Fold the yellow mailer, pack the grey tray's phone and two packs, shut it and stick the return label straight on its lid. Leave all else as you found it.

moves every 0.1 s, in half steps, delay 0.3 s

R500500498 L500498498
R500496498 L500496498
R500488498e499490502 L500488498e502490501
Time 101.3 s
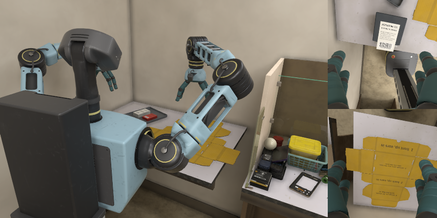C522 R531583491500600500407500536112t519434631i519566631m481566631r481434631e548542418 L424584539500600500593500464112t519566631i519434631m481434631r481566631e372547484

R500474498e499476502 L500476498e502476501
R500460498e500462502 L499460496e502462501
R499448496e499452502 L499448496e502450501
R499436496e497444503 L499434496e506444500
R500432498e497442503 L500432498e507442502
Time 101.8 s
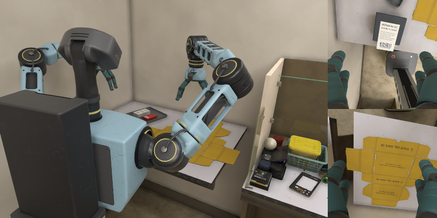C522 R531582491500600500407500536112t519434631i519566631m481566631r481434631e548541418 L424583539500600500593500464112t519566631i519434631m481434631r481566631e373545484

R500432498e497440505 L500432498e507442502
R500438498e499442504 L500438498e505442503
R500440498e499442502 L500440498e504442501
R500440498e499444502 L501440498e504442501
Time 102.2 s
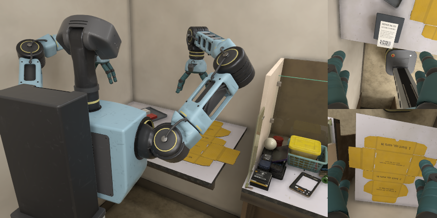C522 R531572491500600500407500536112t519434631i519566631m481566631r481434631e548533418 L424574539500600500593500464112t519566631i519434631m481434631r481566631e373537484

R499442496e499444502 L501442498e502444501
R499442496e499444502 L500442498e502444501
R499446496e500444502 L499446496e502444501
R500444498e499444502 L499444496e502444501
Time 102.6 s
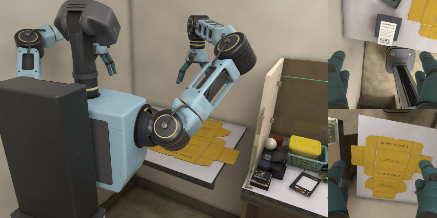C522 R531563491500600500407500536112t519434631i519566631m481566631r481434631e548524418 L424564539500600500593500464112t519566631i519434631m481434631r481566631e373528484

R500444498e499444504 L499444496e502444501
R500442498e499444504 L500442498e503444503
R500442498e501444504 L500440498e503442503
R501438498e499442502 L500438498e505440503
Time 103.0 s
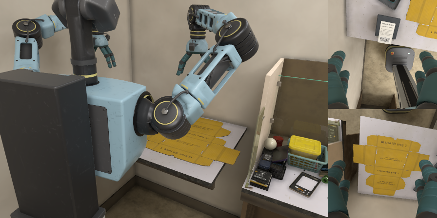C522 R531554491500600500407500536112t519434631i519566631m481566631r481434631e548515418 L424555539500600500593500464112t519566631i519434631m481434631r481566631e373519484

R501442496e499442502 L500440498e502442501
R501442496e499442502 L499442496e502444501
R499444496e500444502 L499444496e502444501
R500450498e501446504 L499450496e500446502
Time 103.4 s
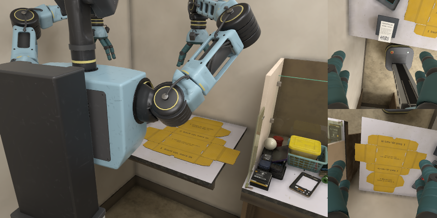C522 R531545491500600500407500536112t519434631i519566631m481566631r481434631e548506418 L424546539500600500593500464112t519566631i519434631m481434631r481566631e373510484

R500462498e503454503 L500462498e500454502
R500476498 L500476498
hold
hold
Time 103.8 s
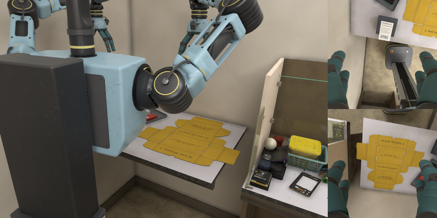C522 R531536491500600500407500536112t519434631i519566631m481566631r481434631e548496418 L424537539500600500593500464112t519566631i519434631m481434631r481566631e373501484

hold
hold
B503498493
B508492477
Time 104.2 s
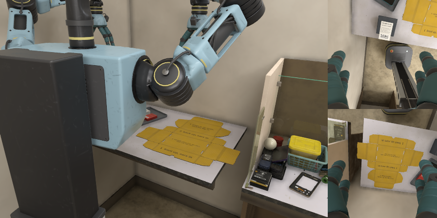C522 R531533491500600500407500536112t519434631i519566631m481566631r481434631e548493418 L424535539500600500593500464112t519566631i519434631m481434631r481566631e372497484

B514486458
B518482447
B518482447
B515486459
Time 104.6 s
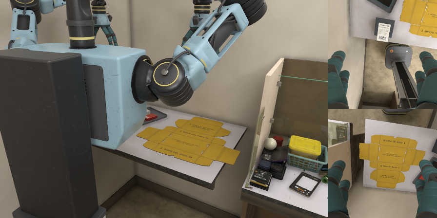C522 R534533490501600500408501538112t519434631i519566631m481566631r481434631e550493416 L428534540501600500592499462112t519566631i519434631m481434631r481566631e376497487

B508492478
hold
hold
hold
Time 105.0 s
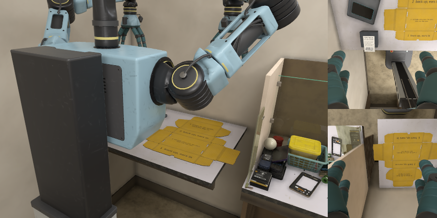C522 R559534480499600500414500551112t519434631i519566631m481566631r481434631e561493404 L461535545499600500586500449112t519566631i519434631m481434631r481566631e399497499

hold
hold
hold
hold
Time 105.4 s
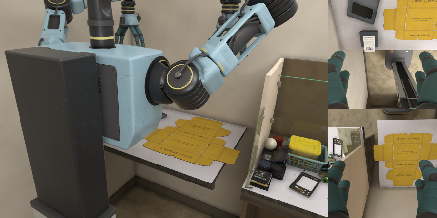C522 R556532478501600500414500551112t519434631i519566631m481566631r481434631e562493403 L459534544501600500586500449112t519566631i519434631m481434631r481566631e400497499

hold
hold
hold
hold
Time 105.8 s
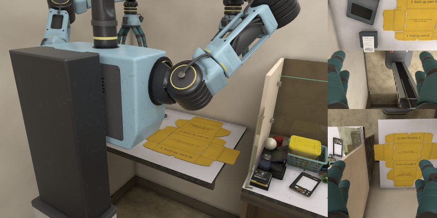C522 R559533479500600500414500552112t519434631i519566631m481566631r481434631e562493403 L461535544500600500586500448112t519566631i519434631m481434631r481566631e400497500

hold
hold
E498505
E490524
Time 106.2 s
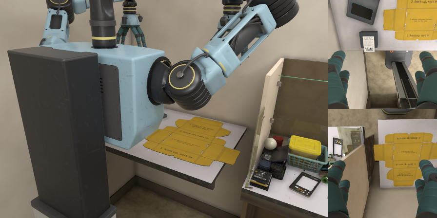C522 R558533479500600500414500552112t519434631i519566631m481566631r481434631e562493403 L461535544500600500586500448112t519566631i519434631m481434631r481566631e400497500

E480549
E474565
E476560
hold
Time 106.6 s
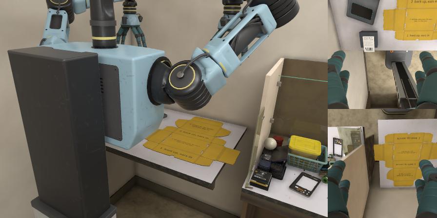C522 R558533479500600500414500552112t519434631i519566631m481566631r481434631e562493403 L461534544500600500586500448112t519566631i519434631m481434631r481566631e400497500

hold
hold
hold
hold
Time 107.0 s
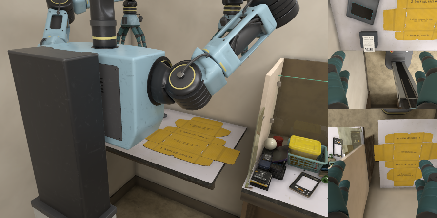C522 R558533479500600500414500552112t519434631i519566631m481566631r481434631e562493403 L461535544500600500586500448112t519566631i519434631m481434631r481566631e400497500

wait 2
R497500499502498499500
R488508507508490498500
R471518522521472497500e518518494
R445524541542448492500e534534487
R412514556565426487500e549550476
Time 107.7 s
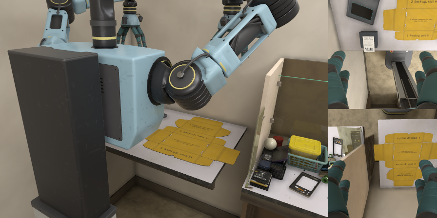C522 R558533479500600500414500551112t519434631i519566631m481566631r481434631e562493403 L461534544500600500586500448112t519566631i519434631m481434631r481566631e400497500

R382488560587408481500e556560465
R359452548603400478500e557566455
R349420527610400474500e552568451
R356402499606412475500e545564450
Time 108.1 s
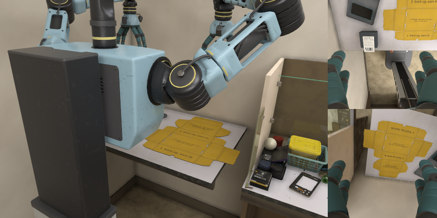C522 R549536486502597522403496525112t519434631i519566631m481566631r481434631e565496401 L461534544500600500586500448112t519566631i519434631m481434631r481566631e400497500

R379406481591430477500e533552457
R416430475564452486500
R454460481537472492500
hold
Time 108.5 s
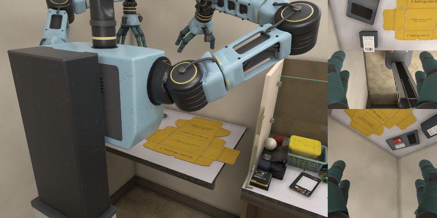C522 R527525493490571570404511475112t519434631i519566631m481566631r481434631e573506394 L461534544500600500586500449112t519566631i519434631m481434631r481566631e400497500

R492494495
hold
hold
hold
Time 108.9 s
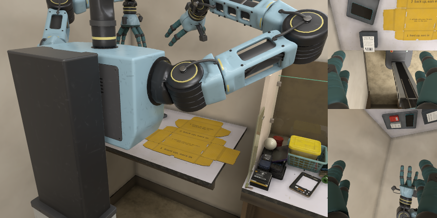C522 R519518490482556581409523464112t519434631i519566631m481566631r481434631e576510390 L461534544500600500586500448112t519566631i519434631m481434631r481566631e401497500

hold
hold
R500500496
hold
hold
R498498497
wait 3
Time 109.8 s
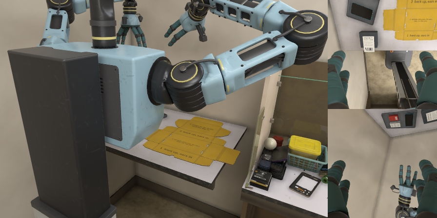C522 R519518490481555581410523464112t519434631i519566631m481566631r481434631e576511390 L461534544500600500586500448112t519566631i519434631m481434631r481566631e401497500

R496502498500498500500
R489510502498496504500
R480522505496490509500
R467536508495484515500
R455548510494478522500e510536529
R442558511491474528500e513546534
R432566510492470537500e513560541
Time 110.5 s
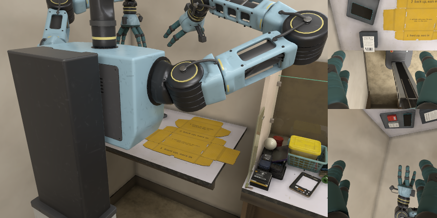C522 R517519490479556580410521462112t519434631i519566631m481566631r481434631e576511390 L461534544500600500586500448112t519566631i519434631m481434631r481566631e401497500

R423568508491468545500e513572541
R418570507492468553500e512582540
R414568504493468562500e509594539
R415564501493472571500e503604537
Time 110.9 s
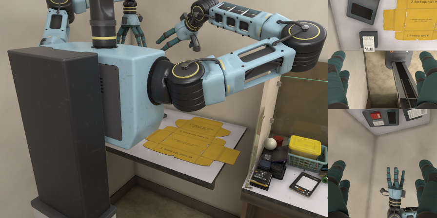C522 R509528492461555574414507450112t519434631i519566631m481566631r481434631e578517395 L461534544500600500586500448112t519566631i519434631m481434631r481566631e400497500

R423556499493480578500e500620528
R434550502492490586500e493634520
R449548504493500590500
R468548509489512592500
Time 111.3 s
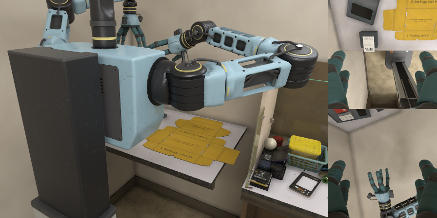C522 R495538494434541563426480436112t519434631i519566631m481566631r481434631e580530401 L461534544500600500586500448112t519566631i519434631m481434631r481566631e401497500

R488554514487524591500
R511566519481538590500
R531584521476548586500e447644450
R547606516468558579500e438638434
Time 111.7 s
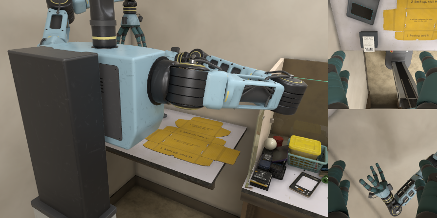C522 R486545495420509559446446435112t519434631i519566631m481566631r481434631e578551404 L461534544500600500586500448112t519566631i519434631m481434631r481566631e400497500

R559630509461564572500e428630422
R564656495452570563500e424612410
R566678478444572554500e420596403
R560692456436570545500e419578399
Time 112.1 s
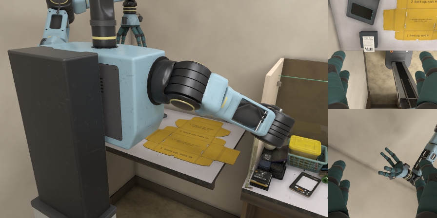C522 R489556499438482576466419453112t519434631i519566631m481566631r481434631e571573397 L461534544500600500586500449112t519566631i519434631m481434631r481566631e400497500

R551700433431566536500e418562397
R540700411428560528500e419546399
R528694393427554522500e423532401
R518680380427548518500e426518406
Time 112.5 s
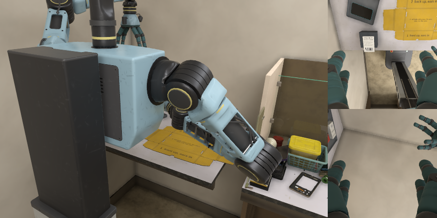C522 R500582497475492597484402487112t519434631i519566631m481566631r481434631e559589383 L461534544500600500586500448112t519566631i519434631m481434631r481566631e400497500

R507660375431540513500e431508415
R499638375436532510500e439502424
R493614381442526508500e448498435
R489592395451520508500e458494448
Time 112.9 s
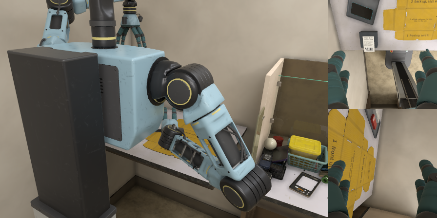C522 R506613483504528596501404528112t519434631i519566631m481566631r481434631e547595367 L461534544500600500586500448112t519566631i519434631m481434631r481566631e401497500

R489568414461516505500e465494460
R490546436472510503500e475494473
R494528459482506501500
hold
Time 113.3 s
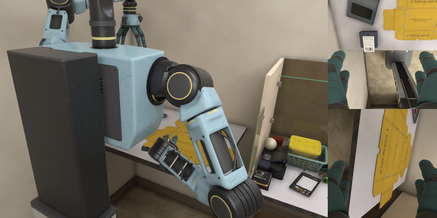C522 R506634464516557580513418556112t519434631i519566631m481566631r481434631e539595355 L461534544500600500586500448112t519566631i519434631m481434631r481566631e401497500

R499504491
hold
hold
L501500497
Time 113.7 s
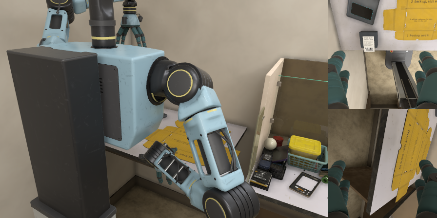C522 R505641455518567572517426565112t519434631i519566631m481566631r481434631e535594352 L461534544500600500586500448112t519566631i519434631m481434631r481566631e401497500

L514506496500502496500
L543518493499504491500
L584536485496508481500
L631554474492510470500
L675572455485512458500
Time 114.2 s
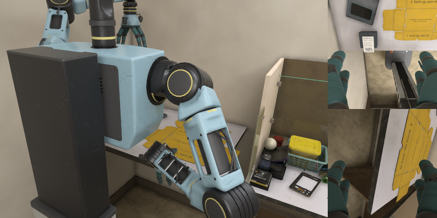C522 R505641455518567572517426565112t519434631i519566631m481566631r481434631e535594351 L461535544500600500586500448112t519566631i519434631m481434631r481566631e401497500

L714586430477512446500
L745592400466510434500e584582544
L765590367451504425500e593604543
L773574337435494418500e597626538
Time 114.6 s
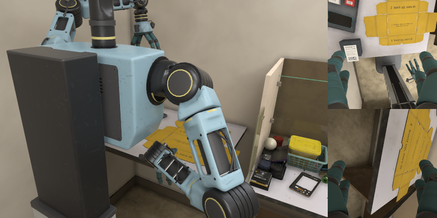C522 R505641455518567572517426565112t519434631i519566631m481566631r481434631e535594351 L482544540516599494581484444112t519566631i519434631m481434631r481566631e407500503

L769550318416482413500e598644528
L753518318400466413500e590664514
L727490341381452417500
L693470382367438425500
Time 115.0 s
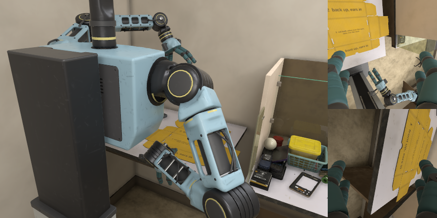C522 R505641455518567572517426565112t519434631i519566631m481566631r481434631e535594351 L524557519550581470566442452112t519566631i519434631m481434631r481566631e422514509

L655466436355426439500
L620482494348418455500
L585516545346414470500
L552560581349414484500
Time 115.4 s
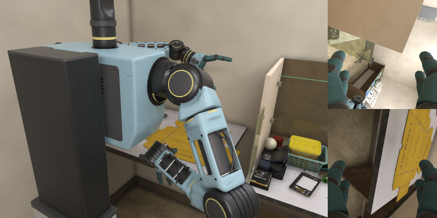C522 R505641455518567572517426565112t519434631i519566631m481566631r481434631e535594351 L560555494584526452537408514112t519566631i519434631m481434631r481566631e437539510

L522604596355416498500
L496638595365424508500
L478656580380432513500
L467656559398442516500
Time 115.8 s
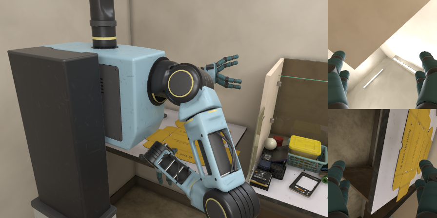C522 R505641455518567572517426565112t519434631i519566631m481566631r481434631e535594351 L575556500599487491501449586112t519566631i519434631m481434631r481566631e444565500

L464640537417454517500
L468610521438466513500
L477572511461478509500
hold
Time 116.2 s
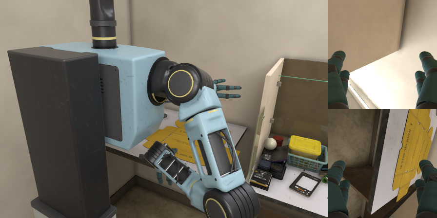C522 R505641455518567572517426565112t519434631i519566631m481566631r481434631e535594351 L573580514595501530470508595112t519566631i519434631m481434631r481566631e445584485

hold
hold
hold
hold
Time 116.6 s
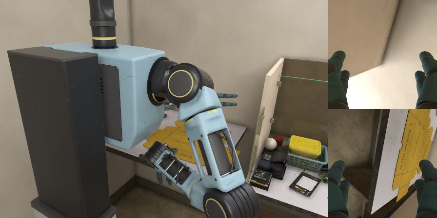C522 R505641455518567572517426565112t519434631i519566631m481566631r481434631e535594351 L570592516591514540458526587112t519566631i519434631m481434631r481566631e445589478

hold
hold
L496496498
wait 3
Lt500504498i500496498m500496498r500504498
Lt500515493i500486493m500486493r500514493
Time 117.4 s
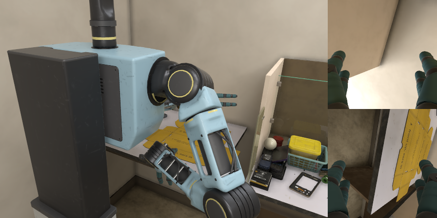C522 R505641455518567572517426565112t519434631i519566631m481566631r481434631e535594351 L570592516590514540457526587112t519566631i519434631m481434631r481566631e445589478

Lt500524486i500484491m500484491r500516491
Lt500520486i500484490m500484490r500516490
Li500486491m500486491r500514491
hold
Li500493495m500493495r500507495
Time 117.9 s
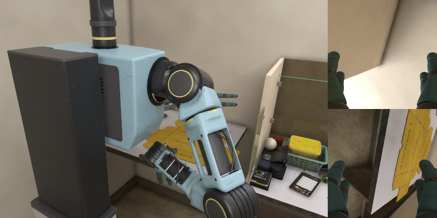C522 R505641455518567572517426565112t519434631i519566631m481566631r481434631e535594351 L569592516590514540457526587112t519581624i519424626m481424626r481576626e445589478

hold
Li500498498m500498498r500502498
hold
Li500499498m500499498r500501498
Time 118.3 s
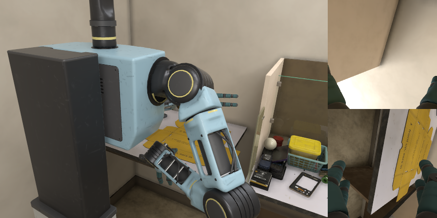C522 R505641455518567572517426565112t519434631i519566631m481566631r481434631e535594351 L569592516590514540457526587112t519591616i519410617m481410617r481590617e445589478

hold
Li500500499m500500499
hold
R491496489498506501500t500512500i500488500m500488500r500512500 L483510507497498506500i500499500m500499500
R481492472495518503500 L458532523490492518500
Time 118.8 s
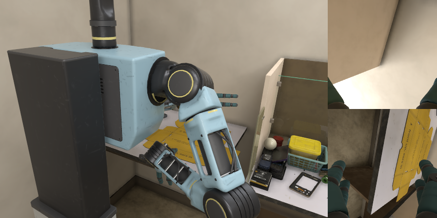C522 R505641455518567572517426565112t519434631i519566631m481566631r481434631e535594351 L569592516590514540457526587112t519591616i519408615m481408615r481592615e445589478

R472488452490528503500t500511500i500489500m500489500r500511500 L434552537484486528500
R465484441490534503500t500510499i500490499m500490499r500510499 L418564546481482534500
R463484438489536504500t500511500i500490500m500490500r500510500 L413570549480482537500
R465482437489536504500t500511500i500489500m500489500r500511500 L414572551479482540500
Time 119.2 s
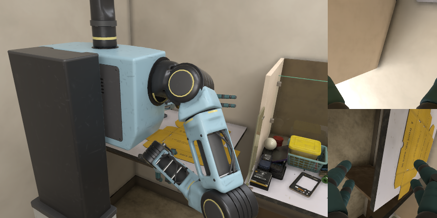C522 R504640453521569570521427565095t519445631i519556632m481556632r481444632e534594351 L567594518589519542454526585112t519591616i519407615m481407615r481593615e443590479

R470502448490530503500t500512500i500489500m500489500r500511500 L414572551478482541500i500500499m500500499
R482534466494520501500t500511500i500489500m500489500r500511500 L414572551478482541500
R490566483t500512500i500489500m500489500r500511500 L414572551478482541500i500501500m500501500
R496584493t500511500i500488500m500488500r500512500e499510514 L415574553479480540500
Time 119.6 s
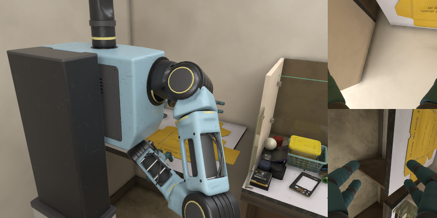C522 R499638443531573561535432564070t519458631i519544631m481544631r481456631e524594346 L553606526578541547441524577112t519591616i519408615m481408615r481593615e436590484

R498576497t500505500i500489500m500489500r500511500e503510517 L417574552479480540500
R499550498t500504500i500495500m500495500r500505500 L416572550478480538500i500499500m500499500
Rt500503499i500497499m500497499r500503499 L416572550478480538500
R499508498t500509498i500490497m500490497r500510497 L414572551478480541500
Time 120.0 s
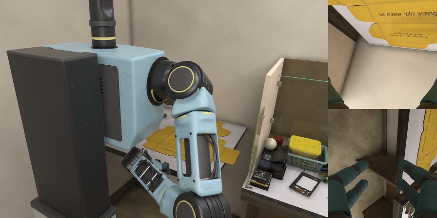C522 R497647440535574557539433563043t519472631i519531632m481531632r481469632e519594345 L540618534562562548429519568112t519591616i519409616m481409616r481593615e432588488

Rt500501500i500498500m500498500r500502500 L415572553479482540500
L417572552479482540500
Rt500496501i500503501 L429562542483484533500i500500499m500500499
L453538527487488522500i500499499m500499499
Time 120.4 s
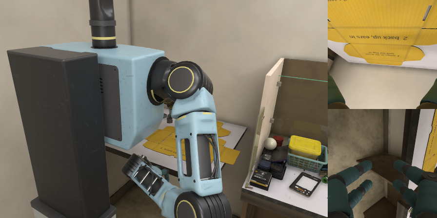C522 R497652440535574557539433563029t519478630i519523630m481523630r481477630e520595347 L526630542542578546419510558112t519591616i519408615m481408615r481593615e431587491

L477518511i500500499m500500499
hold
hold
hold
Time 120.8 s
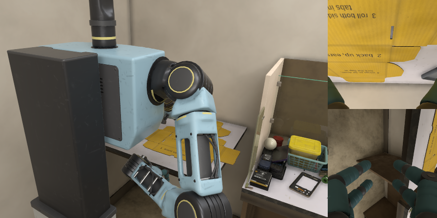C522 R497652440535575557539433564034t519475631i519525631m481525631r481475631e520595347 L516640549525588541414501551112t519591616i519408615m481408615r481593615e433584493

L499498498i500499500m500499500
hold
hold
R498500501
hold
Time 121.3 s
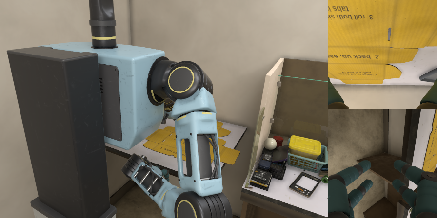C522 R497652440535575557539433564035t519475631i519525631m481525631r481475631e520595347 L515640549524588540414500550112t519591616i519408615m481408615r481593615e434583493

Li500500499m500500499
Lm500499499
Lm500500499
hold
L499504498m500501500
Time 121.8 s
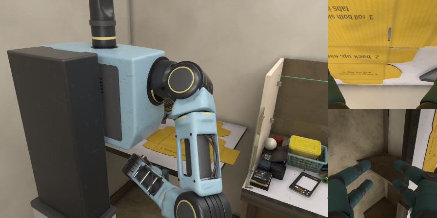C522 R497652440535575557539433564035t519475631i519525631m481525631r481475631e520595347 L515640549524588540414500550112t519591616i519408615m481408615r481593615e434583493

L497528502505500497500
L493556504509500495500
L493572504510500494500m500498499
L492574502510500494500m500498499
L494562501
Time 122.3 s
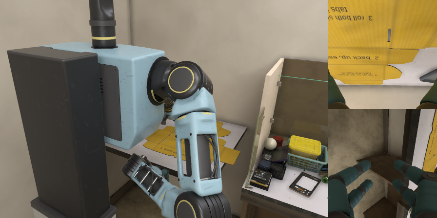C522 R497652440535575557539433564035t519475631i519525631m481525631r481475631e520595347 L515642549524588541414500550112t519591616i519408615m481410616r481593615e434583493

L496548500
L497530499
L494522494498500501500t501501500i500498498
L483522475491500505500t502501500i500498498
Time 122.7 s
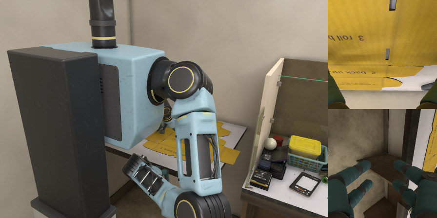C522 R497652440535575557539433564035t519475631i519525631m481525631r481475631e520595347 L514653550527585545414500550112t518591616i519407615m481408615r481593615e435586490

L467522452484500509500t504497503
L453522432478500513500t507496503
L445520419473500514500t509495505
L445520414471500515500t510492507
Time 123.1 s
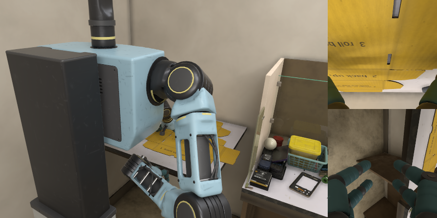C522 R497652440535574557539433563035t519475631i519525631m481525631r481475631e520595347 L514654549526586544414500551112t516594613i519404611m481408615r481593615e436586489

L445520414471500515500
L447522415470500513500
L447522415470500513500
L446522413469500511500
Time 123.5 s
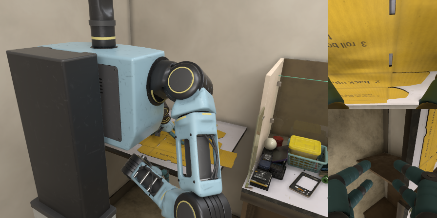C522 R497652440535574557539433563035t519475631i519525631m481525631r481475631e520595347 L506655537518593533414498551112t521595612i519402609m481408615r481593615e429589488

L445522414469500511500
L445520414469500511500
L446522413471500510500t493496503i500506506
L446520413474500511500t488496503i500508508
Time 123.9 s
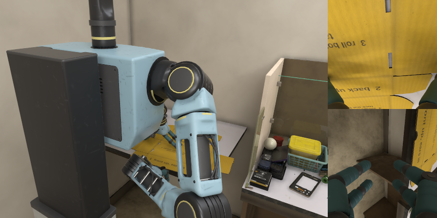C522 R497652440535574557539433563035t519475631i519525631m481525631r481475631e520595347 L499656525509598519414498551112t523595612i519401608m481408615r481593615e424592487

L448520417477502509500t488494504i500509509m500503503
L463518441483502507500t492489506i500512511m500506505r500502497
L479518468t500489508i500514513m500509508
L490518487t510489509m500511509r500499501
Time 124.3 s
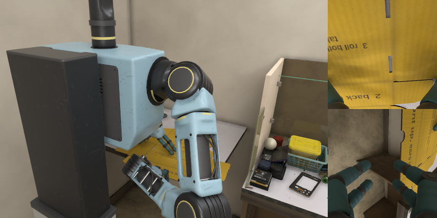C522 R497652440535574557539433563035t519475631i519525631m481525631r481475631e520595347 L491657512502600506414499552112t514595612i519402610m481405612r481594614e418594485

hold
Lt512502500i500501500m500505505r500496504
L491522493497498499500t512501499i500499498m500506505r500496503
Lt512497502m500508507r500496504
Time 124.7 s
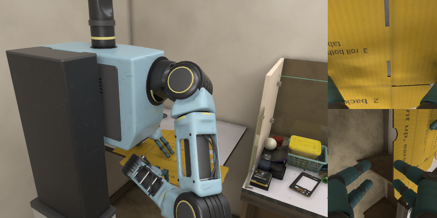C522 R497652440535574557539433563035t519475631i519525631m481525631r481475631e520595347 L488656507500600501415499553112t512591615i519405613m481406613r481595613e416595484

Lt510493505m500511510r500493506
L494520494t504492507m500511509r500490508
Re499496503 Lt495490509m500513511r500491507e497494499
Re499488503 Le501488497
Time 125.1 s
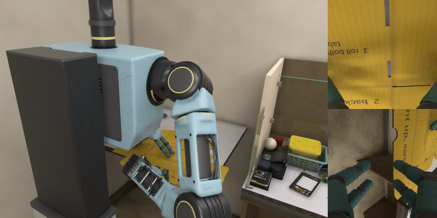C522 R497652440535574557539433563035t519475631i519525631m481525631r481475631e520595347 L488657507500600501415500553112t525595612i519404611m481405612r481595612e416595484

Re499480505 L494522494e501480495
R501502502e498474508 Le503474489
Re497466511 Le506468487
Re497462511 Le508462486
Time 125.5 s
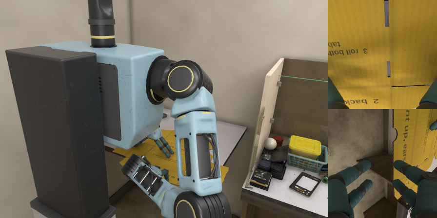C522 R497652440535574557539433563035t519475631i519525631m481525631r481475631e520594347 L488656507500600501415499552112t523593614i519404611m481405613r481593614e416594484

Re496458514 Le511458484
Re495456515 Le514454485
Re494454517 Le517452485
Re494454517 Le519450484
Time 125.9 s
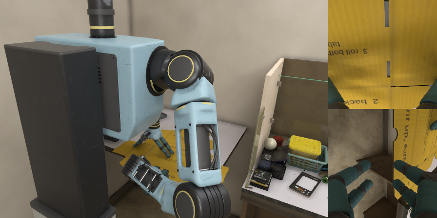C522 R497652440535574557539433563035t519475631i519525631m481525631r481475631e519590348 L488656507500600501414499552112t523593614i519403611m481405612r481593614e417589483

Re494454517 Le521450485
Re494458517 Le521454485
Re493462516 Le522458487
Re495468515 L495520496e521464488
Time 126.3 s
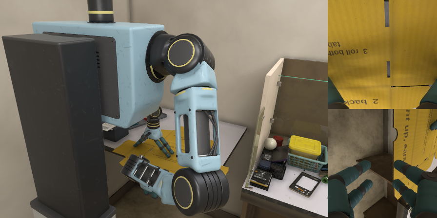C522 R497652440535574557539433563035t519475631i519525631m481525631r481475631e518583351 L488657507500600501414499552112t523593614i519403611m481405612r481593614e419581482

R501498502e495474512 Le519470489
Re496480509
hold
hold
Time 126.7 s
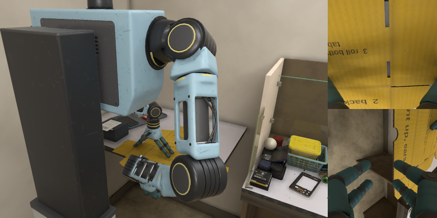C522 R497652440535574557539433563035t519475631i519525631m481525631r481475631e517576353 L488656507500600501414499552112t523593614i519403611m481405612r481593614e422574480

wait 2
L497504495
L496492498497500499500
L502494515497494499500
L505502532497486499500t494500500i500503503m500501500r500500501
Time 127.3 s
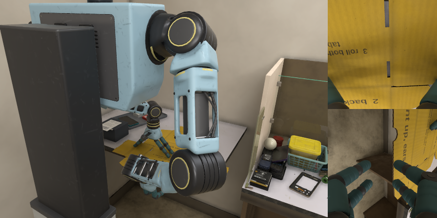C522 R497652440535574557539433563035t519475631i519525631m481525631r481475631e517574355 L488656507500600501414499552112t523593614i519403611m481405612r481593614e424571480

L506516534t491503498m500498498r500498503
L503528524t490505495i500503503m500499499
L500528512499496498500t493503496i500503502m500503502r500499501
L496524505499500498500t500500499i500502502m500503502r500499500
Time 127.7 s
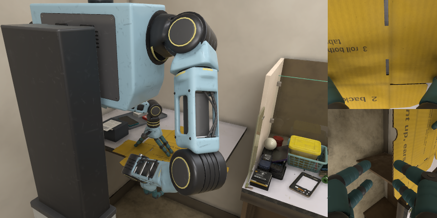C522 R497652440535574557539433563035t519475631i519525631m481525631r481475631e517574354 L488655509500600501413499550112t520590617i519404612m481409616r481590617e424571480

L494522497497506499500t507496504i500503503m500504504r500502498
L491522484498512501500
L489522469497516502500t510495505i500507506m500504505
L486522457497518499500t512493506m500508508
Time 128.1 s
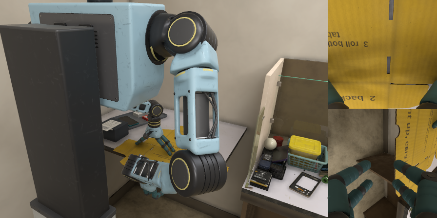C522 R497652439535574557539433563035t519475631i519525631m481525631r481475631e517574354 L489657511501600501412500547112t511595611i519405612m481406613r481594613e427570480

L486520464t512489509i500509508m500511510
L487520482498506501500t508484512i500513511m500508507
Lt501484513i500514512m500505505
Lt493487512m500504504r500499501
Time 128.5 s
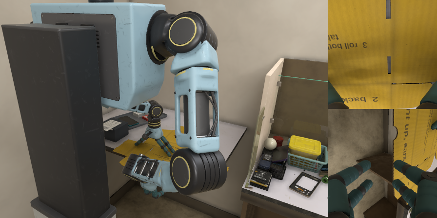C522 R497652440535575557539433564035t519475631i519525631m481525631r481475631e517574355 L489657509500600500415500552112t521596611i519404611m481404612r481597611e425570480

L492522495500498500500
hold
hold
hold
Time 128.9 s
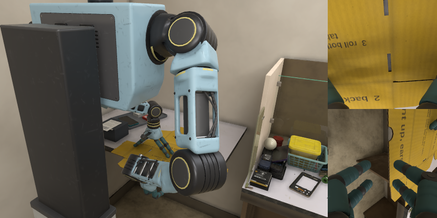C522 R497652440535574557539433563035t519475631i519525631m481525631r481475631e517574355 L488657507500600499416500555112t524595612i519405612m481404612r481596612e425571480

R515506529500496500500
R528510551500492500500 Lt498496503i500503503m500502502r500496504
R539510570500490500500 Lt496496503i500502502m500501500
R543500572497490499500 Lt495495504i500501501m500501500
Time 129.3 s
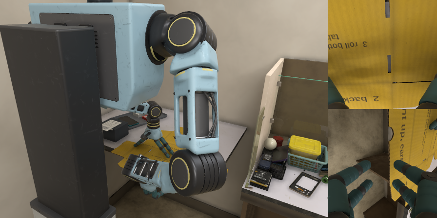C522 R497652440535574557539433563035t519475631i519525631m481525631r481475631e517574355 L488657507500600500415500553112t520595613i519405612m481404612r481596612e425571480

R537470562492494502500 Lt495490507i500501501m500502502r500497503
R531438553487496505500 L496520498t495490507m500505504r500499501
R528422551477498511500e531504521 Lt496487509i500502502m500507506r500499500
R529422557470500516500e531510540
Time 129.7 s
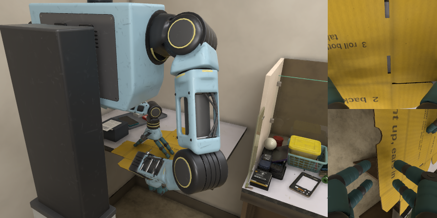C522 R502653448532574559536433565035t519475631i519525631m481525631r481475631e519576359 L488657507500600500415500553112t519595612i519403611m481404611r481595612e424571480

R533436569463500520500t500503500r500503499 Lt503499501i500506506m500506505r500497503
R537454578461500521500t500503500i500498500m500498500 Lt506500501i500509508m500509508
R539472586460500523500t500506498i500493498m500493498r500509498 Lt508499502i500510510m500513511r500496504
R543492588460500523500t500510498i500488497m500488497r500514497 Lt507494506i500512511m500514512r500493507
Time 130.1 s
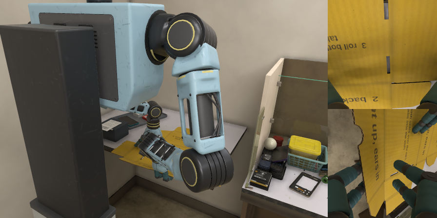C522 R506644455528581551538441572038t519472632i519525631m481525631r481471632e523576362 L488657507499600501415498552112t516592615i519403610m481404611r481594613e425571480

R543514588458500523500t500511497i500488496m500487496r500515496 Lt504491508i500513511m500514511r500490509
R540526583461500521500t500507498i500494498m500494498r500510497 Lt500488511i500509508m500515512r500491508
R527524561470500516500t500505499i500498500m500498500r500506499
R512514532481500511500t500502501i500502502m500502502r500502501
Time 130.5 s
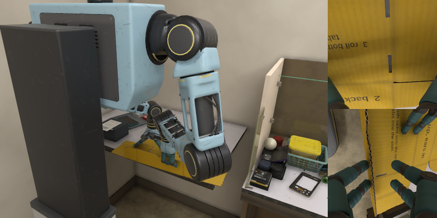C522 R512639466518593533544463582030t519474631i519520630m481519630r481475631e525579377 L489657507501600500416501554112t522595612i519405613m481406613r481595612e424571480

R492498491481500511500t500501501i500503502m500503502r500501501
R477492460478500513500t500501500i500504501m500503501r500501500
R467496440i500503501m500503501
R462506432t500499500i500503501m500503501r500499500
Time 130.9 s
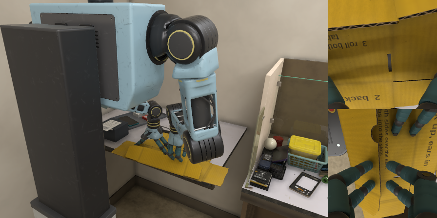C522 R517642476509598515546483587020t518478630i519514629m481514629r481479630e525579393 L489656507500600500416500554112t522594614i519406613m481406614r481592615e424571480

R464514431r500498501
R467518436i500502501
R475514454t500497500i500505500m500506500r500497500
Rt500496501i500507501m500508501r500496501
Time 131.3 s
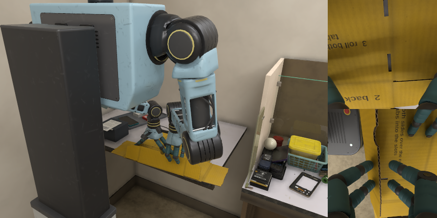C522 R513641468503600506546493588023t518479630i519518630m481517630r481480630e525580390 L489656507500600500416500554112t522594614i519405613m481406614r481592615e424571480

Rr500496500
R497502499500500500500
Rr500499500
hold
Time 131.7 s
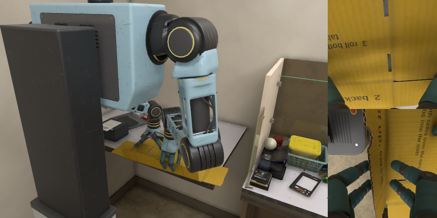C522 R509643460503600506547493588030t518476631i519522631m481522631r481477631e523580383 L489656507500600500416500554112t522594614i519405613m481406614r481592615e424571480

Rt500506500i500494500m500494500r500505500 L492510495t496469516i500540518m500540517r500462516
L492486495t496460517
Rt500506500i500494500m500494500r500505500 L492464495t497465516i500538516r500471514
Rt500506500i500494500m500494500r500505500 L495450496t499485509i500529509m500529509r500484509
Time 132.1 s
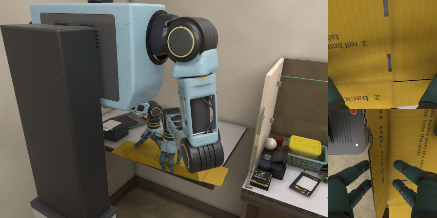C522 R508643460503600506547493588035t518475631i519525631m481525632r481475631e523580383 L489656507500600500416500554112t522594614i519406613m481407614r481592615e424571480

Rt500506500i500494500m500494500r500505500 L478444499498498497500i500522504m500523504
Rt500506500i500494500m500494500r500505500 L447440501496496493500t500502501i500517502m500517502
Rt500506499i500494499m500494499r500505500 L413448498494492490500i500514501m500514501r500500501
Rt500500499i500494499m500494499r500505500 L394454497492492486500i500513500m500513500
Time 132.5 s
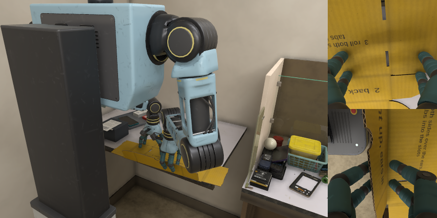C522 R508643460503600506547494588019t518483631i519518631m481518632r481481631e523581383 L488651507500600500416500554106t519564630i519442630m481443630r481566630e421571480

Rt500498500i500495500m500494500r500505500 L386458500492490486500i500512500m500511500
Ri500495500m500495500r500505500 L385460503491490484500t500487503i500515499m500515499r500480504
Ri500496500m500495500r500505500 L406466502491492489500t500495500i500504500m500504500r500495500
Ri500495500m500495500r500505500 L437478500t500490499i500501500r500491499
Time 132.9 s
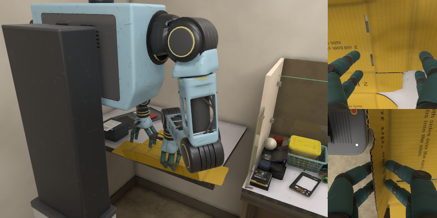C522 R508643460503600506547494588008t518487631i519511631m481511631r481487631e523580383 L476642507506600497414507551090t519566631i519459631m481460631r481566631e406571481

Rt500504499i500496498m500495498r500505498 L449492488495498496500t500492498r500495497
Rt500513495i500484491m500482490r500518491 L431506466498500497500t500490499r500492498
Rt500522489i500471480m500470479r500531480 L404516443497500495500t500488500r500490499
Rt500525484i500465471m500463469r500538469 L390518423t500487500r500488500
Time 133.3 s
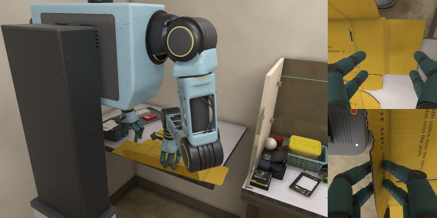C522 R508643460503600506547494588005t518485631i519506631m481507632r481490632e523580383 L462638508512599494413514547073t519555631i519466631m481467631r481555632e388567480

Rt500524485i500467472m500464470r500538470 L403518406498500497500t500487500r500487500
Rt500523486i500467473m500465471r500537471 L434520388t500495500i500507499m500507499r500492500
L476528396504500495500t500485498i500525494m500525494r500474496
L515540424516500491500t500496500i500504500m500504500r500495500
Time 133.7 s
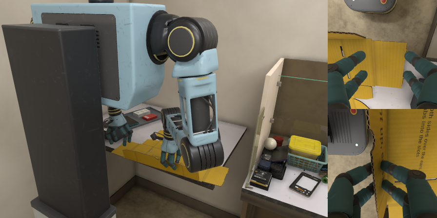C522 R508643460503600506547493588000t518490629i519503629m481504630r481492630e523580383 L448640500515599493413516546058t519540631i519466631m481466631r481543631e375562476

L542540473522500487500t500501500i500492501m500492501r500501500
L555524523521500488500
L569504550514500492500m500489501
L590490554m500484502
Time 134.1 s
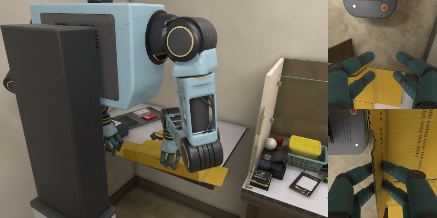C522 R508643460503600506547493588000t518491629i519503629m481504630r481492630e523580383 L444645485518598497413517547036t519530630i519478629m481478629r481528630e367558470

L610486537m500480503
L623484511m500477503
L619490481m500481501
L603494446m500489500
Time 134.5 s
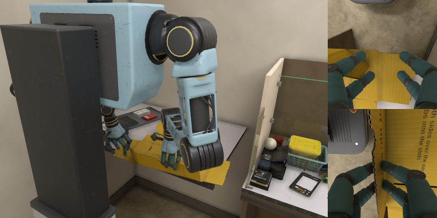C522 R509644460504600505547493588000t518490629i519503629m481504630r481492630e524580383 L452646491523597504414518548051t519534631i519467631m481480628r481534631e372563469

L576500436m500499500
L545502450i500498500m500507500
Lm500509500
Li500497501m500507500
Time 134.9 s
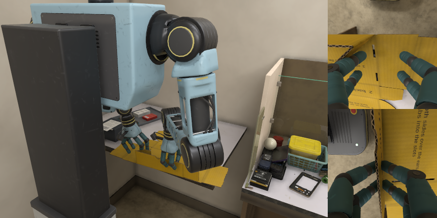C522 R508643460503600506547494588000t518491629i519503629m481505630r481492630e523580383 L472644489522597504414518548050t519534631i519468631m481456631r481534631e386572470

Lm500504500
hold
L487498513
L464494542i500498500
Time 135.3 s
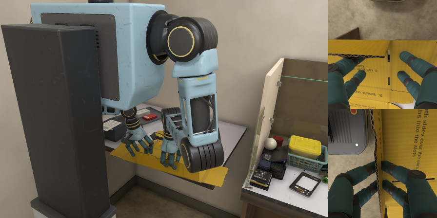C522 R508643460503600506547493588000t518491629i519503629m481505630r481492630e523580383 L476645485522597504414517548051t519534631i519467631m481464631r481534631e391574467

L436494561
L411494562
L412496559500502496500
L437496567499504487500i500501500
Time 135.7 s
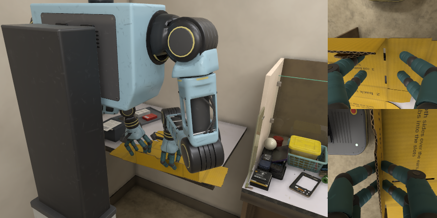C522 R508643460503600506547493588000t518491629i519503629m481505630r481492630e523580383 L473644488522597504414518548054t519534631i519465632m481465631r481534631e389573468

L479496582499506475500
L518498598498506464500
L546498610496508458500
L560498613496508454500
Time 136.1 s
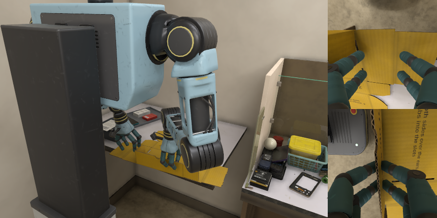C522 R508643460503600506547493588000t518491629i519503629m481505630r481492630e523580383 L461644498526597503416521549054t519534631i519464632m481465631r481534631e380567472

L568498615496510454500e568516532
L568500615496510454500
L559500595497508460500
L538498561
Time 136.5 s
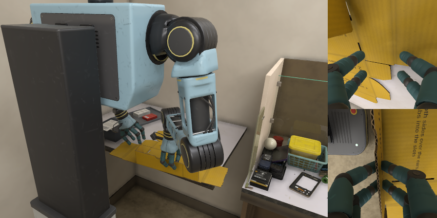C522 R508643460503600506547493588000t518491629i519503629m481505630r481492630e523580383 L468644515546589498425540552053t519534631i519465632m481465631r481534631e382565478

L521498527501502486500
hold
hold
hold
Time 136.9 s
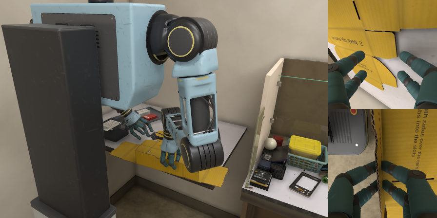C522 R508643460503600506547493588000t518491629i519503629m481505630r481492630e523580383 L477644529563578494436555554053t519534631i519465632m481465631r481534631e394568482

hold
L501498497
hold
R494502497500508500500t500522488m500464470 L509500499500506500500t500503501i500498500m500498500r500503501
R482502492500520500500 L524502505500516500500
R472506488505528497500 L532502507500522500500t500502500m500498500
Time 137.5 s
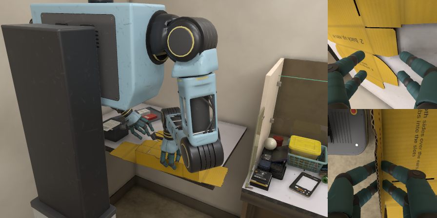C522 R508643460503600506547493588000t518491629i519503629m481505630r481492630e523580383 L478644529564577494437556554053t519534631i519465632m481465631r481534631e395568482

R474514483513524490500 Lr500501500
R476522479521516485500e488498460 L514500501
R481528476528508481500
R485526479527504482500 L509498492498502497500
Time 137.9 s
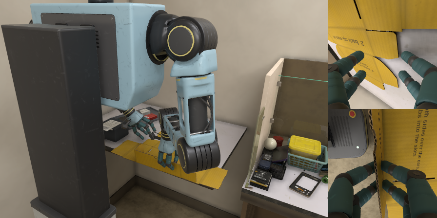C522 R506643460504600507555492583000t518491629i519503629m481505630r481492630e521581382 L481644530563577489442556559057t519537631i519463632m481464631r481537631e399568484

R491520484 L520496483495504491500
L534496475491506484500
R500506496502500496500 L541496471487508482500
R503500501497500499500 L538498473485502486500
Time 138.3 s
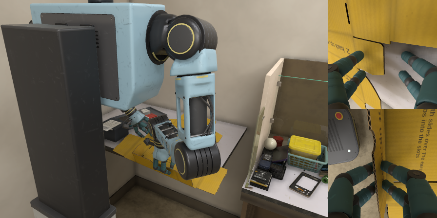C522 R503647457514597520557476578000t518491629i519503629m481505630r481492630e519580375 L482644530563576487444557560057t519537631i519463632m481464631r481537631e402568485

R505494504490500506500 L525498483483490494500
R507488508483500510500 L512500493479478501500
R509484511479500512500 L506500499478472506500
R508486509480500509500 L503500501481476507500
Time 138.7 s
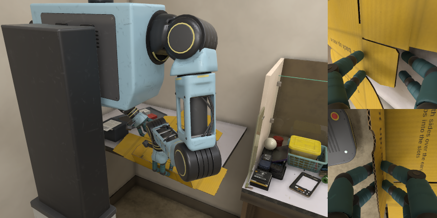C522 R503647457515596522557473578000t518491629i519503629m481504630r481492630e519580373 L488644526569570480450565557057t519537631i519463632m481463631r481537631e407569484

R506490506 L501500502487484505500
hold
hold
R502498499500500500500
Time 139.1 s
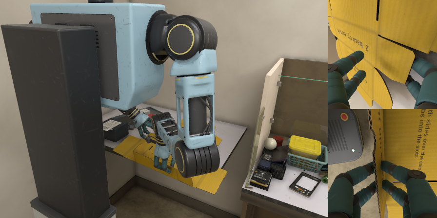C522 R503645458509599513558484580000t518491629i519503629m481505630r481492630e520580377 L489644526570569482442569543058t519537631i519463632m481463631r481537631e408570484

hold
R502500499
hold
hold
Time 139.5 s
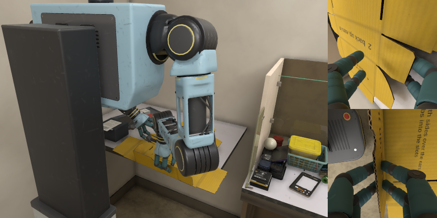C522 R504645458508599511558486580000t518491629i519503629m481505630r481492630e519581379 L489644526570570482441570540058t519537631i519463632m481463631r481537631e408570484

L502500496
hold
hold
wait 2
Rt500512495i500482489m500480488r500521489
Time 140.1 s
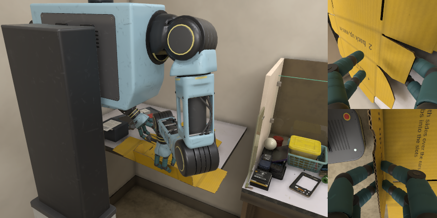C522 R504645458508599511558486580000t518490629i519503629m481505630r481492630e520581379 L489644526570570482441570540058t519537631i519463632m481463631r481537631e408570484

Rt500499500i500499500m500499500r500499500
Rt500498500i500502500m500502500r500498500
Rt500496500i500504500m500504500r500496500
Rt500490501i500515501m500515500r500489500
Rt500474500i500530501m500528500r500474499 Lt499499501
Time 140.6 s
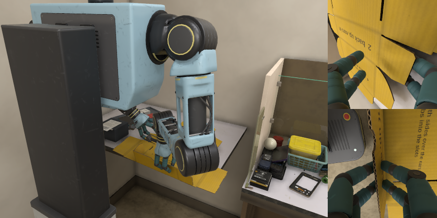C522 R504645458508599511558486580000t518488630i519504629m481506630r481490631e520581379 L490644526569570482441570540058t519537631i519463632m481463631r481537631e408570484

Rt500467501i500537501m500536500r500467500 Lt500499500
Rt500466500i500540500m500538500r500464500
Rm500527500
hold
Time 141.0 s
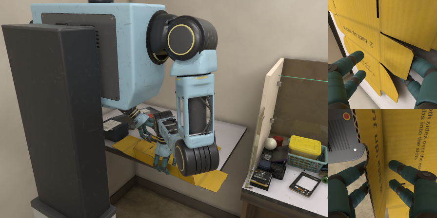C522 R504645458508599511558486580037t518470631i519524631m481524631r481474631e520581379 L490644526569570482441570540057t518537631i519463632m481463631r481537631e408570484

Lt500501500
hold
Ri500501500
Rr500499500
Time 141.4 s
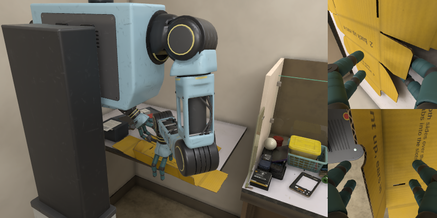C522 R504645458508599511558486580097t518443631i519556631m481556631r481445631e520581379 L490644526569570482441570540057t519537631i519463632m481463631r481537631e408570484

R500488496500492500500
R498468492497478499500
R497452490496464500500
R498446492493454500500
R501450497493450500500 Lt500499500
R504456502493450500500
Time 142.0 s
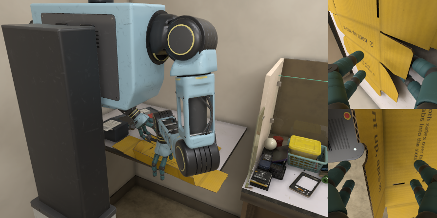C522 R504643458508599511556486582099t518443631i519557631m481557631r481443631e520580378 L490644526569570482441570540058t519538631i519463632m481463631r481537631e408570484

R507460508494450501500
R510462508494450501500
R514468515494450501500
R519476528495450499500
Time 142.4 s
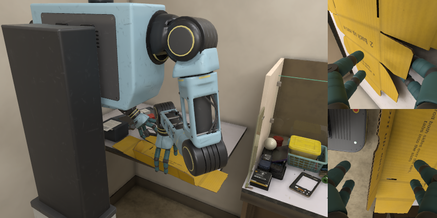C522 R504635458505599510533489594099t518443631i519557631m481557631r481443631e525580380 L490644526569570482441570540058t519537631i519463632m481463631r481537631e408570484

R524486541495450499500
R530494552495452499500
R534498557494452501500
R535498559494452501500
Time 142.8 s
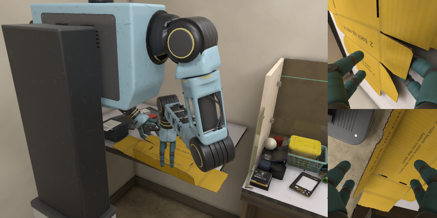C522 R505630460503600507506492600099t518443631i519557631m481557631r481443631e530579384 L490644526569570482441570540058t519537631i519463632m481463631r481537631e408570484

R531506556496450500500
R525522550496450500500
R521542543496450500500
R517560536496450500500
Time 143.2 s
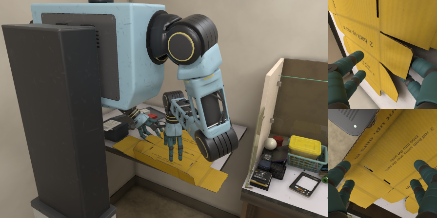C522 R510630468501600504480496598099t518443631i519557631m481557631r481443631e535577394 L490644526569570482441570540057t519537631i519463632m481463631r481537631e408570484

R512578528496456500500
R505600520497468499500
R502602511499482498500 L507496491504500507500
R499590503 L518492483514500520500
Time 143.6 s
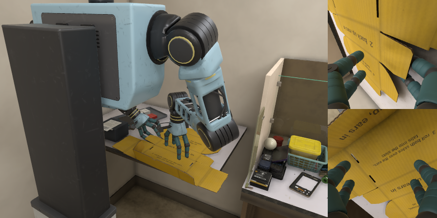C522 R514635476500600501454499589099t518443631i519557631m481557631r481443631e537575402 L490644526569570482441570540057t519537631i519463632m481463631r481537631e408570484

R499562498 L530486473521500532500
R501536497 L539480468527500538500
R501524495500500500500m500501500 L544482465527500542500
L552488467527500542500
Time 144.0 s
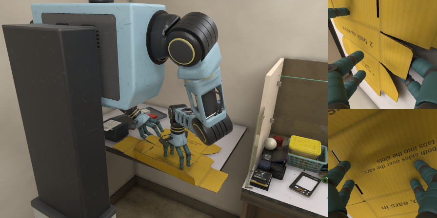C522 R515650479500600499442501581099t518443631i519557631m481557631r481443631e533574408 L490644525567572483438567542058t519537631i519463632m481463631r481537631e407570483

Rt501501501 L563496465527500542500r500498500
Ri500501501m500502500 L574500461528500539500r500497500
Rr500502501 L584514457524500532500
L588536457516498523500t500499500r500499500
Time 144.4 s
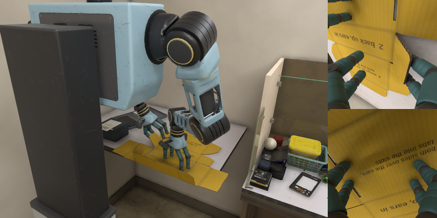C522 R514652479500600501441500581099t518442630i519557631m481556631r481442631e533574409 L495642520552585493428548549057t519537631i519463632m481463631r481539631e408568485

Rt500502501m500503500 L576544464
L550534475504500507500t500498500
Rr500502501
Ri500501500m500503500
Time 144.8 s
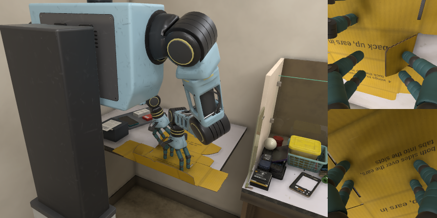C522 R514652480500600500441500581099t519442631i519557631m481556631r481442631e533574409 L507644514533594507420524555059t519538631i519463632m481463631r481536631e421569484

L491504501499500503500t500493501
L466490506499500510500t500491501
L442478508500500516500t500491501
Rr500503500 L427472513501500521500t500495500
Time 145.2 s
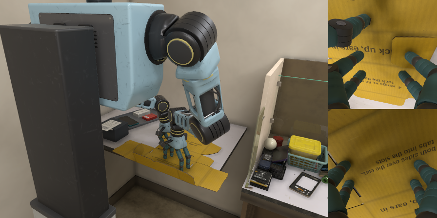C522 R515652479500600500441500581099t518442631i519557631m481557631r481442631e533574409 L512647511529595510419519555063t519543631i519463632m481463631r481536631e430568482

L422476514501502521500
Rt501502501 L424486512501502521500t500501500
Rm500503499r500502501 L425494511500500519500t500503500
L425498511501500518500t500504500
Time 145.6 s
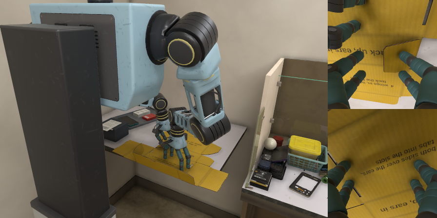C522 R515652479500600500441500581099t518443631i519557631m481557631r481442631e533574409 L506644512522597510418513555054t518533632i519463632m481463631r481536631e425568484

L439500511502500515500
L460500507
hold
L494502501499500503500
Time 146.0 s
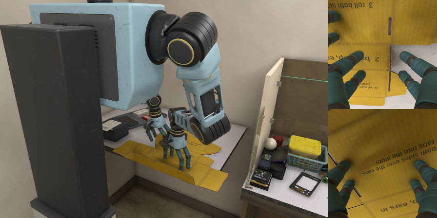C522 R515652479500600500441500581099t519443631i519558631m481557631r481443631e533574409 L494642514512599511417504556056t518535632i519463632m481463631r481536631e417568486

Rt500502501m500501500
hold
hold
Rm500500501
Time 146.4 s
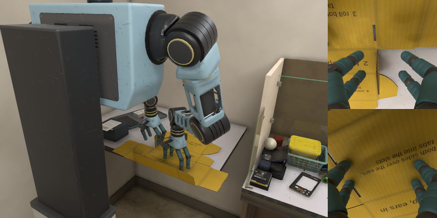C522 R515652479500600500441500581099t519442631i519557631m481559631r481443631e533574409 L488642515508599512417500556057t518537631i519463632m481463631r481536631e414568486

L503502501
Rm500499501 L504502502
Rm500499500
L502502503
Rm500498500
Rt500503500
Rm500498500
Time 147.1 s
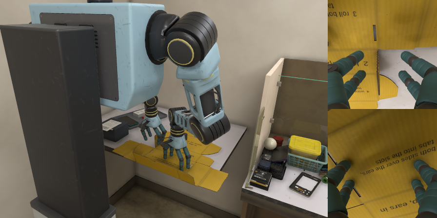C522 R515652480500600500441500581099t519442631i519557631m481559631r481443631e533574409 L489643515508599512417500556057t518537631i519463632m481463631r481536631e414568486

Rr500502501 L502500499
Rm500498501 L500500493500498500500
Rt500503501m500497501 L501500486500496500500
Ri500501501 L501502486
hold
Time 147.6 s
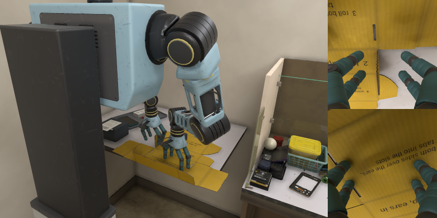C522 R515652479500600500441500581099t519442631i519557631m481558631r481443631e533574409 L489643515508599512417500556057t518537631i519463632m481463631r481536631e414568486

hold
hold
L501500502
hold
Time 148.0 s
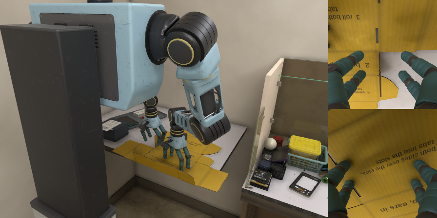C522 R515652479500600500441500581099t519442631i519557631m481558631r481443631e533574409 L489643513508599512416500555057t518537631i519463632m481463631r481536631e414568486

Ri500501500 Lt500517500i500513500m500512500r500487500
Rm500497500 Lt500518500m500514500r500486500
Rr500501501 Lt500514499i500513499m500517497r500483497
Li500511499m500516496r500484496
Lm500516495r500484495
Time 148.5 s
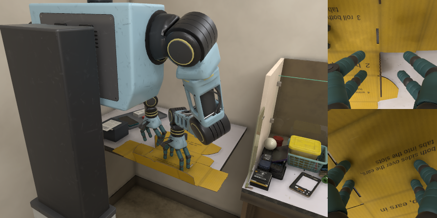C522 R515652479500600500441500581099t519442631i519557631m481558631r481443631e533574409 L489643513508599512416500555061t518546632i519469632m481468631r481531632e414568486

Lm500515494r500485494
Li500502500m500515493r500485493
Rm500499500 Lm500514492r500486492
Rt500504502m500500501 Lm500514492r500486492
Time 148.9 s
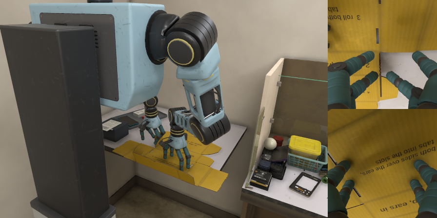C522 R515652479500600500441500581099t519442631i519557631m481556631r481443631e533574409 L489643513508599512416500555057t518554631i519481631m481487627r481512627e414568486

Lm500514492r500486492
hold
Rt500504501
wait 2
R501500502500500500500
Rm500501500
Ri500501500r500501500
hold
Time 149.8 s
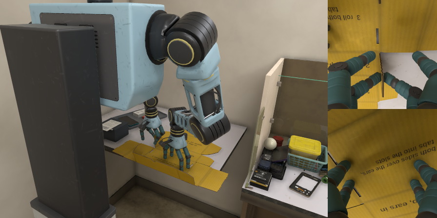C522 R515652479500600500441500581099t519443631i519557631m481557631r481443632e533574409 L489643513508599512416500555056t518555631i519482631m481493625r481507625e414568486

R498502497t500502500
hold
R499498498500500500500r500500499
Rt499500500
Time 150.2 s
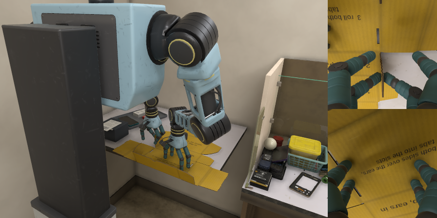C522 R515651480500600500441500581098t519444632i519558631m481557631r481443632e533574409 L489643513508599512416500555056t518555631i519482631m481493625r481507625e414568486

Ri500499500m500499500r500499500
Rt500499500
Rt500498499r500499500
R500504496t501495500i500502500m500503500r500497500 L499500494
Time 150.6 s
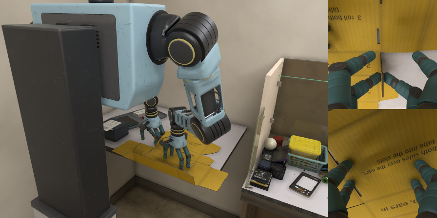C522 R515651480500600500440500580097t519445632i519558631m481558631r481444631e533574409 L489643513508599512416500555056t518555631i519482631m481493625r481507625e414568486

R500514493500504500500t500496500r500497500 L496498481
R499524491500506500500 L492496470
R499524491500510500500i500502500 L486496460499500498500
R500524493500510500500m500502500r500499500 L480500458
R500524493500512500500t501500500r500499500 L477506458497500499500
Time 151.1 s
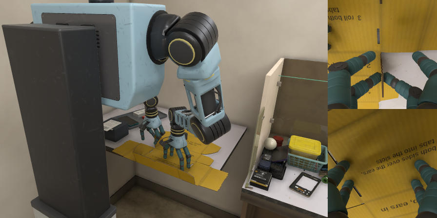C522 R515652480500600500441500581102t518440631i519559631m481559631r481441631e533574409 L489643513508599512416500555056t518555631i519482631m481493625r481507625e413568485

R503524494499512498500i500502500 L476512459497500499500
Rt502502500 L476520459496500500500
L475526461
Rt502503501m500499500 L476532463496500500500
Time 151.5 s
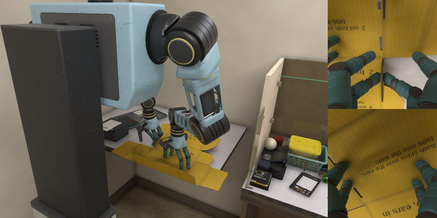C522 R515652480500600500443500582107t517438631i519561631m481561631r481439631e532574409 L486642507509599512416501554056t518555631i519482631m481493625r481507625e409569484

Ri500499500m500498500r500501501 L479538468
R502522496t501503501 L483546471496502500500
Ri500498501 L487550478
Rm500497501 L492546486497500499500
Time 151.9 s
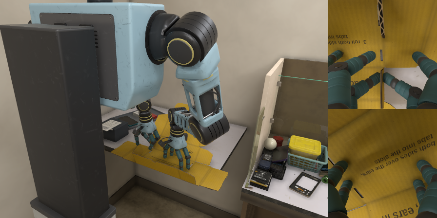C522 R515652480501600501445500583107t519438630i519562631m481562631r481439631e532574409 L483644502510599511416502554056t518555631i519482631m481493625r481506624e405570482

R504516495t501504501 L494540494
R503492494i500497501
R500470493t500504501m500496501 L497526502
R500466496t500502501 Lt501497501i500499501
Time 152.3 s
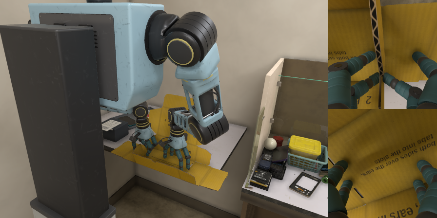C522 R515652480501600500445500583107t519439631i519562630m481562630r481439631e532574410 L481649498510599510416503555056t518555631i519482631m481493625r481506624e404572480

Rt499499500m500499501 Lt502496502i500498502
R498488501t499498500i500500501m500501500 Lt502494503i500497503
Ri500501500 Lt502492503
Lt502491503
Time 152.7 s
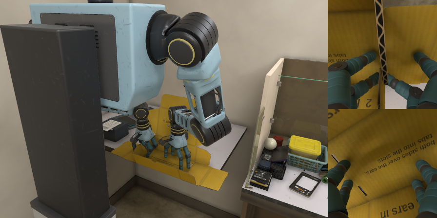C522 R515649479501600500446500584101t519442632i519560631m481559631r481440632e533574408 L481651497509599510416502554057t518556630i519483630m481492625r481506624e404572479

Rt500499500 Lt502490502i500496502
hold
hold
R501502506
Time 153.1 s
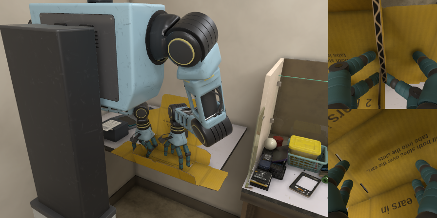C522 R515647478501600500447500585104t519440631i519560631m481560631r481440632e534574407 L481650497509599510416502555057t519555632i519482631m481492625r481506624e405572480

hold
R501502506
hold
hold
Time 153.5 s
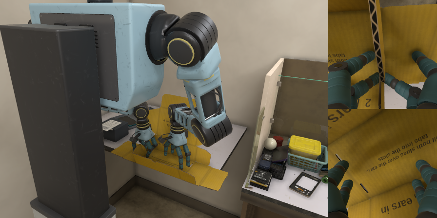C522 R515647478501600500447500585105t519439631i519560631m481560631r481440632e534574407 L480650497509599510417502555057t519554632i519481631m481492625r481506624e405572480

R516492491501494502500t500505500i500494500m500494500r500505500 L498528501489498502500
R531482477502488503500t500511500i500488500m500488500r500511500 L499530503481498507500
R544476465505484504500t500511500i500489500m500489500 L499530503474498511500
R552474458506480506500t500510500i500489500m500489500r500510500 L501530502472498512500
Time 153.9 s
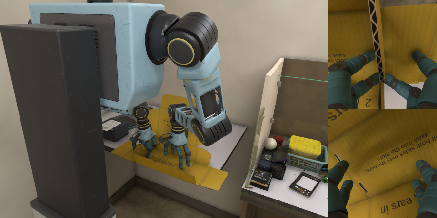C522 R515647479501600500447500585104t519440631i519560631m481560631r481440632e533574408 L480650497509599510417502555057t519554632i519481631m481492625r481506624e405572480

R564476439507474508500t500510500i500489500m500489500r500510500 L498530501479498508500
R576478420508464509500t500511500i500489500m500489500r500510500 L498528501
R586482403509458511500t500510500i500489500m500489500r500510500
R589486394509456511500t500511500i500489500m500489500r500510500 Lt499502498i500501499
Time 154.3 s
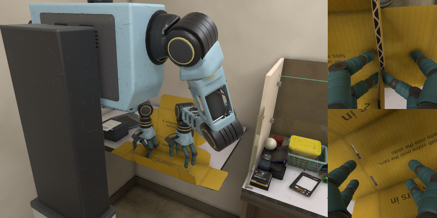C522 R521644473498600503440497580078t519453632i519547631m481547631r481452632e539574401 L481651498501600498417502555056t519554632i519481632m481492625r481506624e409571481

R582492387509462511500t500511500i500488500m500488500r500511500 Lt498503497
R573500380508468509500t500512500i500488500m500488500r500511500 Lt498504497
R559504375504472507500i500488499m500489499r500512499 Lt498502499
R538506375503476505500t500506499i500494499m500494499r500506499 Lt498499501i500496502
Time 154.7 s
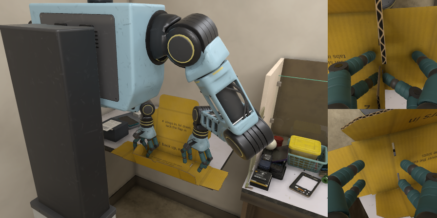C522 R534641458491599507425489565052t519467632i519534631m481534631r481464632e552569384 L481651497500600495416502555056t519555631i519483631m481492625r481506624e412571482

R498510383502484503500t500504500i500495500m500495500r500506500 Lt499497504i500496503
R459516399t500503499i500497499m500497499r500504499
R435526441508496498500t500508498i500488497m500489497r500512497 Lt502497502i500497502
R428536484517498490500t500501500i500499500m500499500r500503500 Lt503496501i500496502
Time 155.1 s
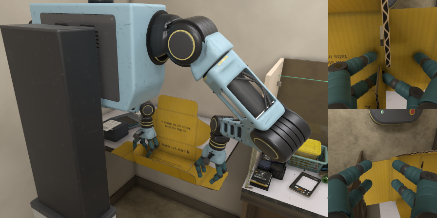C522 R543641438487599509416484552030t519477631i519523631m481523631r481475631e561558367 L481652497500600495416503554057t518557629i519484629m481492625r481506624e412571481

R437544523528500484500 Lt503495501i500494503
R451544547534500480500t500497501 Lt503493501i500493503
R481522567528500484500 Lt503493501i500493503
R507498582519500489500r500499500 Li500493503
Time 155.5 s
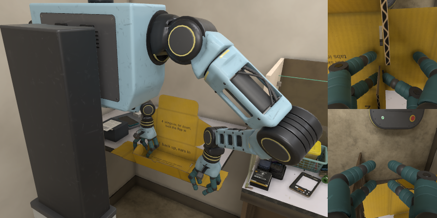C522 R534645429489598514415483549019t519482631i519517630m481517630r481482630e561554358 L481651497499600495416502554056t518556631i519483630m481492625r481506624e412571482

R509476597m500502500
R490468606
R457468604m500502501
R429474593
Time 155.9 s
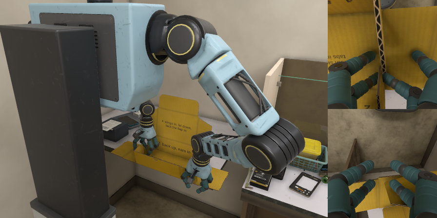C522 R531648439497596528413483547024t519480631i519520631m481520631r481480631e555561359 L481651497500600495416502555055t520553631i519482631m481492625r481506624e412571482

R406490565m500503501
R396506536m500504501
R413510521i500511504m500505501
Ri500523508
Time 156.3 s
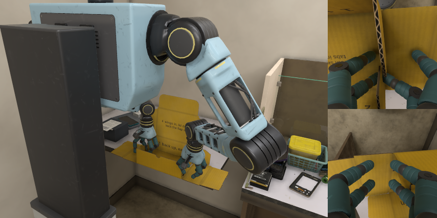C522 R527644452497596529413483547024t519480631i519520631m481518631r481479631e551567368 L481651497500600495416502555055t521553631i519482631m481492625r481506624e412571482

Ri500516504 L496524498
R501502502i500512502
R539494500
R576488495i500504500
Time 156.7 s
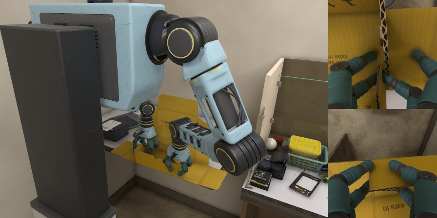C522 R513645457498596529413484547025t519479631i519520631m481522632r481479631e544573373 L481651498500600495416502554054t521554631i519484631m481492625r481506624e412571482

R605490477i500500499m500499500
R614496461502502499500i500495499
R614496472508504493500i500492499m500498499
R614492500516506484500i500490499 Lt495502500i500498500
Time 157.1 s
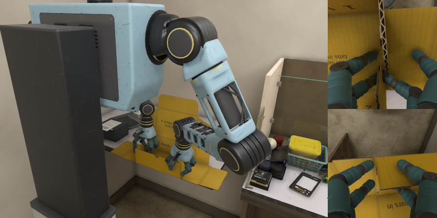C522 R519644456497596529413483546036t519479631i519532633m481523632r481479631e546572372 L481651498500600495416502554054t521554631i519484631m481492625r481506624e412571482

R606488535522508475500i500492499 Lt492503500i500497500
R603484560527510468500 Lt491503500i500495500
R600484576531510463500 Lt490501500i500492501
R595486586531510466500 Lt493497501i500490503
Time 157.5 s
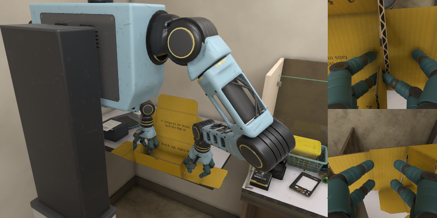C522 R537643453502594534413485547029t519479631i519524632m481521631r481479631e554564366 L481651498499600495416502554054t521555631i519484630m481492625r481506624e412571482

R586494598524508474500 Lt498494502i500492503
R567504609517506490500
R519518600517502506500
R474528574521500520500
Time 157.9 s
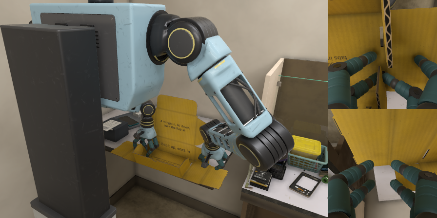C522 R551641462518587546414492550026t519479631i519521631m481521631r481479631e554565367 L481652498499600495415501553059t513558630i519484629m481492625r481506624e412571482

R445524525511496531500
R435514480498494536500
R421504461484492535500i500511504
R409498461476490530500
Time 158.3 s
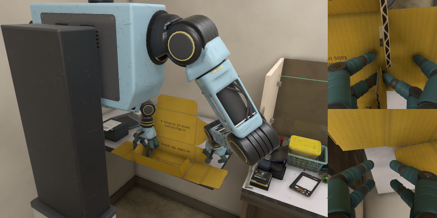C522 R557643478519581555415486550019t519479631i519515629m481521631r481479631e552569377 L481652498499600495416501554059t513558630i519483629m481492625r481506624e412571482

R392498482478492522500
R382498509485494514500i500501500
R387502545i500498499m500505502
R404504570i500493498m500510504 Lt509493501i500498503
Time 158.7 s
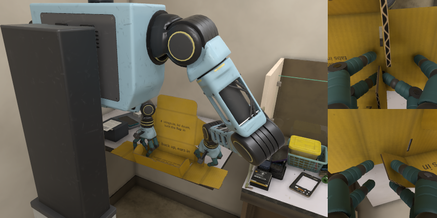C522 R545644473502587550417474549026t519479631i519521631m481518630r481479631e554567376 L481652498499600495416501554059t513558630i519483629m481492625r481506624e412571482

R432506561i500487497m500518506 Lt509489501i500499503
R455506543i500484497m500529510 Lt509485501i500499503
Ri500482496m500538512 Lt507480500i500496503
Ri500480495m500544512 Lt503477501i500491504
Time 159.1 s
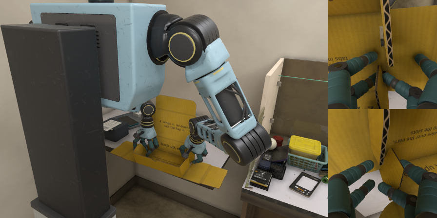C522 R532643477498588547418471549037t519479631i519532633m481500623r481479631e549571381 L481652498498600495416501554058t515559630i519485629m481492625r481506624e412571482

Ri500478494m500549512 Lt498478503i500487504
R486508499i500476493m500555511
R503506477i500473492m500560509
R521508453i500472491m500564507 Lt491508501i500491503
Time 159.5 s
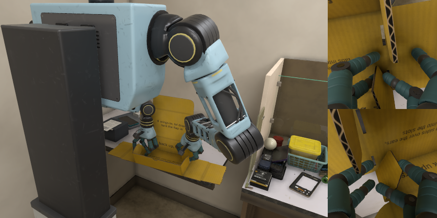C522 R528643482498588547418471550037t519479631i519532633m481497621r481479631e546573385 L480652498498600495416501554046t525551629i519488629m481492625r481507625e412571482

R544508444i500470490m500565504 Lt491512500i500489503
R557508448491492496500i500468489 Lt491513499i500487503
R552506455482492492500i500466488 Lt490510498i500486504
R537502460471492487500i500465487 Lt492502499i500485504
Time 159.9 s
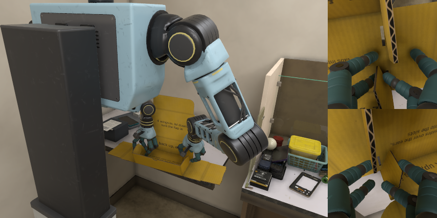C522 R531643478497588548419470550037t519479631i519532633m481509627r481479631e548572382 L480652498497600495415500553051t521553631i519486629m481493625r481508625e412571482

R522500459462492483500i500464486m500539498 Lt498493501i500484504
R516500456458494480500i500464485m500536498
R513500455456494480500i500466485m500533498
R512502453457492479500i500468485m500528498
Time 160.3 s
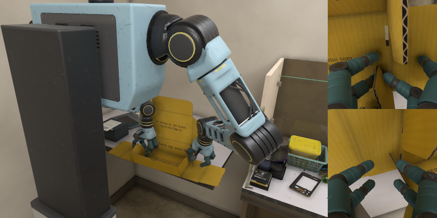C522 R539643470499591541417476551033t519479631i519528632m481528631r481479631e553568377 L480652497498600494415502553061t511565629i519487628m481493625r481508625e412571482

R513498471469494483500i500506503m500505499 Li500498503
Ri500521510m500492501 Li500499503
Ri500523511m500471502 Li500501502
Ri500515506m500468500 Lt502492502
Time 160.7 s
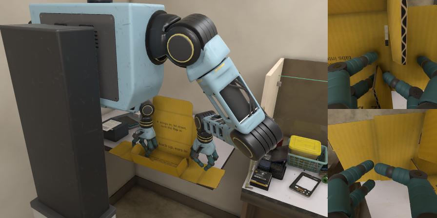C522 R541643463505597523415493552001t519479631i519496620m481557631r481479631e555567380 L480652498499600495416502554062t512563629i519485628m481493625r481507625e412571482

Rm500473499 Lt503491502i500499503
Ri500504501m500485498 Lt504490502i500498503
hold
hold
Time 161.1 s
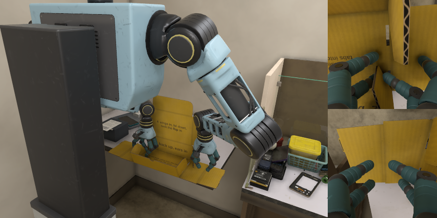C522 R542643461509598516414500551022t519479631i519518631m481531633r481479631e555567382 L480652497500600495416503554060t513564629i519487628m481493625r481507625e412571482

R505504516513500506500 L497524499
R509506532527500510500 L496526498
R515508545539500514500
R519506552543500514500
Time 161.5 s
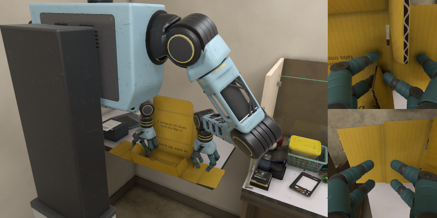C522 R542643461509598515414500551025t519479631i519520631m481522631r481479631e555567382 L481652497500600494416503555057t515561629i519487629m481493625r481507625e412571482

R515506554543500514500
R506504550540500513500
R480502542528498512500
R451500531512498509500
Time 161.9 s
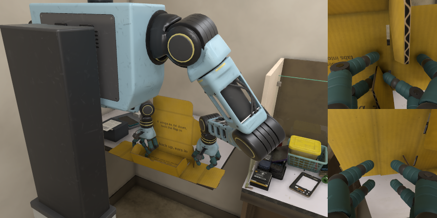C522 R544644468503594534414485549025t519479631i519521631m481521631r481479631e556566379 L481652497500600495416503555057t515561629i519488628m481493625r481508625e412571482

R428498524501498506500
R417498521496498505500
R419498527
R424498536
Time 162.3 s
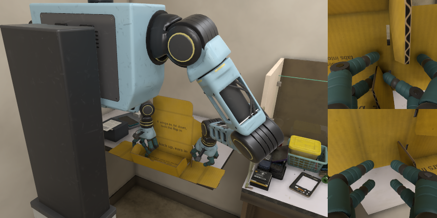C522 R541644474497588547415473546025t519479631i519521631m481521631r481479631e554567378 L481652497500600495416503555057t515561629i519488628m481493625r481508625e412571482

R434500553 Li500492504
R449502563 Li500489504
R469502553m500504501 Li500487504
Rm500505501 Li500485504
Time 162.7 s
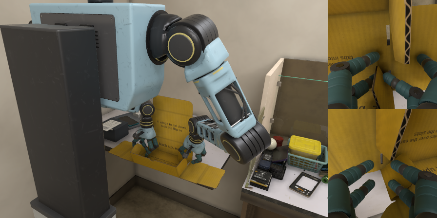C522 R530644477495589545416472546025t519479631i519521631m481518630r481479631e549571382 L481652497500600495416503555057t515561629i519488628m481493625r481508625e412571482

R494500517m500507502 Li500485503
Rm500508502
Rm500509503
R501500506m500510503
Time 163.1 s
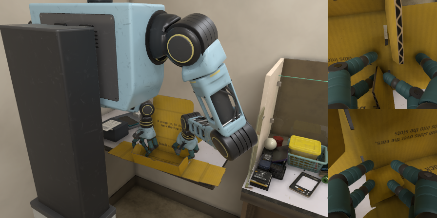C522 R524644485495589545416472546025t519479631i519521631m481516630r481479631e545573389 L480652498500600495416503554059t517559629i519484629m481493625r481508625e412571482

Rm500511503
Rm500512503
R513500487m500512503
R535500456m500513503
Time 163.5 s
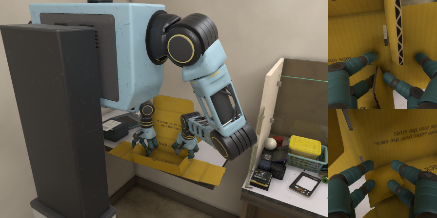C522 R523644485495589545416472546025t519479631i519521631m481517630r481479631e544573390 L480652498499600496416502554059t517559629i519484628m481493624r481508625e412571482

R559500435496500498500
R577500434490500494500 L497526495
R575500442481498491500m500501500
R558498449470498485500m500498499
R541496451461498481500m500493498
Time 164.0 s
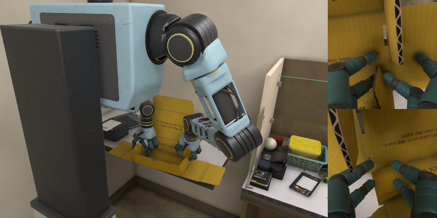C522 R527643480495589545415473546025t519479631i519521631m481528633r481479631e547572385 L480652498499600495416502554059t517559629i519483628m481493625r481508625e412571482

R530496448455498478500m500493498
R523496456458498480500m500494499
R514498473
hold
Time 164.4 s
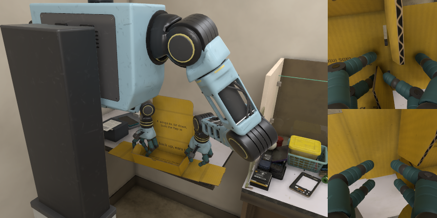C522 R537643471501594533414484548025t519479631i519521631m481527632r481479631e553568382 L480652498499600495416501554059t517559629i519484628m481493625r481508625e412571482

hold
hold
R500500500
R499494503498498501500 L497524495
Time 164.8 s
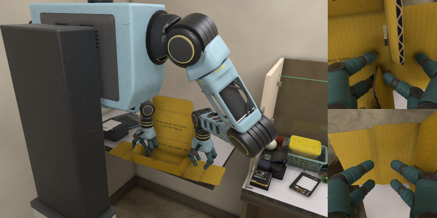C522 R540643465508598516413499548025t519479631i519521631m481521631r481479631e554568385 L480652498499600495416501554059t517559629i519484628m481493625r481508625e412571482

R495458515490496503500 L497516495
R485422530483492507500 L497510495
R454414541480492509500 L497508495
R422428541480492509500
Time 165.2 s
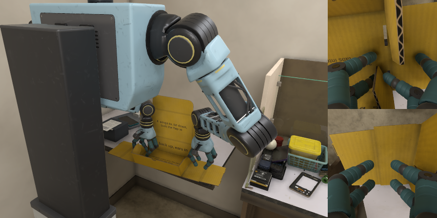C522 R540642464508598515412500548025t519479631i519521631m481521631r481479631e554568385 L480652498499600495416501554059t517559629i519484628m481493625r481508625e412571482

R390454537483494510500 Li500504502
R375476532486498508500 Li500507501
R386518523 Li500507501
R407556515494500501500 Li500507501
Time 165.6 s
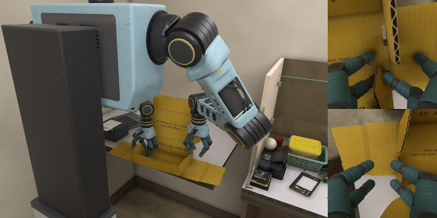C522 R533631470503600506410500545025t519479631i519521631m481521631r481479631e554567393 L480652498499600495416502554061t516557629i519480629m481493625r481508625e411571482

R435588504
R459602497 Lt500497501i500506502
R476602491
R486592488501500502500
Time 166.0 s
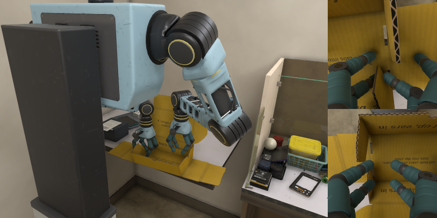C522 R516634474501600500410501544025t519479631i519521631m481521631r481479631e545571402 L480651498501600494416504554058t516557630i519483631m481493625r481508625e411571482

R488564479 Li500497498
R486536473 Li500493498
R485512474501504502500 L498514501503498501500
R482506478500510500500 L501514506i500494498
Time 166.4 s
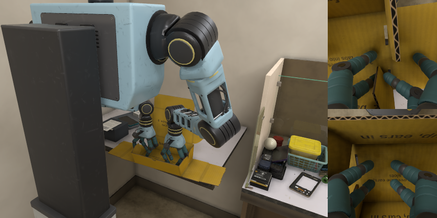C522 R512649473501600499410501544025t519479631i519521631m481521631r481479631e538573405 L481651498502600493416505554056t516556630i519484632m481494624r481509625e410571482

R482506485500514500500 L503512512498496497500i500497499
R482506490500514500500t500499500 L503512517498496497500i500501500
R487506494500510500500
hold
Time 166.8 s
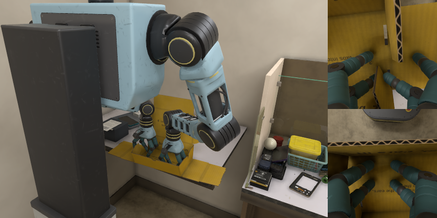C522 R510651470500600500411500546024t518480631i519520631m481520631r481479631e537574402 L481652498500600495415502553061t517555630i519478630m481493625r481508625e411571482

hold
Ri500502500
R502506499m500501500 L497516506i500505502
R508500502502502499500t501500501i500502501 L497522502i500507502
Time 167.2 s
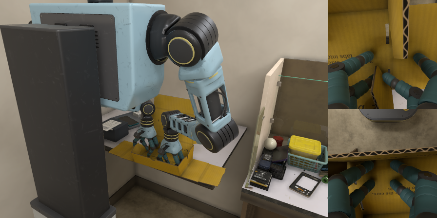C522 R508651469500600501414500551025t518479631i519520631m481520631r481479631e536575401 L481652499500600494415502552061t516556630i519479630m481492625r481507625e412571482

R512464509512502493500
R515424514522500487500 L495524503i500507502
R507388512526500485500 Li500507501
R494378501522500487500i500499499
R470398476t500500499
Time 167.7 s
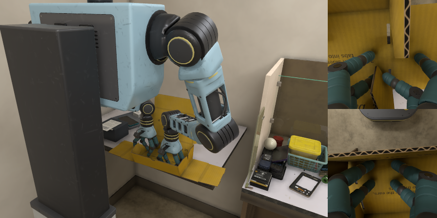C522 R508650469501600502414500552026t519479631i519522631m481521631r481480631e537575401 L481651499501600494415504552061t516558630i519481631m481492625r481507625e412571482

R447428450
R426462425501500497500
R413482412
R406496404
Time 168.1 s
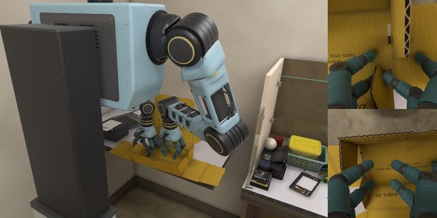C522 R509635470508599514414499551026t519479632i519521631m481521631r481480631e542574396 L481651499502600493414505552060t516558630i519482632m481492625r481507625e412571482

R406506407
R417534438
R434562479
R463578529
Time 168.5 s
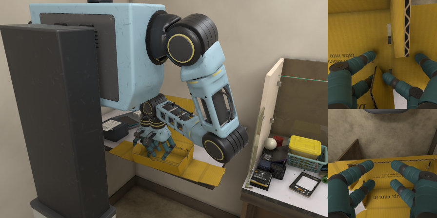C522 R496628457509598516414500551025t519479631i519521631m481521631r481480631e539576389 L481651499502600493414505552060t516558630i519482632m481492625r481507625e412571482

R491576563
R510552580 L493526504503500510500
R518526582 L495526503504500519500
R524504572 L496526505504500526500
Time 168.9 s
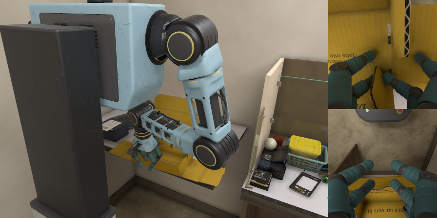C522 R485634449510598515414500552025t519479631i519521631m481521631r481480631e532578387 L481651499502600493414505552060t516558630i519482632m481492625r481507625e412571482

R523492558 L496526505506500529500
R519492540
L491526505505500516500i500503501
Rm500499500 Li500503501
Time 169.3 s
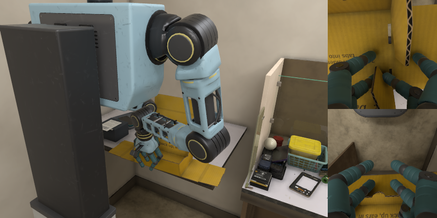C522 R486642461510598515414501551025t519479631i519521631m481521631r481480631e529578395 L482651499496600493414500551056t516555631i519483631m481492625r481507625e416571482

hold
hold
R504498511
hold
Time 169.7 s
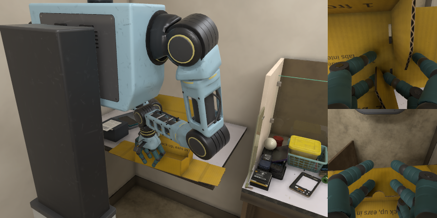C522 R488641465509599514414500551025t519479631i519521631m481521631r481480631e529578398 L482651499488599493414493551055t516555631i519483631m481493625r481508625e421570482

hold
R503498510 L488526503499502494500
R502498508m500501500 L486526504492502482500
L484526505488502472500
L484526505487502470500
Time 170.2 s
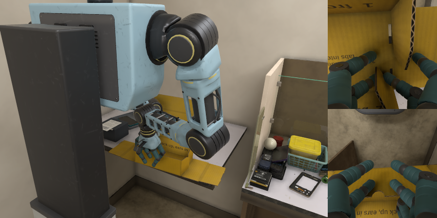C522 R488641465509599514414500551025t519479631i519521631m481520631r481480631e530578398 L482651499488599493414493551055t516555631i519483631m481493624r481508625e421570482

L486524504491502477500
hold
hold
hold
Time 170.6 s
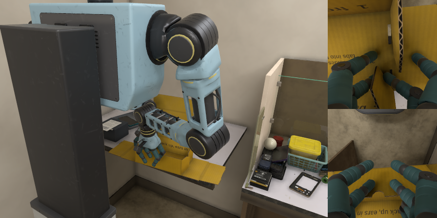C522 R488640465509599515414500551025t519479631i519521631m481521631r481480631e530578398 L482651499500599488414506551052t516553630i519485632m481493625r481508625e415570482

hold
Li500508498
Li500511496
hold
hold
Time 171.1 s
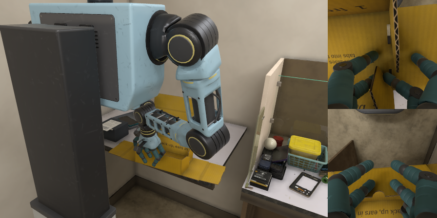C522 R488640465509598515414500551025t519479631i519521631m481521631r481480631e530578398 L481651499502599488414508551050t516553630i519486632m481493625r481508625e413570482

hold
hold
hold
hold
hold
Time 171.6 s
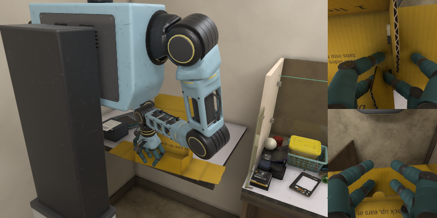C522 R488640465509598515414500551025t519479631i519521631m481521631r481480631e530578398 L481651499502599488414508551040t516553630i519497628m481493625r481508625e413570482

L495528499498502501500
L496528498503502512500
L497528499509502523500
L497526499511500526500
L496522500508490518500
L492520502504480511500r500488494
Rm500502500 L490520503500480504500
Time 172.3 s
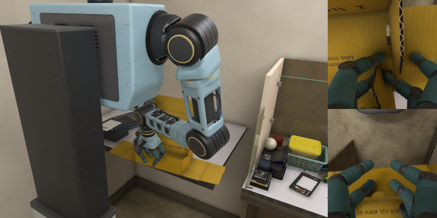C522 R488641465509598515414500551025t519479631i519521631m481520631r481480631e530578398 L481652499494599491414499551039t516552630i519497628m481493624r481507625e417570482

L489520504498486504500i500498501m500511495
Li500496502
Li500494503
hold
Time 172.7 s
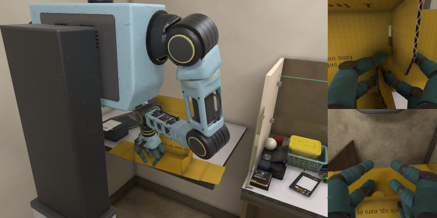C522 R488640466509598515414500551025t519479631i519521631m481520631r481480631e530578398 L482652499487599495411491545039t516554631i519499627m481493623r481508624e420571481

hold
Lt502481500i500497502m500510496
Lt502472501i500495503
Rm500502501 Lt502475501i500493504r500488494
Lt501473495i500492504
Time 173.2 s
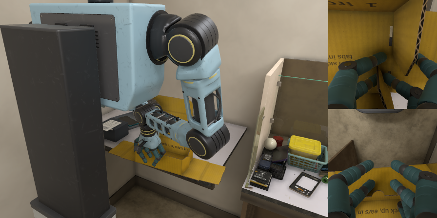C522 R488640466509598515414500551025t519479631i519521631m481521631r481480631e530578398 L481652499487599495410491542039t516554631i519499627m481493623r481507624e420571481

Lt501471492i500492504
Lt500472490i500493504m500510496
Lt500475486i500494504
Lt500476485i500495504r500488494
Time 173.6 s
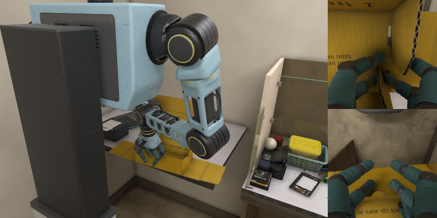C522 R488640466509598515414500551025t519479631i519521631m481521631r481480631e530578398 L481652499486599495410490542016t519530632i519497628m481492623r481507624e421570481

Lt500477484i500497503
Lt500477484i500499502
L497520499
hold
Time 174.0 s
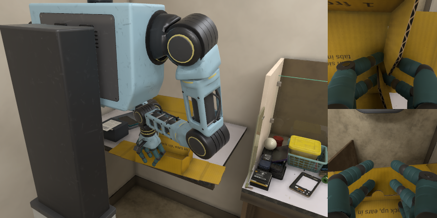C522 R488640466509598515414500551025t519479631i519521631m481520631r481480631e530578398 L481652499487599494410490543000t519509626i519496627m481492623r481507624e420570481

hold
R520504467499490503500t500490500i500510500m500515500r500489500
R542506433499480503500m500518500
R574506412498480508500m500516499
R598506414495486512500i500504500m500503500
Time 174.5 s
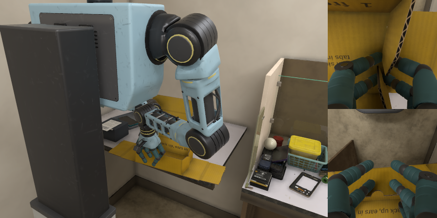C522 R488640466509598515414500551026t519479631i519521631m481520631r481479631e530578398 L481652500487599494410491543000t519507625i519494627m481492623r481506624e420571482

R617504422493494516500m500497500
R623504430491498517500
R625504440490500515500m500497500
R627504455491500512500
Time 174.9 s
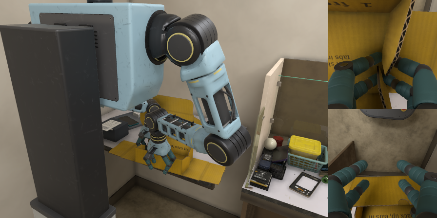C522 R499641453504599515410497543045t519469631i519530631m481535631r481469631e540575387 L480652499487599494410491543000t519507625i519494627m481492623r481506624e420571482

R632506483488500507500
R631508513485500502500
R620510550486500499500
R602510579487500498500
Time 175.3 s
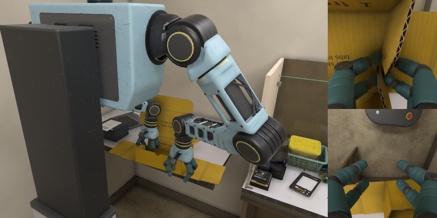C522 R518642443495599510410491543045t519469631i519531631m481532631r481469631e555566375 L481652499487599494410491543000t519507625i519494627m481492623r481506624e420571482

R582512603
R565514615
R549522606
R536532588
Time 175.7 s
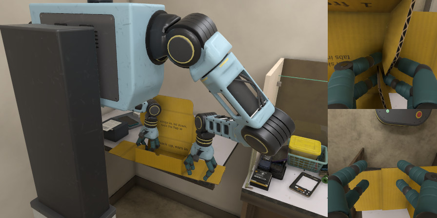C522 R535643448495600504410494543045t519469631i519531631m481532631r481469631e560562378 L481652499487599494410490543000t519507625i519494627m481492623r481506624e420571482

R522542557
R511546531
R504536511
R499522503
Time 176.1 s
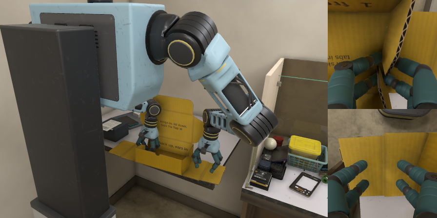C522 R544646464495600502410494543045t519469631i519531631m481532631r481469631e557565393 L481652499487599494410491543000t519507625i519494627m481492623r481506624e420571482

R495514496502502499500 L499520498498500501500
R493512488500504500500r500500501 L499520498498504501500
R490512483501508502500t500499501 L499520498498506501500
R487512478499510503500t500499501 L499520498499508503500
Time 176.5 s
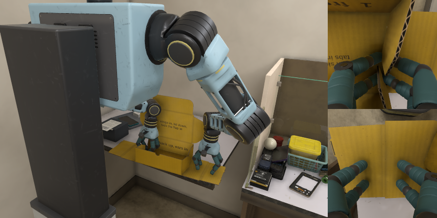C522 R546651468496600502410495543045t519469630i519531631m481532631r481469630e555566397 L480652499487599494410491543000t519507625i519494627m481492623r481506624e420570482

R485512474499510503500 L497520499499508503500
R486512473499510503500 L499520498501508502500
R488512475499508503500 L499520498501508502500
R488512479499508503500r500499501
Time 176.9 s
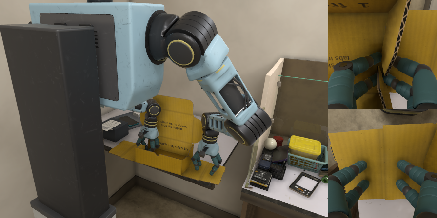C522 R545651466497600503411496546046t518469631i519531631m481532631r481469631e555566395 L480652500487599494412491546000t519506625i519493627m481492623r481507624e420570482

Rt500499501 L497520499498506501500
Rr500498501
hold
Rt501500501 L499520498499500503500
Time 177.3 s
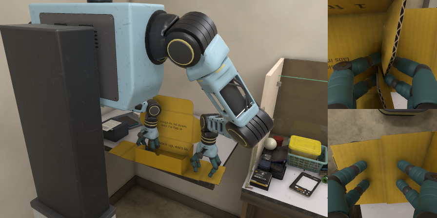C522 R543651463497600502413496550046t518469631i519531631m481532631r481470631e555567393 L481652500487599496413491549000t519506624i519493627m481493623r481507624e420570482

hold
Rr500498500
hold
R498488497502498503500t500505500i500495500m500495500r500505500
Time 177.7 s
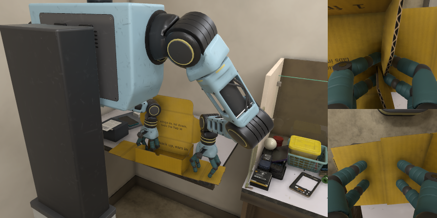C522 R543651463497600502414497550046t518469631i519531631m481532631r481469631e555567392 L480652500487599495414491550000t519506624i519493627m481493623r481507624e420570482

R499444498503494505500
R499398503503490505500t500505500m500495500r500505500 Li500501501
R501364506503486505500t500511497i500484496m500483496r500517496
R479376515500488504500t500502500i500499500m500498500r500502500
R442410527501490506500t500499500i500502501r500498500 Li500502502
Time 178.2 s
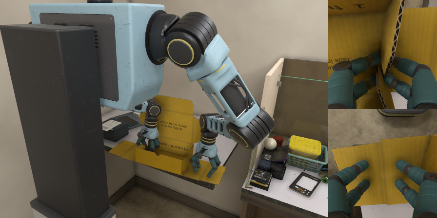C522 R543649462496600502413496550040t518472631i519528631m481529631r481472631e556566391 L481652500487599495414491550000t519506624i519493627m481493623r481507624e420570482

R403448541501494506500t500496501
R376474550502498508500
R366488556502500508500
R361492556503500510500
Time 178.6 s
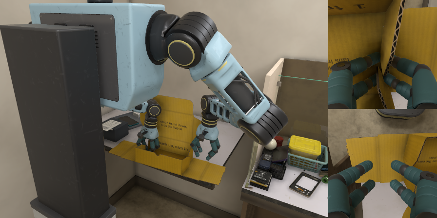C522 R540630464494600504410493544030t518477631i519523630m481522631r481478631e561562389 L481652499487599496414490550000t519505624i519492626m481493623r481507624e420570482

R380508548
R415534534503500505500
R453560514
R481574500
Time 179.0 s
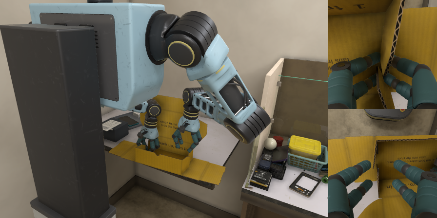C522 R520627472490599505410489543034t518475631i519525631m481525631r481475631e553566399 L481652499487599496414491550000t519505624i519492626m481493623r481507624e420570482

R495568487
R497554476
R495534473500502500500
R493518476500506500500
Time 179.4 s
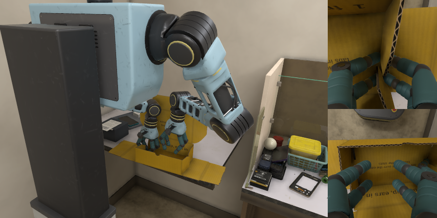C522 R509633476488599506411487543034t518475631i519525631m481525631r481475631e546570404 L481652500487599496414491550000t519505624i519492626m481493623r481507624e420570482

R490508483500510500500
R488504488500512500500
R487502489500514500500
R487502489500512500500
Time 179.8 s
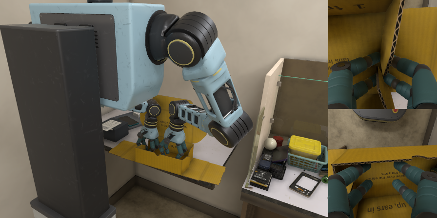C522 R508640472488599506411487544034t518475631i519525631m481525631r481475631e545571401 L481652499487599496414491550000t519505624i519492626m481493623r481507624e420570482

R488502491500510500500
hold
Rt501501500
hold
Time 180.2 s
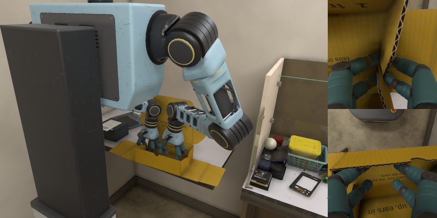C522 R507641471489599507414487549035t518474631i519525631m481525631r481475631e545572399 L481652499487599495414491550000t519505624i519492626m481493623r481507624e420570482

hold
R496502498t501488500i500512500m500513500r500487500
R495498496t501473499i500524500m500525500r500476500
R500478500t500459496i500534500m500534500r500466500
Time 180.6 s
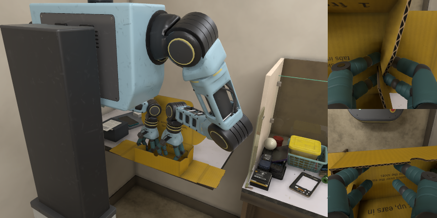C522 R506641470489599507415487551036t519473631i519525631m481525631r481475631e544572399 L481652499487599495414491551000t519505624i519492627m481492623r481507624e420570482

R509452507t500457493i500531499m500531499r500469500
R516424504501504502500t500468491m500520499
R528410493500506504500t501478491i500510499
R551428465503510512500t501489495 Li500502501
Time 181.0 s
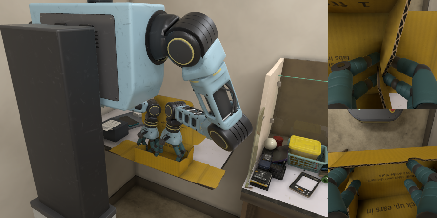C522 R505639470489599507415486551092t519443631i519551632m481552632r481449632e544572398 L481652499487599495414491551000t519504623i519491627m481492623r481507624e420570482

R578456443508516521500t500506504
R599482423509520527500t500515508
R607496414510522529500t500515507
R604510408509522527500
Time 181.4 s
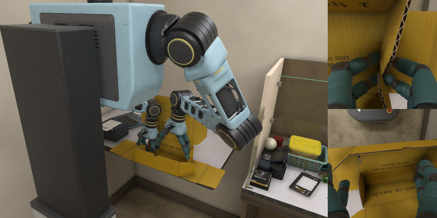C522 R510627468485598509417483554112t519417623i519566631m481566631r481434631e549570396 L481652499487599495414491551000t519504623i519491626m481492623r481507624e420570482

R596526404511520526500
R588538402510520524500
R583548400509518523500
R575558402507516519500
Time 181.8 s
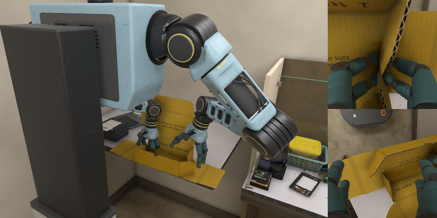C522 R526626454472594517428467561112t519433631i519566631m481566631r481434631e560562375 L481652499487599495414491551000t519504623i519491626m481492623r481507624e420570482

R565570406507514517500
R552584411505512513500
R539598417503508510500
R531606426504508507500
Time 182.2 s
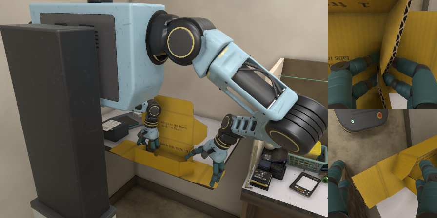C522 R538634438462589525439456565112t519433631i519566631m481566631r481434631e565549359 L481652499487599495414491550000t519504623i519491626m481492623r481507624e420570482

R525610436509506507500
R524610458520508507500
R526610480530510508500
R526612496538514510500
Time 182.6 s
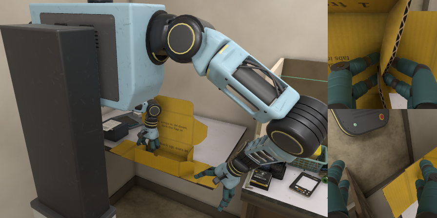C522 R544649425458586530445450567112t519433631i519566631m481566631r481434631e564548354 L481652499487599495414491550000t519504623i519491626m481492623r481507624e420570482

R522606501538514510500
R509578504530512508500
hold
hold
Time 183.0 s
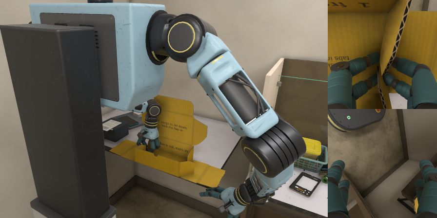C522 R549666422456577546452437561112t519433631i519566631m481566631r481434631e553560356 L481652499487599495414491550000t519504623i519491626m481492623r481507624e420570482

R499504505502500499500
hold
hold
hold
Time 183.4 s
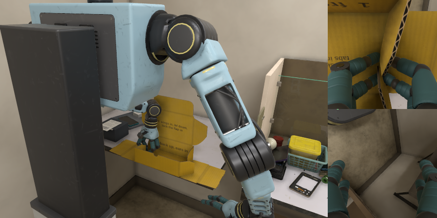C522 R549673422456571555456429555112t519433631i519566631m481566631r481434631e544570363 L481652499487599495414491550000t519504623i519491626m481492623r481507624e420570482

R496476500489498497500t500513500i500488500m500488500r500512500
R490450499480494493500
R485428497472492491500t500511500i500489500m500489500r500511500
R478418499469490491500t500511500i500490499m500490499r500510499
R476416498467490492500t500512500i500490499m500490499r500510499
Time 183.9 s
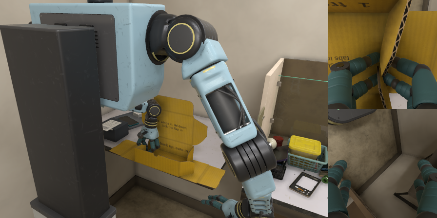C522 R549672422456572553455431557103t519441632i519560632m481560632r481439632e544569363 L481652499487599495414491550000t519504623i519491626m481492623r481507624e420570482

R475420501467490492500t500511500i500489500m500489500r500510500
R475432524473484486500t500511500i500488500m500488500r500511500
R475448547481478479500t500505500i500488500m500488500r500512500
R475460568485474474500t500505500i500495500m500495500
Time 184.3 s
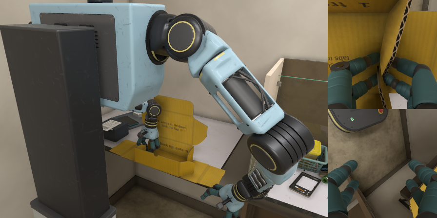C522 R546660421458583538448444565076t519455631i519547631m481547631r481452631e555557354 L481652499487599496414491550000t519504623i519491626m481492623r481507624e420570482

R478466578487472470500t500504500i500495500m500495500r500505500
R479468582488470468500i500495500m500495500r500504500
R479468582490470467500t500510499i500484498m500484498r500514498
R479468582490470467500t500501500i500499500m500499500r500501500
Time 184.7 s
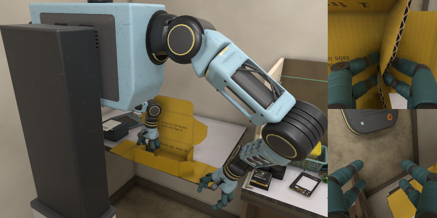C522 R542651427464590523435458564057t519463631i519537631m481537631r481464631e562551356 L481652499487599496414491550000t519504623i519491626m481492623r481507624e420570482

R478470580488472468500t500498500
R476480581491480477500
R473490583
R467498582499496494500
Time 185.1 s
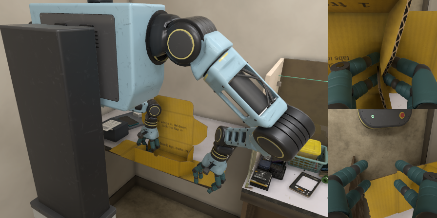C522 R539646439478597513420474554044t519469631i519529631m481529631r481470631e562556364 L481652499487599495414491550000t519504623i519491626m481492623r481507624e420570482

R462500578
R456500575
R450500569
R442500562
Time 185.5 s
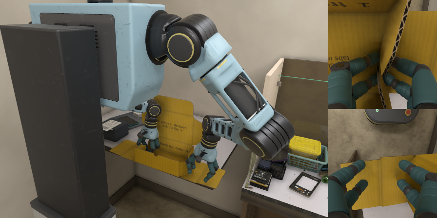C522 R535645451485598508415483549051t519466631i519534631m481533631r481466631e559563376 L481652499487599495414491551000t519504623i519491626m481492623r481507624e420570482

R434498553
R426500536i500502500
R423500520
R441500507i500503500
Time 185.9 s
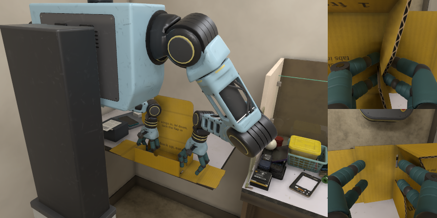C522 R528645461485599509414483549050t519466631i519532631m481534631r481466631e554568385 L481652499487599495414491551000t519504623i519491626m481492623r481507624e420570482

hold
hold
Ri500504500
hold
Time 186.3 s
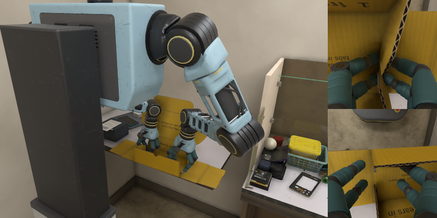C522 R517644465485599509415483549051t519466631i519533631m481534631r481466631e549571390 L481652499487599495414491551000t519504623i519491626m481492623r481507624e420570482

R502502499i500506500
R526502494
R554502485i500507500
R573502471
R581502457
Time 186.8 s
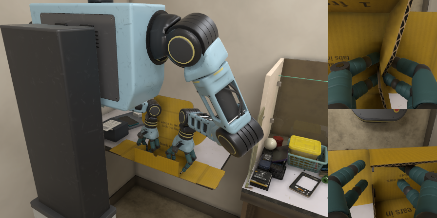C522 R516644465485599509415483549049t519466631i519531631m481534631r481466631e548571390 L481652499487599495414491551000t519504623i519491626m481492623r481507624e420570482

R582498450
R578494452i500499500
R557494466i500498500
R534496482i500497500
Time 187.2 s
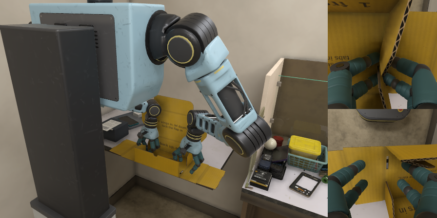C522 R525644461485598509415483549056t519466631i519538631m481534631r481466631e553569386 L481652499487599495414491551000t519504623i519490626m481492623r481507624e420570482

Ri500497500
hold
hold
hold
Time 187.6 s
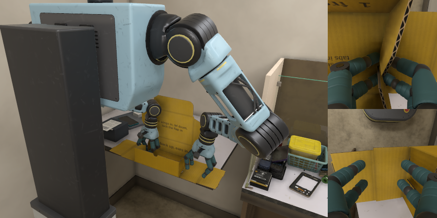C522 R535644454485598509414483549054t519466631i519537631m481534631r481466631e558564379 L481652499487599495414491551000t519504623i519491626m481492622r481507624e420570482

hold
hold
R504498463502506508500t500491500i500509500m500510500r500490500
R508496423504514514500t500479500i500521500m500522500r500478500
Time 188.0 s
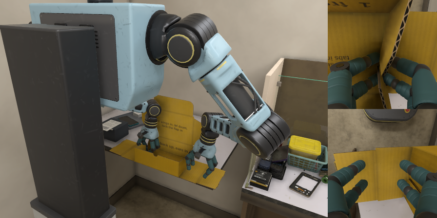C522 R536644454485598509414483549053t519466631i519535631m481534631r481466631e558564379 L481652499487599495414491551000t519504623i519490626m481492623r481507624e420570482

R513494388507520519500t500472500i500527500m500529500r500471500
R514498378507522524500t500480500i500523500m500524499r500476499
R519514391509524527500t500488499m500514499
R525532409508526530500
R530548424511528531500
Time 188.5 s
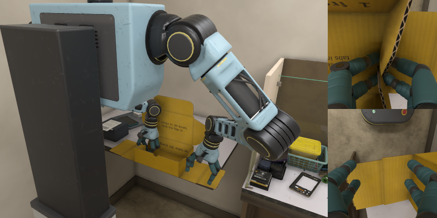C522 R537643445481597512418477553089t519446632i519552632m481552632r481448632e561560370 L481652499487599495414491551000t519504623i519490626m481492622r481507624e420570482

R534556431511530531500i500501500
R534562440515528529500
R534570452520526526500
R531582470526522520500
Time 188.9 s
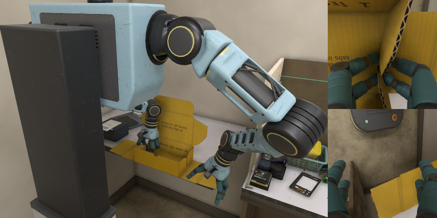C522 R539646429468592520431462562112t519435631i519566631m481566631r481434631e564550357 L481652499487599495414491550000t519504623i519490626m481492622r481507624e420570482

R530592487532518516500
R527600498538516513500
R521598504538514510500
R510572506529510506500
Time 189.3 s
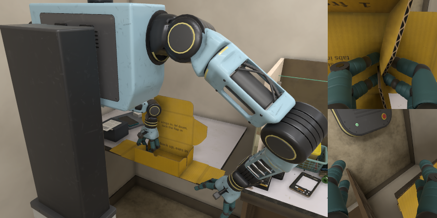C522 R544657421458584534447447566112t519435631i519566631m481566631r481434631e560552354 L481652499487599495414491550000t519504623i519491626m481492622r481507624e420570482

R500540504518506503500
hold
hold
hold
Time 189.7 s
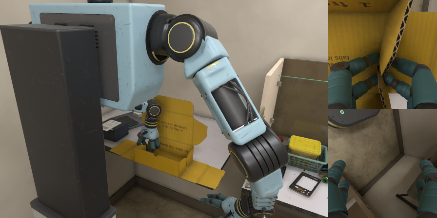C522 R549671420456573553456431558112t519435631i519566631m481566631r481434631e546567360 L481652499487599495414491550000t519504623i519490626m481492623r481507624e420570482

hold
hold
R510502522
R520502542
R529502557
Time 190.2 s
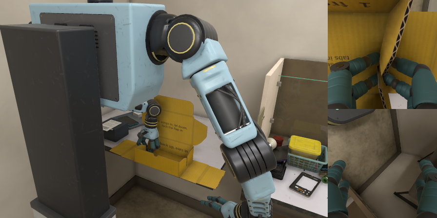C522 R548673421457570556457429556112t519435631i519566631m481566631r481434631e544569362 L481652499487599495414491550000t519504623i519490626m481492623r481507624e420570482

R531500561
R524500544
R514500527
hold
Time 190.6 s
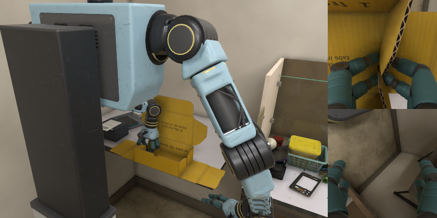C522 R551673425457570556457429555112t519435631i519566631m481566631r481434631e545570366 L481652499487599495414491550000t519504623i519490626m481492623r481507624e420570482

hold
hold
R476494519t500505500i500494500m500494500r500507500
R450484534t500512500i500488500m500488500r500513500e502492471
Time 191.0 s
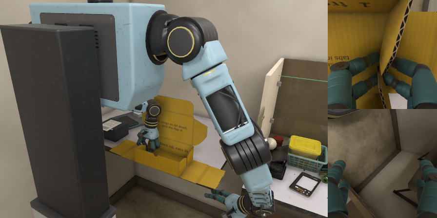C522 R554673430457570556457429556112t519435631i519566631m481566631r481434631e546571371 L481652499487599495414491551000t519504623i519490626m481492622r481507624e420570482

R430478546t500512500m500489500r500512500
R423474550t500511500i500490500m500489500r500512500
R425472546t500511500i500490500m500489500r500512500
R435468543500500500500t500512500i500489500m500489500r500512500
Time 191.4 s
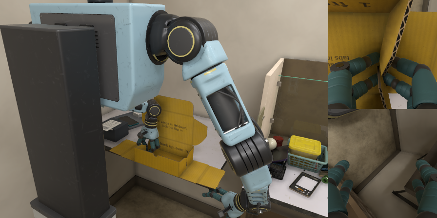C522 R550672433457571556456429556099t519443631i519558632m481558632r481443631e546571369 L481652499487599495414491550000t519504623i519490626m481492622r481507624e420570482

R457450533495494496500t500511500i500490500m500490500r500512500
R475432524490486492500t500511500i500490500m500490500r500512500
R484412521485478486500t500510500i500490500m500490500r500511500
R483404522480472482500t500505500i500489500m500491500r500505500
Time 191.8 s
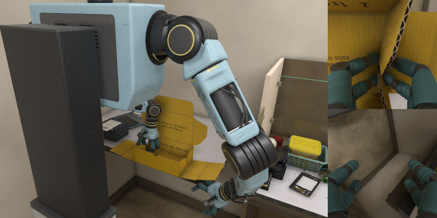C522 R539668440457571556456430556073t519457631i519546632m481545632r481456631e546570365 L481652499487599495414491550000t519504623i519490626m481492622r481507624e420570482

R481414523479472480500t500503500i500496499m500495499r500504500e576440518
R483432522479474480500i500495499m500497499
R483448522481476479500t500504499i500496499m500496499r500505499
R485454523482478481500t500501500i500497500m500501500r500501500
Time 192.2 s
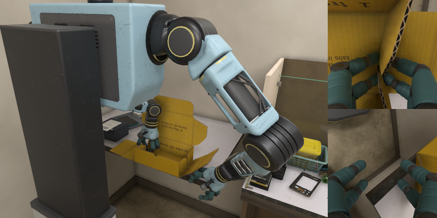C522 R535655443457578545445438556052t519467631i519535632m481533632r481466631e556561362 L481652499487599495414491550000t519504623i519490626m481492622r481507624e420570482

R486458527483480480500
R488460530485482479500
R489462532485482479500
R489460537485482479500
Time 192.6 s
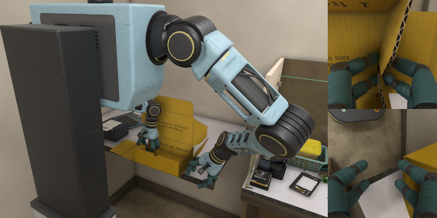C522 R533646446461587531431451553046t519470631i519531631m481530631r481469631e563556366 L481652499487599495414491550000t519504623i519490626m481492622r481507624e420571482

R497450553486476476500m500502500 L497520502498498504500
R503442572485474474500
R507440591489478481500
R508448600494488490500
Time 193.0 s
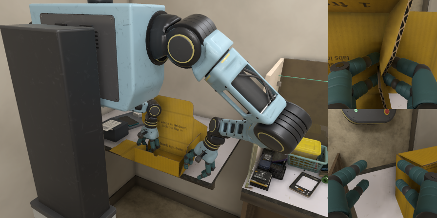C522 R531640450469593520421463550046t519469631i519531631m481531631r481469631e564556371 L481652499487599495414491550000t519504623i519490626m481492622r481507624e420571482

R498466594500502504500
R487484580507514517500
R477504560514514527500
R472516542518510534500
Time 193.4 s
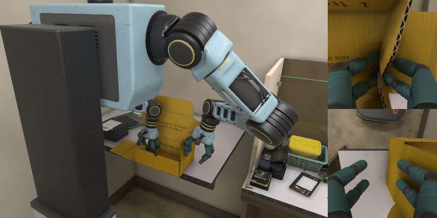C522 R533631463476596512413474542046t519469631i519531631m481532631r481469631e564559383 L481652499486599495414491550000t519504623i519490626m481492622r481507624e420570482

R472528528520504534500i500503500m500505500
R476530519519502533500
R484526512514502524500i500504501m500506501
Ri500504501
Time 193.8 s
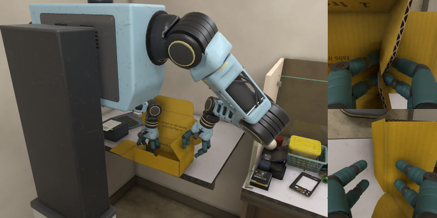C522 R530631472464591520421459545043t519469631i519528631m481528631r481469631e562561389 L481652499486599495414491550000t519504623i519490626m481493622r481507624e420570482

Ri500505501m500501500
Rm500499500
Rm500498500
hold
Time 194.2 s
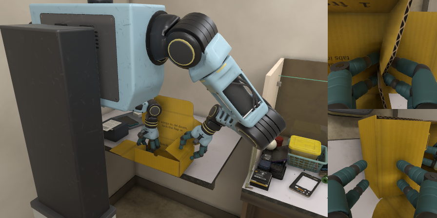C522 R527634474453584527427446542045t519469631i519530631m481533631r481469631e559564387 L481652499486599495414491550000t519504623i519490626m481493622r481507624e420570482

R496508505501500502500t500505500i500496500m500495500r500505500
R488514507503500505500m500495500
R483522507501500502500t500505500i500495500m500495500r500505500
R485526506495500491500t500506500i500495500m500495500r500506500
R486528504488500479500t500506500i500495500m500495500r500506500
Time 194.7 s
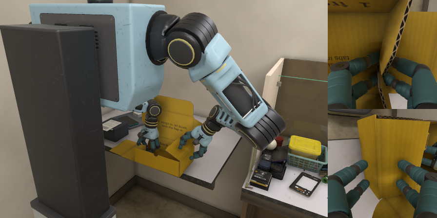C522 R527634474453584528428445542046t519470631i519532631m481532631r481469631e559564387 L481652499486599495414491550000t519504623i519490626m481492622r481507624e420570482

R489526502482500469500t500501500i500495500m500495500r500506500
R488526500478498462500t500505498i500491498m500491498r500508498
R490526499476498459500t500506498m500491498
R492524498476500456500m500493498
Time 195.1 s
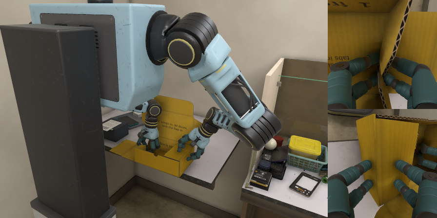C522 R525638474456586526426449543034t519477631i519527631m481527631r481476631e557565389 L481652499486599495414491550000t519504623i519490626m481493622r481507624e420570482

R491526496476500456500
R492524498476500456500m500496499
R495522499475500457500r500505499
R499518498479500464500t500503499i500496499m500496499r500506498
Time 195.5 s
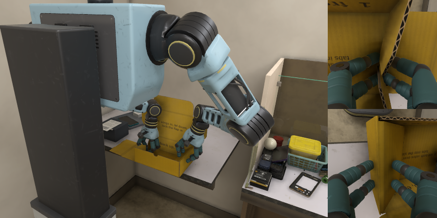C522 R524641474476596514417472548025t519480630i519522630m481522630r481480630e556566395 L481652499486599495414491550000t519504623i519490626m481493622r481507624e420570482

R505514497t500504499i500495499m500495499r500507498
R508512498493500488500t500507498i500492498m500492498r500510497
R506508499t500507499i500491498m500491498r500510497
Ri500490497m500490497r500510497
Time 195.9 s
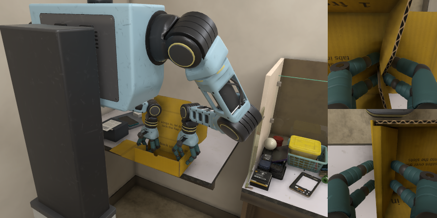C522 R524644473497600502413496550021t519482629i519520629m481520629r481483629e551567403 L481652499487599495414491550000t519504623i519490626m481492622r481507624e420570482

R504506500t500506499i500488497m500488497r500510497
R504504500t500507498i500487496m500487496r500511496
R504500500t500508497i500486495m500486495r500513495
Ri500485495m500485495r500514495
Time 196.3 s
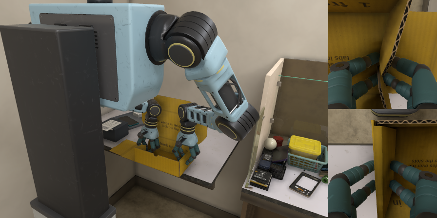C522 R524644472500600501413499550017t519485629i519518629m481518629r481485629e550567404 L481652499487599495414491550000t519504623i519490626m481492622r481507624e420570482

Rt500509496i500484494m500484494r500515494
R503500501t500510496i500483493m500483493r500516493
Ri500482493m500482493r500517493
Rt500511495i500481492m500481492r500518491
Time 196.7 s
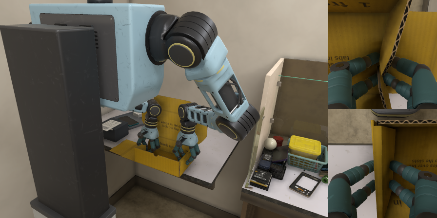C522 R524644472500600500413500550015t519486629i519517629m481517629r481486629e551567404 L481652499487599495414491550000t519504623i519490626m481492622r481507624e420571482

Rt500512495i500480491m500480491r500519491
Rt500513494i500479490m500479490r500520490
R503498501i500478490m500477490r500521489
R503496501t500514493i500477489m500476489r500522488
Ri500476488m500475488r500523487
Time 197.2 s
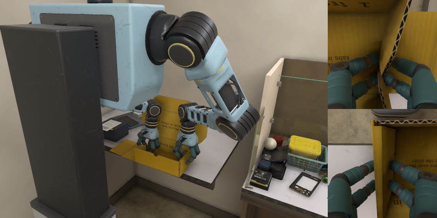C522 R524644472500600500413500550015t519486629i519517629m481517629r481486629e551567404 L481652499487599495414491550000t519504623i519490626m481492622r481507624e420571482

Rt500515493i500475488r500524487
Rt500516493i500474487m500474487r500525487
Rt500516492i500473486m500473486r500526485
Rt500517492i500473486m500473486r500527485
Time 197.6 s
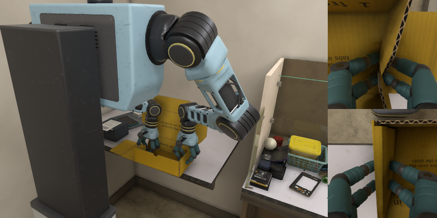C522 R525644472500600500413500550014t519487629i519517629m481517629r481487629e551567404 L481652499487599495414491550000t519504623i519490626m481492622r481507624e420571482

Rt500516492r500526484
hold
Rt500515492i500478487m500478487r500526484
R498504504
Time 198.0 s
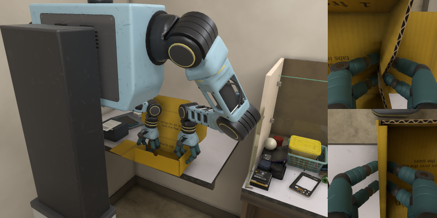C522 R525644472500600500413500550003t519490628i519510627m481510627r481490628e551567404 L481652499486599495414491550000t519504623i519490626m481493622r481507624e420570482

R497514502t500514492i500480488m500479488r500524485
R497524502t500513493i500481489m500481489r500523486
R497528502t500512494i500482491m500482491r500522487
R497528502i500483492m500483492r500521488
Ri500482490m500482490
Rt500511495i500483491 L497520502
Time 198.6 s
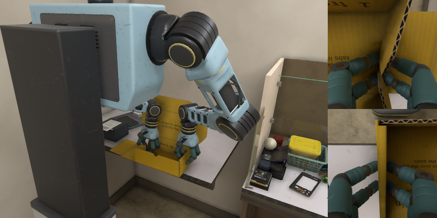C522 R525645472500600500413500550003t519490627i519510627m481510627r481490628e550567404 L481652499486599495414491550000t519504623i519490626m481493622r481507624e420570482

hold
Rm500483491r500520489
hold
hold
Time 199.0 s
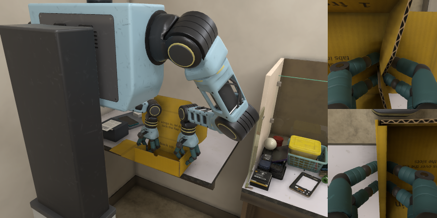C522 R525645472501600501413500550003t519490627i519509627m481509627r481490627e550567404 L481652499487599495414491550000t519504623i519490626m481492622r481507624e421570482

R498510501t500506498i500492496m500491496r500510496 L497508502t500491494i500501501m500505499r500494498
R499498503t500501500i500501500m500501500r500500501 L497498502t500501500i500501500m500501500r500501500
R499496503t500498500i500502500m500502500r500498500 L497496502t500502500i500498500m500498500r500502500
R498488501t500497500i500502500m500503500r500498500 L497490502t500503500i500496500m500496500r500504500
R497452499 L496462500t500514503i500487502m500486504r500512503
R493412500i500501500m500501500 L495430499499500498500t500534506i500471504m500467507r500531506
R471398515 L487410498501500490500t500541506i500462504m500459507r500540506
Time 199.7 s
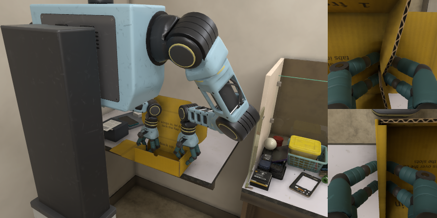C522 R525645472500600500413500550007t519488627i519511627m481511627r481488628e550567404 L481652500486599495414490550001t519506624i519489626m481492623r481509624e420571482

R444412535 L482404501500500481500t500542504i500458503m500457505r500540505
R416452554r500499500 L474410506501500469500t500526502r500531501
R402494558t500496502i500505502m500504502r500496502 L462418506501500462500t500515500i500483499m500483500r500519499
R423548543t500494503i500507503m500507503r500494503 L432444503497500463500t500506499i500493499m500493499
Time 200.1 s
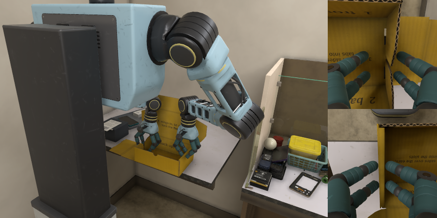C522 R525637473500600500413500550010t519486627i519512627m481513627r481487627e553566404 L480646500486599494414491550042t519529629i519471630m481472628r481527629e416570484

R457590521t500494503i500507503m500507503r500494503 L402472495492500467500i500497499
R486612504t500496502i500505503r500495502 L376496490486500473500
R500614496i500503502m500503502 L365510487484500477500
R503596494i500502501m500502501r500498501 L360514487482500478500r500501500
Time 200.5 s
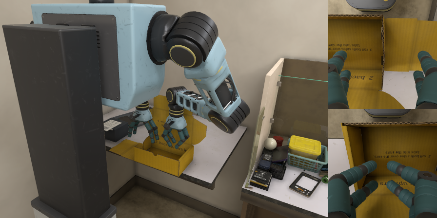C522 R511631482500600499413500550017t519483629i519516628m481516628r481484629e545566414 L475631501504600495413507550112t519564632i519435632m481435632r481564632e399567485

R504574495t500499500 L362520486482498478500
R504546495i500501500m500501500r500499500 L373540482482488478500
R502524496 L387562474482476478500
L400582468481464479500
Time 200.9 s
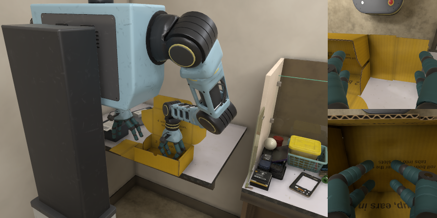C522 R509648483500600499413500550026t519479631i519521631m481521631r481479631e538569416 L456631499519597487416523548112t519566631i519434631m481434631r481566631e376558482

Ri500502501m500502501 L406590467481460479500
Rt500499501i500501501m500501501 L408594466481458479500
Rt500503499i500496499m500495499r500505499 L411596471484460477500
Rt500506499i500490498m500490498r500510498 L435604488493466472500
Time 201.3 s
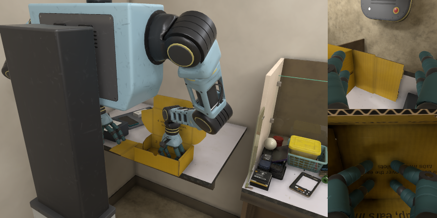C522 R509651483500600500413500550026t519478630i519520630m481520630r481478630e536569417 L437639495532592480415538537112t519566631i519434631m481434631r481566631e362547478

Rt500507498i500489497m500489497r500512497 L457610507502474464500
Rt500508498i500488496m500489496r500513496 L478616518509480460500
Rt500506499i500495498m500495498r500507498 L488612519512484458500
Rt500503501i500501501m500502501r500500501 L497582511511488468500
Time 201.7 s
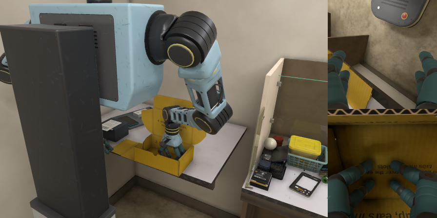C522 R509651483500600500413500550024t519479630i519519630m481518630r481479630e536569417 L424654491549585479416552515112t519566631i519434631m481434631r481566631e360549470

Rt500495503i500513504m500513504r500488504 L505546501507494480500
Rt500494504m500513504r500487504
Rt500494504i500513504m500514504r500486504
Ri500511503m500513503r500487503
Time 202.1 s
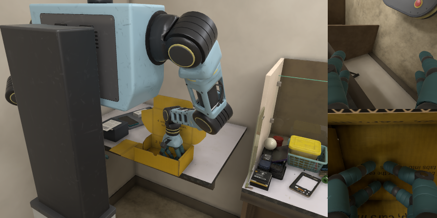C522 R510652482501600499413501550011t519483628i519509627m481509627r481490627e536569417 L420670494566574487426567510112t519566631i519434631m481434631r481566631e373567460

Rt500495503i500510503m500512503r500489503 L504500502
Ri500510503m500511503r500490502
hold
Ri500509502 L507500512
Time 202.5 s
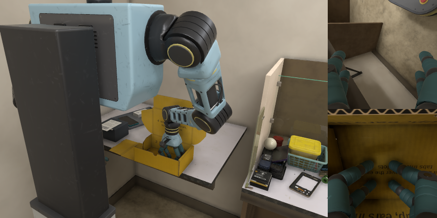C522 R509651483501600499413501550023t519479630i519518630m481519630r481481630e536569417 L421673494570570490430571510112t519566631i519434631m481434631r481566631e376570460

Rt499495502i500509502m500509502 L517500532
Ri500510502 L526500552
Rt499494502m500509502 L530502566
Rr500496501 L527500558
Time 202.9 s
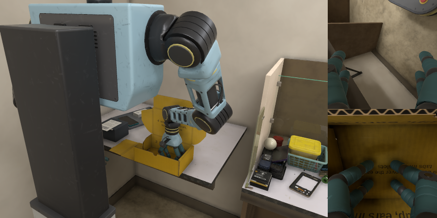C522 R509651483501600500413501550025t519479631i519520631m481522631r481476631e536569417 L421673494570570490430571510112t519566631i519434631m481434631r481566631e377570460

Rr500497502 L519500540
Rm500508503
Rt500494502i500508502r500498502
Rr500499501
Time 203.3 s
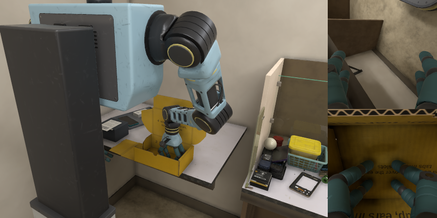C522 R509651483500600500413501550027t518479631i519522631m481522631r481475631e536569417 L425673503571570490430571510112t519566631i519434631m481434631r481566631e383571466

Rt500494502m500508502
Ri500506502r500500501 L507500500t500494500i500506500m500506500r500494500
L530494487t500488500i500512500m500512500r500488500
Rt500493501r500501500 L555486475t500489500i500512500m500511500r500489500e469492479
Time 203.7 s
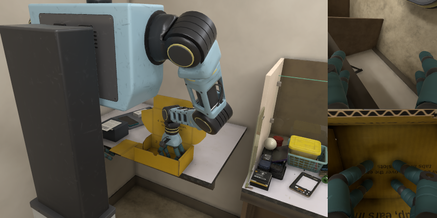C522 R509651483501600500413500550029t519479632i519524631m481522632r481475632e536569417 L426673505570570490430571510112t519566631i519434631m481434631r481566631e384571468

Ri500505501 L574478464t500489500i500511500m500511500r500489500e463488473
Rr500502500 L581474459t500489500i500511500m500511500r500490500
Ri500504501m500507501 L578472459t500489500i500511500m500510500r500490500
Rr500503500 L570466466500502500500t500490500i500511500m500510500r500490500
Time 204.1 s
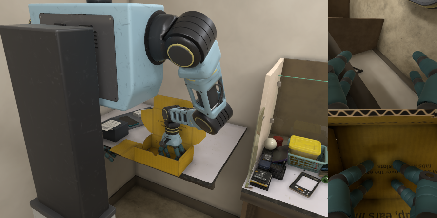C522 R509651483500600500413500550029t519478632i519524632m481522632r481475632e536569417 L430672503570571490430571510092t519554631i519445631m481445632r481555632e383571466

Rr500504500 L551450479501506506500t500489500i500511500m500510500r500490500
Ri500503501 L533432492503514512500t500489500i500511500m500510500r500490500
Rr500505500 L527412498503522521500t500496499i500509499m500509499r500489499
L528404497505528527500t500496499i500505499m500505499r500496499
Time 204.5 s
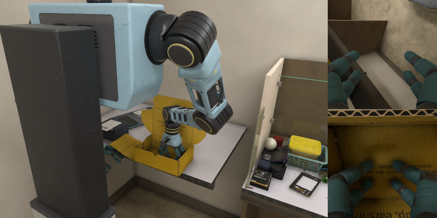C522 R509651483500600500413500550029t519478631i519524631m481523631r481475631e536569417 L442668497570571490430570510067t519541632i519458631m481458632r481544632e378569463

Ri500502502r500506500 L532414495506528529500t500498500i500503500m500503500r500495500
L530432496506526526500t500497500i500504500m500504500r500496500
L529446494508524525500t500492499i500511499m500511498r500488499
Ri500501501m500505501r500507499 L528454497509522523500t499500500i500501500m500499500r500499500
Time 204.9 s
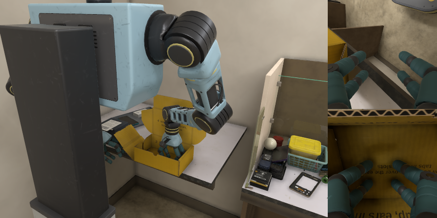C522 R509651483500600500413500550030t519478631i519524631m481523631r481475632e536569417 L446655496560579485424562520049t519533631i519467631m481468631r481534631e369561469

Rm500504501r500508499 L530458499510520524500t500502500i500498500
Rt500495500m500503501 L533460504510518524500m500492501
Rt500496500r500509499 L534460506510518524500m500494500
Ri500500501m500502501 L538458510511518523500m500495500
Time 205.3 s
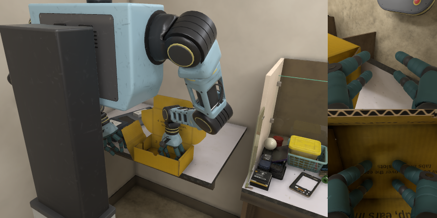C522 R509651483500600500413500550031t519477631i519523631m481524632r481475632e536569417 L449646495546587482420550533040t518529631i519472631m481474631r481528631e368555477

L548450523513524525500
Rt500500501m500501501r500509499 L561442541514526524500
Ri500499501m500500501 L574442554511522519500
Rt500501500r500509498 L580450557506512510500m500500499
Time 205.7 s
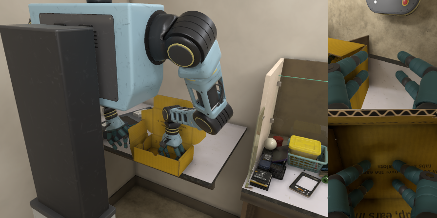C522 R509651483500600501413500550033t519474631i519524631m481525632r481476631e536569416 L454640495533593483418537544045t519531631i519469631m481467631r481531631e371556480

Rt500502500r500502499 L581466547496498498500
Rt500503500i500499500m500500501r500496500 L576484530489486486500
Rt499504500r500494501 L562502510483486475500m500501500
Rt499505500m500499500r500495501 L549516497481490467500m500498501
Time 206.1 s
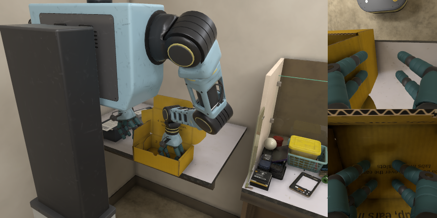C522 R509651483500600500413499550033t519474631i519523632m481524632r481484630e536569417 L465631503522596485420527554045t519531631i519469631m481467631r481531631e381559486

Rt499506500i500498500 L538526489480496463500
Rt499507500 L529530490481498465500i500496501
Rt500508500m500498500 L519526493488498475500m500494501
Li500496501m500494501
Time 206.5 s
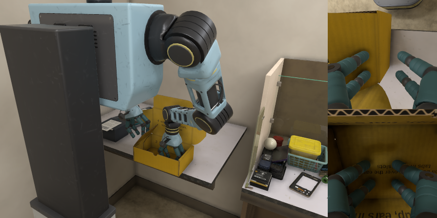C522 R509651483500600500413499550033t519474631i519523631m481524631r481480631e536569417 L473630505533592480420538547043t519531631i519472630m481472630r481531631e387562487

Rt500509499m500497500 Li500496501m500495501
Ri500497500m500496500 Lm500499501
Rt499510499i500496500 Li500496501m500502500
Rm500495500
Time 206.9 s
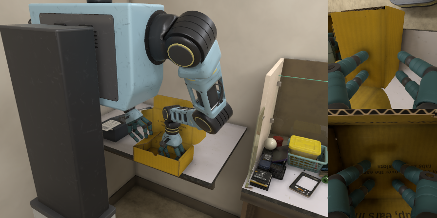C522 R509651483500600500413500550033t519475632i519524632m481524631r481479631e536569417 L477634503547584473428554542045t519531631i519470631m481467631r481531631e388564484

L507506496499500498500t500495500i500504500m500505499r500495500
Rt500506499i500496500 L513514490498500497500i500505500m500505500
Rt500505499m500495500 L515522486499500498500t500495500i500505500m500505500r500495500
Rm500495499 L512528486505500509500t500495500i500505500m500505500r500495500
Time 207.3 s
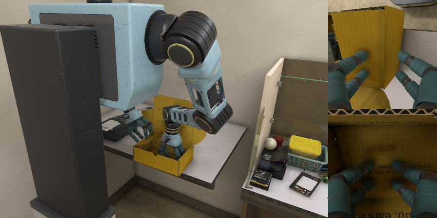C522 R509651483500600500413500549027t518480631i519523631m481524631r481478631e536569417 L477634503548584473428555542046t519531631i519469631m481468631r481531631e387564484

Rt500500499r500501500 L509528488510500522500t500496500i500505500m500505500r500495500
Rt500498500i500497500 L506526490517500532500t500496500i500505500m500505500r500495500
Rt500497501m500496500 L504524491521500539500t500496500i500499500m500499500r500495500
Rt500496501m500497500r500502501 L502524492524500541500t500496500i500499500m500499500r500495500
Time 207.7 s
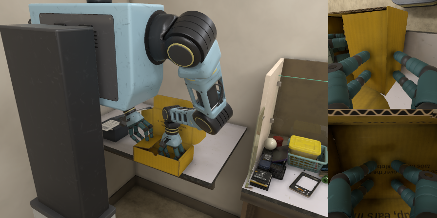C522 R509651483499600501413499550021t518484630i519521631m481522631r481477631e536569416 L478637501547584473427555542034t519524631i519473631m481473631r481525631e389565483

Rt501495501m500498500 L500522493525500543500t499500500i500502500m500502500r500499500
Rt501494501i500498500 L501524495525500543500t500497498i500513497m500512497r500493497
Rt501494501m500499500r500503501 L501522495525500543500t500497499i500512498m500511498
Rt500494501 L501520497524500544500i500509498r500494498
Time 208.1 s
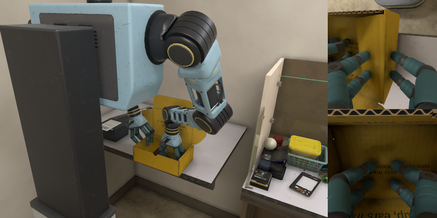C522 R509651483499600501413499550022t518483630i519521631m481520631r481477631e536569417 L478640500530594482419535547030t519520631i519473631m481473631r481520631e393566484

Rt500494501m500499500r500503501 L499516498521500536500t500498500i500506499m500506499r500495499
Rm500499500r500503501 L495514503514500524500t500497499i500506498m500505498r500494498
L493512504t500497499i500507498m500506498r500494498
Rm500499500r500503501 Lt500497499i500508498m500507498r500492498
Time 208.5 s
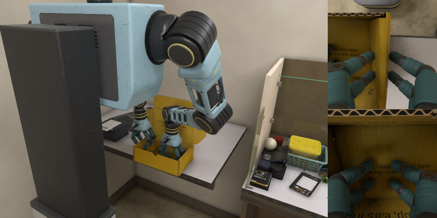C522 R509651483500600501413500550026t519479630i519522631m481521631r481477631e536569417 L478644500508600495414509550019t519517630i519482630m481482630r481516629e401568485

Rt500496502i500497501 Lt500497499i500509497m500509497r500492497
Rm500500501 L493508504t500496499i500511497m500510497r500491497
Rt499496502 L493506504t500496498i500512496m500512496r500490496
Rm500501500 L493504504t500495498i500513495m500513496r500488495
Ri500496500 L494502506t500495498i500515495m500514495r500487495
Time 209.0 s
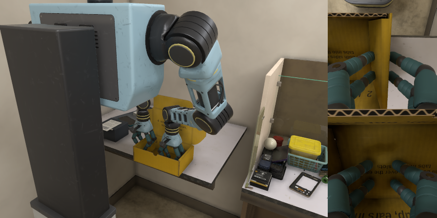C522 R509651483500600501413500550029t519478631i519523631m481521631r481478631e536569417 L477644500501600500413501550017t519515629i519482629m481482629r481515629e405568485

Rm500502500 Lt500494497i500516494m500515494r500486494
Rm500501500 Li500516494m500516494r500485494
Rt500497501i500495500 Lt500493497i500518493m500517493r500484493
Lt500492497i500519492m500518492r500483492
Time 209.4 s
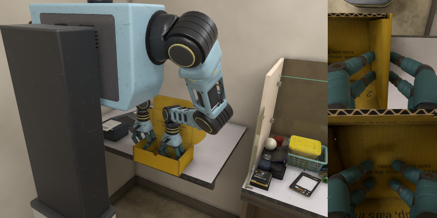C522 R509651483500600500413500550029t518478631i519523632m481521631r481479631e536569417 L477644500501600500413501550015t519514629i519483629m481483629r481514629e405568485

Li500520492m500520492r500482491
Rr500501501 Lt500491496i500521491m500521491r500481490
Ri500495499r500501500 L495500503t500490496i500522490m500522490r500480489
Li500523490m500523490r500478489
Rt500498500i500494499 Lt500489495i500524489m500524489r500478488
Lt500488495i500525488m500525488r500476487
Rr500500501 Li500526487m500526487r500475486
Lt500487494i500527486m500527486r500474485
Rt500499501 Lt500486493i500528485
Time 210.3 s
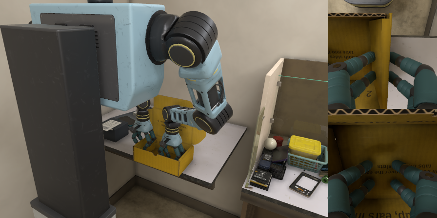C522 R509651483500600500413500550029t518477631i519522631m481522631r481479631e536569417 L477644500501600500413501550014t519513628i519483629m481483629r481513629e405568485

Li500529484m500529484r500473483
Lt500485493i500530484r500472483
Li500531483m500530483r500471482
Rt501499501 Lt500484492i500532482m500531482r500470481
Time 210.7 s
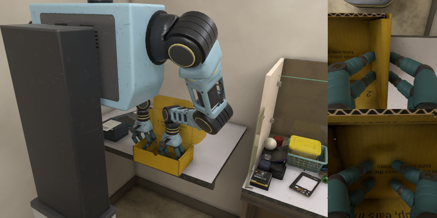C522 R509651483500600500413500550029t518477631i519522631m481522631r481478631e536569417 L477644500501600500413501550013t519513628i519483629m481484629r481513629e405568485

Rt501500501 Lt500483491i500532481m500532481r500469480
Lt500482491i500533480m500532481r500468479
Rm500501501r500499501 L498496504i500529482r500468478
L499492503i500525485m500525485
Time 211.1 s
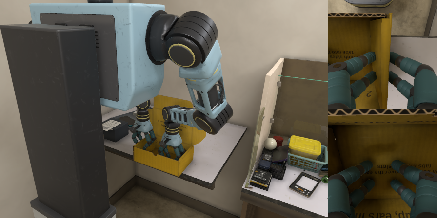C522 R509651483500600500413500550029t518477631i519522631m481522631r481479631e536569417 L477644500501600500413501550013t519513628i519484629m481484629r481513629e405568485

Ri500496500 L499490503
Ri500497500
Ri500499500 Li500525484m500525484
Rr500498500
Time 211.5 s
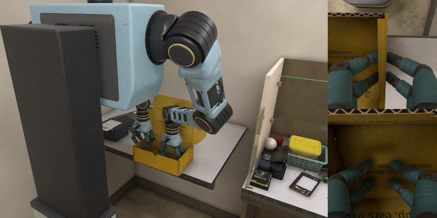C522 R509651483500600500413500550027t519477631i519520631m481522631r481479631e536569417 L477644500500600500413500550003t519510627i519490627m481490627r481510628e405568485

Ri500500501
Rt500500501
Ri500501501
Rt500501501r500498501
Ri500502501 L500494500t500487493i500524485m500524485r500472480
L500504500t500489494i500522487m500522487r500474482
Ri500503500 L500514500t500490495i500520489m500520489r500475484
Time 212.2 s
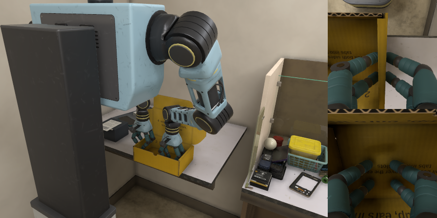C522 R509651483500600500413500549025t519478631i519519631m481522631r481478631e536569417 L477644500500600500413500550003t519510627i519490627m481490627r481509628e405568485

Ri500503500 L500520500t500491496i500519490m500519490r500476485
Rt499500500i500504500 L498526501i500518490m500518490r500477485
L498526501t500492496i500517491m500517491r500478486
Rr500497500 Lt500491496i500518491r500480489
Ri500503501 Lr500481490
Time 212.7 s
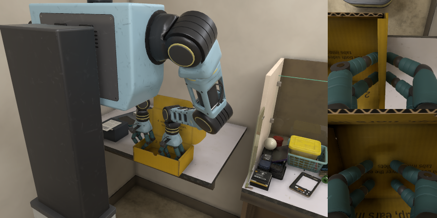C522 R509651483500600500413500549026t519478631i519520631m481522631r481479631e536569417 L477644500501600500413500550003t519510627i519490627m481490627r481509628e405568485

Rr500497501
hold
hold
R502490499t500497501i500506501m500503501r500495501 L498512501
R501458502r500494501 L498502501i500517491r500481490
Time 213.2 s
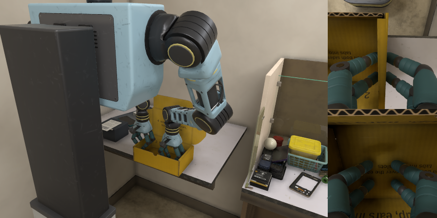C522 R509651483500600501413500550027t518478631i519521631m481522631r481478631e536569417 L477645500501600501413500550003t519510626i519490627m481490627r481509627e405569485

R499426505t500496501i500506501 L498500501
R500400507t500499500i500501500m500501500r500499500e538480498 L498500501
R514394489i500498499m500500499r500502499
R533396473
R558426457i500498500
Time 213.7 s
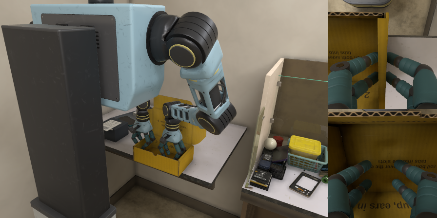C522 R509645483500600500413500550036t518475632i519527632m481525632r481473632e538569416 L477645500500600500413500550004t519510627i519490627m481490627r481510627e404569485

R574462452
R573500455
R561524462
R539546475
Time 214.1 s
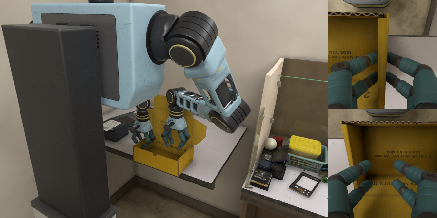C522 R514630480500600501413500550033t518475631i519525631m481525631r481475631e547566412 L477644501500600500413500550004t519510627i519490627m481490627r481510627e404568485

R521560485
R508570493
R502570496
R501552497
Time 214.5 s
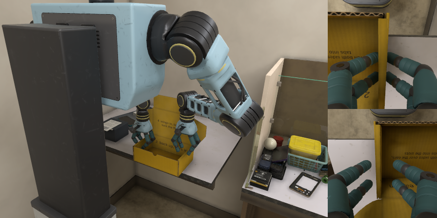C522 R524634474500600500413500550033t518475631i519524631m481525631r481475631e553565405 L477644501500600500413500550004t519510627i519490627m481490627r481510627e404568485

hold
hold
hold
hold
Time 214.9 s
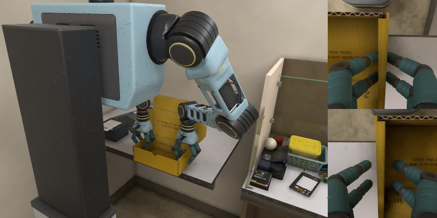C522 R524644474500600500413500550033t518475631i519524631m481525631r481475631e550567405 L477644501500600500413500550004t519510627i519490627m481490627r481510627e404568485

hold
hold
R498498497
R497498495
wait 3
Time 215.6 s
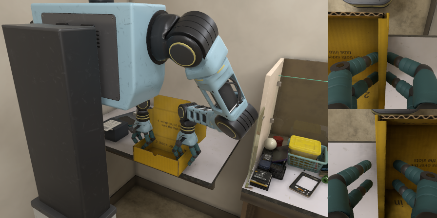C522 R524645474500600500413500550033t518475631i519524631m481525631r481475631e550567405 L477644501500600500413500550004t519510627i519490627m481490627r481510627e404568485

Rt500505500i500496500m500497500r500503500 Lt500490495i500519490m500519490r500479489
Rt500506500i500494500m500495500r500504500 Lt500486493i500523487m500524486r500475485
Rt500506500r500504500 Li500524486m500524485r500474484
Rt500506500i500494500m500495500r500504500
Rt500506500i500494500m500495500r500504500
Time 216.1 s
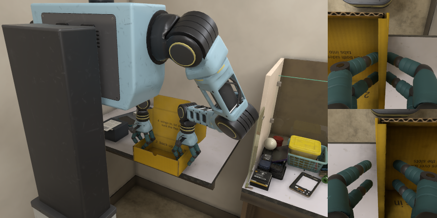C522 R524645473500600500413500550031t518476631i519524631m481524631r481476631e550567405 L477644501500600500413500550004t519510627i519490627m481490627r481510627e404568485

Rt500506500i500494500m500495500r500504500
Rt500506499i500494499m500495500r500504500
Rt500506499i500494499m500495500r500504500
Rt500501500i500495500m500495500r500504500
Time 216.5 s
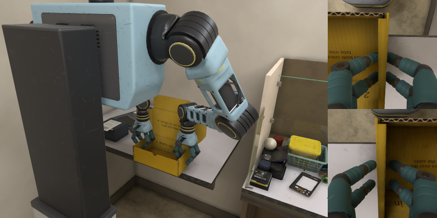C522 R524645473500600500413500550016t518484632i519517631m481518631r481480631e550567405 L477644501500600500413500550003t519510627i519490627m481490627r481509627e404568485

Ri500501500m500495500r500504500
Ri500501500m500495500r500504500
Rm500499500r500504500
Rt500505498i500494498m500495498r500504499
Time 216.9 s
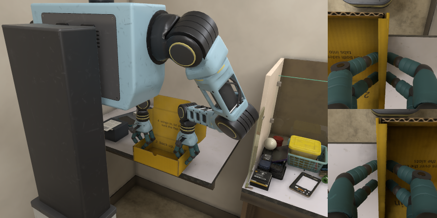C522 R524645473500600500413500550007t518488632i519512631m481513631r481485631e550567405 L477644501500600500413500550003t519510627i519490627m481490627r481509627e404568485

Rt500515493i500479490m500480490r500519491
Rt500524487i500467479m500467478r500531480
Rt500526484i500464474m500464473r500535475
Ri500465475
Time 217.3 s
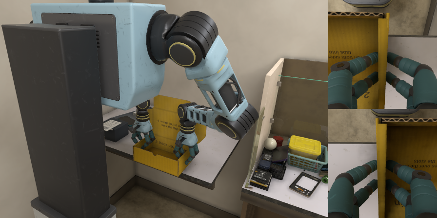C522 R524645473500600500413500550008t518488632i519512631m481511631r481487631e550567405 L476644501500600500413500550003t519510627i519490627m481490627r481509627e404568485

Rt500525485m500465474
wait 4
R502498499 L502502499
R518500499 L518502499
R536500498 L538502498
R540500497500502500500 L541502499
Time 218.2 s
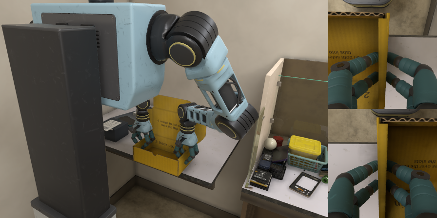C522 R524645473500600500413500550003t518490630i519509630m481509630r481490630e550567405 L476644501500600500413500550003t519510627i519490627m481490627r481509627e404568485

hold
R513500499 L515502498
L504502500500502500500
hold
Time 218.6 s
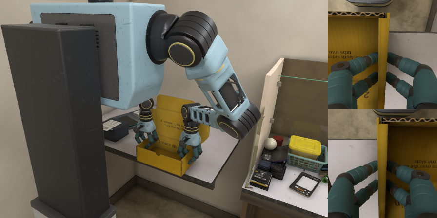C522 R528645473500600500413500550003t518490630i519509630m481509630r481490630e551566404 L480645501500600500413500550003t519510627i519490627m481490627r481509627e408569485

hold
hold
B501501500
B507503499
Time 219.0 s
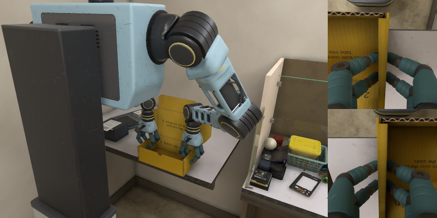C522 R530645473500600500414500550003t518490630i519509630m481509630r481490630e552566404 L482645501500600500414500550003t519510627i519490627m481490627r481509627e410569485

B515508497
B525513495
B533517494
B542520493
B548524492
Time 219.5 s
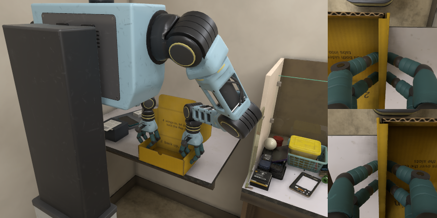C522 R530645475500600500414500551003t518490630i519509630m481509630r481490630e552566407 L483644503500600500414500551003t519510627i519490627m481490627r481509627e411569488

B553527490
B557529489
Rt500524486 B559529489
B560530489
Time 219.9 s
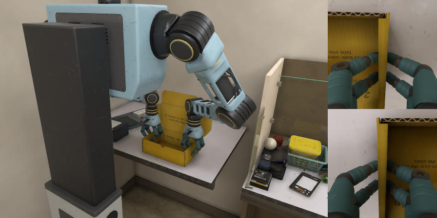C522 R533645492500600500415500552003t518490630i519509630m481509630r481490630e554566423 L486644521500600500415500553003t519510627i519490627m481490627r481509627e414569507

B559530490
B557529490
B553526491
B548523491
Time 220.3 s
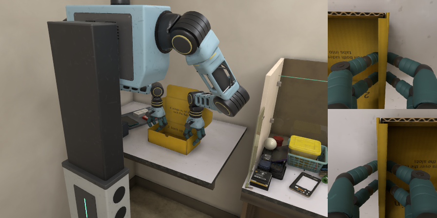C522 R537645513500600500416500555003t518490630i519509630m481509630r481490630e556566446 L491645543500600500416500555003t519510627i519490627m481490627r481509627e419569535

L499502496 B541521492
B534517494
B525513495
B516508497
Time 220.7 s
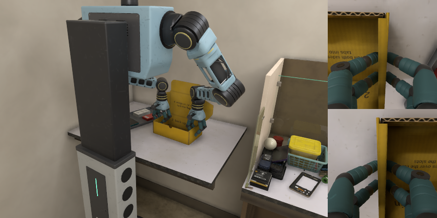C522 R543645539500600500418500557003t518490630i519509630m481509630r481490630e560566468 L498645570500600500418500557003t519510627i519490627m481490627r481509627e425569560

hold
hold
hold
L500498497e503506490 B501500500
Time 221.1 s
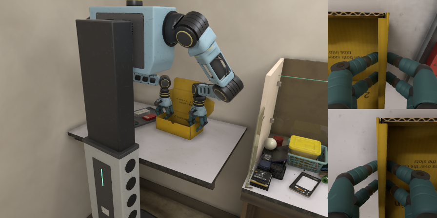C522 R546645550500600500419500558003t518490630i519509630m481509630r481490630e562566478 L502645582500600500419500559003t519510627i519490627m481490627r481509627e428569573

Le503518473
L501498502e503528453
Le505534439
Le506532441
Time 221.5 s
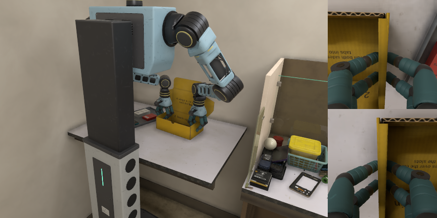C522 R546645550500600500419500558003t518490630i519509630m481509630r481490630e562566479 L502644582500600500419500559003t519510627i519490627m481490627r481509627e428569573

hold
hold
hold
hold
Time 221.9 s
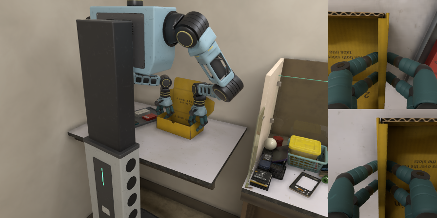C522 R546645550500600500419500559003t518490630i519509630m481509630r481490630e562566479 L502644583500600500419500559003t519510627i519490627m481490627r481509627e429574566

hold
hold
hold
Re481514494
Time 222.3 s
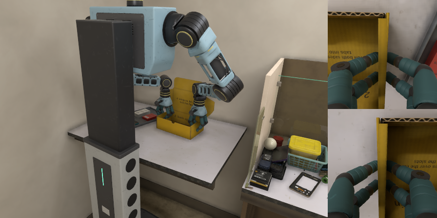C522 R546645550500600500419500558003t518490630i519509630m481509630r481490630e562566479 L502644583500600500419500559003t519510627i519490627m481490627r481509627e429575563

Re459530485
Re439542480
Re426546480
Re418544483
Rt500523487m500464473r500534475e415540488
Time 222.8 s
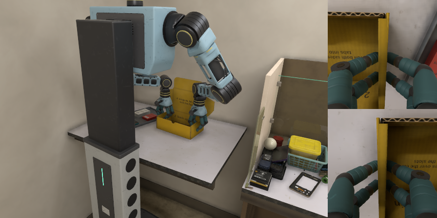C522 R546645551500600500419500558003t518490630i519509630m481509630r481490630e560568478 L502644583500600500419500559003t519510627i519490627m481490627r481509627e429575563

Re431530493
hold
hold
hold
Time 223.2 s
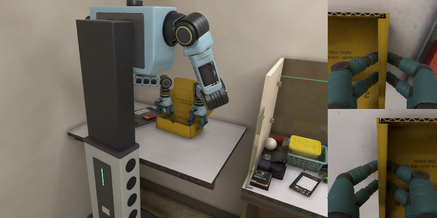C522 R546645551499600500419499558003t518490630i519509630m481509630r481490630e548575475 L502644583500600500419500559003t519510627i519490627m481490627r481509627e429575563

hold
Rt500522488i500467477m500466475r500533477 Li500523486m500523486r500475484
Rt500511495i500482491m500482490r500518491 Lt500493497i500511495m500512495r500487494
R499498498t500499500i500501500m500501500r500499500 Lt500501500i500499500m500499500r500501500
Rt500498500i500502500m500502500r500498500 Lt500502500i500498500m500498500r500502500
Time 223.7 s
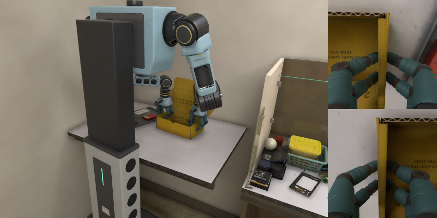C522 R546645550500600500419500558003t518490630i519509630m481509630r481489630e543577475 L502644582500600500419500559004t519510627i519490627m481490627r481510627e429575563

Rt500496500i500504500m500504500r500496500 Lt500504500i500496500m500496500r500504500
Rt500490500i500511500m500512500r500490500 Lt500513502i500486502m500486502r500514502
Rt500489500i500511500m500512500r500489500 Lt500530503i500472503m500472503r500532502
Rt500493500m500509500r500493500 Lt500530503i500469503m500470503r500532503
Rt500498500m500504500 Lm500477501
Lt500509500i500487500m500487500
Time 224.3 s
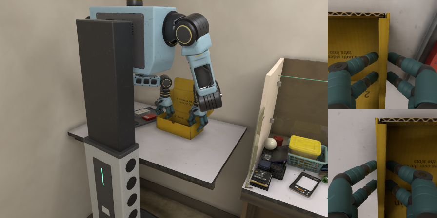C522 R546645550500600500419500559014t518484631i519514631m481514631r481484630e543577475 L502644582500600500419500559016t519516628i519485628m481484628r481515628e429575563

Lm500494500
hold
hold
L497472500
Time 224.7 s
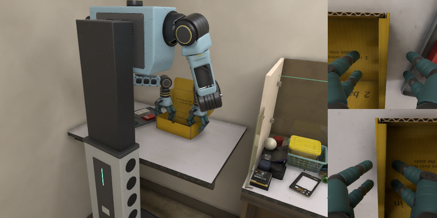C522 R546645550500600500419500559029t518477631i519523631m481523631r481477631e543577475 L502644582500600500419500559074t519546631i519455631m481455631r481546631e429575563

L497430500
R500476497 L490406500500490500500
R502442496 L482406499500476500500
R509414489501500502500 L466428500500462500500
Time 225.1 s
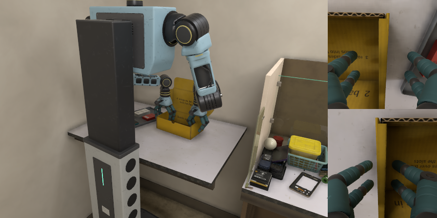C522 R546645550500600500419500559029t518477631i519523631m481523631r481477631e543577475 L502643582500600500419500559077t519547631i519453631m481453631r481547631e429575563

R518402474505500506500 L451450504500454500500
R531410458508502511500 L439472505501452502500
R545422440512502516500 L429488505500452503500e447506474
R565440433512502516500 L426500504500452503500
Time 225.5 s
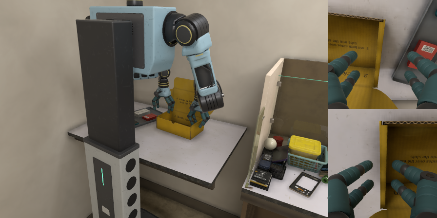C522 R547638550500600500419500559029t518478631i519523631m481523631r481477631e544577473 L500630583501600500414500551078t519547631i519453631m481453631r481547631e425574564

R581454431509502513500 L425508505498450501500
R573470447507500510500 L425512505500450500500
R548484467 L424512508500450500500
L423512507501450502500
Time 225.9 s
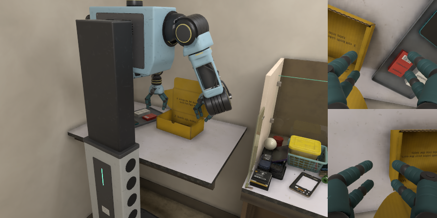C522 R554624541492599507420490559029t518478631i519523631m481523631r481477631e549575463 L488627584500600500403500524078t519547631i519453631m481453631r481547631e417575561

L421512508501452502500
R500498497 L423512507501452502500
Re494504505 L423512507500452500500
L425512505500450500500
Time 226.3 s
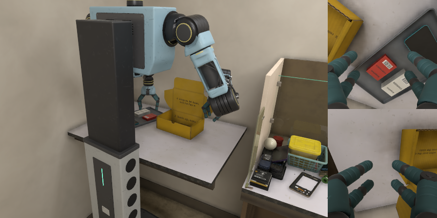C522 R562622536489599509420485559029t518478631i519523631m481523631r481477631e553573456 L478629585500600500400500500078t519547631i519453631m481453631r481547631e407575556

L425512505500450500500
L425512505501452502500
L424512508501452502500
L423512507501452502500
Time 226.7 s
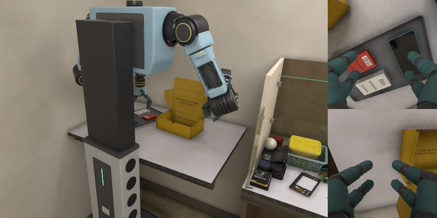C522 R562622536489599509420485559029t518478631i519523631m481523631r481477631e553573456 L465631587500600500405500470078t519547631i519453631m481453631r481547631e398573551

L423512507500450500500
L438510503500460500500
L460506502
hold
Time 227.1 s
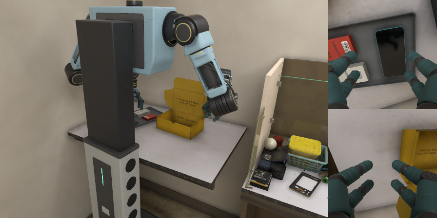C522 R562622536489599509420486559029t518478631i519523631m481523631r481477631e553573456 L453633588500600500416500446078t519547631i519453631m481453631r481547631e392571545

L494500499501496502500
hold
hold
hold
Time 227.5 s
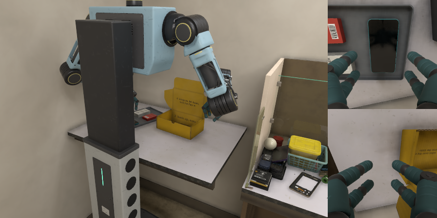C522 R562622536489599509420486559029t518478631i519523631m481523631r481477631e553573457 L447634589500600500424500435078t519547631i519453631m481453631r481547631e388569540

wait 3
L499498496
R498500497
hold
hold
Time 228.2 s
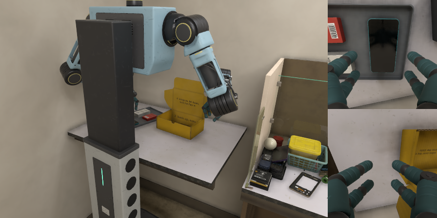C522 R562622536489599509420486559029t518478631i519523631m481523631r481477631e553573456 L447634589500600500425500434078t519547631i519453631m481453631r481547631e388569540

hold
L499506498
L498538494
L499574491
L497596490
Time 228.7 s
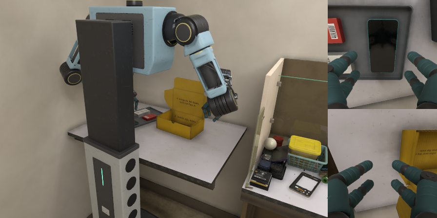C522 R562622536489599509420486559029t518478631i519523631m481523631r481477631e552573456 L446634588500600500425500434078t519547631i519453631m481453631r481547631e388569540

L498592494
L499564496
L500534497
hold
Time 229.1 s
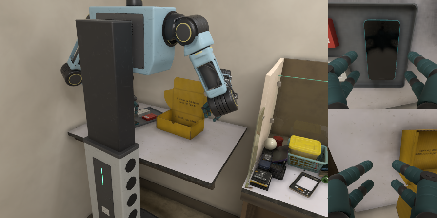C522 R562622536489599509420486559029t518478631i519523631m481523631r481477631e552573456 L446641588500600500425500434078t519547631i519453631m481453631r481547631e390570539

Lt500501500
hold
L498500497
Lt500502501r500502500e511506487
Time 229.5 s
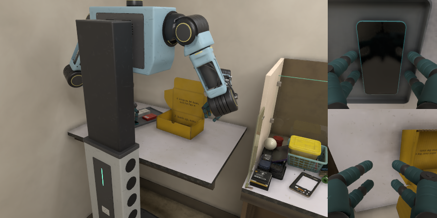C522 R562622536489599509420486559029t518478631i519523631m481523631r481477631e552573456 L447651587500600500425500434077t519547631i519453631m481453631r481547631e392572539

Le520512473
Le532518462
hold
hold
hold
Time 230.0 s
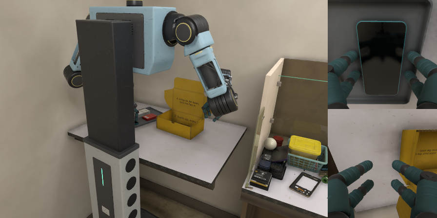C522 R562622536489599509420486559029t518478631i519523631m481523631r481477631e552573456 L447651587500600500425500434078t518547632i519453631m481453631r481547631e393572538

Lt500501499r500502499
hold
L499500498
hold
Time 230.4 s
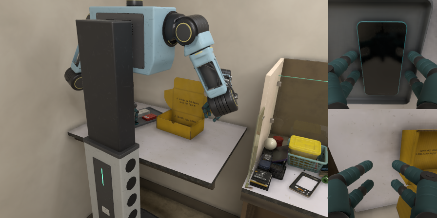C522 R562622536489599509420486559029t518478631i519523631m481523631r481477631e552573456 L446651587500600500425500434078t518547632i519453631m481453631r481547631e396574534

Lt500493500i500508500m500508500r500493500
Lt500488500i500513500m500513500r500487500
Lt500488500i500513500m500512500r500487500
Lt500497500i500506500m500506500r500494500
Lt500490499i500518498m500518498r500483498
Lt500481497i500531494m500530494r500470494
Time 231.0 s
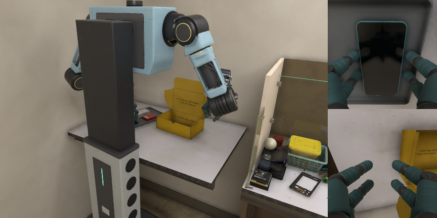C522 R562622536489599509420486559029t518478631i519523631m481523631r481477631e552573456 L446651587500600500425500434067t519542631i519459631m481458631r481542631e396574534

Lt500478496i500533492m500533492r500467493
hold
Lt500480497
Li500533492
L499492498500502500500
L499462498500506500500
L499432498500514500500
L502422499500528500500
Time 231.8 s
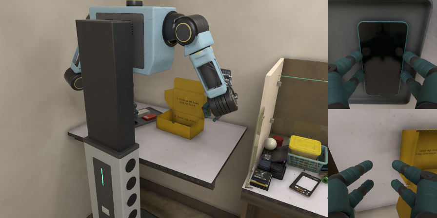C522 R562622536489599509420486559029t518478631i519523631m481523631r481477631e552573456 L446651587500600500425500434061t519539631i519462631m481462631r481539631e396574534

R500498497 L502432499500540500500
L503442498500548500500
L508448497500550500500e480486527
L514452495498550501500
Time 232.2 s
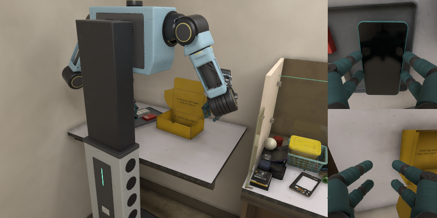C522 R562622536489599509420486559029t518478631i519523631m481523631r481477631e552573456 L446642587500600501419500441061t519539631i519462631m481462631r481539631e393572534

L520456493498550501500
L527462493500552500500
L531468492500552500500
L537476490500552500500
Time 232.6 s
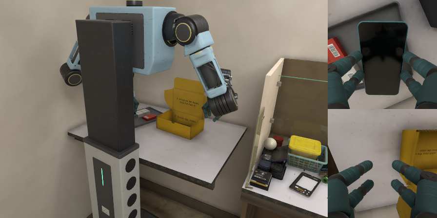C522 R562622536489599509420486559029t518478631i519523631m481523631r481477631e553573456 L448634587500600500406500465061t519539631i519462631m481462631r481539631e389570538

L542482487500552500500
L545488487500550500500
L547492486499550498500
L547494486499552498500
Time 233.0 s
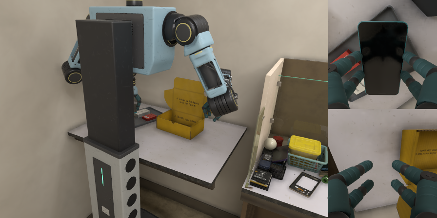C522 R562622536489599509420486559029t518478631i519523631m481523631r481477631e553573456 L453629585500600500400500493061t519539631i519462631m481462631r481539631e388568544

L547496486499552498500
L547498486500552500500
L547498486500550500500
L548498487500550500500
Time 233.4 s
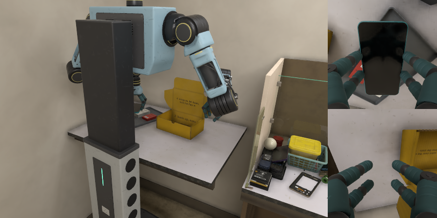C522 R562622536489599509420486559029t518478631i519523631m481523631r481477631e553573456 L460628583500600500402500521061t519539631i519462631m481462631r481539631e391569550

L548498487500552500500
L548498487499552498500
L547498486499552498500
L547498486499550498500
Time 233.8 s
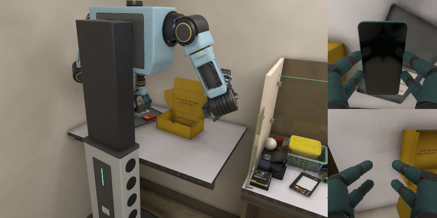C522 R562622536489599509420486559029t518478631i519523631m481523631r481477631e553573456 L468628582499600500412499547061t519539631i519462631m481462631r481539631e395570555

L547498486500552500500
L547498486502552499500
L547498486502552499500e539506516
L548498487502550499500
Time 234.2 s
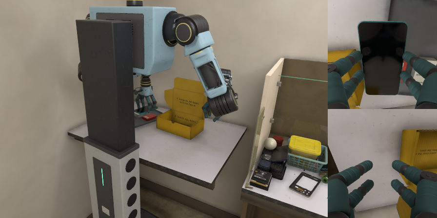C522 R562622536489599509420486559029t518478631i519523631m481523631r481477631e552573456 L475628580500600500428500570061t519539631i519462631m481462631r481539631e401571559

L548498487500550500500
L548496487499550498500
L545496487499552498500
L545496487499552498500
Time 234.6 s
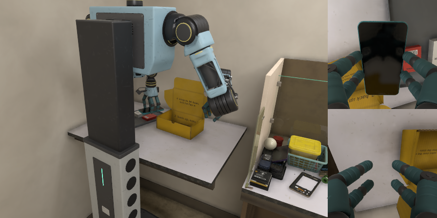C522 R562622536489599509420486559029t518478631i519523631m481523631r481477631e552573456 L483628578500600500451499587061t519539631i519462631m481462631r481539631e407572563

L545498487500552500500
L547498486500552500500
L547498486500552500500
L548498487500550500500
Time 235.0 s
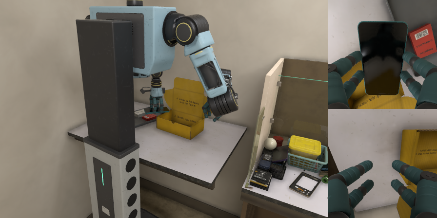C522 R562622536489599509420486559029t518478631i519523631m481523631r481477631e552573456 L490628576500600500477500597061t519539631i519462631m481462631r481539631e414572566

L548498487502550499500
L546498489500550497500
L547498486500552497500
L545498487499552498500
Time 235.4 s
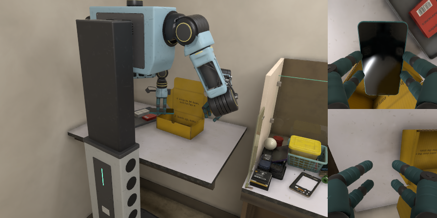C522 R562622536489599509420486559029t518478631i519523631m481523631r481477631e552573456 L497628574499600500502500600061t519539631i519462631m481462631r481539631e421572569

L547496486500552500500
L546496489500550500500
L551496485500548500500
L566498482500540500500
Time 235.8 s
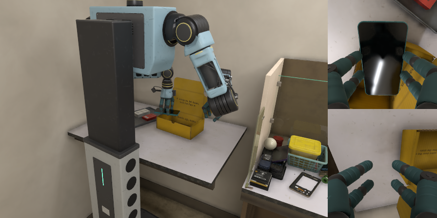C522 R562622536489599509420486559029t518478631i519523631m481523631r481477631e552573456 L506628572500600500533500595061t519539631i519462631m481462631r481539631e428571571

L576498479502530499500
L561496482
L536496488
hold
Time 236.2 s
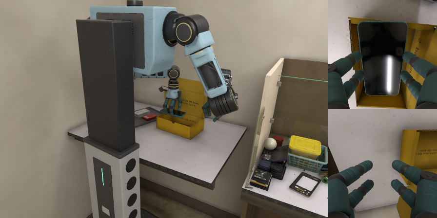C522 R562622536489599509420486559029t518478631i519523631m481523631r481477631e552573456 L513628570499600500553500585061t519539631i519462631m481462631r481539631e437569572

L502498499499502498500
hold
hold
L497498500
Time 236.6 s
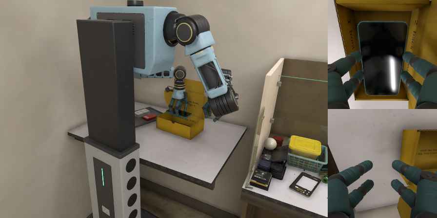C522 R562622536489599509420486559029t518478631i519523631m481523631r481477631e552573456 L521628568500600500560500580061t519539631i519462631m481462631r481539631e445568571

hold
L497522500
L499558498
L499590498
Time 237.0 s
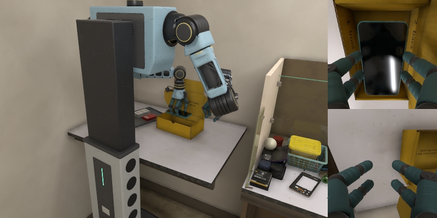C522 R562622536489599509420486559029t518478631i519523631m481523631r481477631e552573456 L521628568500600500560500580061t519539631i519462631m481462631r481539631e445568571

L499606496
L498600497
L498584497
L497556500
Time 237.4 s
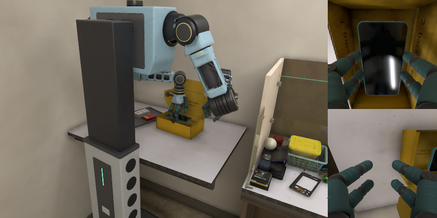C522 R562622536489599509420486559029t518478631i519523631m481523631r481477631e552573456 L521637568500600499560501580061t519539631i519462631m481462631r481539631e445569569

L497530500
L497512500
hold
hold
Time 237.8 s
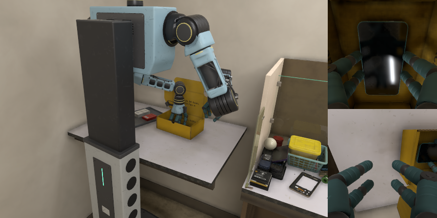C522 R562622536489599509420486559029t518478631i519523631m481523631r481477631e552573456 L521650568500600500560501580061t519539631i519462631m481462631r481539631e449570565

hold
hold
hold
hold
L496500501
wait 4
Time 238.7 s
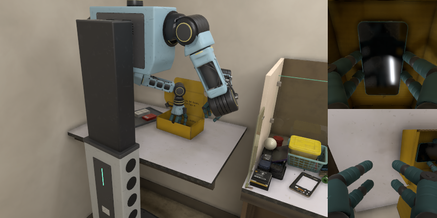C522 R562622536489599509420486559029t518478631i519523631m481523631r481477631e552573456 L521651568500600500560500580061t519539631i519462631m481462631r481539631e449570565

hold
Le501508484
Le500514473
Le499518461
Le500516463
hold
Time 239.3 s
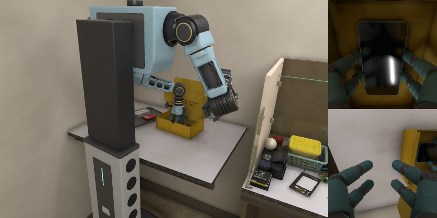C522 R562622536489599509420486559029t518478631i519523631m481523631r481477631e552573456 L521651568500600500560500580061t519539631i519462631m481462631r481539631e449570564

hold
hold
hold
Lt500483498i500528494m500528494r500473495
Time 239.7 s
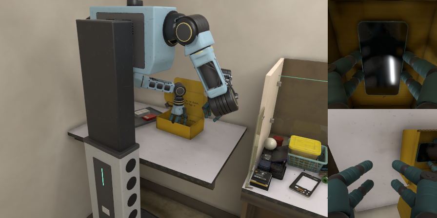C522 R562622536489599509420486559029t518478631i519523631m481523631r481477631e552573456 L521651568500600499560500580061t519539631i519462631m481462631r481539631e448573559

Lt500493500i500512499m500512499r500488499
Lt500501500i500499500m500499500r500501500
Lt500503500i500497500m500497500r500503500
Lt500504500i500496500m500496500r500504500
Lt500505500i500495500m500495500r500505500
Li500494500
Lt500502500r500502500
L499496498i500496500m500499500
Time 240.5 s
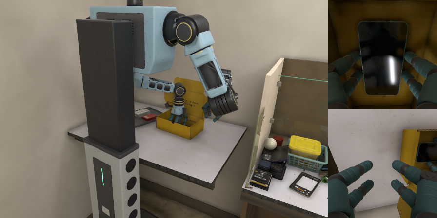C522 R562622536489599509420486559029t518478631i519523631m481523631r481477631e552573456 L521651568500600500560500580067t519542631i519459631m481459631r481542631e448573558

L499462498i500499500
L498418501i500501500
L492380506
L481366511500498500500
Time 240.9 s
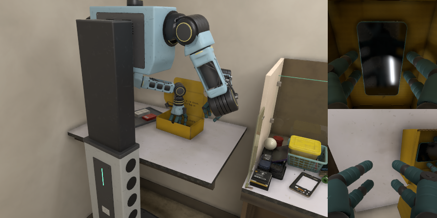C522 R562622536489599509420486559029t518478631i519523631m481523631r481477631e552573456 L521651568500600500560500580076t519545631i519453631m481455631r481545631e448573558

L462384523500490500500i500501500
L444416536501476502500
L430452546500464503500e441508511
L423478551498456501500
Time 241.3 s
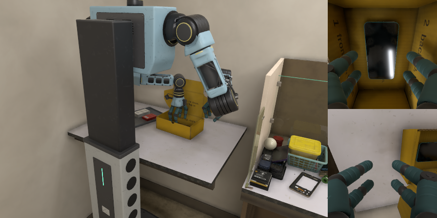C522 R562622536489599509420485559029t518478631i519523631m481523631r481477631e552573456 L520637568501600500560500580075t519545631i519454631m481455631r481545631e444573562

L420496551498450501500
L420504551500448500500
L420506551501448502500
L422506552501448502500
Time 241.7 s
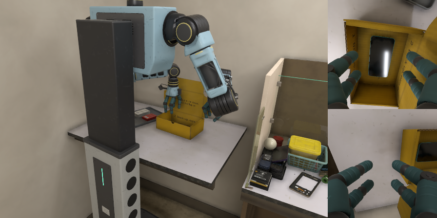C522 R562622536489599509420486559029t518478631i519523631m481523631r481477631e552573456 L512626575501600500547500588075t519545631i519454631m481455631r481545631e435574565

L422506552501448502500
L423508551500448500500
L424510553500450500500
L427512556500450500500e457498489
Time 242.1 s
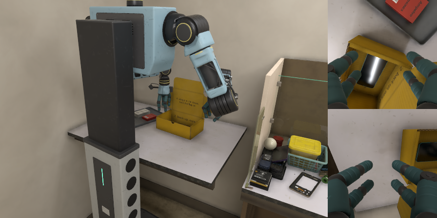C522 R562622536489599509420486559029t518478631i519523631m481523631r481477631e552573456 L501626582501600500524500597075t519545631i519454631m481455631r481545631e425574564

L429512559501448502500
L433512561501448502500
L434514563501448502500
L436514564500448500500
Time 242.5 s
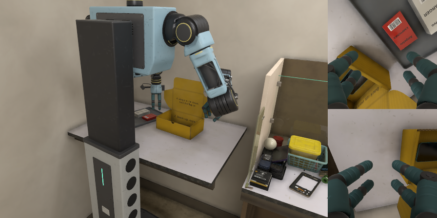C522 R562622536489599509420486559029t518478631i519523631m481523631r481477631e552573456 L488628592501600500492500600075t519545631i519454631m481455631r481545631e416574563

L437516566500448500500
L439516566500448500500
L439516566501448502500
L441516565501450502500
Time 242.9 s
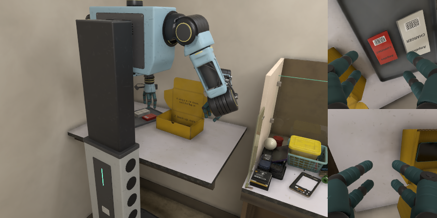C522 R562622536489599509420486559029t518478631i519523631m481523631r481477631e552573456 L478630602500600500465500594075t519545631i519454631m481455631r481545631e412573562

L454510549501462502500
L471506528
hold
hold
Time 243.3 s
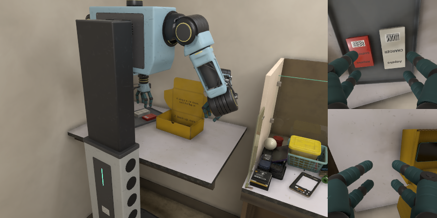C522 R562622536489599509420486559029t518478631i519523631m481523631r481477631e552573456 L468633612500600500440500580075t519545631i519454631m481455631r481545631e410572563

hold
hold
hold
hold
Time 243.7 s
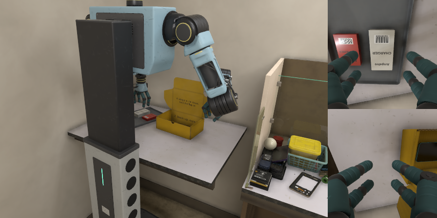C522 R562622536489599509420486559029t518478631i519523631m481523631r481477631e552573456 L465634616500600500432500574075t519545631i519454631m481455631r481545631e409572564

L500498497
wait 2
L500536497500498500500t500499500i500501500m500501500r500499500e513508491
L499572496t500493500i500510500m500510500r500490500e523512488
L499594496t500495500i500505500m500504500r500496500
L499590496t500492500i500511500m500510500r500489500
L499562496t500500501i500499500m500499500r500501500
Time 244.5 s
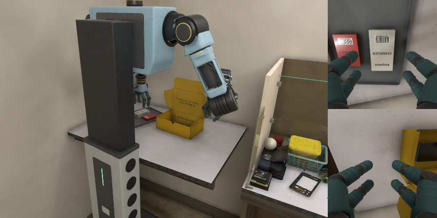C522 R562622536489599509420486559029t518478631i519523631m481523631r481477631e552573456 L465636616500600500432500574074t519545631i519455631m481455631r481544631e410572564

Lt500501500i500498500
hold
L499502498
hold
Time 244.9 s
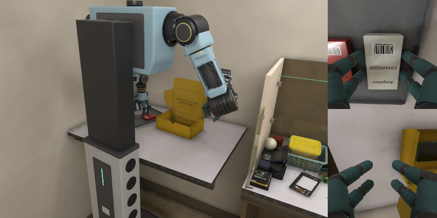C522 R562622536489599509420486559029t518478631i519523631m481523631r481477631e552573456 L465649616500600499432500573059t519538631i519463631m481463631r481537631e414574562

hold
Lt500488500i500512500m500512500r500488500
hold
Lt500488500i500512500m500512500r500488500
Lt500500499i500502499m500502499r500498499
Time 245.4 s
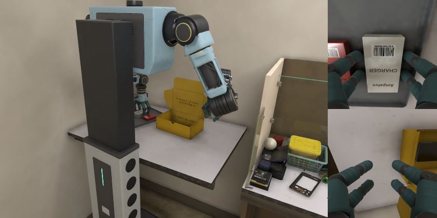C522 R562622536489599509420486559029t518478631i519523631m481523631r481477631e552573456 L465650616500600500432500573064t519540631i519460631m481460631r481540631e414574562

Lt500497499i500508498m500507498r500494498
Lt500493498i500513497m500513497r500488497
Lt500492499i500513498r500487498
Lt500492499
L499498498
hold
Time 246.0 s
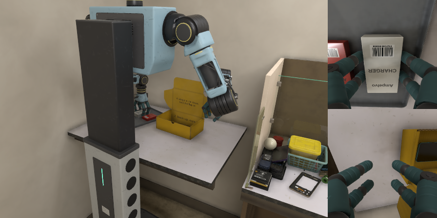C522 R562622536489599509420486559029t518478631i519523631m481523631r481477631e552573456 L465650616500600500432500573049t519532631i519467631m481467631r481532631e414574562

L499474498
L499430498500498500500
L503394488500496500500
L512376469500494500500
L527392438500492500500
L544424408500490500500
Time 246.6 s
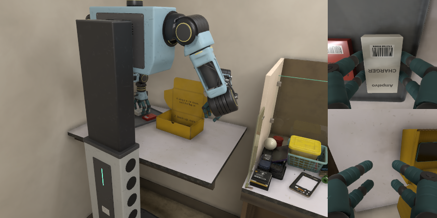C522 R562622536489599509420486559029t518478631i519523631m481523631r481477631e552573456 L465645616500600500431500573049t519532631i519467631m481467631r481532631e413574562

L566458390500490500500e519522454
L585482386497490500500
L602492396497490500500
L615498406497490500500
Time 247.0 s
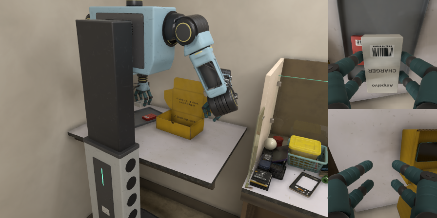C522 R562622536489599509420486559029t518478631i519523631m481523631r481477631e552573456 L469629607500600501428499570049t519532631i519467631m481467631r481532631e409574560

L622498416500490500500
L626498418500490500500
L627496420500490497500
L627496420500492497500e604500473
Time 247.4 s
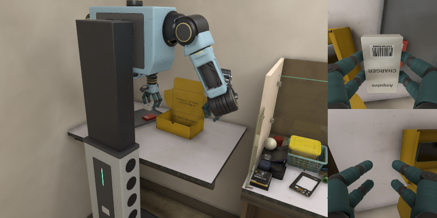C522 R562622536489599509420486559029t518478631i519523631m481523631r481477631e552573456 L483628592500600500425500566049t519532631i519467631m481467631r481532631e417578554

L626496421500492497500e608494471
L626498421
L605498433499496498500
L568496458
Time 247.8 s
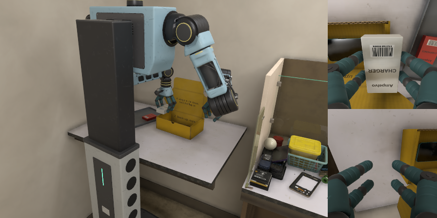C522 R562622536489599509420486559029t518478631i519523631m481523631r481477631e552573456 L505628578499600500421499562049t519532631i519467631m481467631r481532631e432579550

L532496479
hold
hold
hold
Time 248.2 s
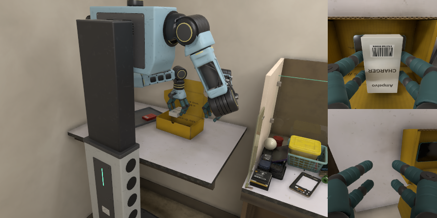C522 R562622536489599509420486559029t518478631i519523631m481523631r481477631e552573456 L520628569499600500420499560049t519532631i519467631m481467631r481532631e447577547

hold
hold
L496500501
hold
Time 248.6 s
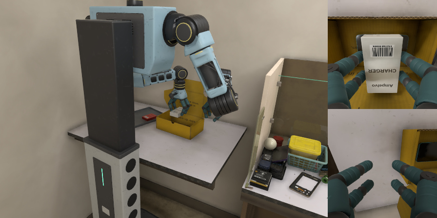C522 R562622536489599509420486559029t518478631i519523631m481523631r481477631e552573456 L521628568500600500420500560049t519532631i519467631m481467631r481532631e448577546

hold
hold
hold
hold
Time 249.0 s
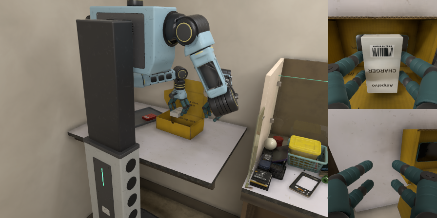C522 R562622536489599509420486559029t518478631i519523631m481523631r481477631e552573456 L521628568500600500420500560049t519532631i519467631m481467631r481532631e448577546

Le497498520
Le491494539
Le489492553
hold
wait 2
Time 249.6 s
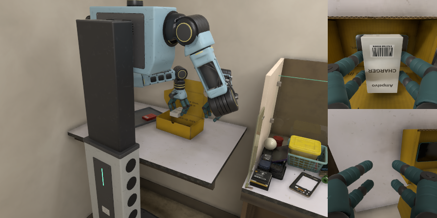C522 R562622536489599509420486559029t518478631i519523631m481523631r481477631e552573456 L521628568500600500420500560049t519532631i519467631m481467631r481532631e447577548

L497498500500500500500
hold
hold
L496532498
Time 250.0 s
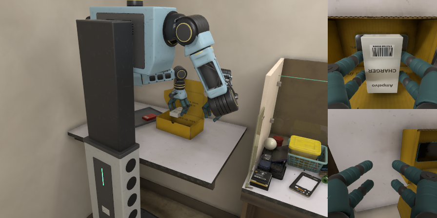C522 R562622536489599509420486559029t518478631i519523631m481523631r481477631e552573456 L521628568500600500420500560049t519532631i519467631m481467631r481532631e446576553

L496566498
L495592496
L496594498
L496580498
L497564500
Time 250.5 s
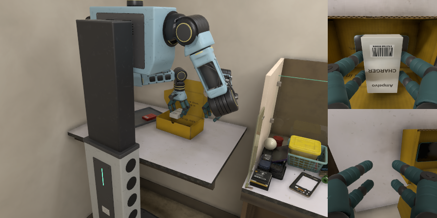C522 R562622536489599509420486559029t518478631i519523631m481523631r481477631e552573456 L521632568500600500420500560049t519532631i519467631m481467631r481532631e446576553

L497540500
hold
hold
hold
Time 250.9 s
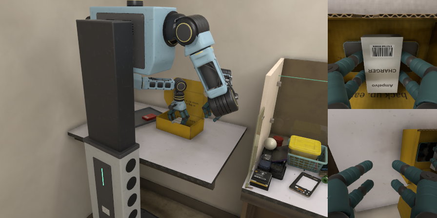C522 R562622536489599509420486559029t518478631i519523631m481523631r481477631e552573456 L521646568499600500420500560049t519532631i519467631m481467631r481532631e447576552

hold
Lt500494499i500509499m500509499r500491499
Lt500498500i500503500m500503500r500497500
Lt500501500i500499500m500499500r500501500
Lt500503500i500497500m500497500r500503500
L497500500t500505500i500495500m500495500r500505500
Lt500518500i500483500m500483500r500517500
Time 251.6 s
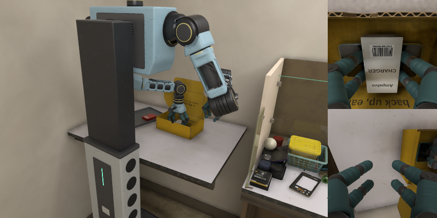C522 R562622536489599509420486559029t518478631i519523631m481523631r481477631e552573456 L521648568500600500420500560051t519533631i519466631m481466631r481533631e448576552

Lr500517500
Lr500512500
Lt500504500
hold
L499492498
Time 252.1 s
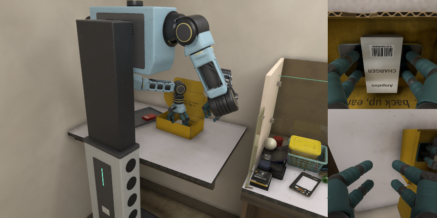C522 R562622536489599509420486559029t518478631i519523631m481523631r481477631e552573456 L521649568500600500420500560078t518548631i519453632m481454631r481546631e448576551

L499454498
L496412501
L485380506500498500500
L469376515500494500500
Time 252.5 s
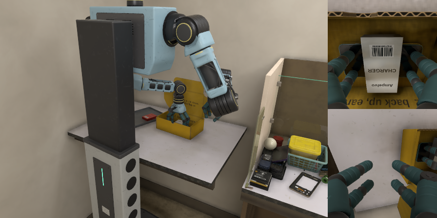C522 R562622536489599509420486559029t518478631i519523631m481523631r481477631e552573456 L521648568500600500420500560087t518552631i519448631m481449631r481551631e448576552

L450402527500482500500
L435436537500468500500
L423468544500458503500
L418488547500452503500
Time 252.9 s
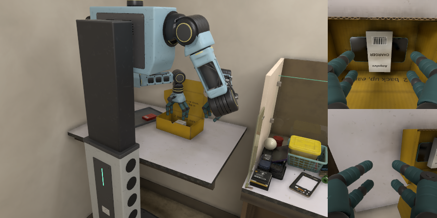C522 R562622536489599509420485559029t518478631i519523631m481523631r481477631e552573456 L519631569500600500419500559087t518552631i519448631m481449631r481551631e444576553

L415498547500450503500
L415504547500450500500
L415504547500450500500
L417504546500450500500
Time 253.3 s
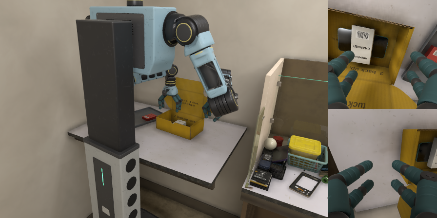C522 R562622536489599509420485559029t518478631i519523631m481523631r481477631e552573456 L507625576500600500408500540087t518552631i519448631m481449631r481551631e435578554

L417504546501450502500
L417504546501450502500
L417504546501450502500
L417506546501450502500
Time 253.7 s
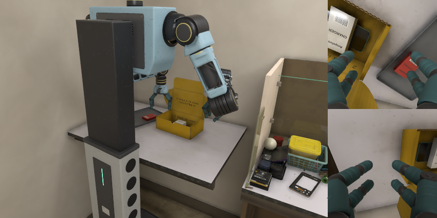C522 R562622536489599509420486559029t518478631i519523631m481523631r481477631e552573456 L495626583501600500401501513087t518552631i519448631m481449631r481551631e426579552

L417506546501450502500
L415506547501450502500
L418506547500450500500
L427508549500450500500
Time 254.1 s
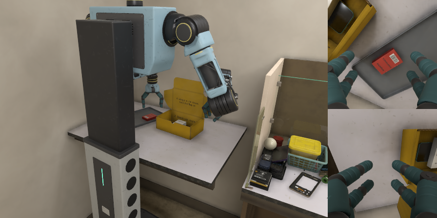C522 R562622536489599509420486559029t518478631i519523631m481523631r481477631e552573456 L482627591500600500401500486087t518552631i519448631m481449631r481551631e418579550

L461518541500450500500
L504526532501450502500
L546532519501450502500
L566530506501452502500
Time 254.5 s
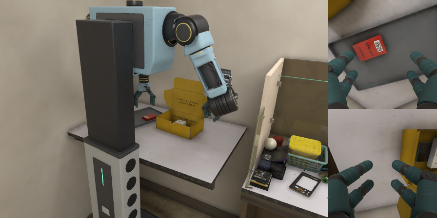C522 R562622536489599509420486559029t518478631i519523631m481523631r481477631e552573456 L470628598500600499409500460087t518552631i519448631m481449631r481551631e413578548

L556520499503464500500
L535510497502480499500
hold
hold
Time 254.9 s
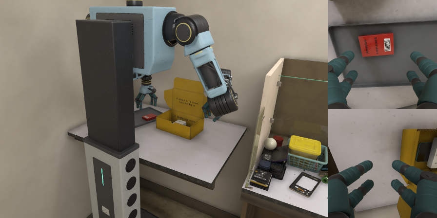C522 R562622536489599509420486559029t518478631i519523631m481523631r481477631e553573456 L475633602500600499423499437087t518552631i519448631m481449631r481551631e420579548

hold
hold
L496538495t500504500i500496500m500495500r500505500
L494574492500498500500
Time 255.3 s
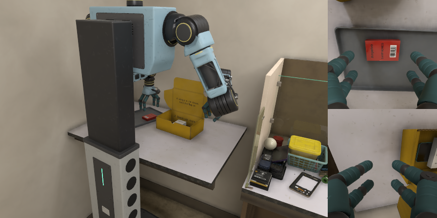C522 R562622536489599509420486559029t518478631i519523631m481523631r481477631e552573456 L478634601500600500427500432087t518552631i519448631m481449631r481551631e424580548

L494598492
L495592494i500498500
L498564497
hold
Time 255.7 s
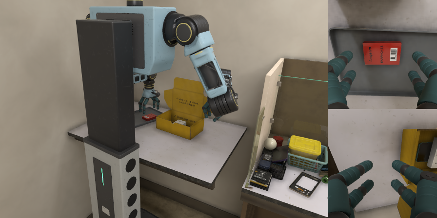C522 R562622536489599509420486559029t518478631i519523631m481523631r481477631e552573456 L478641601500600500427500432093t518555631i519445631m481445631r481555631e424580547

hold
hold
hold
hold
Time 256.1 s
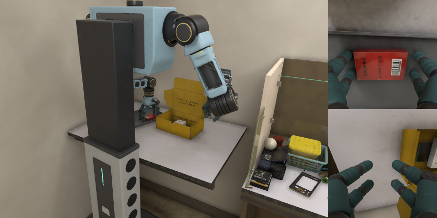C522 R562622536489599509420486559029t518478631i519523631m481523631r481477631e552573456 L478650601500600499427499432095t518556631i519444631m481444631r481556631e425580547

Lt500488500i500511500m500512500r500489500
hold
Lt500489500i500511500m500511500r500489500
Li500511500m500510500r500490500
Lt500498500i500503500m500503500r500498500
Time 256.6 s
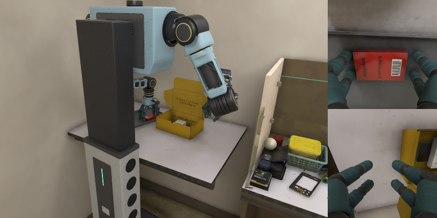C522 R562622536489599509420486559029t518478631i519523631m481523631r481477631e552573456 L478651601500600500427500432091t518553631i519446631m481446631r481554632e425580547

Lt500494500i500508500m500508500r500493500
L499500498t500490500i500513500m500513500r500487500
hold
Li500513500m500513500
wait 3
L499478498500504500500
L499442498500510500500
L497412500500520500500
L496402498500532500500
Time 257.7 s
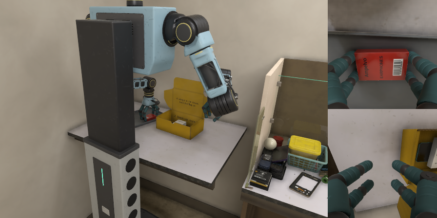C522 R562622536489599509420486559029t518478631i519523631m481523631r481477631e552573456 L478651601500600500427500432074t519544631i519454631m481454631r481545631e425580547

L494408495500544500500
L487418489500550500500e471494511
L491436477500552500500
L502458462500552500500
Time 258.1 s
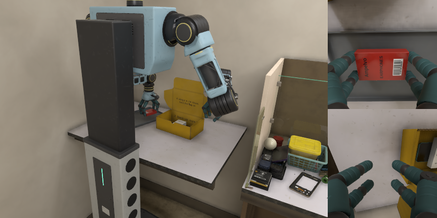C522 R562622536489599509420486559029t518478631i519523631m481523631r481477631e552573456 L478640601500600500422500438074t519544631i519454631m481454631r481545631e423580548

L522476452498552501500
L542490449498552501500
L559496452498552501500
L567498453500552500500
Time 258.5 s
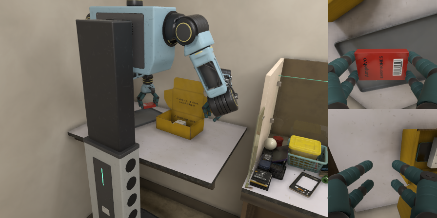C522 R562622536489599509420486559029t518478631i519523631m481523631r481477631e552573456 L477629598500600501408501461074t519544631i519454631m481454631r481545631e418579549

L570498454500552500500
L572498453499552498500
L572500453499552498500
L572500453499552498500
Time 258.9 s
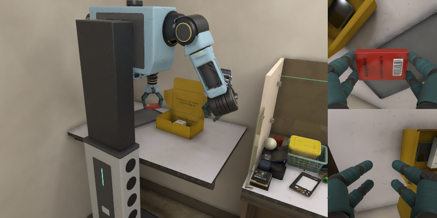C522 R562622536489599509420486559029t518478631i519523631m481523631r481477631e552573456 L484628590499600500401499489074t519544631i519454631m481454631r481545631e420579550

L571498455500552500500
L571498455500552500500
L571498455500552500500
L572498453499552498500
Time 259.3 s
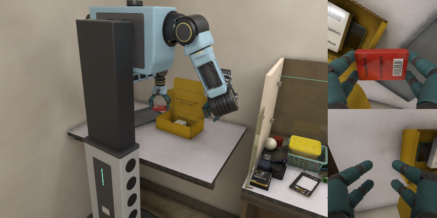C522 R562622536489599509420486559029t518478631i519523631m481523631r481477631e552573456 L496628583500600500401499517074t519544631i519454631m481454631r481545631e426579553

L578498451499548498500
L588498444500538497500
L578498451500526497500
L554498466
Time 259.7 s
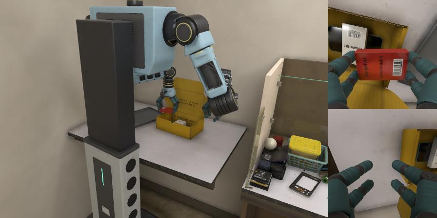C522 R562622536489599509420486559029t518478631i519523631m481523631r481477631e552573456 L507628576499600500410499544074t519544631i519454631m481454631r481545631e434577555

hold
L505498494
hold
hold
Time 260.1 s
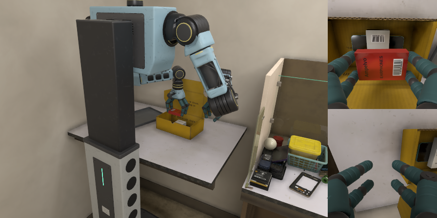C522 R562622536489599509420486559029t518478631i519523631m481523631r481477631e552573456 L520628568500600500419499559074t519544631i519454631m481454631r481545631e444576554

hold
hold
L499540498
L497576500
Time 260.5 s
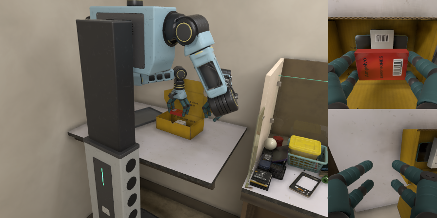C522 R562622536489599509420486559029t518478631i519523631m481523631r481477631e552573456 L521628568500600500420500560074t519544631i519454631m481454631r481545631e445575554

L497594500
L496580501
L496552501
hold
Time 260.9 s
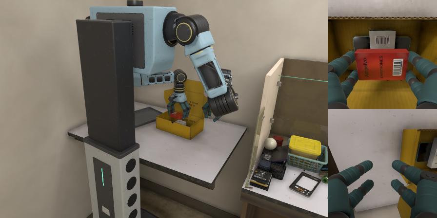C522 R562622536489599509420486559029t518478631i519523631m481523631r481477631e552573456 L521635568500600500420500560074t519544631i519454631m481454631r481545631e445576554

hold
hold
hold
Lt500494500i500510500m500510500r500492500
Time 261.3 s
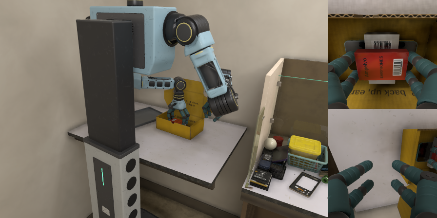C522 R562622536489599509420486559029t518478631i519523631m481523631r481477631e552573456 L521643568500600500420500560074t519544631i519454631m481454631r481545631e446576553

Lt500498500i500503500m500503500r500497500
Lt500501500i500499500m500499500r500501500
Lt500503500i500497500m500497500r500503500
Lt500505500i500495500m500495500r500505500
Lt500507500i500494500m500494500r500507500
Lt500505500i500497500m500497500r500504500
hold
L499494498i500501500
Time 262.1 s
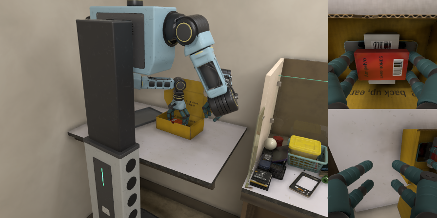C522 R562622536489599509420486559029t518478631i519523631m481523631r481477631e552573456 L521643568500600500420500560081t518548631i519450631m481451631r481548631e446576553

L499468498
L499438498
L497412500
L497406500
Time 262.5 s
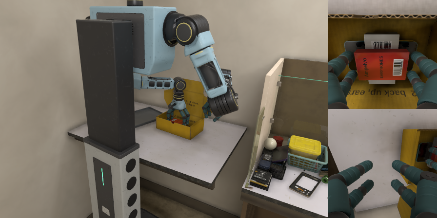C522 R562622536489599509420486559029t518478631i519523631m481523631r481477631e552573456 L521643568500600500420500560088t518552631i519448631m481448631r481552631e446576553

L497428500
hold
hold
hold
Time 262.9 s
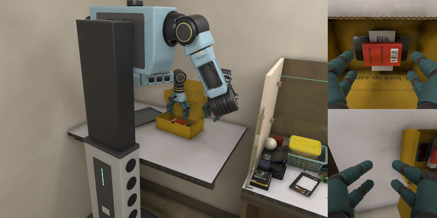C522 R562622536489599509420486559029t518478631i519523631m481523631r481477631e552573456 L521631568501600500420500560088t518552631i519448631m481448631r481552631e445576554

hold
L497498500
Re488508507
Re463518514
Re440528524
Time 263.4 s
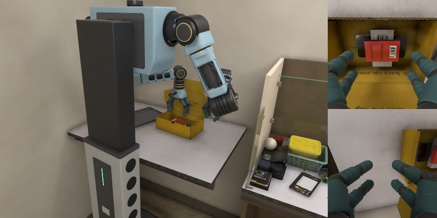C522 R562622536489599509420486559029t518478631i519523631m481523631r481477631e552573456 L521627568500600500420500560088t518552631i519448631m481448631r481552631e445575555

Re425532530
Re426528531
hold
hold
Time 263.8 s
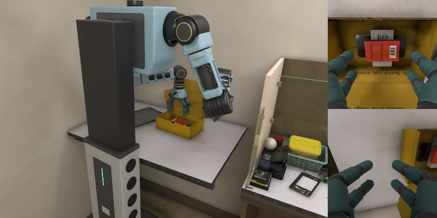C522 R562622536488599509420485559029t518478631i519523631m481523631r481477631e548575457 L521627568500600500420500560088t518552631i519448631m481448631r481552631e445575555

hold
hold
hold
R498486501502486499500t500501500i500498500m500497500r500502500 L485478506499516498500t500489500i500511500m500511500r500490500
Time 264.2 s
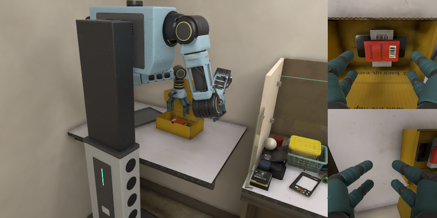C522 R562622536488599509420485559029t518478631i519523631m481523631r481477631e539579461 L520627568500600500420500560088t518552631i519448631m481448631r481552631e445576555

R499472506506470498500t500508498i500489497m500488497r500512497 L470456517498530497500t500488500i500512500m500512500r500489500e471500518
R500460507509458499500t500503499i500496499m500495499r500504499 L458438523498544494500t500488500i500512500m500512500r500489500
R500456507509452499500t500509498i500486496m500486496r500514496 L453432527497548492500t500488500i500512500m500512500r500489500
R500454507510452500500t500497502i500504502m500505502r500496502 L453432527497550492500t500488500i500512500m500512500r500489500
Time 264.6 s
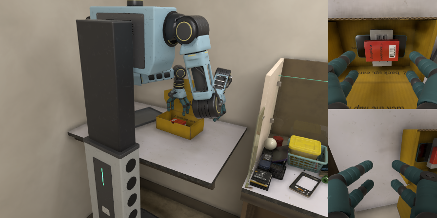C522 R562621536489599509420485558029t518478631i519523631m481522631r481477631e539579461 L520627568500600500421500561084t518550631i519450631m481450631r481550631e445576555

R502454506510450500500t500496502r500494502 L454434529497552492500t500488500i500512500m500512500r500489500
R500454507512450499500 L462442530497552492500t500488500i500512500m500512500r500488500
R502454506512450499500 L469452532499552491500t500495500i500511500m500511500r500488500
R501454509512450499500m500502500e549478499 L475460533499550491500t500495500i500505500m500506500r500494500
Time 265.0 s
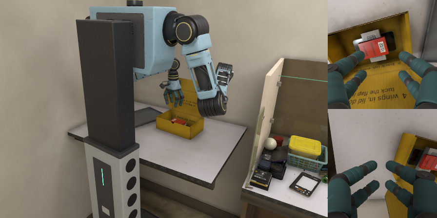C522 R563614537487599511407484533016t518483630i519515629m481514630r481485629e544577461 L513616572505600498440505580048t519531631i519467631m481467631r481535632e437575560

R503456508510450500500e560470498 L476464535500550490500t500499500m500501500r500498500
R503458510510450497500e568464498 L476466535500550490500t500494499i500506498m500506498r500494498
R502462513510452497500e566462502 L476466535500550490500t500499500i500501500m500501500r500498500
R501470522510452497500e559464509 L476468535500550490500t500497499i500505499m500506499r500493498
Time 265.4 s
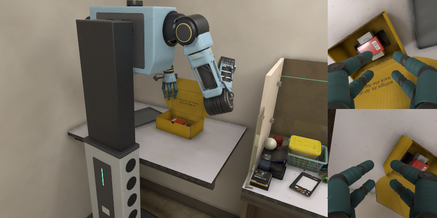C522 R563608538484598513402483510025t518479631i519520631m481520631r481480631e550575461 L509609577508600495462507592030t519523631i519477631m481477631r481524632e432573566

R500478530510452497500e545470521 L476466535500550490500t500501500i500499500m500499500r500500501
R500486537510450497500 L479468535500550490500i500499500m500499500r500501500
R499488540512450496500 L480468537502550489500
R501488542512452496500 L486476542502550489500r500501500
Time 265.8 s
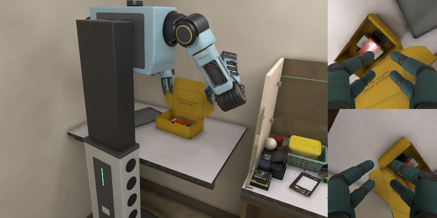C522 R564602541482597514403485479025t518479631i519520631m481521631r481479631e560569461 L505603583512599492492509599023t519520631i519481630m481481631r481519631e427570572

R499488540511452495500 L494484546503550488500
R501488542511452495500 L500490552503550488500
R501488542512452493500 L504494554503550488500
R501488542514452495500 L506494555503550488500
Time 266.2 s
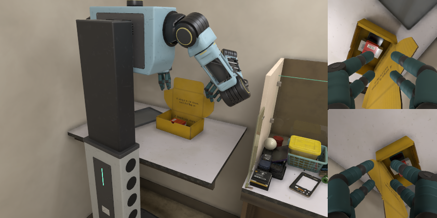C522 R564600548480597514412489453025t518479631i519520631m481521631r481479631e565566466 L503598589516598489520508598025t519521631i519479631m481480631r481521631e423566577

R501490539511454495500 L506494552503546488500
R500490527508466497500 L504496536503534490500
hold
R498496504 L499498506
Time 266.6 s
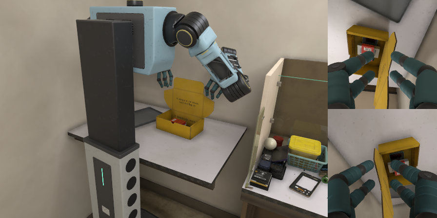C522 R564598555479597515428495431025t518479631i519520631m481521631r481479631e567564472 L504598598518597485546505588025t519521631i519479631m481480631r481521631e423562582

R499498498502498499500
hold
hold
hold
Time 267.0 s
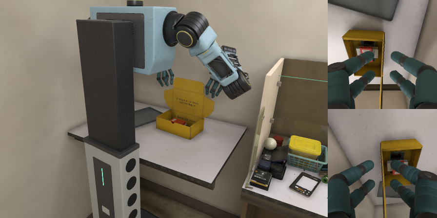C522 R564597558479597515436498423025t518479631i519520631m481521631r481479631e568562475 L504597602520597484556502583025t519521631i519479631m481480631r481521631e423560584

R494522502500498500500 L503522498502502499500
R488546507500496500500 L508544494502506499500e509514486
R483566510502494499500 L513566491500508497500
R484568512502494499500 L513568491
R487550509 L510552493499504498500
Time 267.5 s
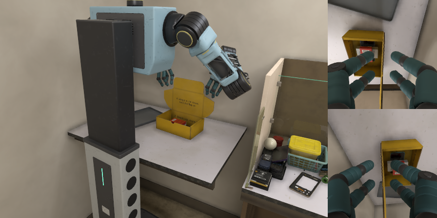C522 R564598558479597515436498423025t518479631i519520631m481521631r481479631e568562475 L504598602520597484556502583025t519521631i519479631m481480631r481521631e423560584

R492528503
L500510497502502499500
hold
hold
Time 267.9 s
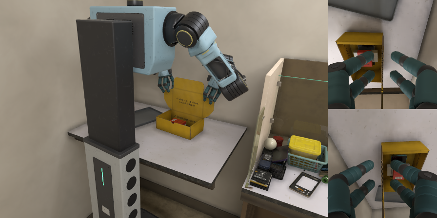C522 R562608560479597514439498421025t518479631i519520631m481521631r481479631e565564476 L506608600520597483559502580025t519521631i519479631m481480631r481521631e425563581

hold
hold
hold
L500498497
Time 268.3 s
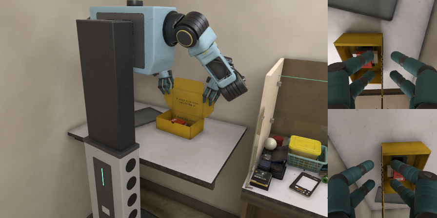C522 R562609560479597515439499421025t518479631i519520631m481521631r481479631e565564476 L507609600520596484560501580025t519521631i519479631m481480631r481521631e425563581

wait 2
Rt500506500i500495500m500495500r500504500 Lt500496500i500504500m500504500r500495500
hold
Rt500506500i500495500m500495500r500504500 Lt500496500r500495500
Rt500506500i500495500m500495500r500504500 Lt500496500i500504500m500504500r500495500
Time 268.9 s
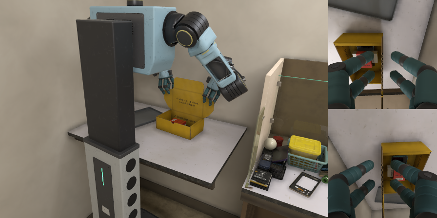C522 R562609560479597515439499421025t518480631i519520631m481521631r481479631e565564476 L507609600520597484560501580025t519521631i519479631m481480631r481521631e425563580

Rt500506500i500495500m500495500r500504500 Lt500496500m500504500r500495500
Rt500506500i500495500m500495500r500504500 Lt500496500i500504500r500495500
Rt500506500i500495500m500495500r500504500 Lt500496500i500504500m500504500r500495500
Rt500505499i500495500m500495500r500504500 Lt500496500m500504500r500495500
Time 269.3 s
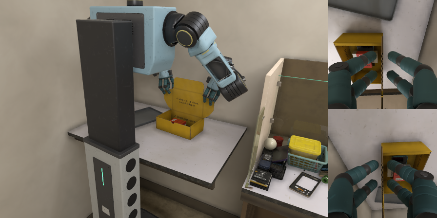C522 R562609560479597515439499421010t518488631i519514631m481515631r481484631e565564476 L507609600520597484560501580015t519515631i519484630m481484631r481515631e425563581

Rt500501499i500495500m500495500r500504500 Lt500496500i500504500m500504500r500495500
Ri500500499m500499500r500504501 Lt500496500m500504500r500495500
Ri500500499m500501499r500504500 Lt500496500i500504500m500504500r500496500
Rr500505500 Lt500496500m500504500r500500499
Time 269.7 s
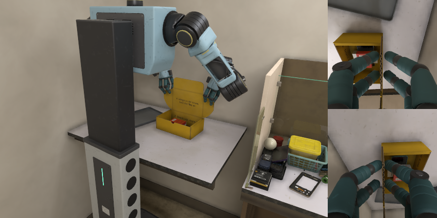C522 R562609560479597515439499421000t518493632i519510632m481510631r481489631e565564476 L507609600520597484560501580006t519510631i519488630m481489631r481509631e425563581

Rt500504498i500493497m500492497r500506497 Lt500497499i500504499m500505498r500494497
Rt500512494i500481491m500480491r500516491 Lt500490494i500515492m500516491r500482490
Rt500518490i500471483m500471483r500526483 Lt500483490i500526485m500526484r500472483
Rt500519489i500471481m500470481r500528481 Lt500482489i500528482m500529481r500470480
R499498498i500472482m500471482
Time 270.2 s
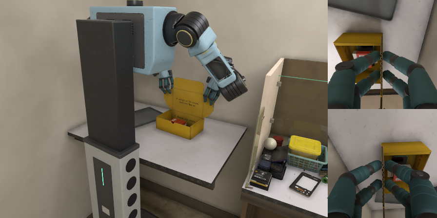C522 R562609560479597515439499421001t518493631i519509631m481509631r481493631e565564476 L507609600520597484560501580000t518507631i519490631m481491631r481507631e425563581

Lr500471481
hold
Rr500527482
R496498495503508500500 L496498495500492500500
R491498491504522499500 L495498489503478498500
R488498487506536498500 L493498483504464495500
R483498483508544497500e480522463 L489498478505454494500
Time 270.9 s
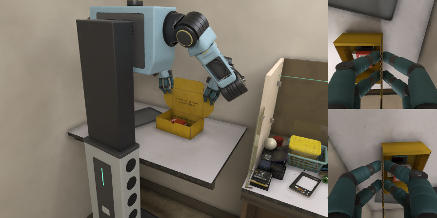C522 R562609560479597515439499421000t518494630i519507630m481507630r481494630e565564476 L507609600521596484560501580000t519505630i519492630m481492630r481505630e425563580

R483500483509548496500e476524460 L488500477505450494500
R481500484509550496500e472524461 L488500477505450494500
R481500484510550497500 L491500477505450494500
R481500484509550499500 L492500479505450494500
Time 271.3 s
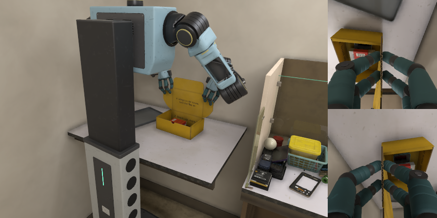C522 R561609558482596520428501431000t518494630i519507630m481507630r481494630e564566471 L506609599524596488547499588000t519505630i519492630m481492630r481505630e421565578

R481500484509550499500 L491500477507450492500
R481502484510550497500 L491502477506450491500
R478502484510550497500 L491502477505450489500
R478504484513550498500 L492504476506450488500
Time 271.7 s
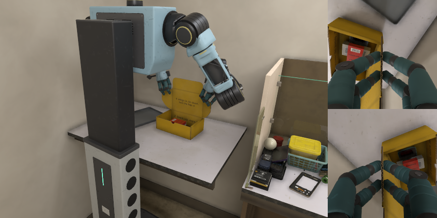C522 R558610556491596528412506452000t518494630i519506630m481507630r481494630e559570465 L504609596529596498522495597000t519505630i519492630m481492630r481505630e416568574

R478504484514550499500m500471481 L491504474506450488500e483524450
R479504485514548499500 L493504473506450488500t500483490r500473482
R478504486516548498500 L493504473505450486500
R479504488516548498500 L494504475504450485500
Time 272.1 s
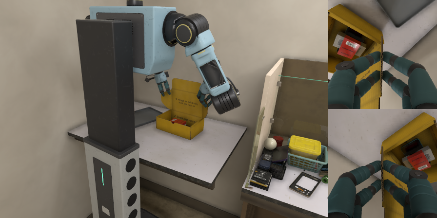C522 R555610554500594534403509477000t518494630i519506630m481507631r481494630e555572460 L503610593533594510495491600000t518505630i519492630m481492630r481505630e412570568

R477506489517548500500e442518475 L495506476504452485500
R477506489518548501500 L497506475505452484500
R477506489518548501500i500473483m500470480 L497508475505452484500
R479506491518548501500 L498508477504452482500
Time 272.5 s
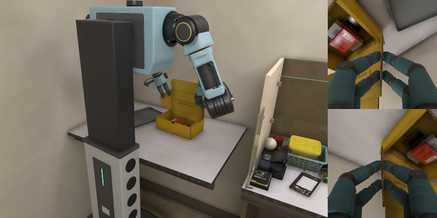C522 R553611553509591539401510500000t518494630i519506630m481507631r481494630e548575455 L503610589535592520472490595000t518505630i519493630m481492630r481504630e410574560

R480508493518548504500 L500508476501452482500
R481506494518548504500 L501508477501452482500
R481506494521548505500 L502508479500452480500
R481508494521548505500 L503508480500452480500
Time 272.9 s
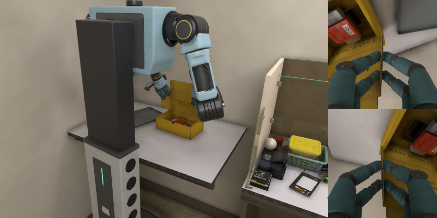C522 R549612551521587544405508530000t518494630i519506630m481507631r481494630e539578452 L502612586536587533445491583000t518505630i519493630m481491631r481504630e409577551

R480508497521548505500 L503508480500452480500
R480508497519548506500 L503508480500452480500m500530480r500474483
R481512494523540501500t500518490m500469479r500526483 L499512478506460478500
R481520484529526492500 L492520476517472475500
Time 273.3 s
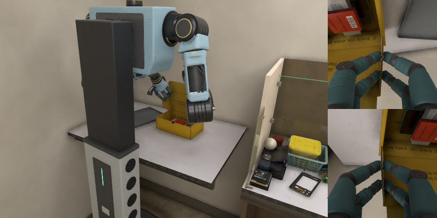C522 R546613551529584545414503550000t518494630i519506630m481507631r481495630e530579450 L503613583535584541427497568000t518506630i519493629m481491631r481504630e410579542

R480528475535512480500 L484528475528486474500
R480536470537502473500 L479536471537498473500e438478456
R480540470539496469500 L477540472540504473500
R482542471538492467500 L477544472543508474500m500531479r500476484
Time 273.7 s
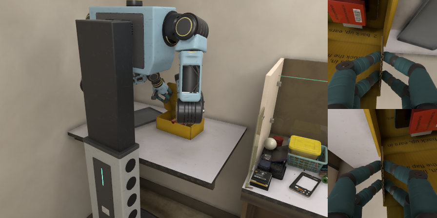C522 R543615550540579547429494570000t518494630i519506630m481508631r481495630e521579448 L503614580533579552412506548000t518506630i519493629m481491631r481504630e411579533

R483544473537490466500 L480546475544510475500
R482548476536490464500 L482548476544510478500
R483540480530492470500i500474484m500468478r500525483 L486542478536510481500
R486528488520494480500 L491528484523506488500
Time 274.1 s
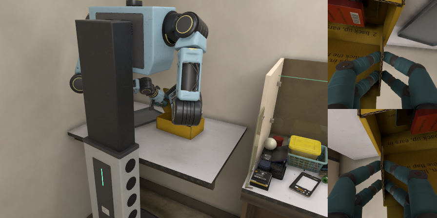C522 R541620546551561561428491569000t518494630i519506630m481508631r481495630e518576437 L500619576543561567413508549000t518506630i519493629m481490631r481503630e402576527

hold
L499506496
Rm500470479r500528482
hold
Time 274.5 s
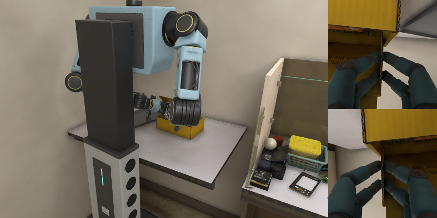C522 R538626543557541572424493564000t518494630i519506630m481507630r481494630e517574434 L498625573552541575416507554000t518505630i519493630m481491630r481504630e399574525

Lt500487493i500520488m500524486r500480488
Lt500496498i500507497m500509496r500493497
Lt500501500i500499500m500499500r500501500
Lt500503500i500497500m500497500r500503500
Lt500504500i500495500m500495500r500504500
Lt500518500i500482500m500482500r500520499
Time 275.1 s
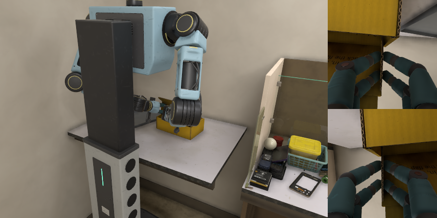C522 R538627543557539573423493564000t518494630i519506630m481506630r481493631e517574434 L498626573553539576417507555000t518507630i519492630m481491630r481506631e399574525

Lt500524500i500482501r500524499
Lr500518500
Lt500506500m500494500r500508500
Lt500499500
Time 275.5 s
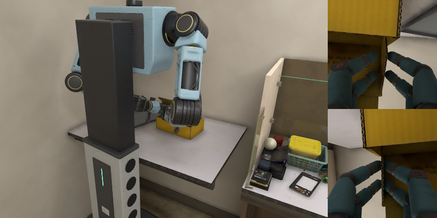C522 R538626543557539573423493564000t518494630i519506630m481506630r481494631e517574434 L498626573553539575417507555013t518515631i519486630m481484630r481512631e399574525

L498498497i500498500
L480488480t500498500
L463478460502502503500
L455472451509508513500
L454474454516514523500
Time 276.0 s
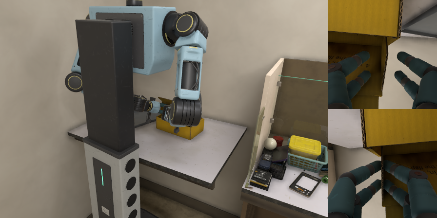C522 R538626543557539573423493564000t518494630i519506630m481506630r481494631e517574434 L498626573553539575417507555042t518530631i519472631m481472631r481529631e399574525

L459478461522518531500
L460480465523520535500
L461482467524522537500
L465480466525522538500
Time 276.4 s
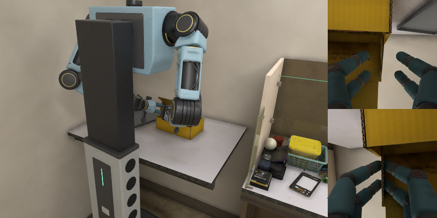C522 R538626543557539573423493564000t518494630i519506630m481506630r481494631e517574434 L492622566553539575418500558041t518529631i519471631m481472631r481529631e393571524

L478478469525522538500
L492476471525522538500
L504474475527522537500
L510472476527522537500
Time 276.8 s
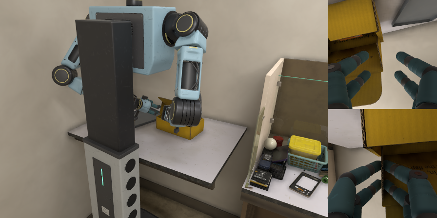C522 R538626543557539573423493564000t518494630i519506630m481506630r481494631e517574434 L486619561554540574428477565041t518529631i519471631m481472631r481529631e386567523

L511472475526520536500
L511472475524520537500
Rt500518491i500474485m500469478r500528481 L511472475524522537500
L510472476525522538500
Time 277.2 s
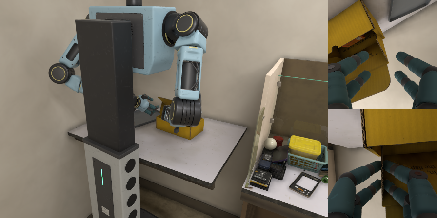C522 R538626543557539573423493564000t518494630i519506630m481506630r481494631e517574434 L485616556554541573443454568041t518529631i519471631m481472631r481529631e384565522

L510472476525522538500
L512472476525522538500
L518472477524522537500
L526474478524522537500
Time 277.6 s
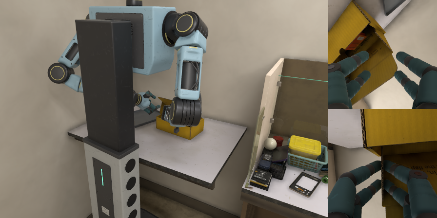C522 R538626543557539572423493564000t518494630i519506630m481506630r481494631e517574434 L487611552555542573462435566041t518529631i519471631m481472631r481529631e384564520

L535478480524522537500
L543480481524522537500
L549480482524522537500
L549480482527522537500
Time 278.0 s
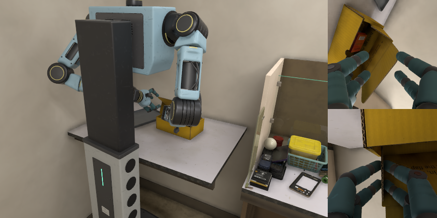C522 R538626543557539572423493564000t518493630i519506630m481506630r481494631e517574434 L489607548554544572485421559041t518529631i519471631m481472631r481529631e386565517

L549480482527522537500
L546482481524522537500
L533486488516516525500
hold
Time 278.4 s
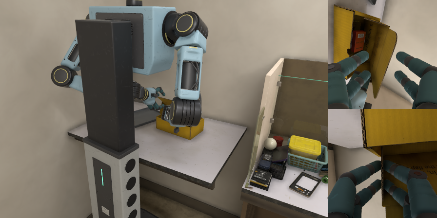C522 R538626543557539572423493564000t518493630i519506630m481506630r481494631e517574434 L495604546554545572505414550041t518529631i519471631m481472631r481529631e391567513

L506496498504504505500
hold
hold
hold
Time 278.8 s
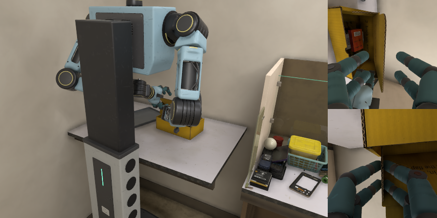C522 R538626543557539572423493564000t518493630i519506630m481506630r481494630e517574434 L502601543553545572526411537041t518529631i519471631m481472631r481529631e397569510

hold
hold
L500502503
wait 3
L515512521t500496500i500504500m500504500r500495500
L530522538
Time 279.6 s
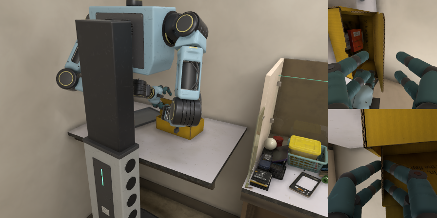C522 R538626543557539572423493564000t518493630i519506630m481506630r481494631e517574434 L502601543553545571527411536041t518529631i519471631m481472631r481529631e397569510

L531522539t500496500i500504500m500504500
L519514526t500496500i500504500m500504500r500495500
Lt500496500i500504500m500504500
Lt500496500i500504500m500504500r500496500
Lt500496500i500504500m500504500r500496500
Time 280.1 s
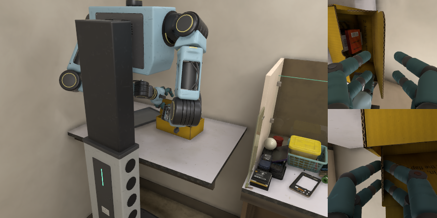C522 R538626543557539572423493564000t518493630i519506630m481506630r481494631e517574434 L505604547553545572527411536034t518525631i519475631m481475631r481525631e400571512

Lt500496500i500504500m500504500r500496500
Lt500496500i500504500r500496500
Lt500496500i500504500m500504500r500496500
Ri500475485m500469477 Lt500496500i500504500r500496500
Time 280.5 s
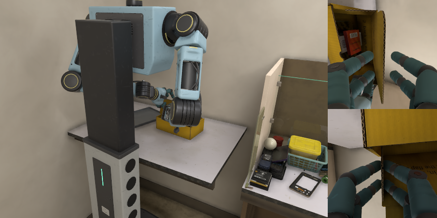C522 R538626543557539572423493564000t518493630i519506630m481506630r481494631e517574434 L506605548553545571527411536025t518520631i519479631m481480631r481520631e401572512

Lt500496500i500504500m500504500r500496500
Lt500496500i500504500r500496500
Lt500496500i500504500m500504500r500496500
Lt500496500i500504500r500496500
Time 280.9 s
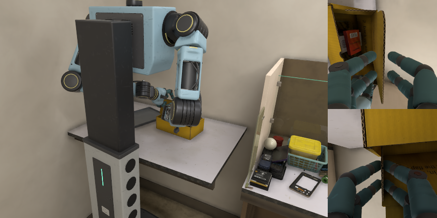C522 R538626543557539572423493564000t518493630i519506630m481506630r481494631e517574434 L506604548553545571527411536015t518515631i519484631m481484630r481516631e401572512

Lt500496500i500504500m500504500r500501500
Lt500501500i500504500
Li500504500m500504500
Li500504500
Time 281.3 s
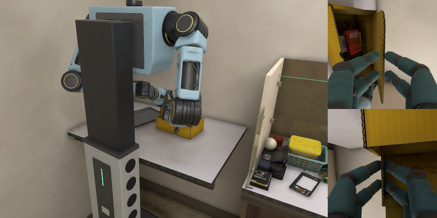C522 R538626543557539572423493564000t518493630i519506630m481506630r481494631e517574434 L506604548553545571527411536006t518511631i519488631m481488630r481511631e401572512

Rt500509496i500487494m500483490r500515492 Li500504500m500504500
Rt500499500i500501500m500500499r500501500
Rt500498500i500502500m500502500r500498500 Li500499500m500504500
Rt500496500i500504500m500504500r500496500 L501500502t500493498i500510495m500509496r500489496
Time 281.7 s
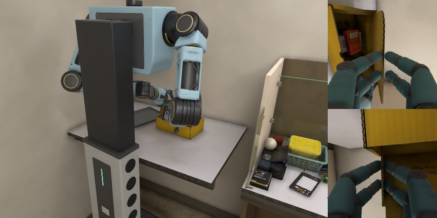C522 R538626543557539572423493564000t518493630i519506630m481506630r481494631e517574434 L506605548553545571527411536003t518511631i519492631m481491630r481513631e401572512

Rt500494500i500506500m500506500r500494500 Lt500485493i500521487m500519488r500478489
Rt500494500i500506500m500506500r500494500 Lt500480489i500528481m500526481r500471483
Rt500495500m500504500 Li500526482m500525482r500473484
Li500526483m500524483
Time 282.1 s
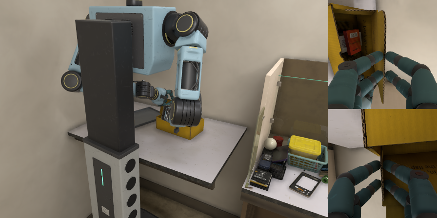C522 R538626543557539573423493564002t518490631i519509631m481509631r481491631e517574434 L506604548553545571527411536001t518511631i519495630m481495630r481512630e401572512

R492494486t501500500 Lm500524484
R482482461t500501500
R490474438498500501500t500502500
R518474423495504504500e511460433
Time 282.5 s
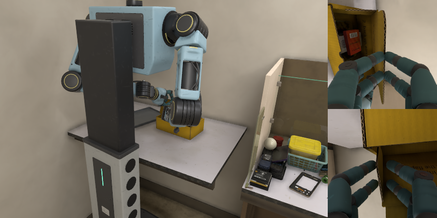C522 R538626543557539573423493564015t518483631i519514631m481515631r481485631e517574434 L506605549553545571527411536000t518509630i519496629m481496629r481509630e401572512

R551482433489510505500
R573490461480520510500
R583498489472526513500
R585502508467528516500
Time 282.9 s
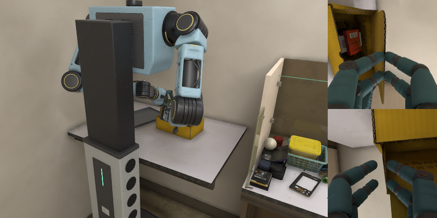C522 R537623536557540572423493564013t519485631i519515631m481515631r481485631e518570427 L506605549553545571527411536000t518509630i519496629m481496629r481509630e401572512

R576510523468520524500 L494510495503500498500
R565520542474508532500 L487530485511500492500
R555530559477496539500 L487530485513500491500
R551534570480490544500 L496508495
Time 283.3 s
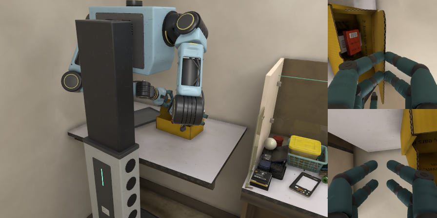C522 R549623531561552560432497573013t519485631i519515631m481515631r481485631e518569426 L506605548553545571527411536000t518509630i519496629m481496629r481509630e401572512

R551536574481486546500 L506488508
R551536574483486547500 L507482510
R551536574483486547500
R551536574483486547500
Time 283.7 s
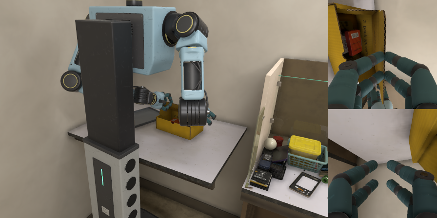C522 R558626536554567550435496575013t519485631i519515631m481515631r481485631e525575436 L505608547555540574524408532000t518509630i519496629m481496629r481509630e400572514

R551536574483486547500
R551536574484486546500
R537532575486484545500 L498500501
R513524575488480541500
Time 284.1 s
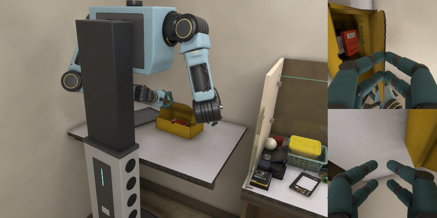C522 R567634549529584545431485571013t519485631i519515631m481515631r481485631e539577450 L506606548555539574523408531000t518509630i519496629m481496629r481509630e400572514

R475514575489472535500
R436504579493464528500
R407498580495458524500
R393496581497456520500
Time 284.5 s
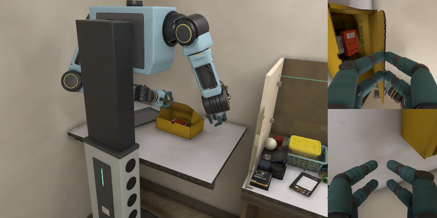C522 R573640561504592539430474567013t519485631i519515631m481515631r481485631e549575467 L506605548555539574523408531000t518509630i519496629m481496629r481509630e400572514

R387496580497454520500
R387494580499454518500
R397494565499460516500
R415494537498470511500
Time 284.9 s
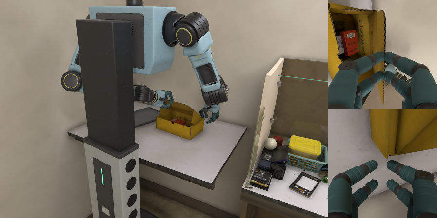C522 R563641572485592535423467555013t519485631i519515631m481515631r481485631e550572483 L506605548555539574523408531000t518509630i519496629m481496629r481509630e400572514

R441496511500482507500 L496512495505500496500
L492532489511500492500
L491552484519500486500
L492568489526500481500
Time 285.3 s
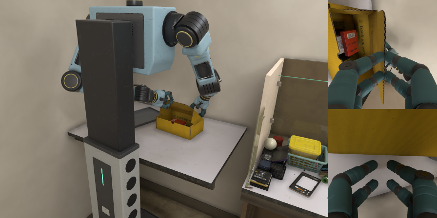C522 R545640584467590528416459535013t519485631i519515631m481515631r481485631e545567498 L506606548555539574523408531000t518509630i519496629m481496629r481509630e400572514

R497500500i500501501 L496576495529500479500
L501582504531502478500
Ri500505502 L511580515527502480500
Ri500507502 L519576526521502485500
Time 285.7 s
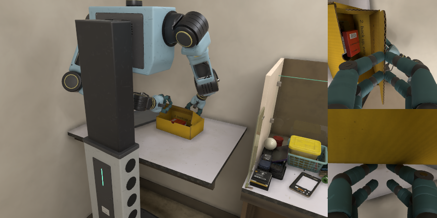C522 R541640584465590527415458531012t519485631i519514630m481515631r481485631e544567498 L505610546556532576519405525000t518509630i519497629m481497629r481509630e401573516

Ri500508502 L525566534506500495500i500527481m500525482r500475485
Ri500508502 L526552536489500508500t500484493i500529480m500527481r500476486
Ri500508502 L524536532474500519500
Ri500508502 L520522527464500526500t500489495i500522485m500520487r500481489
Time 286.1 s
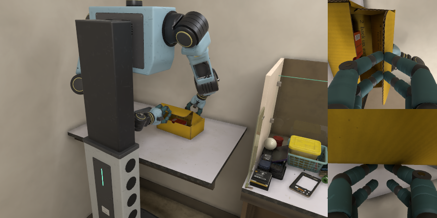C522 R541640585465590527415457531009t519485631i519511630m481515631r481485631e544567499 L504623546560510580506401508000t518508628i519495630m481495630r481508629e409578522

Ri500507502 L514510519461500528500t500491496i500518489m500516490r500485493
Ri500507502 L509506513461500528500t500502503i500498501m500498502r500502503
L506502508468500524500i500499501m500499502
Lt500500502r500500502
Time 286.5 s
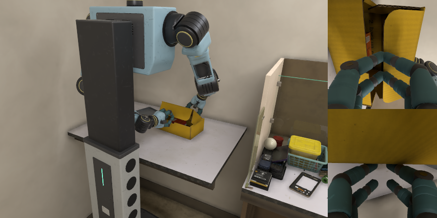C522 R541640584465590527415457531013t519485631i519514631m481515631r481485631e544567498 L508630551558521578512402516000t518506628i519498629m481498629r481506628e413579522

Lt500497501r500497501
Lr500496500
Ri500504501 L500500500t500494497i500513494m500513494r500489495
Lt500486492i500525486m500524486r500478487
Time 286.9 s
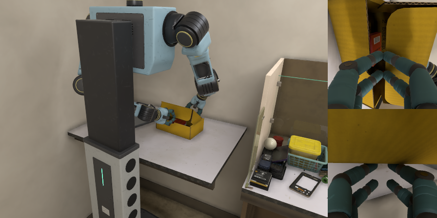C522 R541640584465590527415457531015t519485631i519516632m481515631r481485631e544568498 L510631553554542573525409534000t518508631i519494632m481494631r481508631e410577518

Ri500503500 L496500495497500500500t500483490i500529482m500528482r500474484
L478500469489500505500t500493495i500517489m500516490r500485491
Ri500502500 L458498442482500513500t500510500i500494498m500494498r500507499
L441482419479500515500t500521501i500478500m500478500r500521501
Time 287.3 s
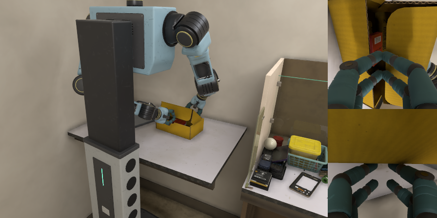C522 R541640584465590527415457531015t518485631i519517632m481515631r481485631e544568498 L510631553554544572526410535000t518505630i519494632m481495631r481506631e410577518

Ri500499500 L439466416481500514500t500522502i500476501m500477501r500522502
L455466439487500509500r500517501
Ri500499500 L474478467m500491500
Ri500498500 L489490488
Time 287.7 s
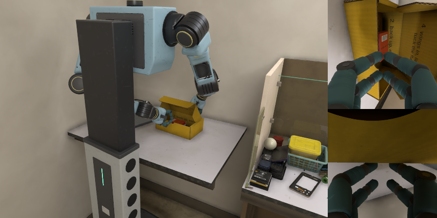C522 R541640584465590527415457531017t519485631i519518632m481515631r481485631e544568498 L506631548552550570530413540001t518510630i519493630m481493630r481508630e406574514

hold
Ri500498500
hold
hold
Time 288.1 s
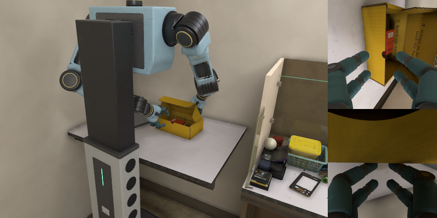C522 R541640584465590527415457531016t518485631i519517632m481515631r481485631e544568498 L499627539549557565534418546041t518529631i519471631m481472631r481528631e400571510

hold
L499500496
hold
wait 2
L499498498
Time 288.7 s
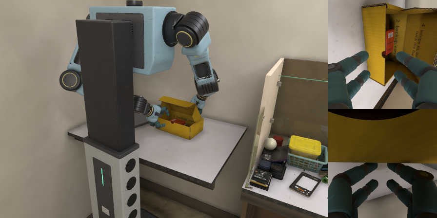C522 R541640584465590527415457531014t519485631i519515631m481515631r481485631e544568498 L499627539549557566534418546042t518529631i519471631m481471631r481529631e400571510

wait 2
Le499504513
Le500516544
Le504528576
Le510532599
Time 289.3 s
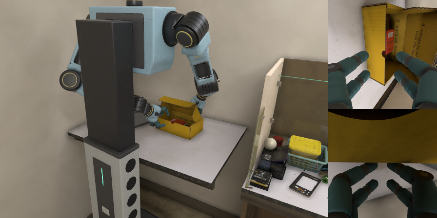C522 R541640584465590527415457531014t519485631i519515631m481515631r481485631e544568498 L499627539549557566534418546042t518529631i519471631m481471631r481529631e400571510

Le519530607
Le525526606
hold
hold
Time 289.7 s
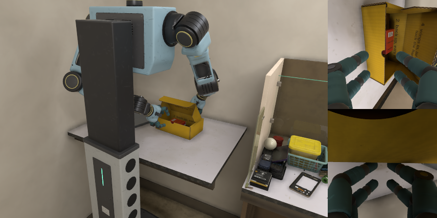C522 R541640584465590527415457531014t519485631i519515631m481515631r481485631e544568498 L499627538549557566534418546042t518529631i519471631m481471631r481529631e400574519

Le505504521
hold
hold
hold
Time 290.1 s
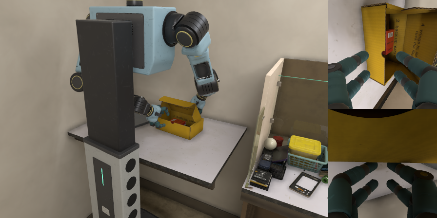C522 R541640584465590527415457531014t519485631i519515631m481515631r481485631e544568498 L499627539549557566534418546042t518529631i519471631m481471631r481529631e404577531

L502472506487500509500
L505444511474498519500
L510420517464498526500
L514412519460498529500
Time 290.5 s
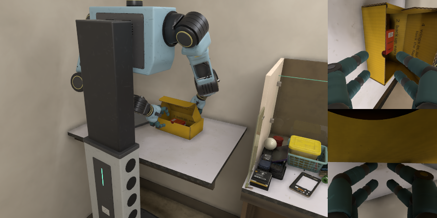C522 R541640584465590527415457531014t519485631i519515631m481515631r481485631e544568498 L499627539549557566534418546042t518529631i519471631m481471631r481529631e404577533

L520408527458500531500
L526408536458500531500
L537420550458500531500
L546436560460502529500
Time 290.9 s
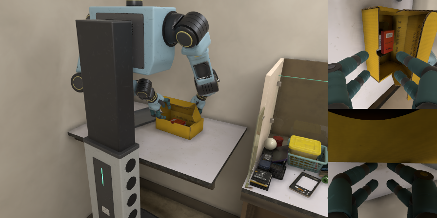C522 R541640584465590527415457531014t518485631i519515631m481515631r481485631e544568498 L500616541539575554544434561042t518529631i519471631m481471631r481529631e404577532

L552454568466502525500
L552470568471502518500
L541494557481500511500
L527518537
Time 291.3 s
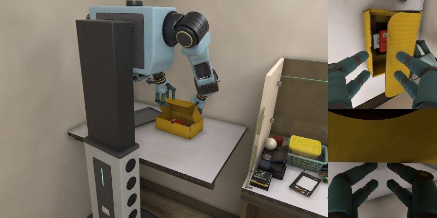C522 R541640584465590527415457531014t519485631i519515631m481515631r481485631e544568498 L505605548527589537552454572042t518529631i519471631m481471631r481529631e418580531

L504542509506500495500
L488556487521500485500e439500488
L481568477527500480500
L485572479529500479500
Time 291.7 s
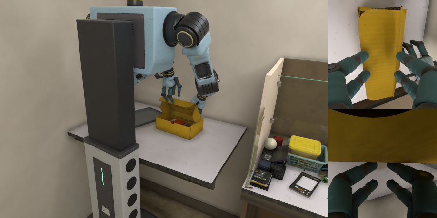C522 R541640584465590527415457531014t519485631i519515631m481515631r481485631e544568498 L512604557519595525556469577042t518529631i519471631m481471631r481529631e432581534

L495568494529500479500
L505558506527500480500
Ri500501500 L514546522516500488500r500503501
Ri500503500 L521536532502502499500t500506501r500506502
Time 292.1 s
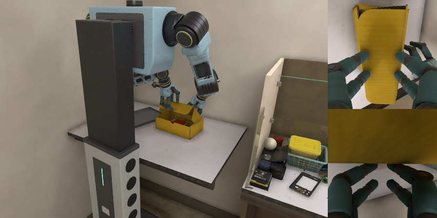C522 R541640584465590527415457531013t519485631i519515631m481515631r481485631e544568498 L510613555527588538552453572040t518528631i519471631m481471631r481528631e422581533

Ri500506501 L524530537487500509500t500509502r500510503
Ri500509502 L527530537479500515500t501513504r500515505
Ri500511503 L525528534t501519505r500521506
Ri500513503 L521524529t501525506r500528507
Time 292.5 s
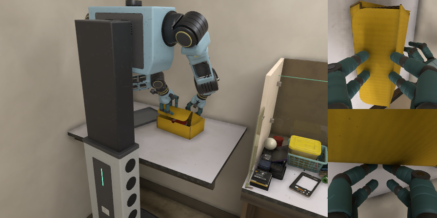C522 R541639585465590528415458532006t519485631i519508629m481515631r481485631e544567499 L511618556533583545549444567031t518518628i519471631m481471631r481517627e417580533

Ri500518504 L514530519505500496500t501531507r500534508
R501500502500500500500i500520505 L503500500500500500500t501530508i500505500m500506500r500534509
Ri500523505 L503498500t501533508m500507500r500538509
R500500500i500524505 Lt501534507m500505500r500539508
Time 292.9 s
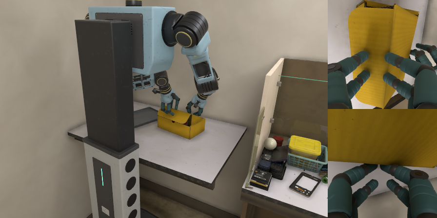C522 R542639586466590528415457532003t519485631i519504627m481515631r481485631e545566500 L512620557528588538552453571024t518511625i519471631m481471631r481509624e421581535

Ri500525505 L508504511t501530503m500502500r500535504
Ri500525505
Ri500526505 Lm500499500r500528501
Ri500527505 Lt501520501
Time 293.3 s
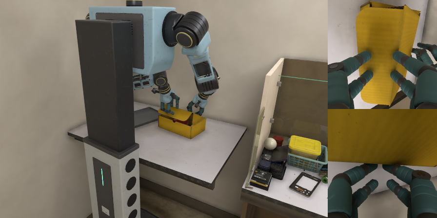C522 R544639587466590529415458532007t519485631i519508628m481515631r481485631e545566501 L511619555529588538552452571033t519525632i519475631m481477631r481523631e420581534

Ri500528504 Lt501518501r500524501
Ri500529504 Lt500500499i500506499m500505499r500501500
Ri500530504 L510512517503502500500t500501499i500505499r500502500
Ri500530504 L507506517514510492500t500504500i500497500m500498500r500505501
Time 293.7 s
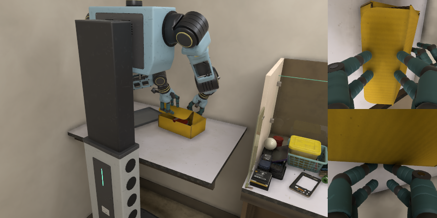C522 R544639587467590529415458532008t519485631i519509629m481515631r481485631e545566501 L511619555530587539552451570038t519530633i519476631m481477631r481529632e419581534

Ri500530503 L503498515522514486500t500512501i500487501m500487501r500514502
Ri500529503 L506494515524512485500t500515502i500484501m500484501r500516502
L510494517518508487500t500517501i500488500m500484500r500518501
Ri500525503 L516498523t500518501i500491499m500492499r500518501
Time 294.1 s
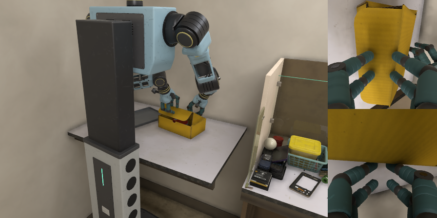C522 R544639587466590529415458532013t519485631i519514630m481515631r481485631e545566500 L512619556532585541552447567028t519522630i519477631m481478630r481521629e418581535

L519502526t500518501i500493499m500497500r500517501
Ri500524503 L520504527497502502500t500516501r500515501
L519508526t499513501i500498500r500512501
Ri500523503 Li500501500
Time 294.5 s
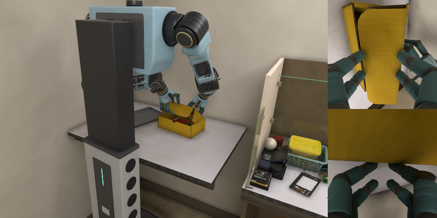C522 R544639587466590529415458532016t519485631i519517631m481515631r481485631e545566500 L512617557540578548550437560049t519530630i519465631m481463631r481531630e414580537

L512518516t499494501i500509500m500508499r500490501
Ri500522502 Lt500481500i500521497m500520496r500473498
Ri500521502 Lt500472498i500531493m500531492r500461494
Lt500474497i500526492r500463493
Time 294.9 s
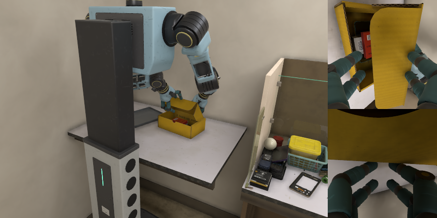C522 R544639587466590528415458532016t519485631i519518632m481515631r481485631e545566501 L514614560541576550549435558069t519547629i519461631m481463631r481548630e415580538

Ri500521502 Lt500490500i500511497m500511497r500482497
Ri500520502 Lt500510505i500493503m500493503r500504503
Lt500518506i500484505m500484505r500514505
Ri500519502 L504508509495500504500t500514505i500490503m500490503r500511504
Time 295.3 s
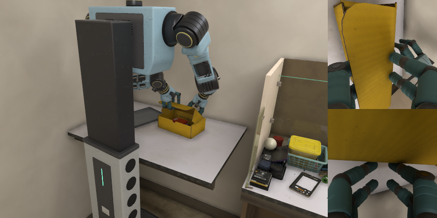C522 R544639586466590528415458532016t519485631i519517632m481515631r481485631e545566501 L514616560541577549550436559009t519514624i519489625m481489625r481515625e416580538

Ri500518503 L505494511495500504500t500505502i500502499m500502499r500499499
L507476512494502505500t500500499i500509496m500509496r500491496
Ri500517503 L502466506494502505500t500502500i500507497m500507497r500494496
Ri500514502 L492464493492502503500t500506502i500501499m500501499r500499499
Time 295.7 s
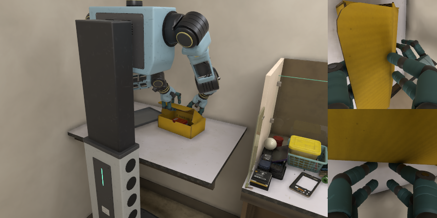C522 R544639586466590529415458532016t519485631i519517632m481515631r481485631e545566500 L514616560539578548551438560021t519514625i519477629m481478629r481525630e417580538

Ri500508500 L480468475491500504500t500516506i500488503m500486503r500511503
Ri500501500 L469474461492500506500t500517506i500484504m500484504r500513504e487498479
Ri500496499 L471482464492500506500m500486503r500512503
Ri500492499 Li500492502m500492502r500507502
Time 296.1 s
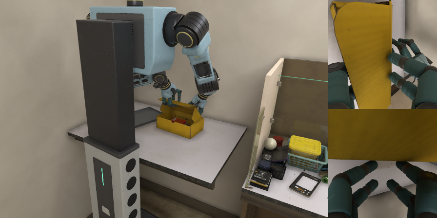C522 R543639586465590528415457532029t519485631i519531634m481515631r481485631e545567500 L514611561538581545552441562019t519518625i519483627m481484627r481519626e419581538

Ri500490498 Lt500502501m500495501r500504501
Ri500489498 Lt500502501
Ri500490498
Li500499500
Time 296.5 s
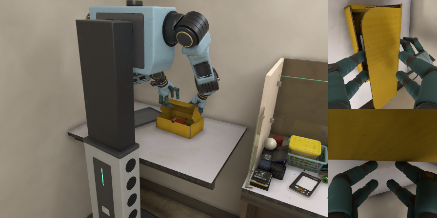C522 R542639586466590528415457532025t519485631i519527633m481515631r481485631e545567500 L510608556536583542554445564049t519533630i519468631m481468631r481532630e417580536

L495494494500498500500
L488480484497492502500
L486464481495488506500
L492448489488490511500
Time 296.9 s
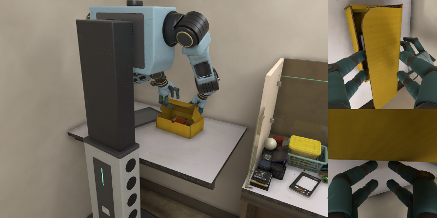C522 R542639586466590528415457532015t519485631i519516631m481515631r481485631e545567500 L510608556535584542554445564051t519534631i519467631m481466631r481533631e417580536

L506446508483494515500
L524456532477498516500
L534476547477500516500
L535502548481500514500e574498513
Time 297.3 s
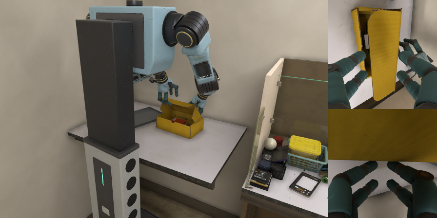C522 R542639586466590528415458532014t519485631i519515631m481515631r481485631e545567500 L509603554530586540553450569052t519534631i519466631m481466631r481533631e419581534

L530524538485500511500
L515540521
L506548508
L497554500
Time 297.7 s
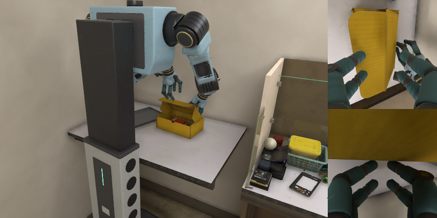C522 R543639586466590528415457532014t519485631i519515631m481515631r481485631e545567500 L514600560522593530556463574052t519534631i519466631m481466631r481533631e431581535

L495548496
L496534495
hold
L498506497m500499500
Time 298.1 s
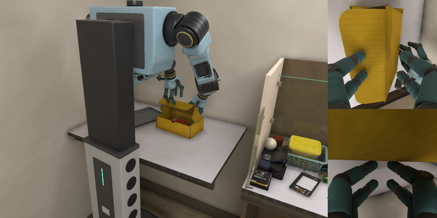C522 R542639586466590528415458532014t519485631i519515631m481515631r481485631e545567499 L515608562520594528557466575052t519534631i519466631m481466631r481533631e433581536

hold
Li500499500
L499500498t500495500i500504500m500504500r500496500
L500510500498500501500i500505500m500505500
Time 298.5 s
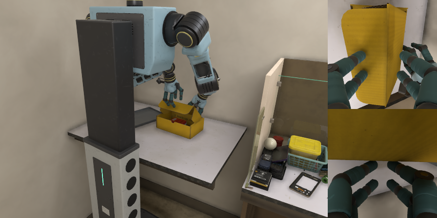C522 R542639586466590528415457532014t519485631i519515631m481515631r481485631e545567500 L515611562520594528557466575052t519534631i519466631m481466631r481533631e431581535

L500522500t500499500i500502500m500502500r500498500
L497532500505500496500t500492498i500513498m500513498r500487498
L494536495515500489500t500485496i500523494m500523494r500477494
L490538490524500482500t500483495i500526492m500526492r500475492e447500484
L491536487529500479500t500505502i500493502m500493502r500507502
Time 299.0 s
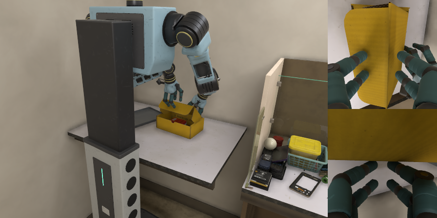C522 R542639586466590528415457532014t519485631i519515631m481515631r481485631e545567500 L515612562520594527557466575045t519531631i519469631m481469631r481530631e431581535

L494532492526500481500i500483504m500484504r500516503
L500528500t500512504i500479505m500480505r500518504
L507526510503502498500t499505501i500485502m500486502r500507501
L512522516492500506500m500491501r500501500
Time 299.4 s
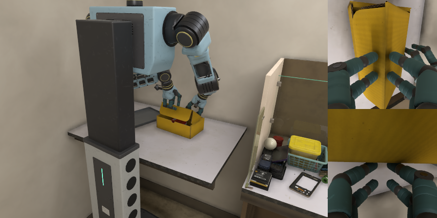C522 R542639586466590528415457532013t519485631i519515631m481515631r481485631e545567500 L514617561526590536554455571016t519518628i519486627m481485627r481516628e424581534

L512516516489500505500t500500499m500496500
Li500501500m500501500
Ri500501500 Li500505500m500505500r500499500
L502500503500500500500i500508500m500508500
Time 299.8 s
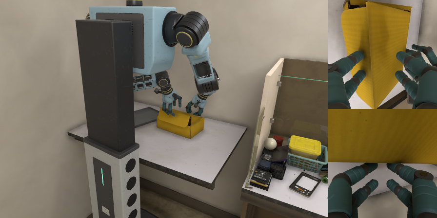C522 R542639586466590528415457532013t519485631i519514631m481515631r481485631e545566500 L515622562529587539553451569051t518529632i519462632m481462632r481530631e422581534

L502500503i500510500m500510500
Li500511500m500512499
Ri500503501 Li500512499m500513499
Li500513499m500514499
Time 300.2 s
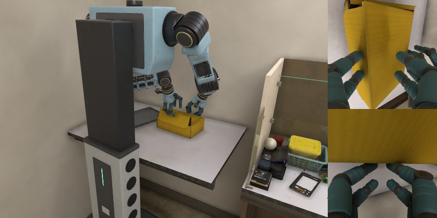C522 R543639586466590528415457532012t519485631i519514631m481515631r481485631e545566500 L515623562528589537553454571051t519529631i519461632m481461632r481529631e424581535

Ri500504501 L502500503502500499500i500513498m500514498
L501498502498500501500t500507500i500505499m500506499r500507500
Ri500505501 L499494498490500507500i500503499
L496488495482500513500m500503499
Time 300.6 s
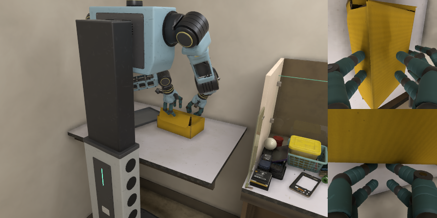C522 R543639586466590528415457532011t519485631i519513630m481515631r481485631e545566500 L515623562527589537554454571046t519529631i519466632m481466632r481529631e424581535

Ri500506502 L493484490477500516500i500501500m500502499
L489482485474500519500m500501500r500501500
Ri500505502 L488482484474500519500i500499500
L489484485476500518500i500498500m500499500
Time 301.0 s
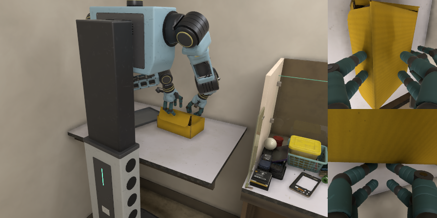C522 R543639586466590528415457532012t519485631i519513630m481515631r481485631e545566500 L515622562524591533555459573051t519535631i519468631m481468631r481535631e426581535

Li500497500m500497500
Li500497500m500496500
Ri500502500
Ri500501500
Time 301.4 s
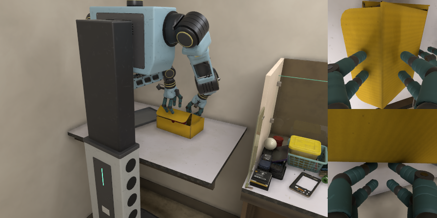C522 R543639586465590528415457532015t519485631i519517632m481515631r481485631e545567500 L513620559514597519559477578052t519536631i519467631m481468631r481536631e431581535

hold
Ri500500499
L494502495505500496500
L490504490510500493500
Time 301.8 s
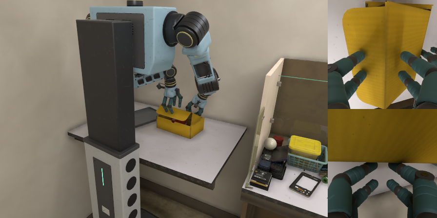C522 R543639586465590528415457532016t519485631i519517632m481515631r481485631e545567499 L513619559512598517559479578054t519536631i519465631m481465631r481536631e432581535

Ri500499500 L485508486513500491500
L487510485515500489500e463500483
L489508488511500492500i500499500
L494508492508502494500
L499508498515500489500
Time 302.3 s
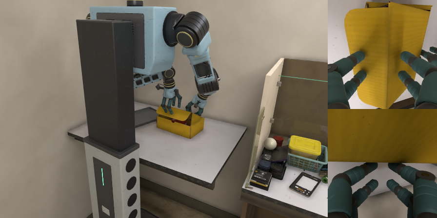C522 R542639586465590528415457532015t519485631i519516631m481515631r481485631e545567499 L512620558515597520559475577054t519536631i519465631m481465631r481536631e429581535

Ri500499500 L504512505523500484500i500499501
L508512511526500481500i500499501
L512510513521502485500i500499501
L513504518
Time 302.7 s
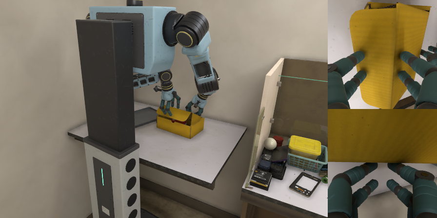C522 R542639586466590528415457532014t519485631i519516631m481515631r481485631e545566500 L511621557519595526558468575055t519536631i519464631m481465631r481536631e425581533

Ri500499500 L517500520502500496500i500501500m500500501
L518500524495500504500m500501501
L519500526489500508500
L520504527485500511500i500504499
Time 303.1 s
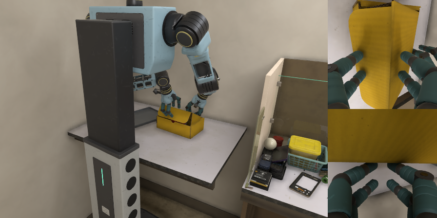C522 R542639586466590528415458532014t519485631i519515631m481515631r481485631e545566500 L512623559527589536555455571058t519536631i519462632m481463631r481536631e422581534

L519506526484500512500m500503500
L514504519i500505499
Li500505500m500504500
Li500505500
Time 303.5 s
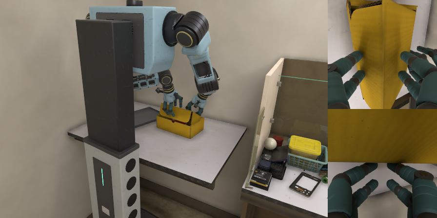C522 R542639586466590528415457532014t519485631i519515631m481515631r481485631e545566500 L515623563524592532556460572058t519536631i519461631m481462631r481536631e427581536

Li500505500m500504500
Li500505500
Li500505500m500504500
L499506498i500505500
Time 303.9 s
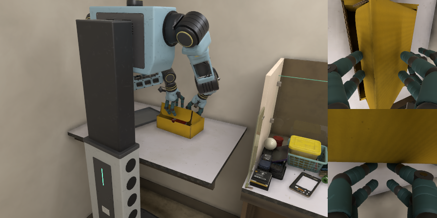C522 R542639586466590528415457532013t519485631i519515631m481515631r481485631e545566500 L517624565521594528557465574057t519536631i519463631m481463631r481536631e431581538

L496516495m500504499
L493528490503500498500
L489534485513498491500e470502482
L488532484518500487500e463502480
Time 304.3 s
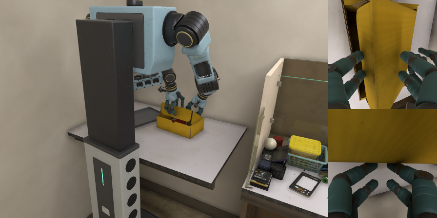C522 R542639586466590528415457532013t519485631i519515631m481515631r481485631e545566500 L517624565521594528557466574056t519536631i519464631m481464631r481536631e431581538

L489522485m500501500
L493512490508500494500
Lr500497500
Li500502499m500501500
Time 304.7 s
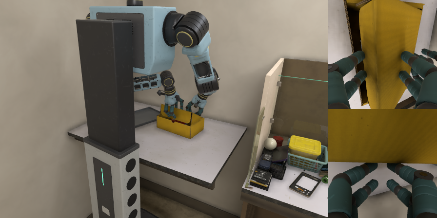C522 R542639586466590528415457532013t519485631i519515631m481515631r481485631e545566500 L516628564524592532556460573055t519537631i519465631m481466631r481537631e427581536

Ri500501499 Lt500497501i500502500r500496500
L498502497502500499500m500500501
L489502485508500494500t500498500i500503500m500502500r500497500
R499496498 L480502470515500489500t500496499i500508499m500508499r500493499
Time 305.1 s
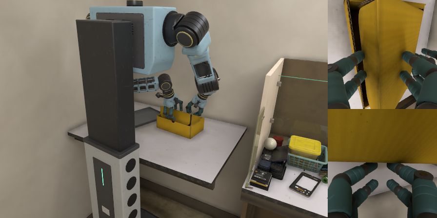C522 R542639586465590528415457532013t519485631i519515631m481515631r481485631e545567500 L515629563526590535554456571056t519538631i519465631m481465631r481538631e425581535

R508474501 L473504460t500494499i500511499m500511499r500491499
R521446505i500500501 L472510458i500509499m500509499
R532412496 L477524465t500493499i500508499m500508499r500490499
R538392485 L481538474498502501500i500505500m500504500r500492500
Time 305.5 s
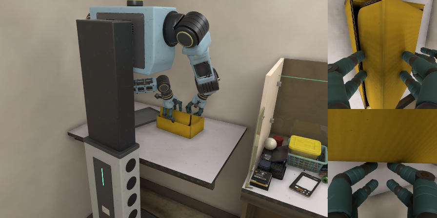C522 R543639586465590528415457532014t519485631i519515630m481515631r481485631e545567500 L514629561529587540553451569054t519537631i519467631m481467631r481537631e423581534

R530410480 L487548482t500496500i500501500m500502500r500495500
R518444484 L491556487t500499500i500492502m500498500r500498500
L494550492t500500501i500488504m500497501r500498500
L498540497t500499500m500496500r500497499
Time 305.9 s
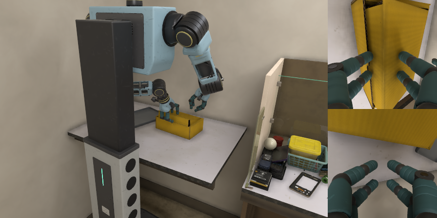C522 R547626586466590528415458532014t519485631i519515631m481515631r481485631e548567497 L511632556531586541552449568035t519532630i519481628m481475630r481533631e418580531

Li500478509r500496500
L502528503496500501500m500498500r500495500
R504502502 Lt500496500
L502524503m500499500r500495500
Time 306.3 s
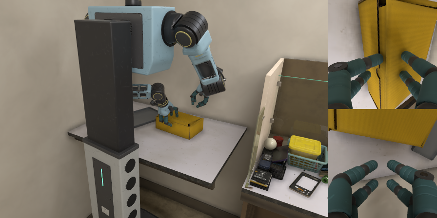C522 R548621584466590528415458532014t519485631i519515631m481515631r481485631e551567494 L509636555530586542552448568027t519537631i519494620m481472631r481538631e417580531

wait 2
R505504506 Lt500496500i500474512
R506504508
R506504508
hold
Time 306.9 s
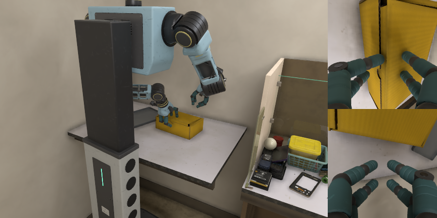C522 R548621584466590528415458532014t519485631i519515631m481515631r481485631e551567494 L509636554530586542552449568026t519538631i519495619m481470631r481539631e417580531

hold
Lm500499501
hold
hold
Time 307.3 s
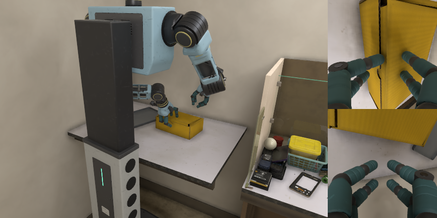C522 R549622584466590528415458532014t519485631i519515631m481515631r481485631e551566495 L509636554530586542552449568026t519538631i519495619m481470631r481539631e417580531

L497498500
L488472497
L469448498e464494494
L446432504t499500500i500473508m500496500r500499500e443488497
L419422515t500502500i500481503m500495500r500501500e421480503
L403426524i500491501
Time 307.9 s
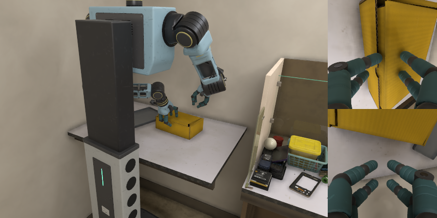C522 R550622585465590528415457532014t519485631i519515631m481515631r481485631e551566495 L509634554530586541553449568030t519535631i519489625m481469631r481536631e417580531

R498498497 L422446522i500496500
hold
L482488506
hold
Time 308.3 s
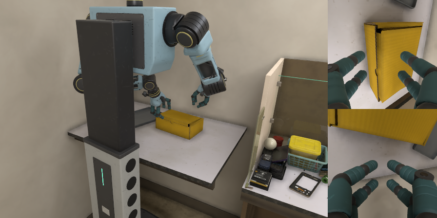C522 R549622585466590528415457532014t519485631i519515631m481515631r481485631e551566495 L497623557531586540553450569055t519536631i519465631m481465631r481535631e406578531

hold
hold
L519518486
L540536473
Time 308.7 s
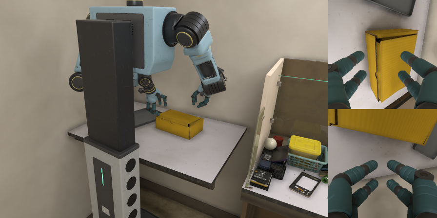C522 R550622585465590528415457532014t519485631i519515631m481515631r481485631e551566495 L494620558530587540553450569056t519536631i519464631m481464631r481536631e401576533

L558550465
L565554460
L556556464
L542556472
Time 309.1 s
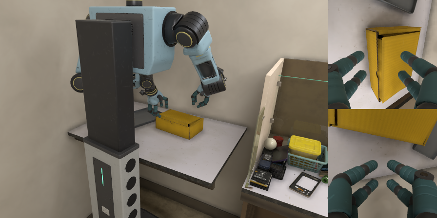C522 R549622585466590528415458532014t519485631i519515631m481515631r481485631e551566495 L497623556530587540553450569056t519536631i519464631m481464631r481536631e403577532

L524554482
L511550492
L502544496
L499538498
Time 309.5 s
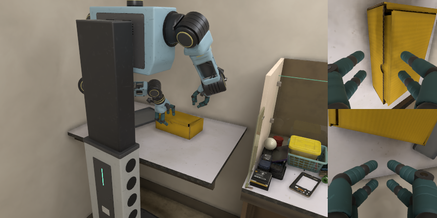C522 R550622585466590528415457532014t519485631i519515631m481515631r481485631e551566495 L506632551530587540553450569056t519536631i519464631m481464631r481536631e412579530

L499528498
Le502500493
Lt500499500
hold
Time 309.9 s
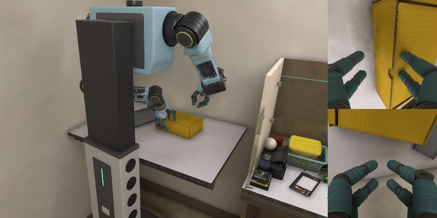C522 R549622585466590528415458532014t519485631i519515631m481515631r481485631e551566495 L506639550530586540553450569056t519536631i519464631m481464631r481536631e414580530

hold
Lr500498501
L497490500t499498501
L493466498t499497501r500497501
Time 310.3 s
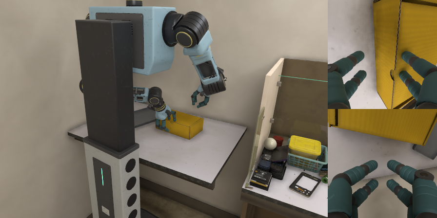C522 R549622585466590528415458532014t519485631i519515631m481515631r481485631e551566495 L506640550531586541552449568057t519537631i519464631m481464631r481537631e414580529

L482440503
L467422512t500499500r500499500
L446414527t500501500
L426414544r500501500
L429428545
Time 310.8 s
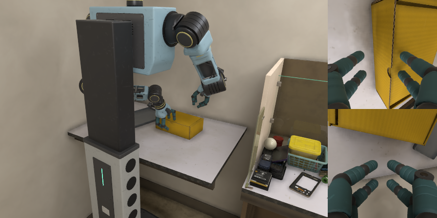C522 R550622585465590528415457532014t519485631i519515631m481515631r481485631e551566495 L506637550530586540552449569055t518535632i519464631m481464631r481535632e413580529

L450452534
hold
hold
hold
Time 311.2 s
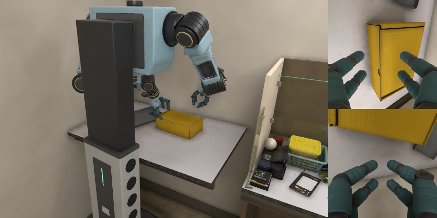C522 R550622585466590528415457532014t519485631i519515631m481515631r481485631e551566495 L497623556531587540553450569055t518535632i519464631m481464631r481535632e403577532

hold
B499500501
B492497510
B478492526
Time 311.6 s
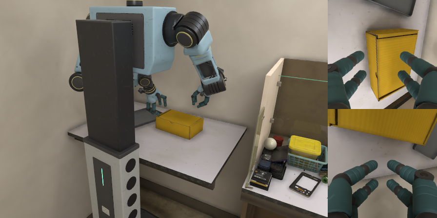C522 R550622585466590528415457532014t519485631i519515631m481515631r481485631e551566495 L494620558530587540553450569055t518535632i519464631m481464631r481535632e401576533

B463485544
B453481556
B448478561
B450479559
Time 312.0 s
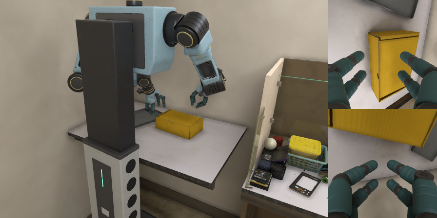C522 R546623585464590526414457529014t519485631i519515631m481515631r481485631e549567494 L491621557529587540551451571055t518535632i519464631m481464631r481535632e398576528

B458482551
B471488536
B486495517
hold
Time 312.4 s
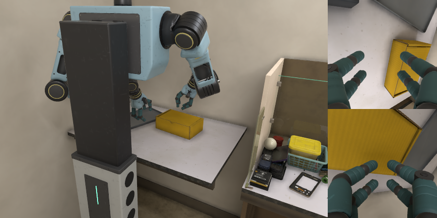C522 R525621575461590522411458516014t519485631i519515631m481515631r481485631e542567487 L475620539523586545540450577055t518535632i519464631m481464631r481535632e387576495

hold
hold
hold
hold
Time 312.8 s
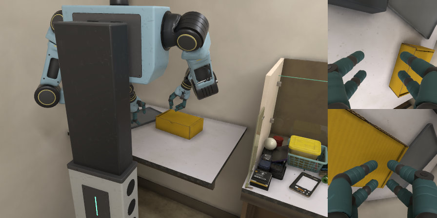C522 R515622570459590518410457509014t518485631i519515631m481515631r481485631e540566484 L468620529519586547533450580055t518535632i519464631m481464631r481535632e385576482

hold
hold
hold
hold
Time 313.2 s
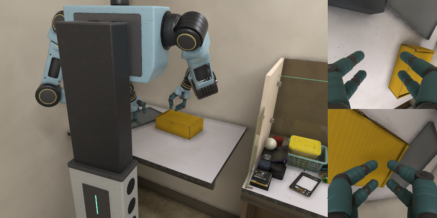C522 R515622571460590518410458509014t519485631i519515631m481515631r481485631e540566484 L468620531519587546533450580055t518535632i519464631m481464631r481535632e385576482

hold
hold
R504496477497516499500t500504500i500495500m500496500r500505500 L463502488514502492500t501495500i500505500m500505500r500495500
R510496460496530500500 L428506481529504487500t501488500i500512500m500512500r500488500
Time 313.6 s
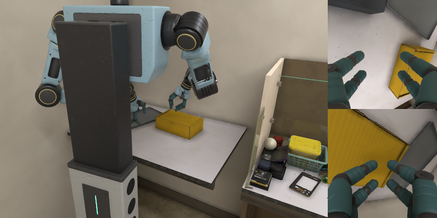C522 R515622571459590518410457509014t519485631i519515631m481515631r481485631e540566484 L468620530519587546533450580055t518535632i519464631m481464631r481535632e385576482

R514494441493544498500t500504500i500495500m500496500r500505500 L399510472540508480500t500488499i500512500m500512499r500488499
R515492434491548499500t500504500i500495500m500496500r500505500 L388508466545510478500t500487499i500512500m500513499r500487499
R516492431491550499500t500504500i500495500m500496500r500505500 L387508464545512478500t500494500i500505500m500506500r500494500
R519492433491550499500t500504500i500495500m500496500r500505500 L387510464545512478500t500495500i500505500m500505500r500495500
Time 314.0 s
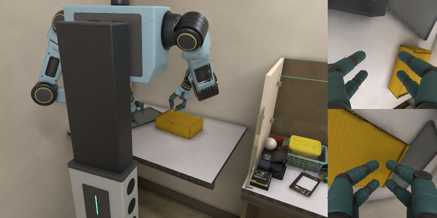C522 R516622569461590520410458515008t519488631i519512631m481512631r481488631e540568481 L464621530521583551532445577046t519530632i519468631m481469632r481531632e379573481

R520494434492550501500t500504500i500496500m500496500r500504500 L390516465545512478500t500499500i500502500m500501500r500498500
R520494434491550499500t500502500i500499500m500498500r500501500 L390522465544512476500t500493498i500510497m500509497r500490497
R517494433491550499500t500506498i500490496m500492497r500509496 L389526463546512476500t500499500i500503500m500503500r500498500
R517492433491550499500t500504498i500492497m500494498r500507497 L388528466546512476500t500495499i500507498m500507498r500493498
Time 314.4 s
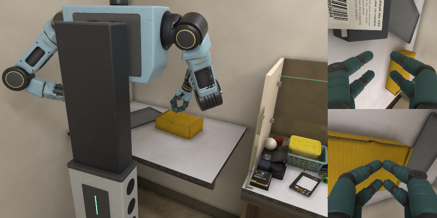C522 R518621558468591525418460540000t518492631i519507631m481508631r481493631e542574468 L447621526533565568528424559025t519519631i519478631m481479631r481520631e358557480

R515494434491550499500i500493497 L388526466546510476500t500502501i500499501m500499501r500502501
R518494435491550499500 L396524469544510476500m500498501
R518494435491550499500 L427516477531508481500
R518494435491550499500m500495498 L460508485
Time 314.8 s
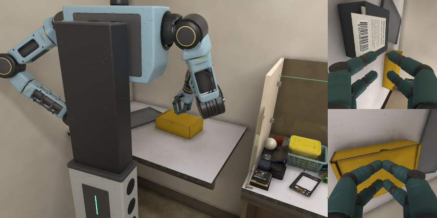C522 R522620548475592529432462562000t518494631i519506632m481507631r481495631e542577457 L429625521544543579520410537015t519515631i519484630m481485630r481515630e351548482

R518494435491548499500t500503499
R517494438491546499500i500494498r500505498e473504446
R512496454494534500500i500495498m500496498
R507498474496520500500i500495497
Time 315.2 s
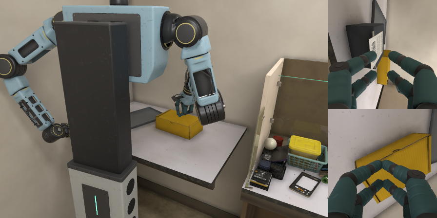C522 R524619538484594530451466580000t518494631i519506632m481507631r481495631e540578446 L416628517552522583511402519017t519517631i519483631m481483631r481517631e352549482

Rt500503498
hold
hold
Rt500502499
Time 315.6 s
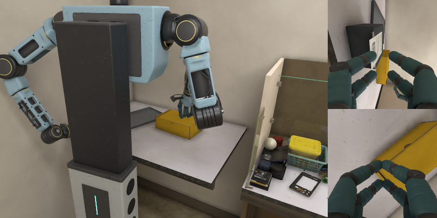C522 R526618530490595530469469590000t518493631i519506632m481507631r481495631e536579439 L415628517552521583511402518017t519517631i519483631m481483631r481517631e352549482

R501500497
hold
Ri500496498m500496498 L503500501
hold
Rt500502499r500504498
hold
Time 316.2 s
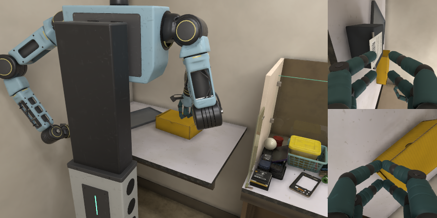C522 R527618530491595529470469590000t518493631i519506631m481507631r481495631e536579439 L415628517552521583511402518017t519517631i519483631m481483631r481517631e352549482

hold
L508520505511498496500
Rm500497498 L518540512520496490500
Rr500504498 L526552518525496486500
L530550523525496486500
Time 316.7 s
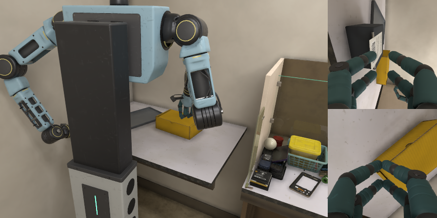C522 R527618530491595529470469590000t519493631i519506631m481507631r481495631e536579439 L415628518552521583511402518017t519517631i519483631m481483631r481517631e352549482

L530536527515498490500
L527520532
L524508536
L522502534500500500500
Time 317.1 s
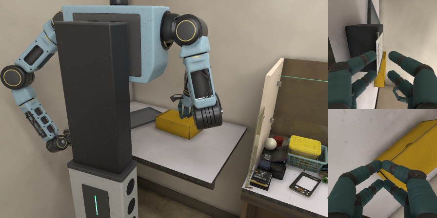C522 R527618530491595529470469590000t519493631i519506631m481508630r481495631e536579439 L418633520551510585505400508017t519517631i519483631m481483631r481517631e361560479

L514500525
hold
Rt500501499
hold
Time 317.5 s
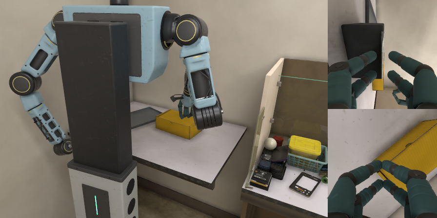C522 R527618530491595529470469590000t519493631i519506631m481508630r481495631e536579439 L422637525551503586502400503017t519517631i519483631m481483631r481517631e366564480

hold
Ri500497498
Lt500495500i500505500m500504500r500495500
Rr500503498
Lt500494500m500505500r500495500
Lt500494500i500505500m500505500r500495500
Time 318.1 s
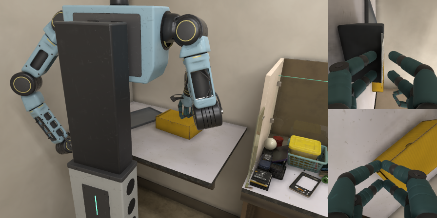C522 R527618530491595529470469590000t519492630i519506630m481508630r481495631e536579439 L423637527551504586502400503017t519517631i519483631m481483631r481517631e366564481

Lt500494500i500505500m500505500r500495500
Lt500494500i500505500m500505500r500495500
Li500505500m500505500r500495500
L502500499t500500499i500504500m500505500r500496500
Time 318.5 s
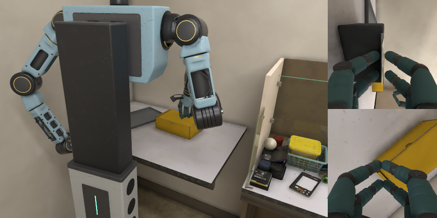C522 R527618530491595529470469590000t519493630i519506630m481508630r481495630e536579439 L423637527551504586502400503007t519511631i519488631m481487631r481512631e366564481

Lt500496498i500504498m500503498r500496498
Ri500496499 Lt500491496i500510495m500509495r500490495
Lt500486493i500516490m500515491r500483490
Rt500502500 Lt500486493i500517490m500517491r500482490
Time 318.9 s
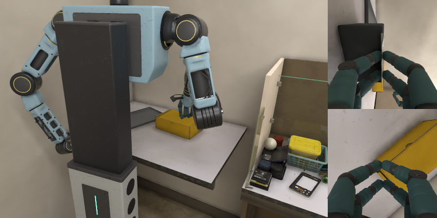C522 R527618530491595529470469590000t519493630i519506630m481508630r481495630e536579439 L423637527551504586502400503000t519507632i519493632m481493631r481507632e366564481

L499492498
L498476494
Rt500502499 L494456490498500501500
L491438482495500504500
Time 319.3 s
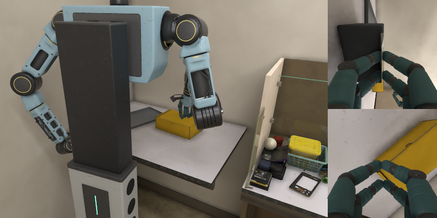C522 R527618530491595529470469590000t519492631i519506631m481508630r481495630e536579439 L424637527551503586502400503000t519505631i519494630m481494630r481505630e366564481

Rt500502499 L486424475490500506500
L485412472486500508500
L486420475486500508500
L493446481
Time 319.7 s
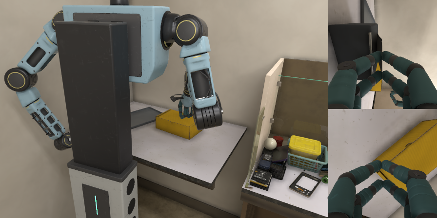C522 R527618530491595529470469590000t519493630i519506631m481508630r481495630e536579439 L423630526551506586503400505000t519505631i519494630m481494630r481505630e361560481

hold
L500490496
hold
hold
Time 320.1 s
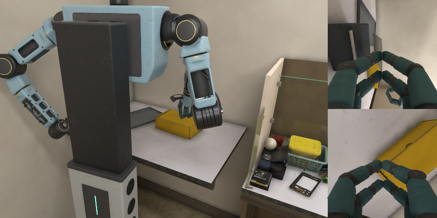C522 R527618530491595529470469590000t519493630i519506631m481508630r481495630e536579439 L420620522550514585507401512000t519505631i519494630m481494630r481505630e352548483

B501500500
B508496500
B522491500
Rm500497499 B537484500
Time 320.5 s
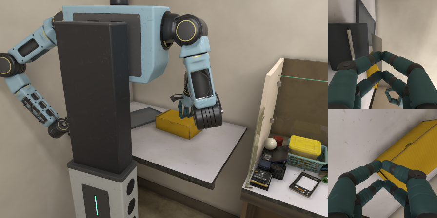C522 R527618530491595529470469590000t519493630i519506631m481508630r481495630e536579439 L420619522550514585507401512000t519505631i519494630m481494630r481505630e351548483

B547480499
B550479499
B546481499
B535485500
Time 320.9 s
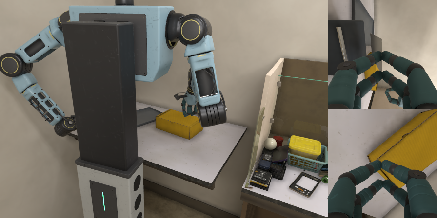C522 R534618537491595530470469590000t519493630i519506631m481508630r481495630e542579445 L427619529550513585507401512000t519505631i519494630m481494630r481505630e357548489

B519492500
hold
hold
hold
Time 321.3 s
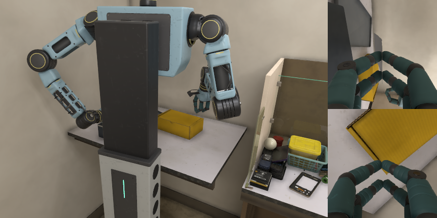C522 R549619552490595529470470590000t519493630i519506631m481508630r481495630e556579459 L443619544550514585508401512000t519505631i519494630m481494630r481505630e371548504

hold
hold
hold
hold
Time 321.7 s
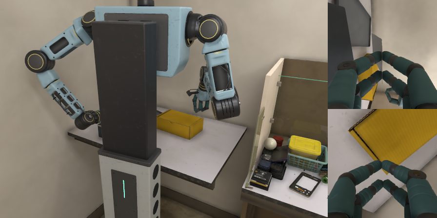C522 R547618550491595529470469590000t519493630i519506631m481508630r481495630e557579460 L441619543550513585507401512000t519505631i519494630m481494630r481505630e372548505

hold
R498498501500502500500 L506500498
R500494517500514500500 L541502506500502500500
R503490535500530500500 L580504514500504500500
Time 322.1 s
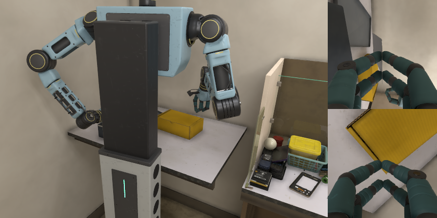C522 R548618551491595529470469590000t518493630i519506631m481508630r481495630e557579460 L442619544550514585507401512000t519505631i519494630m481494630r481505630e372548505

R504486550501542502500 L613506520
R504484554503544501500 L629506523502506499500
R501486540503534501500 L633506523502506499500
Ri500497498 L633504523502508499500
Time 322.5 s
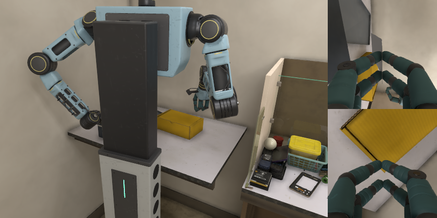C522 R548617554493595530478470593000t519493630i519506631m481508630r481495630e556579462 L448619544551514585507401512000t519505631i519494630m481494630r481505630e374550504

R501496508 L635506522500508500500
R501498502500502500500 L635506522500508500500
R502500499 L635506522500508500500
L635506522
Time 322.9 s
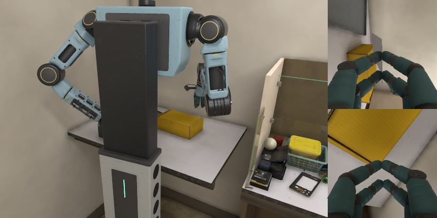C522 R548615561498595531495469595000t519493630i519506630m481508630r481495630e551580469 L469620548553513584507401510000t519505631i519494630m481494630r481505630e383560500

L633506523500508500500
L633506521
L633506521500508500500t500488494i500518490
Ri500496499 L628506521
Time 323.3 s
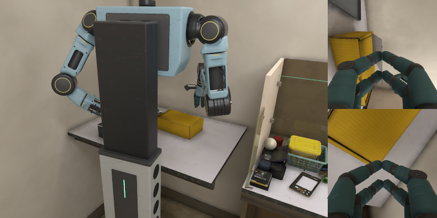C522 R548615561498595531495469595000t518493630i519506630m481508630r481495630e551580469 L487621551556512582507401510000t519505631i519494630m481494630r481505630e395570499

L594504515498506501500
L555502509498504501500
hold
hold
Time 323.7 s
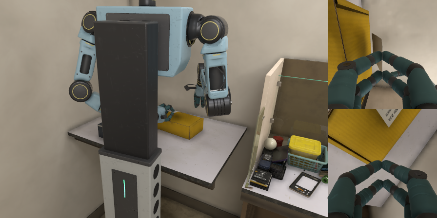C522 R549615561498595531495469595000t519493630i519506630m481508630r481495630e551580469 L511623555558511580507401509000t519505631i519494630m481494630r481505630e411577500

hold
hold
hold
hold
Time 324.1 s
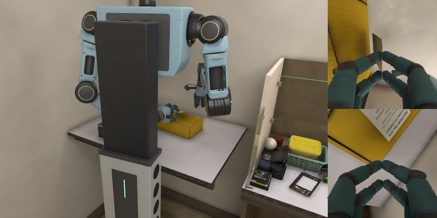C522 R549615561498595531495469595000t519493630i519506631m481508630r481495630e551580469 L515623556560512579507401510000t519505631i519494630m481494630r481505630e417579500

R498498494 L497500499
hold
hold
R499498496
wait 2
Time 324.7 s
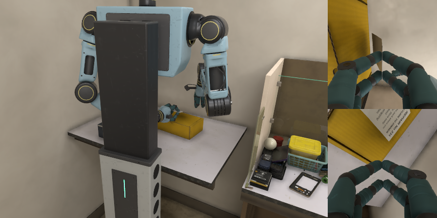C522 R549615560498595531495469595000t519493630i519506631m481508630r481495630e551580469 L515623556560512579507401510000t519505631i519494630m481494630r481505630e417579501

R467508519 L501508502493500505500
R436516540 L505518507487500510500
R407522560 L506526510480502514500
R401526564 L505528513480502514500
R416536554 L503520507485502510500
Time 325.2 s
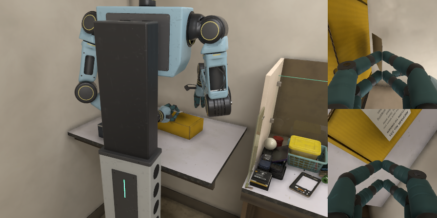C522 R548616561498595531495469595000t519493630i519506631m481508630r481495630e551580469 L515623556560513579508401510000t519505631i519494630m481494630r481505630e417579500

R436548540 L503510503
R459558522 L502502499497500503500
R475560512
R489556504
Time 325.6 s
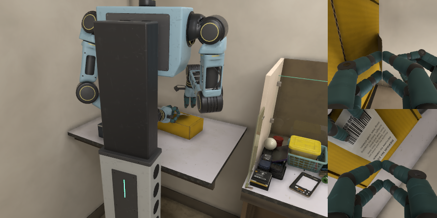C522 R534620570498595531495469595000t519493630i519506631m481508630r481495630e544580478 L516627558559525577515403520000t519505631i519494630m481494630r481505630e418579498

R496548500 L499500498
R499532498
hold
Lt500489495m500516492r500482490
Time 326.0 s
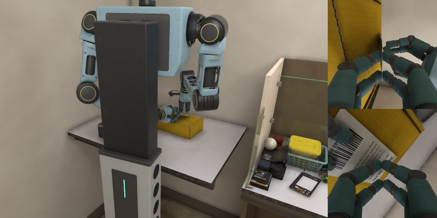C522 R529629574498595531495469595000t519493630i519506631m481508630r481495630e541580481 L516628558558527577516404521000t519505631i519494630m481494630r481505630e419578497

Rt500509496i500486492m500486493r500514493
Rt500516491i500475484m500475485r500524485
Rt500519489i500471480m500471481r500528481
R499502498 Lt500494497i500509495m500508496r500491495
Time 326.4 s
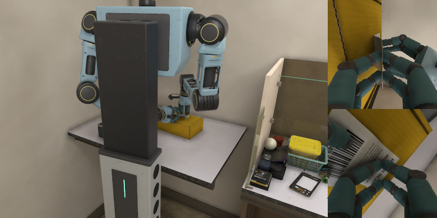C522 R529633574498595531495469595000t519493630i519506631m481508630r481495630e541580481 L516628558558527577516404521000t519505631i519494630m481494630r481505630e419578497

R499504498i500471481 Lt500500499i500499500m500500499r500501500
Rt500519490r500528482 Lt500502500i500498500m500498500r500502500
Rm500471482 Lt500504500i500496500m500496500r500504500
Ri500470481 L492498490t500508500i500493500m500493500r500506500
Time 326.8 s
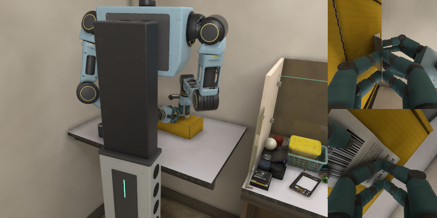C522 R529633574498595531495469595000t518495629i519505630m481506630r481497629e541580481 L516628558558527577516404521000t519505631i519494630m481494630r481505630e419578497

Ri500470480 L482492475i500492500r500506500
Rm500470481 L462488459i500493501m500497501
R500504500 L438484447i500497500
R495504491r500528481 L419480441
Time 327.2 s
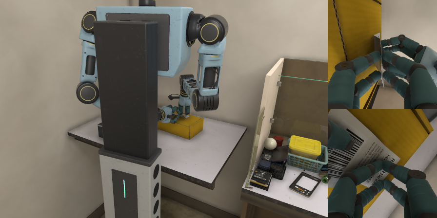C522 R529633573498595531495469595000t518495629i519505630m481507630r481497629e541580481 L516628558558527577516404521001t519508631i519491630m481491630r481509631e419578497

R486504480 L406480440500498500500
R476504466 L398478441i500502499
R469504458 L394478443i500502499
R467504453 L411480453i500503499
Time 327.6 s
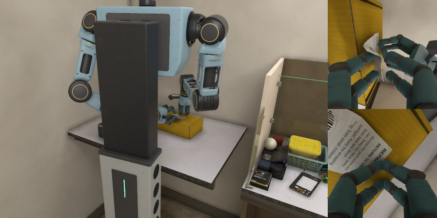C522 R529633574498595531495469595000t519495630i519505631m481507630r481497630e541580481 L509626551559527576517404522017t519514631i519481632m481486631r481514631e410575494

R467504453 L443486469
R467504453 Li500502500
R469504454 Li500502500
R469506454
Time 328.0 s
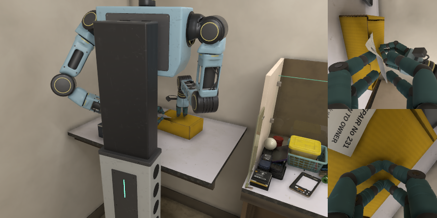C522 R525633568498595531495469595000t518495630i519505631m481507631r481498630e540581476 L493623542558528577517404522015t519514631i519483631m481486631r481514631e396568492

R469504454 Li500501501
R473504459
hold
hold
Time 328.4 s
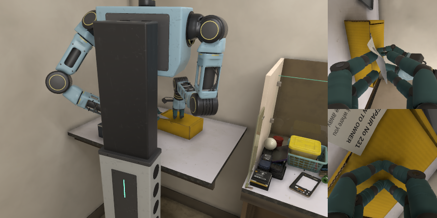C522 R519634562498595531495468595000t518495630i519505631m481507631r481498630e538581470 L489622540558527577516404522013t519514631i519485630m481486631r481514631e393566492

hold
hold
Li500499500
hold
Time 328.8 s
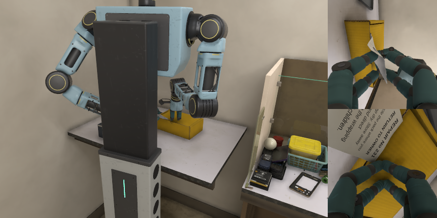C522 R516634557498595531495468595000t518495630i519505631m481507631r481498630e537581466 L489622540558527577516404522012t519514631i519486631m481486631r481514631e393566492

R504490499t500517491i500472483m500472483r500524484 Lt500496501i500501500m500505500r500496501
R511464502t500515492i500475485m500474485r500522486
R536444505t500514493i500476486m500476486r500521487 Lt500495500m500505500r500496500
R568434510i500477487m500477488r500520488 Lt500494500m500505500r500494500
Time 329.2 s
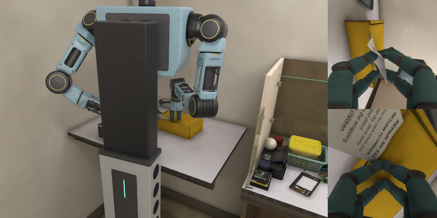C522 R516634557498595531495469595000t518495630i519505631m481507631r481498630e537581466 L489622540558527577516404522013t519514631i519485631m481486631r481514631e393566492

R599438511t500513493i500478487m500478488 Lt500494500m500505500r500494500
R618444512t500513494i500479488m500479489r500519489 Lt500497500i500501500m500502500r500497500
R627446513 L504494500505500496500t500497498i500507497m500506497r500495497
R632448513r500518489 L508480503515500490500t500495496i500512495m500511494r500490494
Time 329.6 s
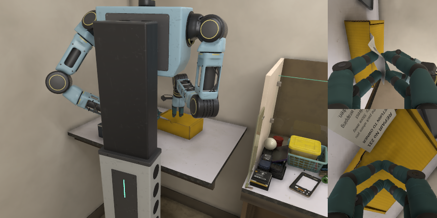C522 R519629557498595531495469595000t518495630i519505631m481507631r481497630e539581466 L489622540558527577516404522007t519509631i519486631m481491631r481510631e393566492

R611456510t500510495i500484491m500484491r500514492 L524476512522502485500t500495496i500513494m500512493r500488493
R573470506t500503499i500494497m500494497r500504498 L550484528520502486500t500497498i500507497m500509495r500491495
Rt500501499i500496498m500496498r500502498 L574498542513500490500t500496498i500508497m500511495r500489495
Rm500497498 L592510554t500495498i500508497
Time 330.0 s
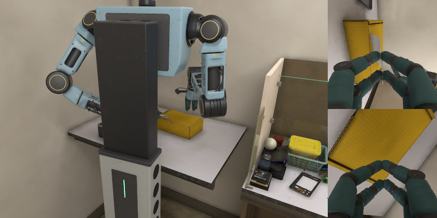C522 R539619559498595531495469595000t518495630i519505631m481507631r481497630e547581467 L490621541558525577515403520000t519504630i519490630m481494631r481507631e393567492

Rr500503498 L601516561503500497500t500494497i500509496m500513494r500488494
R500500500t500502499 L605518564501500497500t500493497i500511495m500514493r500486493
L588516554t500492496i500513494m500516491r500484491
Rt500502499i500496498 L559510535i500514494m500517491r500483491
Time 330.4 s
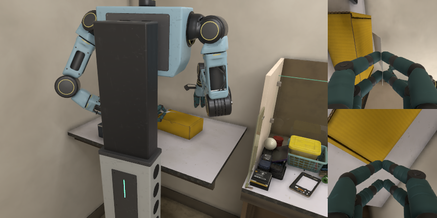C522 R548615560498595531495469595000t518493630i519506631m481508631r481495630e552580469 L499619546559513579508401511000t519504629i519492629m481494630r481506630e401572495

Lt500492496
hold
Rt500502499 Lt500495498i500508497m500511495r500489495
hold
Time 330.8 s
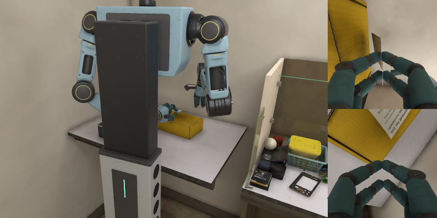C522 R548615560498595531495469595000t518493630i519506631m481508630r481495630e552580469 L514622555559512580507401510000t519504629i519492629m481495630r481506630e415578499

R494500502 L497502499i500508496m500511494
R466510522 L501510502493500505500
R434520545 L505520507487500510500e512498480
R407526564 L508528510482500514500
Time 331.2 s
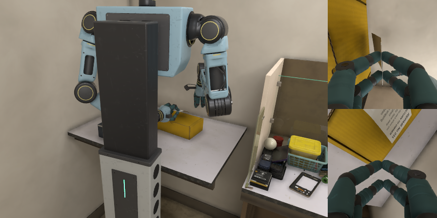C522 R548615560498595531495469595000t518493630i519506631m481508630r481495630e552580469 L515622556560512579507401510000t519504629i519492630m481495630r481506630e416579500

R399532572 L511530511481500516500
R416544559i500497498 L507522508485500512500
R441556540
R467562521
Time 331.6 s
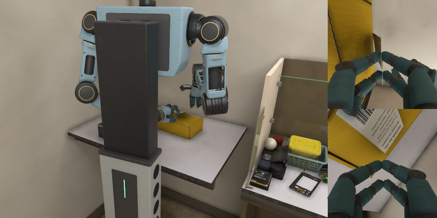C522 R541618566498595531495469595000t518493630i519506631m481508630r481495630e548580474 L516625557559519579511402515000t519504630i519492630m481495630r481506630e418578498

R482560509t500501499 L501500497498500501500
R492554501
R496544500r500503499
R497530499
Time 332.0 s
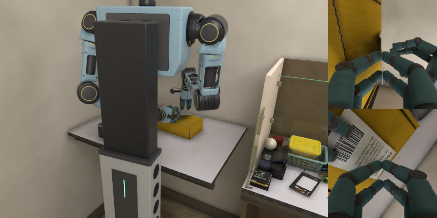C522 R530626574498595530495470595000t518493630i519506631m481508630r481495630e542580482 L516628558558527577516404521000t519504630i519492630m481495630r481506630e420578495

R499516498t500502500
Rt500506498i500490495m500489495r500509496
Rt500510496i500482491m500482491r500515492 Lt500494497i500510495m500514493r500487494
R500508500499500498500t500511495i500481490m500480490r500516491 Lt500492496i500512494m500516492r500486492
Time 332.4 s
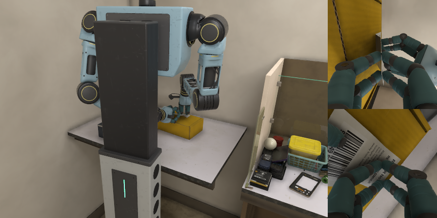C522 R529633575498595531495469595000t518493629i519506630m481508631r481496630e542580482 L517628558558527577516404522000t519504630i519492630m481494630r481506630e420578495

Ri500481490 Lt500491495i500514493m500518490r500484491
Li500513493
Ri500480490r500516492
Lt500496498i500507497m500509496r500492496
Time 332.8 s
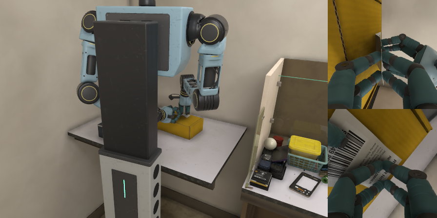C522 R529633574498595531495469595000t518495629i519506630m481508630r481498629e542580482 L517628558558527577516404522000t519504630i519492629m481494630r481506630e420578495

Rt500511496m500480490r500517492 Lt500500501i500500501m500499500r500501500
Lt500502500i500498500m500498500r500502500
Lt500504500i500496500m500496500r500504500
Ri500479489 Lt500508500i500493500m500493500r500507500
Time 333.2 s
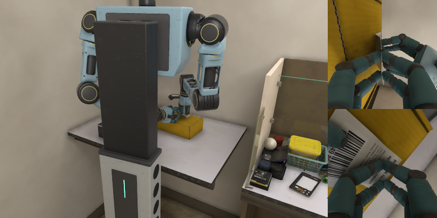C522 R529633574499595531495469595000t518495629i519506631m481508630r481497629e542580482 L517628558558527577516404522000t519504629i519492629m481494630r481506630e420578495

Lt500508501i500493501m500492500
Li500496501m500493500r500505501
Li500500501m500494501
Lm500496500
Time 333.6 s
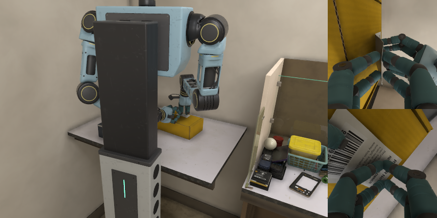C522 R529633574499595531495469595000t518496630i519506631m481508631r481498630e542580482 L517628557558527577516404522005t519509630i519488630m481490631r481510630e420578495

hold
R500508500 L496500495t500501500m500498500
L486498482
L478496470m500499501
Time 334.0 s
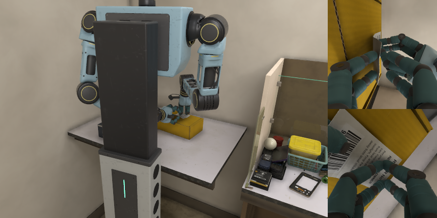C522 R529633574499595531495469595000t518496630i519506631m481508631r481498630e542580482 L517628558558527577516404522013t519514631i519485631m481484631r481514631e420578495

L471494460
Rr500516491 L474494461m500505499
L482496470m500506498
Lm500507498
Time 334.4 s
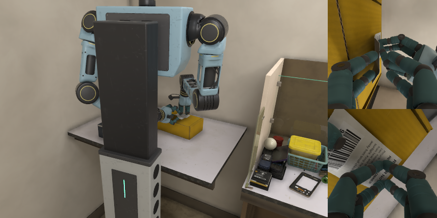C522 R529633574499595531495469595000t518496630i519506631m481508631r481498630e542580482 L515628556557527577516404522013t519515631i519485631m481479632r481514631e419578494

Lm500506498
hold
Lm500504499
hold
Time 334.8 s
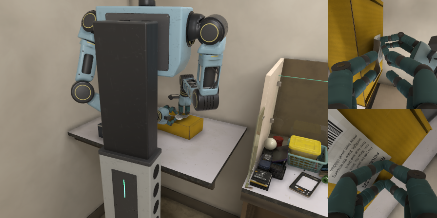C522 R529633574499595531495469595000t518496629i519506632m481509631r481498630e542580482 L512627552557527577516404522014t519515631i519485631m481483632r481514631e415576492

Re526498507
R500506500t500504498i500488494m500488495r500507496e556494512 Lm500502499
Rt501500500i500494497m500494498r500501499e582488522 Lm500499500
Rm500495498r500501499e590480527 Lm500498501
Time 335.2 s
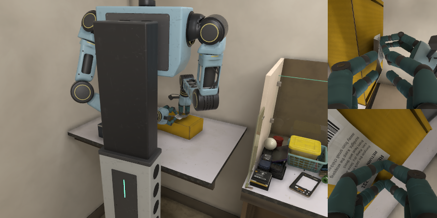C522 R529633574499595531495469595000t518496629i519506632m481509631r481498630e542580482 L512627551558527577516404522014t519515631i519485631m481486631r481514631e415576492

R501508497t500499500i500494497e576478524
Rt500501499i500493496m500493497r500503498e550484517
R502508495t500505498i500486493m500487494r500510495 Lm500499500
Rt500502500i500491496m500491496r500505498
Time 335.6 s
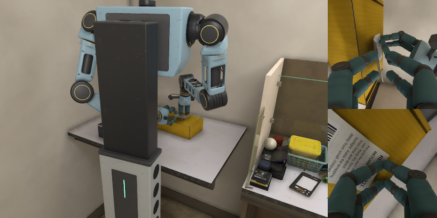C522 R529633575499595532495468595000t519496629i519507632m481509631r481497630e551578485 L512627551558527577516404522014t519515631i519485631m481487631r481514631e415576492

Rt500499501i500495498m500496498r500501500
R501506497t500498501i500496498r500500499
Rm500496498
R504496499t500495502i500498499m500499499r500497501 Lt500496500i500505500m500505500r500495500
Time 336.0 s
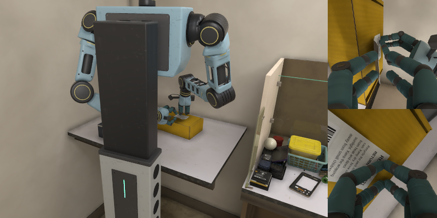C522 R529633575499595531495469595000t518496629i519507631m481509631r481498629e558576487 L512627551558527577516404522014t519515631i519485631m481485631r481514631e415576492

R511470500t500476507i500519505m500519505r500477507
R516444509498502501500t500451506i500548504m500546504r500449506 Lt500496500i500505500m500505500r500495500
R521430520494506500500t500446502i500558499m500556499r500440500 Lt500496500i500506500m500505500r500495500
R523432538489514500500t500452493 L499498498t500496500i500505500m500505500r500495500
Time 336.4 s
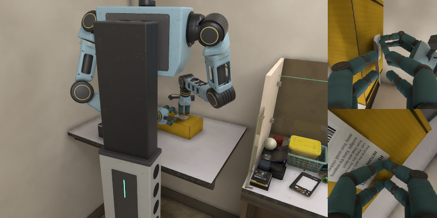C522 R529633575499595531495469595000t518496629i519508631m481509631r481496629e558576487 L512627551558527577516404522012t519514631i519486631m481486631r481514631e415576492

R522440562483524500500t500476493i500522494m500522494 Lt500496500i500505500m500505500r500495500
R522450579479532502500t500492497m500508497r500491497 L497494499504500499500t500496500r500499500
R520456591477536501500t500501501m500502499r500498499 L497482499512502491500t500499499i500504498m500504498r500495498
R519462581478534500500t500503501i500500499 L502472506518502486500t500495497i500512494m500511494r500488494
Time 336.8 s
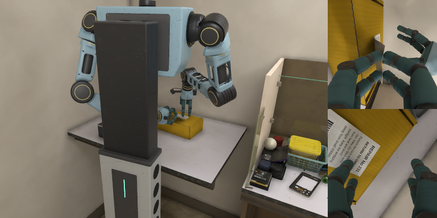C522 R532625577499596529497471596105t518439634i519560635m481560634r481441634e559575490 L512627551558527577516404522000t519509631i519493631m481492631r481508631e415576492

R510472554485524499500 L512470519521500483500t500490494i500519489m500517490r500481489
L519476527518500486500t500489495i500520489m500518490r500480489
L517486521t500492497i500514492m500516491r500483491
Rt500501500i500499500m500499500r500501500 Lt500496499i500508496m500511495r500494498
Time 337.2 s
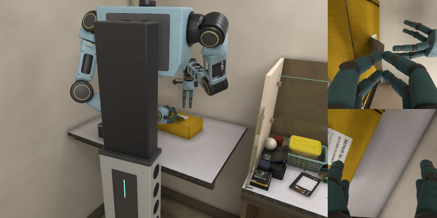C522 R536618590502599517515483597112t518432631i519567632m481567631r481433631e553568507 L512625552559522578513403518000t519507630i519494631m481494631r481507631e414577494

Lt500498499i500505497m500509496r500499500
R499500498 L502498499502500499500t500497499i500507497
Lr500498500
hold
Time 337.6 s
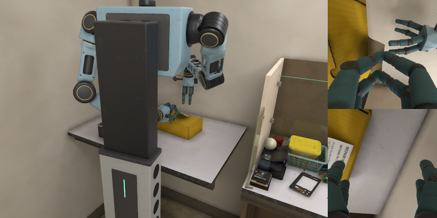C522 R536616594503599513520486597112t518434631i519567631m481567631r481434631e551564512 L514622555560513579508401510000t519506630i519496630m481492632r481500628e416578498

hold
L499500498i500508496r500499499
Lt500498499i500504498m500505497r500502500
Lm500504497r500503500
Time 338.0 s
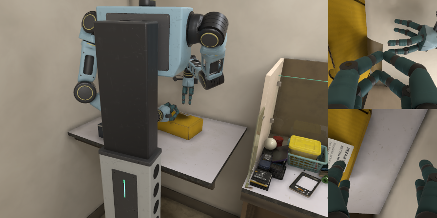C522 R536616594503599513520486597112t518434631i519566631m481566631r481434632e551564512 L515622555560512579507401509000t519507630i519495631m481493632r481500628e416578499

Lm500503498
Lt500498499m500502498r500502500
Li500504498r500501500
R497506497 L499502498
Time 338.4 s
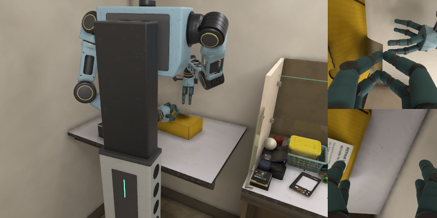C522 R536616594503599513520486597112t518434631i519566631m481566631r481434632e551564512 L515622555560512579507401509000t519507630i519495631m481493631r481502628e416578499

R491518493 L500506496500498500500m500502499
R487530488 L499510492500496500500t500499499
R483536485 L498514490
R481538484 L498516490500496500500r500498499
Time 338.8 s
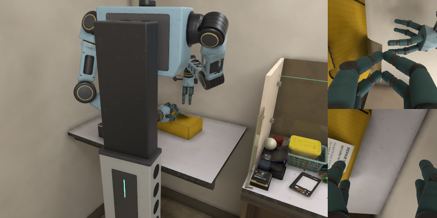C522 R536616594503599513520486597112t518434631i519566631m481566631r481434632e551564511 L514622555560512579507401509000t519508630i519495631m481493630r481506629e416578499

R478538483 L499516492500496500500
R482532486 L501516491500496500500m500503499
R489520489501502502500 L501514491500496500500t500499501i500500501m500500501r500503501
R495510493 L499512492500496500500
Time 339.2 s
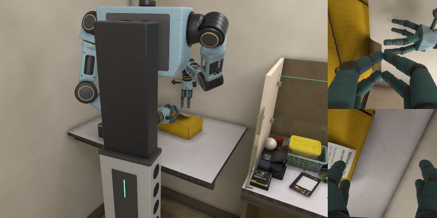C522 R534621592504599513520486597112t518434631i519566631m481566631r481434632e550566510 L514624554558512580507401510000t519508630i519495631m481493630r481506629e417579499

Lt500498501
R499500498500500500500 Lt500497500i500501499m500501500r500501501
Lr500500501
Lt500499499i500503498r500503500
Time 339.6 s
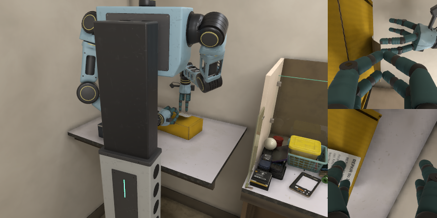C522 R532625590503599514521486597112t518434631i519566631m481566631r481434632e549567509 L514626553557512582507401510000t519508631i519494632m481492631r481508630e419579498

Lt500497498i500508497m500505498r500498498
L499500496
L496500495r500497499
L493500494500502500500
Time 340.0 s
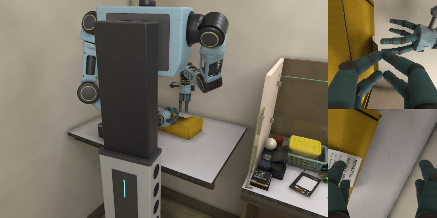C522 R532625590503599513521486597112t518434631i519566631m481566631r481434632e549567509 L514627553556512582507401510000t519507631i519493632m481493631r481509631e420579498

L492500495
L492500495500504500500
L491500493
L491500493i500505497r500497499
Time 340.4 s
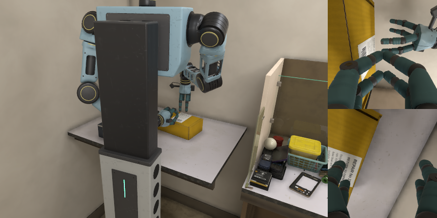C522 R532625590503599513521486597112t518434631i519566631m481566631r481434632e549567509 L514627553556512582507401510000t519507631i519495631m481495630r481509630e419579498

L493498494500502500500
L497498497t500497499m500503499
hold
Lt500498499
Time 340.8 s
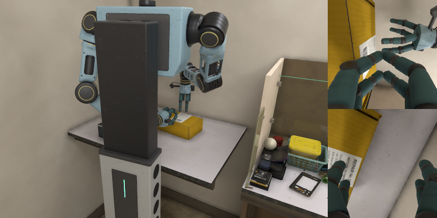C522 R532625590503599513521486597112t518434631i519566631m481566631r481434632e549567509 L513627552557512581507401510000t519507631i519495632m481495630r481509630e418579498

Li500505498
hold
R506502500500508500500 L490498487497502503500
R515508501500522500500 L474494465488504509500
R525514503500534500500 L466508451482506514500
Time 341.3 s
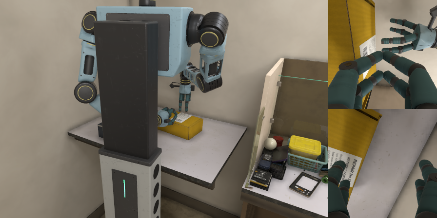C522 R532625590503599513521486597112t518434631i519566631m481566631r481434632e549567509 L512627552558512581507401510000t519507631i519494631m481495631r481509630e417578498

R532518505500542500500 L471536453478506515500
R529520504500538500500 L483562468479504517500
R520520503502526499500 L493576481480502514500t500498499
R511520502502514499500 L502574493484500513500i500504498
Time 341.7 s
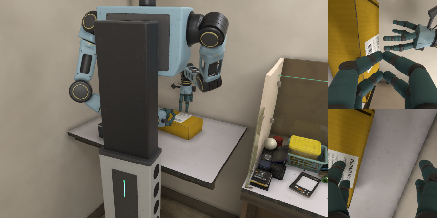C522 R534627591504599513532487594112t518434631i519566631m481566631r481434632e548567509 L509627547559520578512402516000t519507631i519494631m481495631r481509630e413577495

R504520500 L506564504
R501516497 L511548511
L512532515
R499508498 L512516515
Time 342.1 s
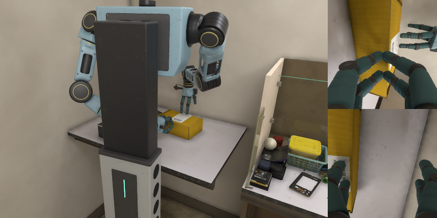C522 R538630592506599512545486588112t518434631i519566631m481566631r481434632e548566510 L507639544558532575520405525000t519507631i519494631m481495631r481509630e413576494

hold
R498506494t500499500 Lt500499499
R494506490502500499500r500499500 Lt500494497i500511494m500510495r500491496
R490506485r500499499 Lt500489495i500518490m500516491r500484493
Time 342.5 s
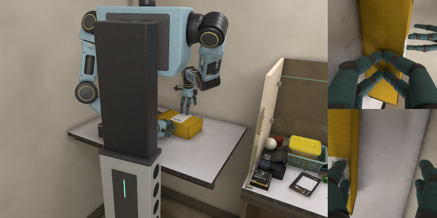C522 R538631591506599512545487588112t518434631i519566631m481566631r481434631e547566510 L509644547557534575521406527000t519507630i519494631m481495631r481508630e418578497

R488508481r500498499 Lt500488495i500519489m500517490r500483492
R489508483t501500500 L503500501i500519490
Rr500498499
Rr500497499
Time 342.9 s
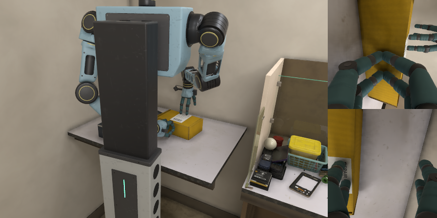C522 R537631590506599511545487588112t518434631i519566631m481566631r481435632e547566510 L509644547557534575521406527000t519506629i519495630m481496630r481507629e418578497

R498506494 Li500520490
Lt500488495
hold
R496506495
R486506482 Li500521489
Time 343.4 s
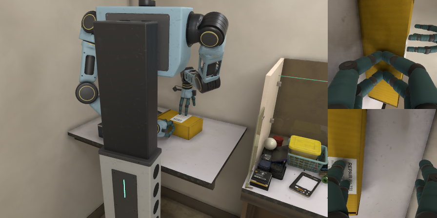C522 R536631589506599511545487588112t519434631i519566631m481566631r481434631e547568508 L509644547557534575521406527000t519505630i519495631m481496630r481507629e419578497

R474508465t500498500
R463508450t500498500
R461508444t500499499
R460508441
R460508442
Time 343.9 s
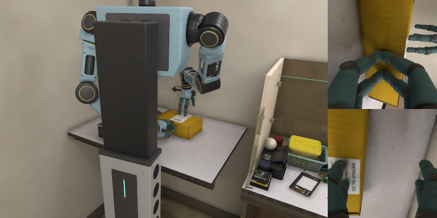C522 R534632587506599511546487588112t519434631i519566631m481566631r481433631e547569507 L509644547557534575521406527000t519505630i519494631m481496630r481507629e419578497

R458508441
R459508445
R471508458t499499500r500499500e500514468
R484504476
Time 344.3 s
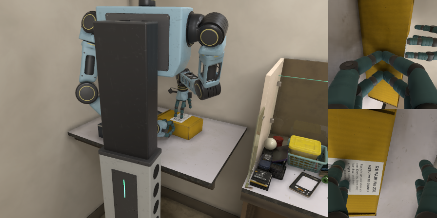C522 R528632579506599512546487588112t519434631i519566631m481566631r481433631e546573499 L509644547557534575521406527000t519505630i519494631m481496630r481507629e419578497

R507488497
R527472513r500499500
R557470542
R582478567t501501500r500501500
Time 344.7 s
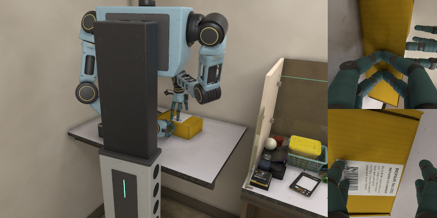C522 R523632572506599512545487588112t518433631i519566631m481566631r481434631e545576494 L509644547557534575521406527000t519505630i519494631m481496630r481507629e419578497

R597492584
R595502583
R568514559
R538524532
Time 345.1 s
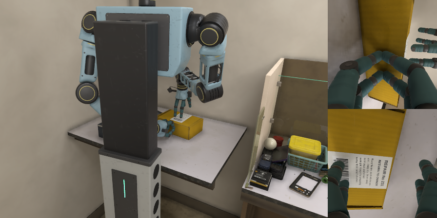C522 R530629577507599512545486588112t518433631i519566631m481566631r481433631e548574497 L510644547557534575521406527000t519505630i519495631m481496630r481507629e419578497

R514522509 Lt500489494i500520488r500485492
Lt500495497i500511494m500508496r500494497
Lt500499499i500505497m500501499r500501500
R498506494 Lt500499499i500504498
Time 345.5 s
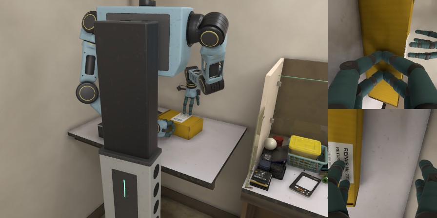C522 R542631588506599512545487588112t519434631i519566631m481566631r481434631e551568506 L510644547557534575521406527000t519505630i519495631m481496630r481507629e419578497

R489506483t499501501
R476508466 Lt500499499
R467508453 Lt500494497i500511494m500509495r500492496
R462510446 Lt500489495i500518490m500515492r500485493
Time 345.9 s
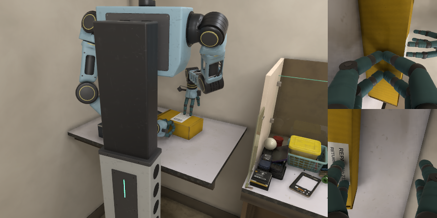C522 R542631588506599512546487588112t519433630i519566631m481566631r481433631e551568507 L510644547557534575521406527000t519507630i519494631m481495630r481509630e419578497

R459510445 Lt500488495i500519489m500516491r500484492
R459510443 Li500519490
R458510441t501498500
R459510443t501498499 Lr500485493
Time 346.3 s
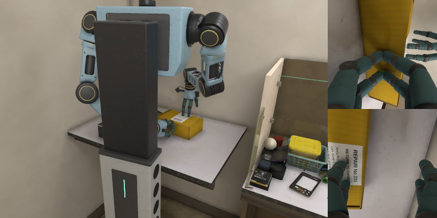C522 R539631583506599512545487588112t518435632i519566631m481566631r481435631e550571502 L510644547557534575521406527000t519506630i519495630m481496629r481508629e419578497

R459510443 Lt500488495m500516492
R461510444r500499500 Li500520490
R471510458 Lt500491496i500516492m500512494r500489495
Rr500498500 Lt500498499i500506497m500502499r500499500
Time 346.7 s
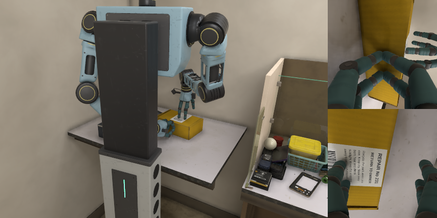C522 R533632576506599512545487588112t518435632i519566631m481566631r481435631e549575495 L510644547557534575521406527000t519506630i519495631m481496629r481507629e419578497

Lt500500499i500504497m500501499r500500499
R495508493 Lm500501499r500500499
Rr500497499 Lt500494497i500512494m500508495r500493496
Rr500496498 Lt500489495i500519490m500515491r500485493
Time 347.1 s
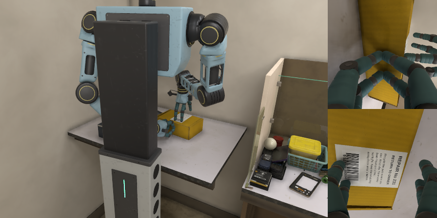C522 R528632569506599511545487588112t519434631i519566631m481566631r481435632e548577490 L510644547557534575521406527000t519506630i519494631m481496630r481508630e419578497

R493508498 Lt500488495i500520490m500516492r500484493
R484508504r500496498
R476506509r500496498 Lm500516492
R476504511
R483504507 Lt500488494i500520489r500484492
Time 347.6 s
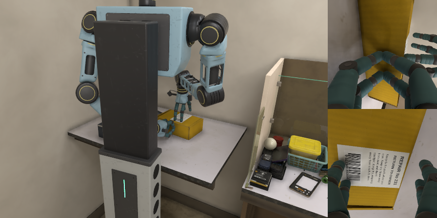C522 R527632569506599511545488588112t519434631i519566631m481566631r481435632e548577490 L510644547557534575521406527000t519506630i519495630m481496629r481507629e419578497

Rt501502501r500501501
Rr500502501 Lt500489495i500518490m500515492r500486493
R499500498500500500500r500503502 Lt500496498i500509496m500505497r500496498
Rt501503502r500504502 Lt500499500i500504498m500501500r500501500
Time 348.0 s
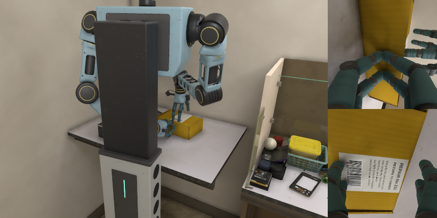C522 R525633570506599511545487588112t518432630i519566631m481566631r481430629e546576492 L510644547557534575521406527000t519506630i519495631m481496630r481507629e419578497

R500500500r500504502 Lt500500499i500504498m500500499
Rt500503501r500504502 Lt500499499m500501499
Rr500504502
Rr500504501 Lt500497499i500506497m500504499r500497499
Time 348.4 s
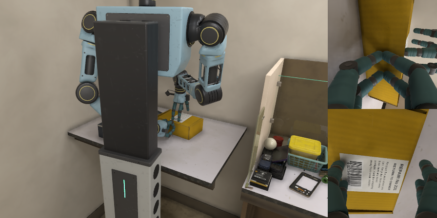C522 R524632570506599510545488589112t519433631i519566631m481566631r481431630e546576492 L510644547557534575521406527000t519506630i519494631m481495630r481509630e419578497

R494504502504502499500r500504501 Lt500492497i500513493m500511495r500490496
R488508507506502498500r500504501 L503500501t500488494i500519489m500517491r500484492
R486508508506502498500 Lr500484492
R488508507506502498500r500504501 L503500501t500488495i500519490
L501500502
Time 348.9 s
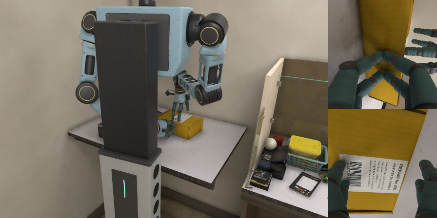C522 R524632571506599511545488588112t518434631i519566631m481566631r481433631e546576493 L510644547557534575521406527000t519506630i519495631m481496629r481508629e419578497

hold
Rt502503501 Lt500488495i500520490r500484493
Rr500505502 Li500520489
hold
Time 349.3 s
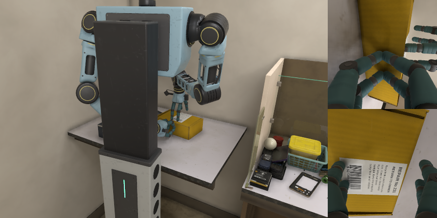C522 R523632572506599511545487588112t518434631i519566631m481566631r481433630e545576494 L510644547557534575521406527000t519505630i519495631m481497629r481507629e419578497

Lr500484492
R498498501 L497498499t500490495i500519490m500515492r500486493
R498472501 L485490484t500502499i500504496m500501498r500498498
R507446495 L473480470498500501500t500521502i500482501m500479502r500518502
R540434480508502503500t500501500r500502501 L461462460t500527501i500469500m500468501r500529501
R573438461509502507500t499498500r500498500 L452444461496500501500t500526500i500470500m500471501r500527501
R605448444511500511500t499498499r500497499 L448426466495500504500i500481499m500482500
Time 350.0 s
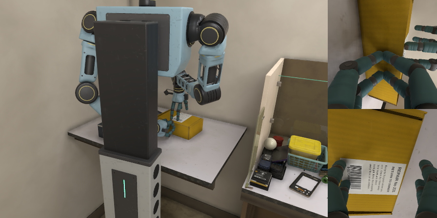C522 R523631572506599512545486588112t519436632i519566631m481566631r481436632e545576493 L509643546557534575521406527000t519508630i519495631m481495630r481508630e418578496

R622454438510500513500 L445414474493498505500
R628456437510500513500 L443406479493498505500
R617462442509500512500 L447410484495498504500
R583472459 L461436489
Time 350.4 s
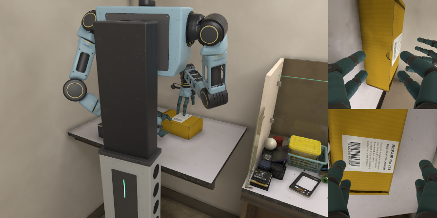C522 R531622568503599516547484587112t519435632i519566631m481566631r481436632e551578486 L503637541557536574522407529053t519535631i519466631m481466631r481534631e409574490

L479464495
hold
hold
hold
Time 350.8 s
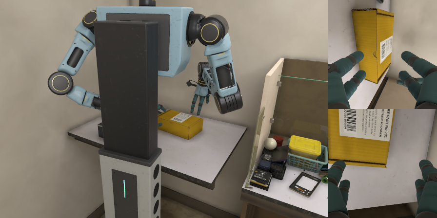C522 R550616558496598522548483586112t519434631i519566631m481566631r481434631e562577473 L494623538555541572525409533058t519537631i519463631m481463631r481537631e398565483

R499500498500500500500
hold
hold
hold
hold
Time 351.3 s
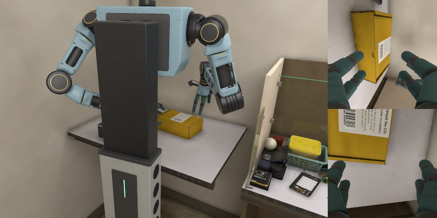C522 R551615558496598521548483586112t519434631i519566631m481566631r481434631e563577472 L494622538555541573524409533058t519537631i519463631m481463631r481537631e397565482

hold
hold
hold
hold
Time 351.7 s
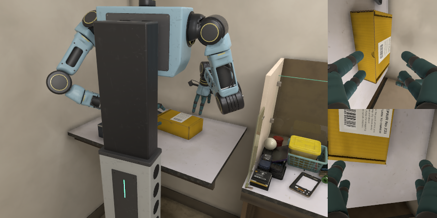C522 R551615558496598522548483586112t519434631i519566631m481566631r481434631e563577472 L494622538555541573524409532058t519537631i519463631m481463631r481537631e397565482

hold
hold
hold
hold
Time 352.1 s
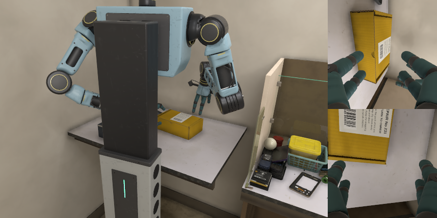C522 R551615558496598522548483586112t519434631i519566631m481566631r481434631e563577472 L494622538555541573524409532058t519537631i519463631m481463631r481537631e397565482

done
